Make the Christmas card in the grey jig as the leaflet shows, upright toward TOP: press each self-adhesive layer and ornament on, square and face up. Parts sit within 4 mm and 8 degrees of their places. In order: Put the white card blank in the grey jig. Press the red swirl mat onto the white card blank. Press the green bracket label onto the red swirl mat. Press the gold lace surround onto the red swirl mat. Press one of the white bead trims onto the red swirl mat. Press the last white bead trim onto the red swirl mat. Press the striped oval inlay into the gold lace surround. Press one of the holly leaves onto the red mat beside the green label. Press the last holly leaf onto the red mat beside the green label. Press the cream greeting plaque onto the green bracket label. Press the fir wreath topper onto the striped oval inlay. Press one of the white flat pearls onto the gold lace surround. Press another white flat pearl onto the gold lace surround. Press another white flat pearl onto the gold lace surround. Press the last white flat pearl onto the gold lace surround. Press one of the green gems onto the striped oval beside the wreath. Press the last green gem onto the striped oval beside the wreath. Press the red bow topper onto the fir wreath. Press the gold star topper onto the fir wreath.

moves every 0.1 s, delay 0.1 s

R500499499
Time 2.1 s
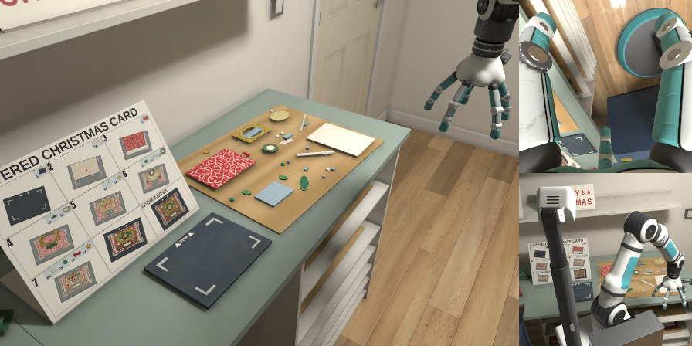C534 R623615484500600500471500404158t500410647i585472647m553573647r447573647l415472647e626477416

B501497499
B504490495
B509481489
B514471483
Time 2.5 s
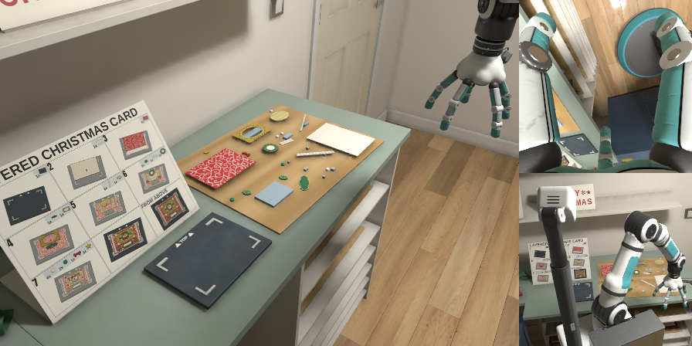C534 R625615488500600500470500405158t500410647i585472647m553573647r447573647l415472647e626477421

B517461479
B520453475
B523447471
B525443468
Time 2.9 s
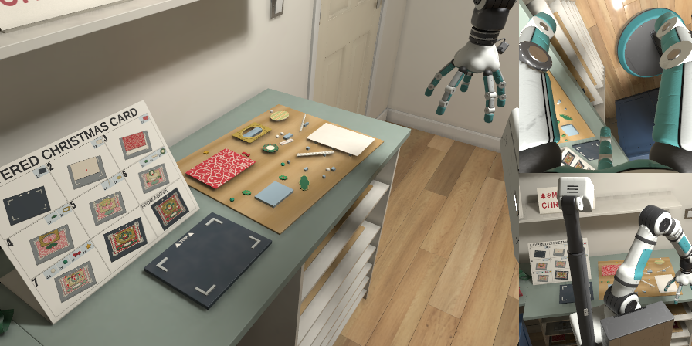C534 R633615514500600500462500408158t500410647i585472647m553573647r447573647l415472647e628477442

B526439466
B526437465
B526437466
B526439467
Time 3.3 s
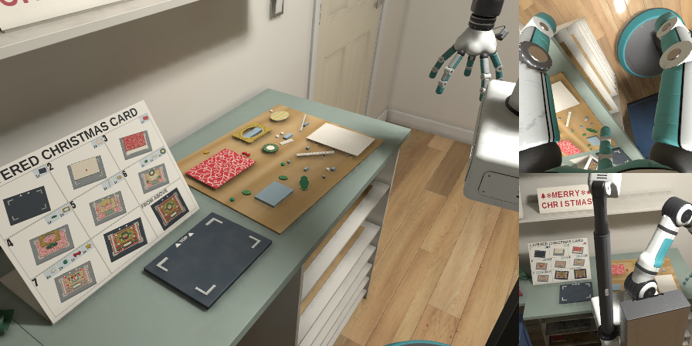C534 R645615543500600500452500412158t500410647i585472647m553573647r447573647l415472647e633477472

B525442468
B522447470
B520454474
B517462479
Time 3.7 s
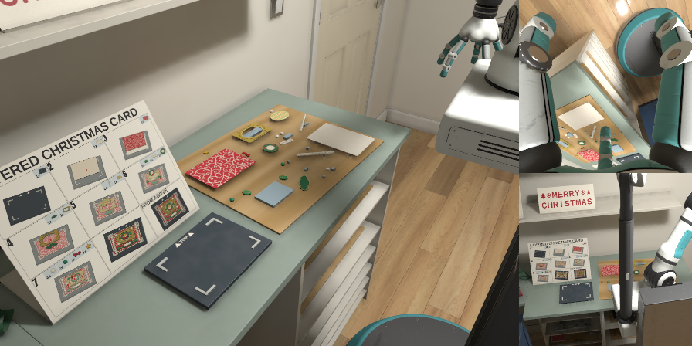C534 R656615564500600500446500416158t500410647i585472647m553573647r447573647l415472647e640477497

B513470483
B509479488
B505489494
hold
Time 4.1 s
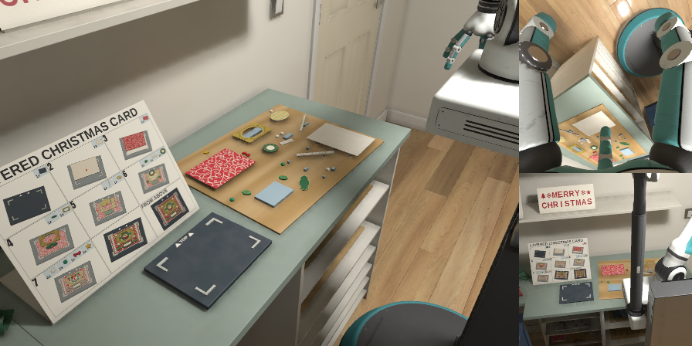C534 R662615574500600500443500418158t500410647i585472647m553573647r447573647l415472647e643477507

hold
hold
hold
hold
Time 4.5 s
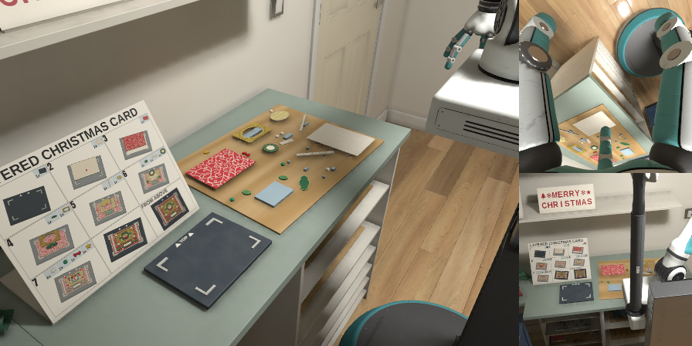C534 R662615573500600500443500418158t500410647i585472647m553573647r447573647l415472647e643477507

hold
hold
hold
R500501499
R500507499e500508500
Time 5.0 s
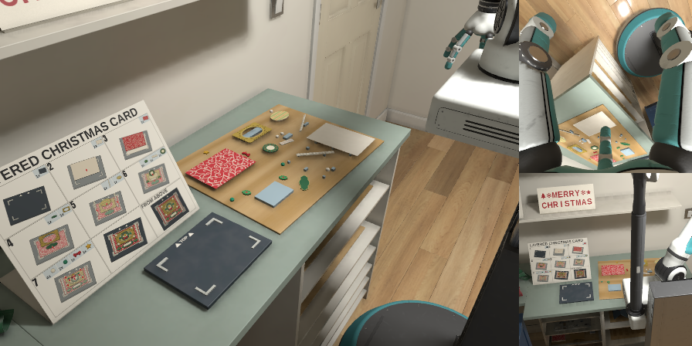C534 R662615573500600500443500418158t500410647i585472647m553573647r447573647l415472647e643477508

R500514499e500516499
R499521499e500521500
R499525499e501523503
R500525499e501523503
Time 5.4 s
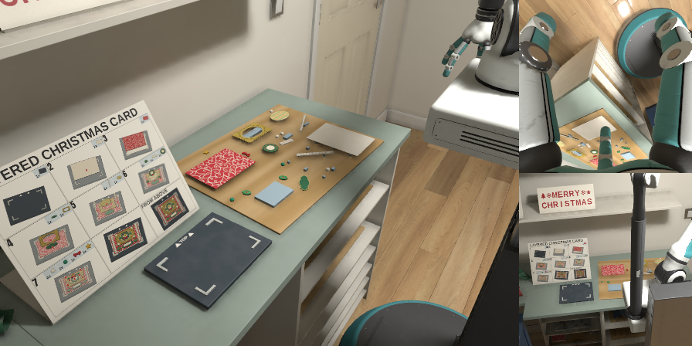C534 R662625573500600500443500418158t500410647i585472647m553573647r447573647l415472647e643485508

R500522499e500522501
R500521499e500522501
R499520499e500521500
R500519499e500521500
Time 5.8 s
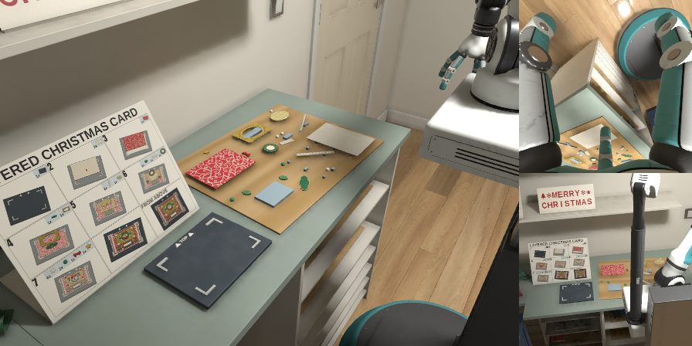C534 R662635573500600500443500418158t500410647i585472647m553573647r447573647l415472647e644494509

R500519499e500521500
R500520499e500521500
R499520500e500521500
R499517500e499520498
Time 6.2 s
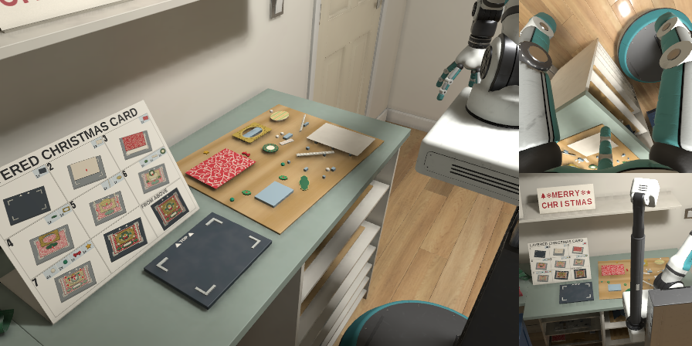C534 R662643573500600500443500418158t500410647i585472647m553573647r447573647l415472647e644503509

R500512499e499517496
R500505499
hold
hold
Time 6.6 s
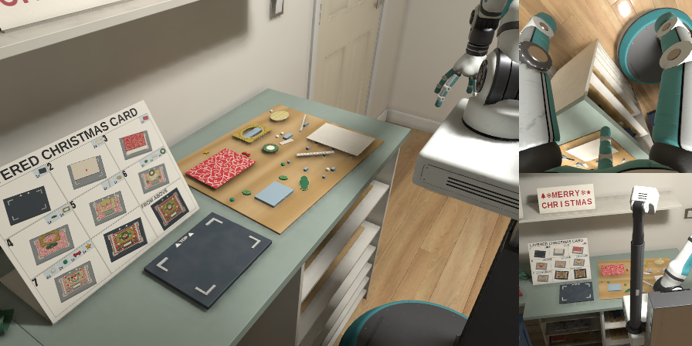C534 R662645573500600500443500418158t500410647i585472647m553573647r447573647l415472647e643507507

hold
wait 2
Ri505499498l495499498
Ri513496493l487496493
Ri519494489l481494489
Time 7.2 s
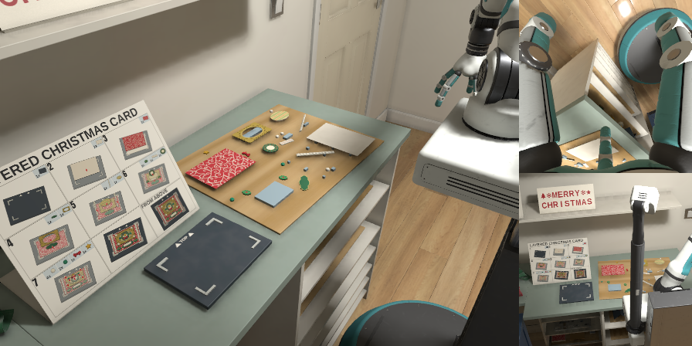C534 R662646573500600500443500418158t500410647i588472646m553573647r447573647l412472646e643507507

Ri518494489l482494489
Ri512496491l488496491
Ri510497492l490497492
Ri504498496l496498496
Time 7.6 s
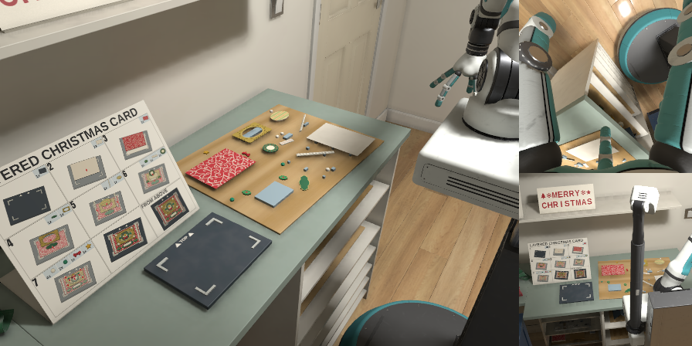C534 R662646573500600500443500418158t500410647i608465634m553573647r447573647l392465634e643507507

hold
R498499499t500502500i503499497m499499500r501499500l497499497
R487499496t500503501m498498501r502498501
R475499493t500508502i501500499m496494502r504494502l499500499
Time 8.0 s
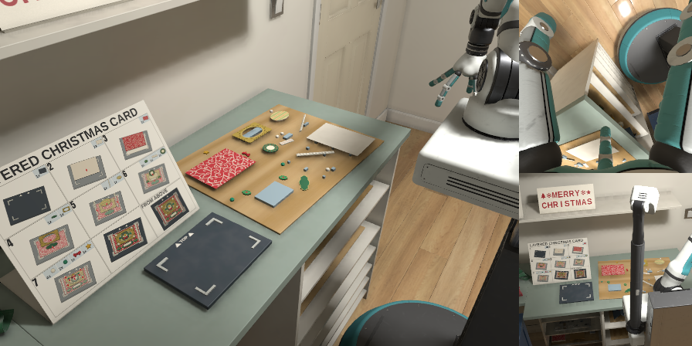C534 R661646573500600500443500418158t500411647i610464632m552572647r448572647l390464632e642507507

R462500491t500501500i502499498m500499500r500499500l498499498
R454500489t500504501i501500499m498497501r502497501l499500499
R450499488t500496499i504499496m502502499r498502499l496499496
R449499488500501500500t500497499
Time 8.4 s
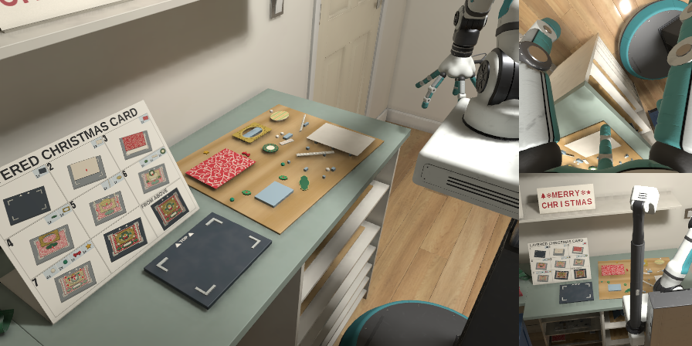C534 R642646569501600500443500418154t500415648i610464632m550569648r450569648l390464632e635505504

R449500488
R450500488
R450500488
R449499488
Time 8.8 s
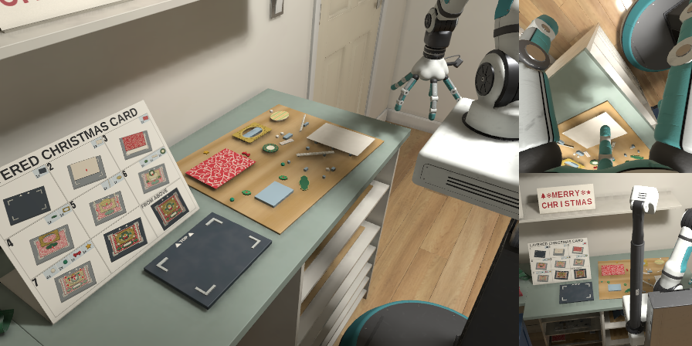C534 R620646564501600500442501418158t500412647i610464632m552571647r448571647l390464632e627503501

R449499488
R450500489500501501500
R450500489
R450500489
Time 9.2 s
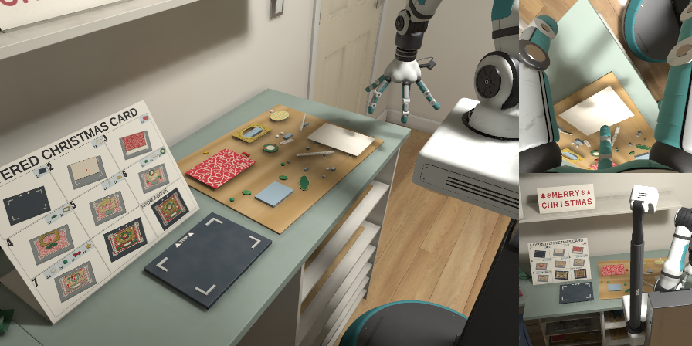C534 R598646559501600500441501419158t500412647i610464632m552571647r448571647l390464632e619503499

R450500488
R450501489
R452508489
R456517490
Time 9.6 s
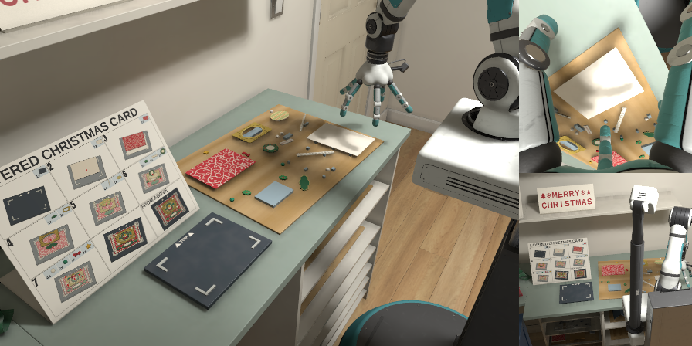C534 R577647554501600500441501419158t500412647i610464632m552571647r448571647l390464632e610505499

R467527492
R479533495500501501500
R491529498
R498521499
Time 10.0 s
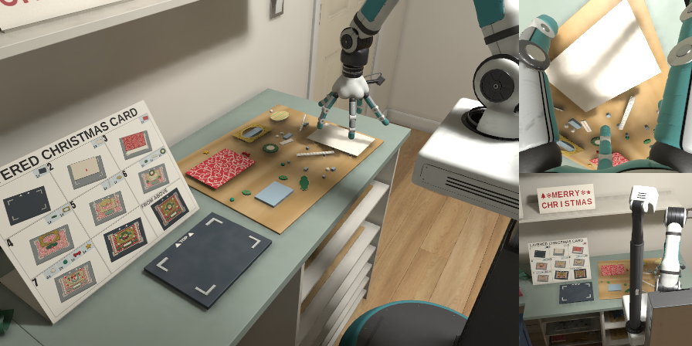C534 R566658552501600500441501420158t500412647i610464631m552571647r448571647l390464632e600512506

R501510500
R501503500500500501500
hold
hold
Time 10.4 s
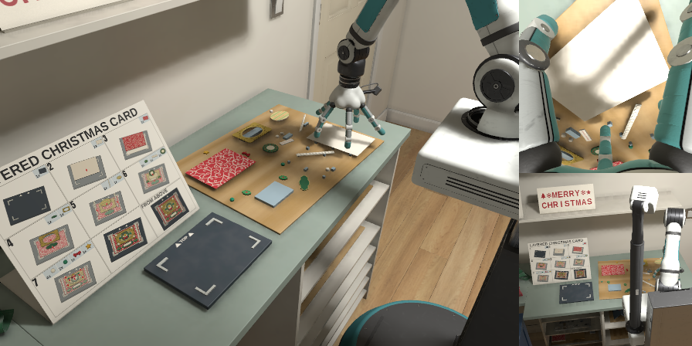C534 R566662552500600500441500420158t500412647i610464631m552571647r448571647l390464632e599514508

hold
hold
hold
R502498499
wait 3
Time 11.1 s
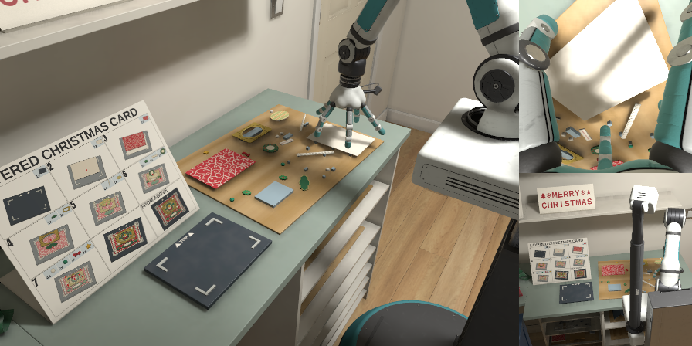C534 R566662552500600500441500420158t500412647i610464631m552571647r448571647l390464632e599514508

R500507500
R499513500
R500516500
R500514500
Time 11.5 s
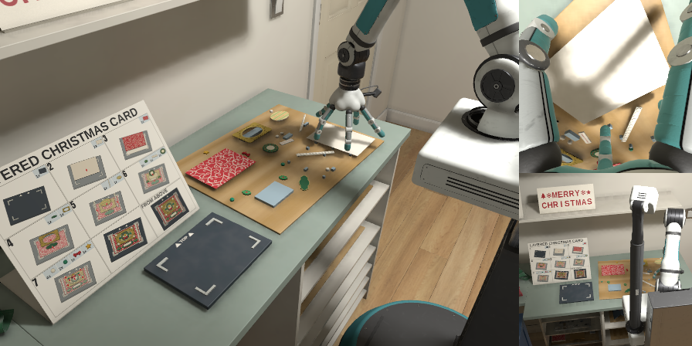C534 R566666552500600500441500420158t500412647i610464631m552571647r448571647l390464632e597516510

R501511500
R501507500
hold
R501501499
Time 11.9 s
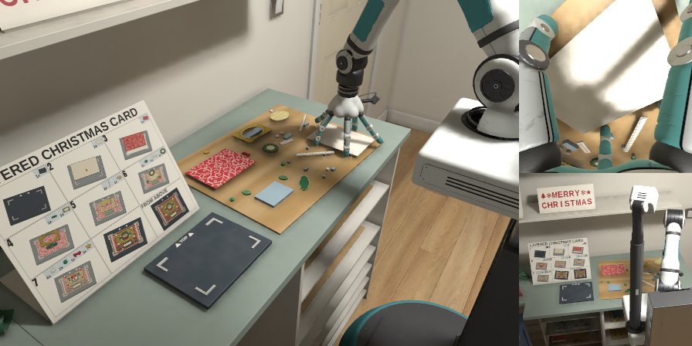C534 R566670552500600500441500420158t500412647i610464631m552571647r448571647l390464632e595519513

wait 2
Rt500502500i502499498m499500500r501500500l498499498
Rt500506500m497497500r503497500
Rt500509500m495494500r505494500
Rt500510500m494492500r506492500
Rt500509500m494491500r507491500
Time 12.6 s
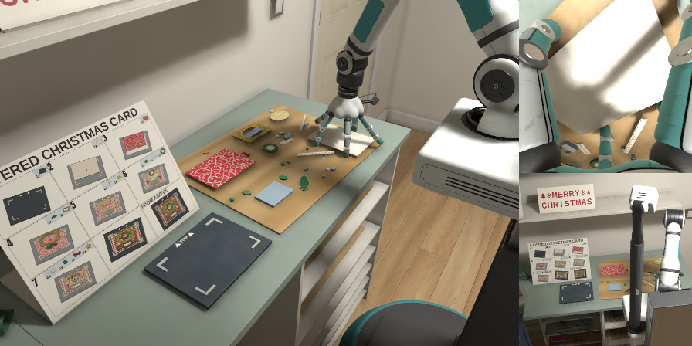C534 R566671552500600500441500420148t500419647i611464631m548566647r451567647l389464631e595519513

Rt500508500m498497500r506493500
Rt500498501m501501500r500499500
Rt500499502i501500499m499498501r501498501l499500499
Rt500500501i498501502m498497501l502501502
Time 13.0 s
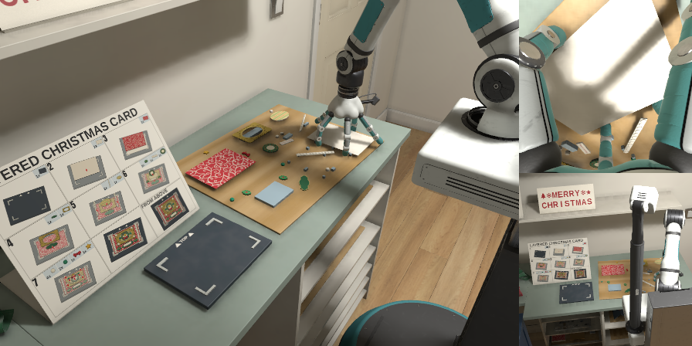C534 R566670552500600500440500420140t500421648i610464632m546563647r454563647l390464632e595519513

Rt500504500i496501503m496495500r503495501l504501503
R501500500i496501503l504501503
Ri497501503l503501503
Rt500505501i495502504r504495501l505502504
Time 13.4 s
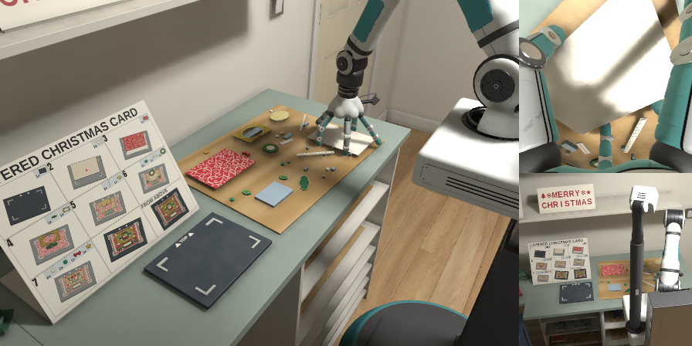C534 R566670552500600500441500420138t500422647i606465635m544561647r455562647l394465635e596519513

Ri495502504m499496501l505502504
Ri497501502l503501502
hold
Ri499500501r502495501l501500501
Ri497501502l502501501
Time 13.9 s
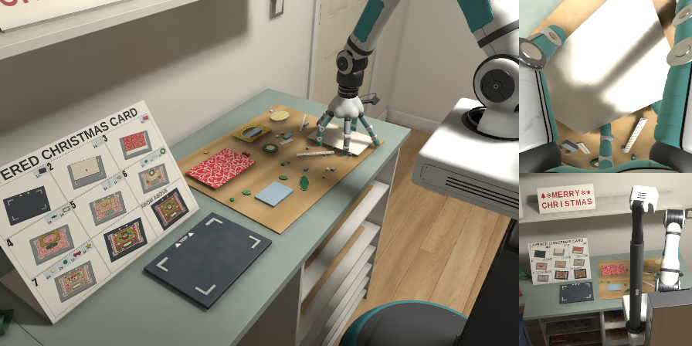C534 R566670552500600500440500420137t500422647i602467638m544561647r456562647l398467638e596519513

Ri498501501l502501501
Ri501500499l499500499
R501499500i499500500l502500501
R501495500
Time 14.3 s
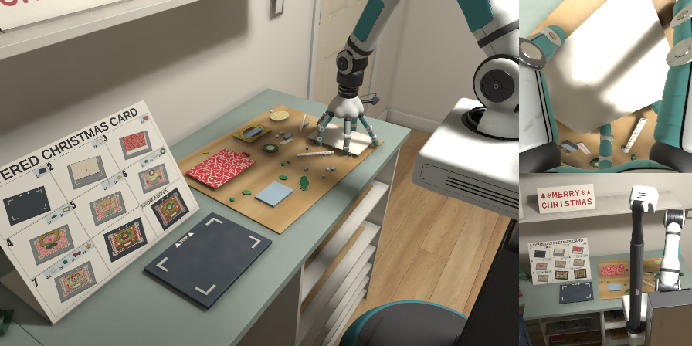C534 R566670552500600500441500420137t500422647i600467639m544561647r455562647l399467639e596519513

R500489499
R497482494500503500500i498501501m498496500r501495500l502501501
R492478487500507500500
R482480475500511500500
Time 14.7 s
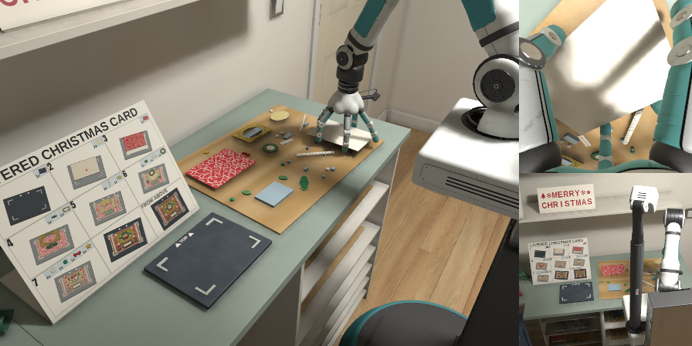C534 R563663548500600500435500424136t500421647i597469641m544560646r455561647l401468640e597514508

R474486465500513500500
R469492458500514500500
R468497456500515500500
R468499455499515500500
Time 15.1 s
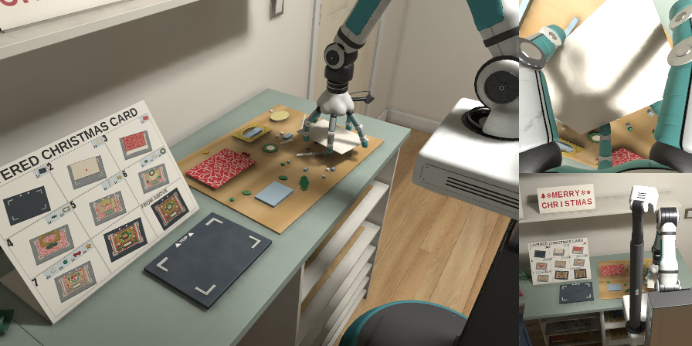C534 R551660533501600501422501437137t500421647i597469641m544560646r455561646l401468640e593511497

R468500456499515501500
R468499456500515501500m500496501
R468499456500515500500
R468499456499515500500
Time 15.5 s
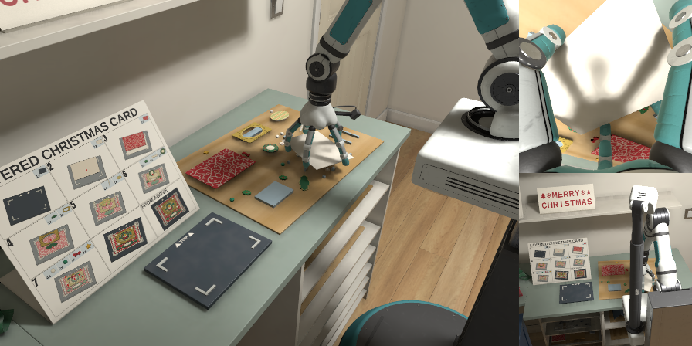C534 R537660514501600501410501456137t500421647i597469641m545560647r455561646l402468640e586512488

R468500457499515501500
R468499457499515501500
R469499456499515501500
R468499456499515501500
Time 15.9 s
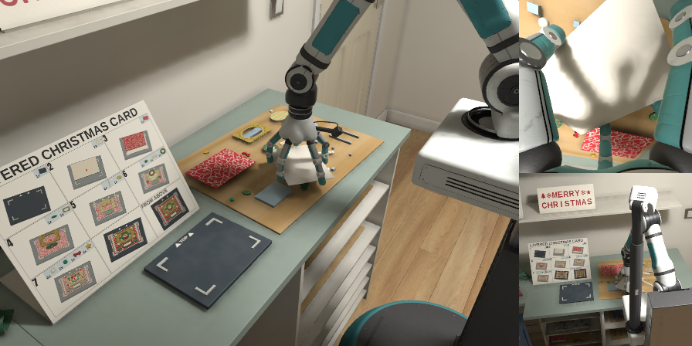C534 R523660495501600501403501477137t500421647i597469641m545560647r455561646l402468640e579514479

R468499457499515501500
R468500457499515500500
R468499457500515501500
R469499456500515501500
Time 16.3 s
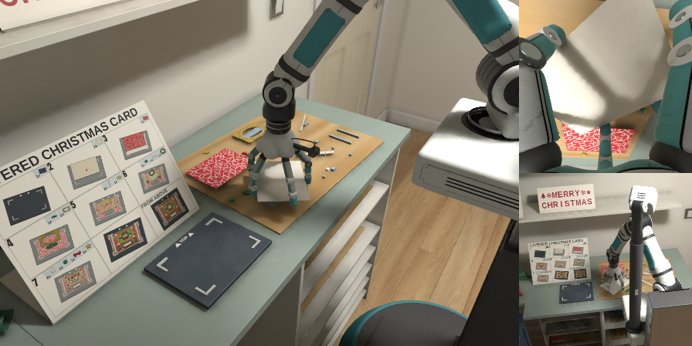C534 R509660476501600501400501500137t500421647i597469641m545560647r455561646l402468640e573518470

R469499456499515501500
R468499457499515500500
R468499457499514500500
R468499456500514501500
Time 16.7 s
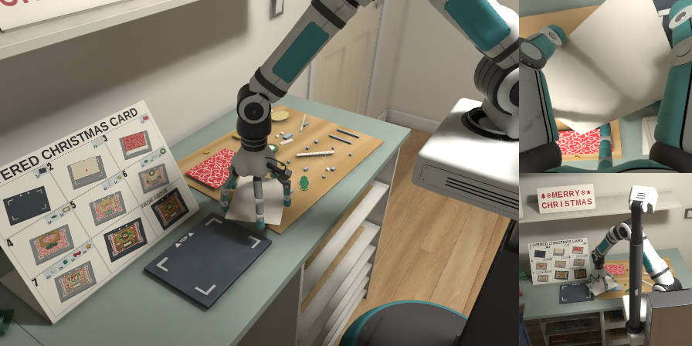C534 R495660457501600500402501522137t500421647i597469641m545560647r455561646l402468640e566525461

R469499456500515501500
R469499456499515501500
R469500457499515501500
R471504460500514500500
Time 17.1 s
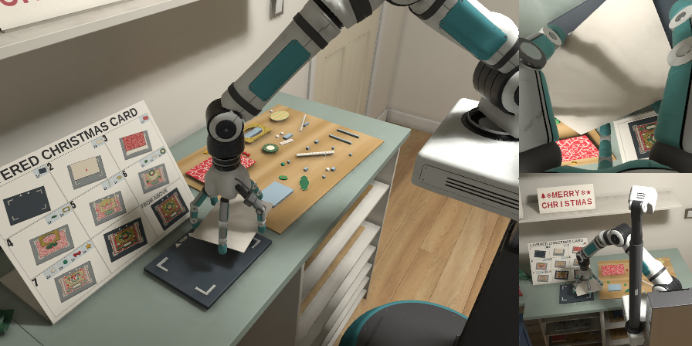C534 R479661436500600500411500545137t500421647i597469641m545560647r455561646l402468640e559534452

R475509465500512500500
R483513477499509501500
R492514488499506501500
R498508496500503501500
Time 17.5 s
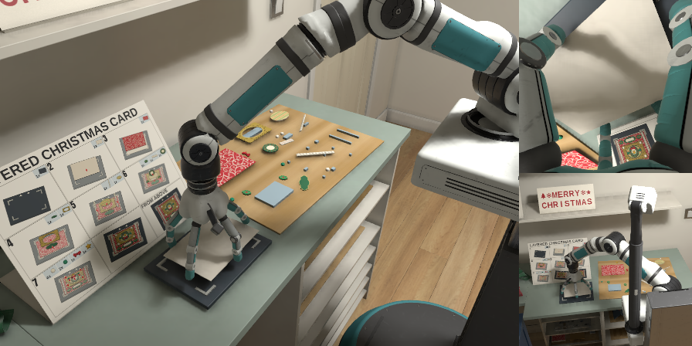C534 R473667427501600500417501556137t500421647i597469641m545560647r455561646l402468640e554545447

R501502499500501501500
hold
hold
hold
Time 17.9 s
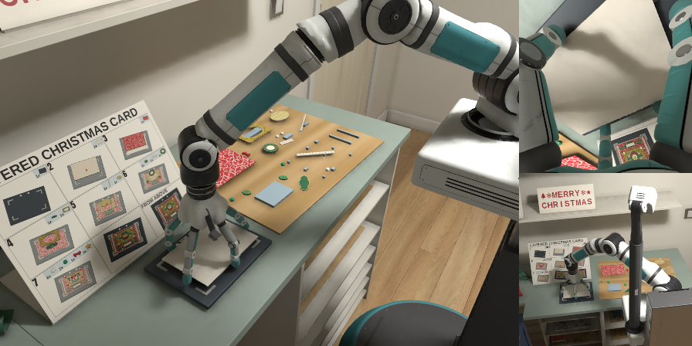C534 R472667427500600500417500556137t500421647i597469641m545560647r455561646l402468640e554545446

hold
hold
R501498501
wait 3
R500501499
R499503499
R500504499500501500500
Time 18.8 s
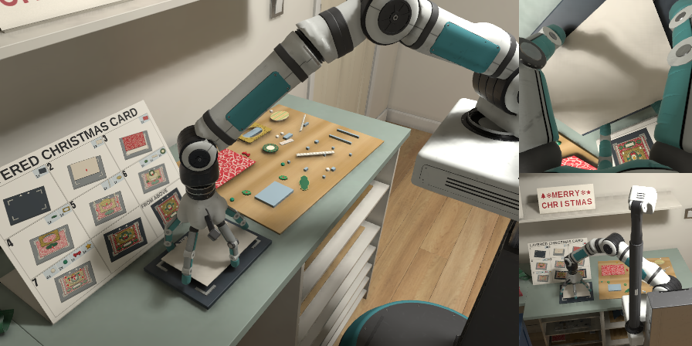C534 R472668427500600500417500556137t500421647i597469641m545560647r455561646l402468640e553546446

R501503500
hold
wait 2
Rt500503500m499498500r500498500
Rt500501500m500500501r500500501l500500501
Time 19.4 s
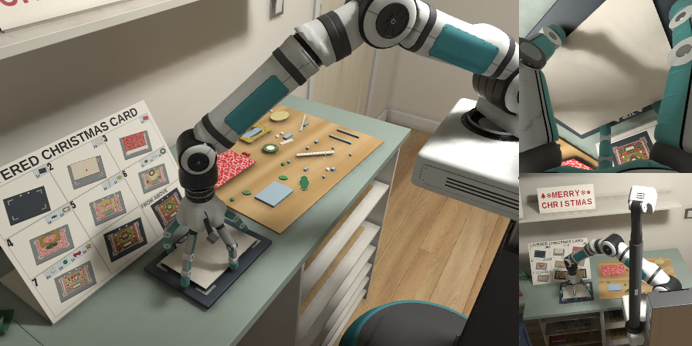C534 R472669427500600500418500557137t500421647i597469641m545560647r455561646l402468640e553547446

Rt500499500m500501500r500501500l500501500
Rm501501500r500501500l501500500
Rt500499501r499500500
Rt500499500m501501500r499501500
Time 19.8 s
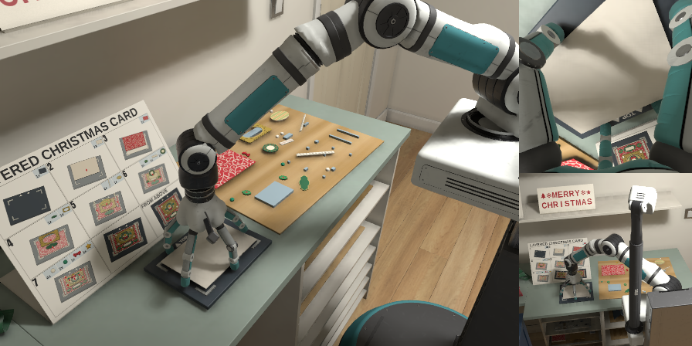C534 R472669427500600500418500557140t500419647i597469641m546561647r455562647l402468640e553547446

Rt500496500i501500499m503504500r497504500l498499499
Ri508497495m503505500r497505500l492498495
Rt500498500i510497493l489497493
Rt500501500i510497493m501502500l490497492
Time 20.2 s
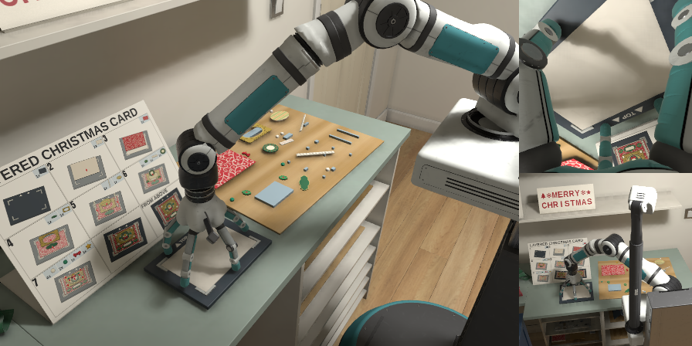C534 R472669427500600500418500557150t500416647i603467637m549566647r452567647l395466636e553547446

Ri508497493l493498494
Ri506498495l496498496
Ri504498496l497499497
hold
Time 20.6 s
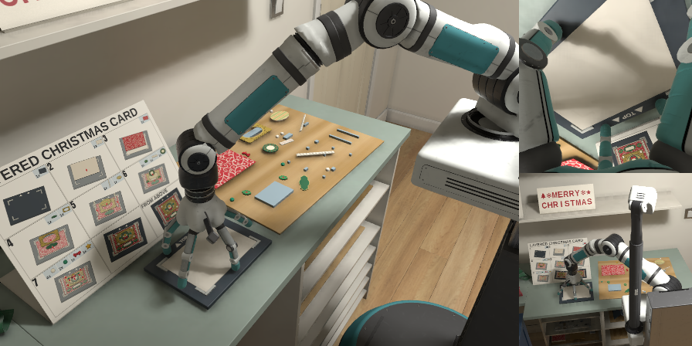C534 R472669427500600500418500557150t500417647i612464630m549567647r451567647l388464630e553547446

hold
R501491500i501500499r500499500
R502482502i501500500
R506479512
R512482524
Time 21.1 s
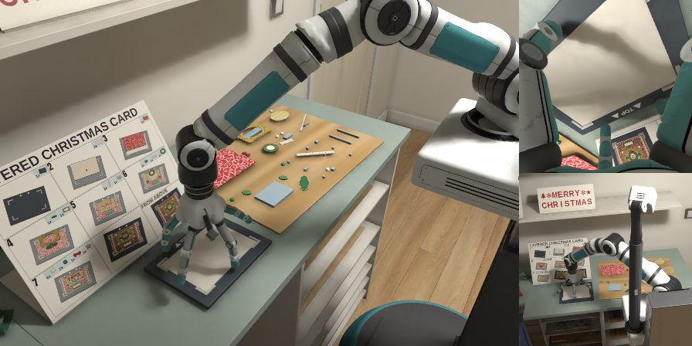C534 R472664427500600500418500557150t500417647i613463628m549567647r451567647l388464629e555543448

R517488536500501500500
R520493544
R522497548500501500500
R522498548500501500500
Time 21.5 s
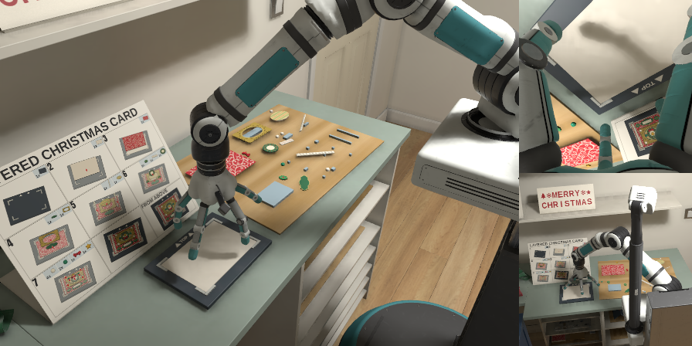C534 R480660446500600500418500558150t500417647i613463629m549567647r451566647l388464629e559533456

R523499548500501500500
R523499548500501500500
R522499549
R520499549501501500500
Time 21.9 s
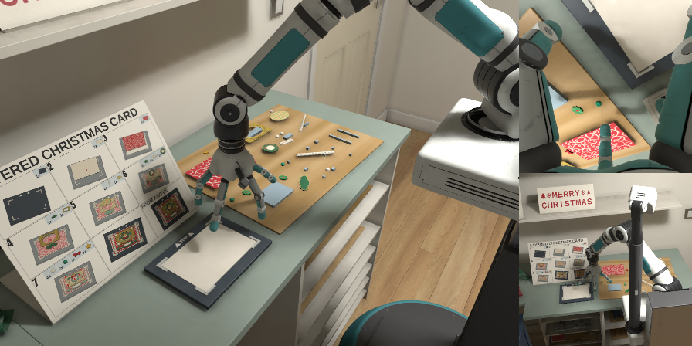C534 R489660467499600499419500559150t500417647i613463629m549567647r451566647l388464629e564527466

R516499550
R509498551500501499500
R497499550500502499500
R486500548
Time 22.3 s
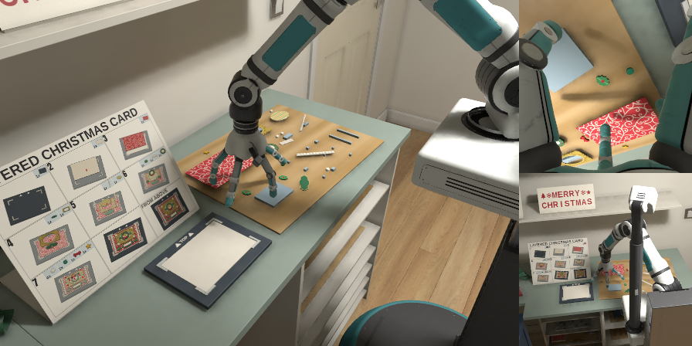C534 R493660485500600499420501560150t500417647i613463629m549567647r451566647l388464629e565527476

R476500545
R470499541501501500500
R469500536
R472502531500501501500
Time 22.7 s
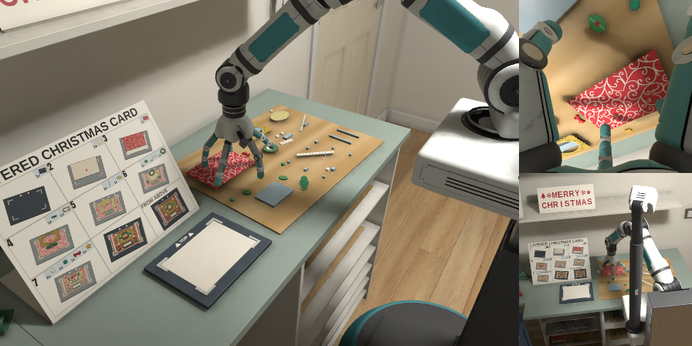C534 R482660504501600500421501561150t500417647i613463629m549567647r451566647l388464629e559537485

R480505523
R488506515
R495504507
hold
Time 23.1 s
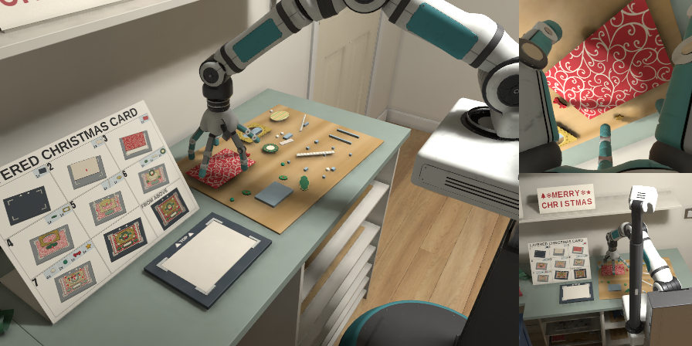C534 R473663513500600499421501562150t500417647i613463629m549567647r451566647l388464629e555545488

hold
hold
R499505499
R498511499
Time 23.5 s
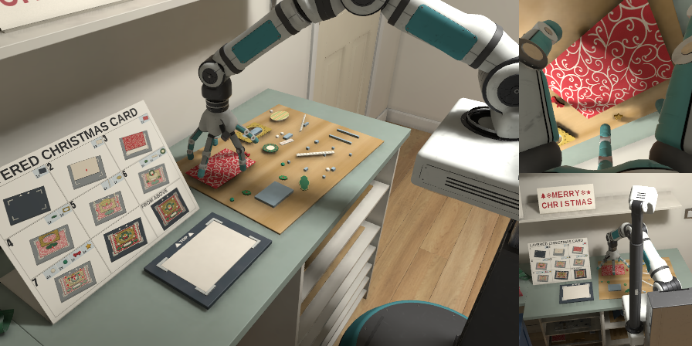C534 R473663513500600499421500562150t500417647i613463629m549567647r451566647l388464629e555545488

R499514499501501500500
R500512500
R501509500
R501506500
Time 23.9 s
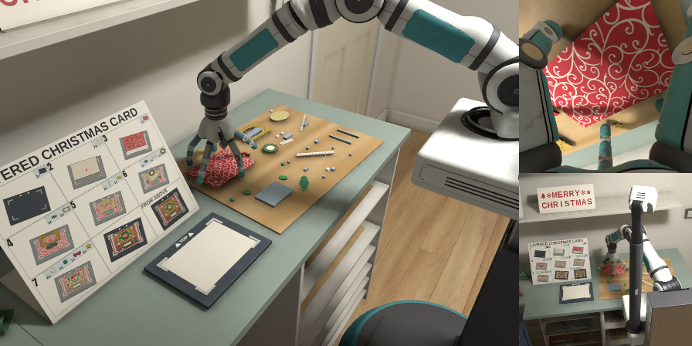C534 R472670512500600500422500563150t500417647i613463629m549567647r451566647l388464629e553549488

hold
hold
hold
R502500501
hold
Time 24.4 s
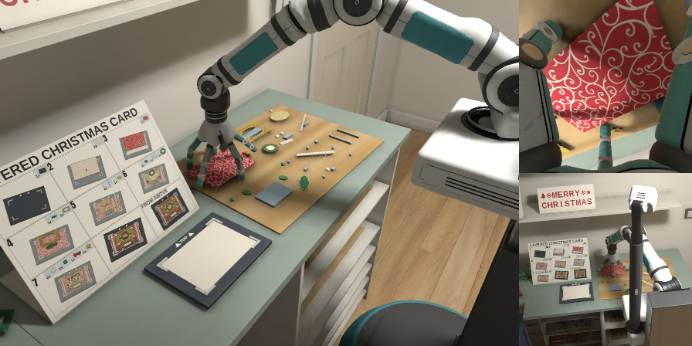C534 R472671512500600500422500563150t500417647i613463629m549567647r451566647l388464629e553550488

Rm499500500
R501500500t500501500
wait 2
R501499500t500502500m498499500r501499500
R501498500t500505500m496496500r503496500
Rt500508500m495493500r505493500
Rt500510500m494491500r506492500
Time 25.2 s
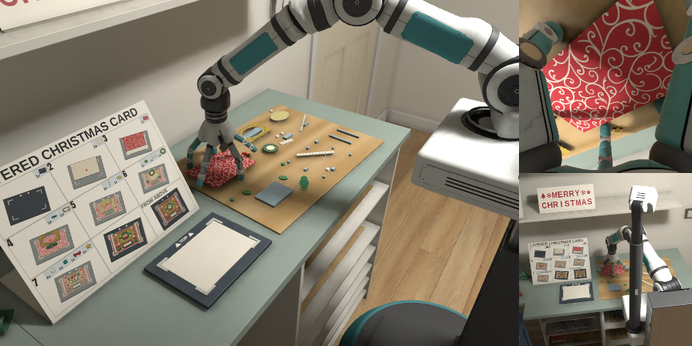C534 R472670512500600500422500563143t500421647i613463629m546565647r453564647l388464629e553550488

Rt500508500m494491500r507491500
Rt500507500m497495500r503496500
Rt500496500m499499500r501499500
Rt500500501i498501502m498497501r502497501l502501502
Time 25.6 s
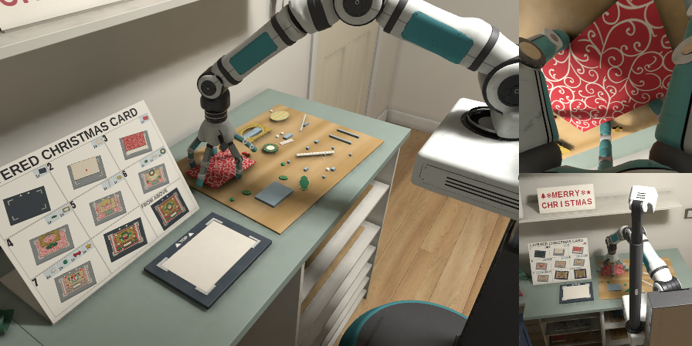C534 R472670512500600500422500563129t500427647i613463629m542558646r458558646l388464629e553550488

Ri495502504l504501504
Rt500505501i494502505m496494501r504494501l505502505
Rt500505500i494502505l506502505
Ri494502505r503495500l506502505
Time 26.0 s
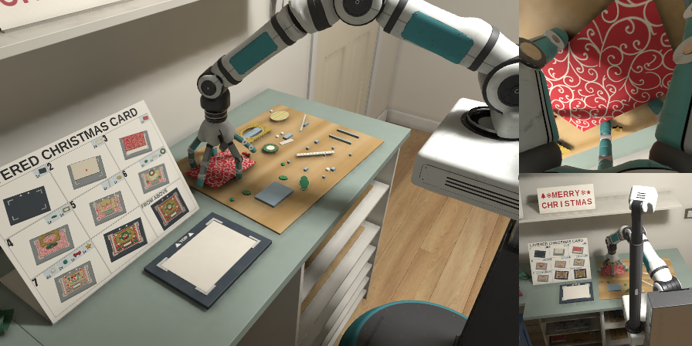C534 R472670512500600500422500563127t500425647i607465634m541557647r459557647l392465634e553550488

Rt500505500i494502505l506502505
R502498500l506502504
R502494500l504501503
R502489500
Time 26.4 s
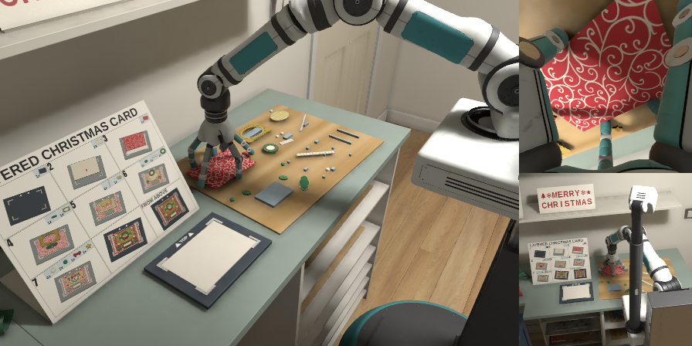C534 R472670512500600500422500563127t500425647i602467639m540556647r460556647l399467639e553549488

R504483496i501500499m498496500l503501501
R507478490r501496500l501500500
R514479477500499500500i500500499l501500501
R521484465i498500501m499496500r501495500l501500501
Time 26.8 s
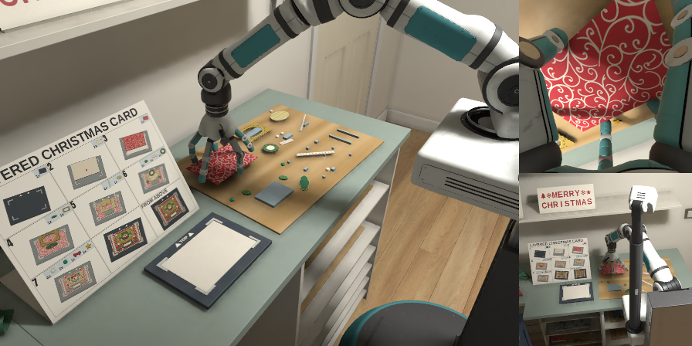C534 R475662508500600500422500562126t500425646i602467638m540556647r459556647l400468640e557541485

R524491457500499500500i496501502
R523496454500499500500l500500499
R519499452l500500499
R513499451499499500500
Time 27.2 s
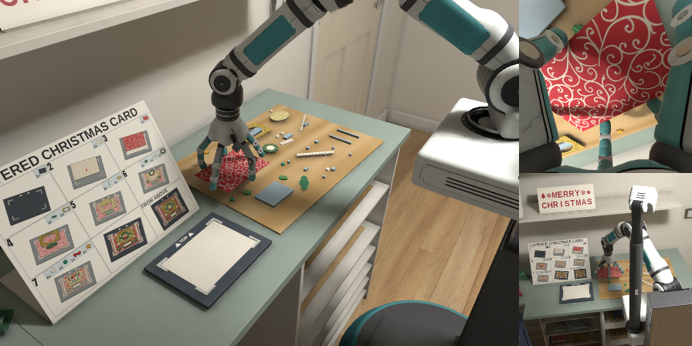C534 R483660491499600501421499561126t500424646i598468640m540555647r459556646l402468640e561531476

R505499449499498500500
R499499449
R493499449500499499500
R489499450
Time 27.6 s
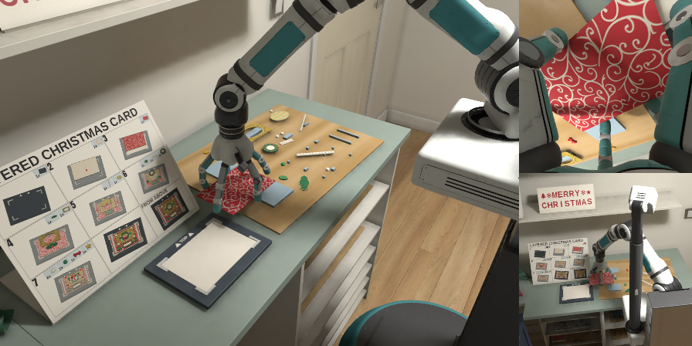C534 R484660466500600501420499560126t500424646i598468640m540555647r459556646l402468640e561530465

R487499450499499500500
R486499451
R487500451500499500500
R487501451500498500500
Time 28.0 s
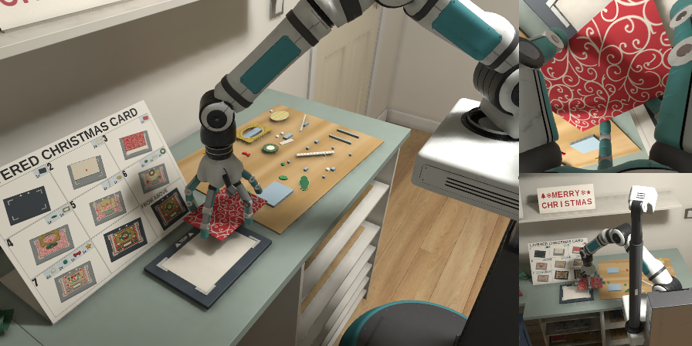C534 R477660445501600501419500559126t500424646i598468640m540555647r459556646l402468640e558536455

R488504455
R490508462499499501500
R493512475
R497512486
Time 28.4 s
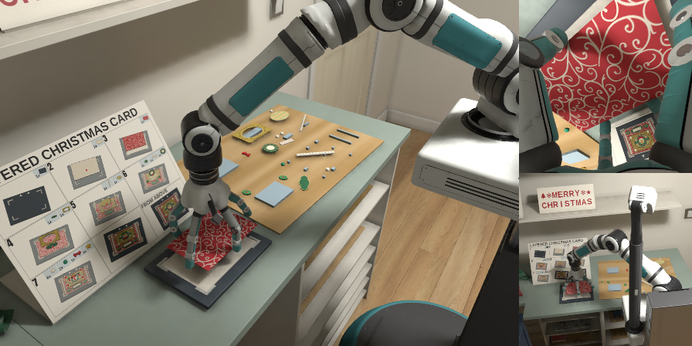C534 R473663429500600501418500557126t500424646i598468640m541555647r459556646l402468640e555543447

R500507495m500496500r501496500l501500501
R501502499
hold
hold
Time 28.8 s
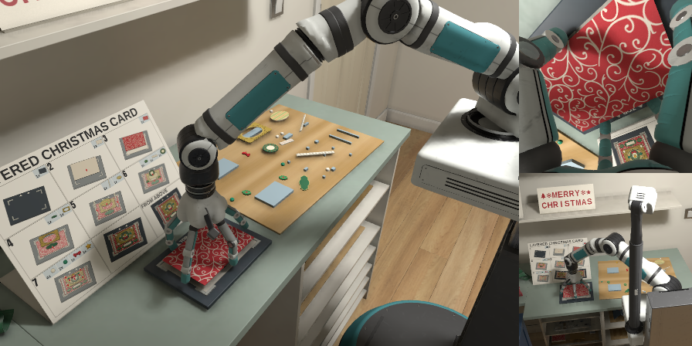C534 R472667427500600500418500557127t500424646i598468640m541555646r459556646l403468641e554545447

R501500502
R501502503500499500500
R502503502
R502503501
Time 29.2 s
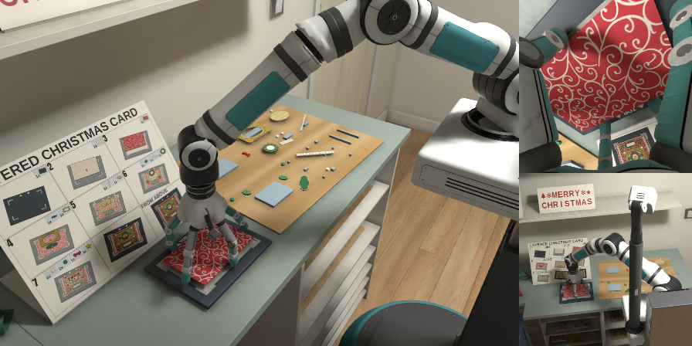C534 R472668428500600500418500557127t500424646i598468640m541555646r459556646l403468641e554546447

hold
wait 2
Rt500503500m499498500r500498500
Rt500501500m500500501r500500501
Rt500499500m500501500r500501500
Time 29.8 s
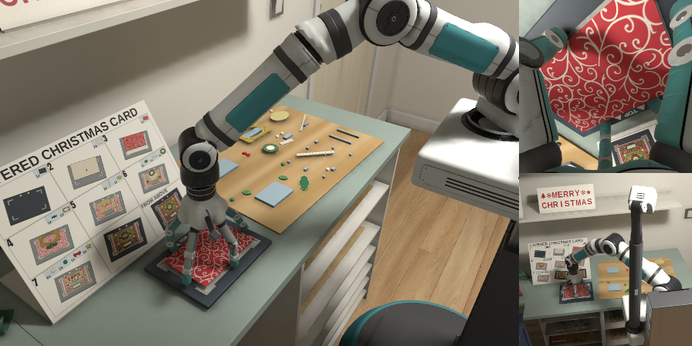C534 R472668428500600500418500557128t500424646i598468640m542556647r459557647l403468641e553546447

Rm501501500r500501500
Rt500499500r499501500
Rt500499500m501501500
Rt500496500i501500499m503504500r497504500l499500499
Rt500495500i508497495m505507500r495507500l492498495
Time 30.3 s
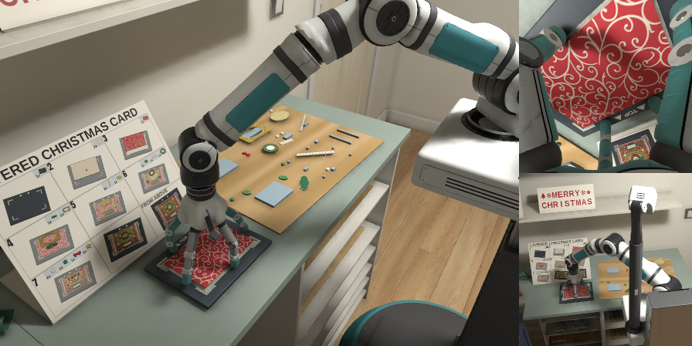C534 R472668428500600500418500557133t500421646i598468640m543558647r458558647l403468641e553546447

Rt500498500i511496492l490497493
Rt500501501i511496492m502504500l490497493
Ri508498494l492497493
Ri505499496l494498495
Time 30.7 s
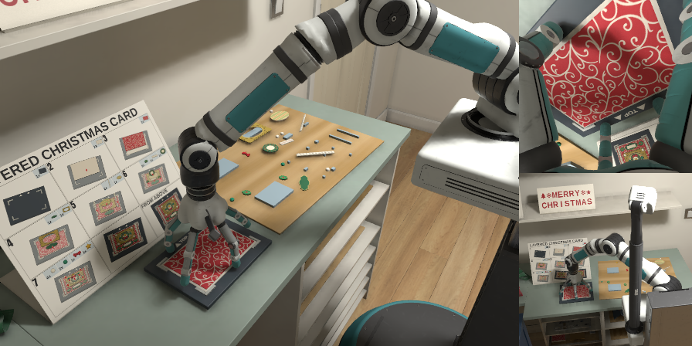C534 R472668428500600500418500557143t500419647i609464633m547564647r453564647l393465634e553546447

R501497500t500501500
R501495500l497499498
R496495504i502499498
R486497511
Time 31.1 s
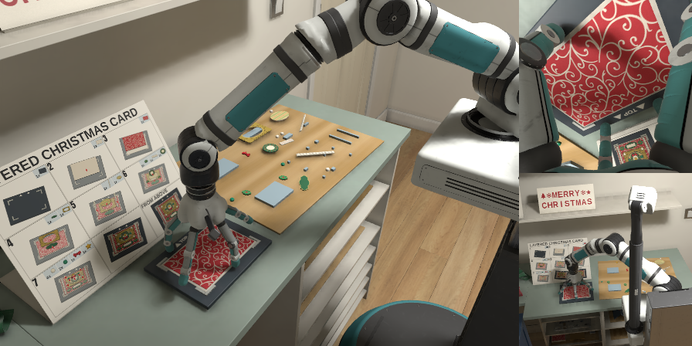C534 R471667428500600500418500557143t500420647i611464631m547564647r453564647l387463629e553546447

R482499514
R487501511
R494503505
R499507502
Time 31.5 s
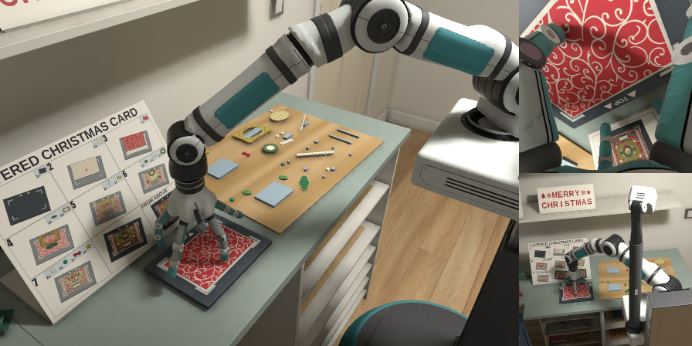C534 R465668433500600500418500557143t500420647i613463629m547564647r453564647l388464630e551551449

R501506501
R502505501
hold
Rt500502500
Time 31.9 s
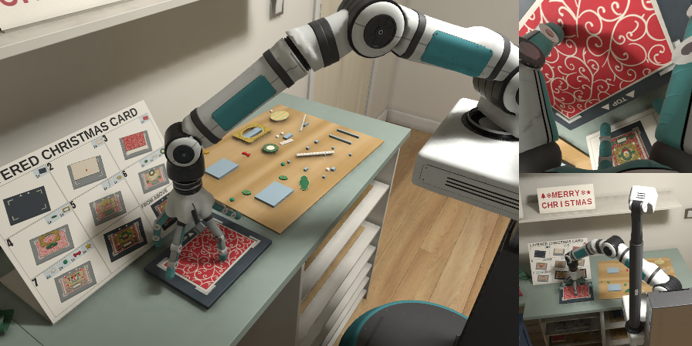C534 R465669433501600499418502557144t500419646i613463629m547564647r453564647l388464630e550553450

hold
R502498500t500505501m498498500r502497500
R502490500t500508501m496495500r504494500
R505482503501499502500t500511501m494492500r506492500
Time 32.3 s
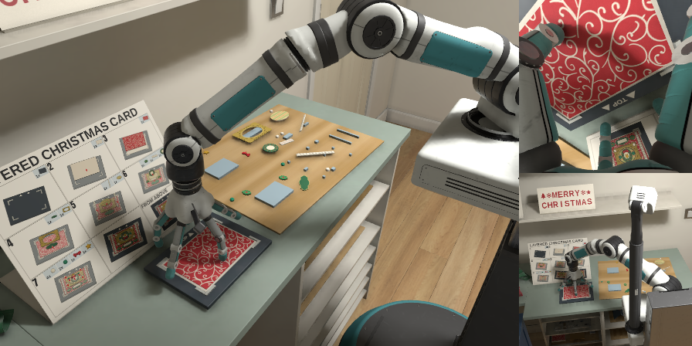C534 R465668433501600499418501557137t500423647i613463629m545562647r455562647l388464630e550552450

R511478509501498501500t500510500m494491500r506491500
R516481515501497501500m494491500r506491500
R520488518500496501500t500505500m494491500r507491500
R522494520500496500500t500505500m493491500r507491500
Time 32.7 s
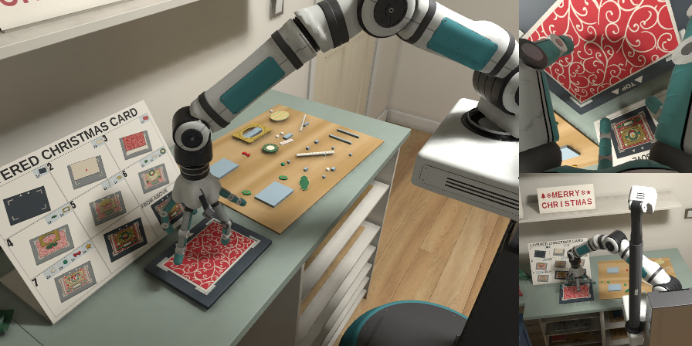C534 R471661438499600500415499553113t500433647i613463629m537551647r463551647l388464630e555541452

R522496520500496500500t500506500m493491500r507491500
R521497520500497500500t500508500m493491500r507491500
R522498520500497500500t500508500m493490500r507491500
R522499521500496499500t500508500m493490497r507490497
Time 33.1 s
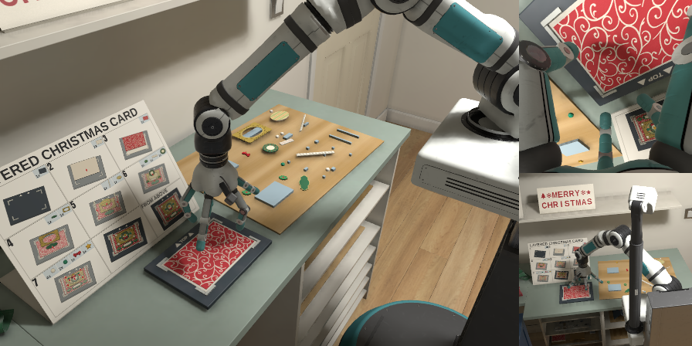C534 R481660448499600500412499548086t500444647i613463629m528539647r472539647l388464630e559533456

R522499521500496499500t500509500m493490493r507490493
R522499521500497500500t500510500m493491490r506491490
R522498521500497500500t500510498m494492489r506492489
R523499520500496500500t500511493m495493492r505493492
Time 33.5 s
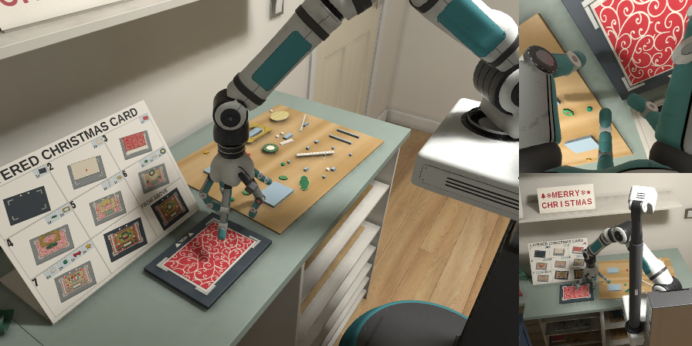C534 R489660457500600500410500543058t500456646i613463629m519527635r481527635l388464630e563528461

R523499520501496500500t500511490m498497496r502497496
R522499520501496500500t500511488m498497499r502497499
R522499521500497500500t500510492
R522499521500497500500t500505499i499500501m498497498r502497498l500500499
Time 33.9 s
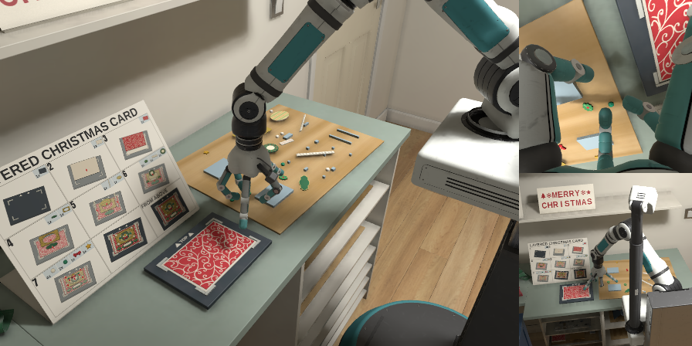C534 R497660464499600500408499539044t500469634i613463629m517524633r483524633l388464630e568523465

R522499521500496500500t500496504i499500500m500499500r501499500l499500499
R522499520500496499500t500498499
R522498520500497499500t500502497i501500499
R522499520500497500500t500504496i502500498m498497499r502497499l498499498
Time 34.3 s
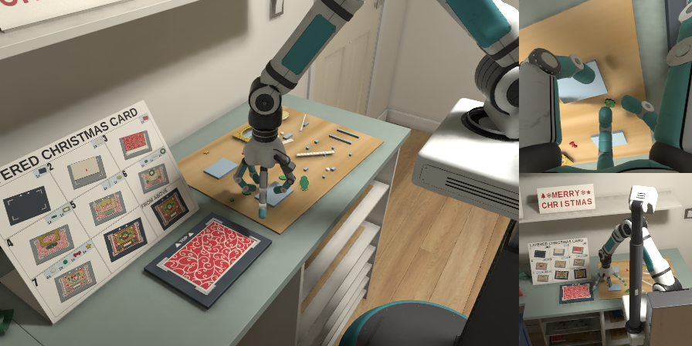C534 R507660474500600500406500533042t500469633i609464632m517523633r484523633l389464631e572519469

R522499521500496500500t500508495i500501500m495494496r504494496l501500501
R522499521501496500500t500501500i503499497m500501500r499501500l498499498
R522499521501496500500i502499498l497499497
R522499520500497500500i502499498
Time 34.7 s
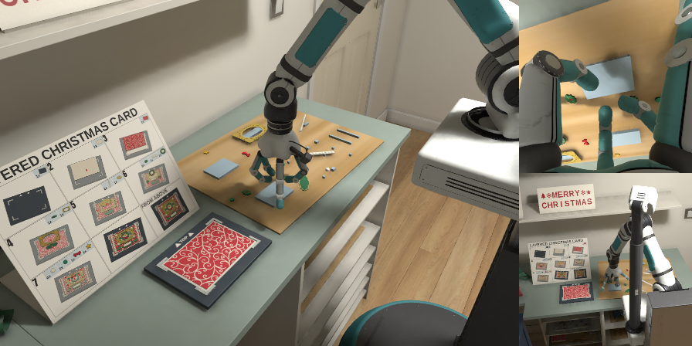C534 R515660482500600500404500528038t500472632i608465633m515521632r484521631l389464631e576516473

R522499520500497500500i503499498
R522499521500496500500i504499496
R522501521500496500500
R522503520500497500500i503499497
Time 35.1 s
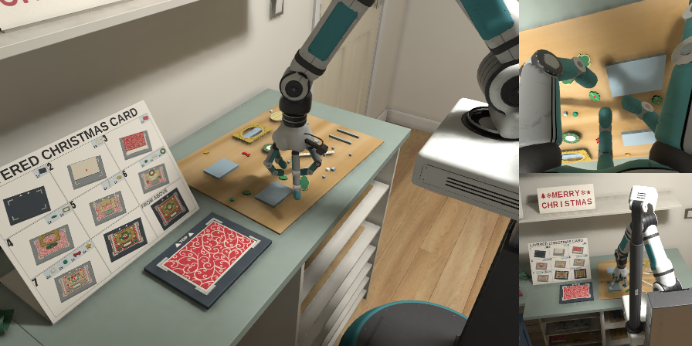C534 R524660491499600500403500523041t500471633i611464631m517523632r483523632l389464631e580513478

R522506519501497500500i502499498
R518509517501496500500
R513513512
R508512507500498500500
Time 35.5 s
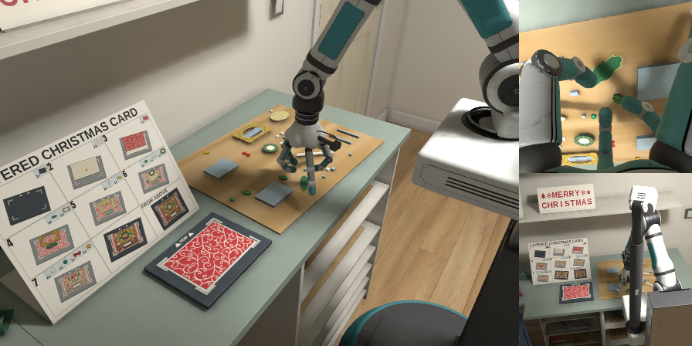C534 R531665498500600500402500518041t500471633i612464629m517523632r483523632l389464631e580514482

hold
hold
hold
R501505497
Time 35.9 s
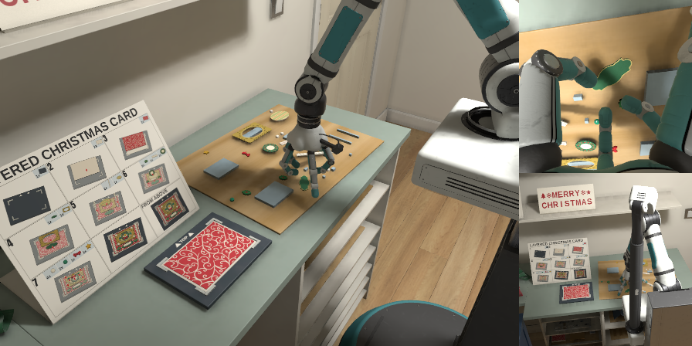C534 R532666498499600500401499517041t500471633i612464629m517523632r483523632l389464631e580514482

R500512495
R500515496500500499500
R501514498
R502511499
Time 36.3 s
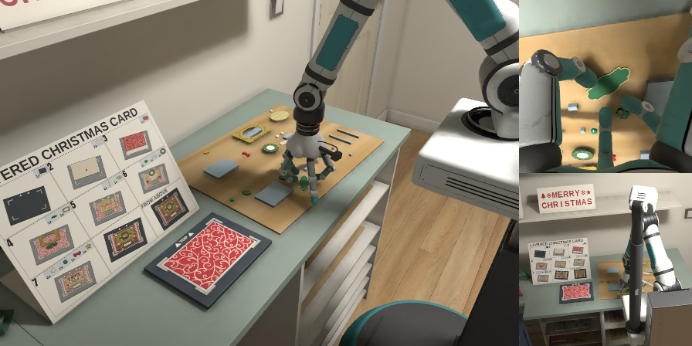C534 R532673497501600500401501517041t500471633i612464629m517523632r483523632l389464631e575518483

R502507500
R501503501
hold
R501500500
hold
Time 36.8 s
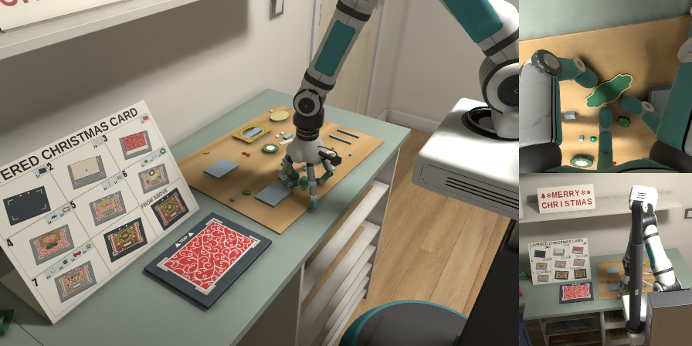C534 R532674497500600500401500517041t500472632i612464629m516523632r483523632l389464631e574520483

Rt500502500m499499500r501499500
R501498500t500505500m497496500r503497500
R501497500t500505500
Rt500505500m497496500r503496500
Rt500504500m497496500r502496500
Rt500504500m497496500r502496500
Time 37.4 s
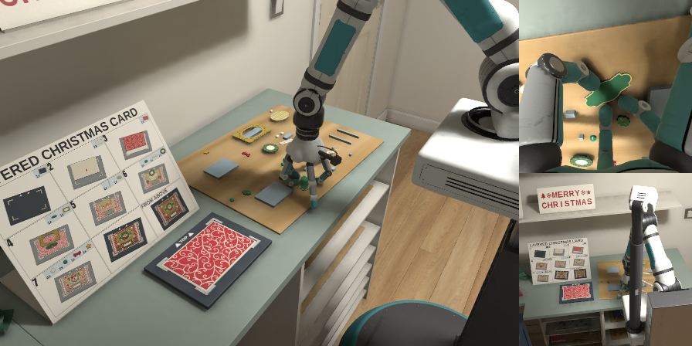C534 R532674497501600500401500517030t500477632i612464629m513519632r486519632l389464631e574519483

Rt500502500m499498500r503496500
Rt500501499i499500501m499499499r501499499l499500499
Rt500502498i495501504m499498498r501498498l502501502
Ri494502505l504501503
Rt500504498i494502505m498497498r502497498l504501504
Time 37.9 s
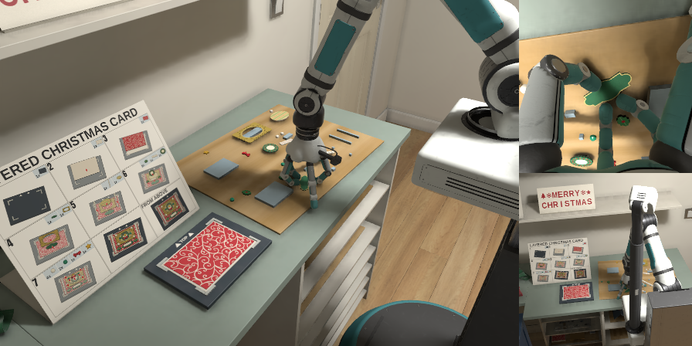C534 R532674497501600500401501517028t500478633i610464632m513518633r487518633l390464632e574519483

Ri494502504
Ri494502504l505502504
Ri495502504r501497499
R501498500
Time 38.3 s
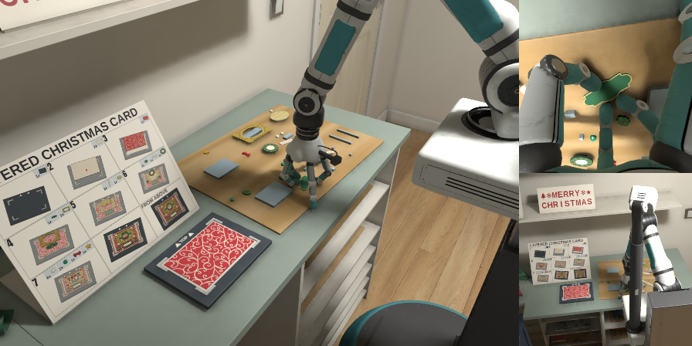C534 R532674497501600500402501517028t500478633i602467637m512518633r488518633l395466636e574519483

R501494500i497501502m499496498l503501502
R501489499500501500500i496501503r501497498l503501502
R497481494500503500500
R492477486500505500500l503501502
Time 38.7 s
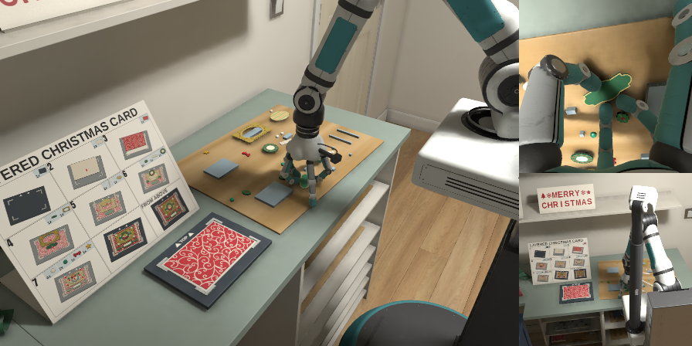C534 R531670496501600500402501518028t500478633i599468640m512518633r488518633l398467638e577516481

R483480472500506500500
R476487461500508500500
R471493455500509500500
R470498453500509500500
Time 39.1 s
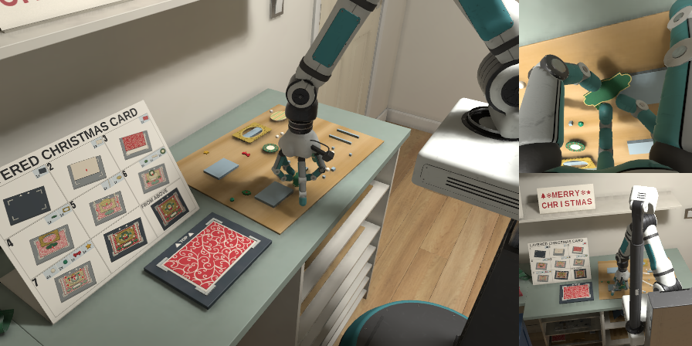C534 R521663480501600501405501530028t500478634i597468641m512518633r488518633l401468640e576515472

R471499452499509501500
R471499453499509501500
R471499453499508501500
R471500453499508500500t500504497m500496499r500497499l501500501
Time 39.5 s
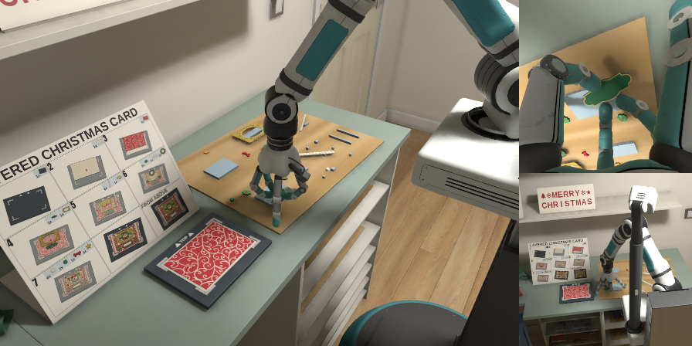C534 R510663463501600501409500541028t500478634i597468641m512518633r488518633l401468640e570520462

R471499453499509500500
R470499452500509501500
R470499452500509501500l499500499
R471500453499509500500l498499498
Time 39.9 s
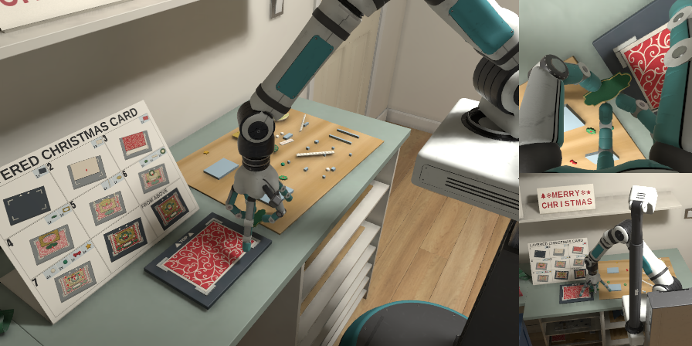C534 R495663439501600501416500554028t500478633i597468641m512517633r488518633l401468641e565527452

R473502456499508500500
R476505461500507501500r499497499l501500500
R483509472500506501500
R490511484499504501500
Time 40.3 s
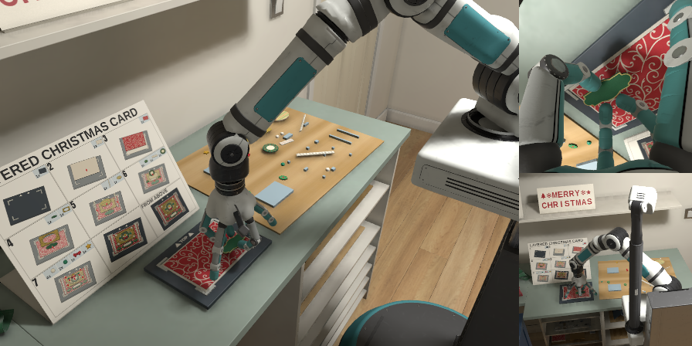C534 R484666423501600501422500563028t500478633i597468641m512517633r487518633l401468640e559537444

R497508494
hold
hold
R501498500
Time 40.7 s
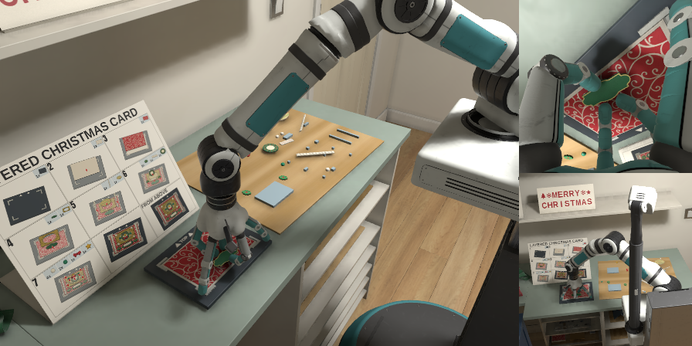C534 R483668421501600500423500564028t500478633i597468641m512517633r487517633l402468640e558539443

R501499500
R500503501500497500500i501500499m500497498r500498499
R499507501500495501500i502500498l498500499
R500507501500494501500i503499498l497499498
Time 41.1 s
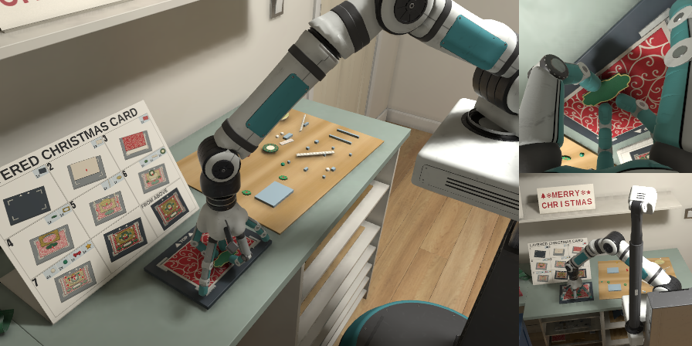C534 R482670421500600500420500560028t500478633i599468640m513517633r487518633l401468640e557541443

R501505501500495501500i504499498m500498499l496499498
Rt500503498i503499498r500499499l497499498
Rl498499498
Ri501499499l498500499
Ri502499499l498500499
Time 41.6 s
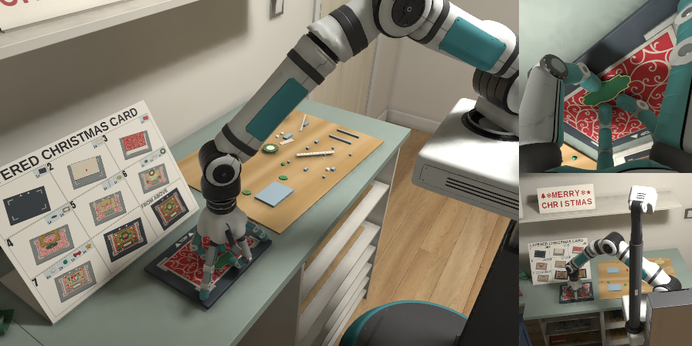C534 R483671421500600500418500558028t500478633i604467637m513518633r487518633l396466637e557541443

Rr500499500l499500499
R501499500t500501500i499500500m500499500l501500500
R501498500t500499500i500501500m500501500r500501500l501500501
R501496500i500501500
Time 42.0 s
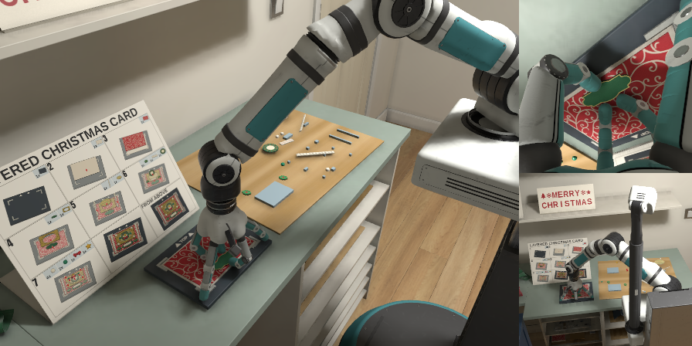C534 R482671421500600500418500558029t500477633i604467637m513518633r487518633l396466637e557541443

R501495501t500499500i499500500m501501500r499501500
R496495504t500497500i502499498m502503500r498503500l497499497
R490497507i506498495r498502500l494498495
R489500507i508497494l493498494
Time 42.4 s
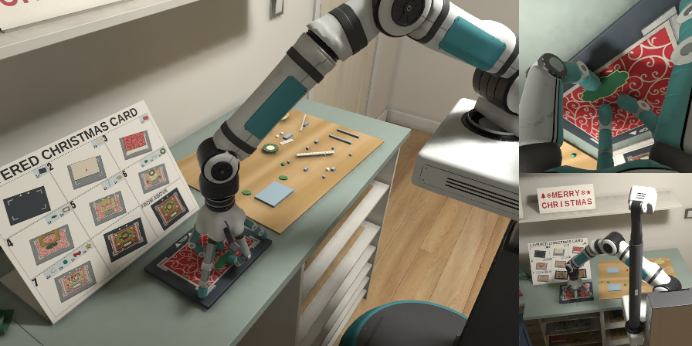C534 R480670423500600500418499558034t500475633i606466635m514520633r485520633l394466635e556542444

R493502505i506498495l494498495
R498503502
R500503501500500500500i502499498l497499498
R501503500
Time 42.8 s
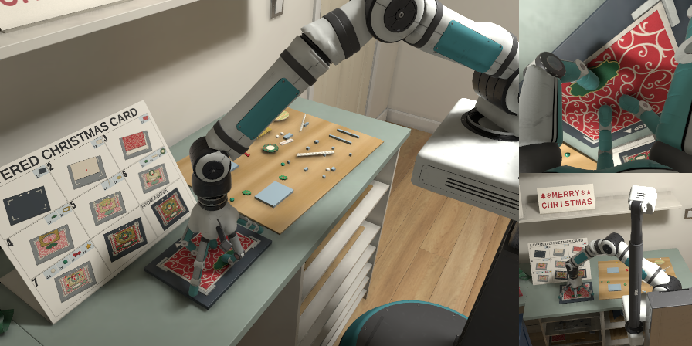C534 R478671424500600500418500558035t500475632i612464630m515521633r485520633l388464630e555544445

hold
hold
R501493501t500498502m501501500r499501500
R501483502t500494502m503504500r497504500l498499498
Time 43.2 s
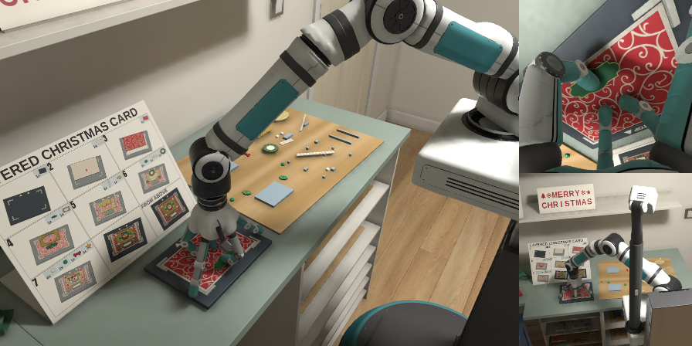C534 R478670424500600500418500558037t500474633i613463629m515521633r484521633l389464631e555544445

R503475511t500491503m505506502r496507502
R505472523t500490506m506508506r494509506
R506478539t500491508m506508509r494509510l499500499
R507487550500501500500t500491510m505507509r494509511
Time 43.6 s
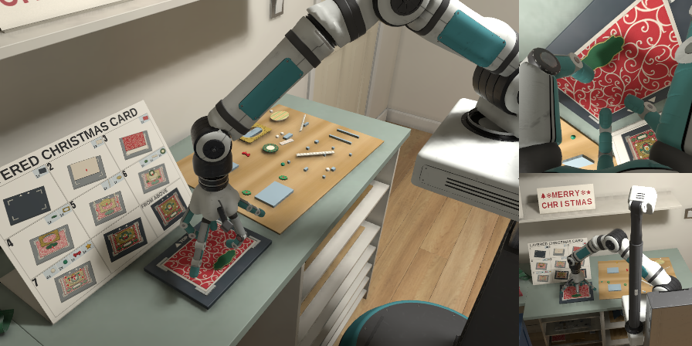C534 R479661433500600500418500558058t500463639i613463629m521529639r478530639l387463629e559536450

R508495555t500491507m507509508r493509508
R508498556t500490504m507510505r493509504
R507498556t500490501m507510502r493509501
R508499556t500490500m506509500r494508500
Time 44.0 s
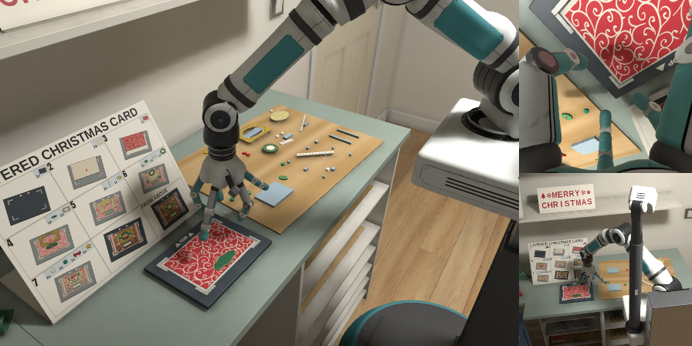C534 R482660457500600500419500559084t500451646i613463629m529541647r470541647l389464631e560531461

R508499556500501500500t500492500
R508499556
R508499556501501500500m501501500
R508499556
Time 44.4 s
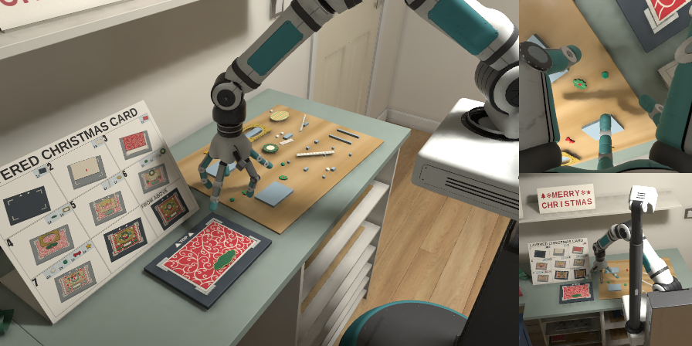C534 R485660481500600500420500559098t500443646i613463629m533546646r467546646l389464631e562530473

R508499555
R508499555
R508499556500501500500
R507498556
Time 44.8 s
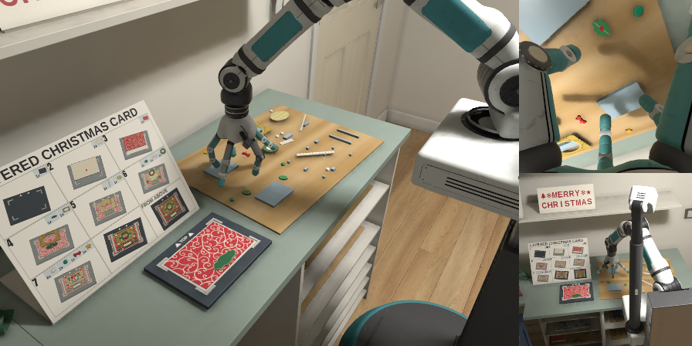C534 R488660508500600499420500560098t500443646i613463629m533546646r467546646l389464631e563531484

R507498556
R508499556
R508499556501501500500
R508499556
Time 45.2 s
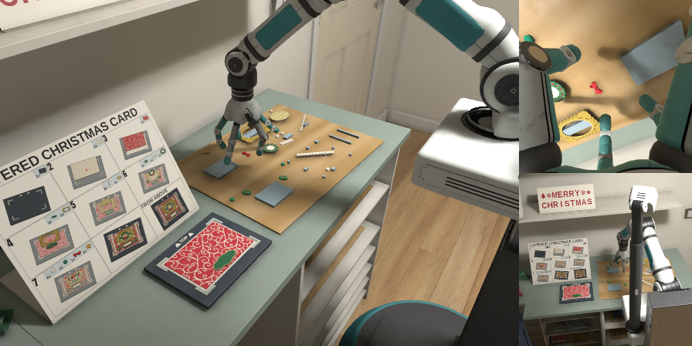C534 R490660532500600500421500561098t500443646i613463629m533546646r467546646l389464631e564535496

R508499556
R507499555
R507501552500501500500
R507503547
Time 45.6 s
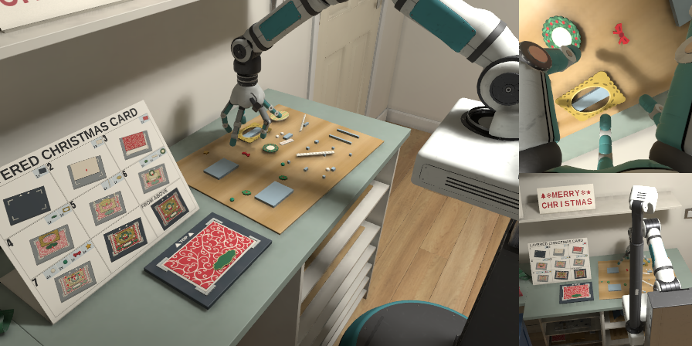C534 R493660555500600499421501562098t500443646i613463629m533546646r467546646l389464631e565542507

R506505535
R504506522
R502503510
R501500503
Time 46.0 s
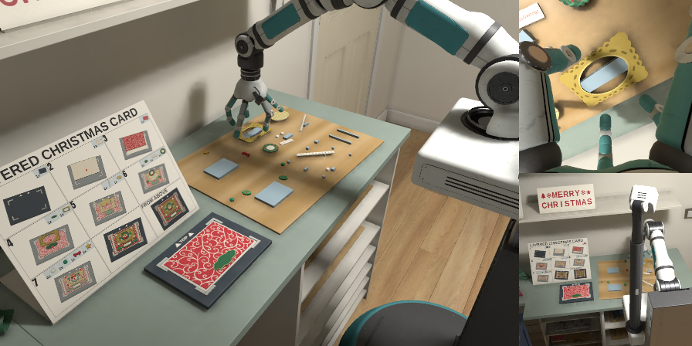C534 R494662563500600499421501562098t500443646i613463629m533546646r467546646l389464631e566548512

hold
hold
R501506500
R501513500
R501516500501501501500
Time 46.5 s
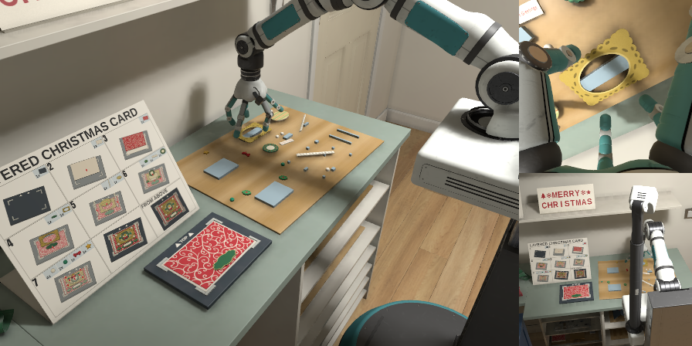C534 R494664563500600500421500562098t500443646i613463629m533546646r467546646l389464631e565550513

R501513500
R502509500
R502506500
R501503500
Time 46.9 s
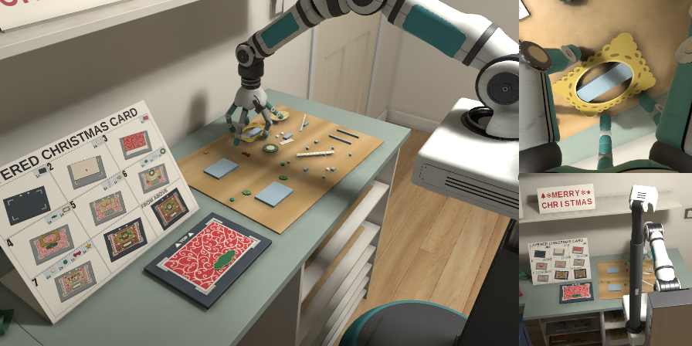C534 R494670563500600501422499562098t500443646i613463629m533546646r467546646l389464631e564552513

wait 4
R502500500
hold
hold
R501500499t500504500m498497500r502497500
R501499499t500507500m496494500r504494500
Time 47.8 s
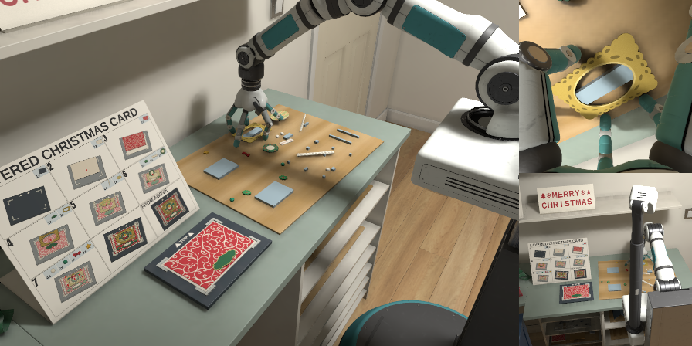C534 R494670563499600501422499562097t500443646i613463629m533546646r467546646l389464631e564552513

Rt500510500m494491500r506492500
Rt500511499m493490499r507491499
Rt500503500i499500501m499498500r502498500l499500499
Rt500504500i496501504m499498500r501498500l502501501
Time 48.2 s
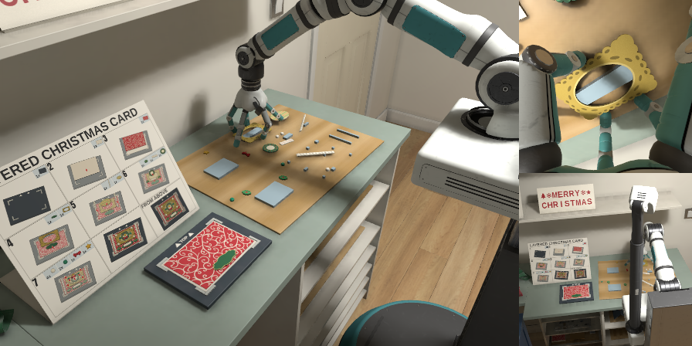C534 R494670563499600501422499562082t500451647i613463629m528539646r472540646l389464631e564552513

Rt500504499i494502505l504501503
Rt500506499i494502505m498497500r501496500l504501503
Ri495502504m498496499l502500501
Ri494502505
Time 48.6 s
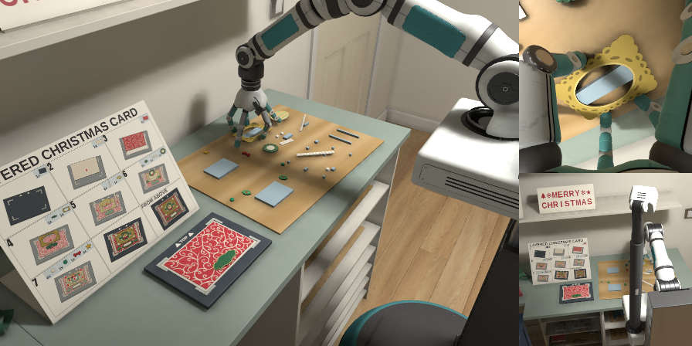C534 R494670563499600501422499562082t500451647i606465635m528539646r471540647l398467639e564552513

hold
hold
R502494500i499500501l496499497
R502488499
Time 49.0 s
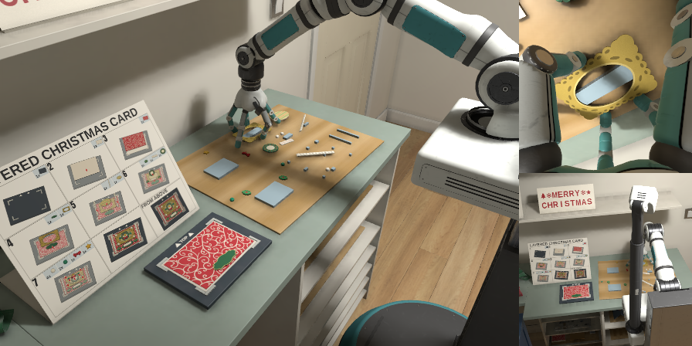C534 R494670563500600501422499562082t500451647i602467638m528539646r471540647l399467639e564551513

R501481492i502500499
R500477482
R498480467500499500500
R497487454
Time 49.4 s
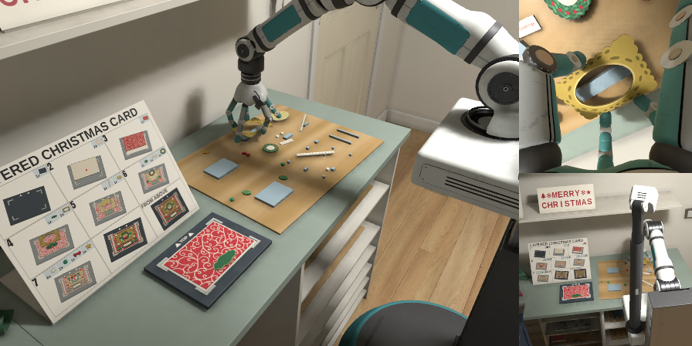C534 R494662556499600501421499562082t500451647i603467638m528539646r471540647l398467638e566543508

R497494446
R498497444
R498499444499499500500
R498499444
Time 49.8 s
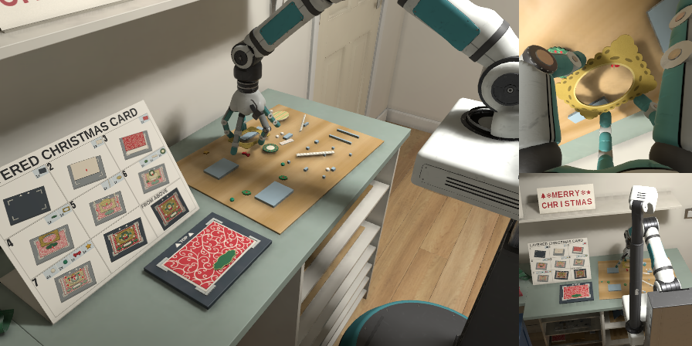C534 R492660532499600501421499561082t500451647i603467638m528539646r471540647l398467638e565535497

R497500444500499500500
R497499444m500496500r501495499
R497499444499499500500
R498499444499499500500
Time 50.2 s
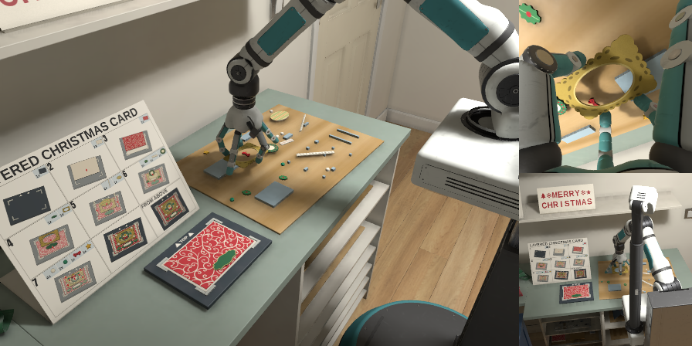C534 R490661508499600501420499560082t500451647i603467638m529539647r471539647l398467638e564530485

R497500444
R495499445500499500500
R492499445
R490499445499499500500
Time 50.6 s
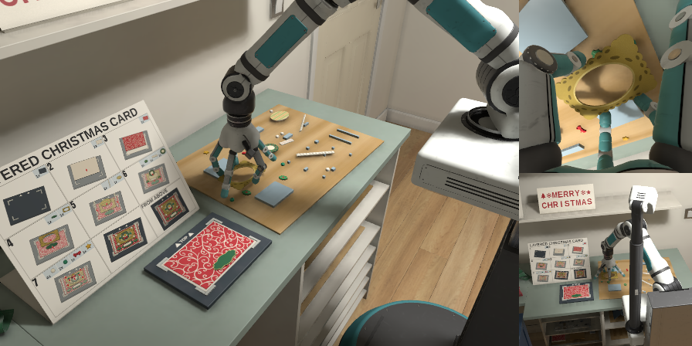C534 R487661481500600501420499559082t500451647i603467638m529539647r471539647l398467638e563529474

R487499446499499500500
R485499447
R484499447499499500500
R483499447
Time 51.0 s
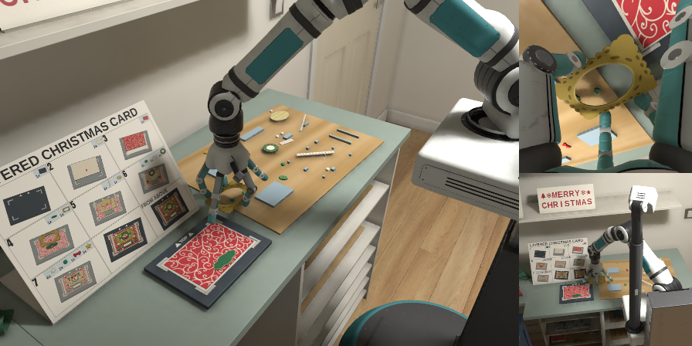C534 R481661461500600501419499558082t500451647i603467638m529539647r471539647l398467638e559532463

R482499448
R482500448500499501500
R484503451
R487506456
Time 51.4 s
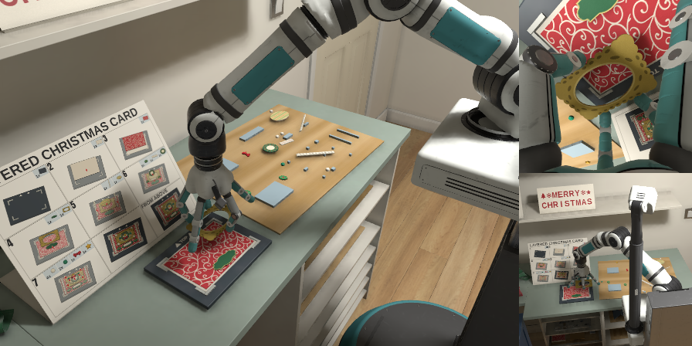C534 R472662436500600501418499558082t500451647i603467638m529539647r471539647l398467638e556540452

R491510470499499500500
R495512483
R498508493
hold
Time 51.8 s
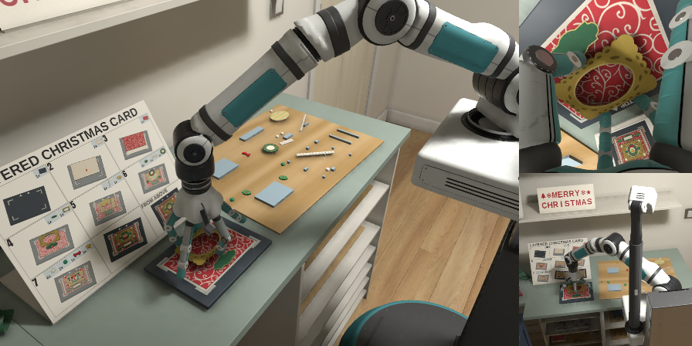C534 R469666429500600501418500557082t500451647i603467638m529539647r471539647l398467638e553547447

hold
hold
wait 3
R502498501
hold
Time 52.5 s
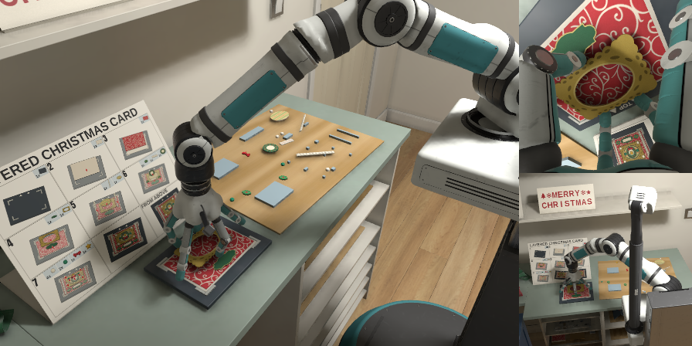C534 R470666429500600500418500557082t500451647i603467638m529539647r471539647l398467638e553546448

hold
hold
R501501500
R502503501
hold
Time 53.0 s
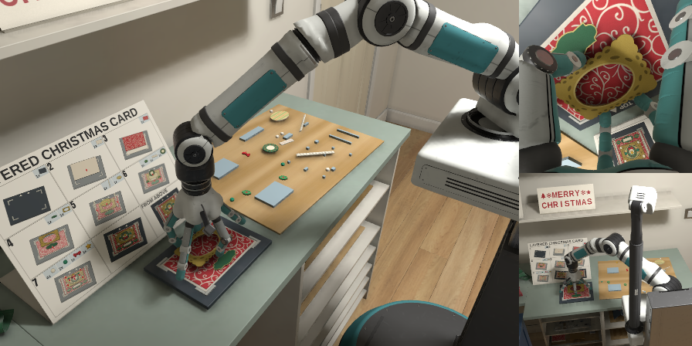C534 R470667429500600500418500557082t500451647i603467638m529539647r471539647l398467638e553547448

R502500501
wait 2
Rt500503500m499498500r500498500l499500499
Rt500501500i501500500m500500501r500500501l499500500
Rt500499500m500501500r500501500
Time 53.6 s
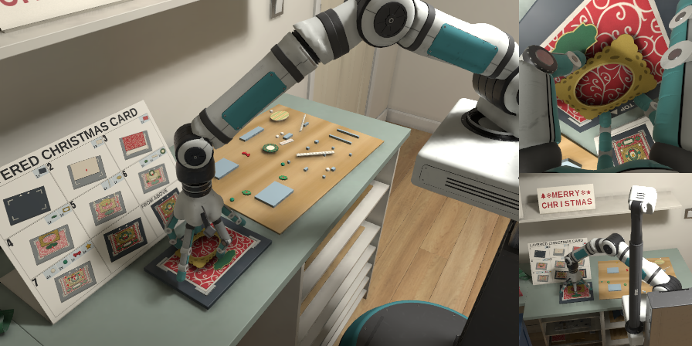C534 R470667430500600500418500557083t500450647i603467638m529540647r471540647l399467639e553547448

Rm501501500r500501500
Rt500499499i500499500r499501499l499500500
Rt500499500m501501500l501500501
Rt500497500i499500501m502502500r498502500l501500501
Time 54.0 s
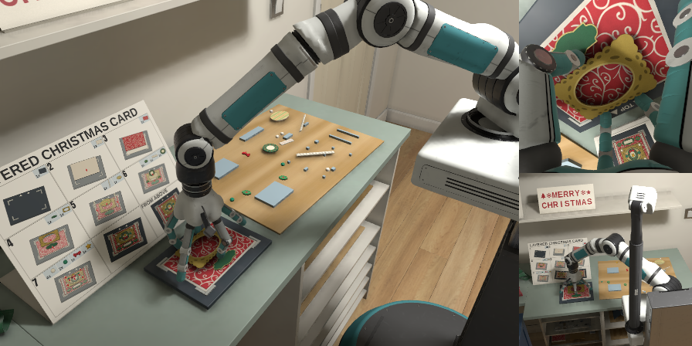C534 R470667430500600500418500557086t500449646i603466638m530541647r470541646l398467638e553547448

Ri501500500r498502500l499499499
Ri505499496m502502500l494498495
Ri508498494l492497493
R502498500l493498494
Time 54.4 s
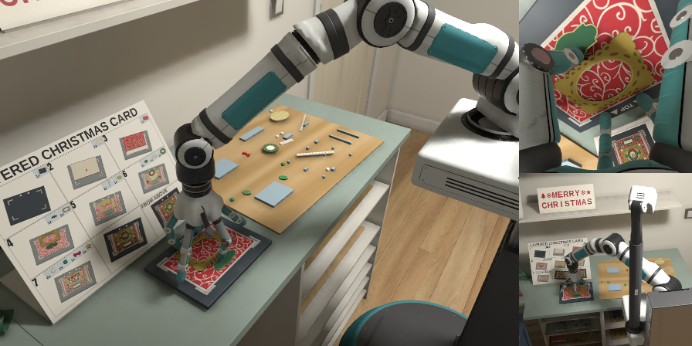C534 R470667430500600500418500557091t500446647i607466634m531543647r469543647l395466636e553547448

R502496500i506498494l493498494
R499496501i504498496l493498494
R495497504l493498494
R494500506l496499496
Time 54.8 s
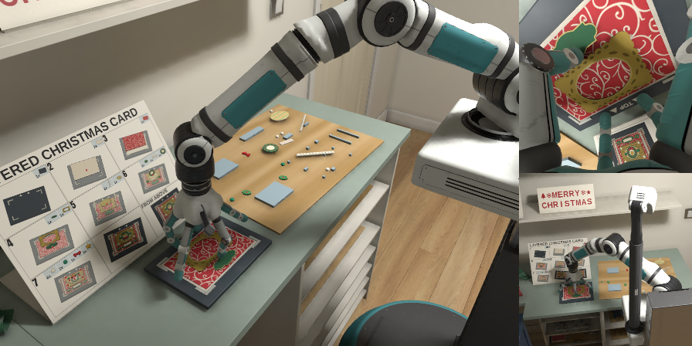C534 R469666430500600500418500557091t500446647i612464630m532543647r469543647l389464631e553547448

R496501504i501500499
R498503502
R500505501
R502505500
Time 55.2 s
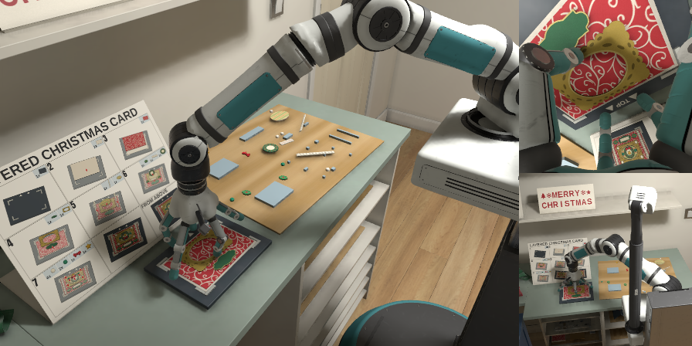C534 R467668431500600500418500557091t500446647i613464629m532543647r469543647l390465632e551550449

R502503500l498499498
hold
hold
R501493500t500503501m497497500r502497500l496499496
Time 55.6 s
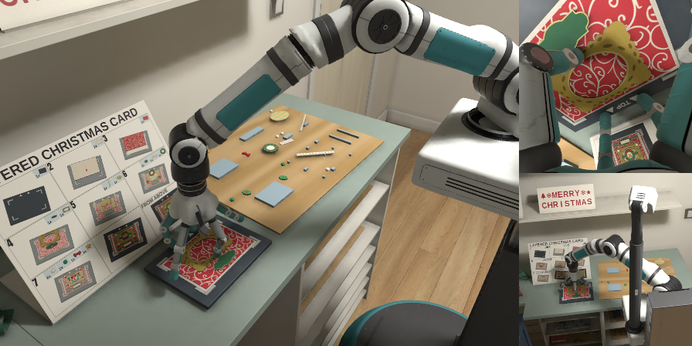C534 R467668431501600500418501557090t500447646i613464629m532543647r469543647l391464632e551550449

R503484502t500507501m495494500r504494500
R510479511500504501500t500510499m494492498r506492498
R519480522500508501500t500511495m493491494r507491495l497499497
R527486533500510501500t500511491m493491490r507491491
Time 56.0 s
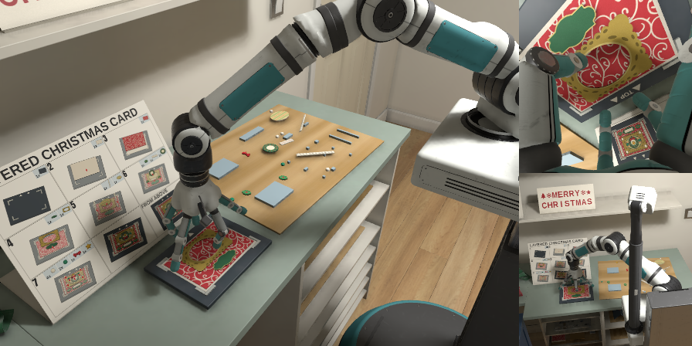C534 R471662436500600500421500561070t500457645i613464629m525535645r474535645l390464632e555542451

R532492540500512500500t500510488m494491488r506491489
R535497544500513499500t500510491m494492492r506492491
R535498544500512499500t500509495m494492496r506492495
R535499544501512500500t500507498m494491498r506492498
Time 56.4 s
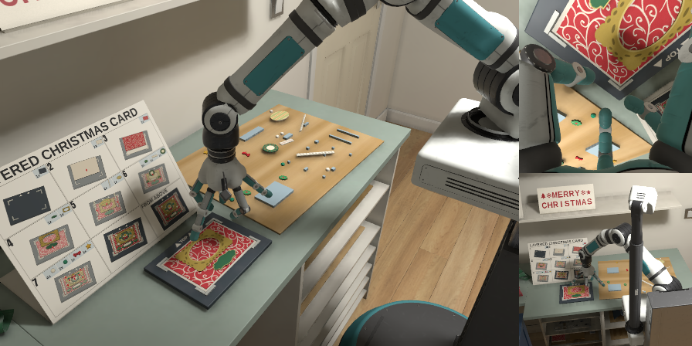C534 R486660456500600500435500576041t500472633i613464629m516523633r483523633l390464632e562530460

R535499543501513500500m496495499r504495499
R535499543500513500500t500503499m497495499r503495499
R535499544500512500500t500504500m498497500r503496500
R535499544500512499500m500499500r501499500
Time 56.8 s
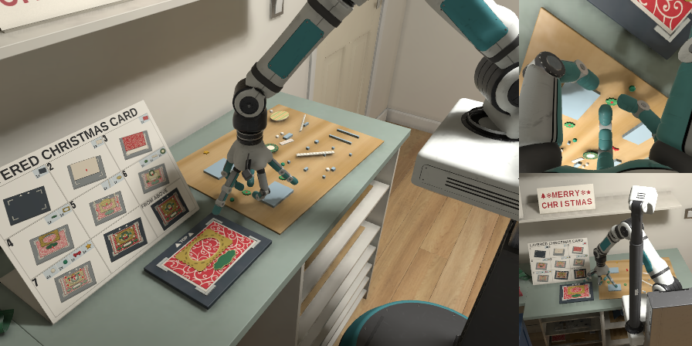C534 R501660475499600500450500587028t500477633i613464629m513517633r487517633l390464632e569522469

R535499543500512499500t500504498i499500502m498498498r501498498l498499498
R535499543501513500500t500501500i500499500m499499500r501499500l497499497
R535499544501513500500i499500500r500499500
R535499544500512500500t500504498i498501502m498497498r502497498l499500499
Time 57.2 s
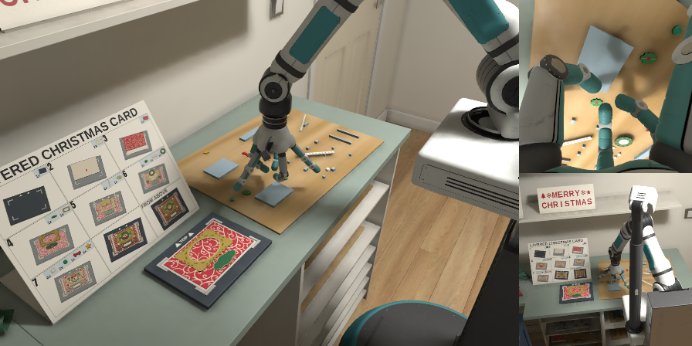C534 R515660493499600500467500594025t500478632i611464631m512516632r488516632l390464632e575517478

R535499543500512500500t500501500i501500499m500500501r500500501l497499497
R535499543501512499500t500501500m499499500r501499500l497499497
R534499543501513499500t500503498i500500499m498497498r502497498l499500499
R534499544501513500500t500500501i504499496m500501500r500501500l496499496
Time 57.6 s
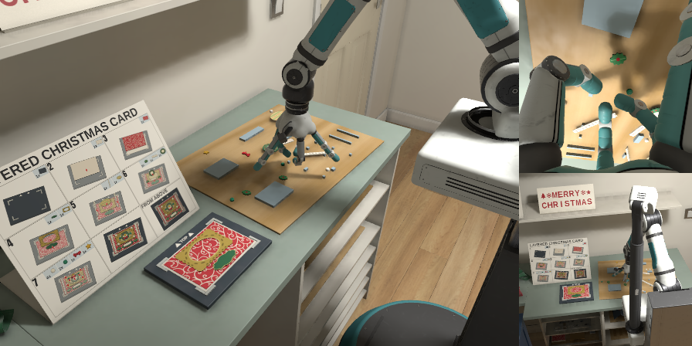C534 R530660512499600500485500599019t500482631i609465633m510514631r490514631l391465633e582514486

R534500543500512500500i504499496r499501501l496499496
R533502541500511500500i502499498l496499496
R529505536501510499500i502499498m501501501l496498496
R521508526501508499500
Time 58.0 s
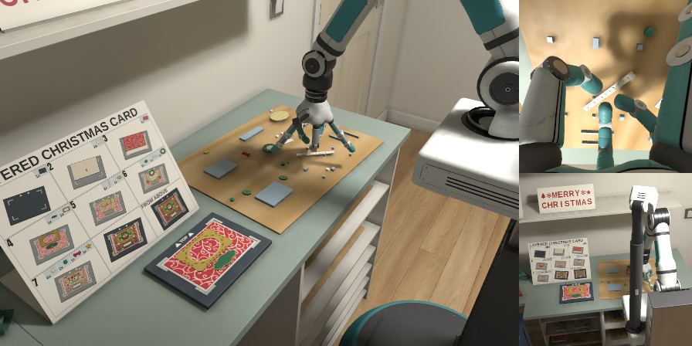C534 R541661527499600500500500600023t500481632i609464633m511516632r488515632l390465632e588513495

R513509516501506500500i504499496
R506506507
hold
R501499500500500500500
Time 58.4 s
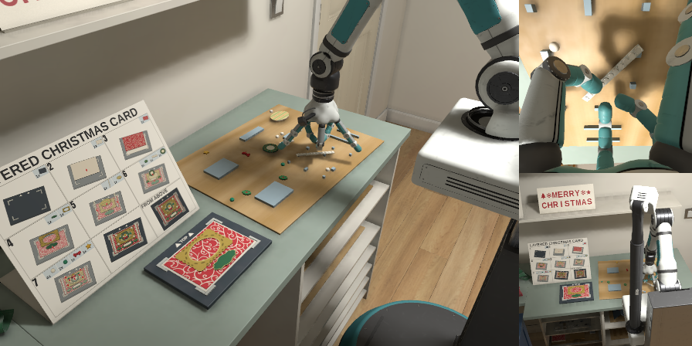C534 R544664531500600500505500600023t500480633i609465632m511516632r488515632l388463630e588515498

hold
R501499500
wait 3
R501500499
hold
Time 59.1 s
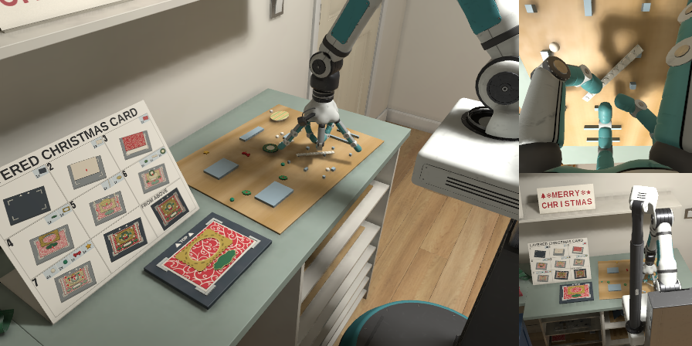C534 R544664531500600500505500600023t500480633i609465632m511516632r488515632l388463630e588515498

hold
hold
R499505501
R497511501
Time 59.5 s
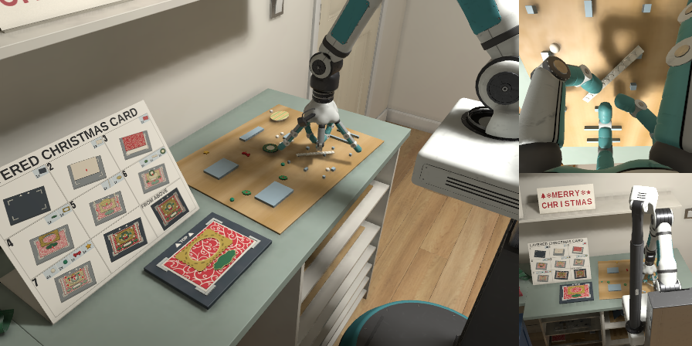C534 R544666531500600500505500600023t500480633i609465632m511516632r488515632l388463630e587515499

R497513501
R500513500
R501510500500500500500
R501506500
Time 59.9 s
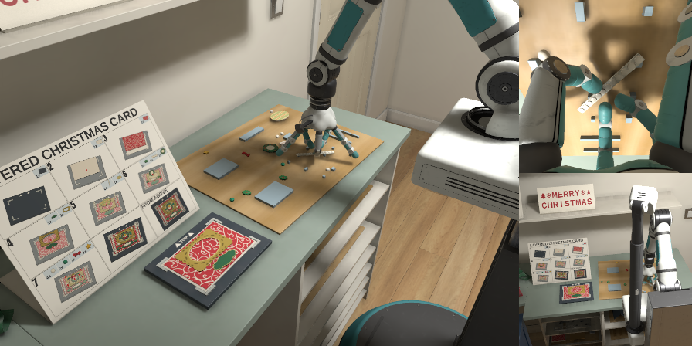C534 R543671531500600500505500600023t500480633i609465632m511516632r488515632l388463630e583519501

R501502500
hold
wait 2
Rt500503500m498497500r502498500l499500499
Rt500505500m497496500r503497500
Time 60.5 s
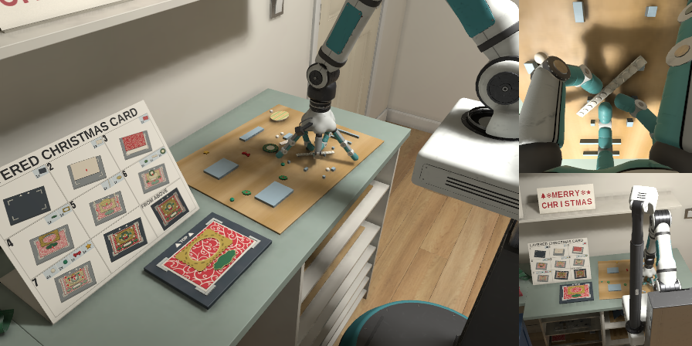C534 R543671531500600500505500600022t500481633i609465632m511516632r489515632l388463630e583520501

Rt500505500r503496500
Rt500505500m497496500r503496500
Rt500505500m497496500r503496500
Rt500505500m497496500r503496500
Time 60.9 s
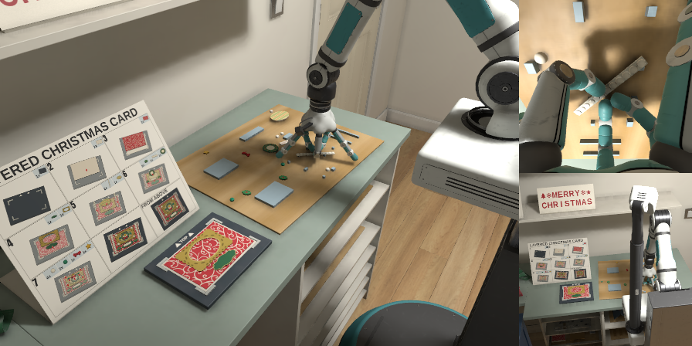C534 R543671531500600500505500600010t500488633i609465632m507511633r492511633l389464631e583520501

Rt500501500m499498500r501498500
R501500500t500502498i503499497m499498498r501498498l499500499
Rt500503496i499500500m498497496r502497496l502501502
Ri497501502l504501503
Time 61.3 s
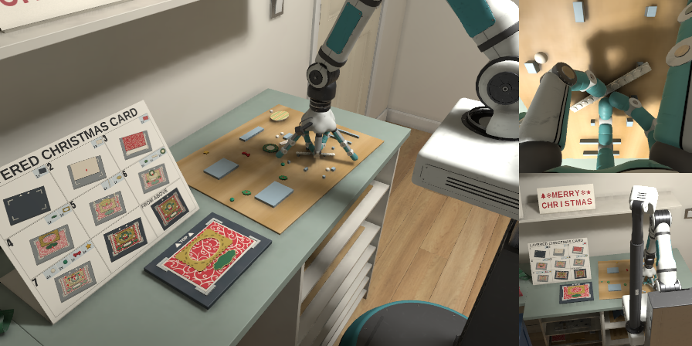C534 R543671531500600500505500600009t500488633i609465633m507511633r493511633l390464632e583520501

Ri497501503l505501504
Ri499500501m499497498r501498498l504501503
Rt500504498l505502504
Ri499500501l505502504
hold
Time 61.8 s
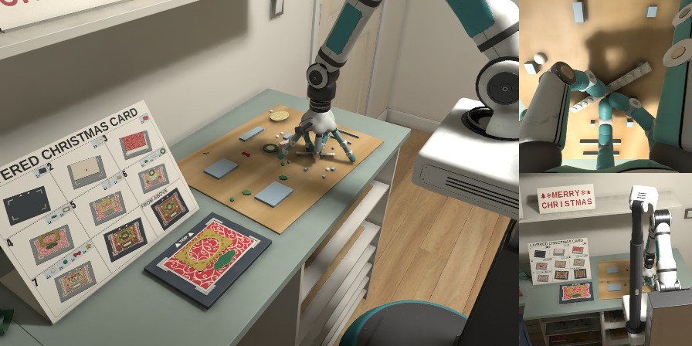C534 R543671531500600500505500600009t500487633i605466636m507511632r493511632l396466637e583520501

R501497500
R501492500
R498486496500501500500
R494482490500502500500
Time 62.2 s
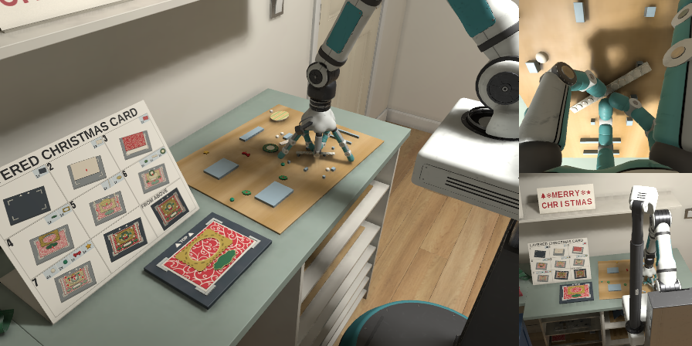C534 R543669530500600500506500600009t500488633i603466637m507511632r493511632l399467639e584518500

R487483479500503500500
R480487467500505500500
R474493459500506500500
R472497456500506500500
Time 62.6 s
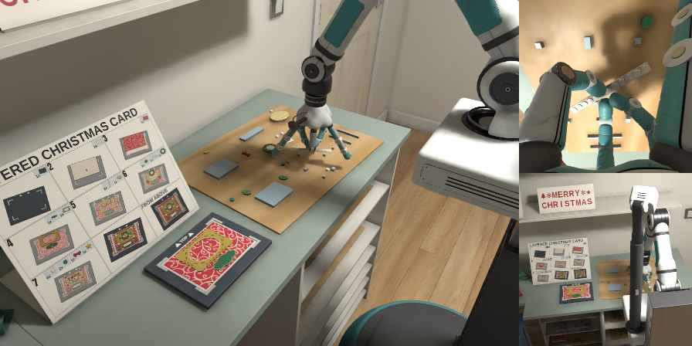C534 R536663520500600500511500599009t500488633i603466637m507510632r493511632l399467639e583515491

R471499455499505500500
R471499455499505500500t500504497m500497499r500497499
R471498456499506501500
R472499455500506501500
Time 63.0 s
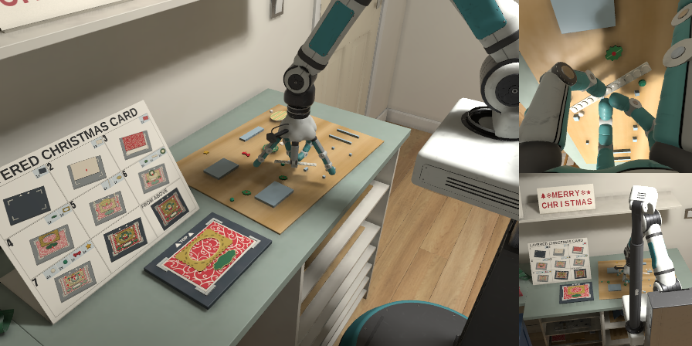C534 R521663498500600500521500598009t500488633i603466637m507510633r493511633l399467639e577516482

R471499455500506501500
R471499455499506500500
R472499456499505500500
R471499456499505501500
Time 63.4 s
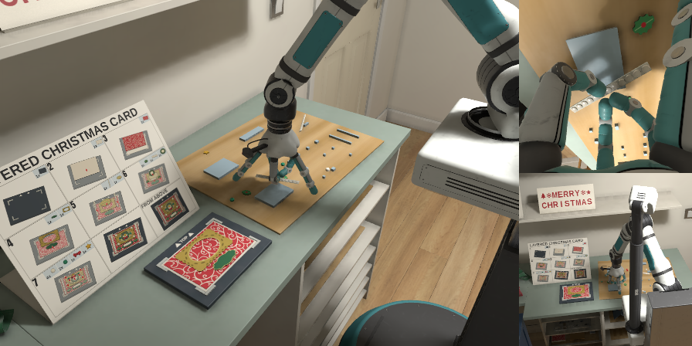C534 R510663481501600500528499596009t500488633i603466637m507510633r493510633l399467639e571520472

R471499455499506501500
R471499455500506501500
R472499455500506500500
R472499455499506500500
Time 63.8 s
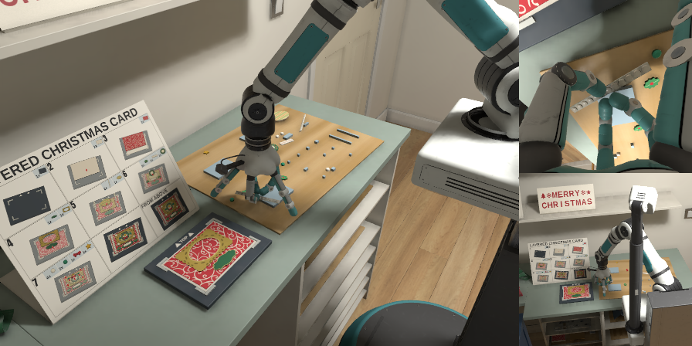C534 R496663460501600501537499593009t500488633i603466637m507510633r493510633l399467639e565526462

R471499456499505501500
R471499456500505501500
R471498455500506501500
R472498455499506501500
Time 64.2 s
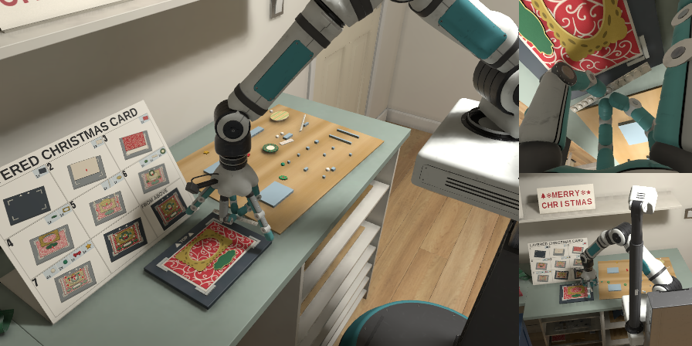C534 R484663443500600501544499590009t500488633i603466637m507510633r493510633l399467639e559534453

R472499455499506500500
R471499455499506500500
R472501457500505501500
R475504461500505501500
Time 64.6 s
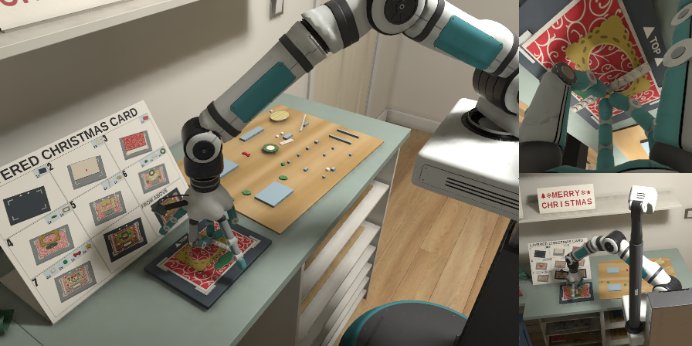C534 R470663421501600500552499585009t500488633i603466637m507510633r493510633l399467639e554547444

R481508469500504501500
R488511480499503501500
R494509490t500505496m501497499r499497499
hold
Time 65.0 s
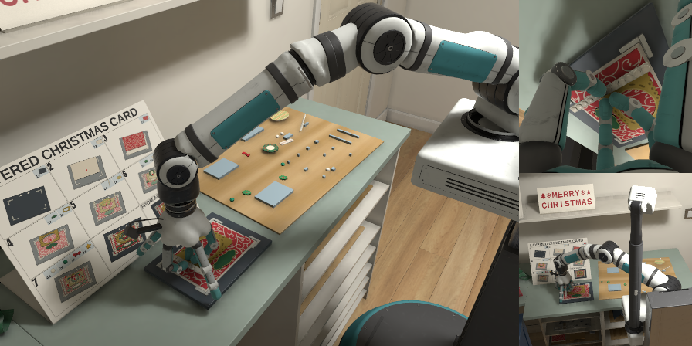C534 R464668411500600500556500583010t500488633i603466637m507510633r492510633l399467639e551558439

hold
hold
hold
hold
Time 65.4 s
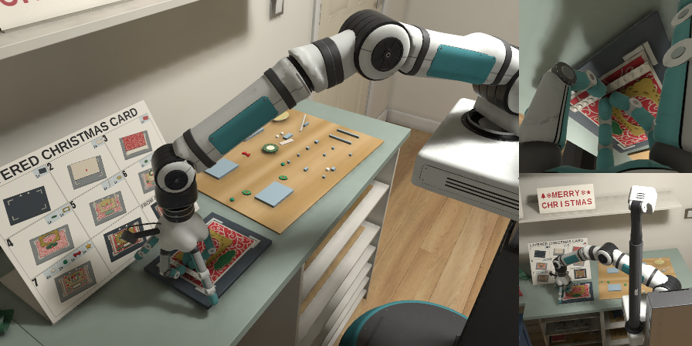C534 R463668411500600500556500583010t500488633i603466637m508511633r492511633l399467639e551558439

hold
R502498501
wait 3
R503504500500501500500t500504496l499500499
R504508500t500504497i501500499m500498499r500498499l498499499
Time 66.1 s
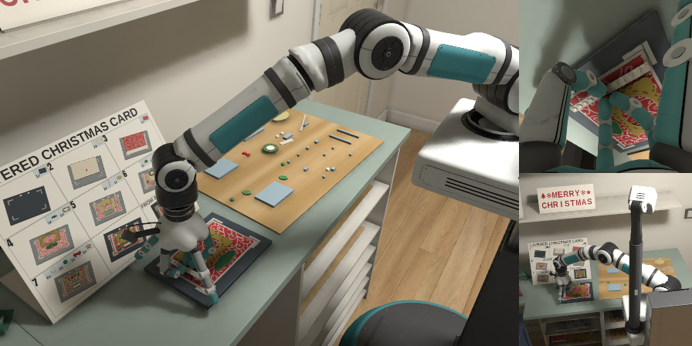C534 R464668411500600500557500582010t500488633i603466637m508511633r492511633l399467639e550558439

R503509500t500503497i502500499
R502506500501500500500
R502503501t500503498i501500499l498499498
R502501501i501499499l497499497
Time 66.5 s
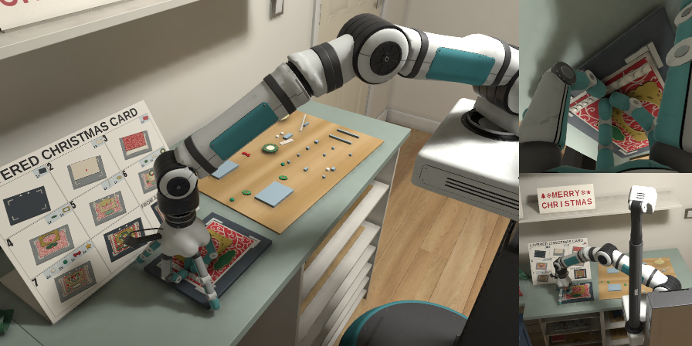C534 R464671411500600501557499582010t500488632i605466636m508511633r492511633l397466638e550560439

Rt500502499l497499498
Ri500500499l500500499
Rm500499499r500499499l501500501
R502500501t500501500
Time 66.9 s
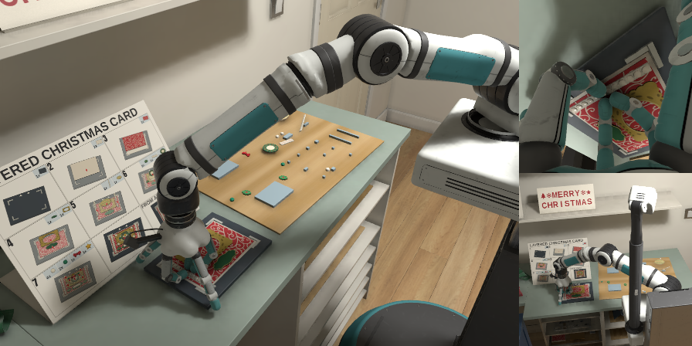C534 R464671411500600501557499582010t500488632i604466636m508511633r492511633l396466636e550560439

R502499501t500499500i500500501m500501500r500501500
R502496501i499500502m501501500
R502494500t500498500i500500501r499501500
R501494494t500497500i502499498m502502500r498502500l498500498
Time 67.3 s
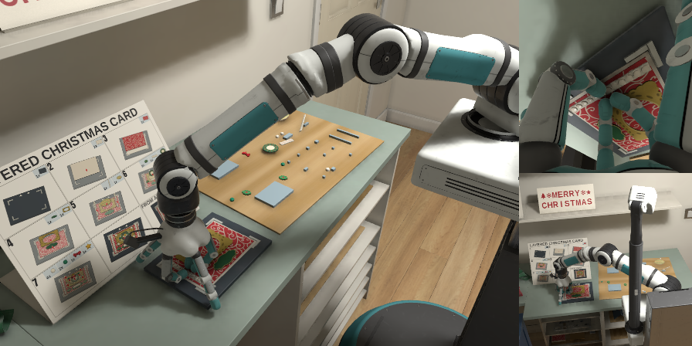C534 R464670411500600501557499582013t500486632i605466636m508512633r492512633l396466637e550559439

R501497489i504499496l495499495
R501500490i507498494r499501500l493498494
R500502494i508497493l493498495
R501503497i506498495
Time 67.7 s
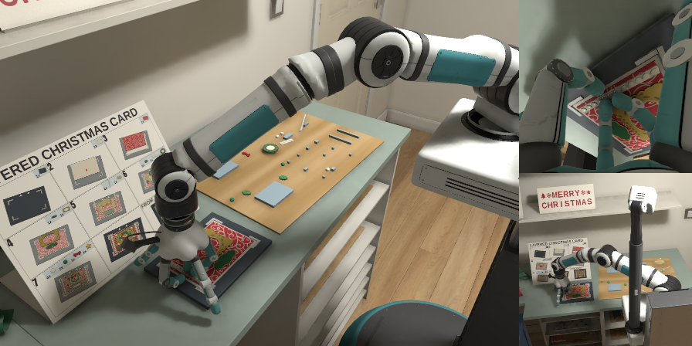C534 R464671408500600501557499582016t500484632i609465633m510513633r490513633l389464631e550562437

R501504499i504499496l498499498
hold
hold
R502504500m500500501
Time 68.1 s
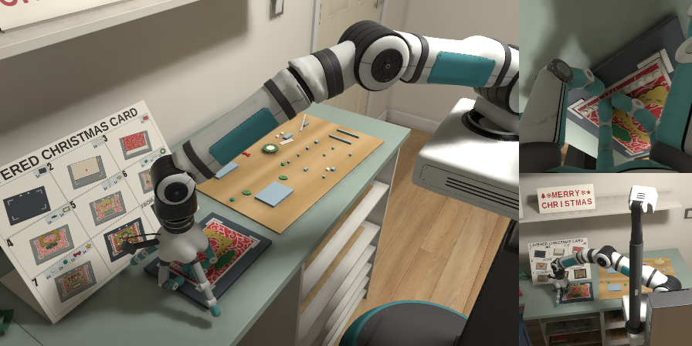C534 R464671408500600501557499582015t500484632i613464629m509512631r491512631l389464631e550563437

R502505500r500501501
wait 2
R502495500499500501500t500497500m503504502r498504502
R503486502498499501500
R507478513498493501500t500498500
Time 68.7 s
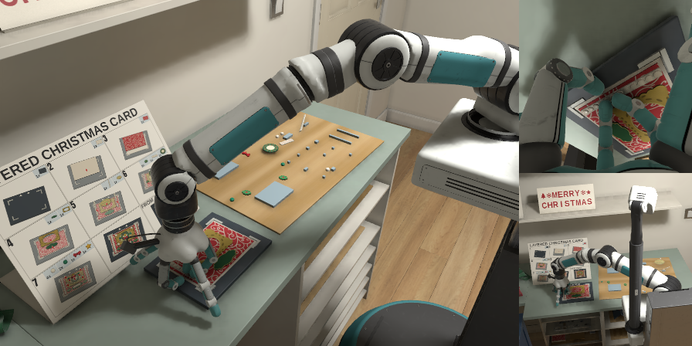C534 R464668408500600499556501583021t500482632i613464629m511515633r489515633l389464631e551560437

R512476528498487501500m500501500r499501500
R517483542498483501500
R520491550498481501500r500499499
R522497553498480501500
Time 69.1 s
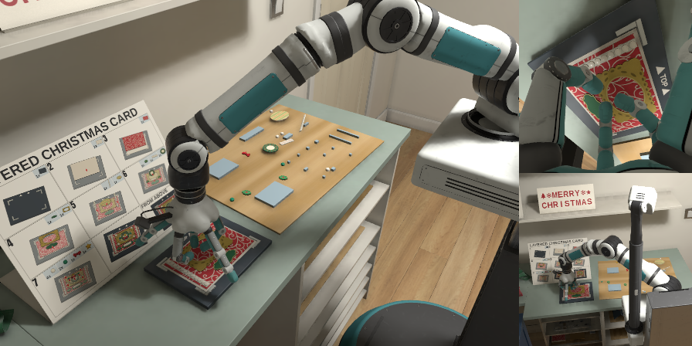C534 R470663423498600497536504593022t500481632i613464629m511516633r489515633l389464631e554544446

R522498554499480501500
R522499554499479501500
R522498554499479502500
R522498554499480502500
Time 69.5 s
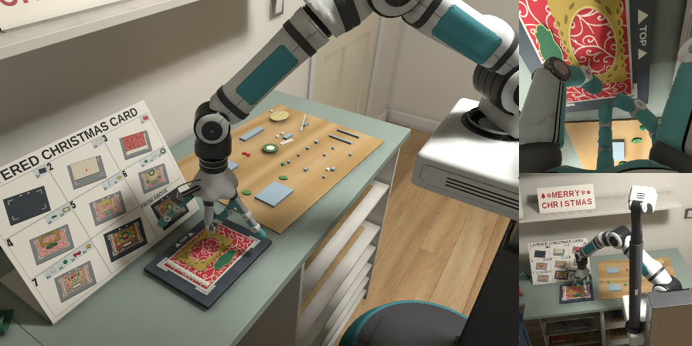C534 R479662446497600494506506600022t500481632i613464629m511516633r489515632l389464631e559534458

R522498553499480502500
R522499553499479501500
R521499554500479502500
R522499554500480502500
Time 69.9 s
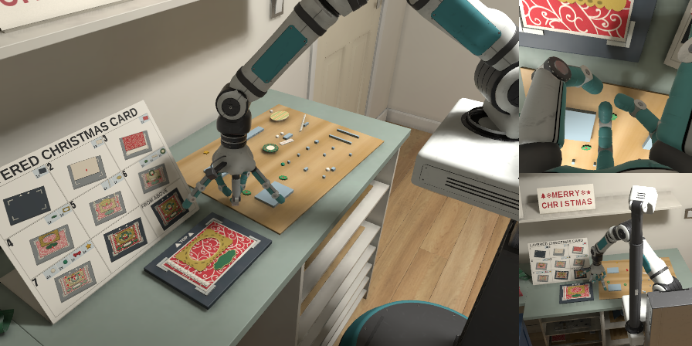C534 R487662469497600491476508597022t500481632i613464629m511516633r489515632l389464631e563528470

R522498554499480502500
R522499554499480502500
R521499554500479503500
R521499553500479503500
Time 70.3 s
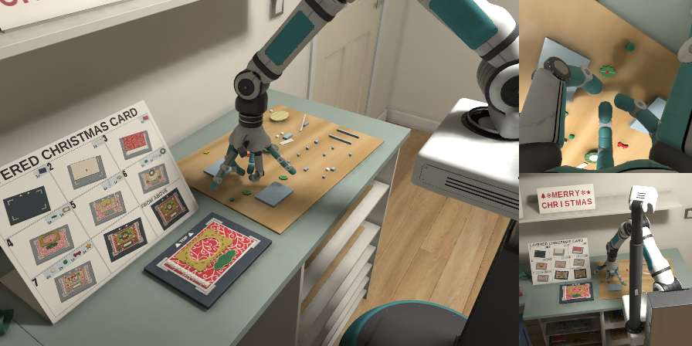C534 R497662495495599489445507583022t500481632i613464629m511516633r489515632l389464631e567526482

R522499553500480503500
R522499553499480503500
R522499553499480503500
R522499554500480503500
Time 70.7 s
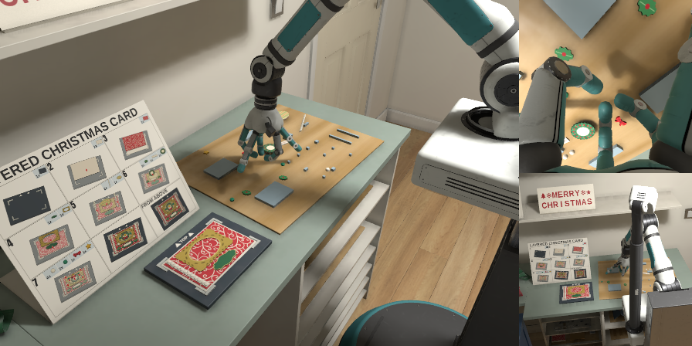C534 R505662515495599486425505566022t500481632i613464629m511516633r489515632l389464631e571526494

R521499553500480503500
R520499550500481504500
R519499546500482504500
R515499536500486503500
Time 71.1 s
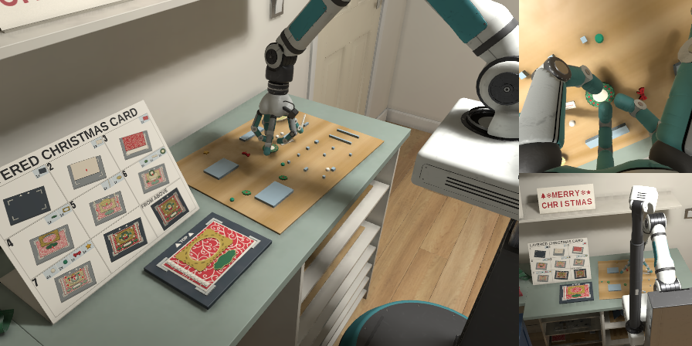C534 R514662538493598483408501540022t500481632i613464629m511516633r489515632l389464631e576528505

R510499524500491502500
R505499512500496501500
hold
R501499500
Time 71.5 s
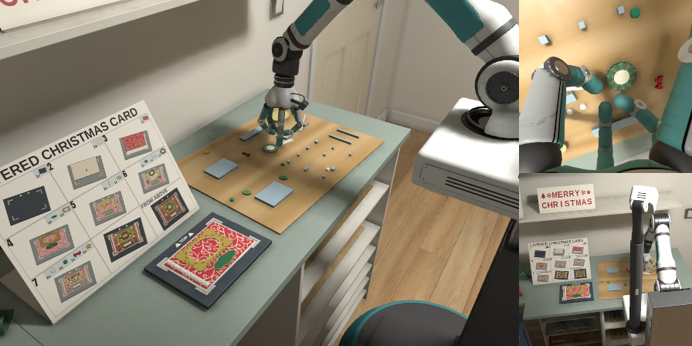C534 R516662543493598482406500534022t500481632i613464629m511516633r489515632l389464631e577529508

hold
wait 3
R501499499
hold
hold
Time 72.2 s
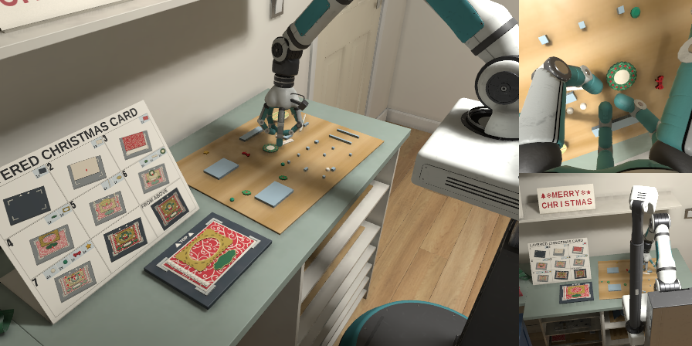C534 R516662543493598483406500534022t500481632i613464629m511516633r489515632l389464631e577529508

hold
R500505497500499500500
R499511493
R499514494
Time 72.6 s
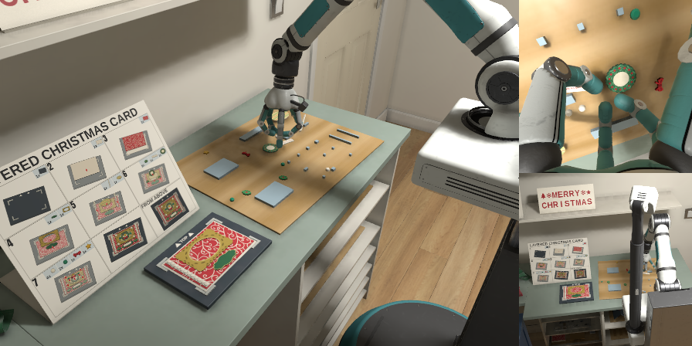C534 R515665541494598483406500534022t500481632i613464629m511516633r489515632l389464631e576530508

R500513497499500500500
R501509500
R501506500
hold
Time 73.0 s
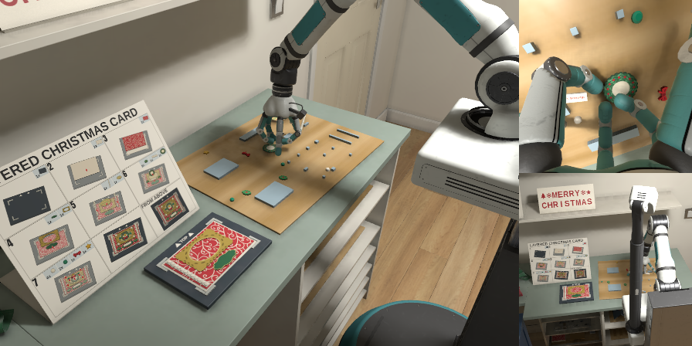C534 R515669541494598482406500534022t500481632i613464629m511516633r489515632l389464631e574533509

hold
hold
R503499505l498500498
R504499511
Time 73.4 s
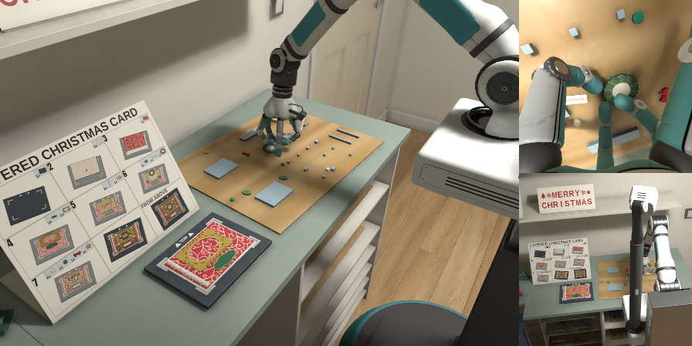C534 R515669542494598482406500534022t500481632i613464629m511516633r489515632l389464631e574533510

R504500513
R503500512l498499498
R502499507
hold
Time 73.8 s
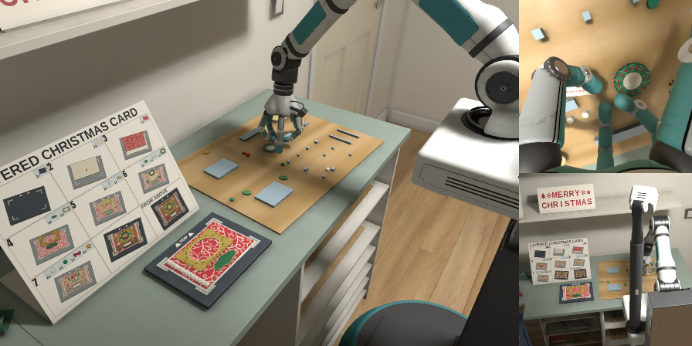C534 R516669546494598482406500534022t500481632i613464629m511516633r489515632l389464631e575535512

Rl497499497
hold
R502499501
R502499505
R503499510
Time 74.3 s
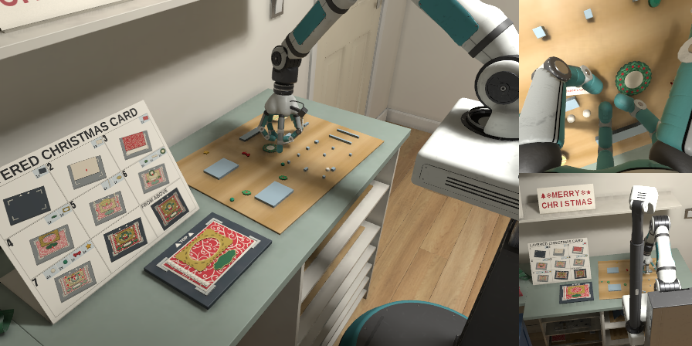C534 R516669547494598482406500534022t500481632i613464629m511516633r489515632l388463630e575535512

R503500512l499500499
R503499511
R503499507
hold
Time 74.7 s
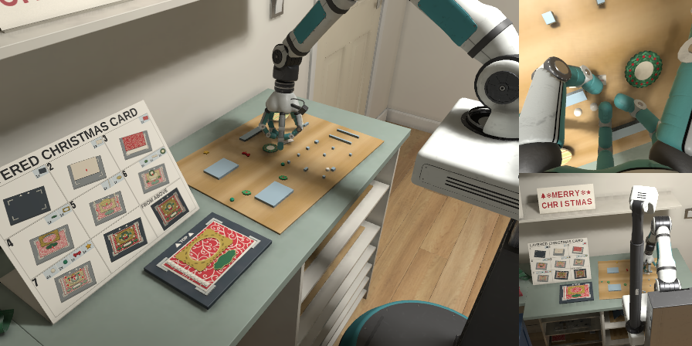C534 R517669551494598482406500534022t500481632i613464629m511516633r489515632l389464631e576536514

hold
hold
R501499503l497499497
R502499507
R503499508
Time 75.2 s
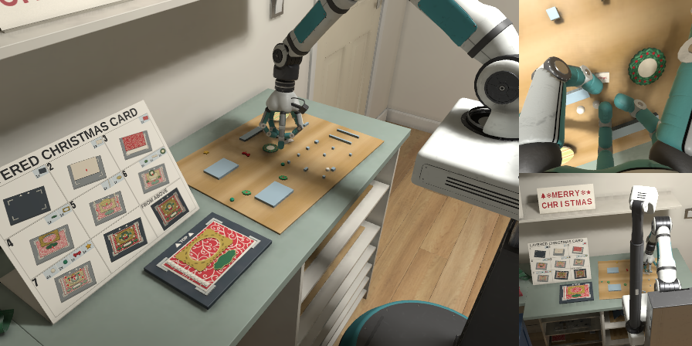C534 R517669552494598482406500534022t500481632i613464629m511516633r489515632l388464630e576537515

R503499507
R503499508l498500498
R503499509
R502496505l497499497
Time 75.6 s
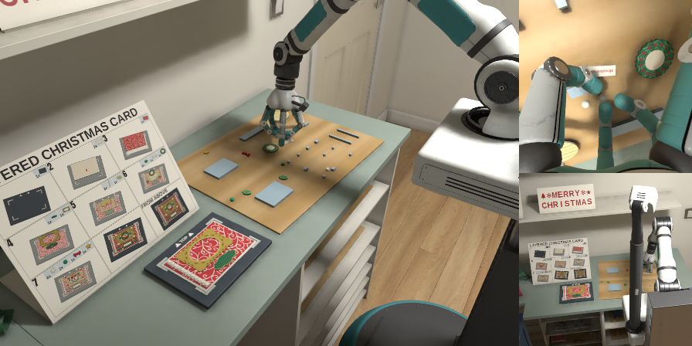C534 R518669556494598482406500534022t500481632i613464629m511516633r489515632l390464632e576538516

R501492500l498499498
R501486498l496499496
R501482499l497499497
R501487500
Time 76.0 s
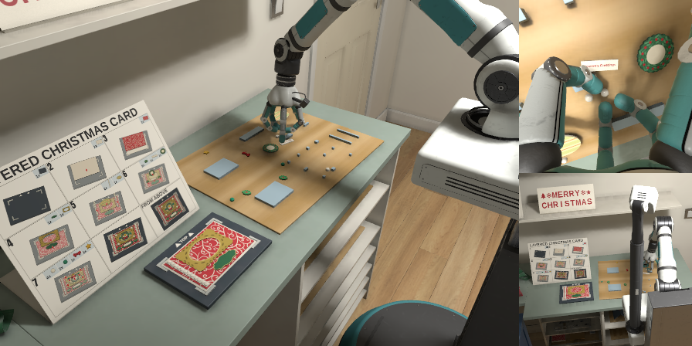C534 R518664556494598482406500534022t500481632i613464629m511516633r489515632l389464631e578535515

R501495500
hold
hold
R501506499
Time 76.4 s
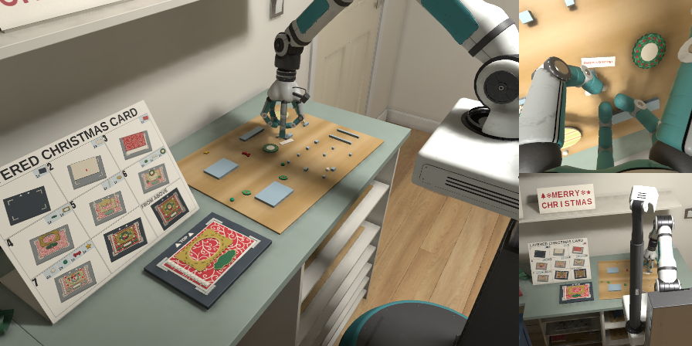C534 R518663556494598482406500534022t500481632i613464629m511516633r489515632l388464630e578534515

R501513499
R501513499
R501508500
R502503501
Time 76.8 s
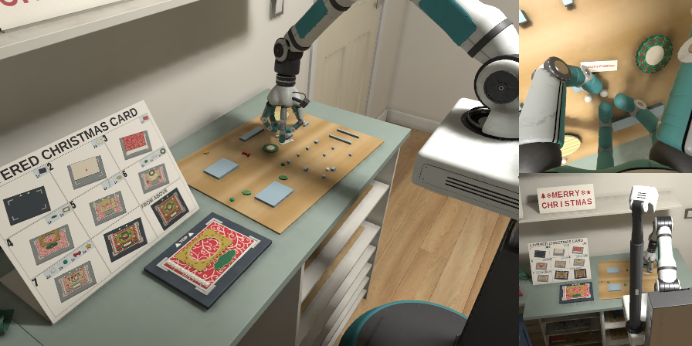C534 R518668556494598482406500534022t500481632i613464629m511516633r489515632l388464630e577537516

R504501503
R505499505
R505499505
R505499505
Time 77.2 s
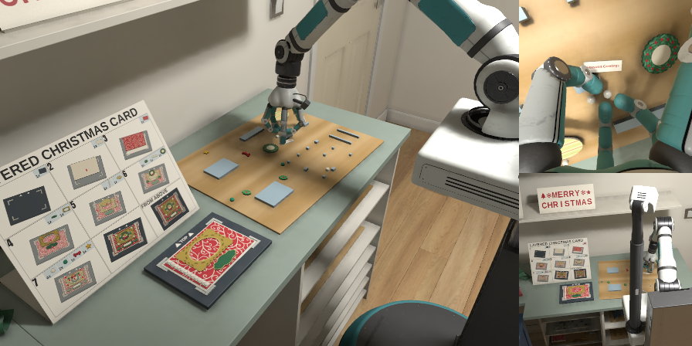C534 R519668557494598482406500534022t500481632i613464629m511516633r489515632l388464630e577537517

R505499504
hold
R502499501
hold
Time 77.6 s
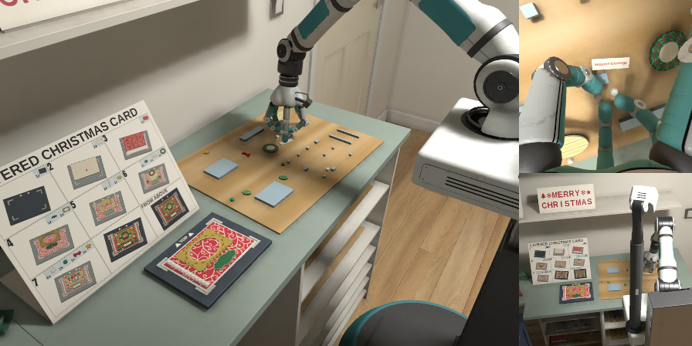C534 R520668559494598482406500534022t500481632i613464629m511516633r489515632l388464630e578537518

hold
R502499501
R504499503
R504499505
R504499505
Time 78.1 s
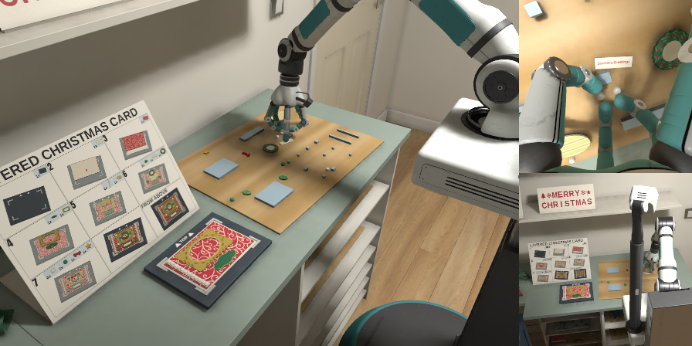C534 R521668560494598482406500534022t500481632i613464629m511516633r489515632l388464630e578537518

R504499505
R504499504
R502496502
R500492500
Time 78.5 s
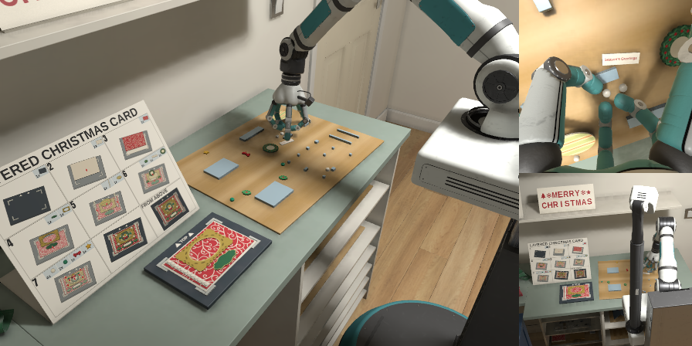C534 R522668562494598482406500534022t500481632i613464629m511516633r489515632l388464630e579538519

R500487499
R500485498
R501489498
R501495499
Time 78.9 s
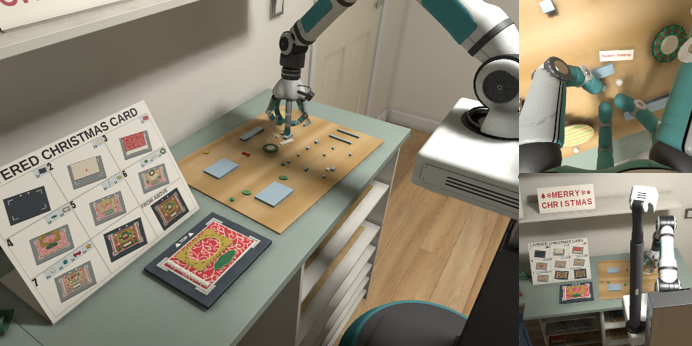C534 R522663561494598482406500534022t500481632i613464629m511516633r489515632l388464630e580535517

R501499500
hold
R501499501
R499499508
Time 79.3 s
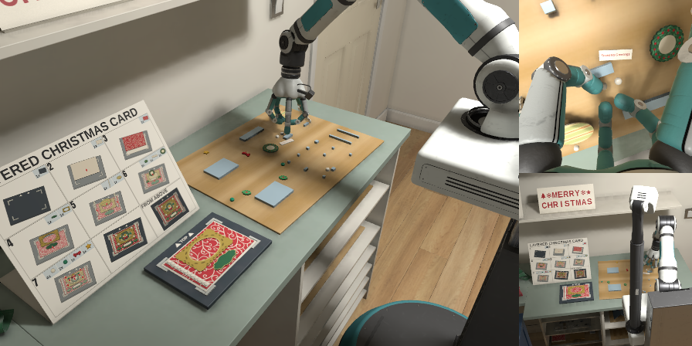C534 R522663562494598482406500534022t500481632i613464629m511516633r489515632l388464630e580535518

R497501516
R496503521
R496506521
R497509517
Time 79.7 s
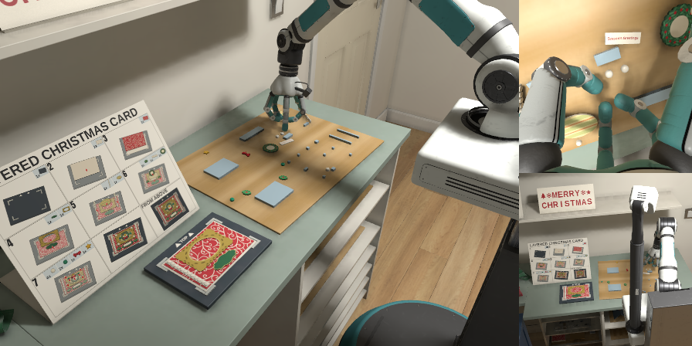C534 R520664569494598481406500534022t500481632i613464629m511516633r489515632l388464630e579541522

R498510511
R499509505
R500506502
R502503501
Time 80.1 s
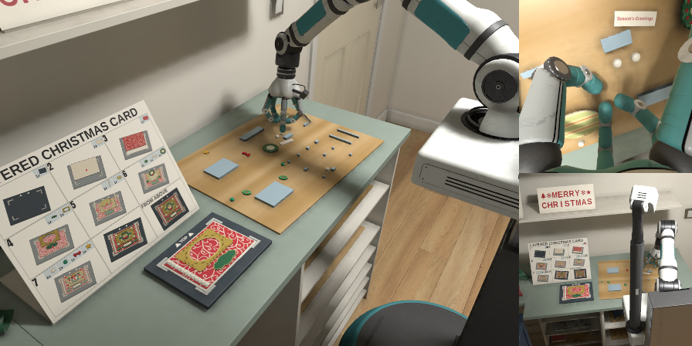C534 R519668573494598482406500534022t500481632i613464629m511516633r489515632l387463629e578545524

R504501501l499500499
R505500501500500501500
R505499500l499500499
R505498500
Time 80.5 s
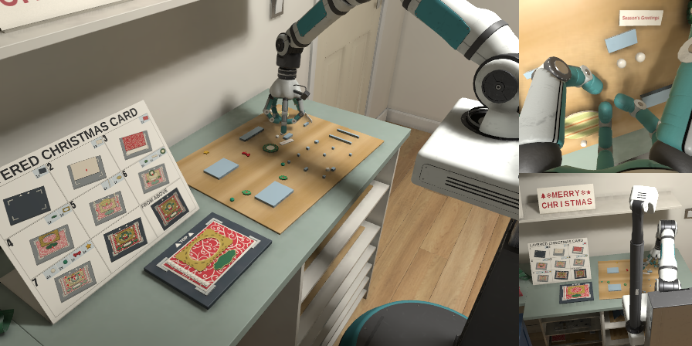C534 R520668573494598483406500534022t500481632i613464629m511516633r489515632l387463629e578544524

R505497501l499500499
R504495501
R502491500l499500499
R500486499
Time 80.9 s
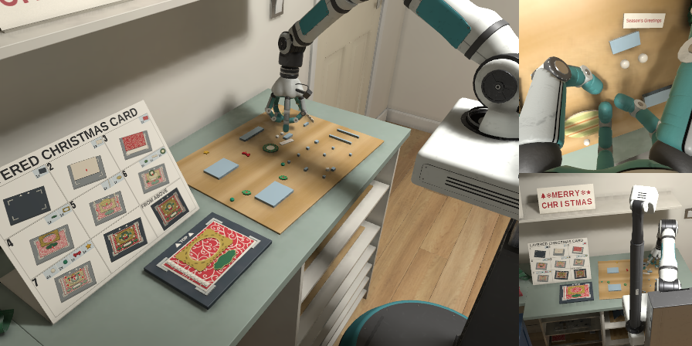C534 R521667573493598482406500534022t500481632i613464629m511516633r489515632l388464630e579543524

R500484499
R501489499
hold
R501499500
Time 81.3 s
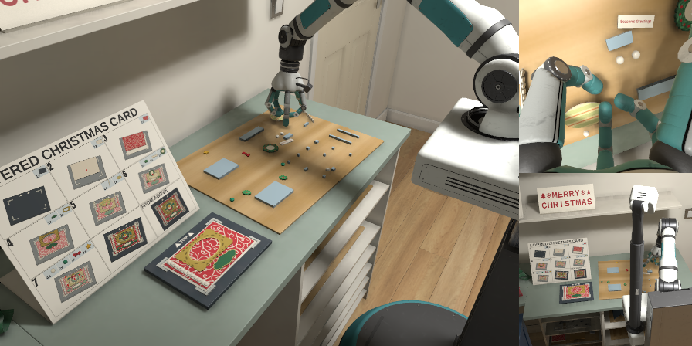C534 R521663573493598482406500534022t500481632i613464629m511516633r489515632l388464630e580540523

hold
R502499499
R506500494
R510501489
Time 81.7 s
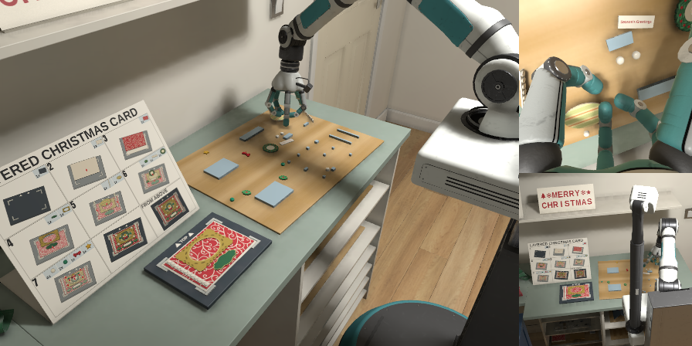C534 R523663572493598482406500534022t500481632i613464629m511516633r489515632l388464630e580540522

R511503489
R509505490
R506506494
R503506497
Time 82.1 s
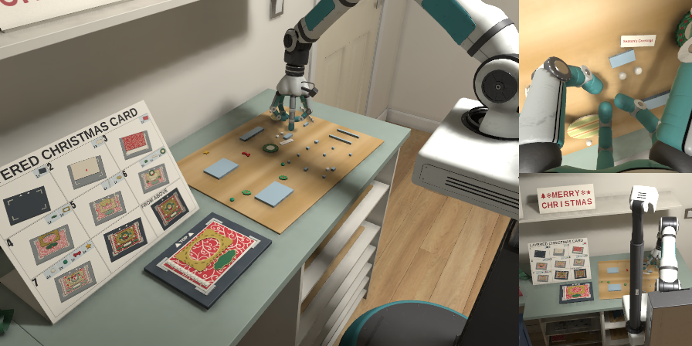C534 R526665568493598482406500534022t500481632i613464629m511516633r489515632l388464630e581537521

R502504499
R501502500
R501501500
R501501500
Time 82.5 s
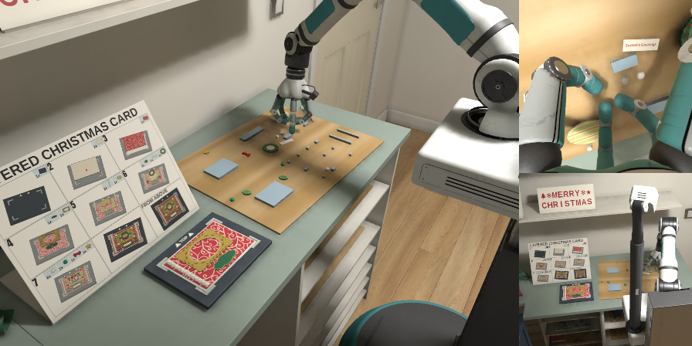C534 R526667568493598482406500534022t500481632i613464629m511516633r489515632l388464630e581538522

hold
hold
Rl498499498
R501499499499500500500
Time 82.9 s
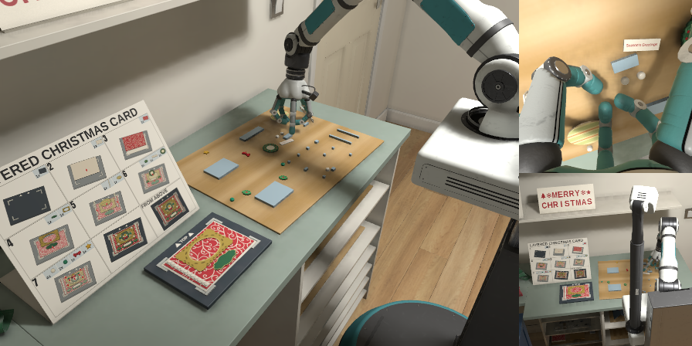C534 R526667568494598482406500534022t500481632i613464629m511516633r489515632l387463629e581538522

Rl498499498
Rl500500499
Rl501500500
R501500500
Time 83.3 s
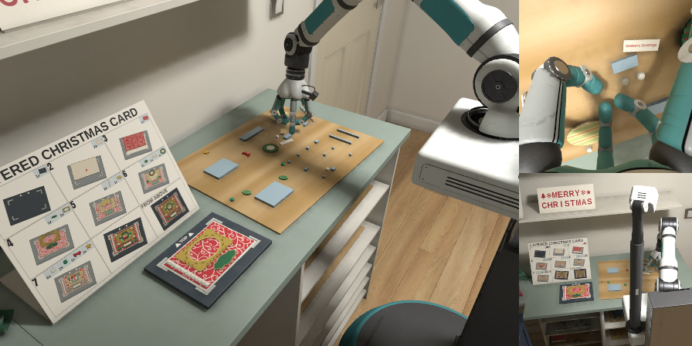C534 R526667568494598482406500534022t500481632i613464629m511516633r489515632l387463629e581538522

hold
Rl501501501
R501500499l500501501
Rl502501503
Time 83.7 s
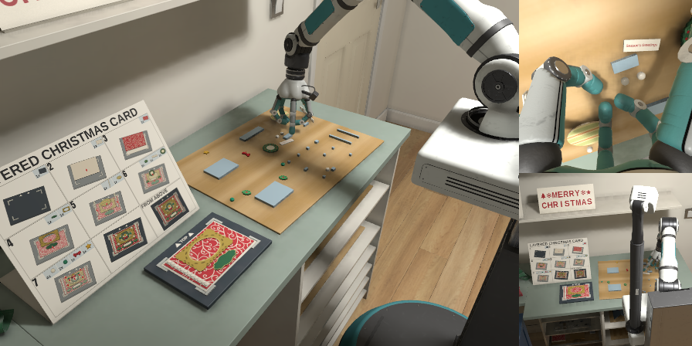C534 R526667568494598482406500534022t500481632i613464629m511516633r489515632l386463628e581539522

Rl501501502
Rl501501501
hold
R502500500l502501502
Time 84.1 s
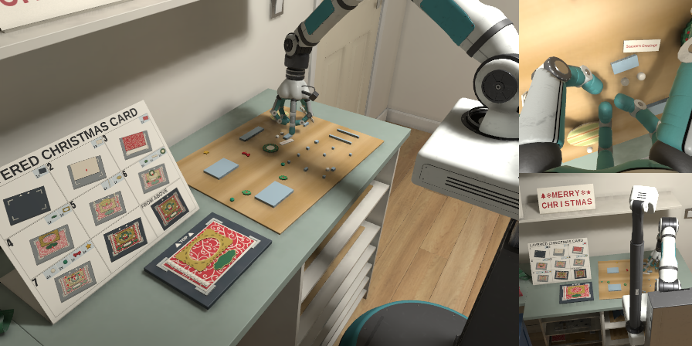C534 R526667568494598482406500534022t500481632i613464629m511516633r489515632l388464630e581539522

R503500500l503501503
R503500501
R504500501l502500501
Rl501500501
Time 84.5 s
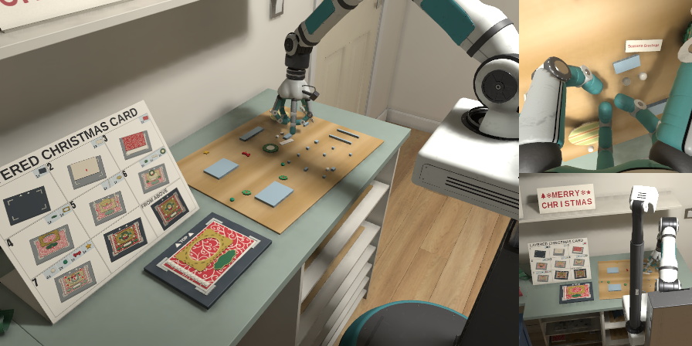C534 R527667569494598482406501534022t500481632i613464629m511516633r489515632l389464631e581538522

R504501500
R504501500l502500501
R504501500l500500499
R504500500l499499498
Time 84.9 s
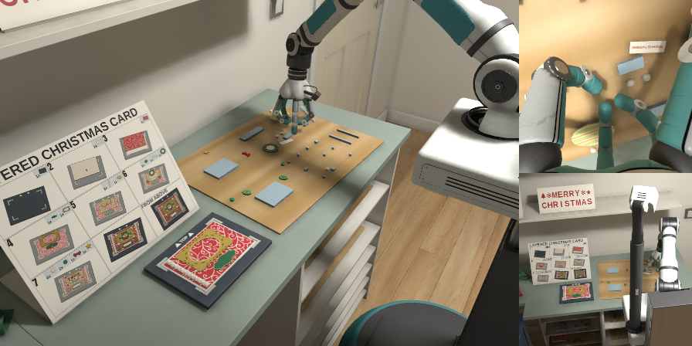C534 R528667569494598482406500534022t500481632i613464629m511516633r489515632l388464630e582538522

R503500500l497499497
R502500500l498499498
Rl499500500
R501499500
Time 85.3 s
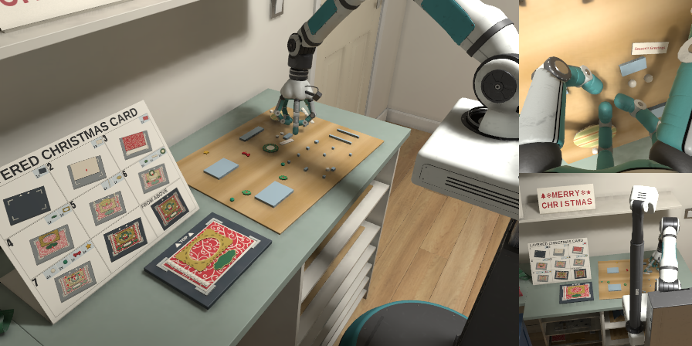C534 R528668569494598482406500534022t500481632i613464629m511516633r489515632l386463628e582538523

Rl501501501
R501498501501499500500
R505492508503494500500
R510486518505487501500
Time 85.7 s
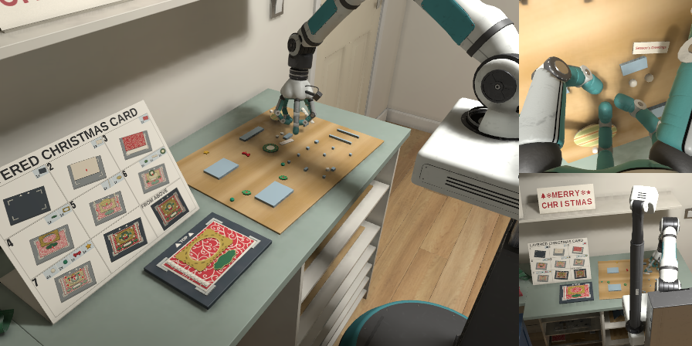C534 R529667571494598483405500530022t500481632i613464629m511516633r489515632l387464629e583538523

R517487532507480501500
R522493543507475501500
R523499546507474500500
R522502543507476500500
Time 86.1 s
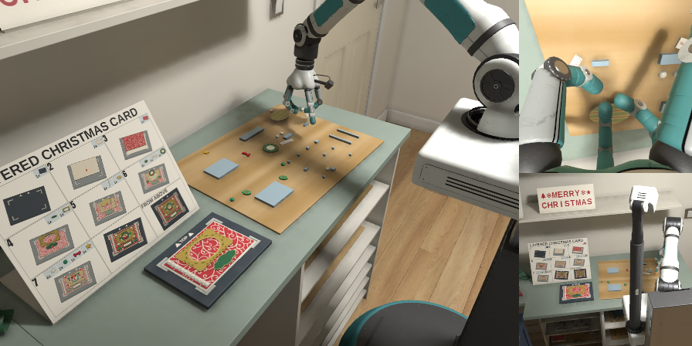C534 R537663587497600491400497497022t500481632i613464629m511516633r489515632l387464629e587539527

R517505532507481499500
R511507520507487498500
R505505509505493499500
hold
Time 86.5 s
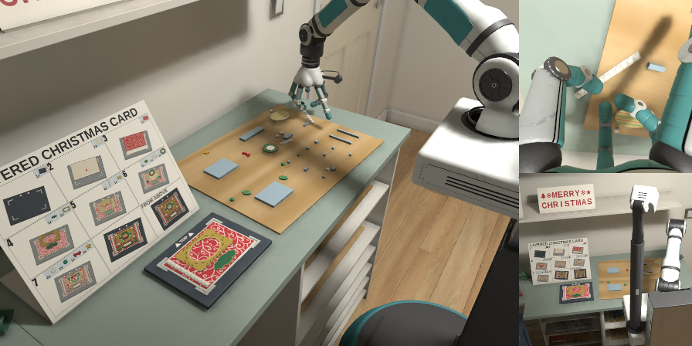C534 R542666598500600499403500476022t500481632i613464629m511516633r489515632l387464629e588542530

hold
hold
hold
hold
R502505496
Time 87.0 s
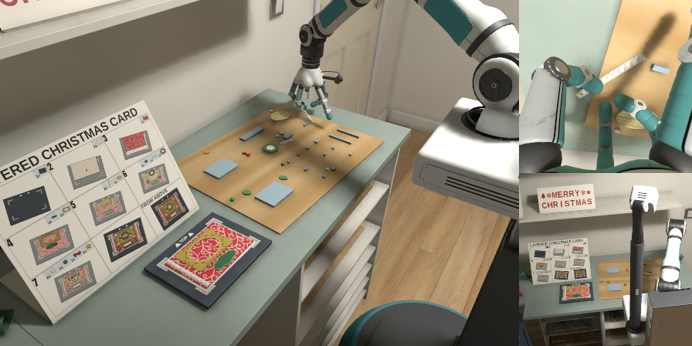C534 R542666598500600500403500476022t500481632i613464629m511516633r489515632l387464629e588542530

R503511494
R502514495500500499500
R501513497
R501510499
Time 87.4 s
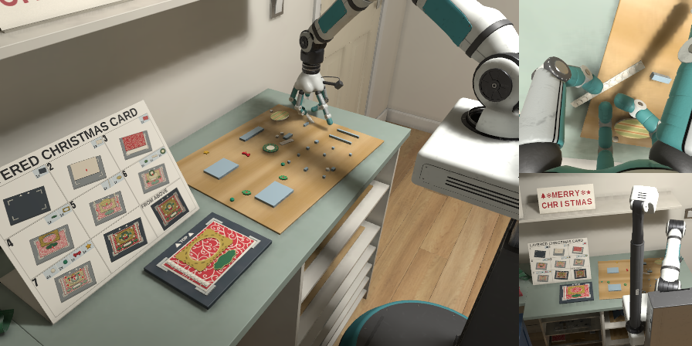C534 R543672596501600500403501476022t500481632i613464629m511516633r489515632l387464629e587544531

R501507499
hold
R501500499
hold
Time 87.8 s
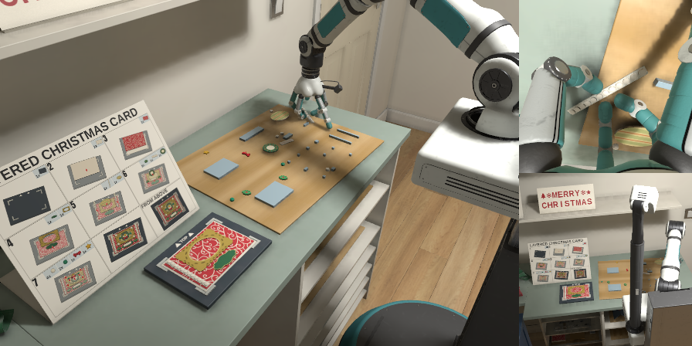C534 R543674596501600500403500476022t500481632i613464629m511516633r489515632l387464629e587546531

hold
Rt500502500m499498499r501499500
Rt500505500m497495499r503496500
hold
Rt500505500m497496500r503496500
Rt500505500m497496500r503496500
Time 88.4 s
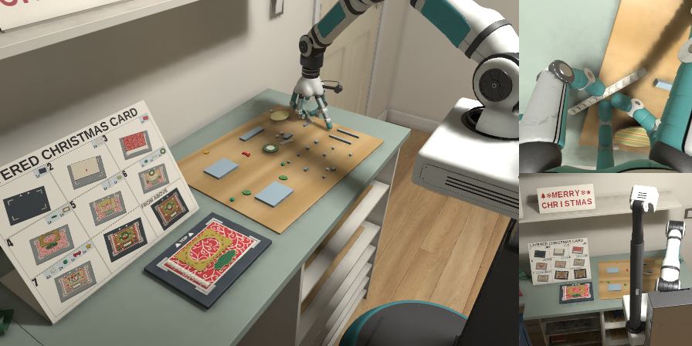C534 R543674596501600500403500476012t500487632i613464629m508511632r492511633l387464629e587546531

Rt500505500m497496500r503496500
Rt500501499m500499499r501499499l500500501
Rt500503497i496501503m499497497r502497497l502500502
Ri494502505m499497496r502497496l505501505
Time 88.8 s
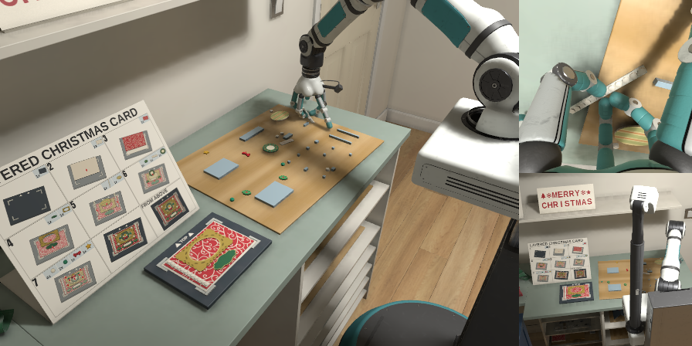C534 R543674596501600500403501476010t500488633i611464631m507511633r493511633l388464630e587546531

Ri494502505r501497497l506502505
Ri495502504l506502505
Ri494502504l506502505
Ri494502504l506502505
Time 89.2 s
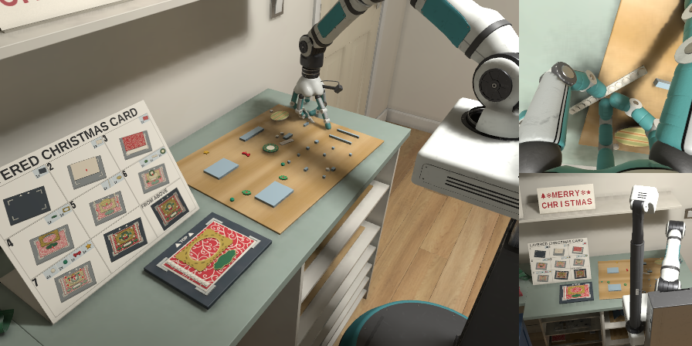C534 R543674596501600500403501476010t500488632i605466635m507511633r493511633l394466635e587546531

Rm499497498l506502504
R500495500
R500489499
R498481494500499500500i497501502l504501502
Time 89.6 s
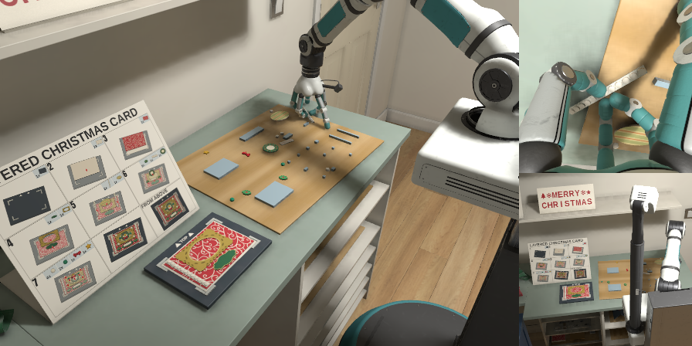C534 R543671596501600500403501476010t500488633i601467638m507511632r493511633l401468639e587544531

R496477486500497500500i497501502
R491480472500495500500
R486486459500494500500i497501502l502501501
R482492451500494500500
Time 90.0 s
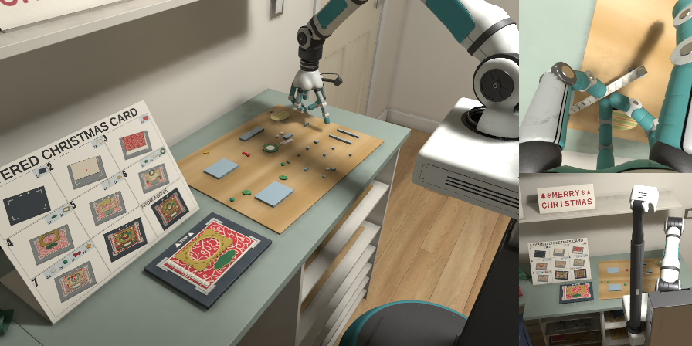C534 R539664585501600500405501470010t500488633i598468640m507511632r493511633l404469641e586535523

R482496449500494500500
R482498449500493500500i498500502
R482499449499493500500
R482499449499493500500
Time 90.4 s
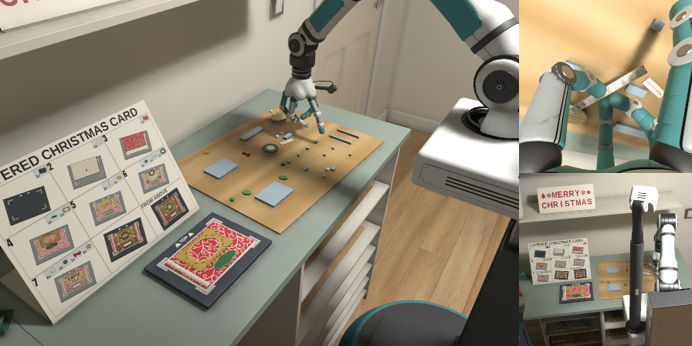C534 R530663561501600500409501459010t500488633i596469642m507511632r493511633l405469642e582528513

R482499449499494500500
R482499449500493500500
R482499450500493501500
R483500449499493501500
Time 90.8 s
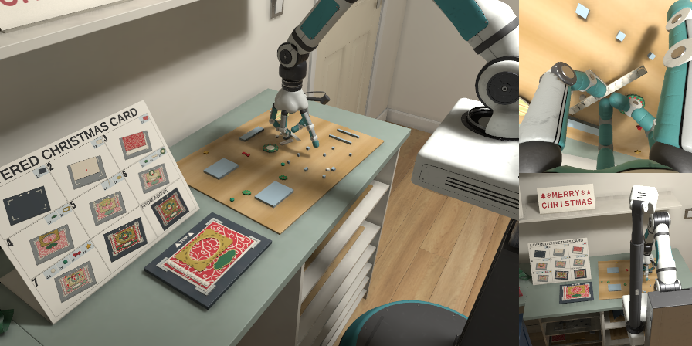C534 R521663539500600501413501450010t500488633i596469642m507511632r493511633l405469642e578524502

R483499450499494500500
R483499450499494500500
R482499450499493500500
R482499449500493500500
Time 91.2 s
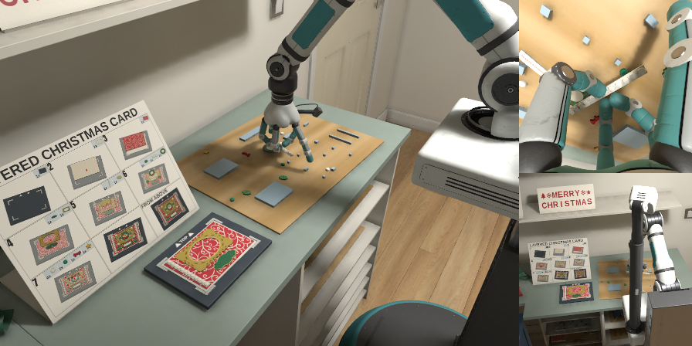C534 R513663517501600500419501442010t500488633i596469642m507511632r493511633l405469642e574523492

R482499449500493501500
R483499450499494501500
R483499450499494500500
R483499450499493500500t500503497m500497498r500497498
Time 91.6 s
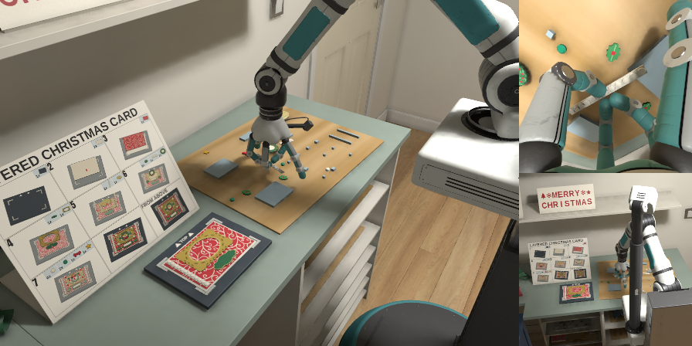C534 R506663498501600500424501436010t500488633i596469642m507511632r493511633l405469642e570523481

R482499450499493500500
R482499450499493501500
R483499450500493501500
R483499450500493500500
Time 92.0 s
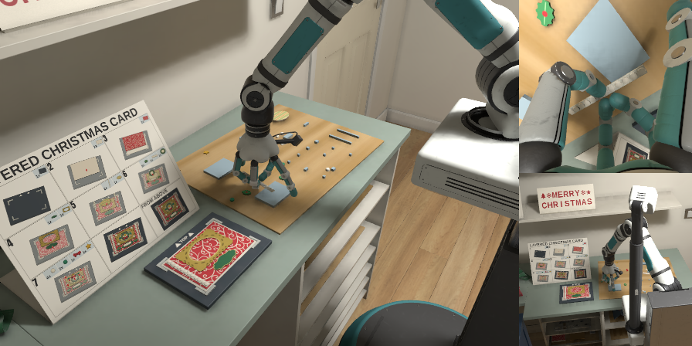C534 R498663476500600501431501428010t500487633i596469642m507511632r493511632l405469642e566524470

R483499450499494500500
R482499450499494500500
R483500450499494501500
R484502453499494501500
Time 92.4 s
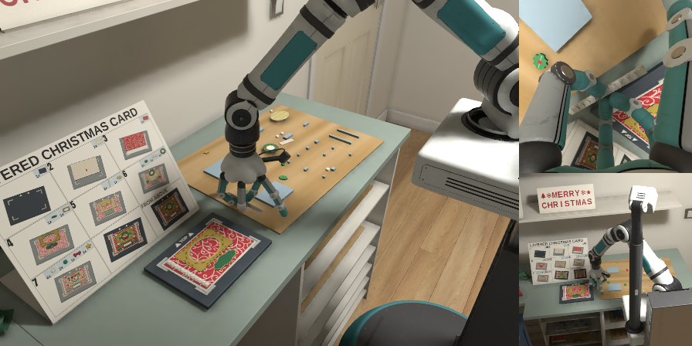C534 R490664455501600500438501422010t500487633i596469642m507511632r493511632l405469642e562529460

R486505459499494500500
R490509472500495500500
R495511484
R499507493499499501500
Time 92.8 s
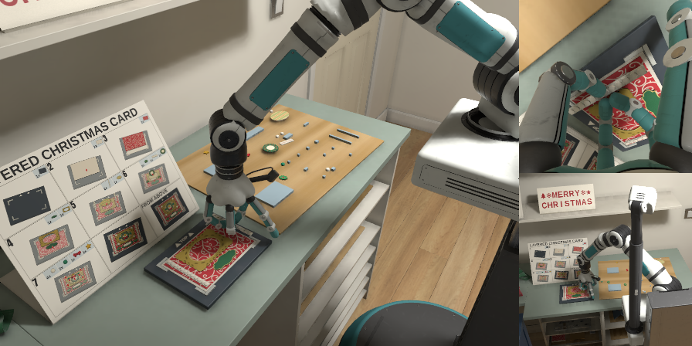C534 R485668441501600500443501418010t500487633i596469642m507511632r493511632l405469642e559535453

Rm501497499r499497499
hold
hold
hold
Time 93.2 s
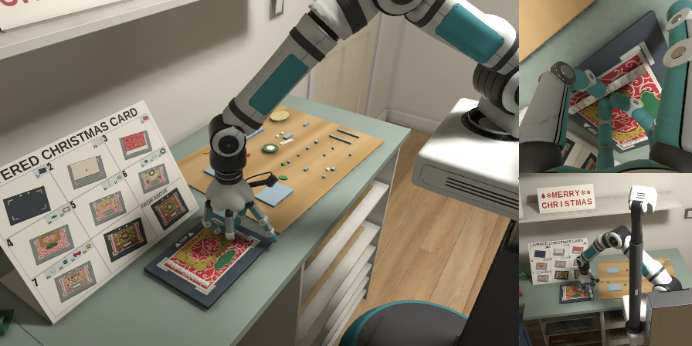C534 R485668441500600500443500418010t500487633i596469642m508510632r492510633l405469642e559535453

hold
R502503500m500498499l499500500
R502507500t500503498i502500499l498499499
R501508501i503499498m500499500r499498500l497499498
R501506501i504499497l496499498
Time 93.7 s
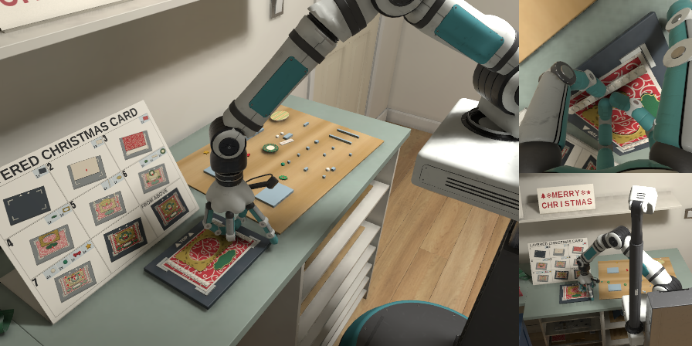C534 R485670441500600500443500418010t500487633i597469642m508510632r492510633l403469641e558537453

Ri504499497r500499499l496499497
Rt500502498i504499497l496499498
Ri504499497l497499498
Rt500502499i503499498l497499498
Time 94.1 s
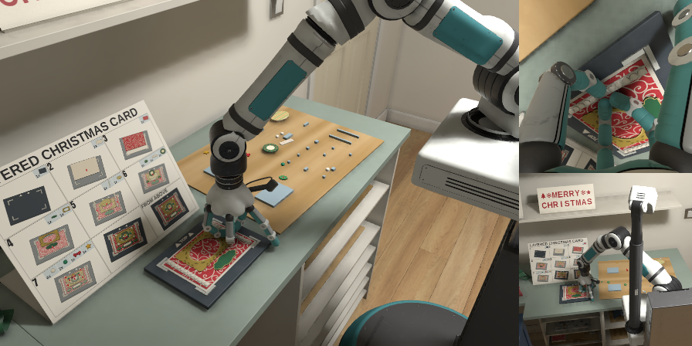C534 R485671441500600500443500418010t500487632i602467638m508511633r492511633l397467638e557537453

R502500500501501500500t500501499
Rt500501500i499500501m500499500r500499500l501500500
R502498500500500500500t500499500m500501500r500501500
R502496500m501501500r499501500
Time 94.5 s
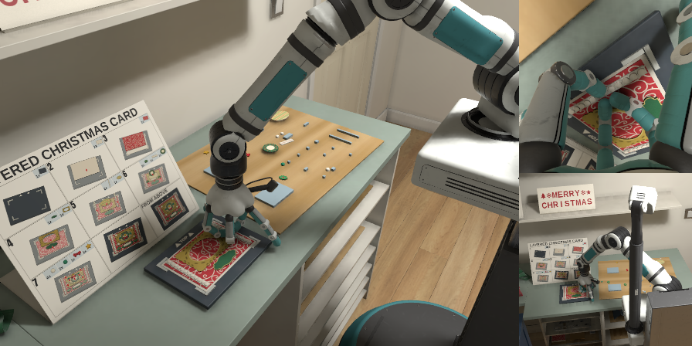C534 R485671441500600500443500418010t500487632i603467637m508511633r491511633l397467637e557537453

R502494501t500498500
R505494503t500497500i504499497m502502500r499502500l496499498
R509497506i507498494r499502500l492498495
R509499506i508497493l493498494
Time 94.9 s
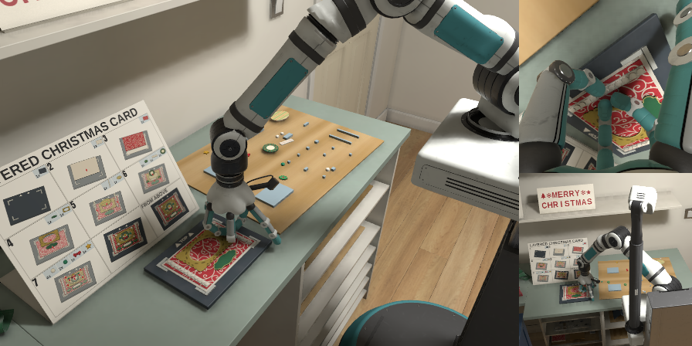C534 R487670442500600500443500418015t500484632i605466636m509512633r490512633l394466635e559535454

R507501504i507498494l495498495
R503504502l496498496
R502505500i503499498
R501503500
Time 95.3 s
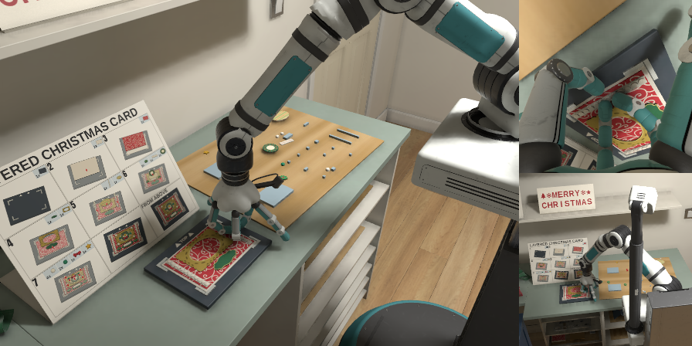C534 R488671443500600500443500418016t500484632i611464630m510512632r490513632l389464630e559535454

Rm500501501
Rm500502501
Rm500502502r500502502
hold
R502503500m500503502
R502504500
Rm500503503r499503503
Rm500504503
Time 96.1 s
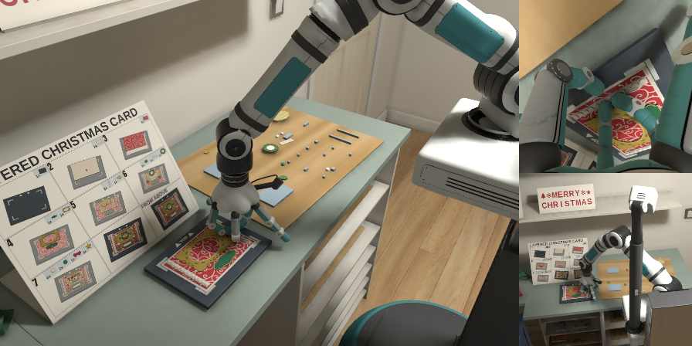C534 R488671443500600500443500418015t500484632i613463629m510512631r491512631l387463629e558535454

hold
Rm500504504r499503504
R503502501t500498500m501506504r497506504
R503495501t500494500m504510504r495509504
R502486502501501500500t500491500m507514503r492513503
R504478511500505500500t500489500m509513501r491513501
R507474525500510500500t500489501m507508499r494508499
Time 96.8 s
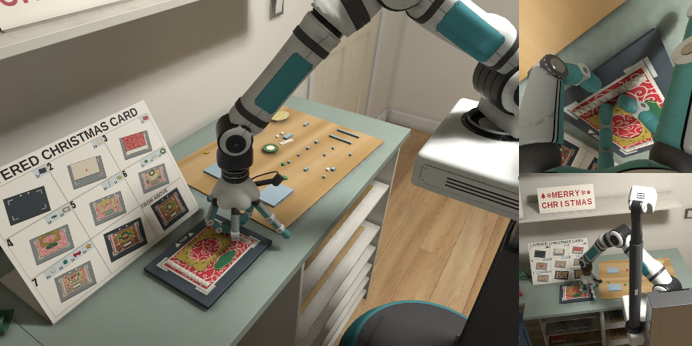C534 R489666445500600500441500420039t500475632i613463629m515524635r484524634l387463629e561531455

R510481540500514500500t500489505m506505503r495506503
R511490550500516500500t500491508m505505507r495505507
R512496555500516500500t500494506
R512497556500516500500
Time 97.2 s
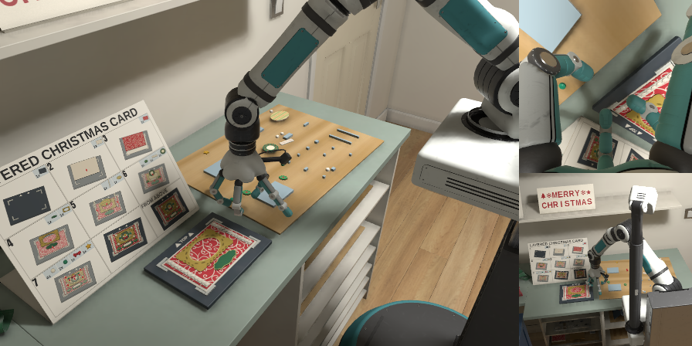C534 R493661465500600500424500435060t500463640i613463629m522531640r477531640l387463629e565526465

R512499555501516500500t500498502
R512499555501516500500t500499500
R512499555500516500500t500500499
R512499556500517500500t500501499
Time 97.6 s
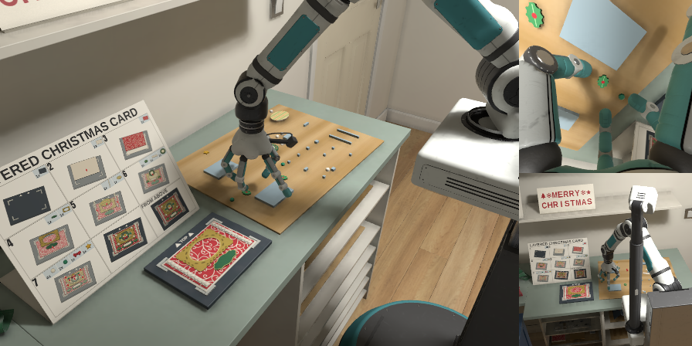C534 R498661491500600499409499457062t500462640i613463629m523532641r477532641l387463629e567524477

R513499556501516500500t500500501
R513499555501516500500t500499501
R512499555501516500500
R512499555500517500500
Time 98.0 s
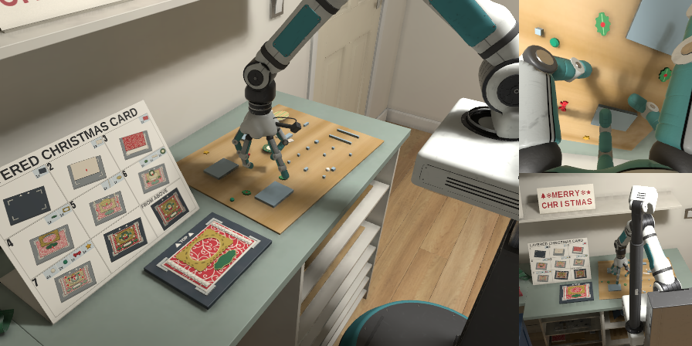C534 R502661512500600500403500477062t500461641i613463629m523532641r477532641l387463629e569525488

R512499556500516500500
R512499556501516500500
R512499555501516500500
R512499555501516500500
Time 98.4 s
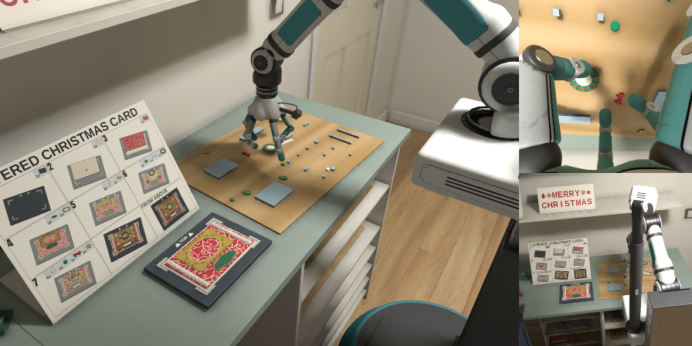C534 R507661536500600500400500502062t500461641i613463629m523532641r477532641l387463629e572528499

R513499555500516500500
R512498555500517500500
R512499555500517500500
R512499555501516500500
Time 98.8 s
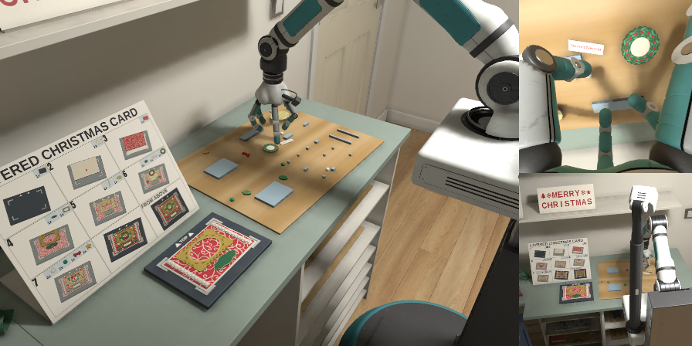C534 R512661563500600499404500529062t500461641i613463629m523532641r477532641l387463629e574534511

R512499556501516500500
R512500555501516500500
R512502551501515500500
R510503546501514500500
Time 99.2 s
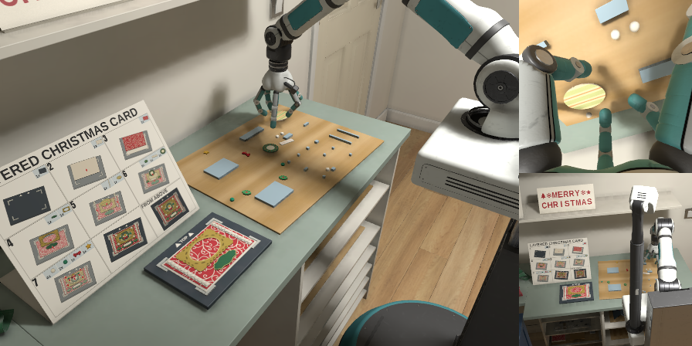C534 R517662586500600500413500550062t500461641i613463629m523532641r477532641l387463629e576544521

R508506534500511500500
R505508521500507501500
R503505509501503501500
R502501503501501500500
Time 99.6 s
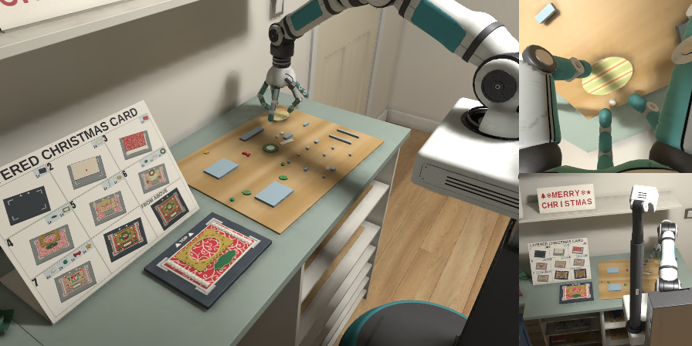C534 R518664594500600500418500558062t500461641i613463629m523532641r477532641l387463629e577551527

R501499499
hold
hold
hold
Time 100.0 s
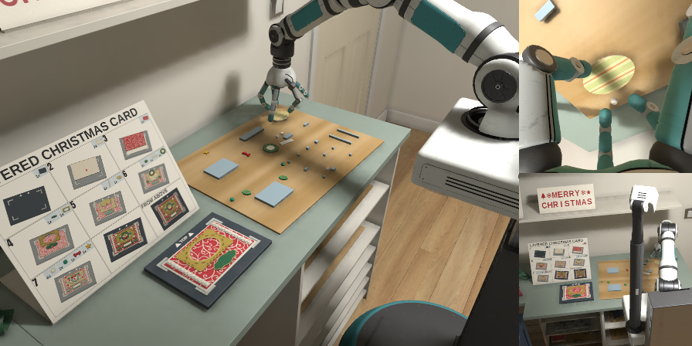C534 R518664594500600500418500558062t500461641i613463629m523532641r477532641l387463629e577551527

R500505497500501500500
R499511495500503500500
R499514495500503500500
R500513497500503501500
R501511498
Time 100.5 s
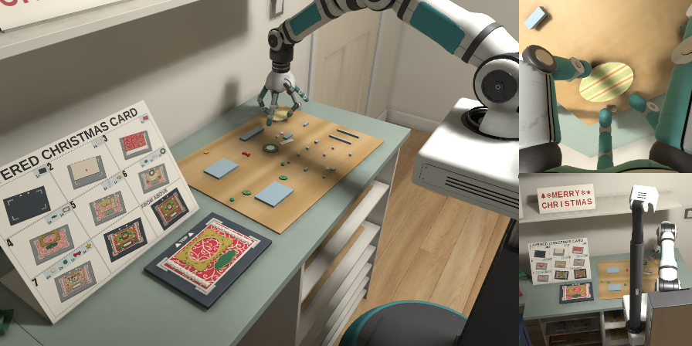C534 R518670592500600500421500561062t500461641i613463629m523532641r477532641l387463629e576554527

R501507499501501500500
R501503500501501500500
hold
hold
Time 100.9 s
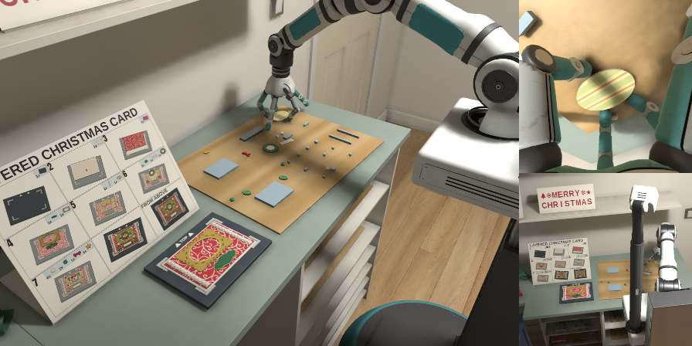C534 R518672592500600501422499562062t500461641i613463629m523532641r477532641l387463629e576555527

Rt500502498m499499498r501499498
Rt500506494m497496494r503496494
hold
Rt500504496m497496494r503496494
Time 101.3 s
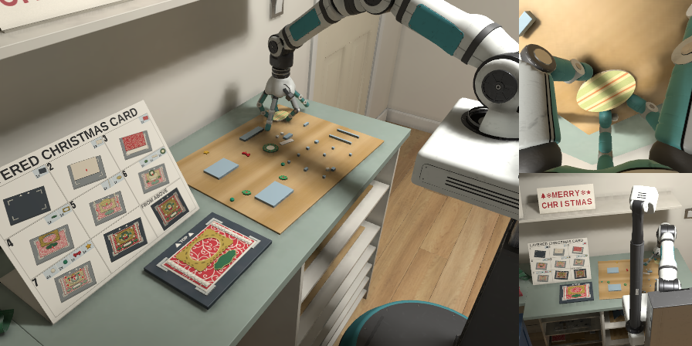C534 R518672592500600500422500562055t500465636i613463629m521529636r479529636l388463629e576555527

Rt500501501m500499501r501499501
Rt500501502i498501502m499498501r501498501l504502504
Ri495502504l506502505
Rt500503499i494502505m498497498r502497498l506502505
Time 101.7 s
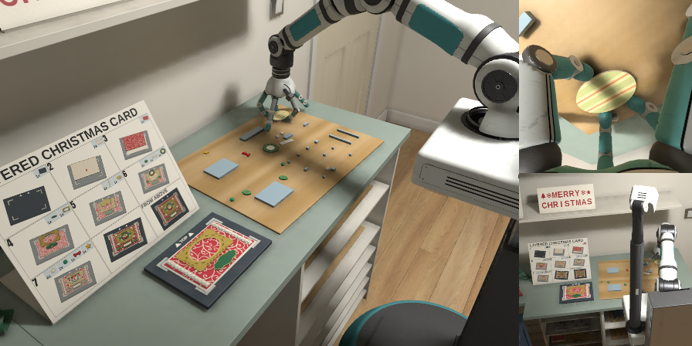C534 R518672592500600501422499562054t500464638i610464631m520528637r479528637l390464632e576555527

Rt500504498i495502505l506502505
Rt500504497i494502505l506502505
Ri494502505l506502504
Ri496501503r501498499l505501503
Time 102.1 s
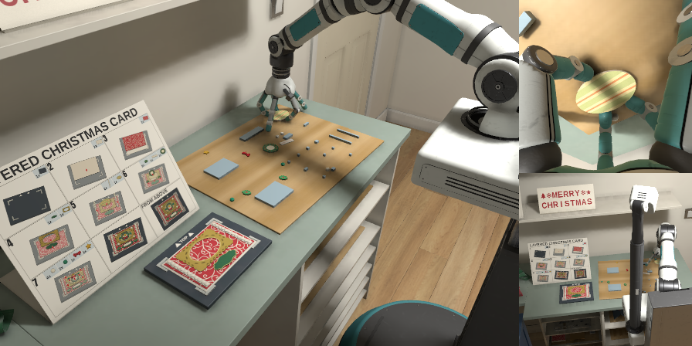C534 R518672592500600501422499562053t500465637i603467638m520528636r480528636l399467638e576555527

R501494499i499500501m499498499l504501502
R500488498
R499481493
R496478484i502499499l501501501
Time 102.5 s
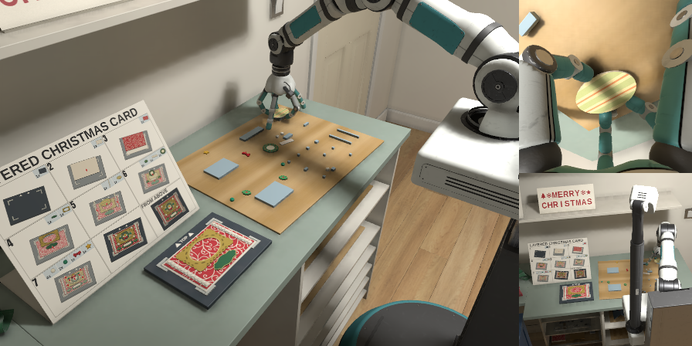C534 R517667590499600501422499562053t500465636i603467638m520528636r480528636l402468640e576551526

R492481469500499500500
R488487456
R486493449
R486497447499499500500
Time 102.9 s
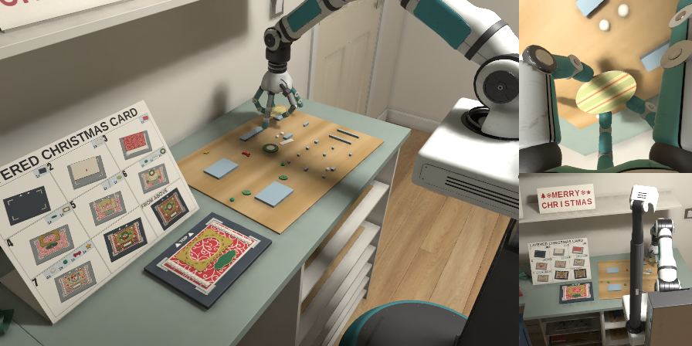C534 R512662571500600501421499562053t500465636i603466638m520528636r480528636l402469641e574541517

R486499446
R486499447
R486499447
R485499447500499500500
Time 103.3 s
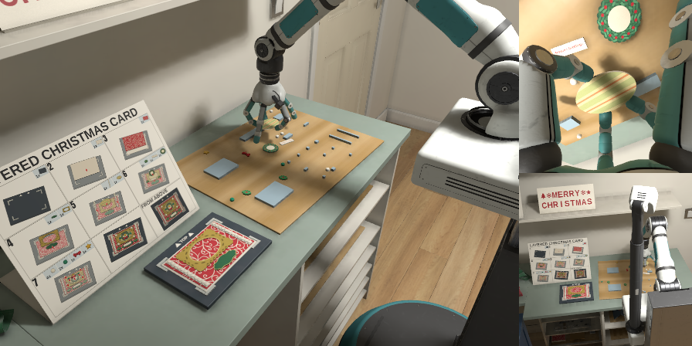C534 R506662552500600501421499561053t500465636i603466638m520528636r480528636l402469641e571534507

R485499447
R486499447499499500500
R487499447
R486499448
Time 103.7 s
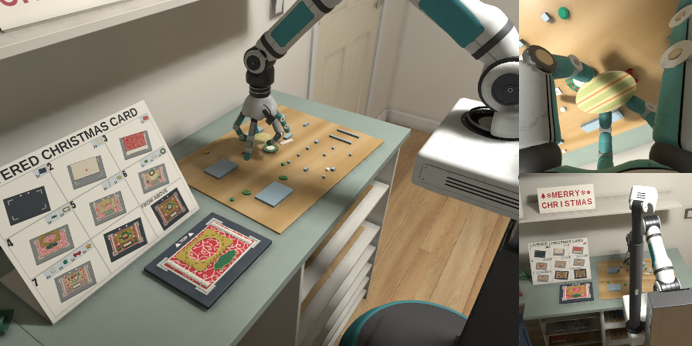C534 R499662529500600500420500560053t500465636i603466638m520528636r480528636l402469641e568531496

R485499448500499500500
R486500447
R486499447
R486499448
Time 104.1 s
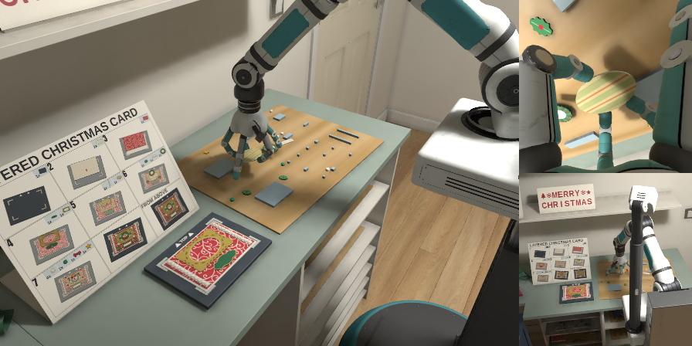C534 R493663506500600501420500559053t500465636i603466638m520528636r480528636l402469641e564530485

R487499448499499501500
R486499448
R486499447499499500500m500498499r500497499
R486499447
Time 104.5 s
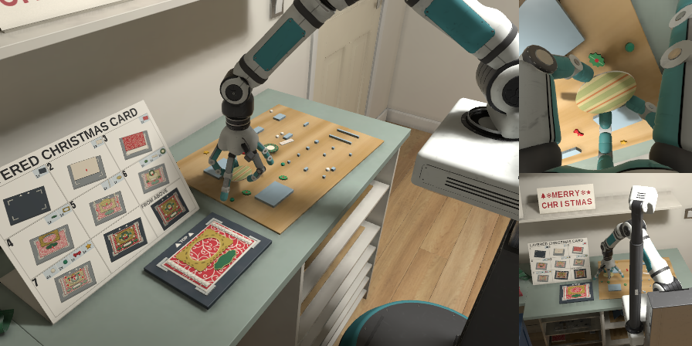C534 R485663480500600500419500558054t500465636i603466638m520528636r479528636l402469641e561531474

R486499447
R486498448500499501500
R486499448
R486499448
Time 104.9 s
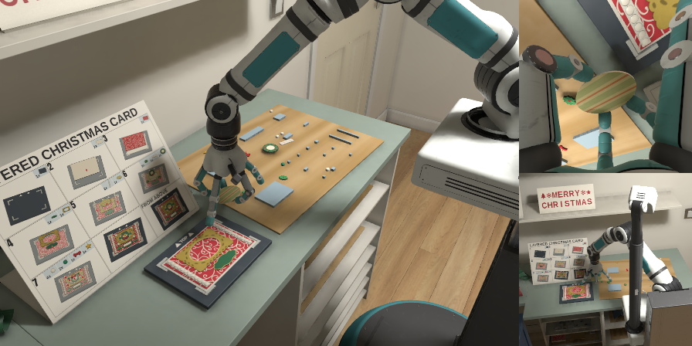C534 R479663458500600501418499558054t500465637i603466638m521528636r479527636l402469641e558534463

R486499447499499500500
R486500448
R487502451
R489505457
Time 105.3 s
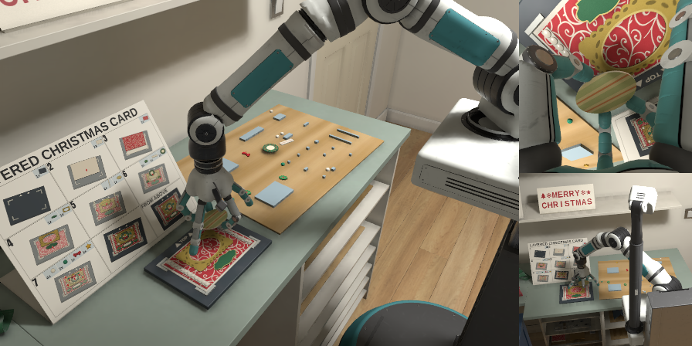C534 R473663438500600500418500557054t500465637i603466638m521528636r479527636l402469641e555541452

R493509470
R496511483
R499507493
R501501498500499501500
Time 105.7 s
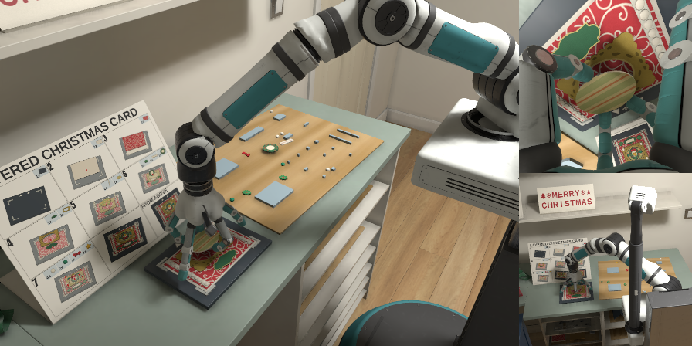C534 R471667429500600500418500557054t500465637i603466638m521528636r479527636l402469641e553547448

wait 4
R501499501
hold
Rm499498500r501499500
hold
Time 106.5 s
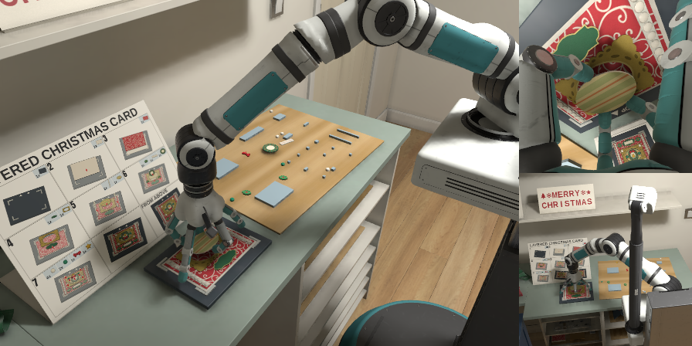C534 R470667429500600500417499556054t500465637i603466638m521528636r479528636l402469641e553546448

hold
R502502501500499500500
R502506501
R502506500499499500500
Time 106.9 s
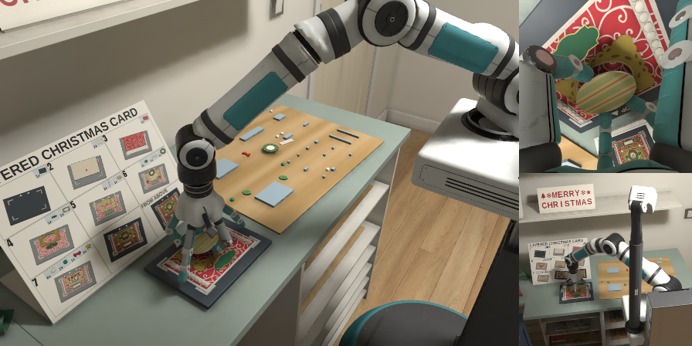C534 R471668429500600500417499556054t500465636i603466638m521528636r479528636l402469641e553547448

R502504500499499500500
hold
hold
Ri501500499m499499499r501498499
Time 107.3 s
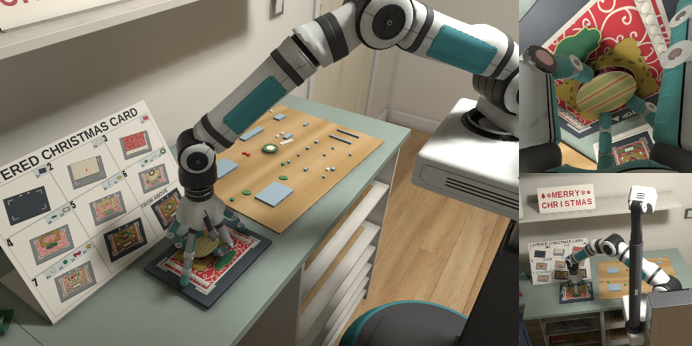C534 R471670429500600500416500555054t500465636i603466638m521528636r479528636l402469641e552548448

Rt500501500m500499500r500499500
R501498500t500500501i501500500m500500501r500500501
Rt500499501m501500501r499501501
Rm501501502r499501502
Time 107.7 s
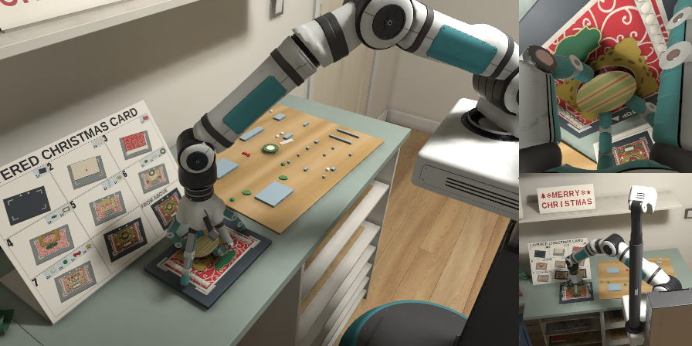C534 R471670429500600500416500555056t500465637i602467638m521529637r479529637l402469641e552548448

hold
R501498500i499500501
Rt500499501
R501498501i499500501r499501501
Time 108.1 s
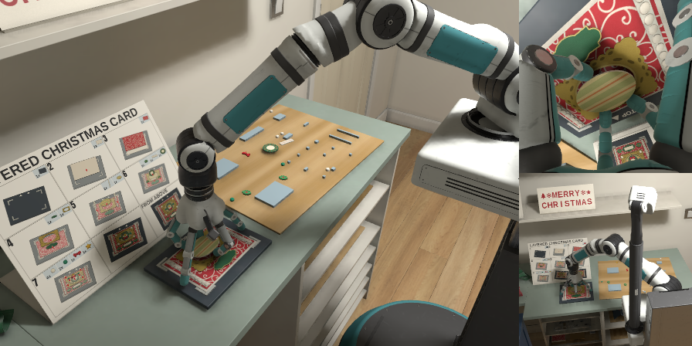C534 R471670429500600500416500555057t500464638i602467638m521530638r478529638l402469641e552548448

R502497501t500499501i501500500
R500496501
R493496506i504499497l494498496
R486498511i505498496l490496493
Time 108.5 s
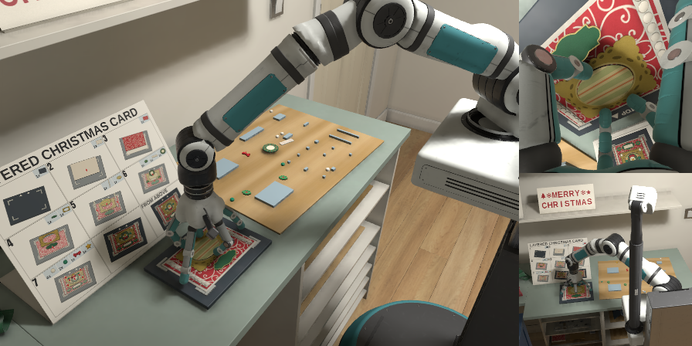C534 R468669431500600500416500555058t500463639i604466637m522530639r478530639l400468639e552548448

R486500510l489496492
R491502506i504498496l491497493
R497503503i504499496l494498495
R501505502
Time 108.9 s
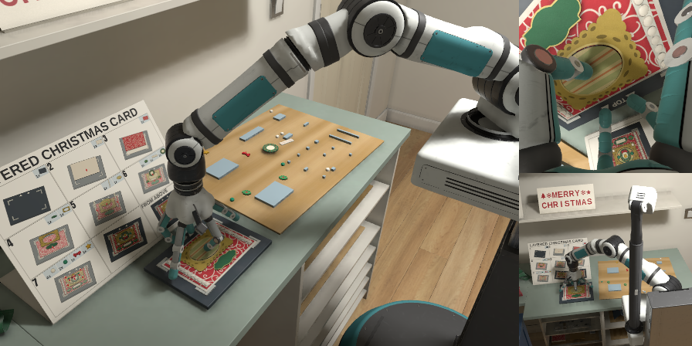C534 R465669433500600499416500555058t500463638i606465635m522530639r478530639l388464630e550552450

R502505501i503499497r500500499
Ri504499497
hold
Rt500499502
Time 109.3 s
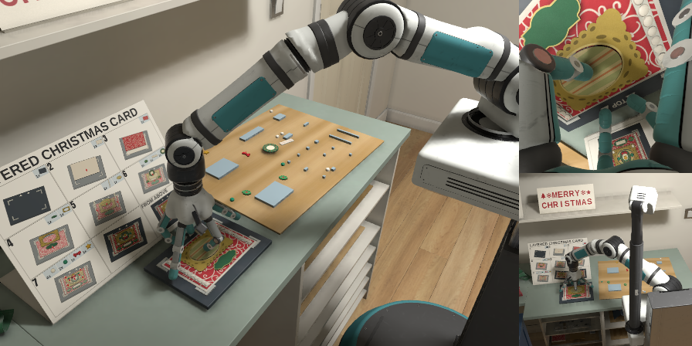C534 R465670433501600499416501555058t500464637i608465634m522530639r478530638l388464630e550553450

R501502501t500501500i506498495m499499498r501498498l499500499
R501495501t500505496m497496494r503496495
R502486503501501501500t500509495m495494494r505493495
R508479512501508501500t500511496m494492496r506492496
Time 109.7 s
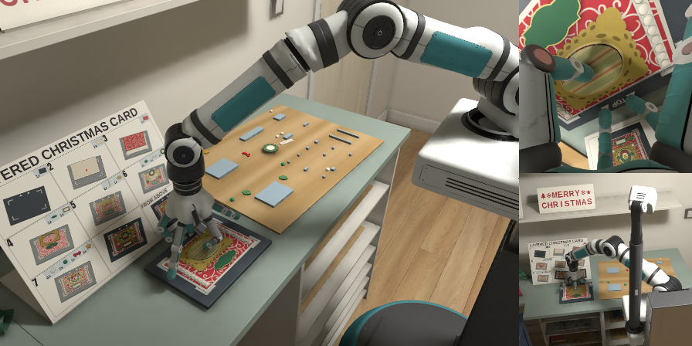C534 R465667434500600500417500556045t500470633i612464629m518525633r482525634l389464631e550551450

R516480524500516500500m494492499r506492499
R522486536500522500500m497496500r504496500
R526493543500526500500t500502500m498497500r503497500
R528497546500527500500t500492501m499498499r501499499
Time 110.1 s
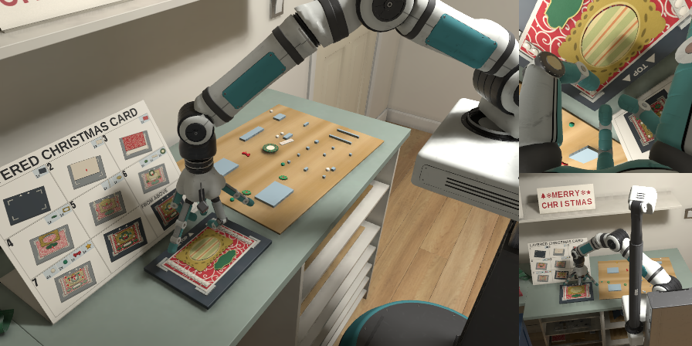C534 R474662450500600499441500581031t500476633i613463629m514519633r487519633l389464631e555539457

R529498547500528500500t500502497i497501503m496494497r504495497l501500500
R529499548501528500500t500503499i499500500m499499499r501499499l499499498
R528499548501527499500t500508497i498501502m498498498r502497498l500500499
R528499547500527499500t500508497i496501503m498497497r503496497l501500501
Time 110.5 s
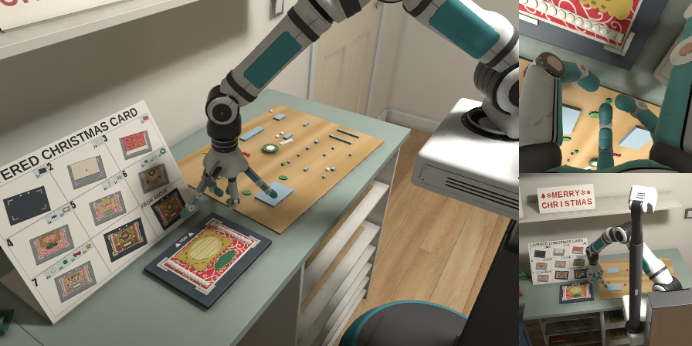C534 R484662468500600500473500596026t500478631i610464632m512516631r488517631l392465633e561531466

R528499547500527500500t500507497i495502504m497496497r503495497l503501503
R529499547500527500500t500498503i504499496m502502503r498503503l497499497
R526499542501527500500t500495504i505498496l496499496
R514500519501526499500m503504503r497504503l494498494
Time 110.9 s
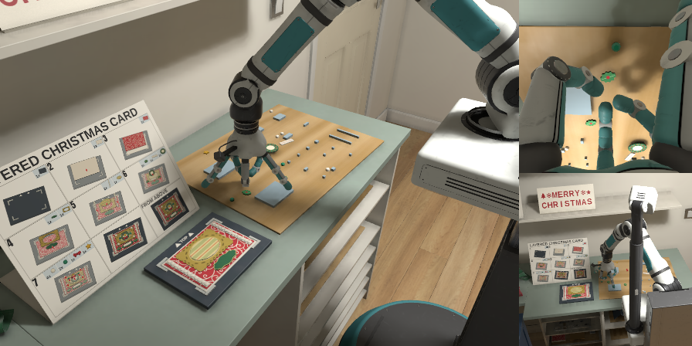C534 R496662487500600499514501599024t500480632i606466635m512516632r489516632l392465633e566526476

R500503494500523499500r498502501l495499496
R494508484500517500500i504499496
R496512488501512500500
R499508495
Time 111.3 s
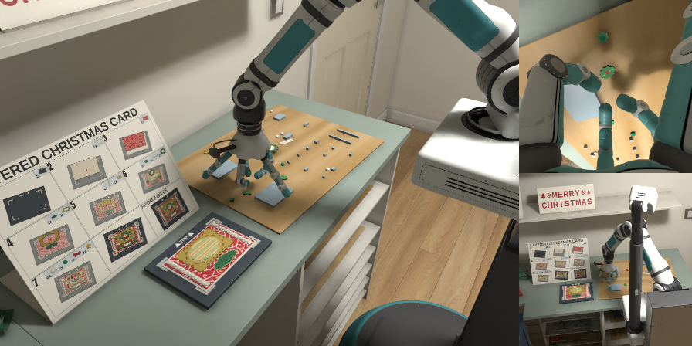C534 R495665484500600500540500592028t500478633i611464631m513518632r487518633l387464629e564528474

R500502499500502500500
hold
hold
R499505500
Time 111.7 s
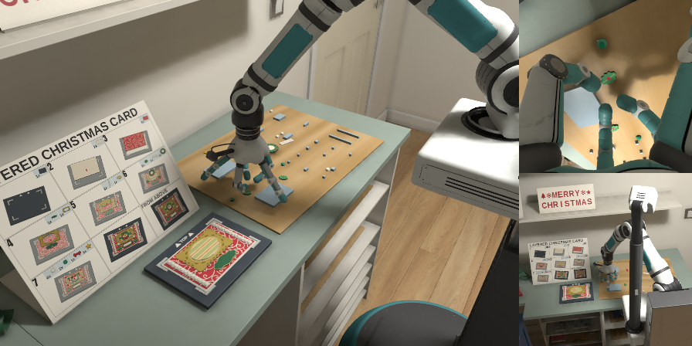C534 R494666484500600500542500591029t500478633i612464629m513518632r487518633l387464629e563529474

R497511501
R498513501500499501500
R500512501
R501509501
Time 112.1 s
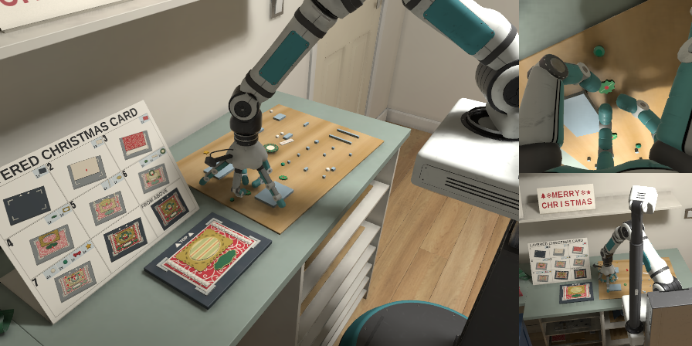C534 R493672484500600500541500591029t500478633i612464629m513518632r487518633l387464629e560532475

R501507501
hold
hold
hold
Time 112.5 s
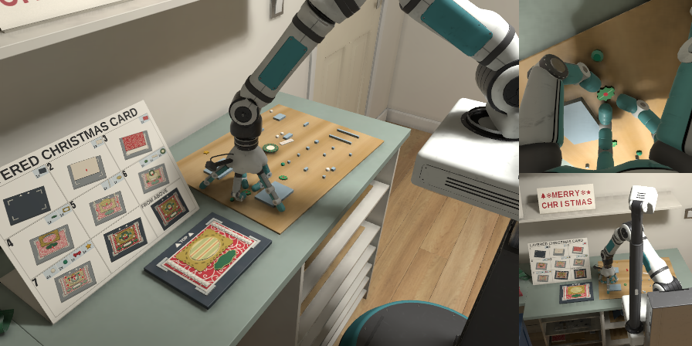C534 R493674484500600500541500591029t500478633i612464629m513518632r487518633l387464629e559533475

hold
Rt500504500m498497500r502497500
R501499500t500505500m497496500r503496500
Rt500505500m497496500r503496500
Rt500505500m497496500r503495500
Rt500505500m497496500r503495500
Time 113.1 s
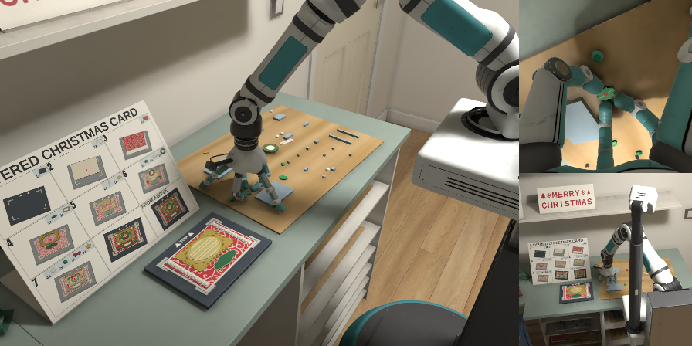C534 R493674484500600500541500591019t500483633i612464629m510514633r489514633l387464629e559533475

Rt500505500m497496500r503495500
Rt500501499m499499499r501499499
Rt500503497i498501502m498498497r502497496l502500501
Ri495502505m498497496r503497496l505501504
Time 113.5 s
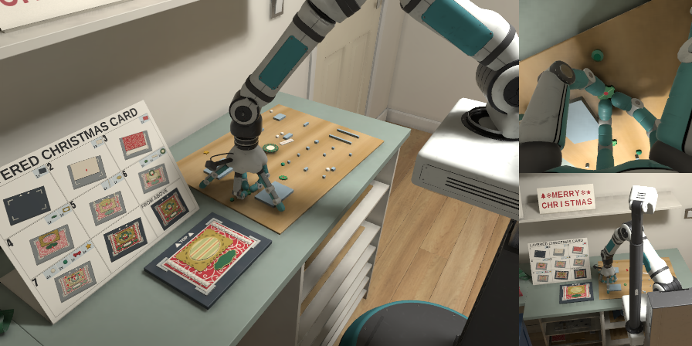C534 R493673484500600500541500591015t500485633i612464629m509513634r491512634l387464629e559533475

Ri494502505m498497497l506502505
Ri494502505l506502505
Ri494502505r502498498l506502505
Ri494502505l506502505
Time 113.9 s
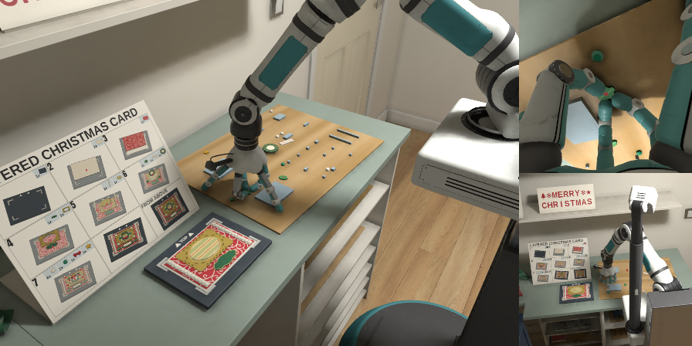C534 R493674484500600500541500591015t500485633i606466635m509513633r491512633l394466635e559533475

Ri494502504l506502504
Ri496501503l506502504
R502497500
R502492500i496501503l506502504
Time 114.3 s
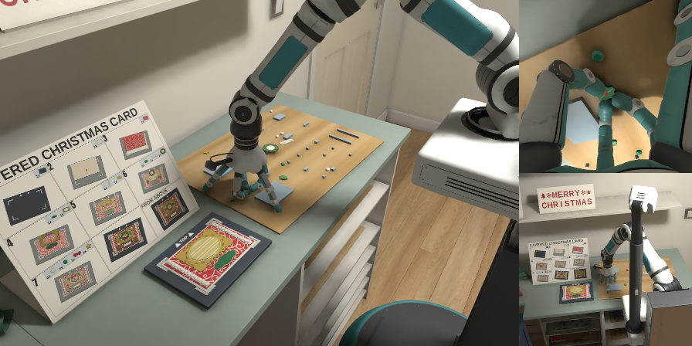C534 R493673484500600500541500591015t500485633i604467637m510513633r491512633l397467637e560533475

R500485497500496500500i497500502l506502504
R499478490500490500500
R496478477500484500500
R492483461500479500500
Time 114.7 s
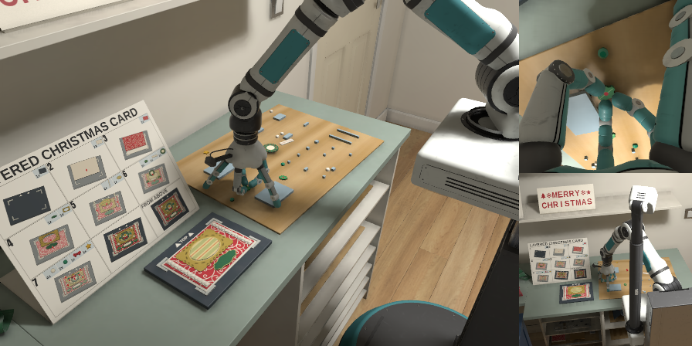C534 R492666479499600500528500596015t500485633i600467639m510513633r491512633l403469641e562529472

R490489450500476500500
R489494447500475500500
R489498446500475500500
R489499446500475500500
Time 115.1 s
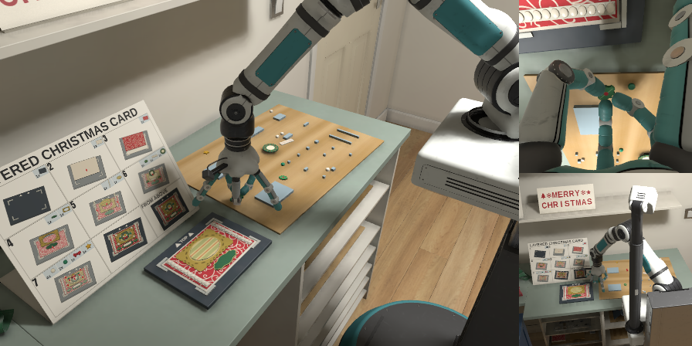C534 R487663457500600500492500600015t500485633i600467639m510513633r491512633l403469641e561530461

R489499446499475500500
R489499446499475500500
R489499446500475500500
R489499445500475501500
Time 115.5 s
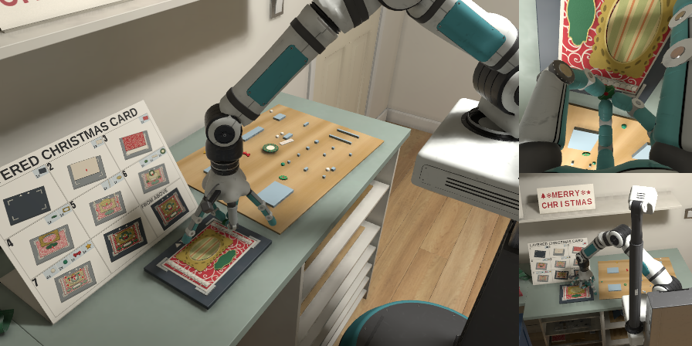C534 R481663433500600501456500590015t500485633i600467639m510513633r491512633l403469641e559535450

R490501447499476501500
R491503452499477500500
R492507462499481500500
R495511475499486500500
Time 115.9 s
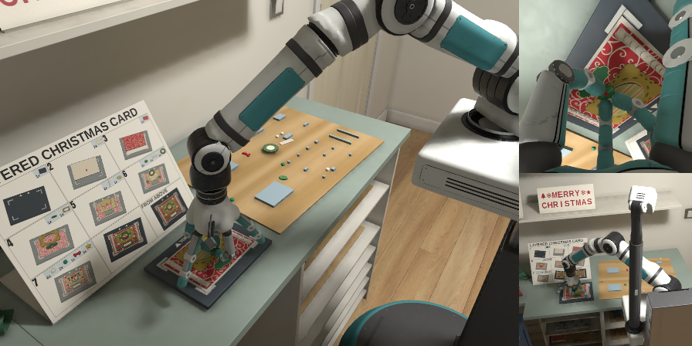C534 R477664415500600500431500573015t500485633i600467639m510513633r491512633l403469641e557544440

R498509488500491501500
R501504496m497497497r501498499l501500501
hold
hold
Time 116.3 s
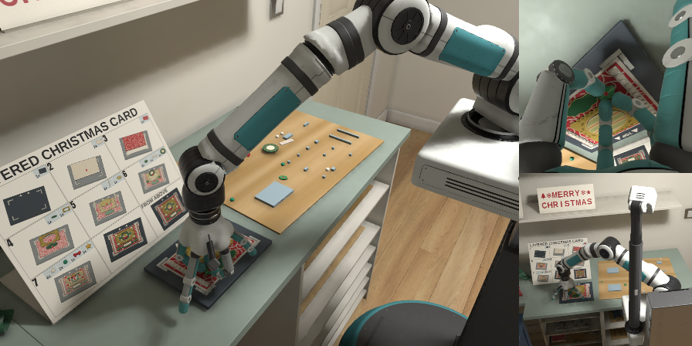C534 R476668410500600500424499565015t500485633i600467639m509513633r491512633l403469642e556547438

Rl499500499
R500501501499501500500t500502498i502500499m498498498r500499500l497499498
R500505501499503500500i503500498
R500508501500504500500i503499497l497499498
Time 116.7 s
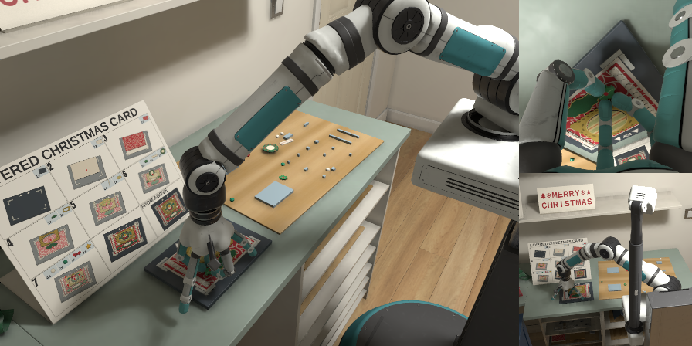C534 R476669410500600499425500566015t500485632i603467638m509513633r491512633l402468641e555547438

R501507501500504500500t500502499i504499497r501499499l497499498
R501504500l497499498
Rt500501499i505498496l497499498
R502501501i504499497l498499498
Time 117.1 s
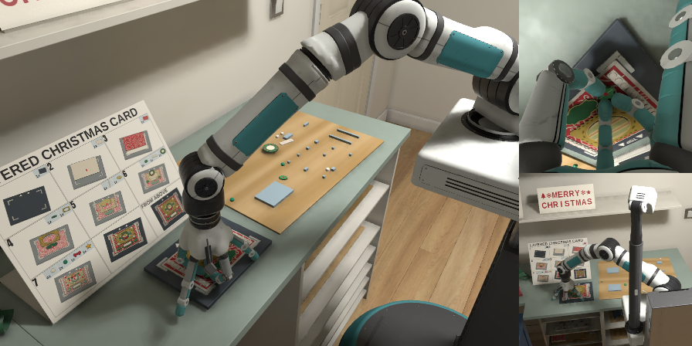C534 R476671410500600500427500569015t500485632i606466636m509513632r490512633l398467638e555549438

Rl498499498
Rl498499498
R502500500t500501500m499499500l499500500
Rt500501500i499500501m500500501r500500501l501500501
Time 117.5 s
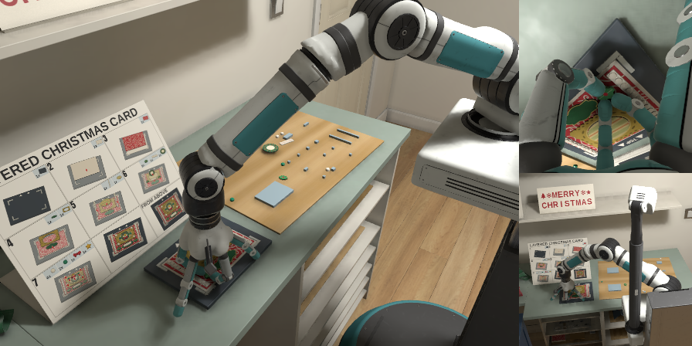C534 R476671410500600499427500569015t500485632i608465634m509513633r490512633l396466636e555549438

R502498500t500499500m500501500r500501500
R502495500m501501500r499501500l502501501
R499494503t500498500r499502500
R494495507t500497500i501500499m502502500r498503500l498500499
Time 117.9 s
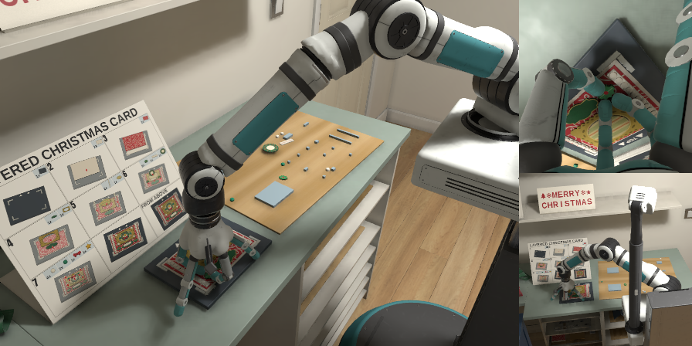C534 R475670410500600500427500569017t500484632i607465635m510513633r490513633l398467638e555548438

R492499508i503499497l494498495
R494501506i505498496l492497494
R497503504i505498496l493497494
R500504502i503499497l495498495
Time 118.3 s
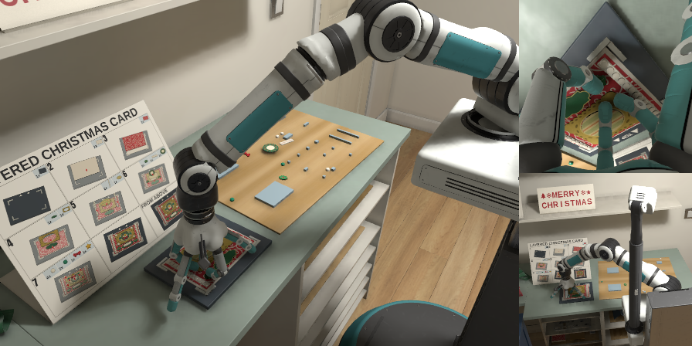C534 R472671413500600499427500569022t500482632i611464631m511515633r488515633l389464631e553551440

R501503500
R501502500l497499497
Rt500499502i501500499r501500500
Rl496499496
Rt500498503l496499496
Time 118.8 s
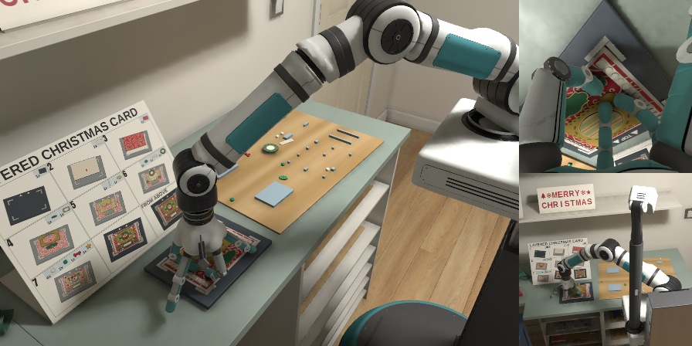C534 R472671413500600499427500569021t500482631i612464629m511515633r489515633l390464632e553551440

R501497501t500493503m502503500r498503500
R501489501t500491503m503504500r496505500l498499498
R505482507500502500500t500491502r497504500l498499498
R511479517500504500500t500498500l496499497
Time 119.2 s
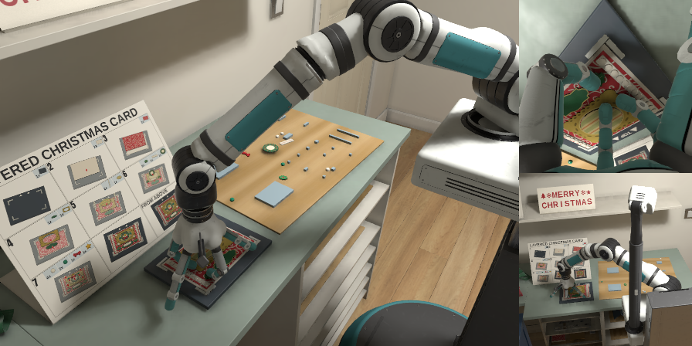C534 R473667415500600499429500570033t500473634i612464629m514519633r486519633l390464632e554548440

R518483530500506500500t500501499
R523490540500508500500t500503499l498500498
R526495546500509500500
R527498548500509500500
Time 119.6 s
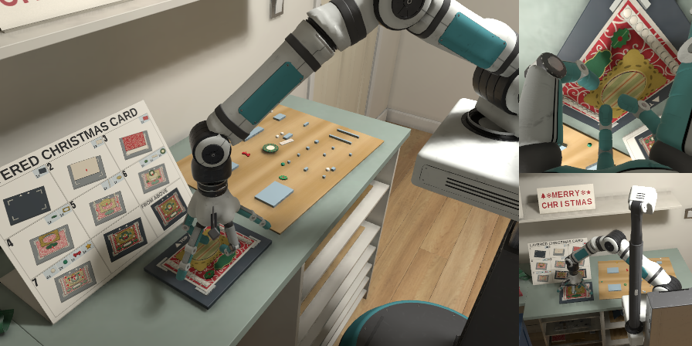C534 R482663432500600499437501578032t500476633i612464629m514519633r486520633l387464629e559536448

R527499548500509500500
R527499548501509500500
R527499547501509499500
R527499547500508499500
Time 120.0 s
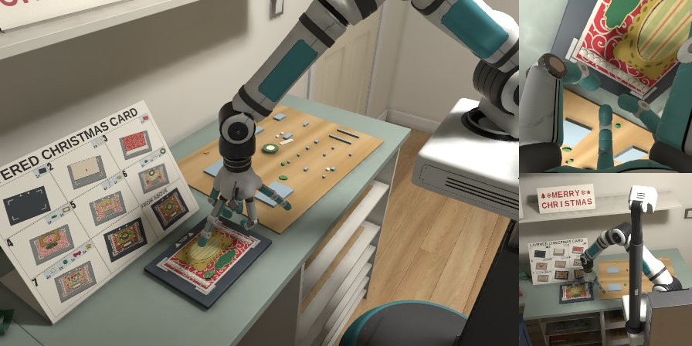C534 R492663450500600499447500585032t500476633i612464629m514519633r486520633l387464629e564527458

R527500548500508500500
R527499548501509500500
R527499547501509500500
R526499547500509500500
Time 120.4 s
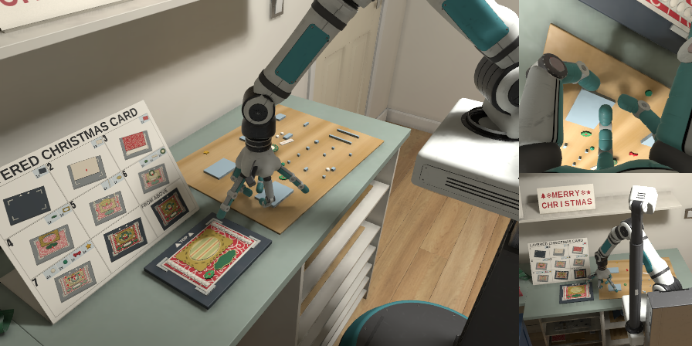C534 R504663473499600499460501591032t500476633i612464629m514519633r486520633l387464629e568522468

R527500548500509499500
R527500548501509499500
R526500545501508500500
R524502542500508500500
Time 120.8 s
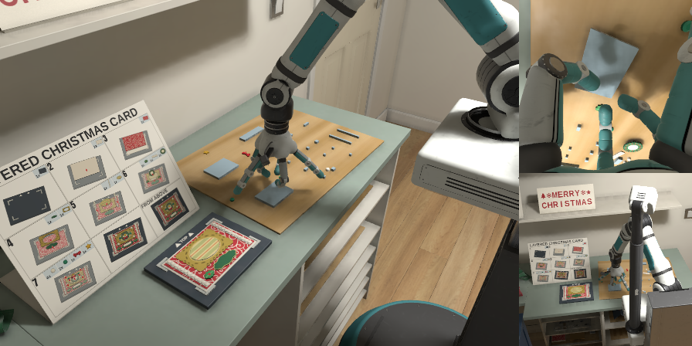C534 R514664490500600499470501595032t500476633i612464629m514519633r486520633l387464629e573519478

R519504534500507500500
R513507524501505500500
R508506513
hold
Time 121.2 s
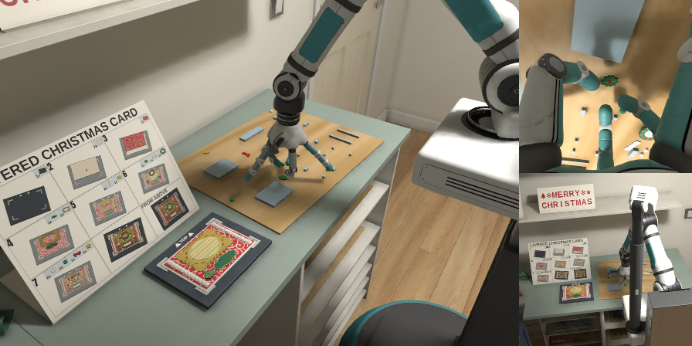C534 R520667502500600499477501597032t500476633i612464629m514519633r486520633l387464629e574519484

hold
R501499500500500500500
hold
hold
R499505500
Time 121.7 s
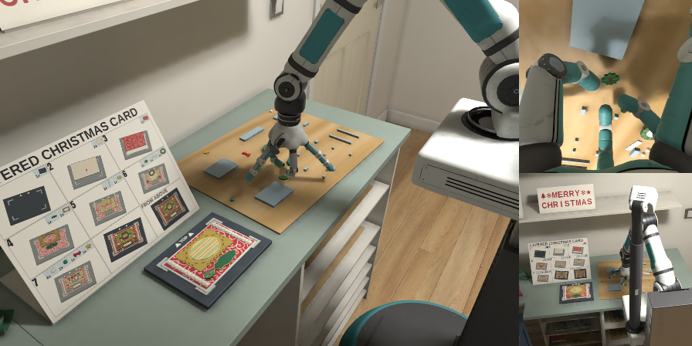C534 R520667502500600499477500597032t500476633i612464629m514519633r486520633l387464629e574519484

R497510500
R497513500
R499512500
R501509500
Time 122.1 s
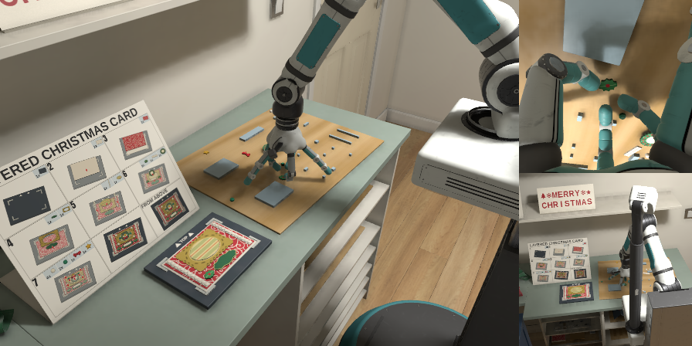C534 R518671502500600499477501597032t500476633i612464629m514519633r486520633l387464629e570523485

R501505500
R501503500
hold
hold
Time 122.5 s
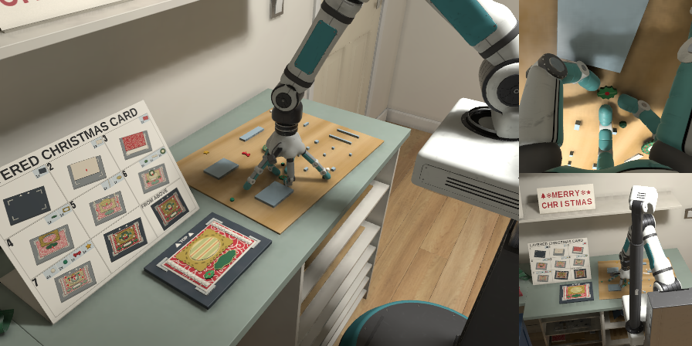C534 R518674501500600499477501597032t500476633i612464629m514519633r486520633l387464629e569524485

hold
Rt500504500m498497500r502497500
R501498501t500505500m497496500r503496500
Rt500505500m497496500r503496500
Rt500505500m497496500r503496500
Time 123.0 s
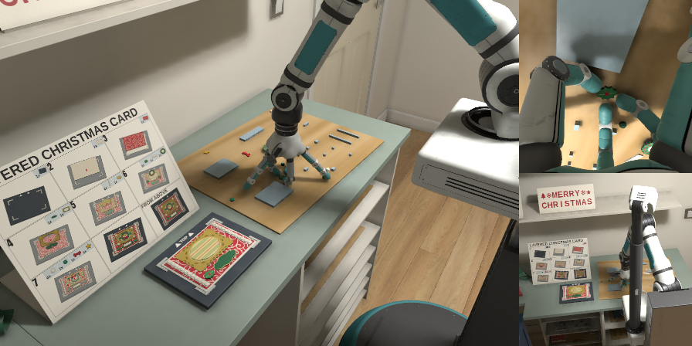C534 R518673502500600499477500597024t500481633i612464629m512516633r488516633l387464629e570524485

Rt500505500m497496500r503496500
Rt500505500m497496500r503496500
Rt500506500m497496500r503495500
Rt500503500r502498500
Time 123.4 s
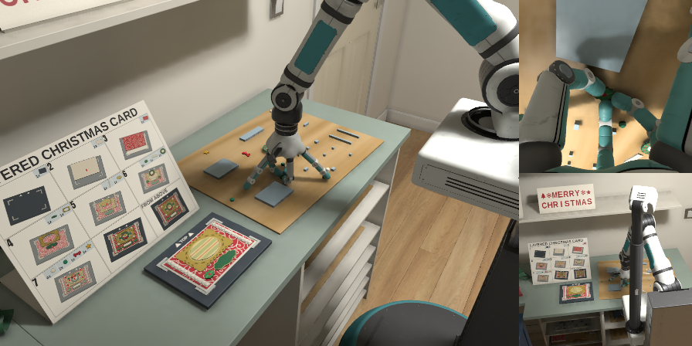C534 R518673502500600499477500597015t500486634i612464629m509512634r491513634l387464629e570524485

Rt500503497i499500501m498498497r501498497l502500501
Rt500504496i495502505m498497496r502497496l506502505
Rt500504496i494502505l506502505
Ri494502505l505502504
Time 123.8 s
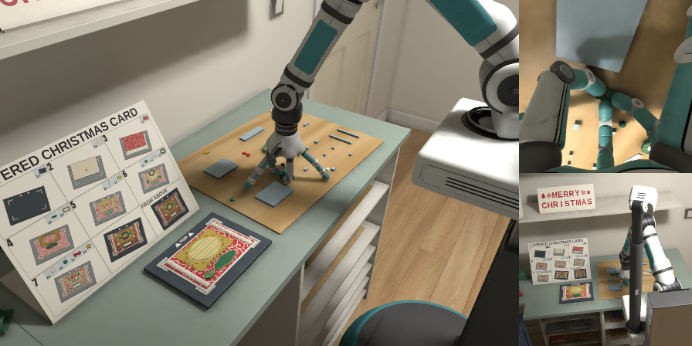C534 R518673502500600499477501597015t500486633i608465634m509513633r491513633l392465633e570524485

Ri494502505l506502504
Ri494502505l506502504
Ri494502504
Ri497501502
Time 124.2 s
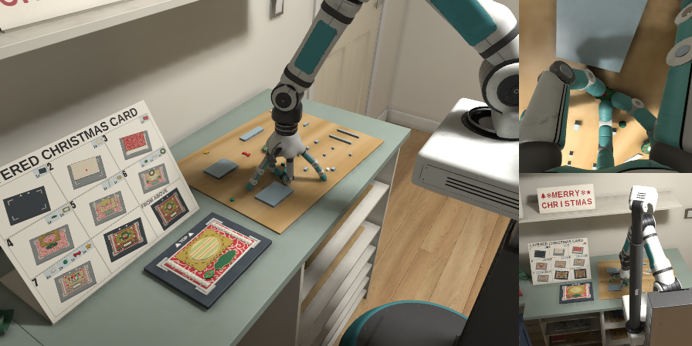C534 R518673502500600499477501597015t500486633i603467637m509512633r491513633l397466636e570524485

hold
Ri495501503l503501502
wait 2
R502495500501499499500i494502504
R501489499501498499500
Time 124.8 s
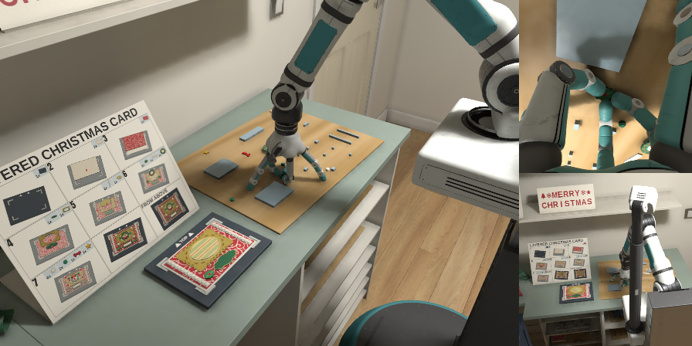C534 R518672502500600500477500597015t500486633i599468640m509512633r491513633l399467638e570524485

R499482493500494500500
R495477485500489500500i497501501l502501502
R490480471500483500500
R484486458500479500500
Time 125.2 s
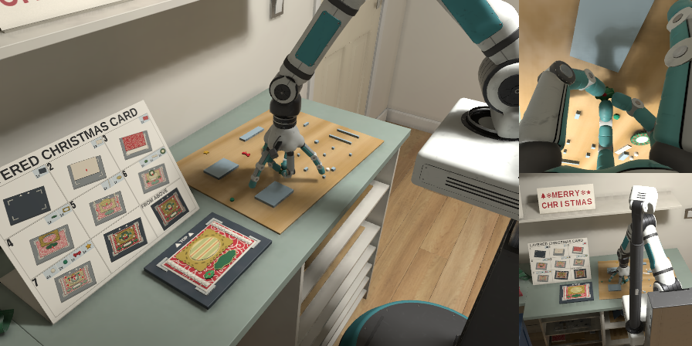C534 R516665495500600500462500593015t500486633i595469642m509512633r491513633l400468639e573519480

R481493451500477500500l504501503
R480497450500477500500
R481499450499476500500
R481499449499476500500
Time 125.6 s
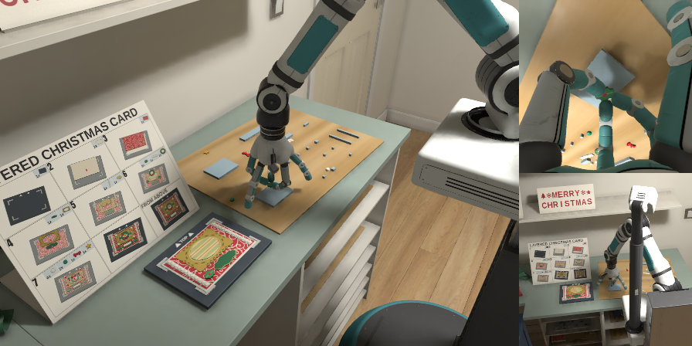C534 R506663471501600500429500571015t500486633i595469642m509512633r491513633l404469642e570521469

R480499449499476501500
R481499449499477501500
R481499449499477500500
R481499449499477500500
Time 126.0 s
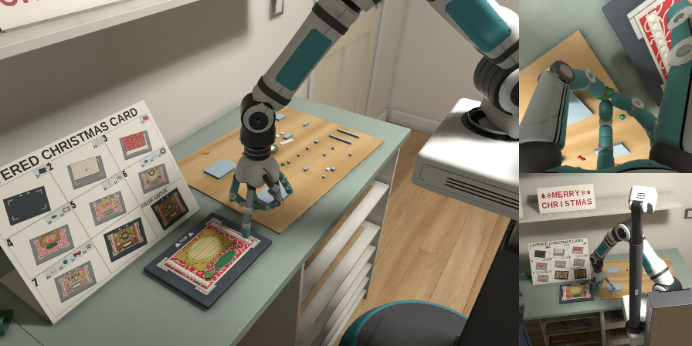C534 R498663451501600500411500546015t500486633i595469642m509512633r491513633l404469642e566525458

R482502453499478500500
R484505459500480501500
R489508471500484501500
R494510482499489501500
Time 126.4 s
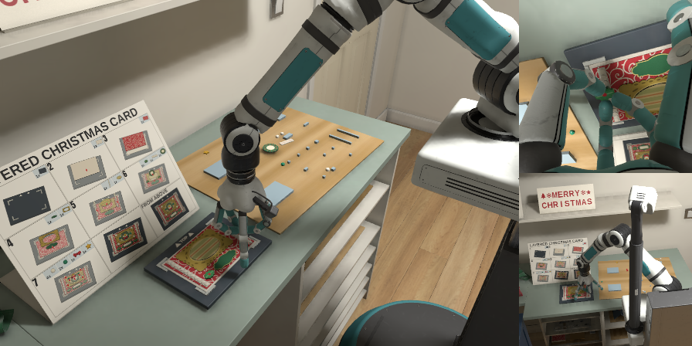C534 R491666433500600501401500517015t500486633i595469642m509512633r491513633l404469642e562531450

R498507493499495500500
Rm497498498
R502499500
hold
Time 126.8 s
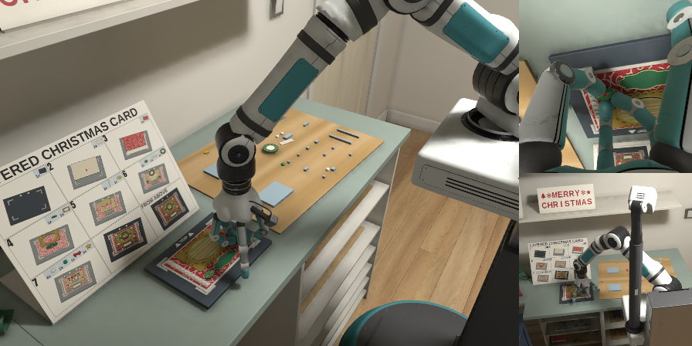C534 R490668432501600500401501514015t500486633i595469642m509513633r491513633l404469642e561533449

hold
hold
R501501499500505501500t500503497i501500500r501496498
R501504498500509501500i503499499m498499499r501497498l498499499
R502506498500511500500t500503498i504499498l497499498
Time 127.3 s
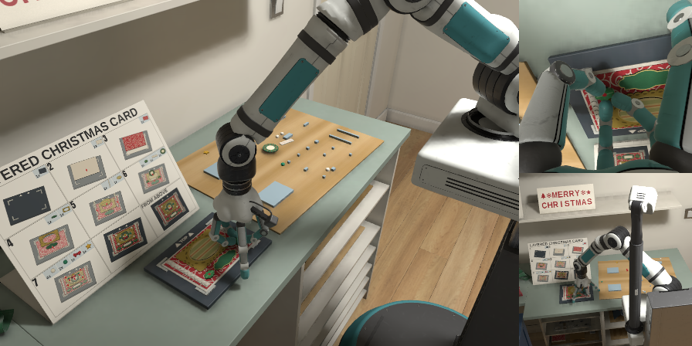C534 R490668432500600500402500519015t500486633i596469641m509513633r491513633l404469642e561534448

R502505499500511500500i504499498l496499497
R501505500500509500500t500502498i504499498l496499497
R501504500500507501500i504499497l496499497
R501502500500505501500l496499498
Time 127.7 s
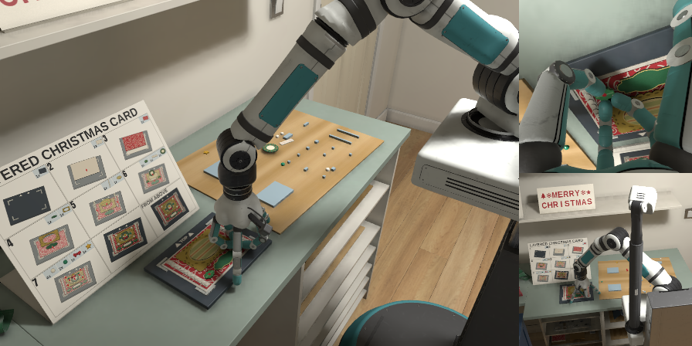C534 R490671431500600500406500533015t500486633i601467639m509513633r490513633l400468639e560535448

Rt500502499i502499498m499499499l497499498
Ri502499498
Ri502499499l499499499
Rr501498499
R502499500t500501500i499500500m500499500r500499500l499500500
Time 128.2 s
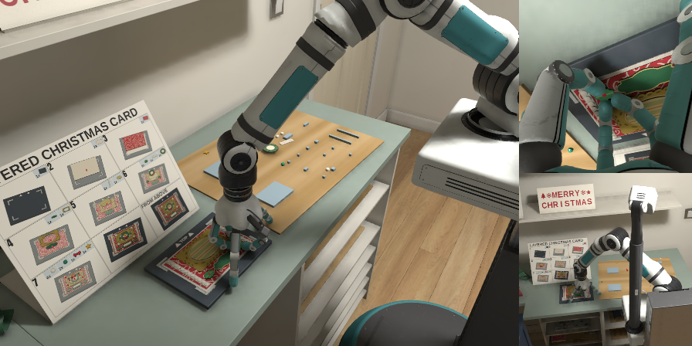C534 R490671431499600500407499536015t500486633i604466636m509513633r491513633l395466636e560535448

R502498500t500499500i498501501m500501500r500501500l501501501
R502496500
R500494501t500498500m501501500r499501500
R495495503t500498500m501501500r499501500
R491497506t500497500i504499497m502502500r498501500l496498497
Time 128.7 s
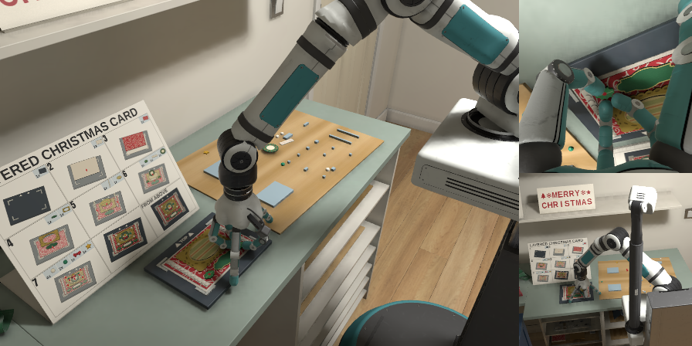C534 R489670431499600500407499536018t500484633i603467637m509514633r490514633l397467637e560535448

R491500505i507498495r499501500l493498494
R494502503m501501500l493497494
R498503502500500500500i506498495l494498495
R501504501
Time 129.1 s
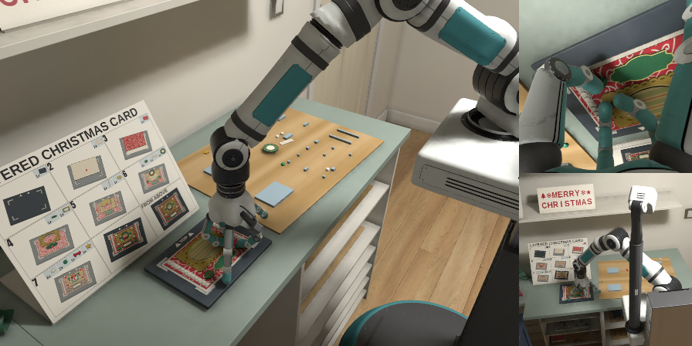C534 R486671433500600500407500536021t500482633i609465632m510515633r489515633l390464632e558537449

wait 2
R501502501
Rt500499502
R501500501t500496502m502502499r499502499
R501493501m502502500
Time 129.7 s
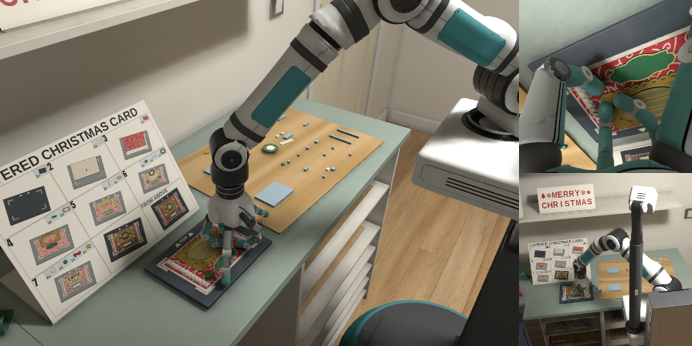C534 R486671433500600500407500536021t500482631i612464630m511515633r489515633l388463630e558537449

R502484503500497500500t500495503r499502500
R506479515500488500500t500498501
R511481529500479500500t500500499
R514488543500471500500t500501499i501499499
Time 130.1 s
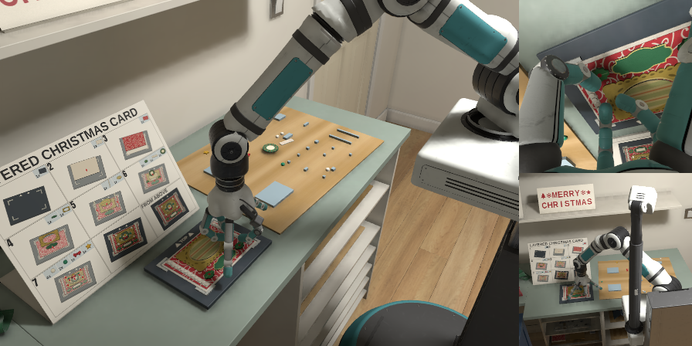C534 R487665437500600500403500525027t500478634i612464630m512517633r488517632l388463630e561531453

R515494551500467500500t500501499l500500499
R516497555500465500500
R517498555500465500500l499500499
R517499554501465500500l498499498
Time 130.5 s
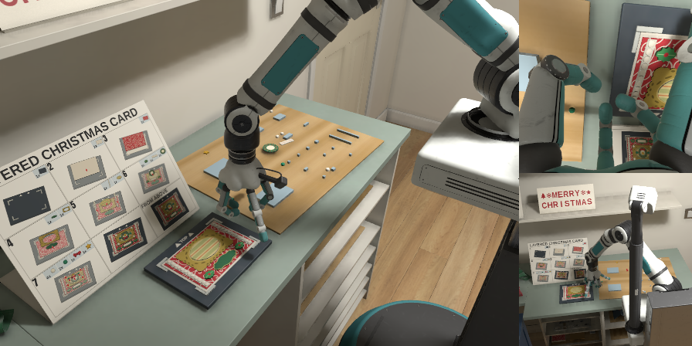C534 R493663459500600499403500476026t500479633i613463629m512517633r488517633l390464632e565526464

R517499554501465500500l498499498
R517499555501464500500l496499496
R516499555501464501500
R517499555500465500500
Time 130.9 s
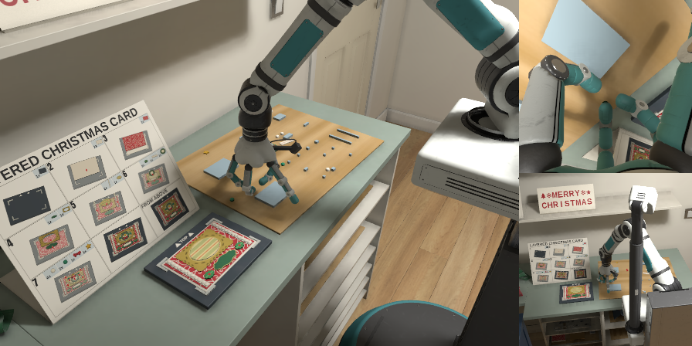C534 R500663482500600500428499431026t500479632i613463629m512517633r488517633l390464632e568523475

R517499554500465500500
R517499555501465500500
R517499554501465500500
R516499554501465500500
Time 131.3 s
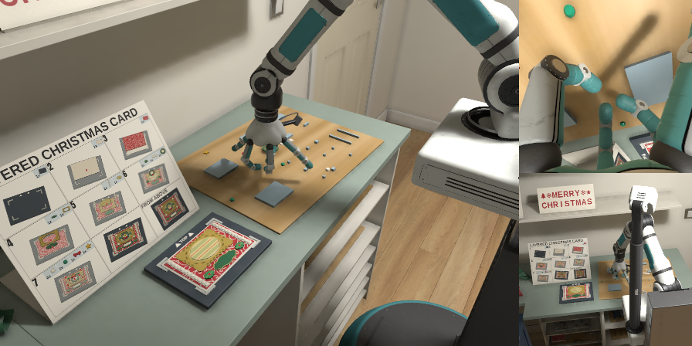C534 R507663506500600499471499404026t500479632i613463629m512517633r488517633l389464631e571523487

R516500555501465500500
R517500555501465500500
R517500554501465500500
R516500551501466501500
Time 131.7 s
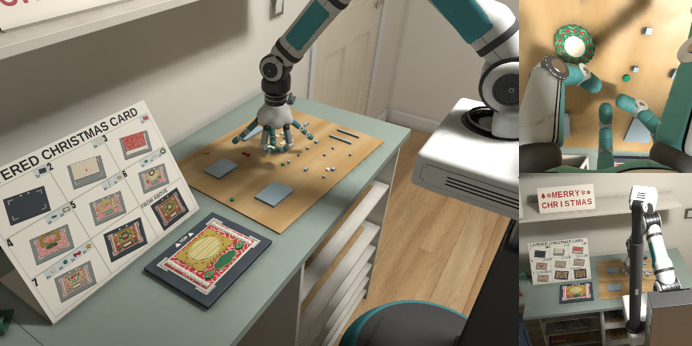C534 R514663532500600500529500404026t500479632i613463629m512517633r488517633l389464631e574525498

R514502546500470501500
R511506534500477500500
R507507522501484500500
R504505510501491500500
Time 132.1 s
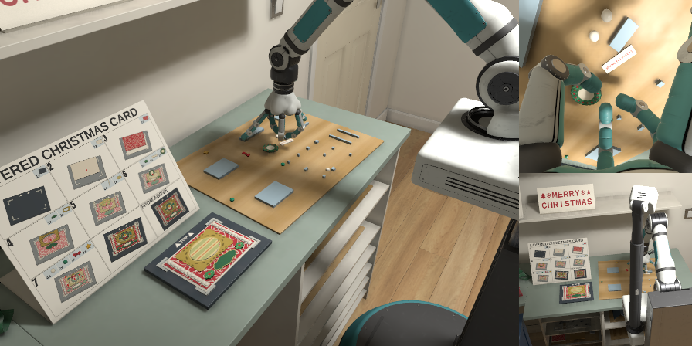C534 R518665546500600499558499419026t500479632i613463629m512517633r488517633l389464631e575529506

hold
R501499500
hold
hold
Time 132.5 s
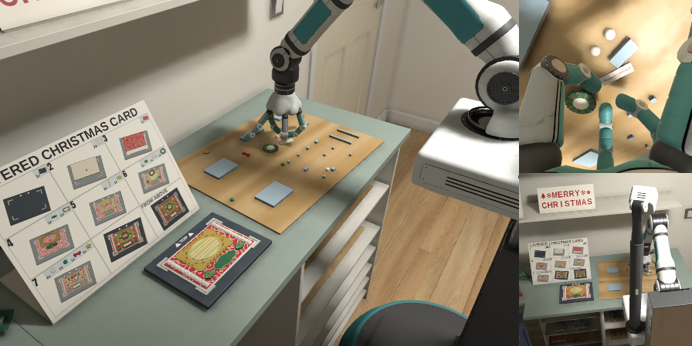C534 R519666548500600500562500422026t500479632i613463629m512517633r488517633l389464631e575529506

hold
hold
R501499499
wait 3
R503505502
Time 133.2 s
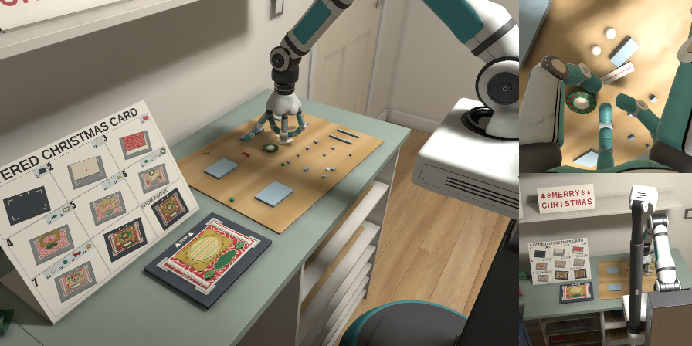C534 R518666548500600500562500422026t500479632i613463629m512517633r488517633l389464631e575529506

R505511503
R505515502
R503514501
R502511501
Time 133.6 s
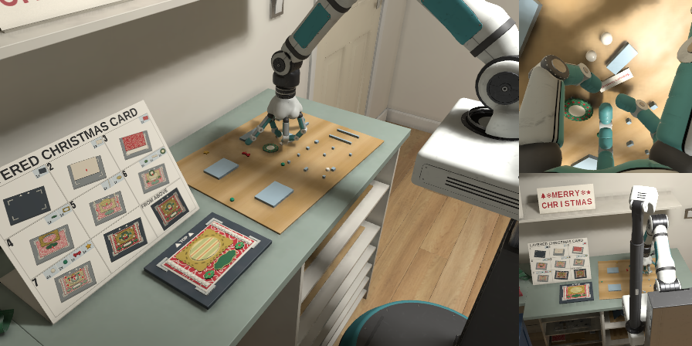C534 R520672549500600500562500422026t500479632i613463629m512517633r488517633l389464631e574533508

R501507500
R501503500501500500500
hold
hold
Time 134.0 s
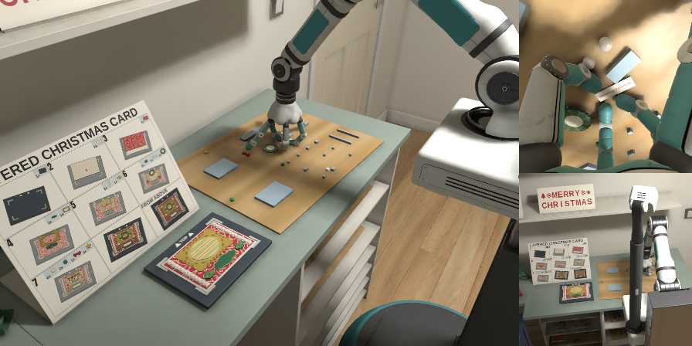C534 R520674549500600500562500422026t500479632i613463629m512517632r488517632l389464631e573534509

R501499500t500501500m499499500r501499500l498499498
R501497500t500505500m497496500r503496500
hold
Rt500505500m497496500r503496500
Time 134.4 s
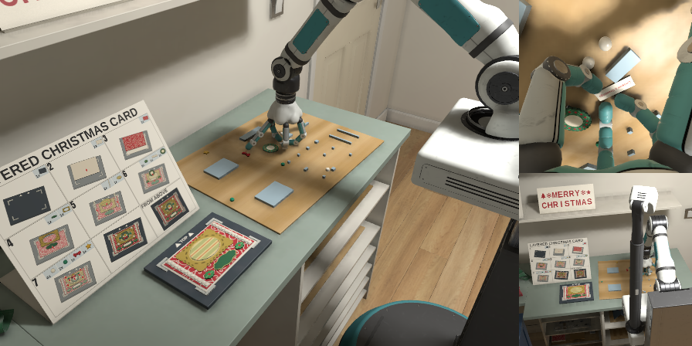C534 R520674549500600500562500422018t500483632i613463629m510514633r490514633l389464631e573533509

Rt500505500m497496500r503496500
Rt500505500m497496500r503496500
Rt500505500m497496500r503496500
Rt500501498i499501501m499498498r500498498
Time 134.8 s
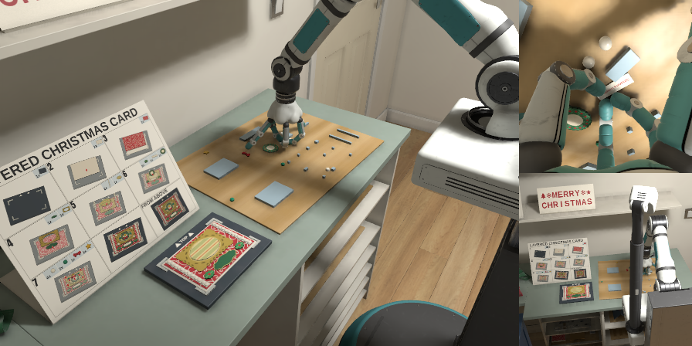C534 R520673549500600501562501422012t500486634i613463629m508512634r492512634l389464631e573533508

Rt500503496i494502505m499497496r501497496l502500501
Rl504501503
Rt500503497i494502505m500498498r501498498l504501504
Rt500503498i494502504l502501502
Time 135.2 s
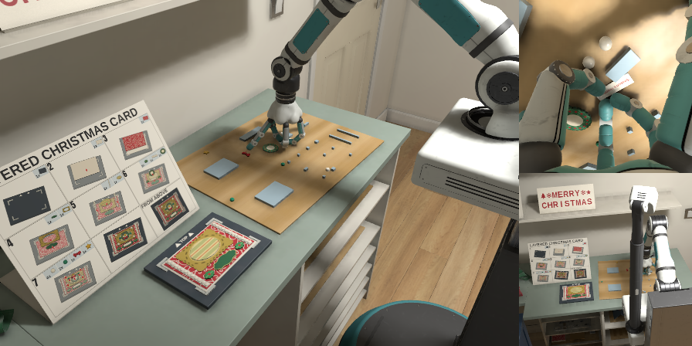C534 R520674549500600501562500422012t500486633i608465633m508512632r492512632l394465635e573533509

Ri494502504r500498499
hold
R501494500
R501489499500501500500
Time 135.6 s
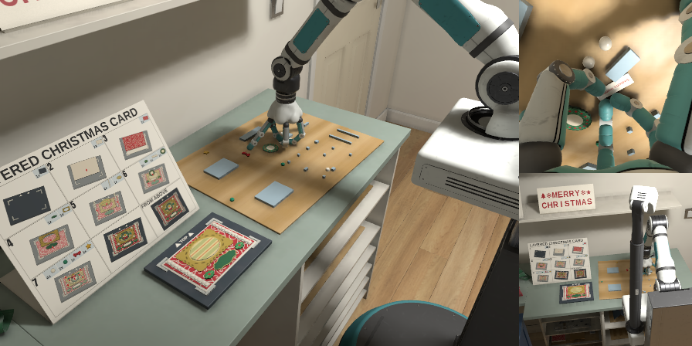C534 R520673549500600501562501422013t500486633i603467637m508512632r492512632l394466636e574533508

R500482494500507500500i498501502l502501501
R498478486499515500500
R493480472499523500500i498501502
R489486459500529500500i496501503m500497499l504501503
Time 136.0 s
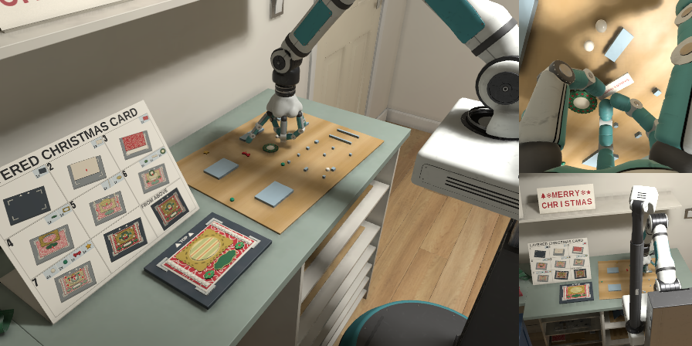C534 R518665543500600500545500411013t500486633i601467638m508512632r492512632l397467637e575527503

R487492451500531500500t500504497l505502504
R487496449500532500500
R487499449500533500500l501500501
R487500448499533500500
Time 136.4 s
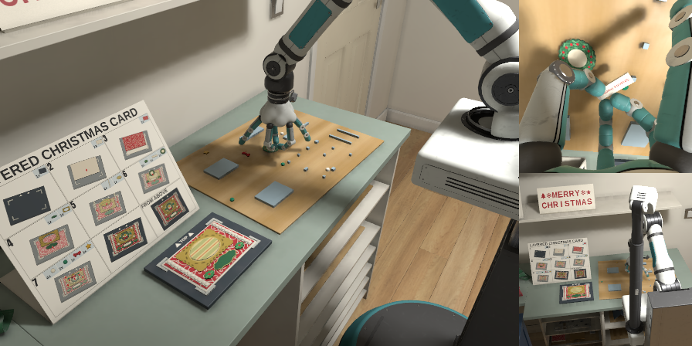C534 R512663521500600501500501400012t500486633i598468641m508512633r492512632l401468640e573523492

R487499448499533500500r500497499l498499498
R487499449499533500500l496499497
R486499449500533501500
R486499449500533501500m501497499l501500500
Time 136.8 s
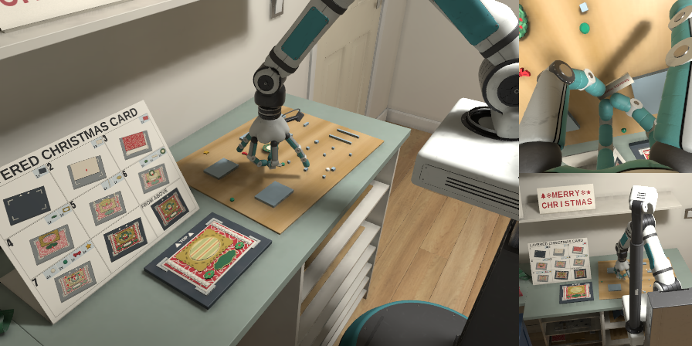C534 R505663496500600501448501415012t500486633i597468641m508512633r492512633l397467637e570523481

R487499449499533500500l501500501
R487499449499533500500
R486499449499533500500r499497499l502501501
R487499448500533500500l499500499
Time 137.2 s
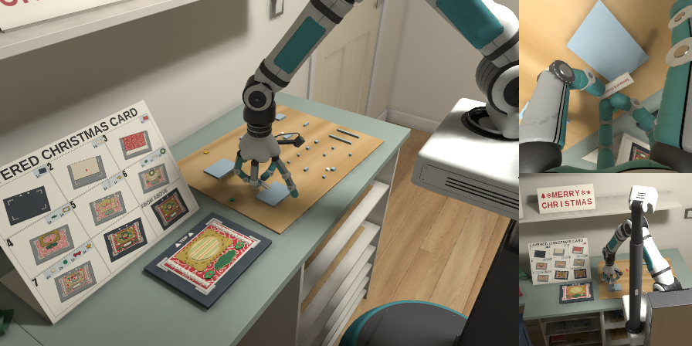C534 R499663474501600501414501449013t500486633i597468641m508512633r492512633l400467639e567524471

R487499449500533501500
R487499449499532501500l501500500
R487499449499532501500
R487500449499533500500l503501502
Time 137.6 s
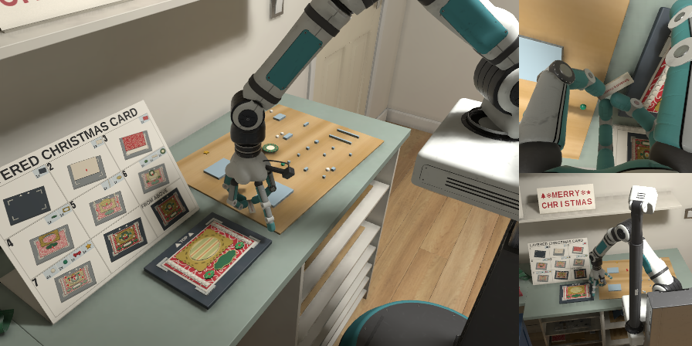C534 R493663452500600501400500495013t500486633i597468641m508512633r492512633l400467639e564527460

R486499448499533500500l503501502
R487499449500533500500
R488501452500531501500
R490503458499527501500
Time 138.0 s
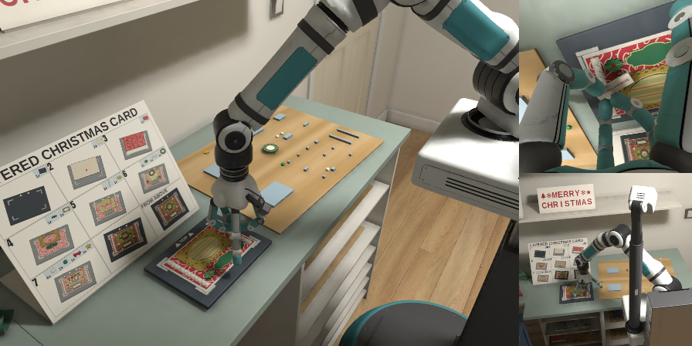C534 R487664433500600501407500536013t500486633i597468641m508512633r492512633l402468641e561532449

R493506470499521501500
R496507481500514500500
R499505492500507500500
R500500497499502501500
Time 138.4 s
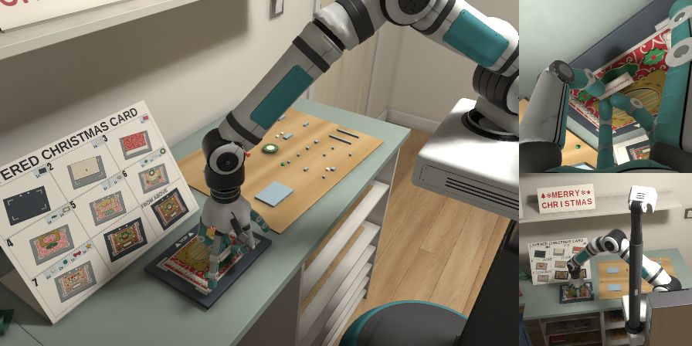C534 R485667423501600501417500556013t500486633i597468641m508512633r492512633l403468641e559537444

hold
R501499501
hold
hold
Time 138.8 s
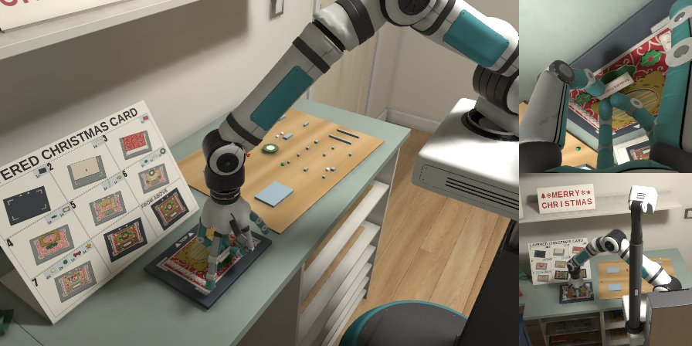C534 R484667423500600500417500556013t500486633i597468641m508512633r492512633l403468641e559537444

R501504501t500503497i501500500r499498499l499500500
R501509502i502500499m501498499l498499499
R501510502t500503498i502499498l497499498
R501507501i503499498l497499498
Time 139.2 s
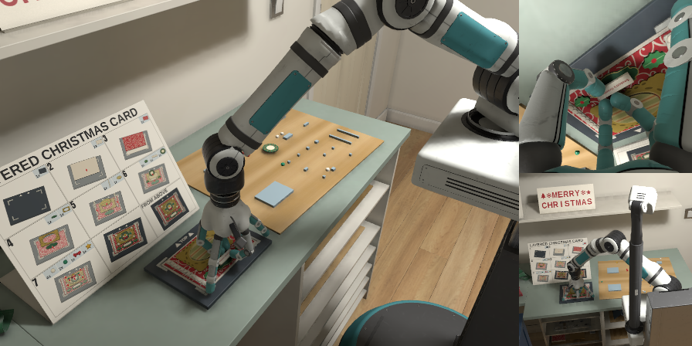C534 R484670424500600500417500556013t500486632i599468640m509512633r491512633l401468640e558539444

Ri503499497l497499498
R502501500i503499498m500498499r500499499l497499498
Rt500502498l498499498
Ri502500499l498499498
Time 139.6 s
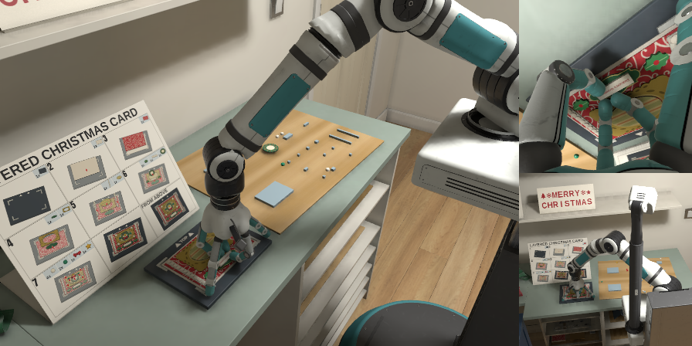C534 R484671424500600500417500556013t500486632i604466637m509512633r491512633l397466637e558540444

Rt500502499i501500499m500498499
Rt500501500i500501500m500499500r500499500l499500500
R501498500t500500501i499500500m500501500r500501500l501501501
R501496500t500499500
R501494500t500498500m501501500r499501500
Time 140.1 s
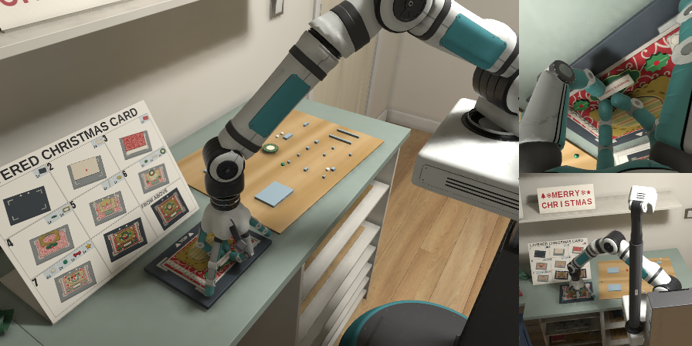C534 R484671424500600500417500556014t500486633i603466637m509512633r491512633l397467638e558539444

R505495497t500497500i502499499m502502500r498502500l498499499
R509497493i505499497l494498495
R509499493i506498496l493497494
R506501495t500499500i507498495l493498494
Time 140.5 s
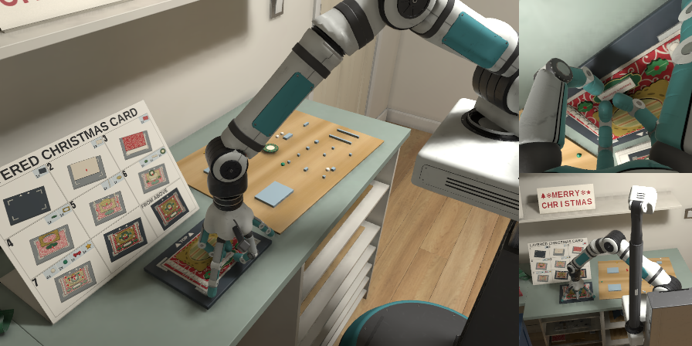C534 R487670421500600500417500556019t500483633i607465634m510514633r490514633l393465634e559538443

R503503498
R502505499i503499497l497499497
R502504500
Ri503499497
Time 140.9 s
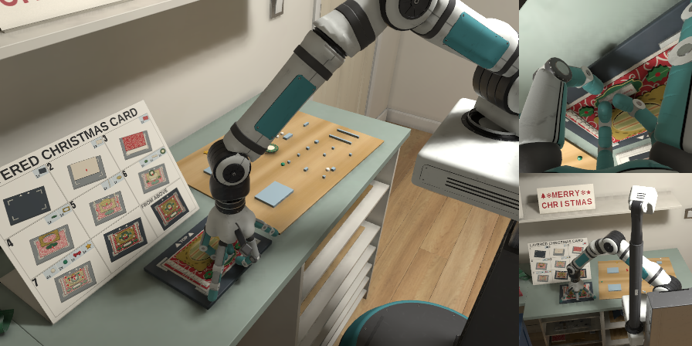C534 R487671421499600500417499556019t500482633i610464632m510513632r489513632l388464630e559538443

hold
Rm501502502
R503502500t500499500m502503502r500503502
R503495500t500495500m504506502r497506502
R503486501t500492500m507510502r494510502
R504480512t500490500m508511501r492511501
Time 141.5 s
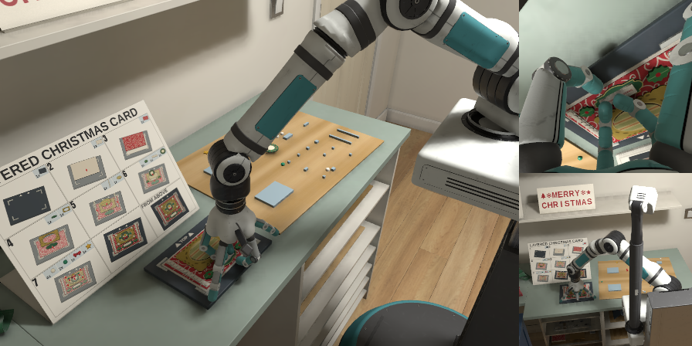C534 R487670421500600500417500556026t500479633i612463630m512517633r488517633l388464629e560537443

R506479528t500489501m506509501r493509501
R509484543500501500500t500492502m505506503r495507503
R511492551
R512497555500501499500t500498501r499502502
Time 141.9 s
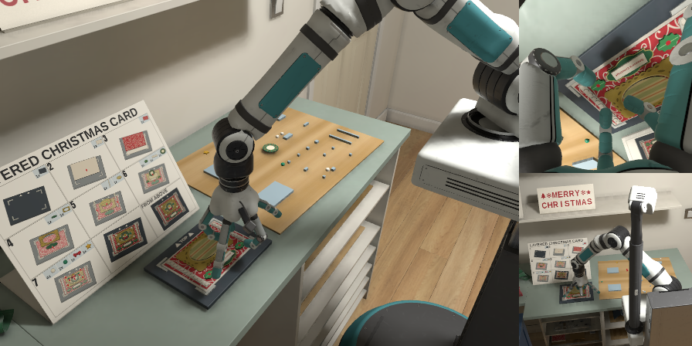C534 R490663437500600500418500557052t500467634i612463630m520527636r480528636l388464629e563529452

R512498556
R512498557501501500500
R513499557501502500500
R512499556
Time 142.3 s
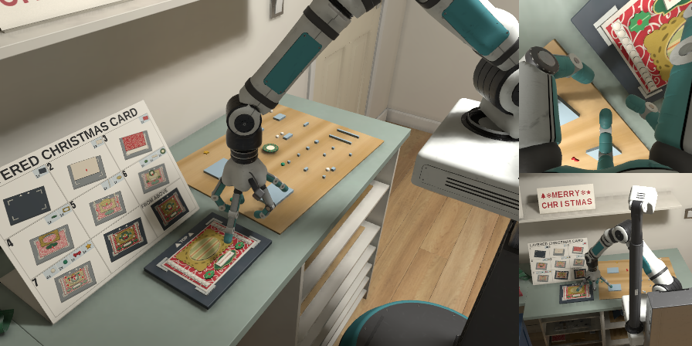C534 R494662458500600500418500558053t500466635i612463630m521528636r480529636l388464629e565525463

R512499556500501500500
R512499556
R512499556501501500500
R512499556501501500500
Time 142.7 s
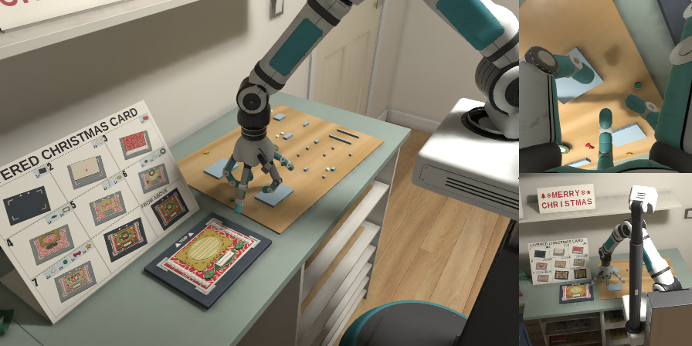C534 R500662485500600500419500559053t500466635i612463630m521528636r480529636l388464629e567524475

R512499556501501500500
R513499556
R513499556500502500500
R512499556
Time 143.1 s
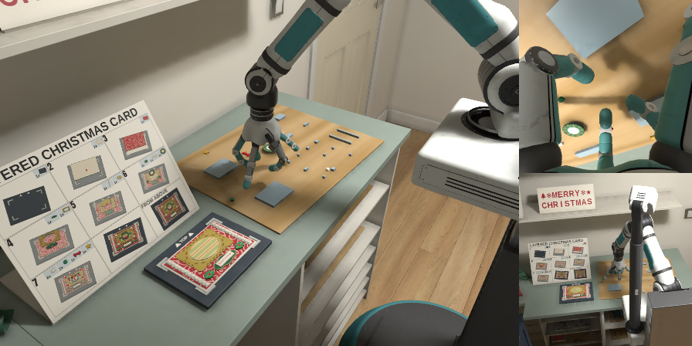C534 R504662506500600500420500560053t500466635i612463630m521528636r480529636l388464629e570524487

R512499556
R512499553501501500500
R511500549
R509503539501501500500
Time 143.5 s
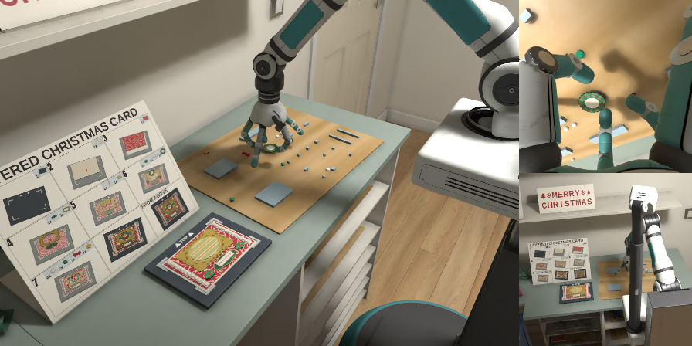C534 R509663532500600500421500562053t500466635i612463630m521528636r480529636l388464629e572527498

R506504527
R503503514
R502500505
hold
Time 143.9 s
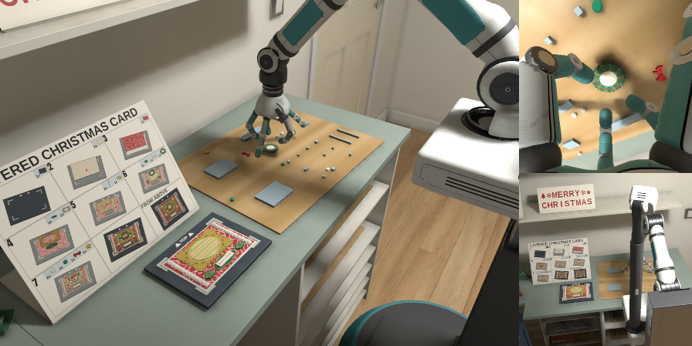C534 R510664539500600500422500562053t500466635i612463630m521528636r480529636l388464629e572529501

hold
R499505497
R497511496
R498514496
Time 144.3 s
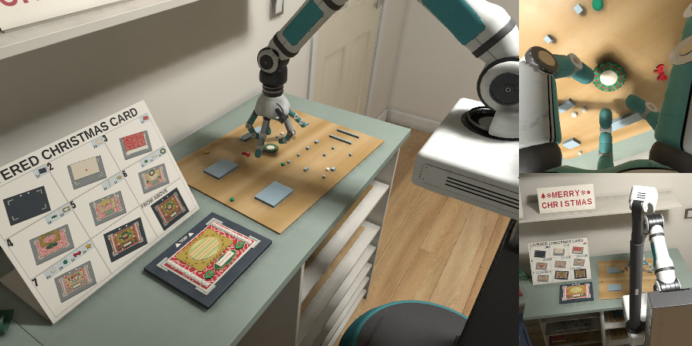C534 R510666539500600500422500562053t500466635i612463630m521528636r480529636l388464629e571531501

R500513498
R501510500
R502507500
R502503500
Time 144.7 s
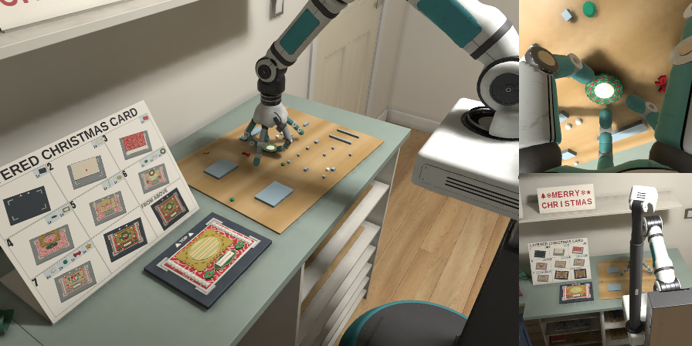C534 R509671538500600500422500562053t500466635i612463630m521528636r480529636l388464629e569534502

hold
hold
Rt500502499i501500499m499499498r501498498
Rt500506498m497496496r503496496
Rt500505498
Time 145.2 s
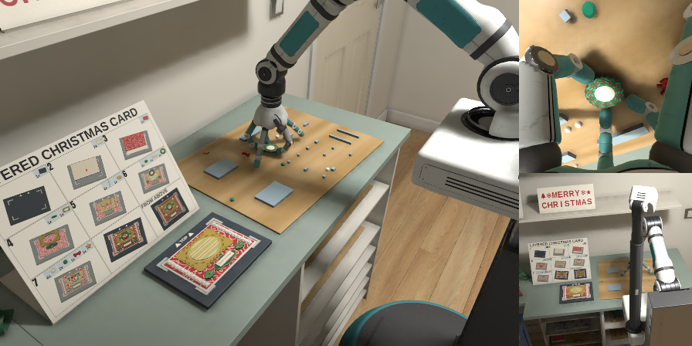C534 R509672538500600500422500562049t500468634i611464631m520526634r481527635l388464629e569534502

Rm497497498r502496498
Rt500500499m497496500r502496500
Rm497496500r503496500
Rt500496501m500499500r500499500
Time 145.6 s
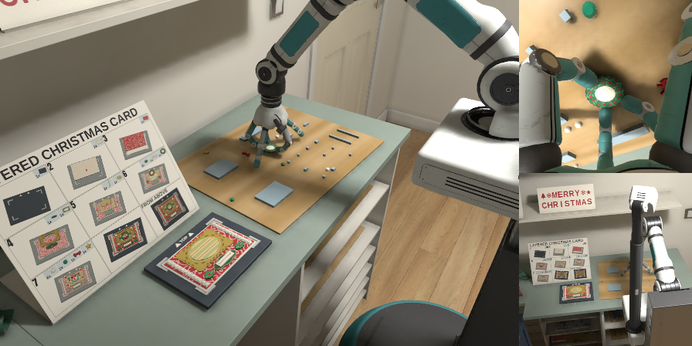C534 R509671538500600500422500562042t500470633i611464631m517522633r483523634l388464629e569534502

Rt500499500i501500499m499499498r501499498l501500501
Rt500501500i498501502m498499498r502498498l504501504
Rt500503498i496501504m498498499r502497499l506502505
Ri495501504r502498499l506502505
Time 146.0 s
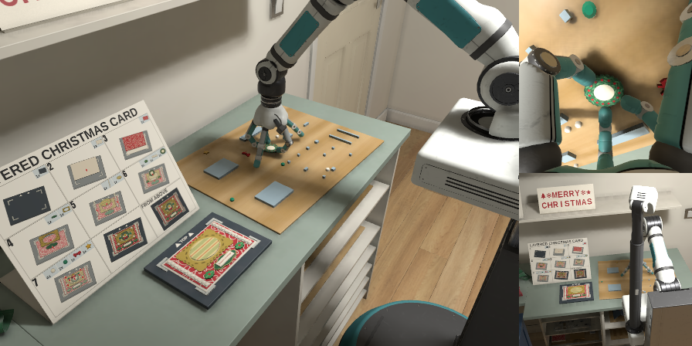C534 R509672538500600500422500562042t500468633i609465633m516522632r483522632l391464632e569534502

Rl506502505
Ri496501503l506502505
R501498500i496501503l506502504
R501494500l505502503
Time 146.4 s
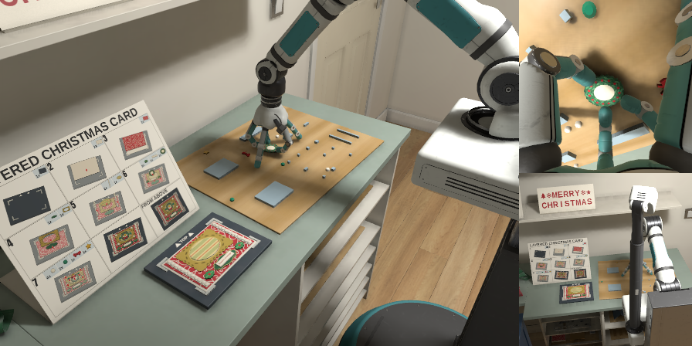C534 R509671538500600500422500562042t500469633i604466637m516522633r484522633l398467638e569534502

R500488499
R498483491i498501501r502497498l504502503
R494481480
R489485466500499500500
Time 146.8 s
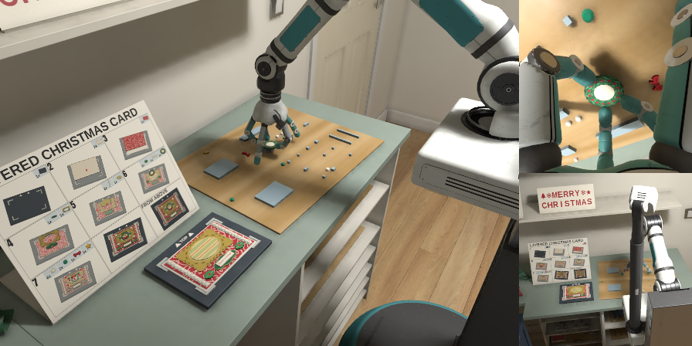C534 R507664532500600500422500562042t500468633i600467639m516522633r484522633l403469642e570530499

R485491454i497501502
R483496448i496501502
R482498446499499500500
R483499446i497501502m498497498l500499499
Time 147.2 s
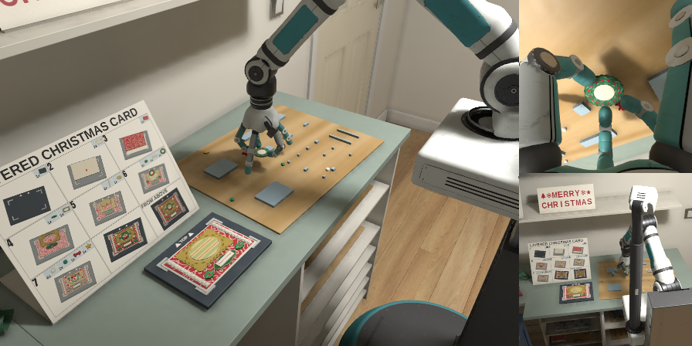C534 R500663513500600500421500561042t500468633i597468641m516522633r484522633l404469642e567528488

R483499447500499501500
R483499447500499501500
R483499447499499500500
R482499447499499500500
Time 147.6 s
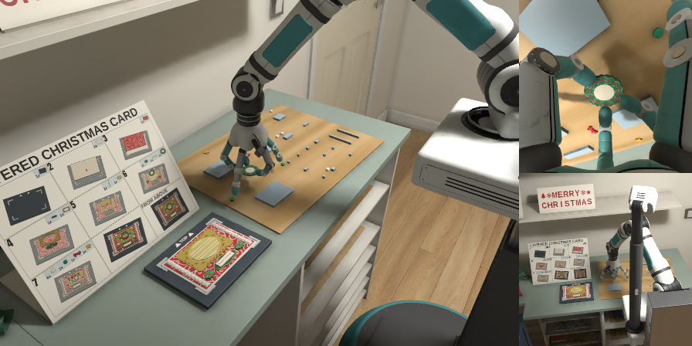C534 R492663490500600500420500560042t500468633i595469642m516522632r484522632l404468641e564528477

R482499447
R482498446500499501500
R483499446499498500500
R483499447
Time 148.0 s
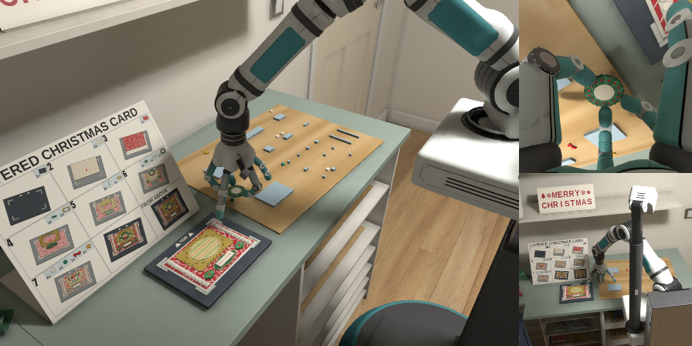C534 R484663466500600500419500559042t500468633i595469642m516522632r484522632l404468641e560532466

R482499447
R482499447500499501500
R483499447
R484501450
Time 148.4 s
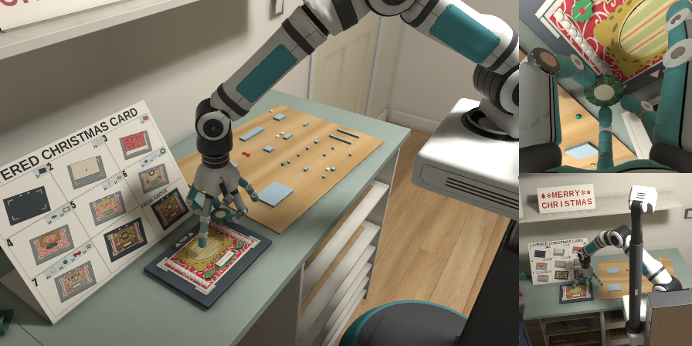C534 R476663444500600501418500558042t500468633i595469642m516522632r484522632l404468641e556538455

R486504456499499500500
R490508468
R494510481
R499506491
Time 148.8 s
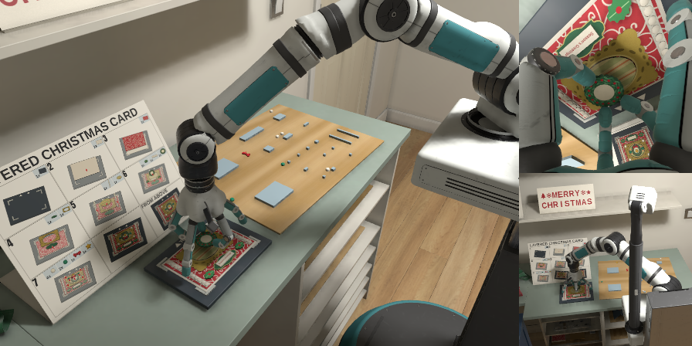C534 R471667429501600500418500557042t500468633i595469642m516522632r484522632l404468641e553546448

R501501498500499501500
hold
hold
hold
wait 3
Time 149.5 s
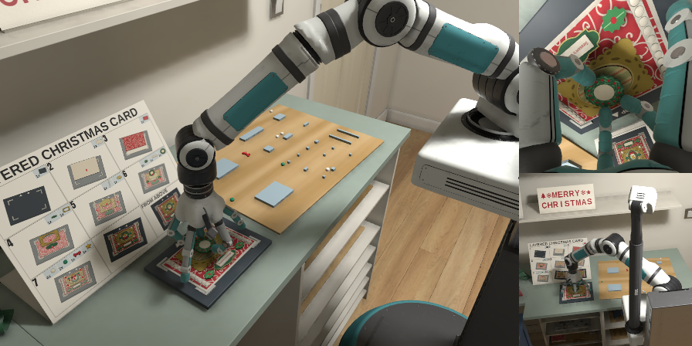C534 R471667428500600500417500556042t500468633i595469642m516522632r484522632l404468641e553546447

hold
R501503502t500502499i501500499r501497498
R501507502i502500498m499498499r501498499l498500499
R501508502i504499498l497499498
R501505501i505498497l496499498
R501502500t500502499i504498497l496499498
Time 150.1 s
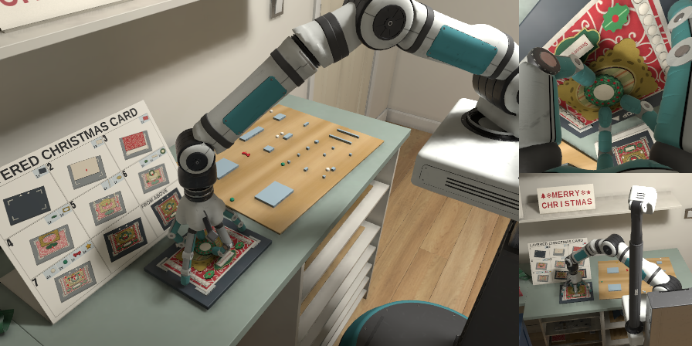C534 R471671429500600500417500556042t500468633i599468640m516522632r483522632l402468640e552548447

Ri503499498l496499498
Ri503499498m499499499l497499498
Ri503499498l497499498
Rt500501500i501500499r501499500l499500499
R502498500i499500500m500499500r500499500
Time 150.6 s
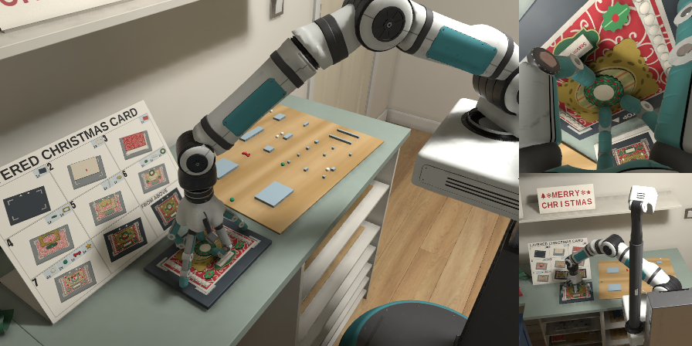C534 R471671429500600500417500556042t500468633i603466637m516522632r483522633l397467637e552549447

Rt500500501i499500501m501500500r500501500l501500501
R501497500t500499501i499500501m501501500l501500501
R501496500r499501500
Rt500497503i502500499m502504500r497503501l499500499
R502497501t500498502i506498495m503505502r497504502l494498495
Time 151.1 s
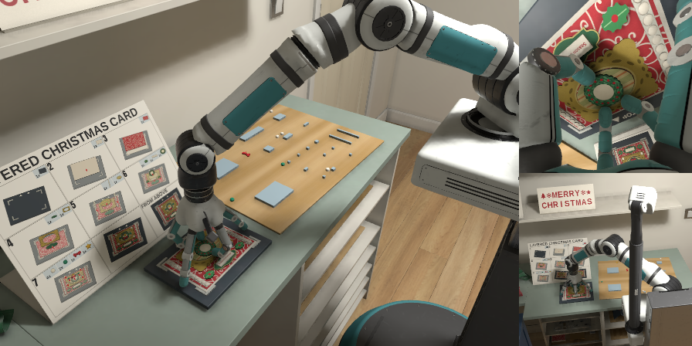C534 R471670429500600500417500556045t500467634i603466638m517523632r482523633l398467638e552548447

R502496501t500499500i508498494r498504502l492497493
R500494501i507498494m502503502l492498494
R493496505l495498496
R487498510i503499497
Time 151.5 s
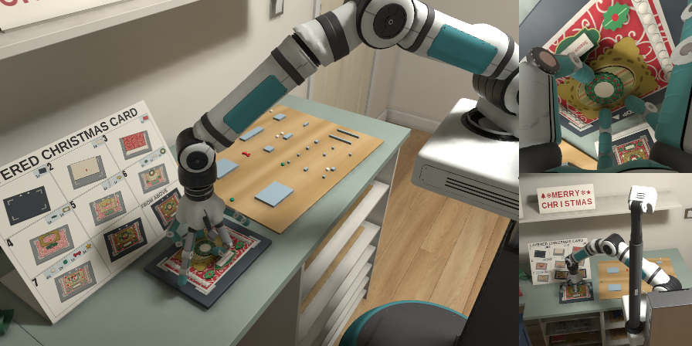C534 R470669429500600500417500556051t500466635i610464632m520527634r480527635l389464631e552548448

R488501510l499500499
R493502506
R498503503
R501504501l498499498
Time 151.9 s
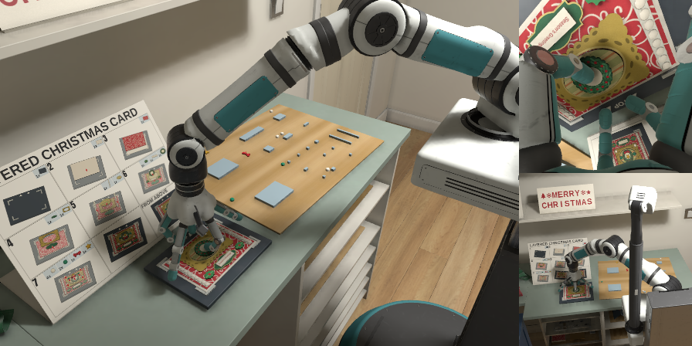C534 R465670433500600500417500556052t500466634i612463629m520527634r480527635l389464631e550552449

Rt500500501l497499497
hold
hold
R501493501t500504499m497497498r502497498l499500499
R502484503t500507499m495494498r504495498
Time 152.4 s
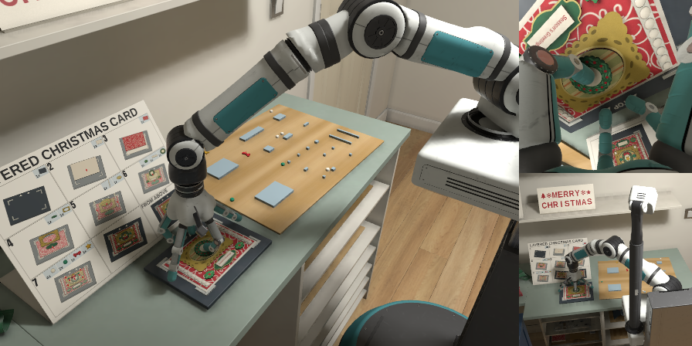C534 R466670433500600500417500556051t500467634i612463629m520527634r480527635l388464630e550552449

R505480515t500510498m494492498r506492498
R510483530t500509499m494491499r506491499
R514489544m497496500r503496500l498499498
R515494551500499500500t500505500m497496500r503496500
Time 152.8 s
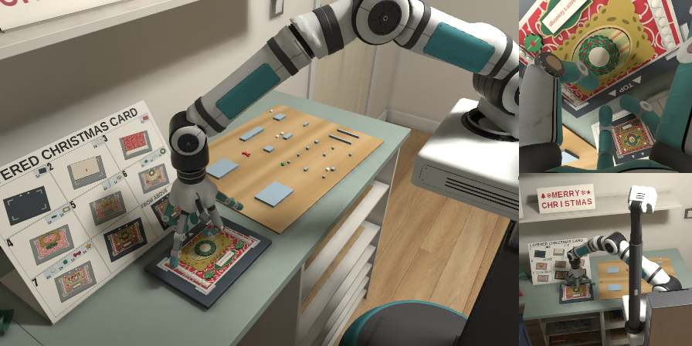C534 R469663444500600500417500556029t500478632i612463629m513518633r487518633l389464631e553543455

R516498554t500501499m499499499r501499499
R516499554500499500500t500505497i497501503m497496497r503496497l501500500
R516498554t500501500i501500500m499498500r501498500l499500499
R516498554500499500500t500502499i499500501m498498499r502498499l500500499
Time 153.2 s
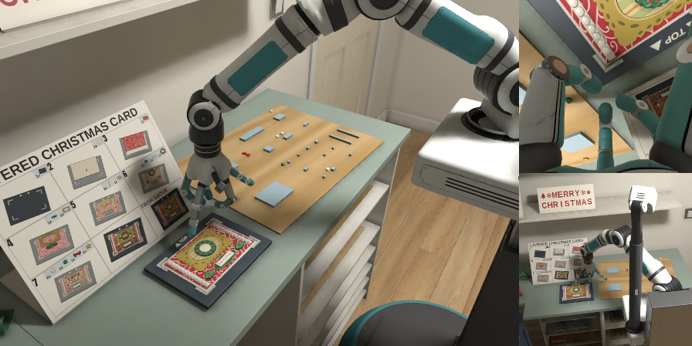C534 R474663464500600500416500555022t500482630i612464630m511516631r489516631l390464632e556537466

R516499555t500498502i501500499m501501501r499501501l497499497
R516500555t500500501m500499500r500499500
R516499554501499500500t500504498i499500500m498497498r502497498l499500499
R517498554t500500501i502499498m500500501r500500501l496499497
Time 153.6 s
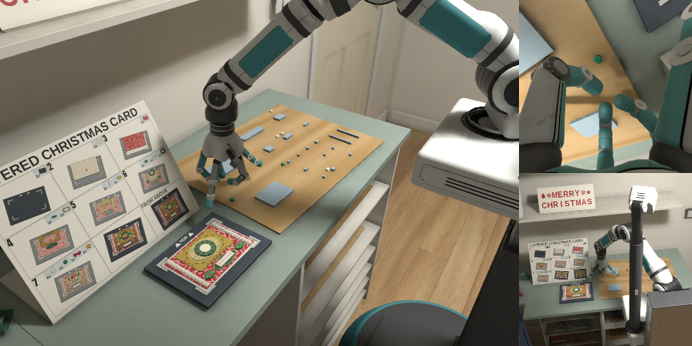C534 R480663488500600499416500554021t500482632i610464632m511515632r489515632l391465632e559535478

R516499554500499500500i504499496l497499498
R516499554500499500500i503499497l496499496
R516499554i504499496l498499498
R516499555501499500500l498499498
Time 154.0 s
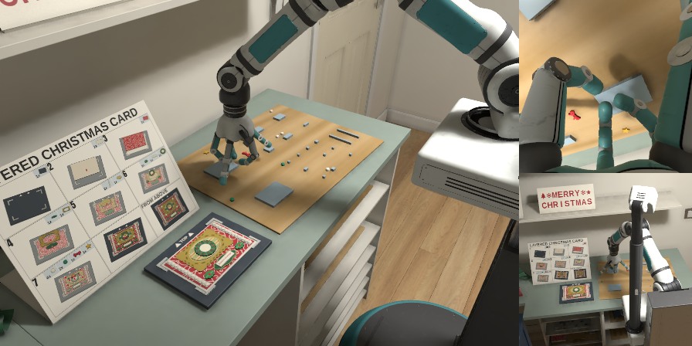C534 R487663511500600499415500553021t500482633i610464632m511515632r489515632l389464631e562534489

R516499555i504499496
R516499554500499499500
R516499554
R516499554501499500500
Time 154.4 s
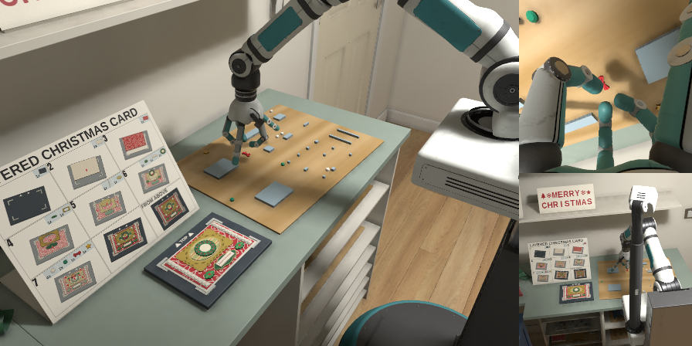C534 R493663534500600499414501551021t500481633i610464632m511515632r489515632l387463629e565537500

R516499554
R516499554
R516499554500499500500
R516499554
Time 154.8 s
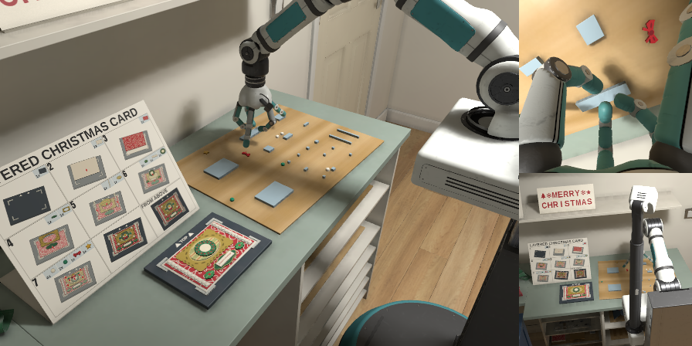C534 R499663557500600500414501551021t500481633i610465632m511515632r489515632l387463629e568542511

R516499554
R516499555501499500500
R516499555
R515500553501499501500
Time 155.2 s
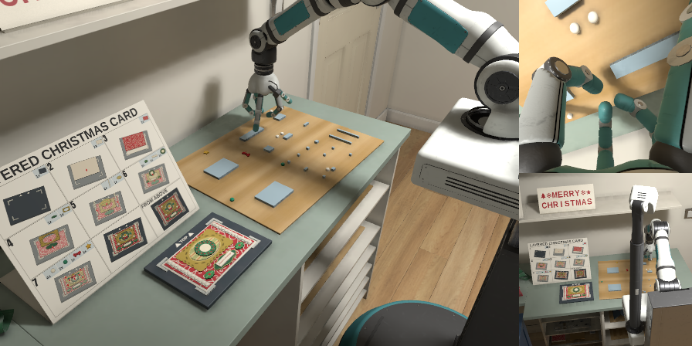C534 R506663581501600500413501549021t500481633i610465632m511515632r489515632l387463629e572552522

R514502550
R513503545500499500500
R511506533
R507508521
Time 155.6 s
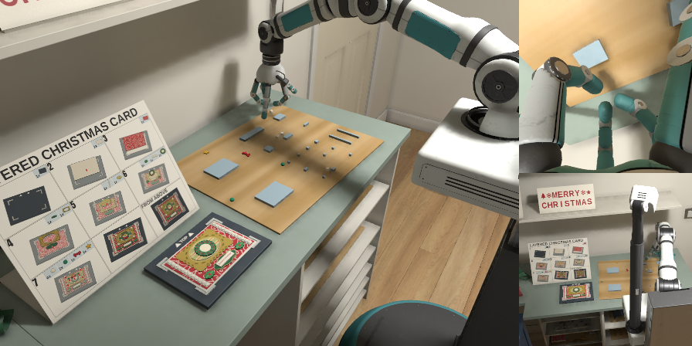C534 R512665603500600499412501548021t500481633i610465632m511515632r489515632l387463629e574566531

R504506509
hold
hold
hold
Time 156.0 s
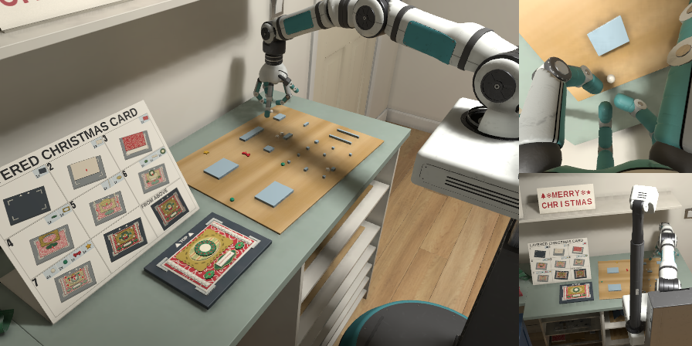C534 R512666605500600499412501548021t500481633i610465632m511515632r489515632l387463629e575570532

hold
hold
R500499499
hold
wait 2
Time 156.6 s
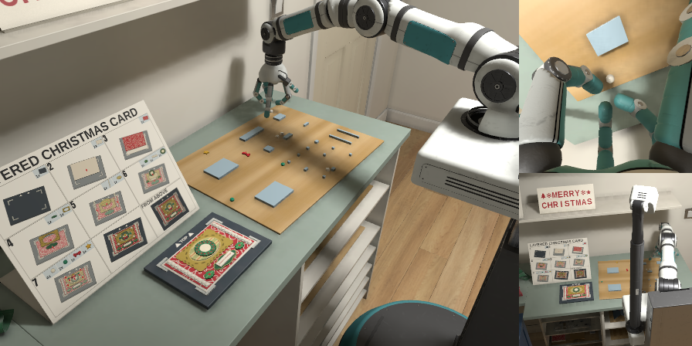C534 R512666605500600500412501548021t500481633i610465632m511515632r489515632l387463629e575570532

R499504496
R497509494
R498513494501499500500
R499513497
R501510499
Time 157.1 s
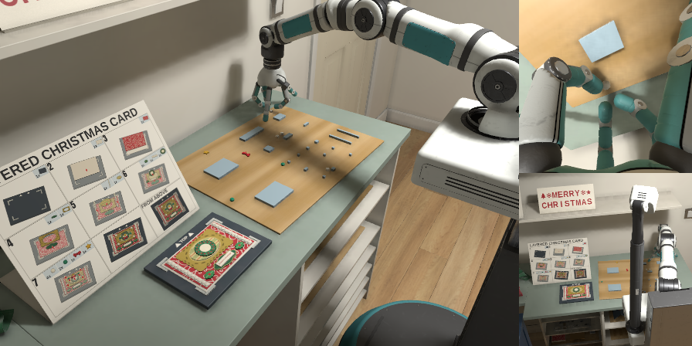C534 R511672603501600500412500547021t500481633i610465632m511515632r489515632l387463629e573572531

R501506500
hold
R501500499
hold
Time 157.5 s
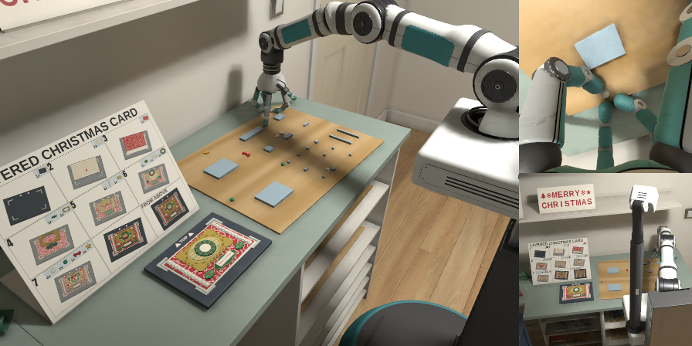C534 R511673603500600500412500547021t500481633i610465632m511515632r489515632l387463629e573574531

hold
R501500499t500504500i503499497m498498500r502497500
Rt500505500m497496500r503496500
Rt500505500r503496500
Rt500505500m497496500r503496500
Rt500505500m497496500r503496500
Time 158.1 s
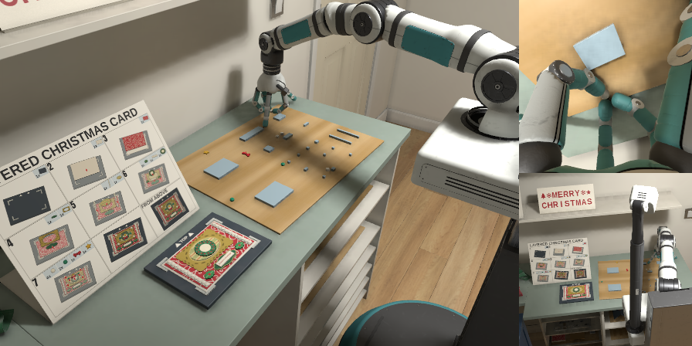C534 R511674603500600500412500547011t500487633i611464631m508511633r492511633l387463629e573574531

Rt500505500m497496500r503496500
Rt500500499m497496500r500500499
Rt500502498i502499498m499499499r501499498
Rt500504497i501500499m498498497r502497497l502501502
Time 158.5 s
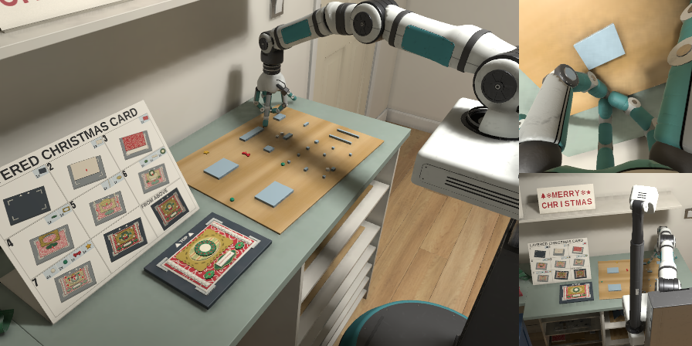C534 R511674603500600500412500547007t500489633i611464631m506509634r493510633l387463629e573574531

Rt500504498i498500501l504501504
Rt500503498i497501502m499498498l505502504
Rl504501504
Rr502497498
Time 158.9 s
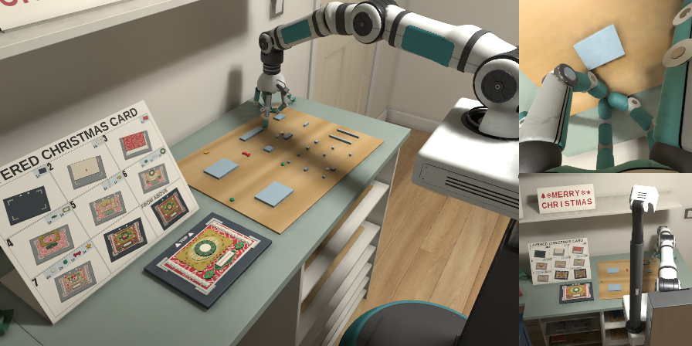C534 R511674603500600500412500547007t500490633i606466635m507509633r493510633l393465635e573574531

Ri501500499
hold
Rl501500501
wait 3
R501495499i501500499
R501488498
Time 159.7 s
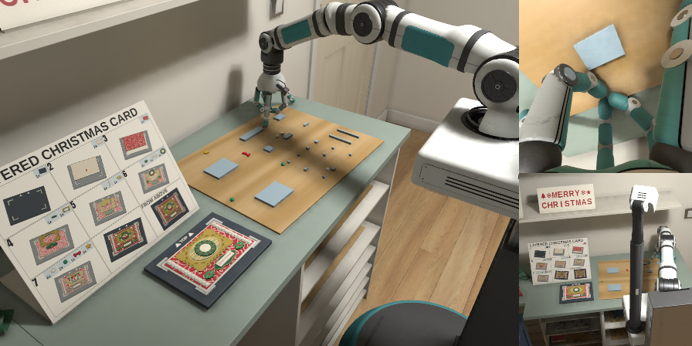C534 R511673603500600500412500547007t500490633i605466636m507509633r493510633l394465635e573573531

R500480493i501499499
R499476484500499501500
R496479468500498500500
R494485454500498500500
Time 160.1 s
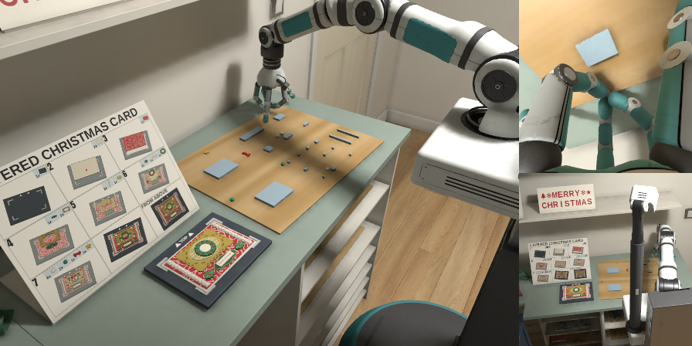C534 R510666599500600500411499546007t500490633i603467638m507509633r493510633l394465635e573560528

R492492446500498500500
R492496445500498500500m498498498r502496497l501501501
R492499445500498500500i502500498
R492499445500498500500
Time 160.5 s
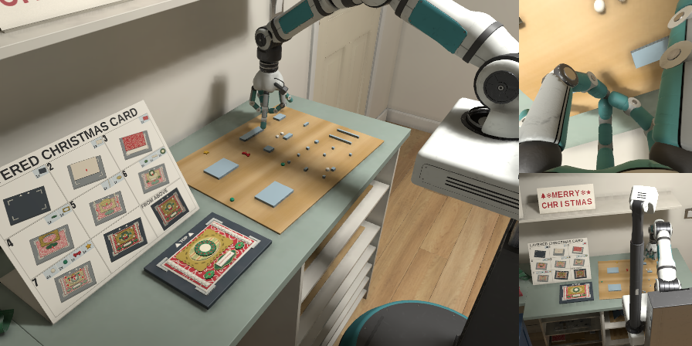C534 R507663576500600501410499544007t500490633i603466638m507509633r493510633l394466636e571545517

R493499445499497500500l501500501
R493499445499497500500
R493499445499498500500
R492499445500498500500
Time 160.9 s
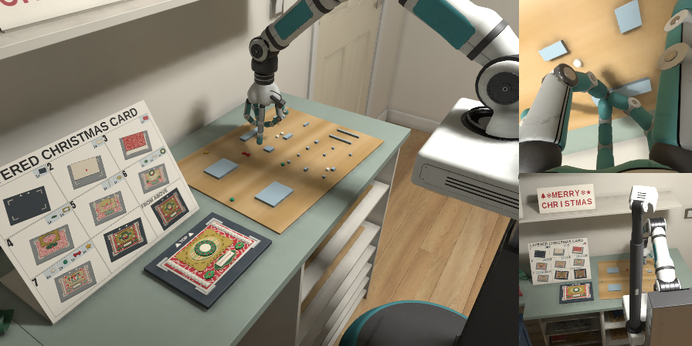C534 R503663553500600501409499540007t500490633i600468640m507509633r493509633l396466637e569536506

R492499445500498500500
R492499445499498500500
R493499445499498500500
R493500445499497500500
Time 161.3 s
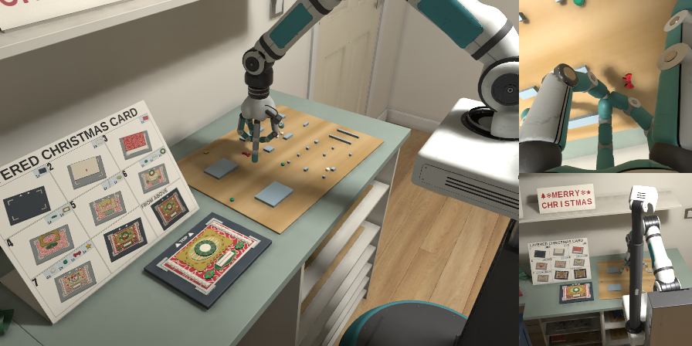C534 R499663526500600501407499537007t500490633i600468640m507509633r493509633l396466637e567531494

R493499445
R493499446500498500500
R493499446500498500500
R492499445499497500500
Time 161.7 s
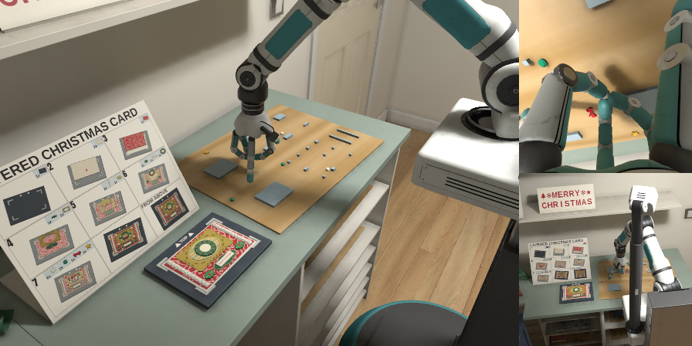C534 R495663502500600501406500534007t500490633i600468640m507509633r493509633l396466637e565528483

R492499445499497500500
R493499446
R493499446499498500500
R493499445499497500500
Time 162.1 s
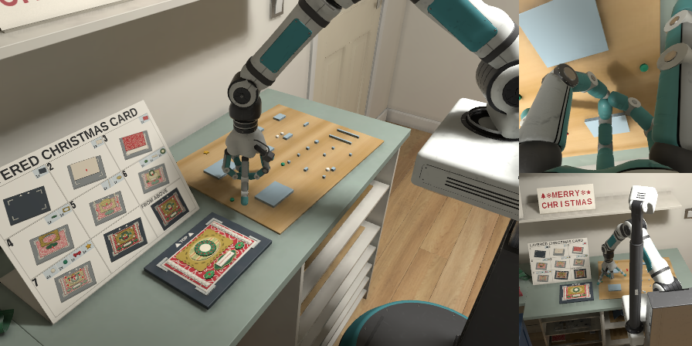C534 R491664479500600501405500531007t500490633i600468640m507509633r493509633l396466637e563528472

R492499445
R493499445500498501500
R493499446500497501500
R493500446
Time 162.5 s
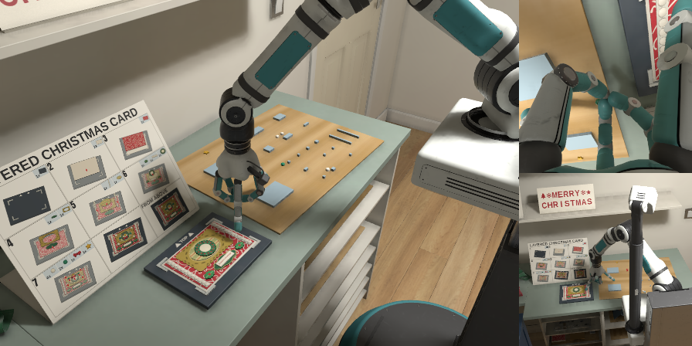C534 R488664458500600501404500528007t500490633i600468640m507509633r493509633l396466637e561530460

R493502449499498500500
R494505455499498500500
R496508468
R498510481499499500500
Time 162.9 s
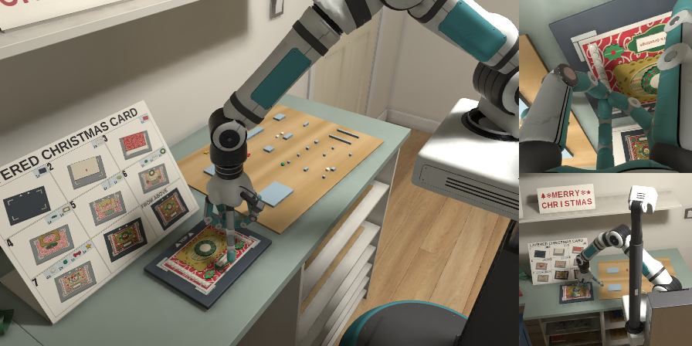C534 R485666436500600501403500525007t500490633i600468640m507509633r493509633l396466637e559535451

R500507492
hold
hold
hold
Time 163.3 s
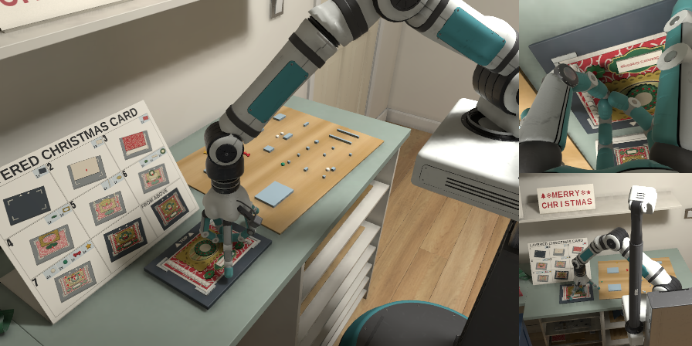C534 R484668434500600500403500525007t500490633i600468640m507509633r493509633l396466637e558536450

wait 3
R502498501
hold
hold
R501499500
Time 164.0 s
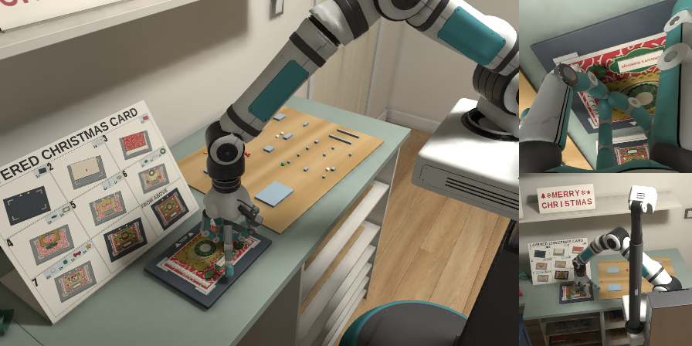C534 R484668434500600500403500525007t500490633i600468640m507509633r493509633l396466637e558536450

Rt500503498i504498497r502495496
R501501501r502495497
R500505501t500502499i505498496m499499499r502496497l499500499
R500507501
R501506501i503499497r502497498l498500498
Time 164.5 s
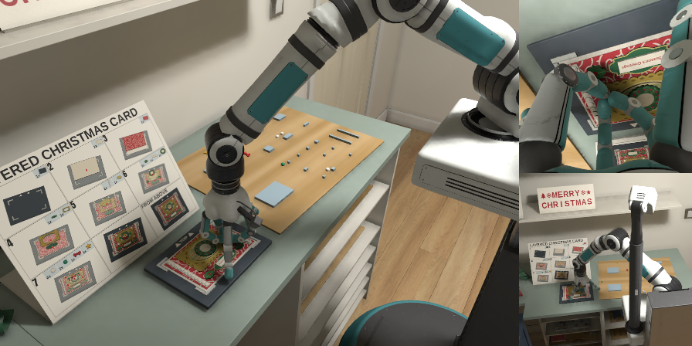C534 R484670434500600500403500525006t500489634i603466637m507509633r492509633l396466636e557538450

R501503500l500500499
Ri504499497r502498498l501500501
hold
Ri505498496m499500500l501500501
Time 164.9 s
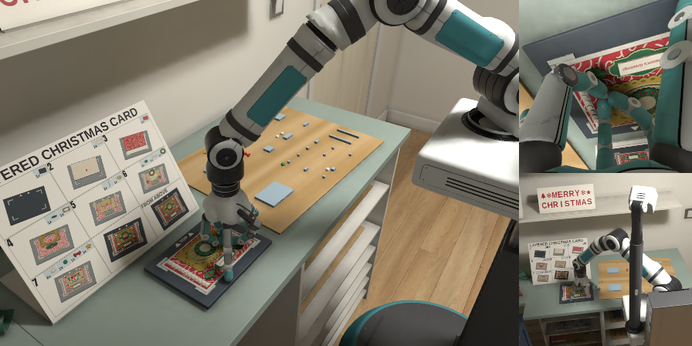C534 R484671434500600500403500525006t500489634i605466636m507509633r492509633l395466636e557538450

Ri503499497l499500499
Rt500501499i501500500r501499499l499500499
R502499500t500500501i498501502m500499500r500499500
R502497500t500499500m501500500r500501500
R502492500m501501500r499501500
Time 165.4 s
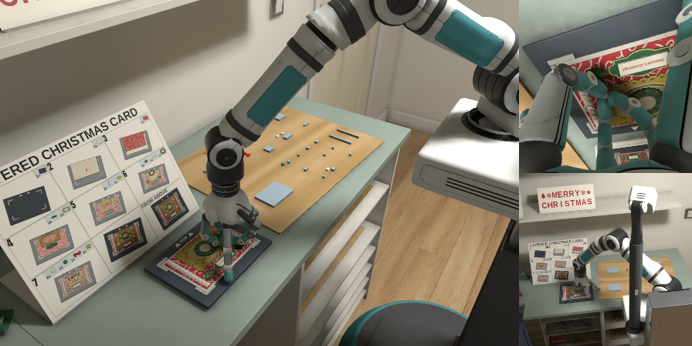C534 R484670434500600500403500525007t500489634i605466636m507509633r492509633l395466636e557538450

R499491501t500498500m501502500
R494494503t500496500i503499498m502504500r498503500l497499498
R492499504t500497499i505498495m501503500r499502500l495498496
R494501503i505498496r500502500l495498495
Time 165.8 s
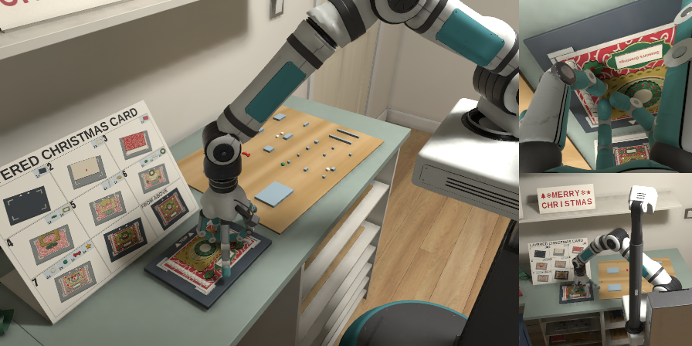C534 R482669435500600500403500525013t500485633i606465635m509512633r491511633l392465633e557538450

R497502501i506498494l496499496
R500504500l497499497
R501503500l498499498
hold
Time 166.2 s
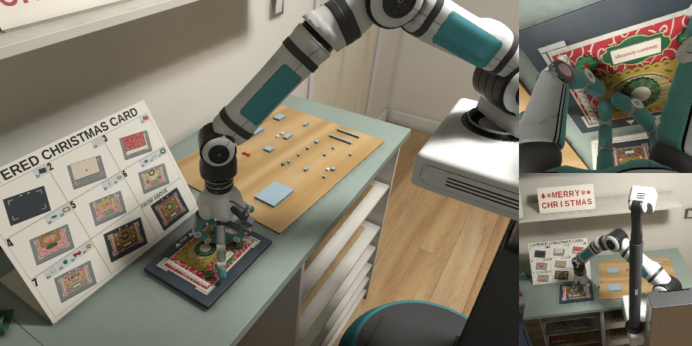C534 R481670435500600500403500525013t500486631i612464630m509512633r491512633l391464633e556540450

R501502501l496499496
Rt500499502l496499496
Rt500498503
Rl497499498
hold
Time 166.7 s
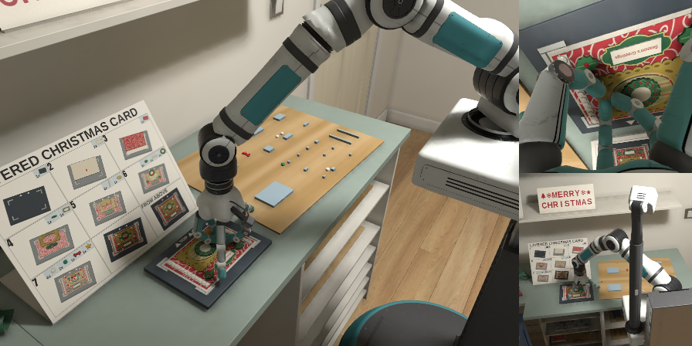C534 R481670435500600500403500525013t500486631i612463629m509512633r491512633l390464632e556540450

R502499501t500494504m502502500r498502500l497499497
R502491501t500493504m502503500r498503500
R505484504500501501500t500492503
R514482513500506501500t500497500
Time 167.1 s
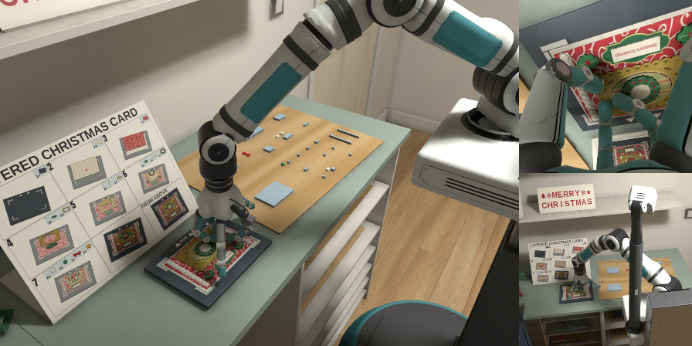C534 R482666436500600500403500526022t500479635i612463629m511515633r489514633l388463629e557537451

R524486525500511500500t500501498
R532492535500514500500t500503498
R536496539500516500500
R539498541500517500500
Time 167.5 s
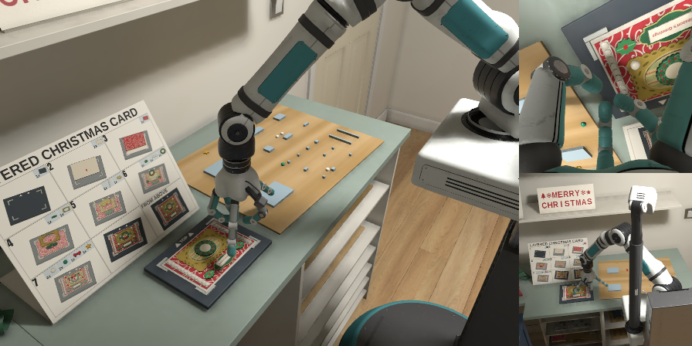C534 R495663451499600500411500546021t500481633i612463629m511515633r489515633l387463629e564527457

R539498541500517500500
R539499541501517500500
R538499541501517499500
R538499541500517499500
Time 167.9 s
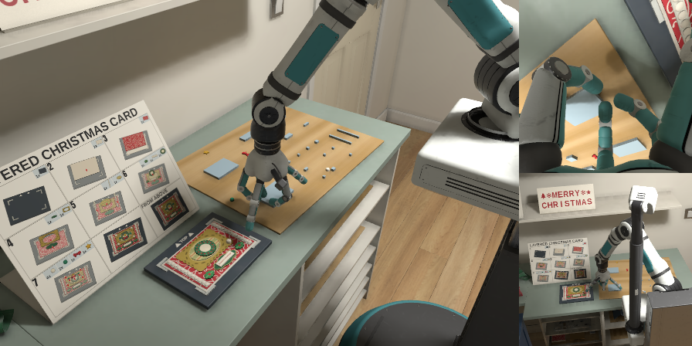C534 R509663467500600500424500565021t500481633i612463629m511515633r489515633l387463629e571519466

R538499541500517500500
R539499541501516500500
R539499540501516500500
R539499540500517500500
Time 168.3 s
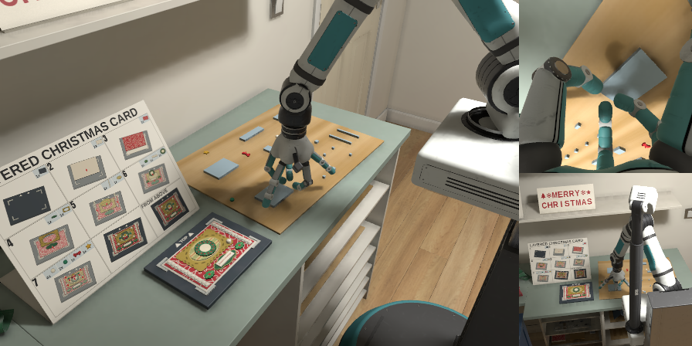C534 R525663484499600500442499581021t500481633i612463629m511515633r489515633l387463629e579514475

R538499541500517500500
R538499541500517499500
R538500540501516499500
R536502537501515500500
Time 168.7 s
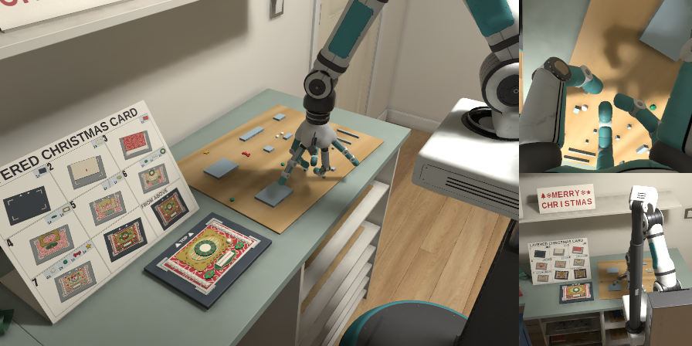C534 R543663504499600500466500594021t500481633i612463629m511515633r489515633l387463629e586511484

R531503533501513500500
R522506524500510499500
R513507514500507499500
R506504506501503500500
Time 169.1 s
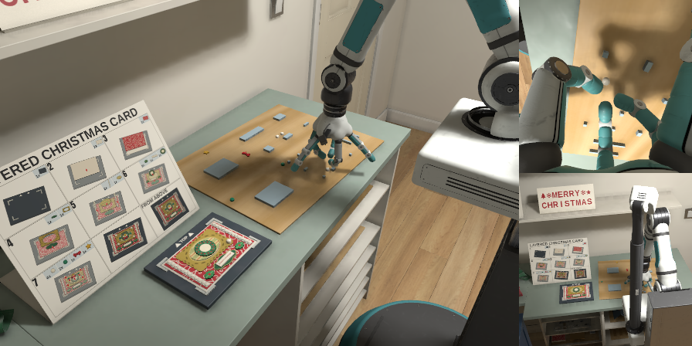C534 R551666512500600500479500598021t500481633i612463629m511515633r489515633l387463629e588511490

hold
R502499500
hold
R500501500
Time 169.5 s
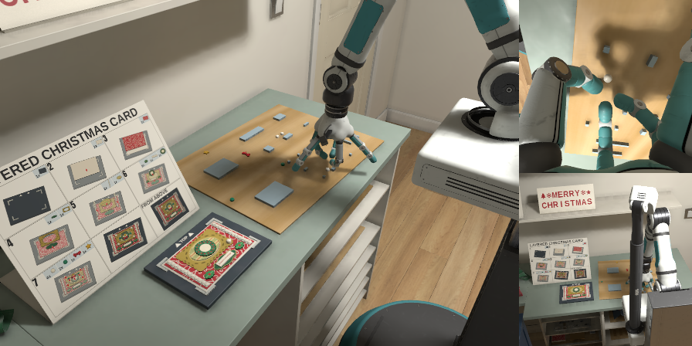C534 R551666512500600500479500598021t500481633i612463629m511515633r489515633l387463629e588511490

R499507499
R498512499500501500500
R499513499
R500512499
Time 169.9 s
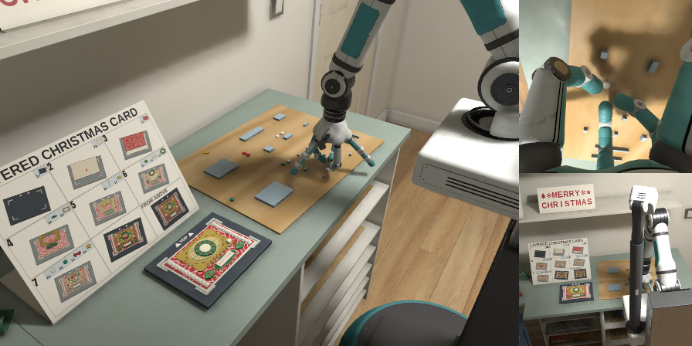C534 R550671512500600500480500598021t500481633i612463629m511515633r489515633l387463629e585514492

R501509500
R501506500
hold
hold
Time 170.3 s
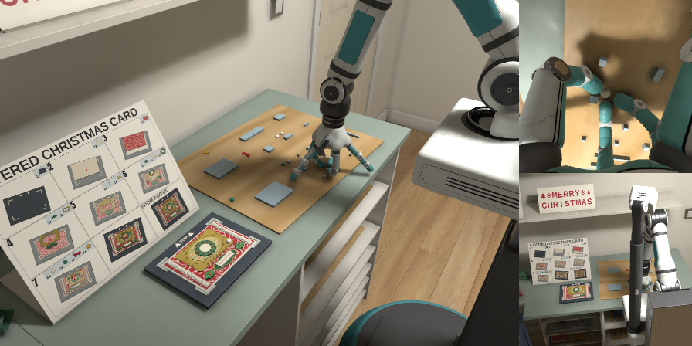C534 R550674512500600500480500598021t500481633i612463629m511515633r489515633l387463629e582516493

hold
Rt500502500m499498500r502498500
Rt500505500m497496500r503496500
Rt500505500m497496500r503496500
Rt500505500m497496500r503496500
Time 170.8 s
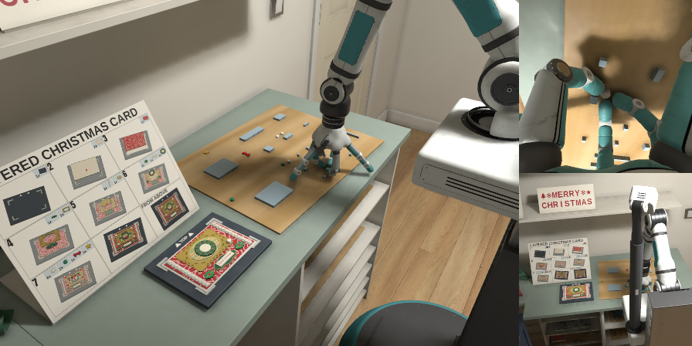C534 R550674512500600500480500598012t500486633i612463629m508512633r492511633l387463629e582516493

Rt500505500m497495500r503496500
Rt500505500m497495500r503496500
Rt500505500m496495499r503495499
Rt500502498m499499498r501498498
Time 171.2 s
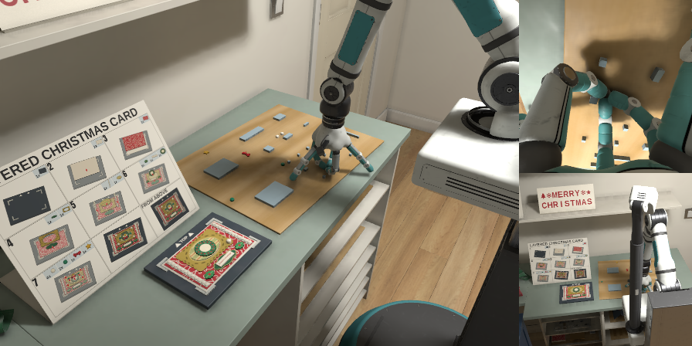C534 R550673512500600500480499598006t500489634i612463629m507509635r493509634l387463629e583516493

Rt500503496i498501502m498498496r502497496l504501504
Ri496501504l506502505
Rt500503497i495502504l506502505
Ri494502505m498498498r502498498l505502504
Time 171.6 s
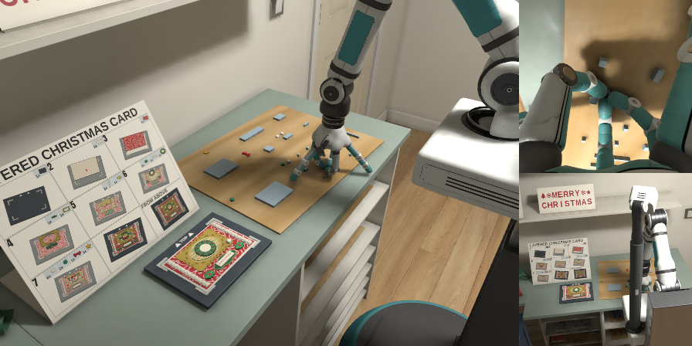C534 R550674512500600500480500598006t500489633i608465633m507509633r493509633l393465634e582516493

Ri494502505l506502505
hold
Ri494502504l505502503
R502498500i494502504l501500501
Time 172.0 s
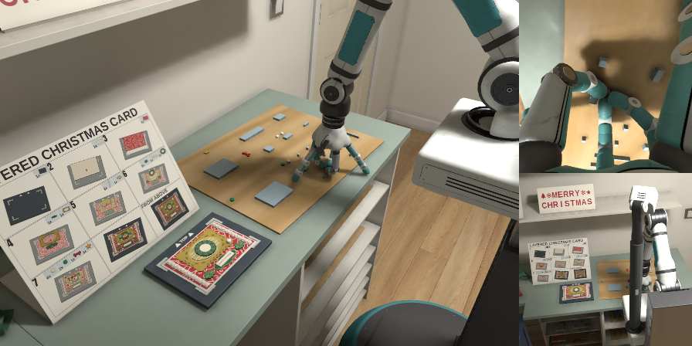C534 R550673512500600500480500598006t500489633i604466637m507509633r493509633l400467639e582516493

R502494500i494502504l501500500
R500488499l502500501
R495480494i497501502l501500500
R488477485l502501501
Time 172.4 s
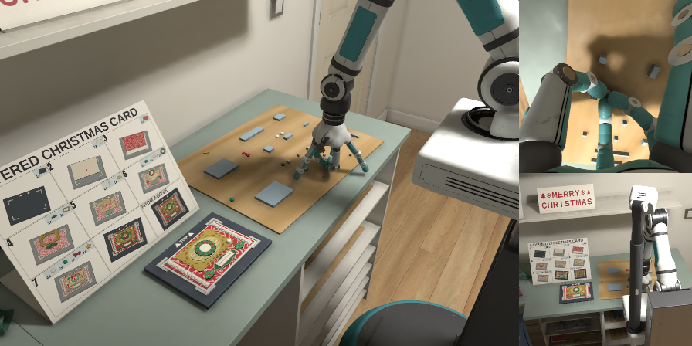C534 R548667510500600500480499598006t500489633i599468640m507509633r493509633l400467639e585513491

R479481472500499500500
R470488462
R466495458499499500500
R465498457499499500500
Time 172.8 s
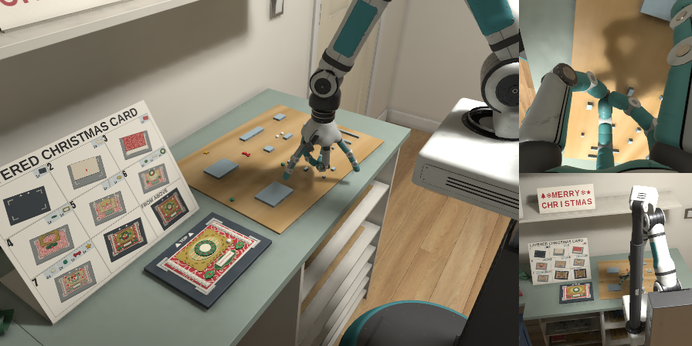C534 R535663494500600500479500598006t500489633i598468640m507509633r493509633l402468640e584511481

R466499456
R466499456500499500500
R466500457
R465499457499499501500
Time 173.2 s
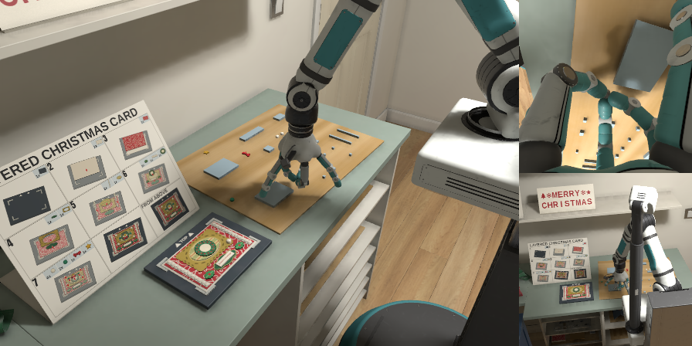C534 R520663475501600501478499597006t500489633i598468640m507509633r493509633l402468640e577515471

R465499457499499501500
R465499457
R465499456499499500500
R466499456
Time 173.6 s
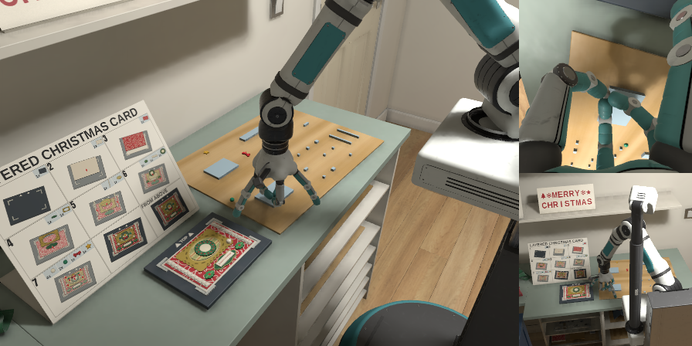C534 R504663456501600501476500597006t500489633i598468640m507509633r493509633l402468640e570521462

R466499457499499501500
R465499457
R465499457500499501500
R466499457
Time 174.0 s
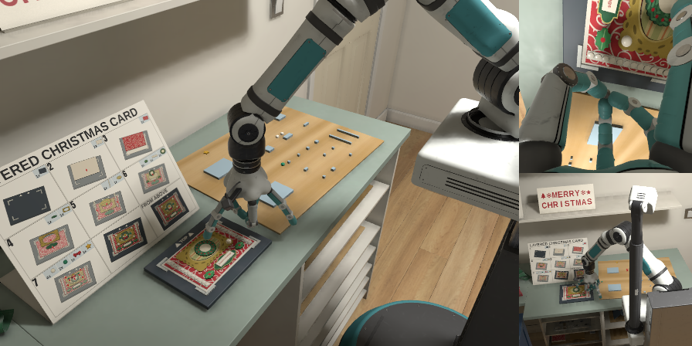C534 R489663438500600501475499597006t500489633i598468640m507509633r493509633l402468640e563529453

R466499457499499501500
R466500457499498501500
R468503460
R473506466
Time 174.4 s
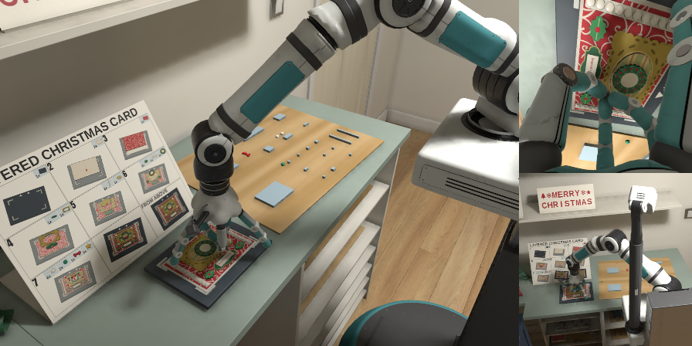C534 R474665420500600501473500596006t500489633i598468640m507509633r493509633l402468640e556542444

R482509476
R490509487
R497505495
hold
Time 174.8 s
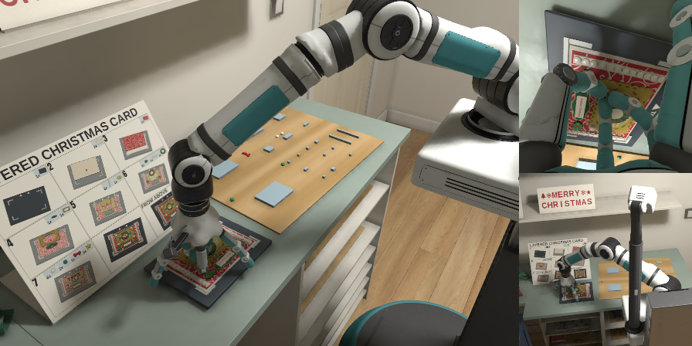C534 R470668415500600500474500596006t500489633i598468640m507509633r493509633l402468640e553550441

hold
R502502500500499500500t500504497m498499499
R502507499
R502508499
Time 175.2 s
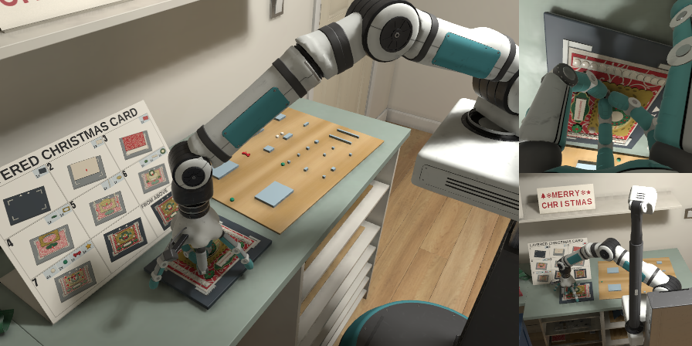C534 R470669414500600500473500596006t500489633i598468640m507509633r493509633l402468640e553552440

R502505500
hold
hold
Rt500503498r502498498
R502498501t500501499m499500499r501499499
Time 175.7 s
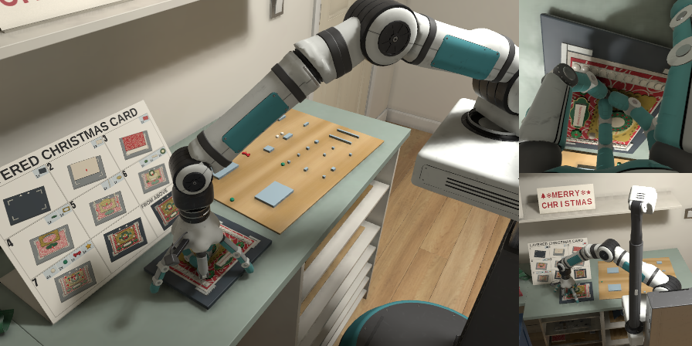C534 R471671414500600500473500596007t500489633i598468640m507509633r493509633l402468640e552552440

R502494501t500499500m500501500r500501500
R501491501r499501500
R499492505t500498500m501501500r499501500
R499496509t500496500i507498496m502503500r498503500l494498496
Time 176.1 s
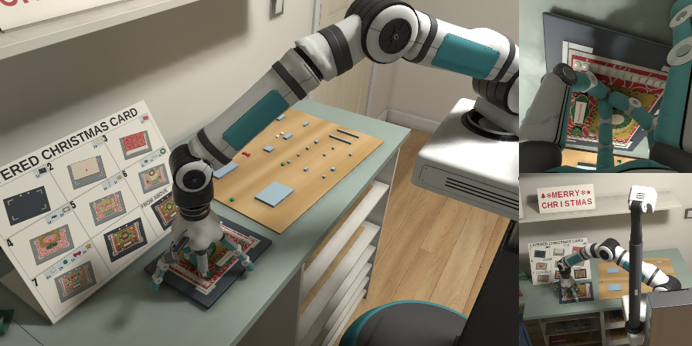C534 R470669415500600500473500596008t500489633i598468640m507510633r492510633l402468640e553551441

R499499509i510497493l490497493
R500501506i510497492m501501499l489496492
R500503503i504498496r500500499l492497493
R501504501i506498494l495498495
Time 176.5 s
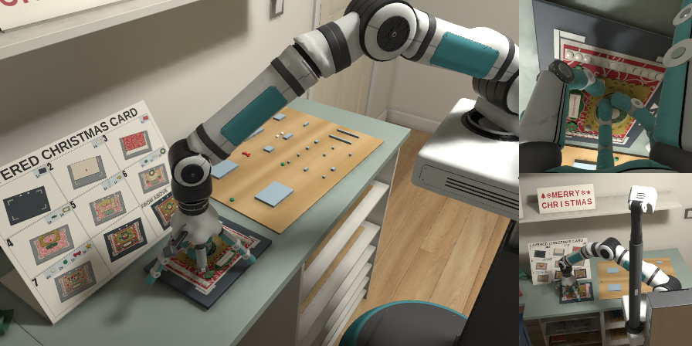C534 R470669418500600500473500596014t500485633i606466636m509512633r491512633l391465633e552551442

hold
Rl498500498
Rl498500498
Rt500499502i505498495
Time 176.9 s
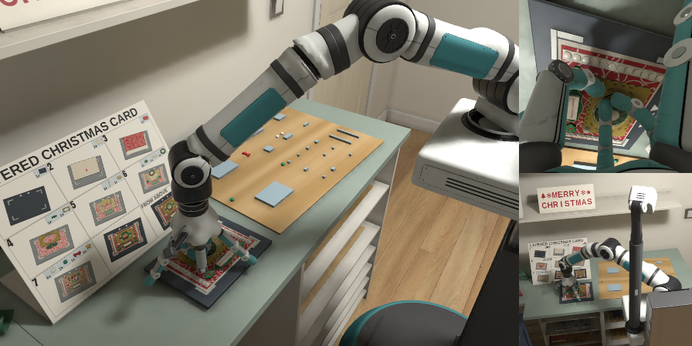C534 R469670418500600500473500596013t500486631i607465634m509512632r491512632l393465635e552552442

Rt500496502m501502500r499502500l498499498
R502493501t500494502i505498495m502503500r498503500
R502485503500499500500t500494502
R506481514t500497501
R511484528500498500500t500500499
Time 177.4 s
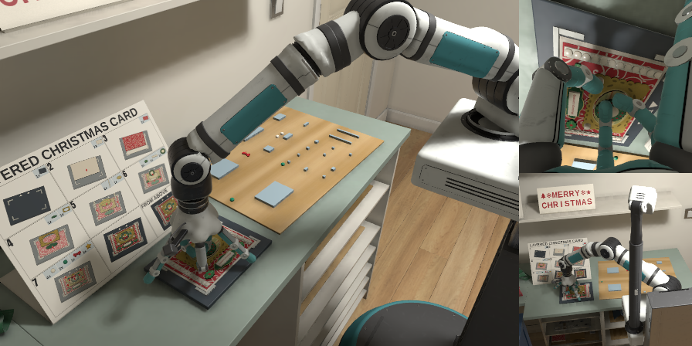C534 R470666419500600500472500596021t500480633i608465633m510514632r490514632l394465635e554547443

R515490541500498500500t500501499i502500498
R517495548500497500500
R518498552500497500500t500501500i505499496
R518499552500497500500
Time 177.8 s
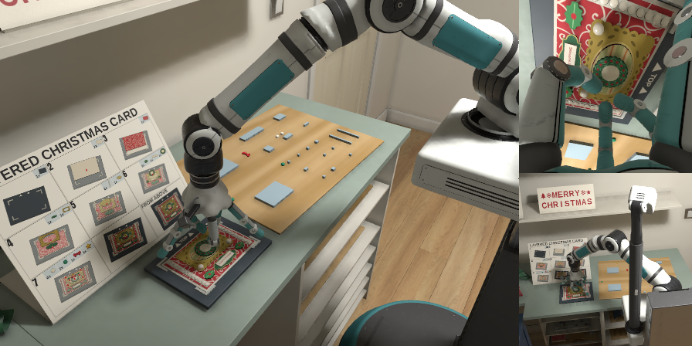C534 R476663437500600500468500595021t500481633i607465635m511515632r489515632l394465635e557538453

R518499552500497500500
R518499552500497500500
R518499552501498500500
R518499552501498500500i502499498
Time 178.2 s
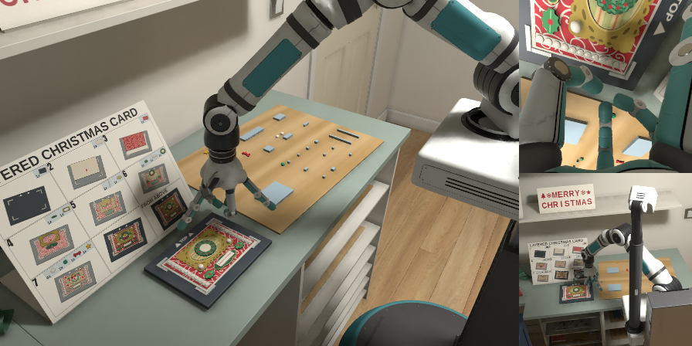C534 R484663462500600500464500593021t500481633i611464631m511515632r489515632l394465635e560532464

R518499551500497500500
R518498552500497500500
R518499552501497500500
R518499552501497500500
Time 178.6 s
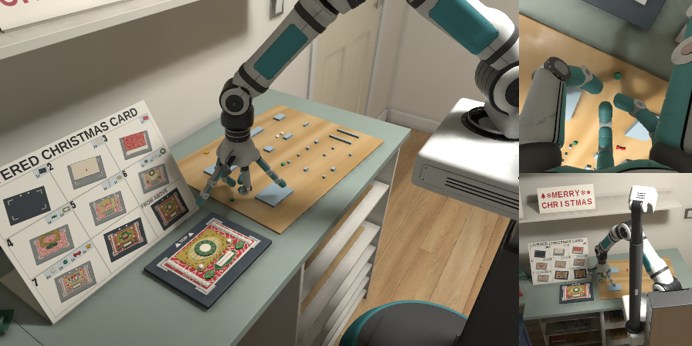C534 R490663481500600499461500592021t500481633i613463629m511515632r489515632l394465635e563528474

R519499551500497500500
R518499552500497500500
R518499552
R518499552501498500500
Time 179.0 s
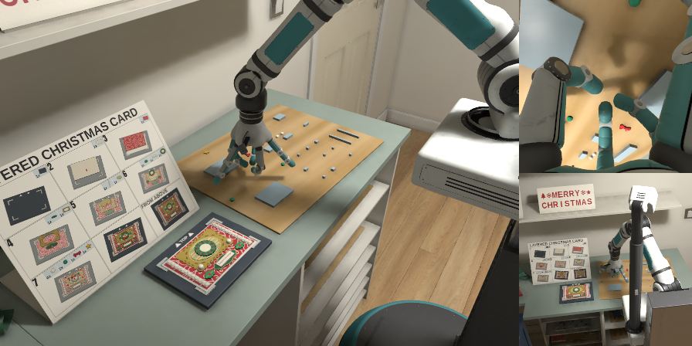C534 R497663503499600499456501590021t500481633i613463629m511515632r489515632l394465635e567527485

R518499551501497500500
R518499551501497500500
R518499552500497500500
R518499552500497500500
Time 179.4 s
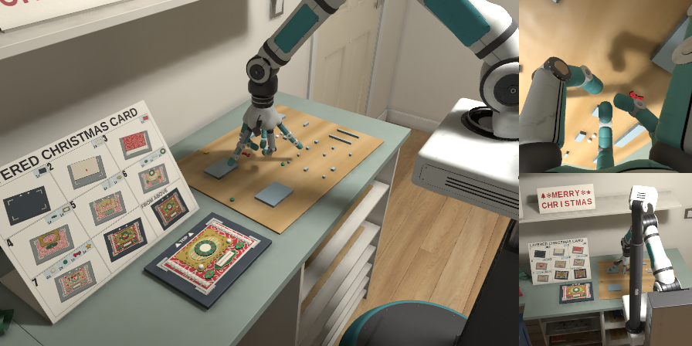C534 R505663528499600499452500588021t500481633i613463629m511515632r489515632l394465635e570528496

R518499552501497500500
R518500551501497499500
R517501548
R515503543500498500500
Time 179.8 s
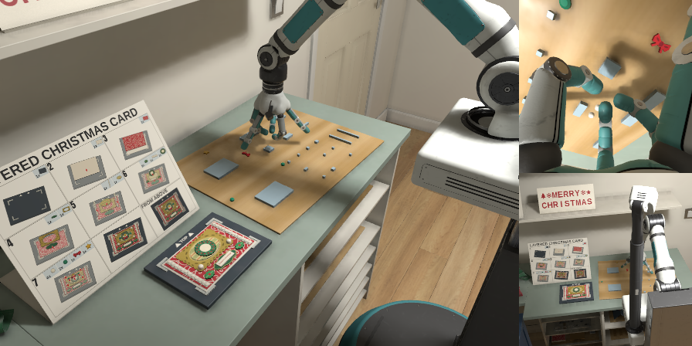C534 R512663547500600500449500586021t500481633i613463629m511515632r489515632l394465635e573532507

R511505532
R508507520501499500500
R504504509501499500500
hold
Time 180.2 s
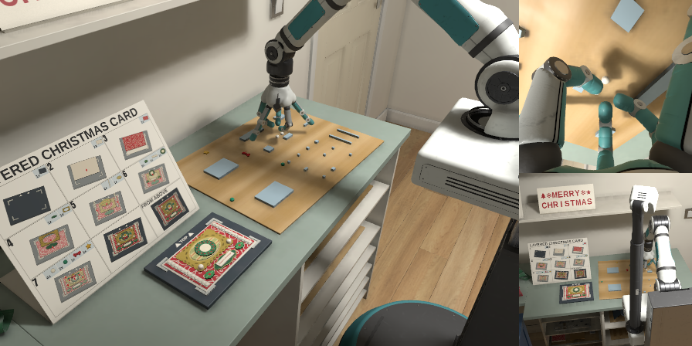C534 R516666560500600500447500585021t500481633i613463629m511515632r489515632l394465635e574535512

hold
hold
hold
R500505498
R500511496
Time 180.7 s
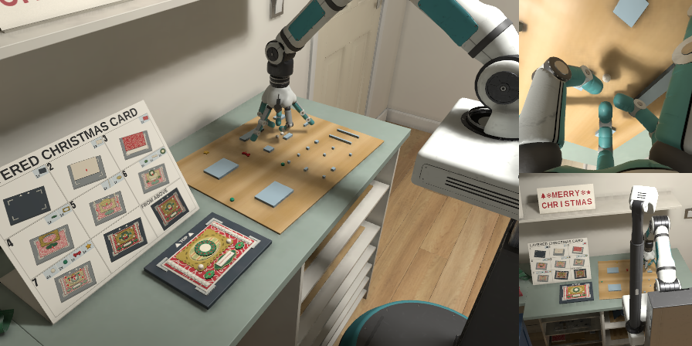C534 R515667559500600500447500585021t500481633i613463629m511515632r489515632l394465635e574535512

R500514497
R500513499
R501510499500501500500
R501506499
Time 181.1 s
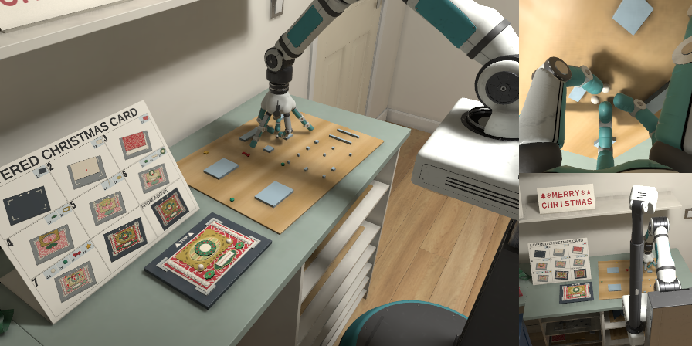C534 R515672559500600500447500585021t500481633i613463629m511515632r489515632l394465635e572539513

R501503500
hold
Rl495499496
Rl495499495
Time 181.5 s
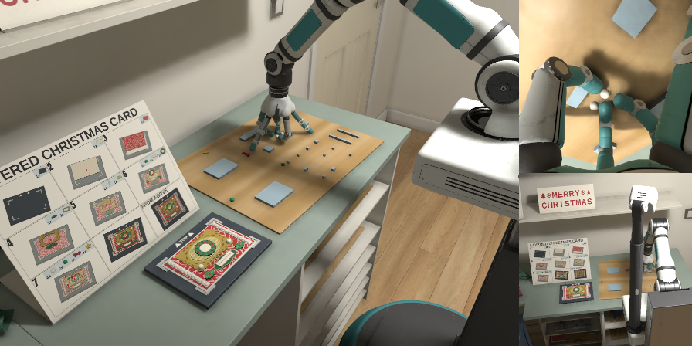C534 R515674559500600500448500585021t500481633i613463629m511515632r489515632l394465635e572539513

Rt500502500m499499500r501499500l493498494
Rt500505500m497496500r503496500l496498496
Rt500505500
Rt500505500m497496500r503496500
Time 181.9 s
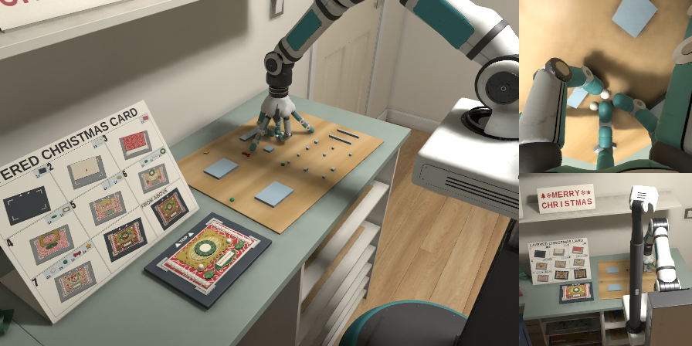C534 R515674559500600500448500585014t500486633i613463629m509512632r491512633l389464631e572539513

Rt500505500m497496500r503496500
Rt500505500m497496500r503496500l498500498
Rt500505500m497496500r503496500
Rt500501498i499500501m499499498r501499498
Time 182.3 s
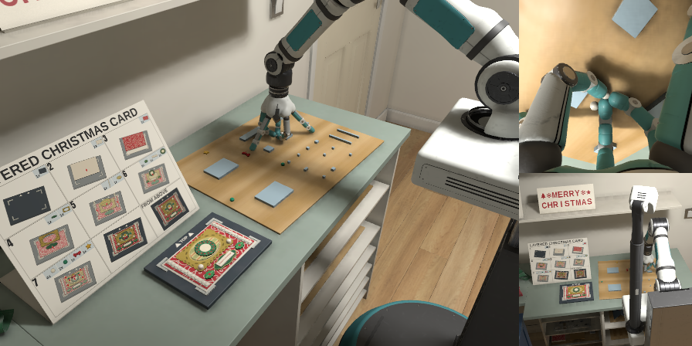C534 R515674559500600500448500585006t500489634i613463629m507509633r493509634l390464631e572539513

Rt500503497i497501503m498498497r502498497l501500500
Rt500503496i495502505l502501502
Ri494502505l503501502
Ri495502504l502501501
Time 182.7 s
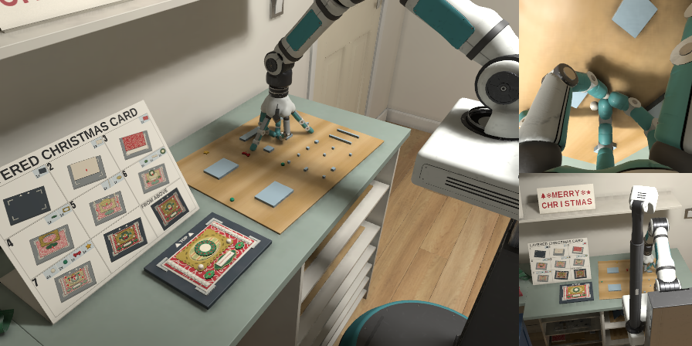C534 R515674559500600500448500585007t500489633i609465633m507509633r493509633l393465635e572539513

hold
R501498500i494502504l506502504
R501494500
R501488499t500502498i494502504l506502504
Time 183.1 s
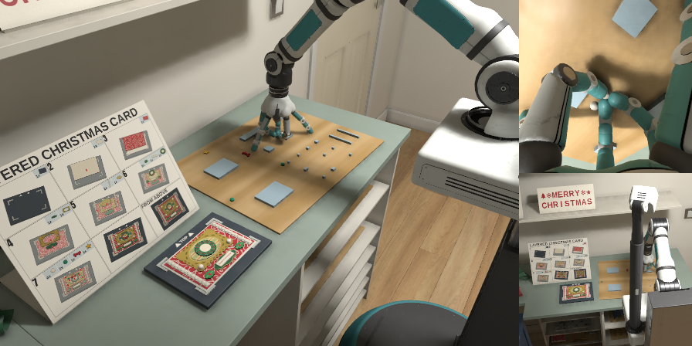C534 R515673559500600500448500585007t500490633i605466636m507509633r493509633l396466636e572539513

R499481493i494502504l505501503
R495477485500502500500
R489480470500503500500
R485486457500503500500
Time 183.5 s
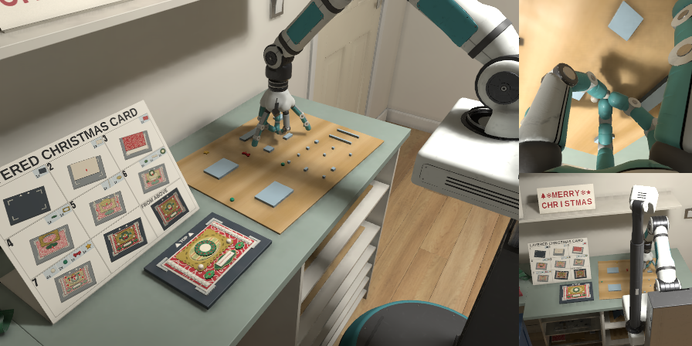C534 R513666554500600500449500586007t500489633i598468640m507509633r493509633l402468640e573533508

R482492449500503500500
R482497448500503500500
R482499448500504500500
R482499448499504500500
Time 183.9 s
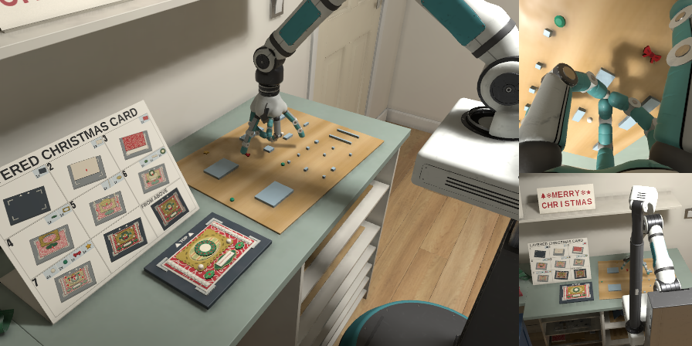C534 R505663533500600501453500588007t500489633i598469641m507509633r493509633l402468640e569529496

R481499448499503501500
R482499448500503501500
R482499448500503500500
R482499448499503500500
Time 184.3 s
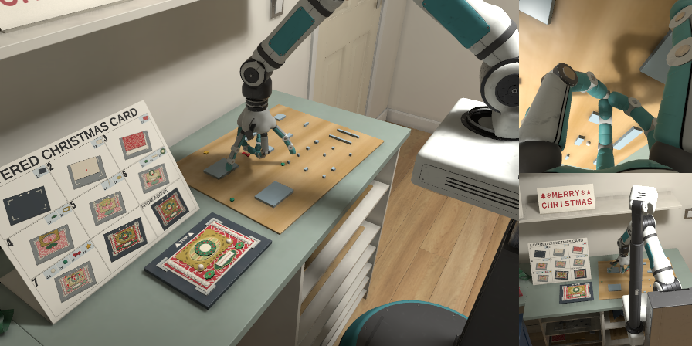C534 R496663507500600501459499591007t500489633i598469641m507509633r493509633l402468640e565529485

R482499449499504500500
R482499449499504501500
R481499448500503501500
R482499448500503500500
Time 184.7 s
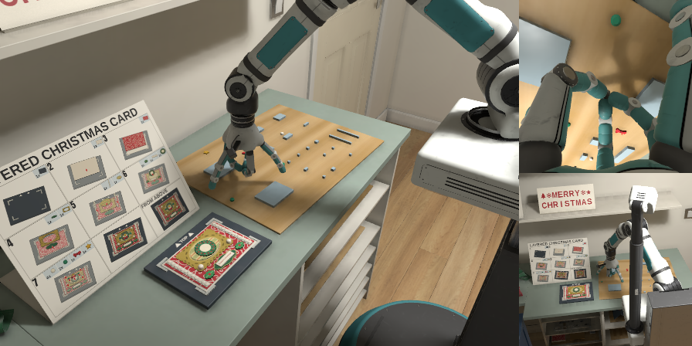C534 R488663485500600501464499593007t500489633i598469641m507509633r493509633l402468640e561531475

R482499448499503500500
R482499449499503501500
R482499448499504501500
R482499448500504500500
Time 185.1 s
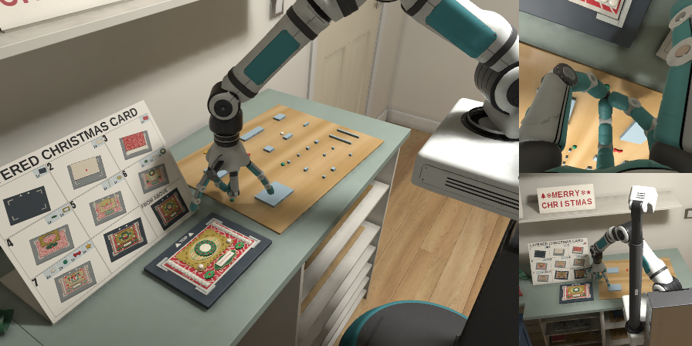C534 R479663463500600500468500595007t500489633i598469641m507509633r493509633l402468640e558535464

R483502452500503500500
R485505458499502501500
R490509470499502501500
R495510482
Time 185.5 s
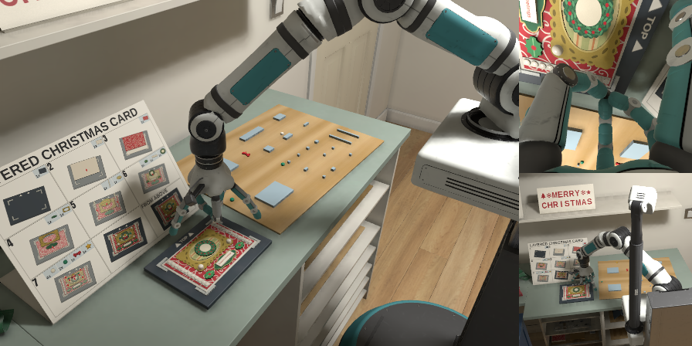C534 R473665446500600500472500596007t500489633i598469641m507509633r493509633l402468640e554542455

R498507492
R500501498
hold
hold
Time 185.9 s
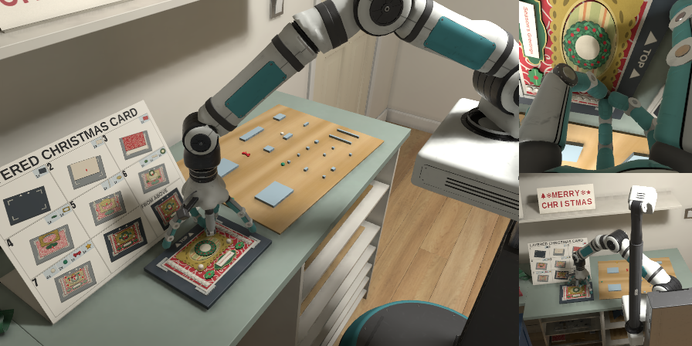C534 R472668443500600500473500596007t500489633i598469641m507509633r493509633l402468640e553544454

R502503500
R502507500t500502499i501499499l499500500
R502508500i502499499r502499498l498500499
R502506501500501500500t500501499i503499498m499499498l497500499
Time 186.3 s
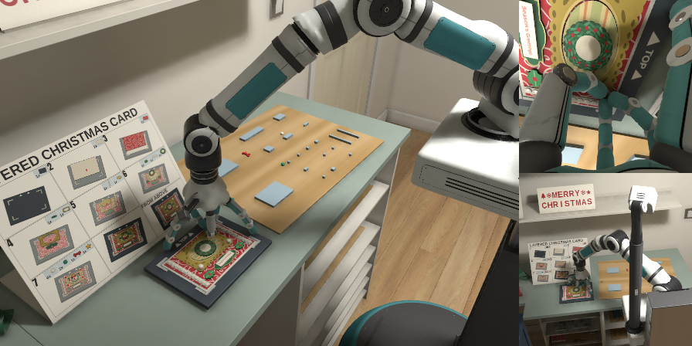C534 R472670443500600500473500596007t500489633i598468640m507509633r493509633l401468640e553545454

Ri504499498l497499498
Ri503499498m499499499r501499499l497499498
Ri503499498
Rt500501500l498499498
hold
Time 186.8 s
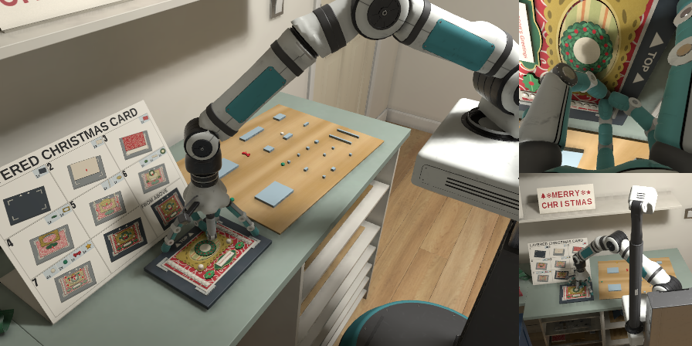C534 R472671443500600500473500596007t500489633i603466637m507509632r493509632l397466637e552546454

R502499500i499500500m499500500l500500501
R502498500t500499500i499500501m500501500r500501500
R501494500m501501500
R501490501t500498500r499501500
R500491505t500497500i501500499m501502500r499502500l499500499
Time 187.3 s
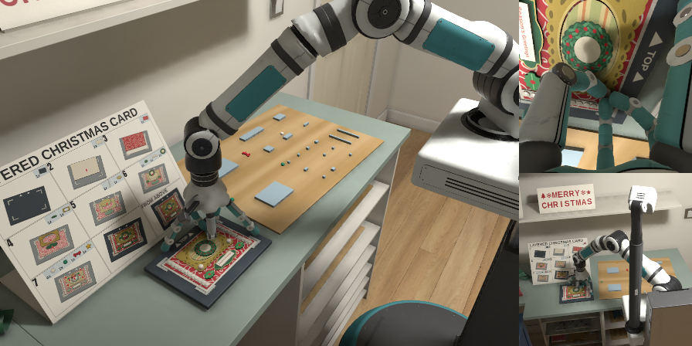C534 R472669443500600500473500596010t500487633i603466638m508510632r493510632l397467638e553544454

R499496510i505498495r498502500l495498496
R499500509t500498500i508498494l494498495
R499502506i508498494l493498494
R500503503i505498495
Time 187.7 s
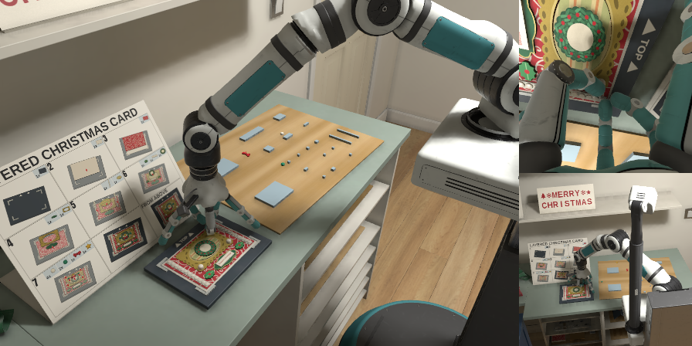C534 R471669446500600500473500596014t500485633i611464631m509512633r491512632l392465634e553545456

R501504501
Ri501500499l496499496
hold
Ri502500498
Rt500498502i504499496l498499498
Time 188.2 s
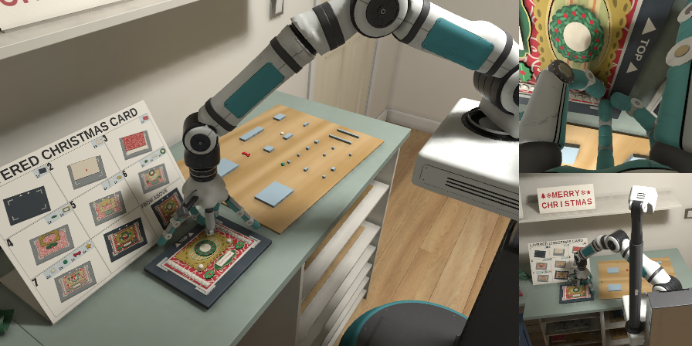C534 R471670446500600500473500596013t500486631i609465633m509512633r491512632l392465633e552545456

R501500501t500496503m501502500r499502500
R501492501t500493503i502499498m502503500r498503500
R503484503500498500500t500493503i502499498m502503500
R507482514500492500500t500497501l496499496
R513485528500486500500t500501499i504499496
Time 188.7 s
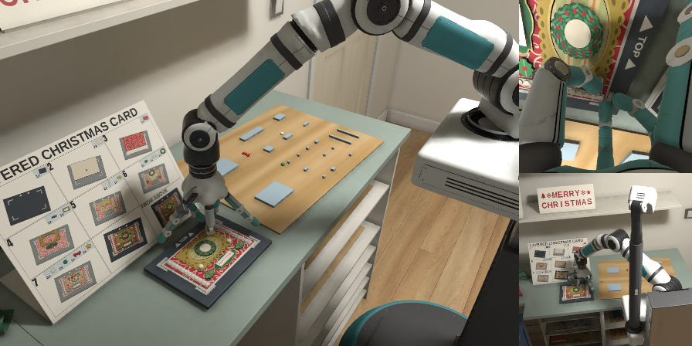C534 R471666447500600500471500596022t500480634i609465633m510514632r489515632l392465634e554542457

R518491541500481500500
R520495548500478500500l494498494
R522498551500477500500
R522498551500476500500
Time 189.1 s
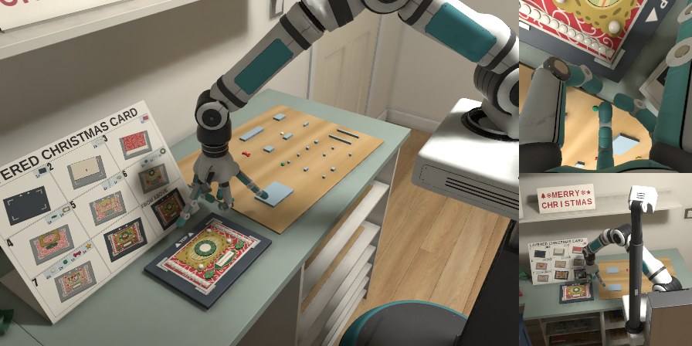C534 R480663468500600499441500581021t500481633i609465632m511515633r489515632l390465632e558534467

R522499551501476500500l496498496
R522499551501476500500
R522499551500476500500
R521498551500476500500
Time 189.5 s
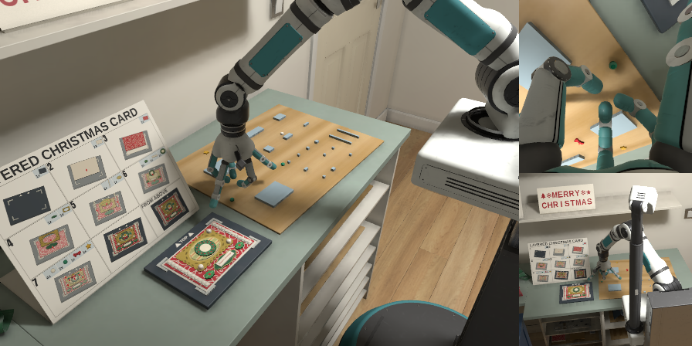C534 R487663487500600500419500559021t500481633i609465632m511515633r489515632l389464631e562530477

R522499551501476500500
R522500551501477500500
R522499552500477500500
R522498552500476499500
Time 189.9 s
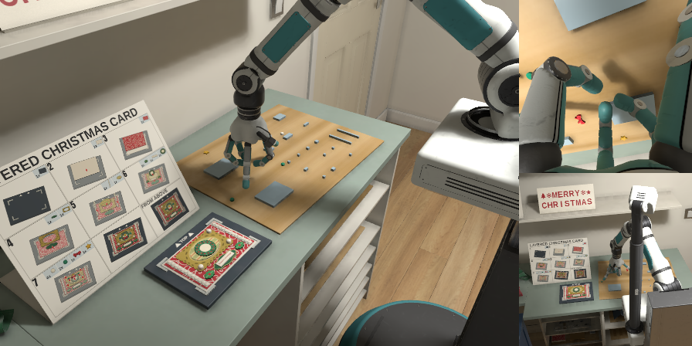C534 R497663512499600499403500523021t500481633i609465632m511515633r489515632l388463630e566529488

R522499551501476500500
R521499550501476500500
R522499551501476500500
R522499551500476500500
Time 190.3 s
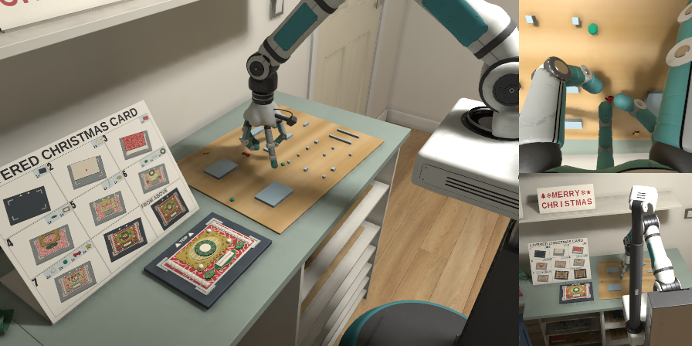C534 R506663533500600500401500488021t500481633i609465632m511515633r489515632l388463630e570529499

R521499551500477500500
R521500550501477500500
R521501547501478500500
R519503543501480500500
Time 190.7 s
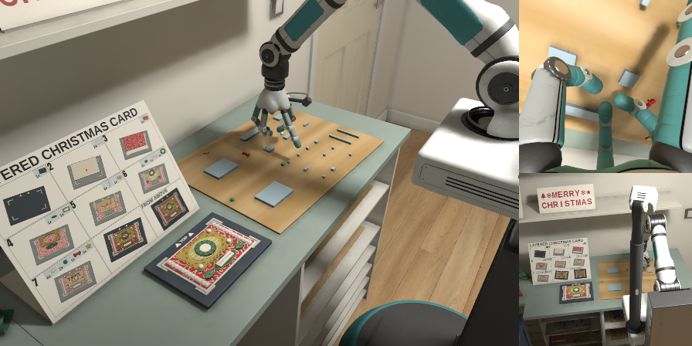C534 R514663552500600499409500459021t500481633i609465632m511515633r489515632l388463630e575532509

R514505532500484500500
R509507520500489500500
R504505509
R502501502501499500500
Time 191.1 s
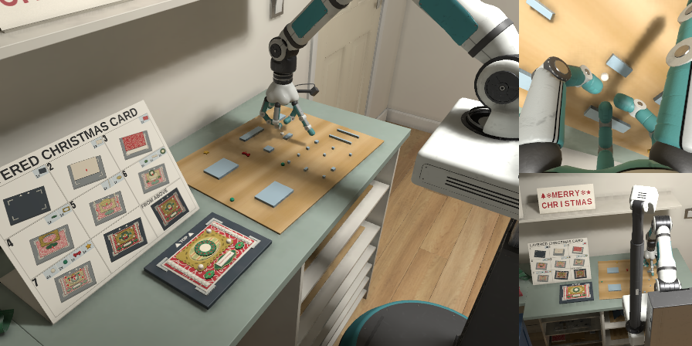C534 R519666565500600499419500441021t500481633i609465632m511515633r489515632l388463630e576536514

hold
hold
hold
hold
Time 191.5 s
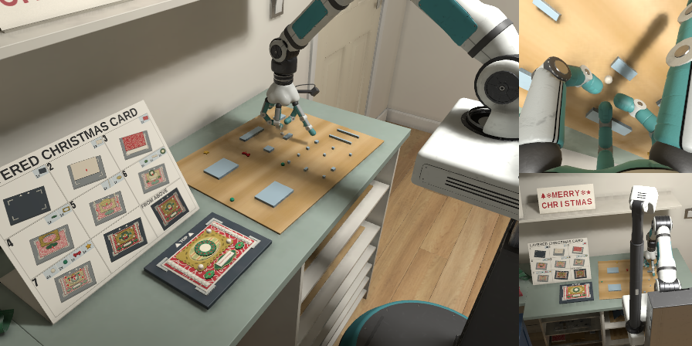C534 R519666565500600500419500441021t500481633i609465632m511515633r489515632l388463630e576536514

R501505498
R502511496
R502514497
R502513499
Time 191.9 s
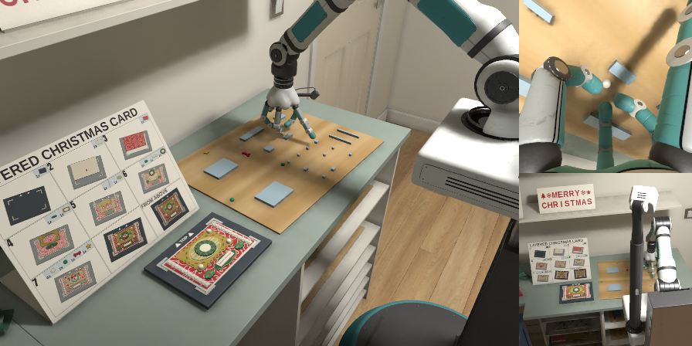C534 R519671564500600500419500441021t500481633i609465632m511515633r489515632l388463630e575537515

R501510499
R501506500
R501503500
hold
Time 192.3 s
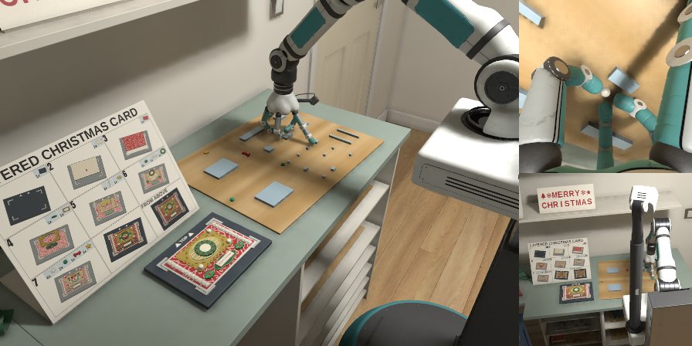C534 R519674564500600500419500441021t500481633i609465632m511515633r489515632l388463630e574539515

hold
hold
R501499500500499500500t500504500m498497500r502497500l499500499
Rt500505500m497496500r503496500
Rt500505500m497496500r503496500
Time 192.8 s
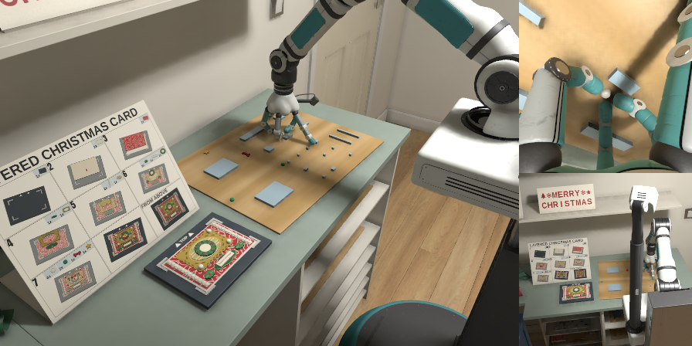C534 R519674564500600500420500440014t500485633i609465632m509512633r491512633l389464631e574540515

Rt500505500m497496500r503496500
Rt500505500m497496500r503496500
Rt500505500m497496500r503496500
Rt500500499m500500499r503496500
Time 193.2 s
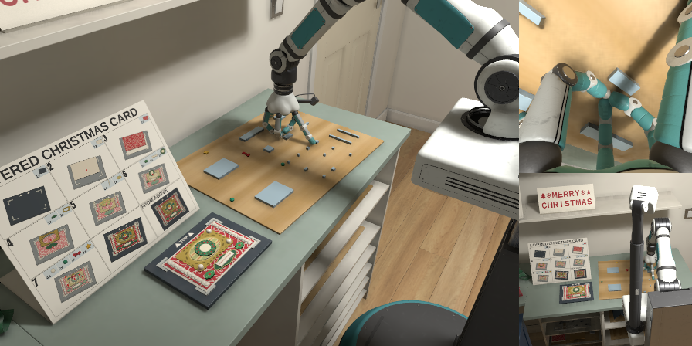C534 R519674564500600500420500440007t500489634i609465632m507509634r493509633l389464631e574539515

Rt500502498m499498498r501499498
Rt500504497i501499499m498497497r502498497l501500500
Rt500503498i499500501m498498498r501499497l502501502
Ri498500501r501499498l502501502
Rl501500501
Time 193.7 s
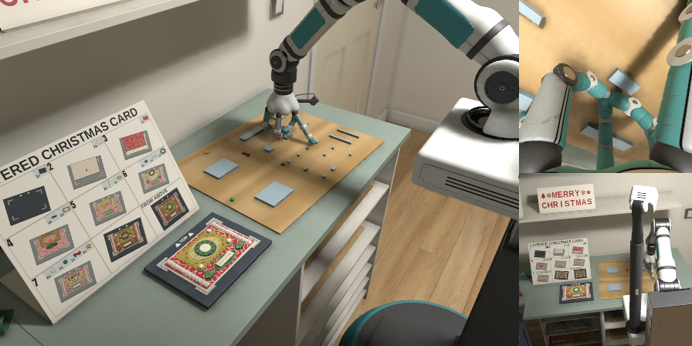C534 R519674564500600500420500440007t500489633i608465634m507509633r493509633l392465634e574539515

Ri499500501
Ri496502503
hold
Ri498501502l501501501
Ri496501502
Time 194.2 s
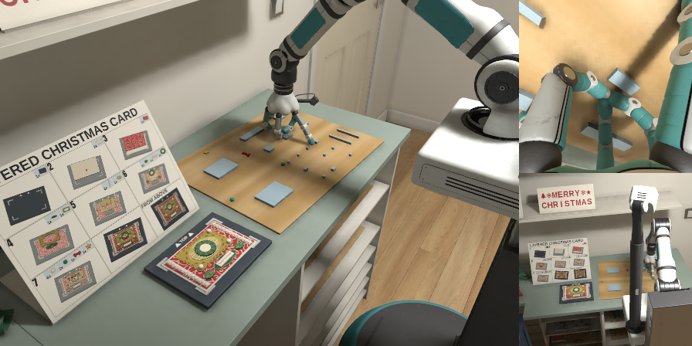C534 R519674564500600500420500440007t500489633i605466636m507510633r493509632l393465634e574540516

R501500499
Ri498500501m498497498
Rt500503498i496501503r502498499l502500501
Rl502501502
Ri495502504
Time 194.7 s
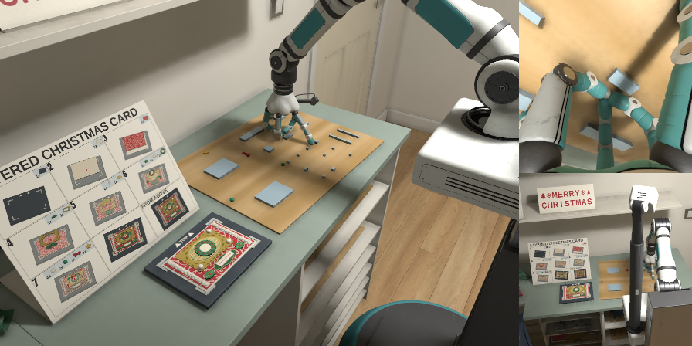C534 R519674563501600500420500440007t500489633i604466637m507509633r493509633l393465634e574540515

R501499500i494502504l504501503
R501495500i495502503l503501502
R500490499
R499483494500502501500i497501502r502498498l503501502
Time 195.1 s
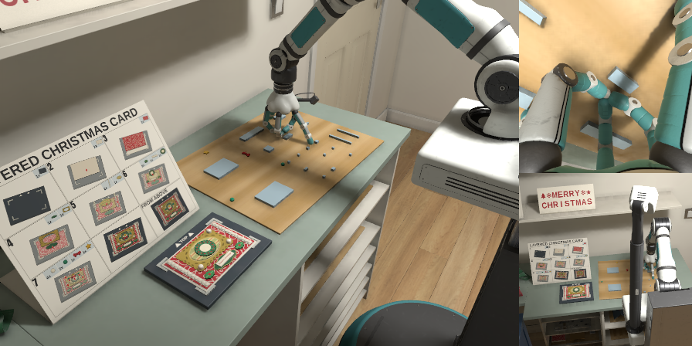C534 R519672563501600500420500440007t500489633i599468640m507509633r493509633l396466637e574538515

R496477487500503501500l504501503
R489479473500503500500
R483485460500504500500
R480492453500505500500
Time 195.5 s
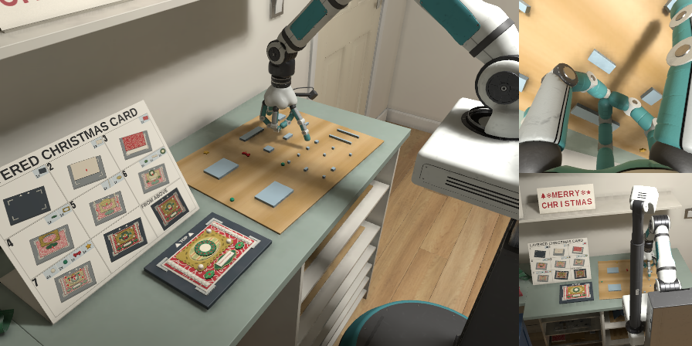C534 R514664553500600500417500444007t500489633i598468640m507509633r493509633l400467639e574532508

R480496451500506500500
R480499451500505500500
R480499451500505500500
R480499451499505500500
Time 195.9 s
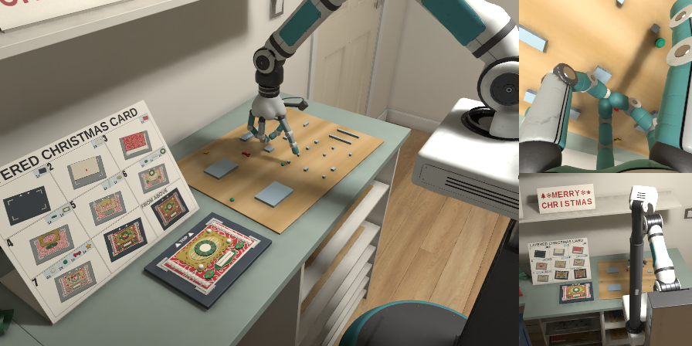C534 R504663529500600501412501452007t500489633i598468640m507509633r493509633l400467640e570529497

R480498451499505501500
R480499451499505501500
R480499451500505500500
R480499451500505500500
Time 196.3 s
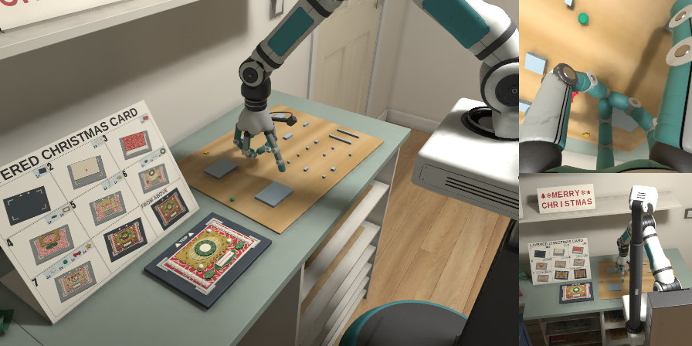C534 R495663508500600501409501459007t500489633i598468640m507509633r493509633l400467640e565529487

R479499451499505501500
R480499451499505501500
R480499451500506500500
R480499450500506500500
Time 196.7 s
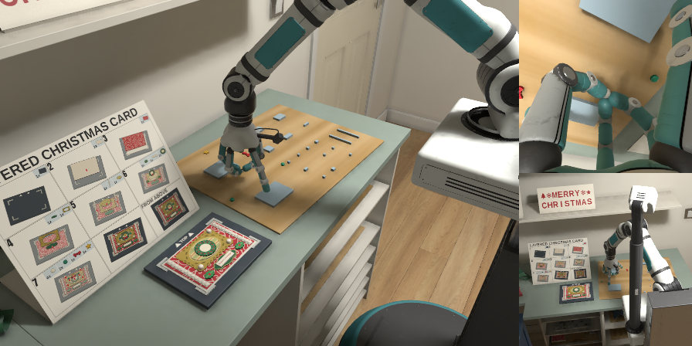C534 R486663486500600501406501467007t500489633i598468640m507509633r493509633l400467640e561531477

R480499451499505500500
R480499451499505500500
R480499451499505501500
R481499451500505501500
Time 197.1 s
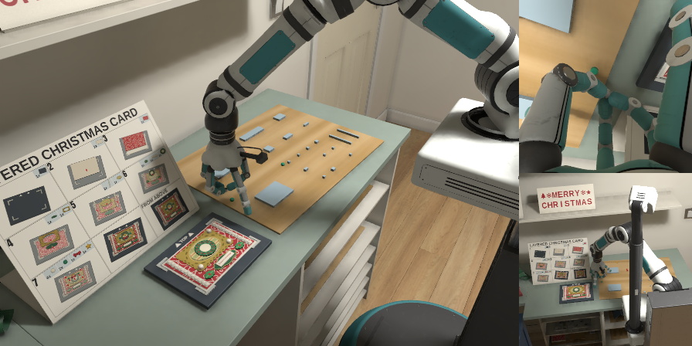C534 R477663465500600500403500474007t500489633i598468640m507509633r493509633l400467640e557536466

R480498451500505500500
R480499451499505500500
R480499451499505501500
R480499451500505501500
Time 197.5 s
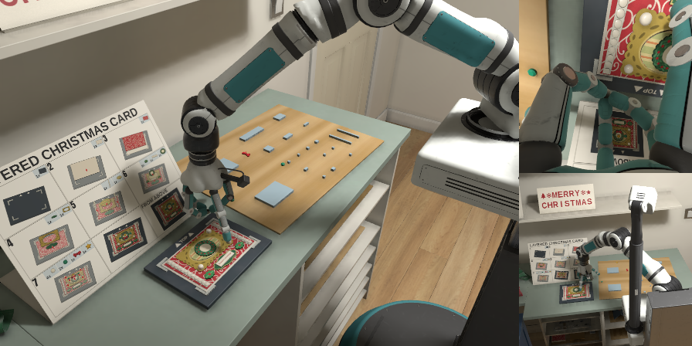C534 R469663447500600500402500481007t500489633i598468640m507509633r493509633l400467640e553544456

R480499451500505501500
R482502455499505500500
R484505461499504500500
R489509472500503501500
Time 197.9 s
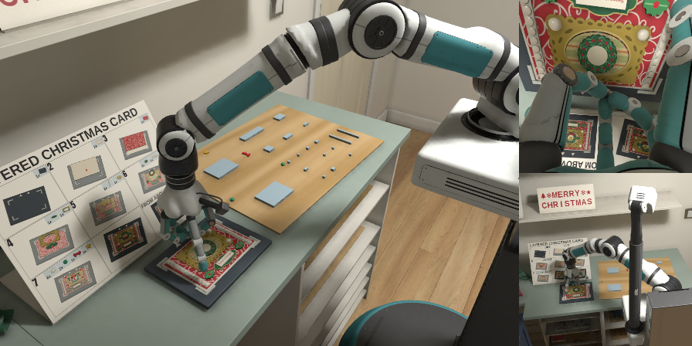C534 R459665425501600500401501488007t500489633i598468640m507509633r493509633l400467640e549556447

R494510483500502501500
R498506493
hold
hold
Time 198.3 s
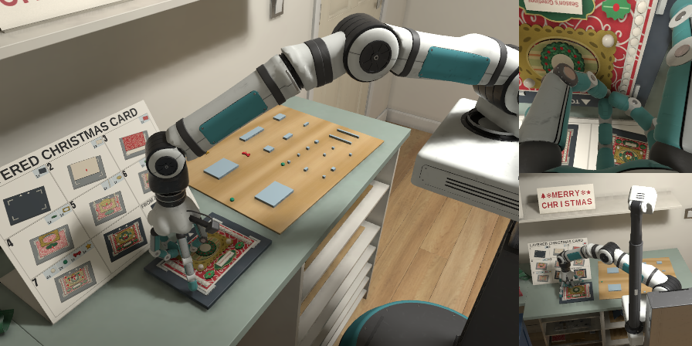C534 R458668423500600500401500490007t500489633i598468640m507509633r493509633l400467640e548561445

hold
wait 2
R502498501
hold
hold
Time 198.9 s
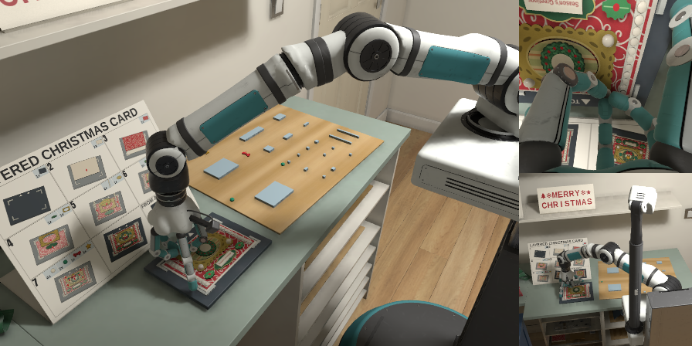C534 R458668423500600500401500489007t500489633i598468640m507509633r493509633l400467640e548561445

hold
R502503501500501500500r501499499l499500499
R502507501i501500499m499497498
R502508501i502499498
R502505500i503499498
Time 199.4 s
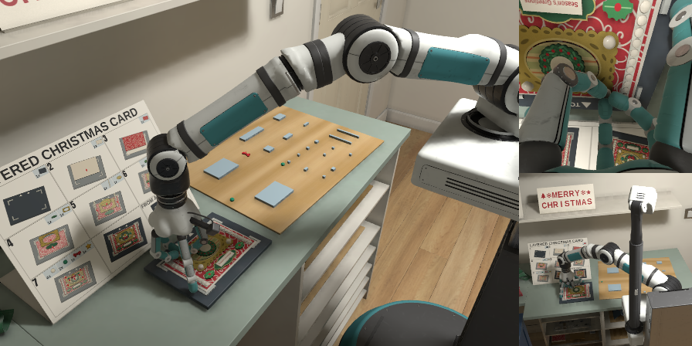C534 R458670423500600500400500490007t500489633i598468640m507509633r493509633l400467639e548562445

R502502500i504499498m499498498l498499499
Ri504499498l498499498
Rr501500500l498499498
Ri502500499m498498499l498499498
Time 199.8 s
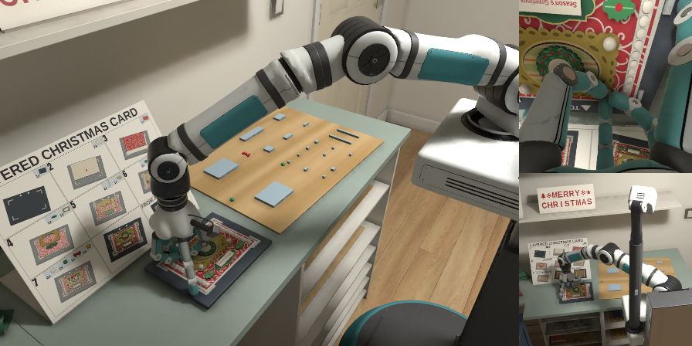C534 R458671423500600500400500490007t500489633i603466637m507509633r493509633l398467638e548563445

Rt500502499i501500499m499498499l498500499
Rt500501500i499500500m500499500r500499500l500500501
R501498500t500499500m501500500r499500500l502501502
R501494500m501501500r499501500
R501490500t500498500l501500501
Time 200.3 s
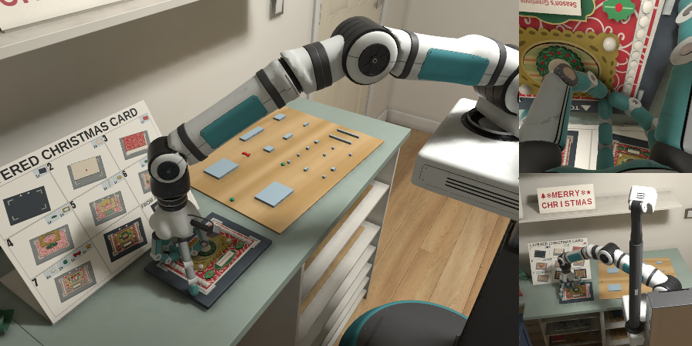C534 R458670423500600500400500490008t500489633i603466637m508510633r493509633l398467638e548562445

R497491500t500497500i502499499m501502500r499502500l499499499
R493496499t500497500i505498496m501502500r499502500l494498495
R492500499i507498495
R495502500i507498495l493498494
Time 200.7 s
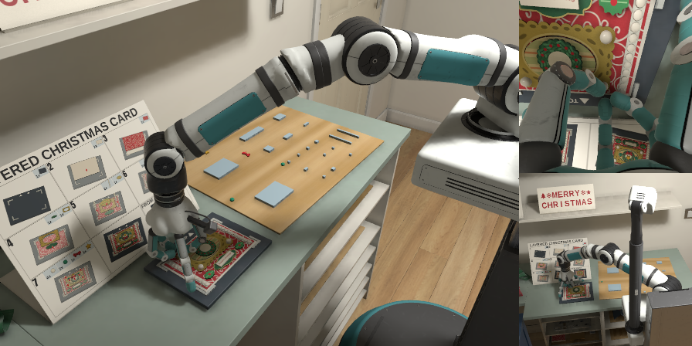C534 R455669422500600500400500490013t500486633i607465634m509512633r492511633l394465635e547566445

R499503501i505499496l494498495
R501503500
Ri502500498
R502502500
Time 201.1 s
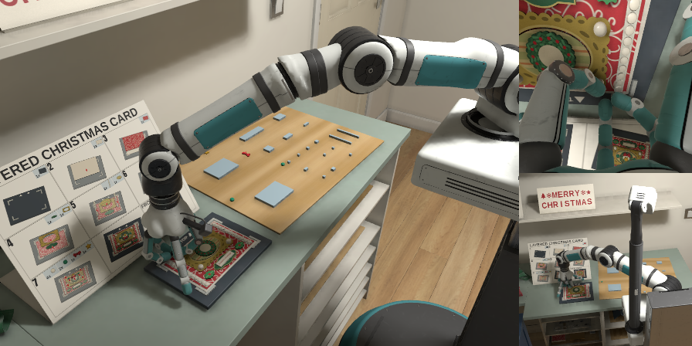C534 R455670423500600500400500490013t500486632i611464631m509512633r491512633l388463630e547567445

Rt500499501
Rt500498501i503499497
R501500500t500496502m500501500r499502500
R502493500t500494502m502503499r498503499
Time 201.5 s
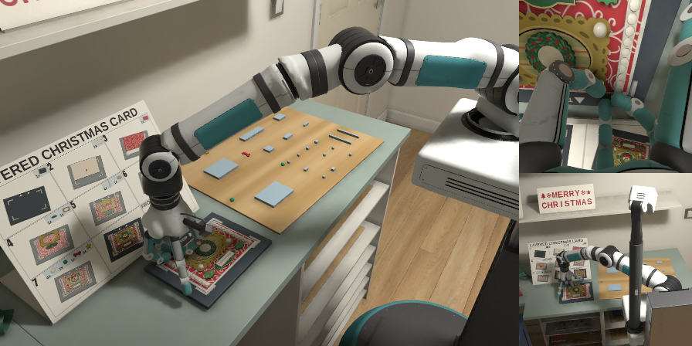C534 R455670422500600500400500490014t500485631i611464631m509512633r491512633l388463630e547568445

R503486502t500494502
R508482511t500497501i502499498
R513484523500499500500t500500499
R519489535499498500500t500501499i501499499
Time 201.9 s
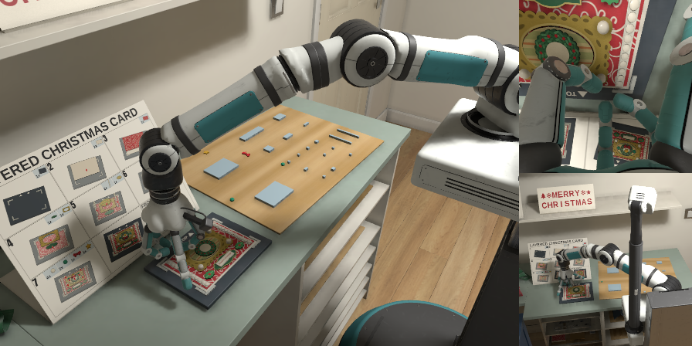C534 R457664427500600500401500490021t500480633i613464629m511515632r490514632l388463630e548559447

R523494542499498500500
R525497545500498500500t500501500
R525498546501497500500
R525499546
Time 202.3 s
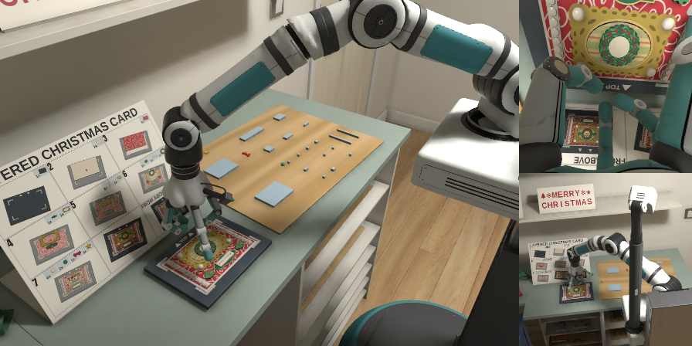C534 R467663446500600500401499486021t500481633i613463629m511515632r489514632l388463630e553545456

R525499546500498500500
R525499546500497499500
R525499545
R523501541501498500500
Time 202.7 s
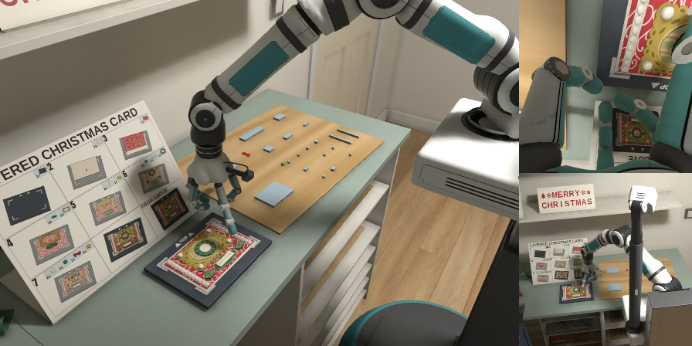C534 R476663463500600499401500483021t500481633i613463629m511515632r489514632l388463630e557536465

R521502536500498500500
R515505527
R510507517500499500500
R506505508501499500500
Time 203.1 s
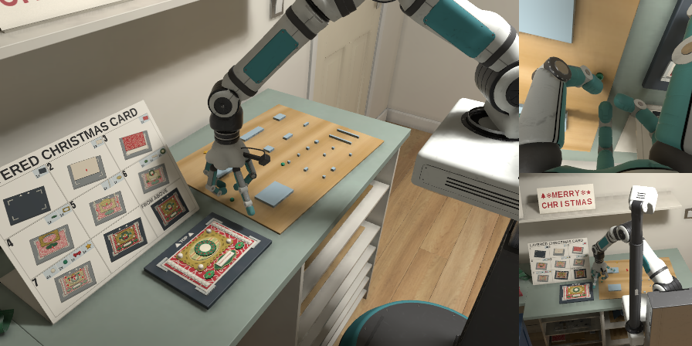C534 R483666477500600499402500481021t500481633i613463629m511515632r489514632l388463630e559534471

hold
R501498500
hold
hold
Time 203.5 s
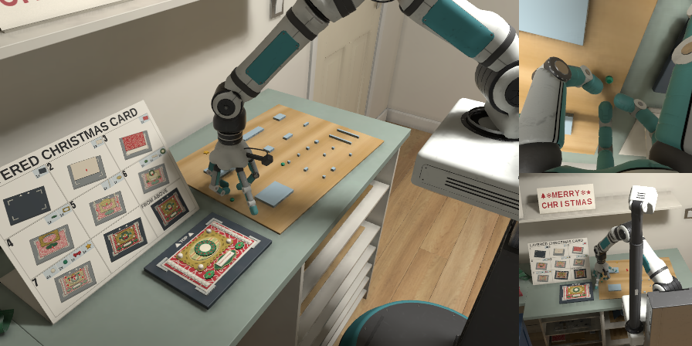C534 R484666478500600500402500480021t500481633i613463629m511515632r489514632l388463630e559534471

hold
R501505498
R501511496
R501514496
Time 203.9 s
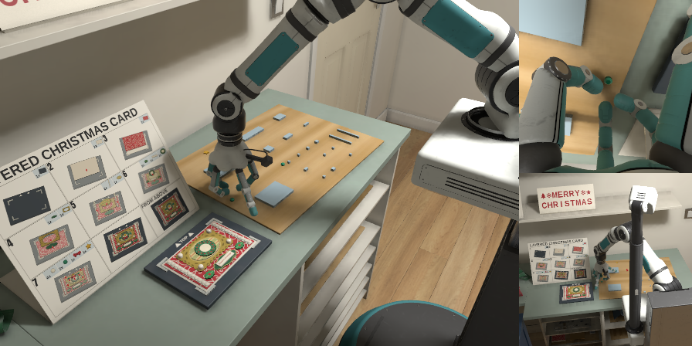C534 R483669477500600500402500480021t500481633i613463629m511515632r489514632l388463630e558536471

R501513498
R501510499
R501506500
R501502500
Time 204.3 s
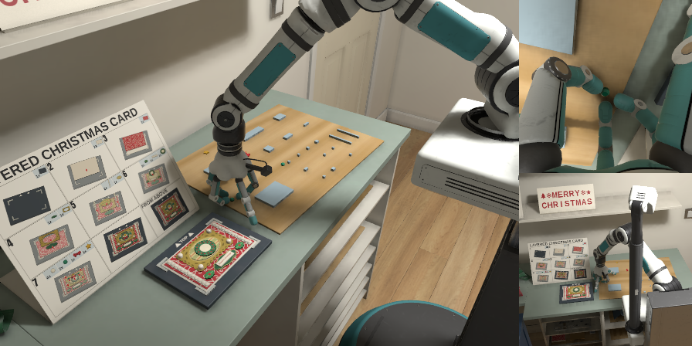C534 R483673476500600500402500480021t500481633i613463629m511515632r489514632l388463630e556538471

hold
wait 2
Rt500503500m498498500r502498500
Rt500505500m497497500r503496500
Rt500505500m497497500
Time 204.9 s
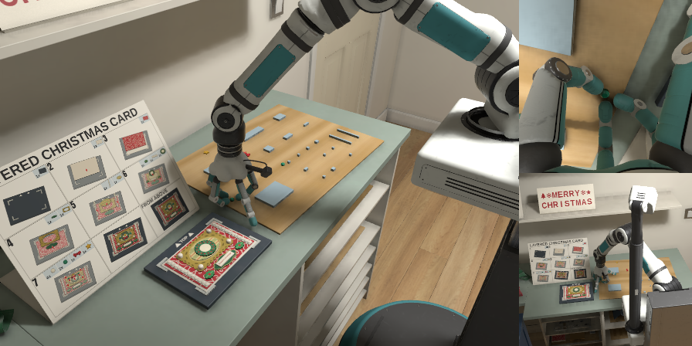C534 R483674476500600500402500480016t500484633i613463629m510513632r491513632l388463630e556539471

Rt500505500m497496500r503496500
Rt500505500m498496500r503496500
Rt500505500m497496500r503496500
Rt500501500m497496500r500499500
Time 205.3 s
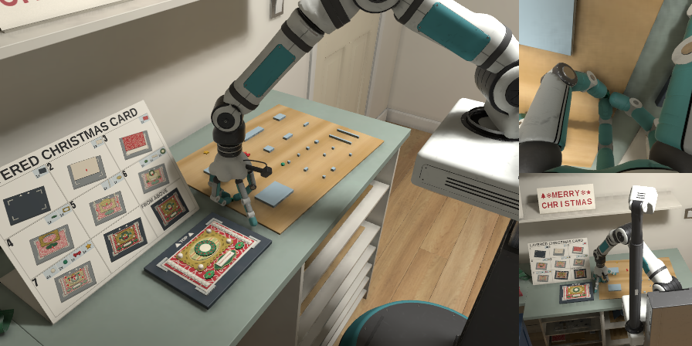C534 R483673476500600500402500480007t500489634i613463629m507509633r493509634l388463630e556538471

Rt500500499m497496499r500500499
Rt500502499m499499499r501498499
Rt500505497i498501502m498498497r503497497l502501501
Ri495502504r503497498l504502504
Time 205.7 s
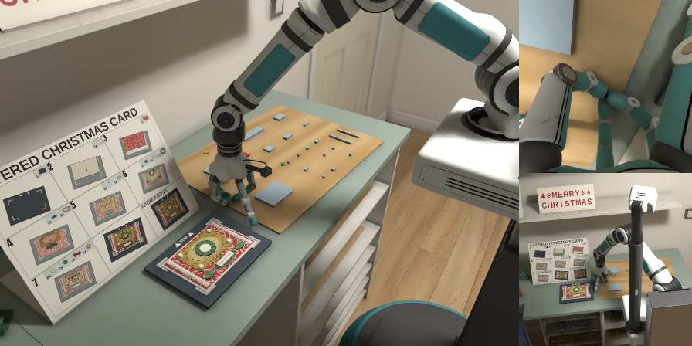C534 R483673476500600500402500480006t500489633i613463629m507509633r493509633l388464630e556538471

Ri494502505l506502505
Ri494502505l506502505
Ri494502505l506502504
Ri494502505l505502504
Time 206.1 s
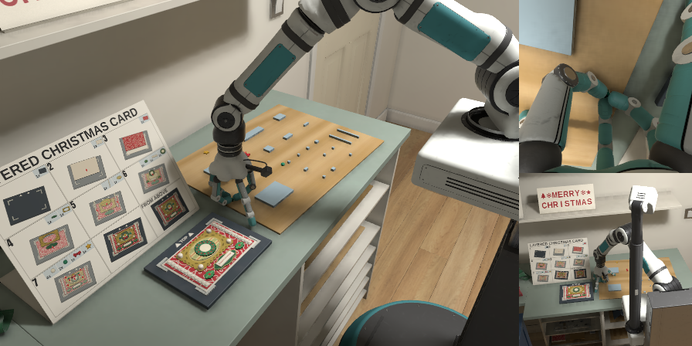C534 R483673476500600500402500480006t500490633i605466636m507509633r493509633l395466636e556538471

R501497500i495502504l506502504
R501492500
R501484496
R499477489500499500500t500503498r503496497l503501502
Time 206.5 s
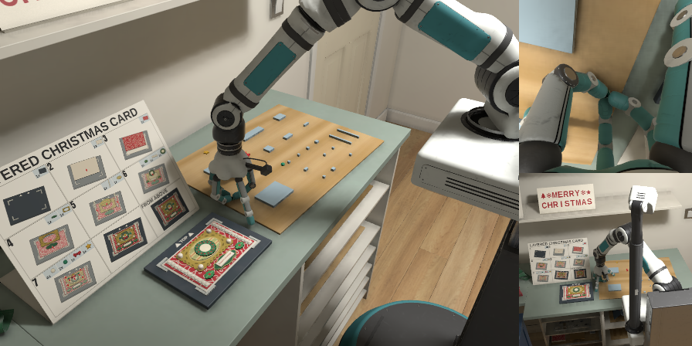C534 R483669475500600500402500480006t500490633i601467639m507509633r493509634l400468639e557537470

R497477475500498500500
R494483460500498500500
R491491449500497500500
R490496445500497500500
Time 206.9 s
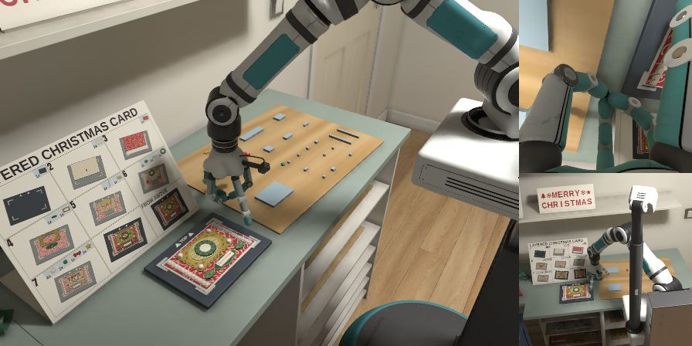C534 R480663457500600500403500476006t500490634i601468639m507509633r493509633l402468640e558534463

R491499446
R492502450499498500500
R493505460
R496509473500498500500
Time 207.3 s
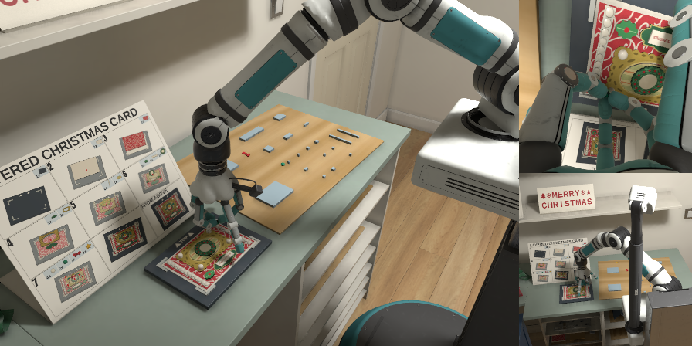C534 R476665439500600500403500474006t500490634i601468639m507509633r493509633l402468641e556539452

R499508486
R501504495
R501500500499500501500
hold
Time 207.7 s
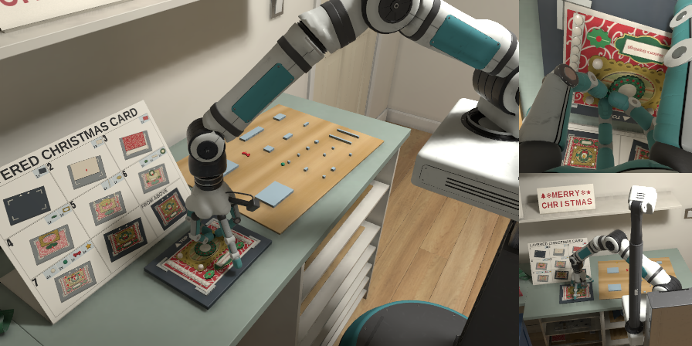C534 R476667435500600500404500473006t500490634i601468639m507509633r493509633l402468641e555542450

hold
R502503500i501500499m498498498r502496497
R502507500t500503498i501499499l499499499
R502508501l498499498
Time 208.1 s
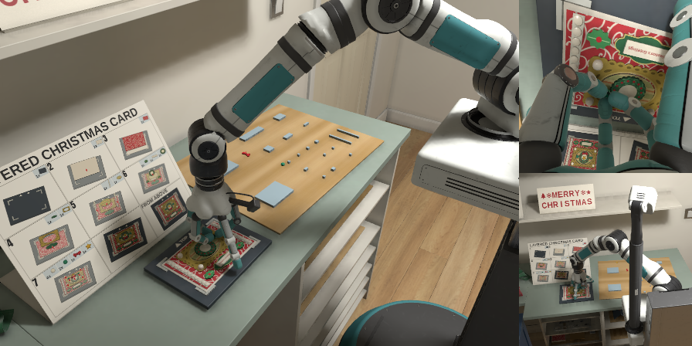C534 R476669435500600500404500473006t500490634i601467639m507509633r493509633l402468640e555542450

R501506501r502497497l497499498
Rt500502498i501500499l496499498
Ri502500499m498499499l496499498
Ri502500498
Ri502499498r502498498l499499499
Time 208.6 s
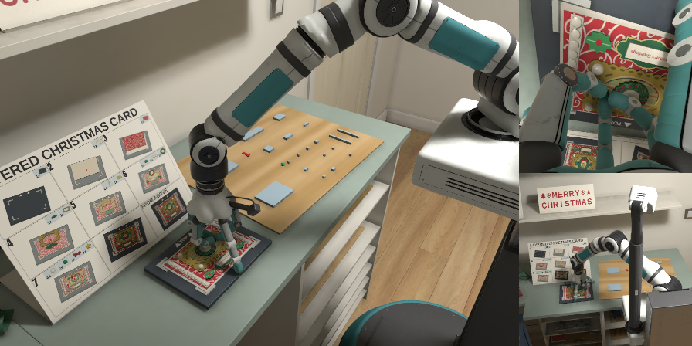C534 R476670435500600500404500473006t500489633i603467637m507508632r493508633l397467637e554543450

Rt500502499m499500500r502498499l499500499
Rt500501500i501500500r501499500l500500499
R501499500t500499500i499500501m500501500r500501500l500500501
R501495500r499501500
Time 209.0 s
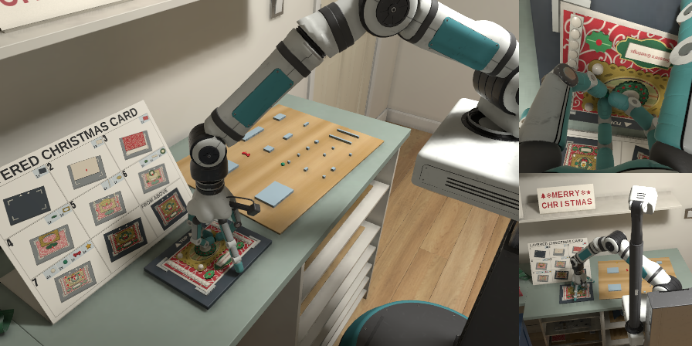C534 R476670435500600500404500473007t500489633i604466637m507509632r492509633l396466637e554543450

R501492500t500498500m501501500
R497493499t500497500i503499498m502503500r499503500l498499499
R493497498t500497499i506498495l495498495
R493500497i507498494l494498495
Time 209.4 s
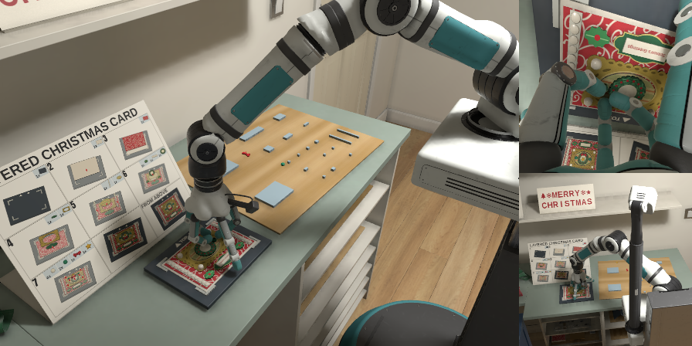C534 R473669435500600500404500473013t500486633i607465635m509511632r491511633l394465635e554544450

R495502498m500501500l493498494
R499504499
R501504500
hold
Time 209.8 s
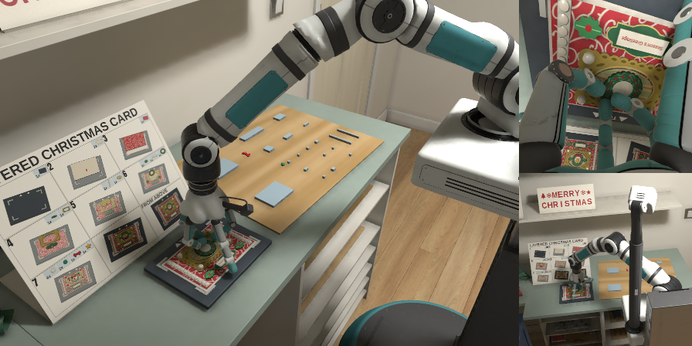C534 R472670434500600500404500473013t500486631i607465635m509512632r491512633l388464630e553546450

R501502501
Rt500499502
hold
R501500500t500496503m501502500r499502499
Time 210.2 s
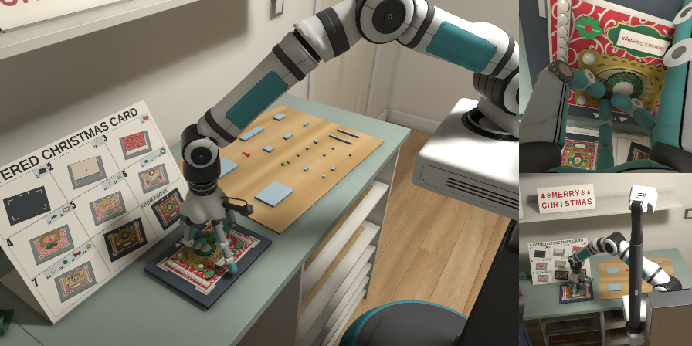C534 R472670434500600500404500473013t500486631i607465635m509512632r491512633l388463630e553546450

R502493500t500493503m502503500r498503499
R503486502500501501500t500493503r498503500
R508482512500505501500t500496501
R514484523500511500500t500501499
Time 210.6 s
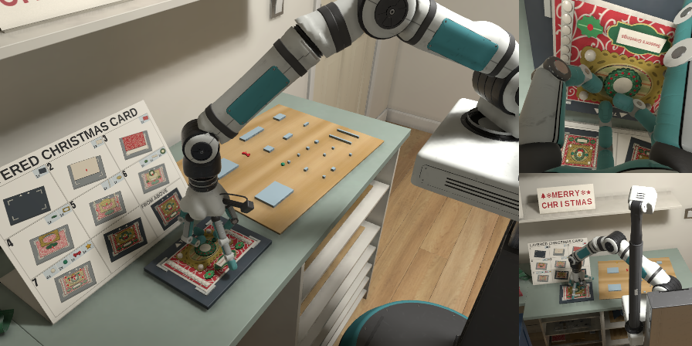C534 R474665437499600500402499478022t500479634i607465635m511515633r489515633l388463630e555542451

R520489535499516500500
R524494542500518500500
R526498545500519500500
R527499545500520500500
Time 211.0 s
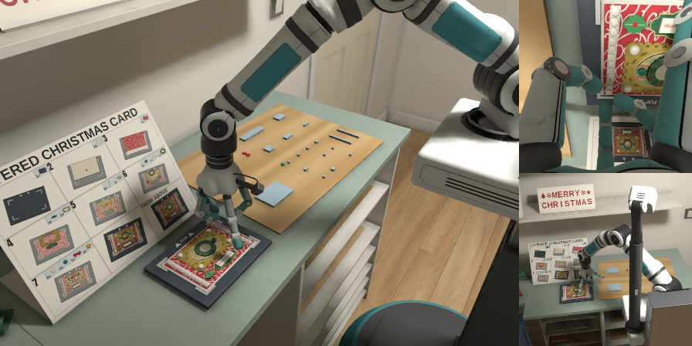C534 R484663455499600499400499505021t500481633i607465635m511515633r489515633l387463630e559533459

R527499546500520500500
R527499546500519499500
R527499546500519499500
R526499545501520500500
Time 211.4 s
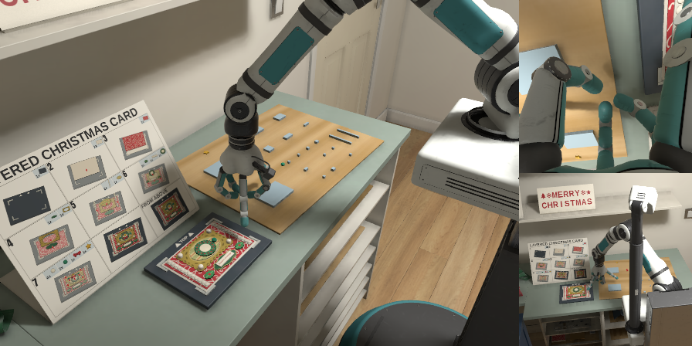C534 R493663472500600499405500530021t500481633i607465635m511515633r489515633l387463630e564527469

R526499545501520500500
R527499545500520500500
R527499546500519500500
R527500546500519499500
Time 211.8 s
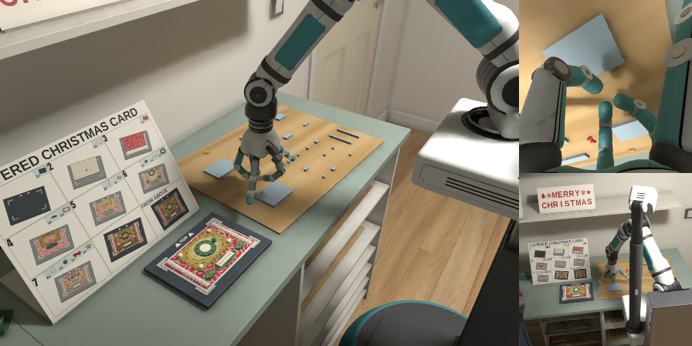C534 R506663494499600499419500559021t500481633i607465635m511515633r489515633l387463630e569522478

R526499546500520499500
R526500545501520500500
R524501542501518500500
R522503536500516500500
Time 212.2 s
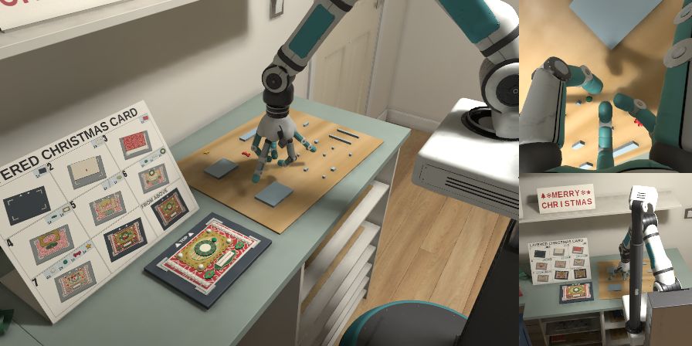C534 R515664511499600499437500577021t500481633i607465635m511515633r489515633l387463630e574521488

R516505527500512500500
R511507517501508500500
R505505508501504500500
hold
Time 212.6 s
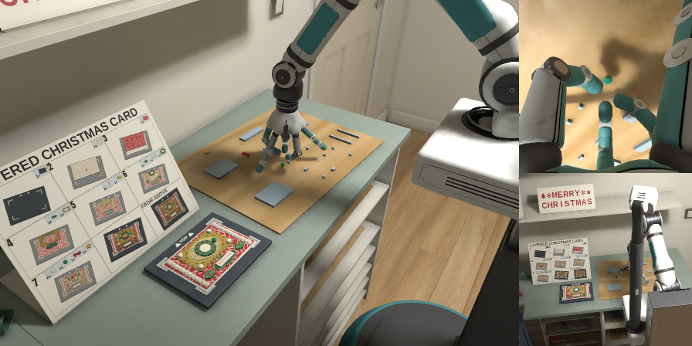C534 R519667519499600500448500585021t500481633i607465635m511515633r489515633l387463630e575522493

hold
hold
R500504499
R498510498500500499500
R498513498
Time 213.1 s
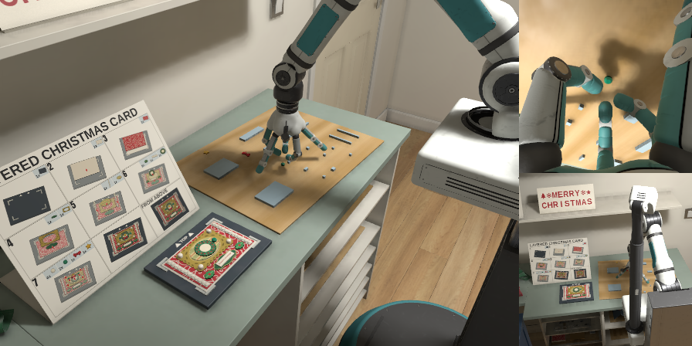C534 R519668519499600500448500585021t500481633i607465635m511515633r489515633l387463630e573524493

R499512499
R501509500
R502506500
hold
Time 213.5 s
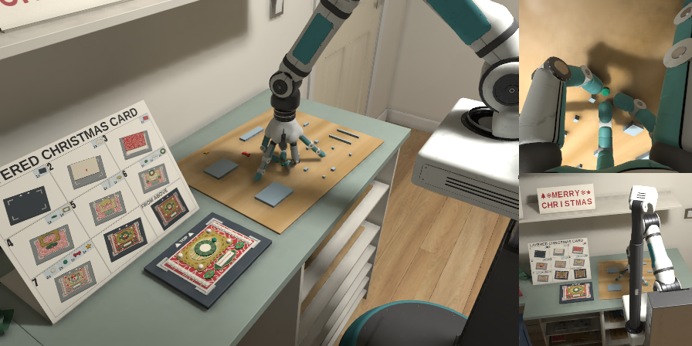C534 R518673518500600500448500585021t500481633i607465635m511515633r489515633l387463630e571526494

hold
hold
Rt500504500i506498495m498497500r502497500
Rt500505500m497496500r503496500
Rt500505500m497496500r503496500
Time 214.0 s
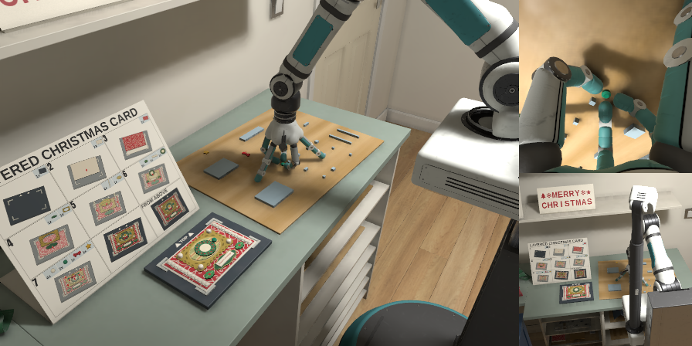C534 R518673518500600500448500585016t500484633i609464632m509513633r491513633l387463630e570527494

Rt500505500m497496500r503496500
Rt500505500m497496500r503496500
Rt500505500m497496500r503496500
Rt500505500m497496500r504495500
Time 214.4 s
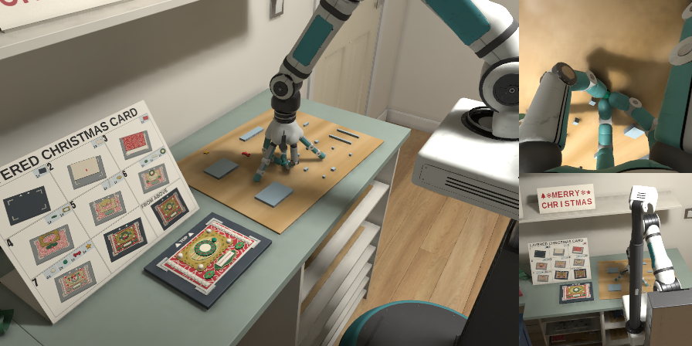C534 R518673518500600500448500585007t500489633i611464631m507509633r493509633l387463630e571526494

Rt500502498m499499498r502498498
Rt500503496i499500501m498498496r502497496l503501502
Ri497501503l505502504
Ri496502504m498498498r502498497l505502505
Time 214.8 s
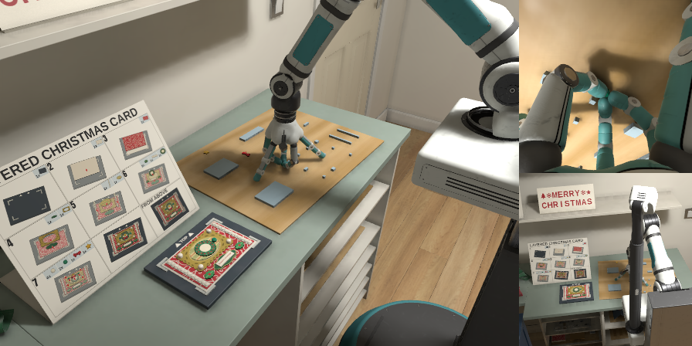C534 R518673518500600500448500585006t500489633i610464631m507509633r493509634l390464631e570527494

Rt500503498l506502505
Rm498499499l506502505
Rl503501503
Rl502501501
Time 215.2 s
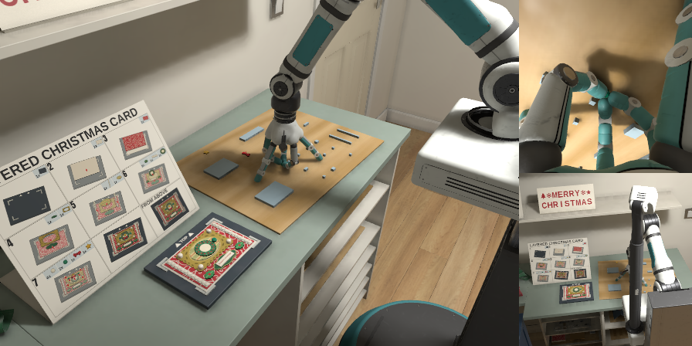C534 R518673518500600500448500585007t500489633i606466635m507509633r493509633l395466636e570527494

R501497500
R501492500
R499485497l503500502
R496479492500501500500
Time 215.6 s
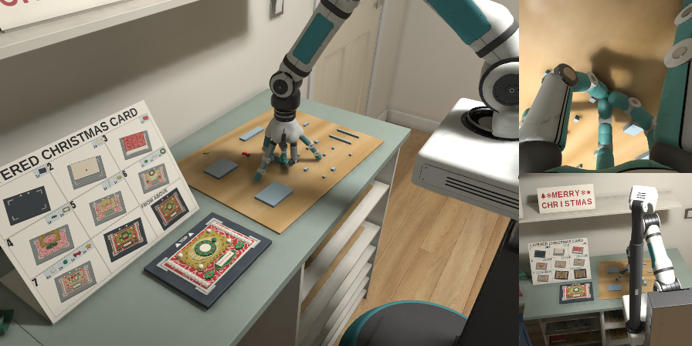C534 R518670518500600500448500585007t500490633i606466635m507509633r493509633l398467637e572525493

R491478481500503500500t500503497m499498499
R484483467500503500500i499500500l501501501
R478489457500503500500r503497497l501501501
R475495453500504500500
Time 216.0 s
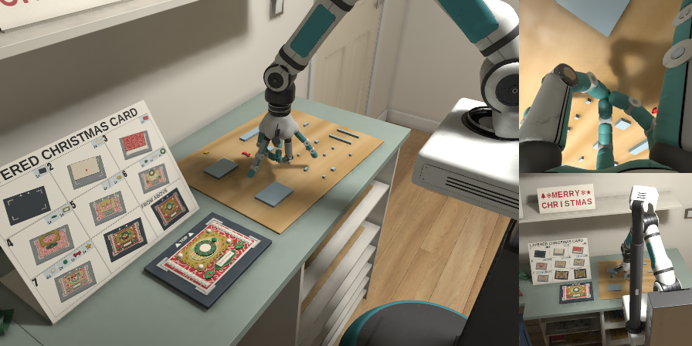C534 R510663502500600500452500588007t500490632i602467638m508509634r493509633l400468639e572521485

R476498452500504500500m497498498l501500501
R476499452499504500500l502500501
R476499452499504500500i504499497l501500500
R476499452500504501500
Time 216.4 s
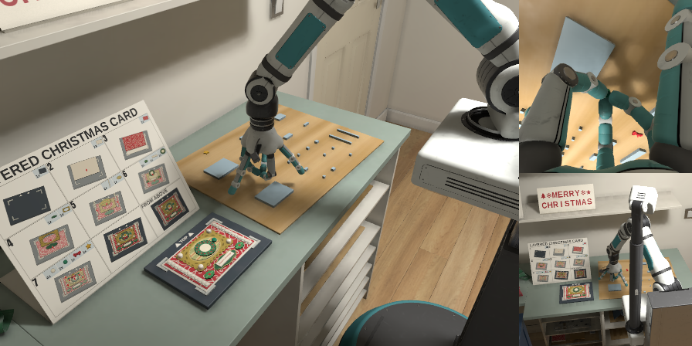C534 R500663484501600500457500590007t500490632i601468639m508509634r493509633l401468640e567524474

R476499452500503501500i503499497l501501500
R475499452499503501500
R475499452499504500500
R476499452499504500500
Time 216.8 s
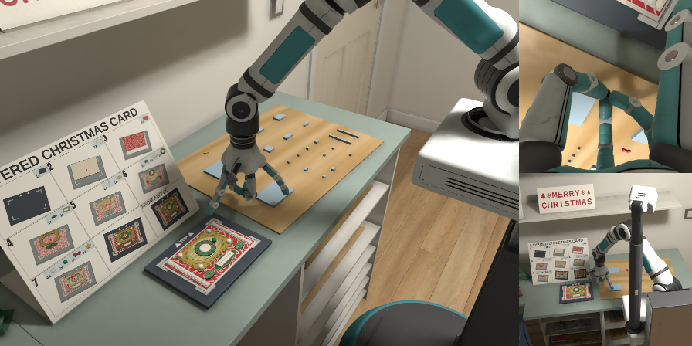C534 R489663464501600500462500592007t500490632i600468640m508509634r493509633l402469640e562529464

R476499452500504501500
R476499452500504501500
R476499452499504500500
R475499452499503500500
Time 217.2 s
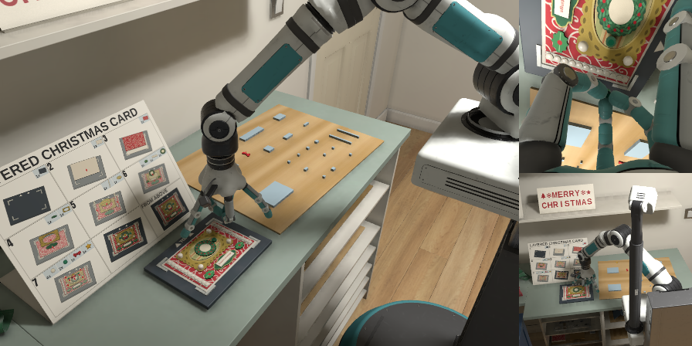C534 R477663440501600500468500595007t500490632i600468640m508509634r493509633l402469640e557537454

R476501454500503501500
R479503457500503501500
R484506466499503501500
R489508478499502501500
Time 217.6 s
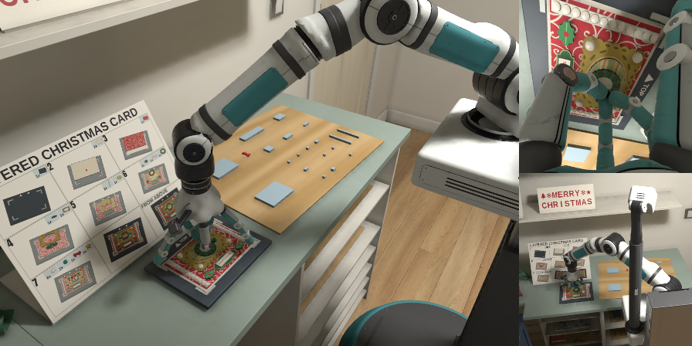C534 R469665425501600500472500596007t500490632i600468640m508509634r493509633l402469640e553548446

R495508489
R499504496500501500500
hold
hold
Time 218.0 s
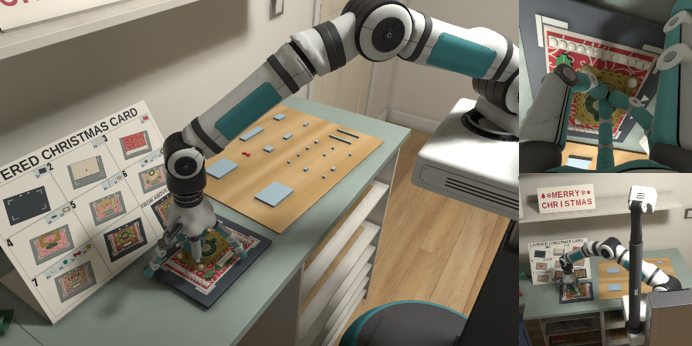C534 R467667422501600500473500596007t500490632i600468640m508509634r493509633l402469640e551552444

R502503501499500501500t500502498m497499498r503496496
R501507501t500502499i505498496l499499500
R501507501i506498496r502497497l498499499
R501505501500499501500i506498495m498499499l497499498
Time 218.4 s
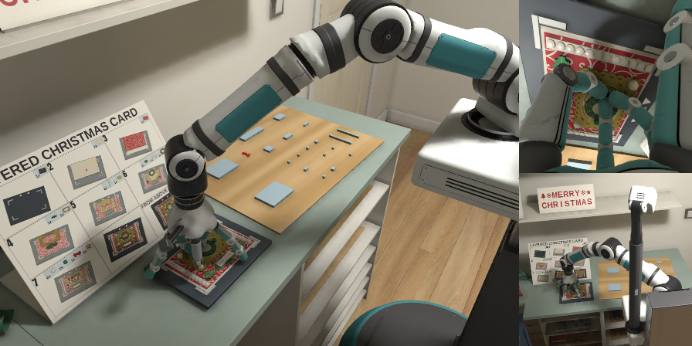C534 R467670422500600500473500596006t500489633i602467638m507509633r493509633l401468640e551553444

Ri506498495r502498498l497499498
Ri503499497l497499498
Ri499500500l497499498
hold
Rt500502499i499500501m499499500r502499499
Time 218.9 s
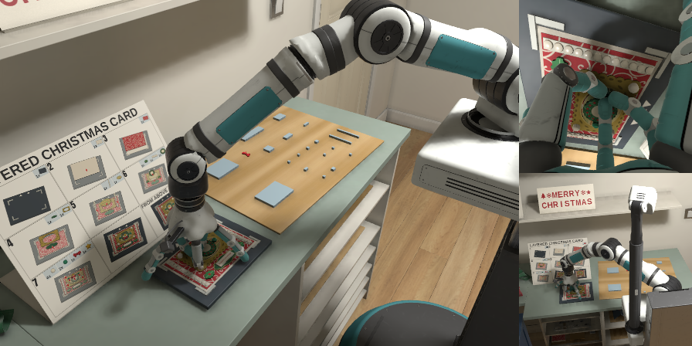C534 R467670422499600500472500596006t500489633i604466636m507509633r493509632l397467637e551553444

Rt500501500i501500499m499500500r501499500l501500500
R502499501t500499500i502500499m500501500r500501500l501500501
R502495501i501500499m501501500r499501500
R501492502t500498500
R500493505t500498500i501500500m501502500r499501500
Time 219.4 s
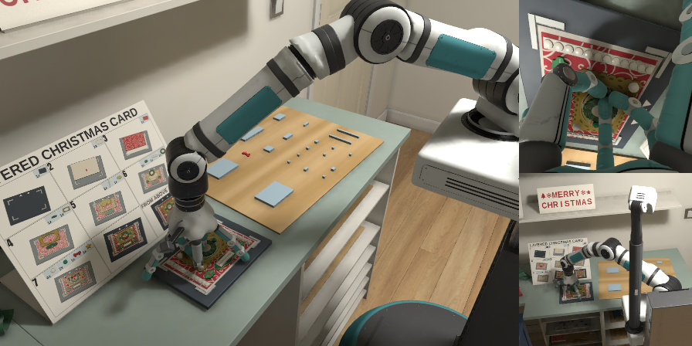C534 R467670422499600500472500596008t500488633i605466635m508510634r492510633l398467638e551552444

R499497509t500497500i504498497m501503500r499503500l495499496
R499500509i505498496m501502499r499502500l492498494
R499502506i504498496l492497493
R501503503l494498495
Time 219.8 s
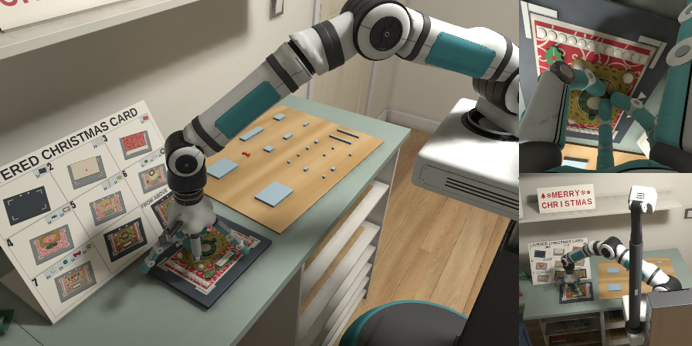C534 R466669425500600500472500596013t500485633i609465633m509512633r491512633l392465634e551552446

R501504501i503499497
Rt500499500i504499497
hold
Ri502499498
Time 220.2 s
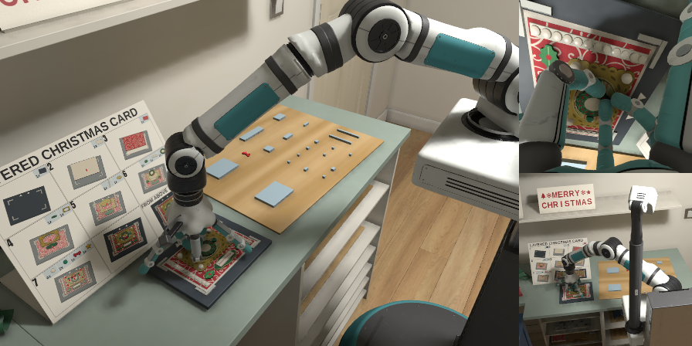C534 R466670425499600499472500596013t500486631i611464631m509512633r491512633l388464630e551553446

R502501501t500498502
R502500501t500496503m501502500r499502500
R502493501t500491503m503505500r497505500l500500499
R502485503500499500500t500490503r497505500
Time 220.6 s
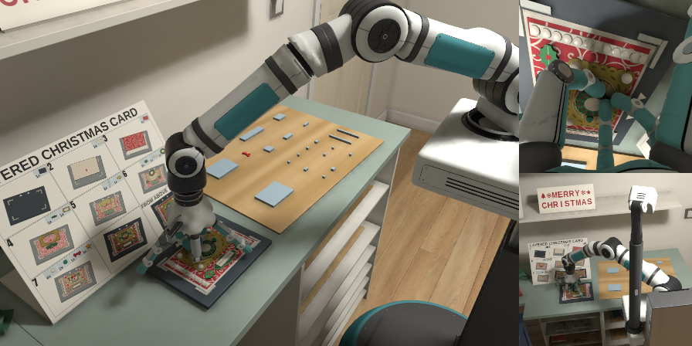C534 R466669426500600499472500596018t500483633i613463629m510514632r490514633l388464630e551552446

R504482513500492500500t500494501l499500499
R508484526500484500500t500500499
R510489540500477500500t500502499
R512494548500473500500t500502499
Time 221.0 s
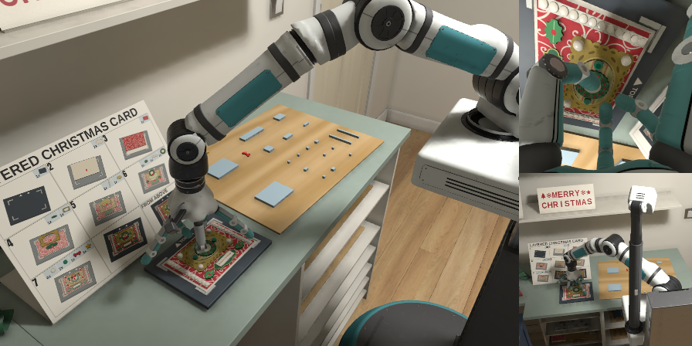C534 R468663436500600499453500588026t500478633i613463629m512517633r488517633l387464629e553545451

R513498552500471500500
R513499552501471500500
R512499552501471501500
R513499551500470500500
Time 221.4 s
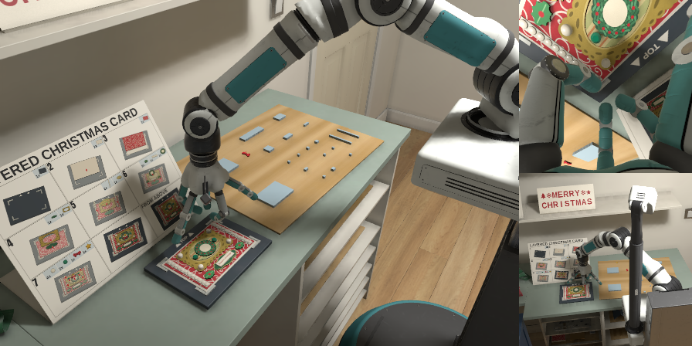C534 R473663458499600499420500561026t500479633i613463629m512517633r488517633l387464629e555539462

R513499552500470500500
R513499552501471500500
R513499552501471500500
R513499551501471500500
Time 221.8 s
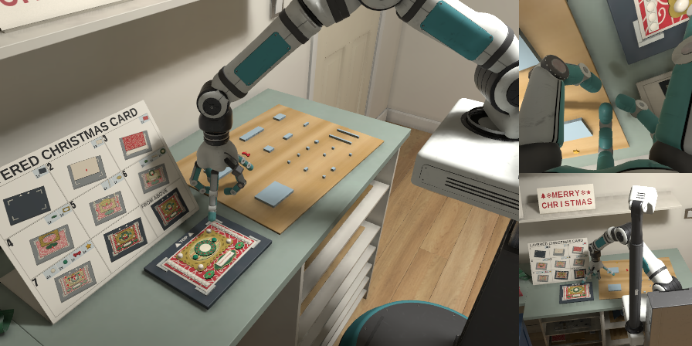C534 R477663477500600499404500526026t500479633i613463629m512517633r488517633l387464629e557536472

R512499552500471500500
R513499552500471500500
R513499552501471500500
R513499551501470501500
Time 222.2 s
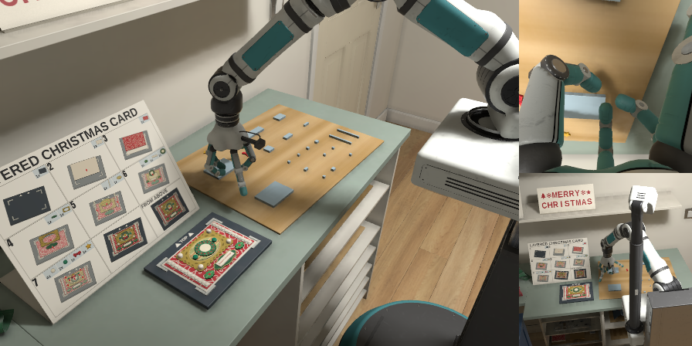C534 R482663499500600499401500484026t500479633i613463629m512517633r488517633l387464629e560536483

R513499551501470500500
R512500551500471500500
R511501548500473500500
R511503542501476500500
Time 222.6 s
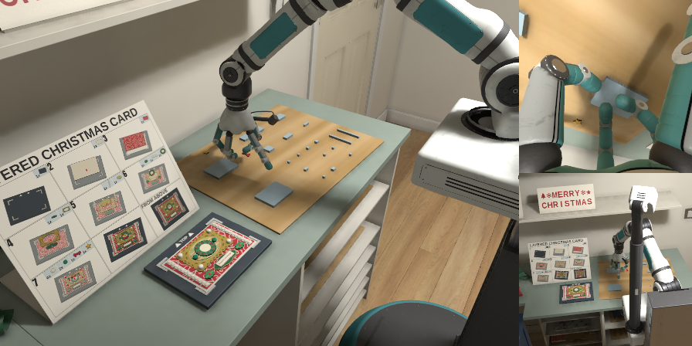C534 R487664524500600499420499440026t500479633i613463629m512517633r488517633l387464629e562537494

R509505530501482500500
R505506519501488501500
R503505509500493501500
hold
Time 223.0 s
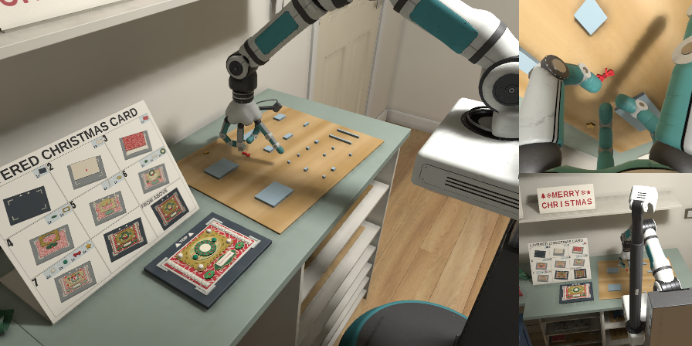C534 R490667533499600499434499425026t500479633i613463629m512517633r488517633l387464629e562540499

hold
R501498500
R501499500
R503504499
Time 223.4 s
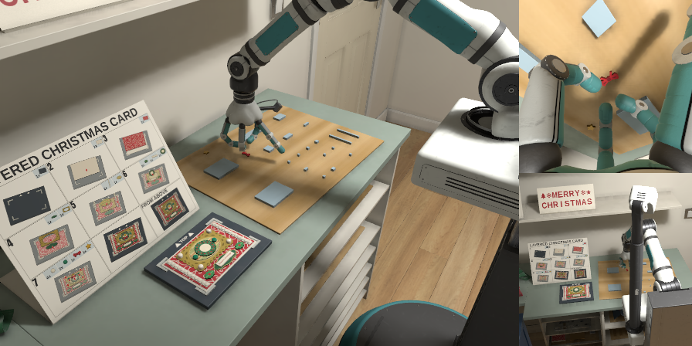C534 R490667533499600499434499425026t500479633i613463629m512517633r488517633l387464629e562540499

R505510497501501500500
R505512497
R503512498
R502509499500500499500
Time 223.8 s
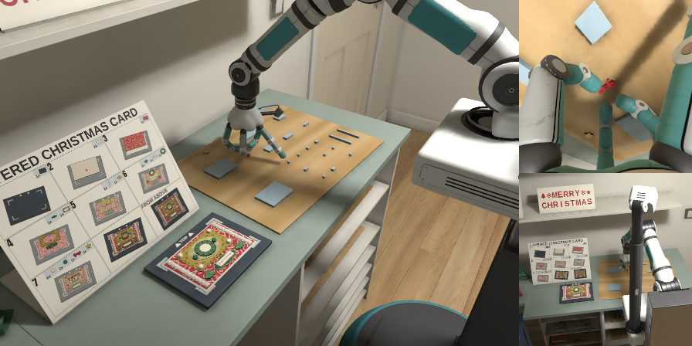C534 R491672532500600500434500425026t500479633i613463629m512517633r488517633l387464629e561542499

R501506500
R501502500
hold
hold
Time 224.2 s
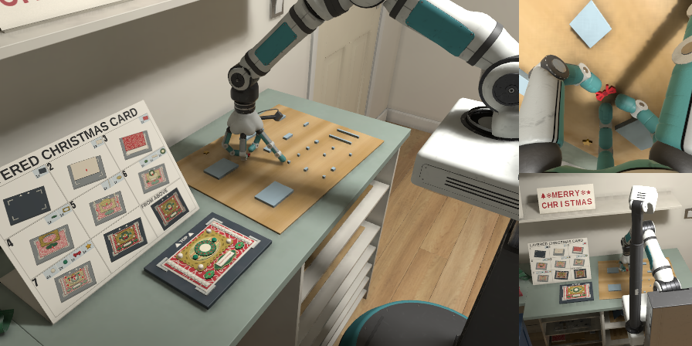C534 R491673532500600500434500425026t500479633i613463629m512517633r488517633l387464629e560543499

hold
Rt500502500m499498500r501498500
R501500501t500505500m497496500r503496500
Rt500505500r503496500
Rt500505500m497496500r503496500
Rt500505500m497496500r503496500
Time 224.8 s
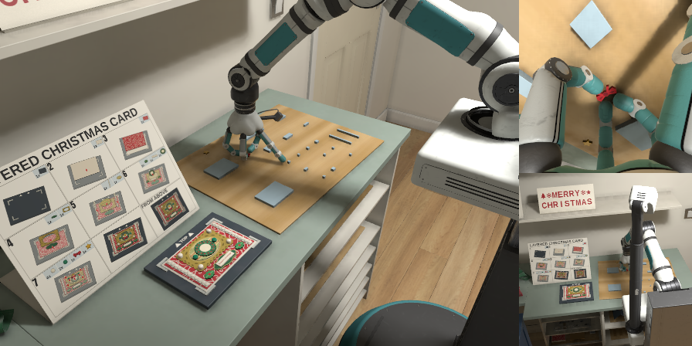C534 R491674532500600500434500425016t500484633i613463629m509513633r491513633l387464629e560544499

Rt500505500m497496500r503496500
Rt500501499m500499499r500499499
Rt500503497i498501502m499497497r501497497l504501503
Ri495502505m499497496r501497496l506502505
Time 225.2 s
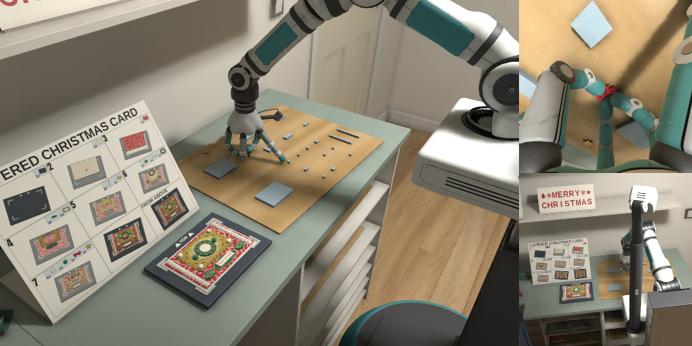C534 R491674532500600500434500425014t500485633i612463629m508513633r492513633l388464630e560544499

Rt500504498i493502506m498496497r502496497l506502505
Ri494502505l505502504
Ri495502504m499496498l506502504
Ri495502504l506502504
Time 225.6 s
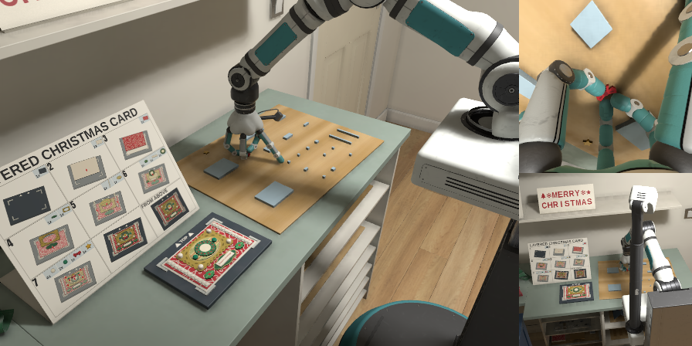C534 R491674532500600500434500425013t500486633i606465635m508513633r492512633l394466635e560544499

hold
Rt500504497i496501503m499496498r501496498
hold
hold
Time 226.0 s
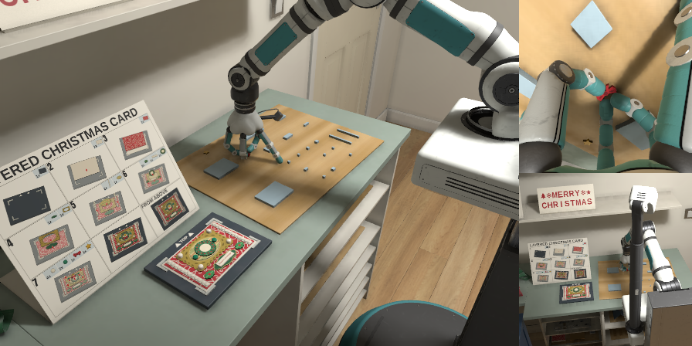C534 R491673532501600500434501425013t500485633i604466637m508512633r493512633l397467636e560544499

R502495500
R501490499500501501500
R500482494500505501500r500496498l503501502
R499477487500509500500m500496498l503501502
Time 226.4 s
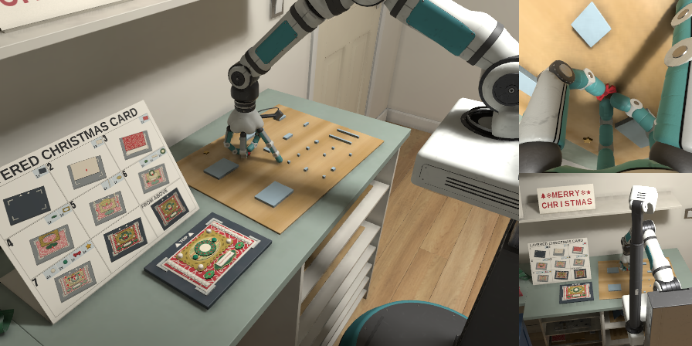C534 R491671532500600500433500426013t500485633i601467639m508512633r493512633l399468638e561541498

R497479472500514500500
R495485459500518500500
R493492450500519500500l502500502
R493496448500519500500
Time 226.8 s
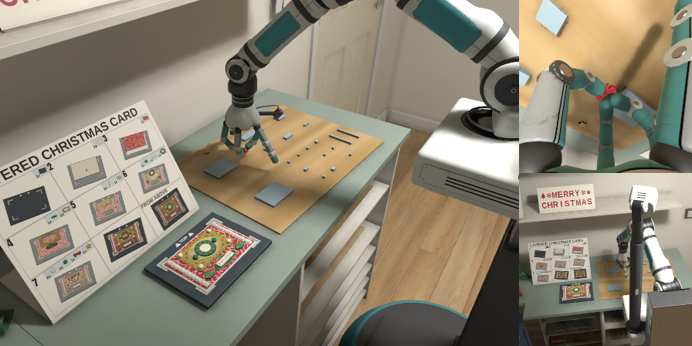C534 R489663518500600501418500443013t500485633i601467639m508512633r493512633l401468639e562535489

R493499448500520500500l503501502
R493499448500520500500
R492499447499520500500
R493499447499520501500
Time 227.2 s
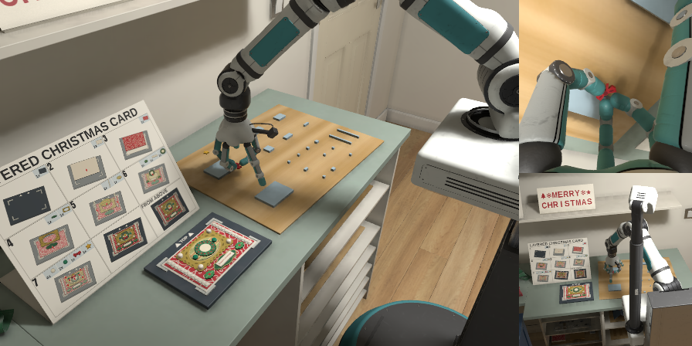C534 R485663495500600501405501469013t500485633i601467639m508512633r493512633l404469642e560533478

R493499448500520501500
R493499448500520500500
R493500447499520500500m501496498r499496498
R493500447499520500500
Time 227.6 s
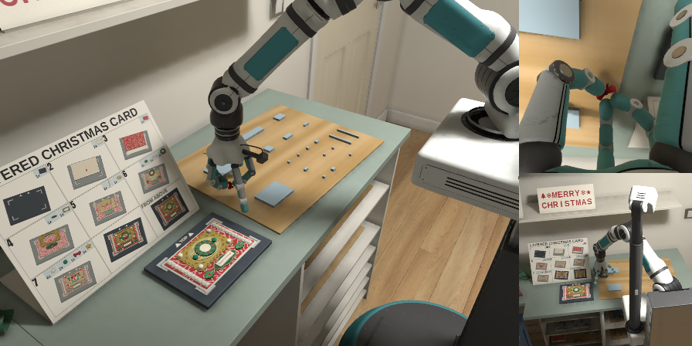C534 R481663473501600501400501499013t500485633i601467639m508512633r493512633l404469642e558534467

R493499448499520501500
R493499448500520501500
R493499448500520500500
R493500448499520500500
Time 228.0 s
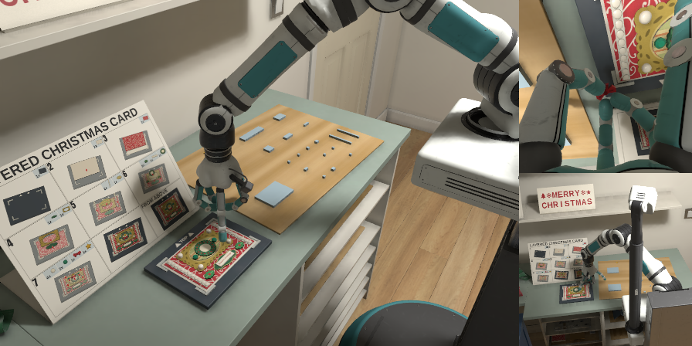C534 R478664450500600501404500528013t500485634i601467639m508512633r492512633l404469642e557537456

R493502451499518501500
R494503457500516501500
R497506469500513500500
R499507481499509500500
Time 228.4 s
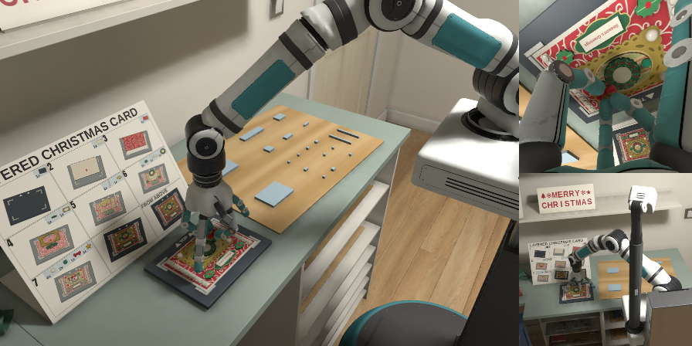C534 R474665430500600501414499552013t500485634i601467639m508512633r492512633l404469642e555543447

R500504492
hold
R501499500t500506496m501496499r499496499
hold
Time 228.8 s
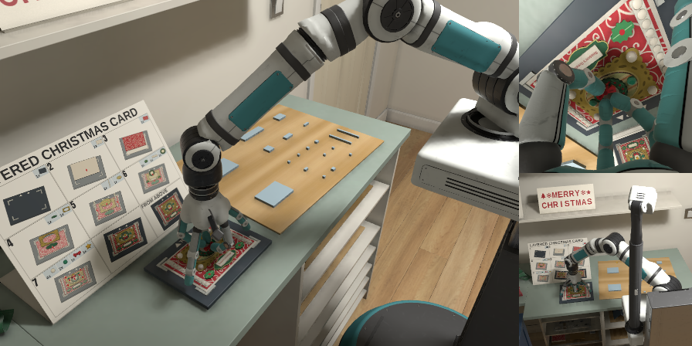C534 R474667427500600501417500556013t500485634i601467639m508512633r492512633l404469642e554544446

hold
hold
R502502501
R503506501
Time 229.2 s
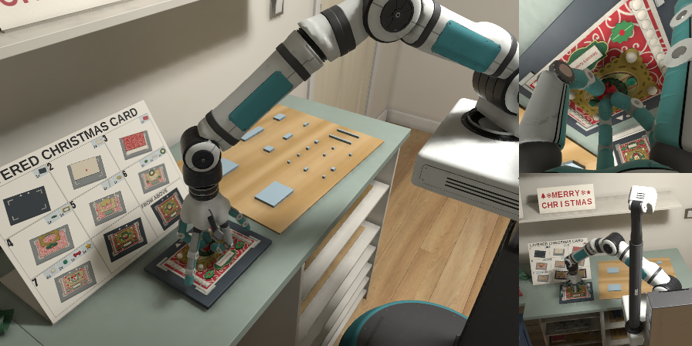C534 R474667427500600500417500556014t500485633i601467639m509512634r491512634l404469642e554544446

R503507501
R502505501
hold
hold
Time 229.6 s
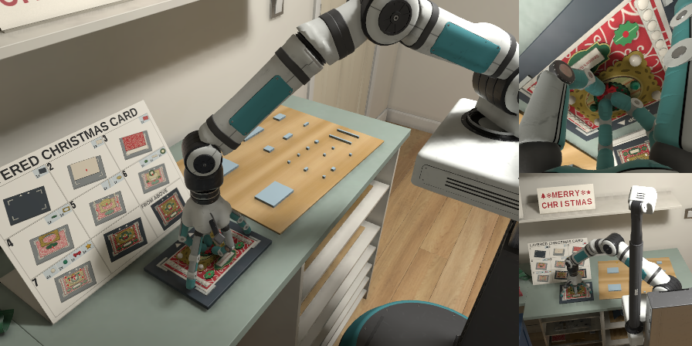C534 R474670427500600500417500556014t500485633i601467639m509512634r491512634l404469642e554545446

R501500500t500503498m500498499r500498499
R501499500t500500501m500499500r500499500
R501497500t500499500m500501500r500501500
R500495501m501501500r499501500
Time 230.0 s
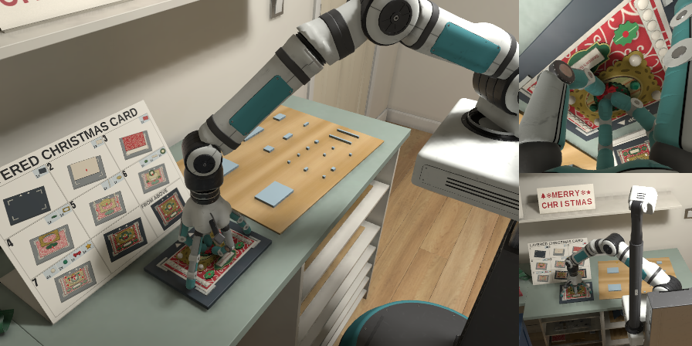C534 R474669427500600500417500556014t500485634i601467639m509512634r491512634l404469642e554545446

R497495503t500498500m501502500r499502500
R493496505m502502500
R494500505t500499499i506498496r499502499l492497495
R496502503i508498493m500501499r499501499l489496493
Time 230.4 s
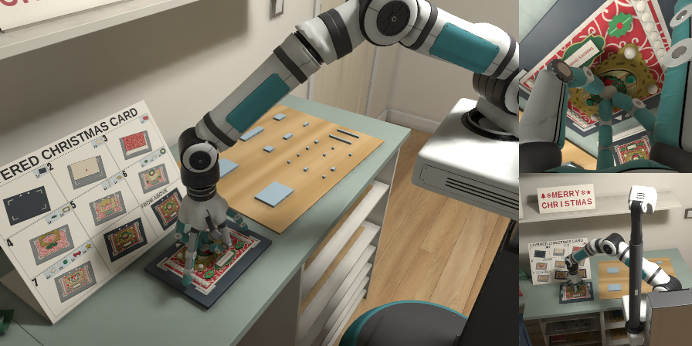C534 R472669428500600500417500556018t500483634i602467638m510514634r490514634l403469641e553547447

R499504501i508498493m500500499l489496492
R501504501i507498494l490497492
hold
R501502501
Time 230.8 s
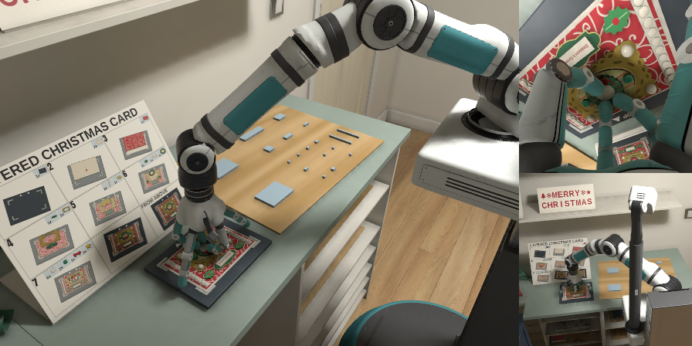C534 R471670429500600500417500556018t500484631i611464630m510514633r490514633l390464631e552548447

Rt500499502
hold
R501500501t500496503m501502500r499501500
R501493501t500495503
R502485503t500495503r499501500
R506482514t500498501
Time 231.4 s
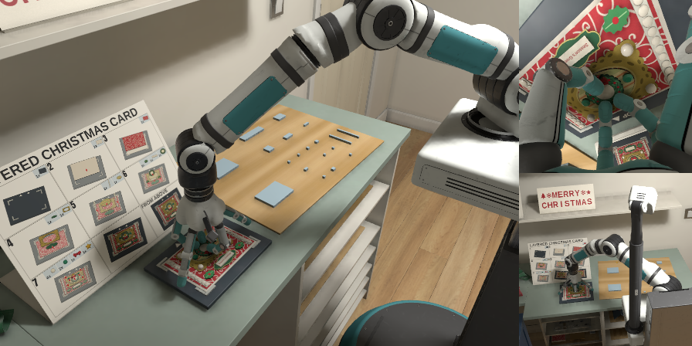C534 R471668429501600500417500556022t500480633i612464630m511515633r489515633l388464630e553546448

R511484528500501501500t500501499
R515490541i501500499l499499499
R517495548500501500500
R518498551
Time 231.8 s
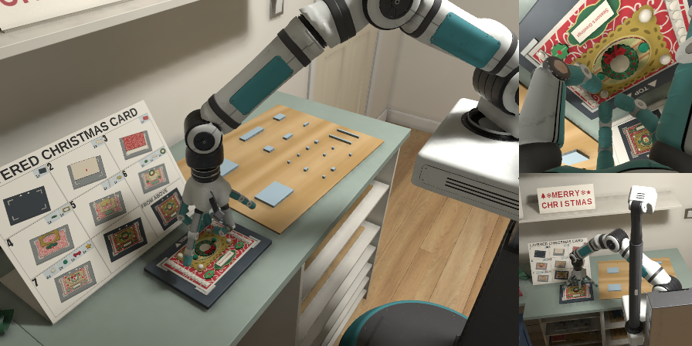C534 R475663442499600500418499557023t500480633i612464630m511516633r489515633l388463630e557538455

R519498552500501500500
R519498552
R517499552500501500500
R513499553
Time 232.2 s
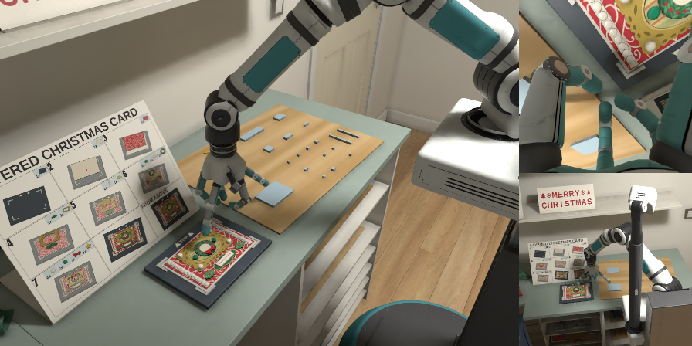C534 R483663467499600499419500558023t500481633i613464629m511516633r489515633l387463629e560532466

R509499554501501499500
R502498553501502500500
R494499553
R486499552
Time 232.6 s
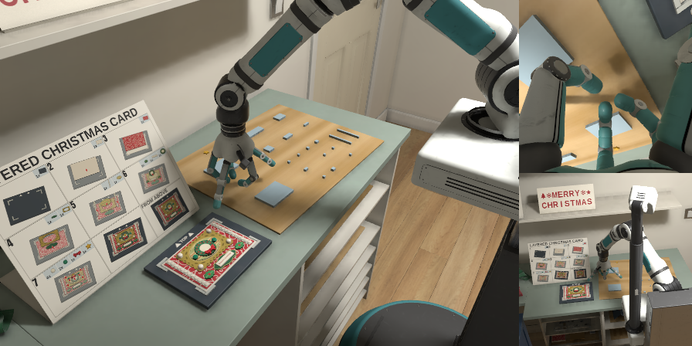C534 R485663487500600500420500560023t500481633i613464629m511516633r489515633l387463629e560533477

R481499550500501500500
R478499549
R477499549501501500500
R476499548501501500500
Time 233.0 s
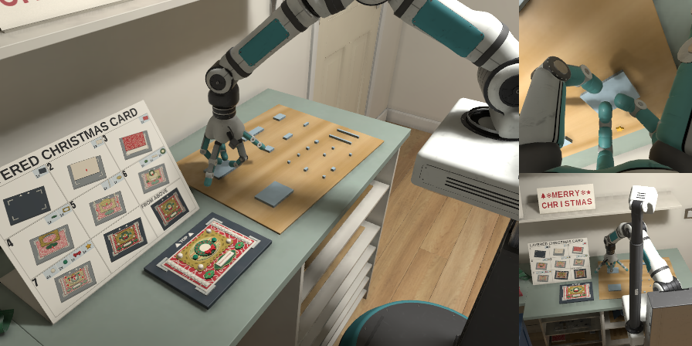C534 R476663508500600499420500560023t500481633i613464629m511516633r489515633l387463629e556543487

R477499547
R478501545500501501500
R481503540
R486505530501501501500
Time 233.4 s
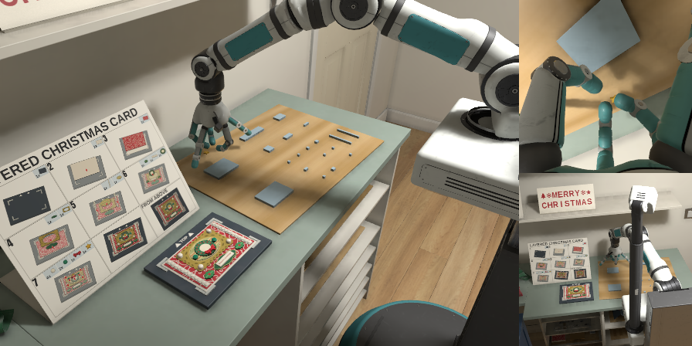C534 R465664530500600499421501562023t500481633i613464629m511516633r489515633l387463629e552560496

R492506518
R497504508
hold
R501499500500500500500
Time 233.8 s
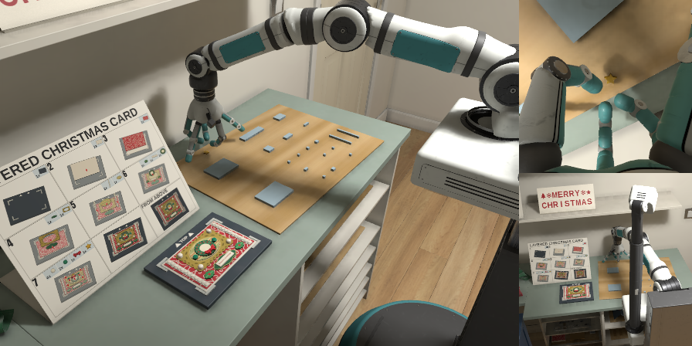C534 R462666535500600500422500562023t500481633i613464629m511516633r489515633l387463629e551567498

hold
hold
R499504498
R497510496
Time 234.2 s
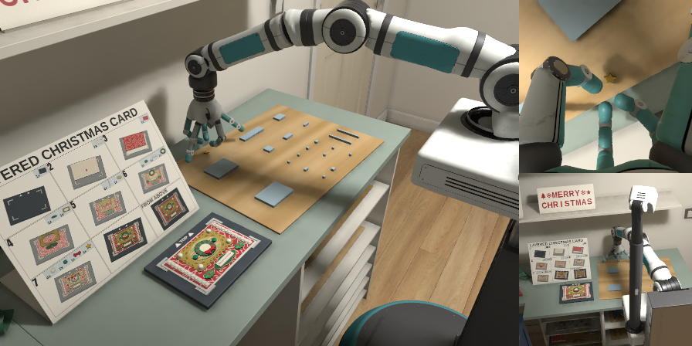C534 R462666535500600500422500562023t500481633i613464629m511516633r489515633l387463629e551569498

R497514497
R499513499
R501510500
R502507500
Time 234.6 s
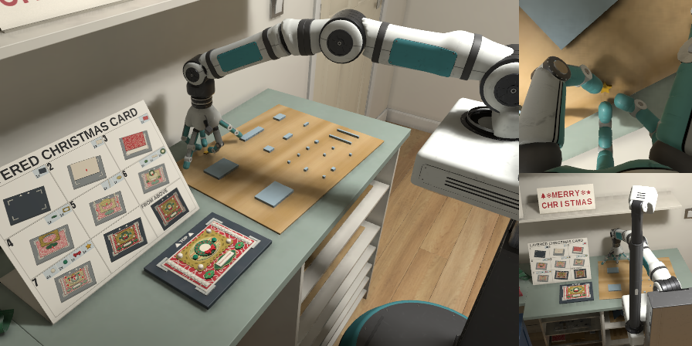C534 R460672534500600500422500562023t500481633i613464629m511516633r489515633l387463629e550575498

R502503500
hold
hold
Rt500502500m499498500r501498500
Rt500505500m497496500r503496500
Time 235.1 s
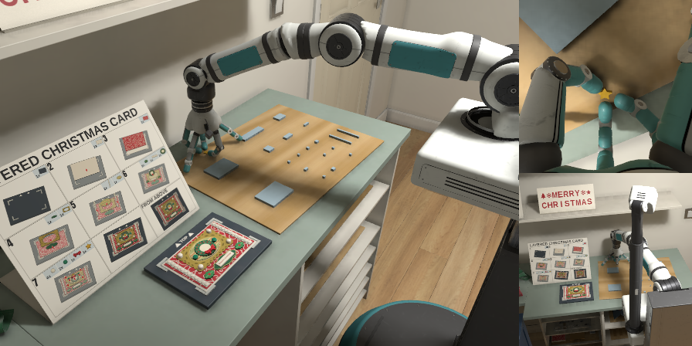C534 R460674534500600500422500562022t500481633i613464629m511515633r489515633l387463629e549575498

Rt500505500m497496500
Rt500505500m497496500r504496500
Rt500505500m497495500r504496500
Rt500505500m497495500r503495500
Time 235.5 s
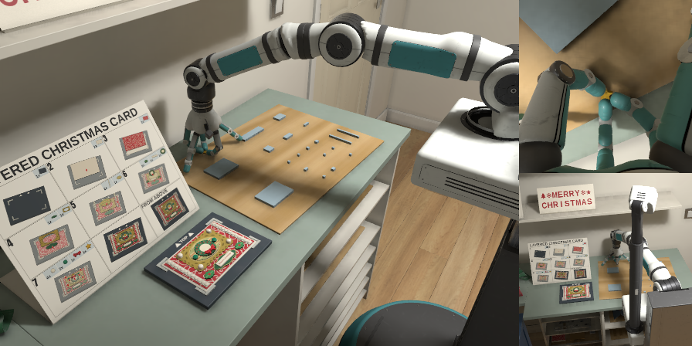C534 R460673534500600500422500562010t500487634i613464629m508511634r492511634l387463629e549575498

Rt500501499m499499499r501498499
Rt500503496i497501503m498498496r502497496l503501503
Rt500504496i494502505m498498496l506502505
Rt500504497l506502505
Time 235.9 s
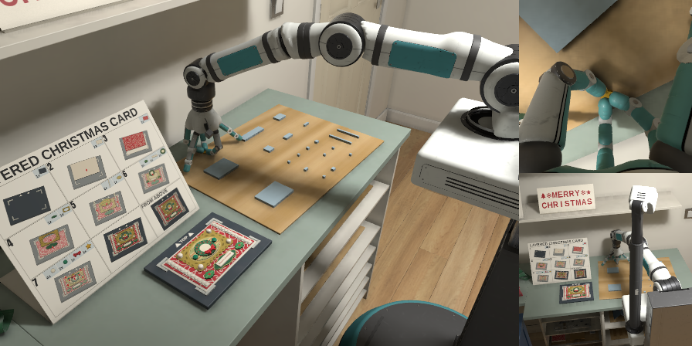C534 R460673534500600500422500562010t500487633i611464631m508510633r492510633l390464631e549575498

Rt500503498i494502505m498498498l506502505
Ri494502505l506502505
Ri494502505l506502505
R502499500i494502504
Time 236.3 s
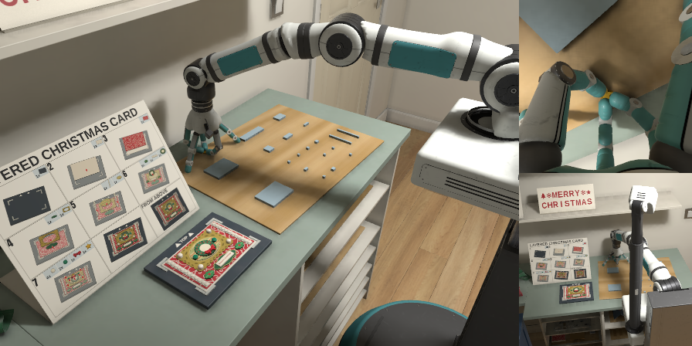C534 R460673534500600500422500562010t500487633i605466636m508510633r492510633l395466636e549575498

R502495500i494502504l503501502
R502489499i494502504l501501501
R505482495500503501500i493502504l501501501
R509476489500507501500
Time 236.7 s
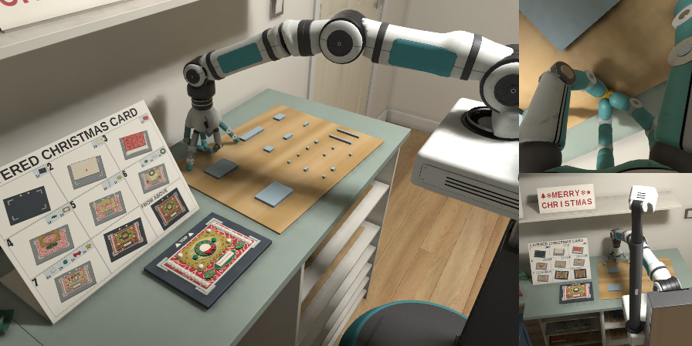C534 R461670533500600500423500563010t500487633i599468640m508510633r492510633l397467638e550570498

R518479479500510500500l501500500
R525485470500511500500
R530491464500513500500
R532495460500514500500l503501502
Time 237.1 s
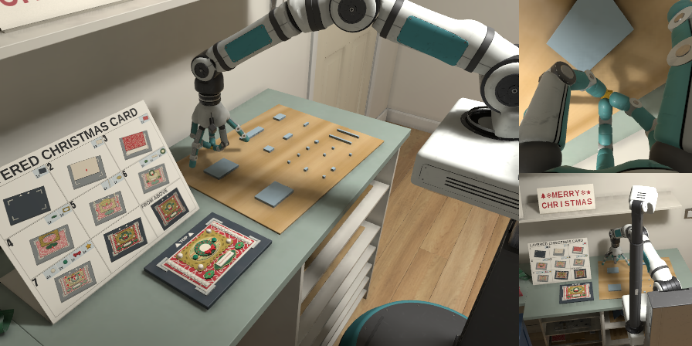C534 R470663521499600500434499575010t500487633i596469641m508510633r492510633l398467638e554549492

R534498458500515500500l505502503
R535499457499515499500
R534499456499515499500
R533499456500515500500l502501501
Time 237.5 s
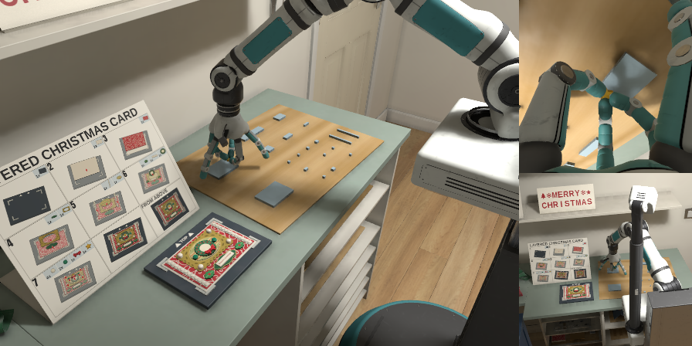C534 R484663503499600500452500588010t500487633i596469641m508510633r492510633l403469641e560535483

R527499453500515500500
R519499451499515500500
R508499449499514499500
R497499448499514499500
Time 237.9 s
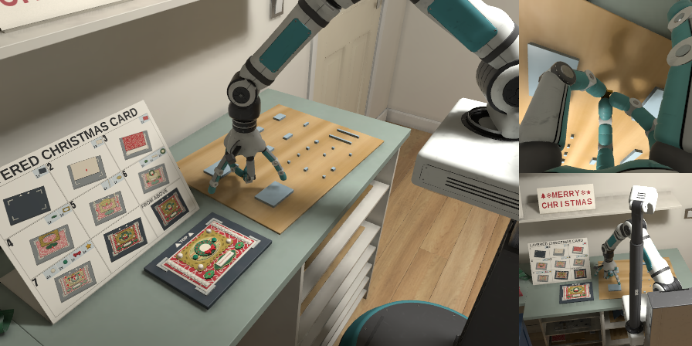C534 R492663482499600500473499596010t500487633i596469641m508510633r492510633l404469642e564528473

R488499448500515500500
R482499450500515500500
R480499451499515500500
R478499452499515500500
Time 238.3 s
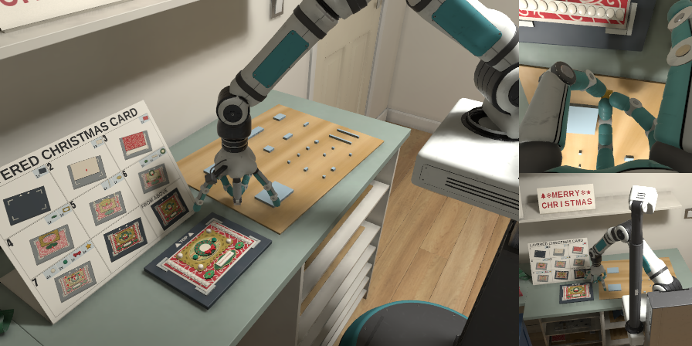C534 R485663460500600501495499600010t500487633i596469641m508510633r492510633l404469642e560532463

R478499451499515501500
R479499451500515501500
R480500454500514500500
R481502458499513500500
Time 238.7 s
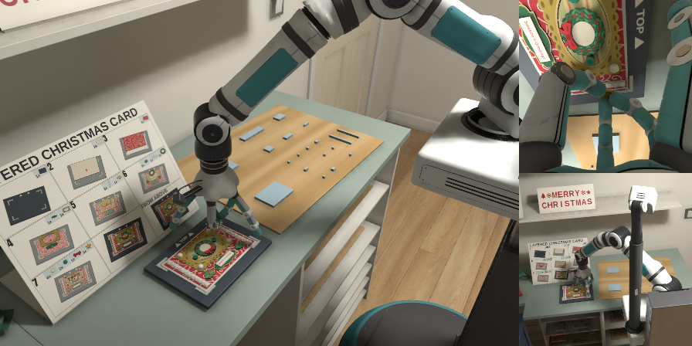C534 R474664437500600501519499598010t500487633i596469641m508510633r492510633l404469642e556539453

R486505468499510501500
R492508479500507501500
R497506489500504501500
hold
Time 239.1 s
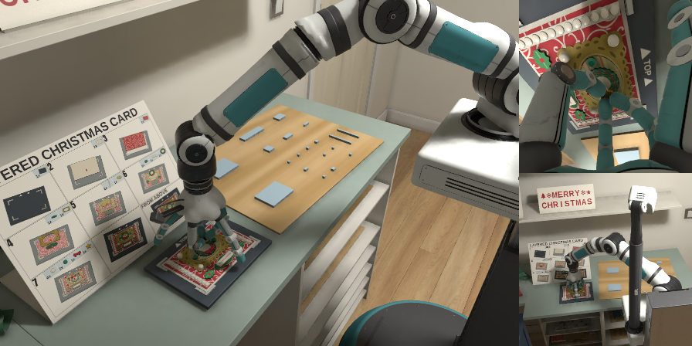C534 R470667429500600501528499596010t500487633i596469641m508510633r492510633l404469642e553546447

hold
hold
R501503501499499500500
R501507501
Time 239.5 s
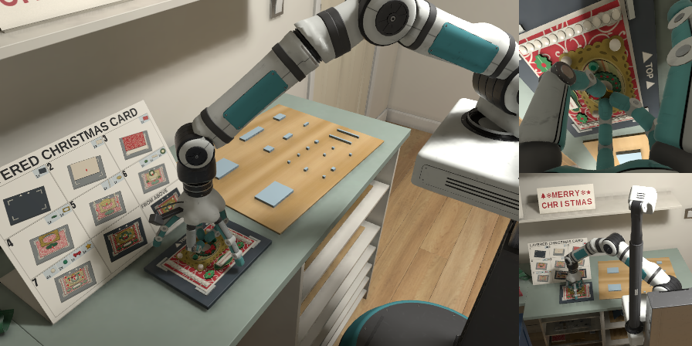C534 R470668429500600500527500596010t500487633i596469641m508510633r492510633l404469642e553546448

R502508501
R502505501500499500500
R501502501t500504497m498498499r503498498
hold
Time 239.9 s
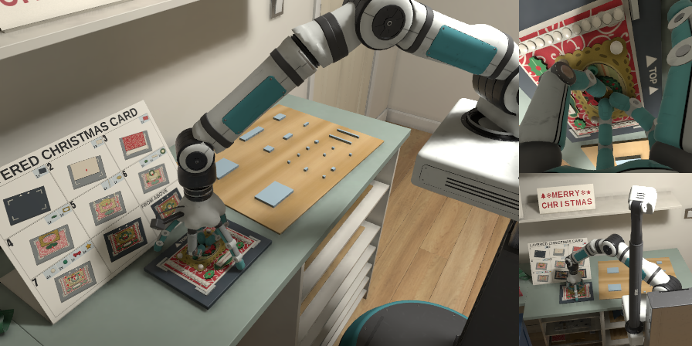C534 R470670429500600500527500596010t500487633i596469641m508510633r492510633l404469642e552548448

hold
Rt500502499m499499499r501499499
R501499500t500500501m500500499r500499500
R502496500t500499500m500501500r500501500
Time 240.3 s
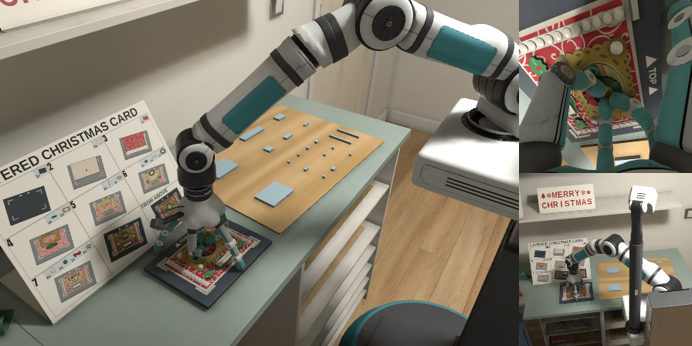C534 R470670429500600500527500596010t500487633i596469641m508511633r492511633l404469642e552548448

R502494501m501501500r499501500
R503495505t500498500
R504497510t500498500i508497495m501502500r499502500l492497495
R504500509i511496493l488496492
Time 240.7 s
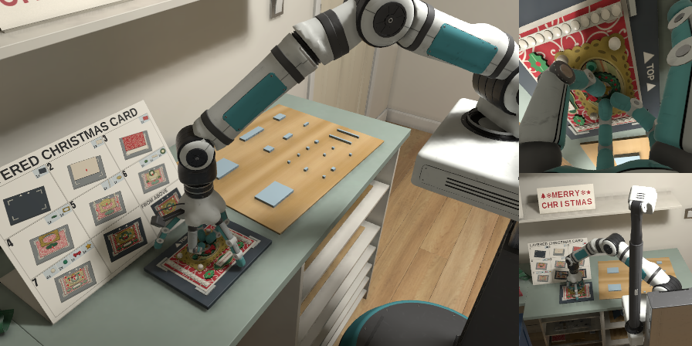C534 R471669432500600500527500596014t500485633i600468639m509512633r491512633l400468639e553546449

R503501506i511496492m501501500l487495490
R502503502i509497493l491497492
R501504501i507498494l494498495
R501503500
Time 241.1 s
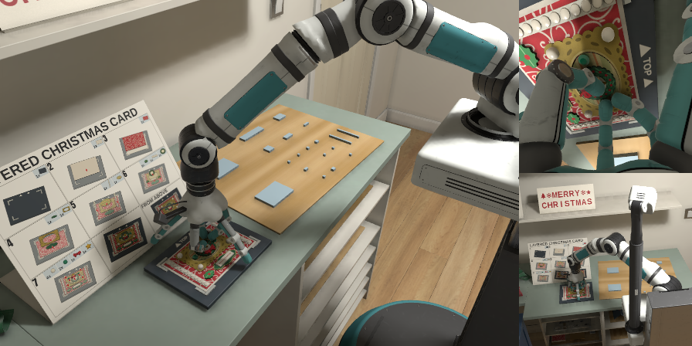C534 R471670433500600500527500596014t500485632i610464632m509513633r491513632l390464631e553547449

R502503501t500499501r499500500
hold
Rt500498502
R502501501t500496502m501502500r498503501
R502494501t500491502m503504500r495506501
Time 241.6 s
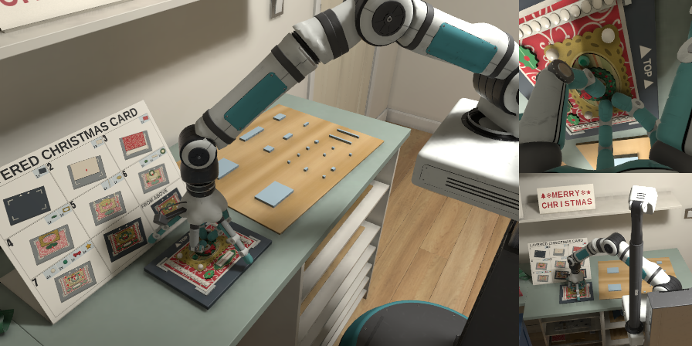C534 R471670433500600499527501596014t500485631i612464630m509513633r491512632l388464630e552547449

R502484501t500486502m505507500r492510501l499500499
R502472500t500487501m506509500r492510500
R502464500t500490500m507509500r494509500
R503460501t500492503m507510504r495508504
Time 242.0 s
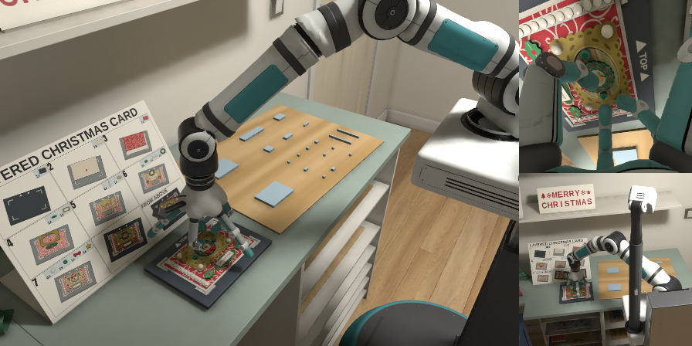C534 R471662433500600500527500596038t500471633i612464629m515520632r484522632l387464629e556541450

R505458502t500492506m507510508r494508508
R511459505t500492509m506509510r494509511
R519463509t500491510m506508510r494509510
R528471513m505506507
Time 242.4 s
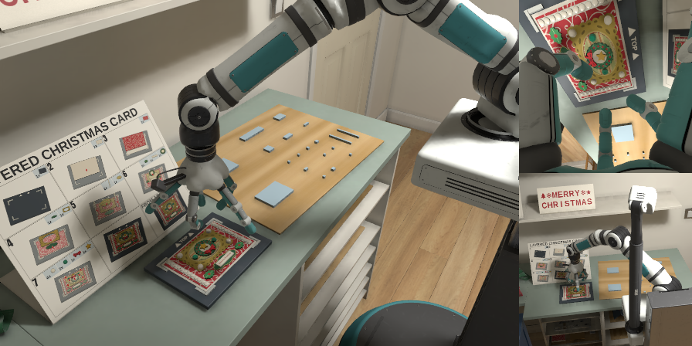C534 R474645434500600500527500596064t500460641i612464629m523532642r476533642l387464629e563529452

R535480516
R539490518m501501501
R540496518
R540498518t500499500
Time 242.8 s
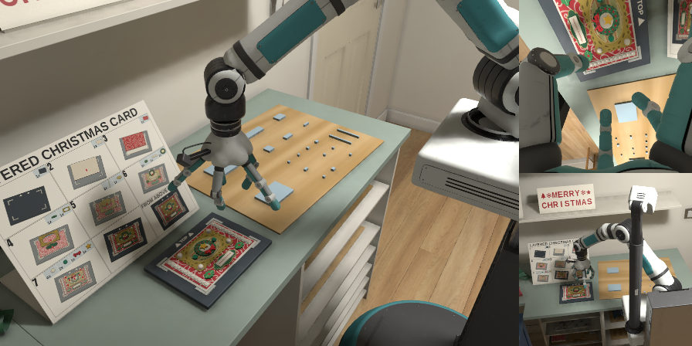C534 R489638441499600500527501596074t500456646i612464629m527537647r474537646l387464629e574517456

R540498518
R539499518
R537499517
R530499514
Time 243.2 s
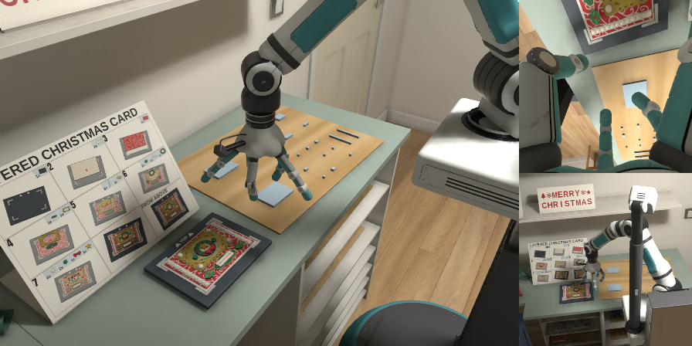C534 R507638449500600500527501596075t500455646i612464629m527537647r474537646l387464629e585509459

R521499510
R512499505
hold
R501499500
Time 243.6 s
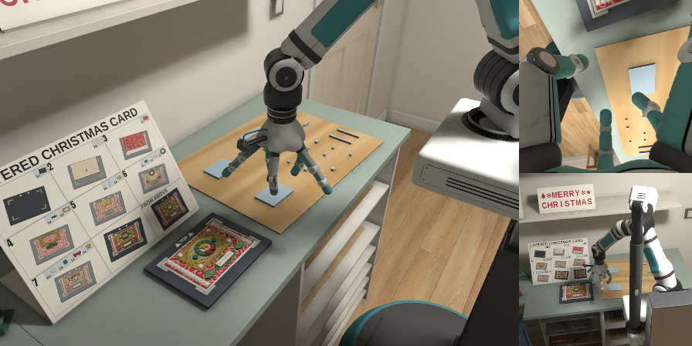C534 R513638452500600500527500596075t500455646i612464629m527537647r474537646l387464629e588507460

hold
hold
hold
hold
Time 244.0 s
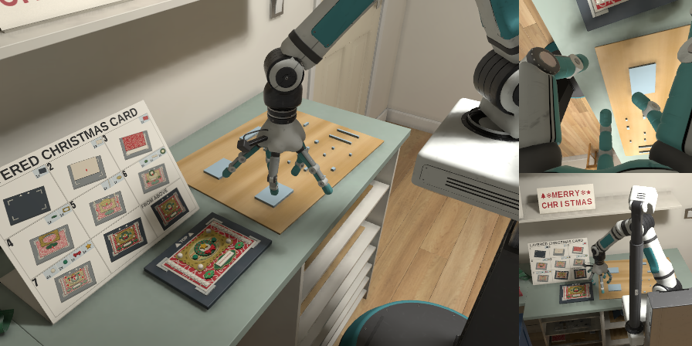C534 R512638452500600500527500596075t500455646i612464629m527537647r474537646l387464629e588507460

hold
hold
hold
hold
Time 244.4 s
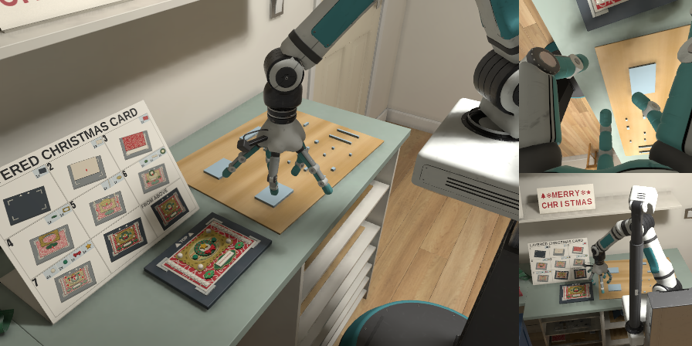C534 R512638452500600500527500596075t500455646i612464629m527537647r474537646l387464629e588507460

hold
hold
hold
hold
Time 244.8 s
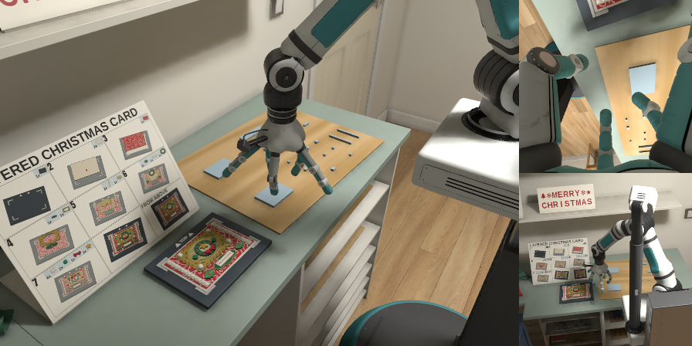C534 R512638452500600500527500596075t500455646i612464629m527537647r474537646l387464629e588507460

done
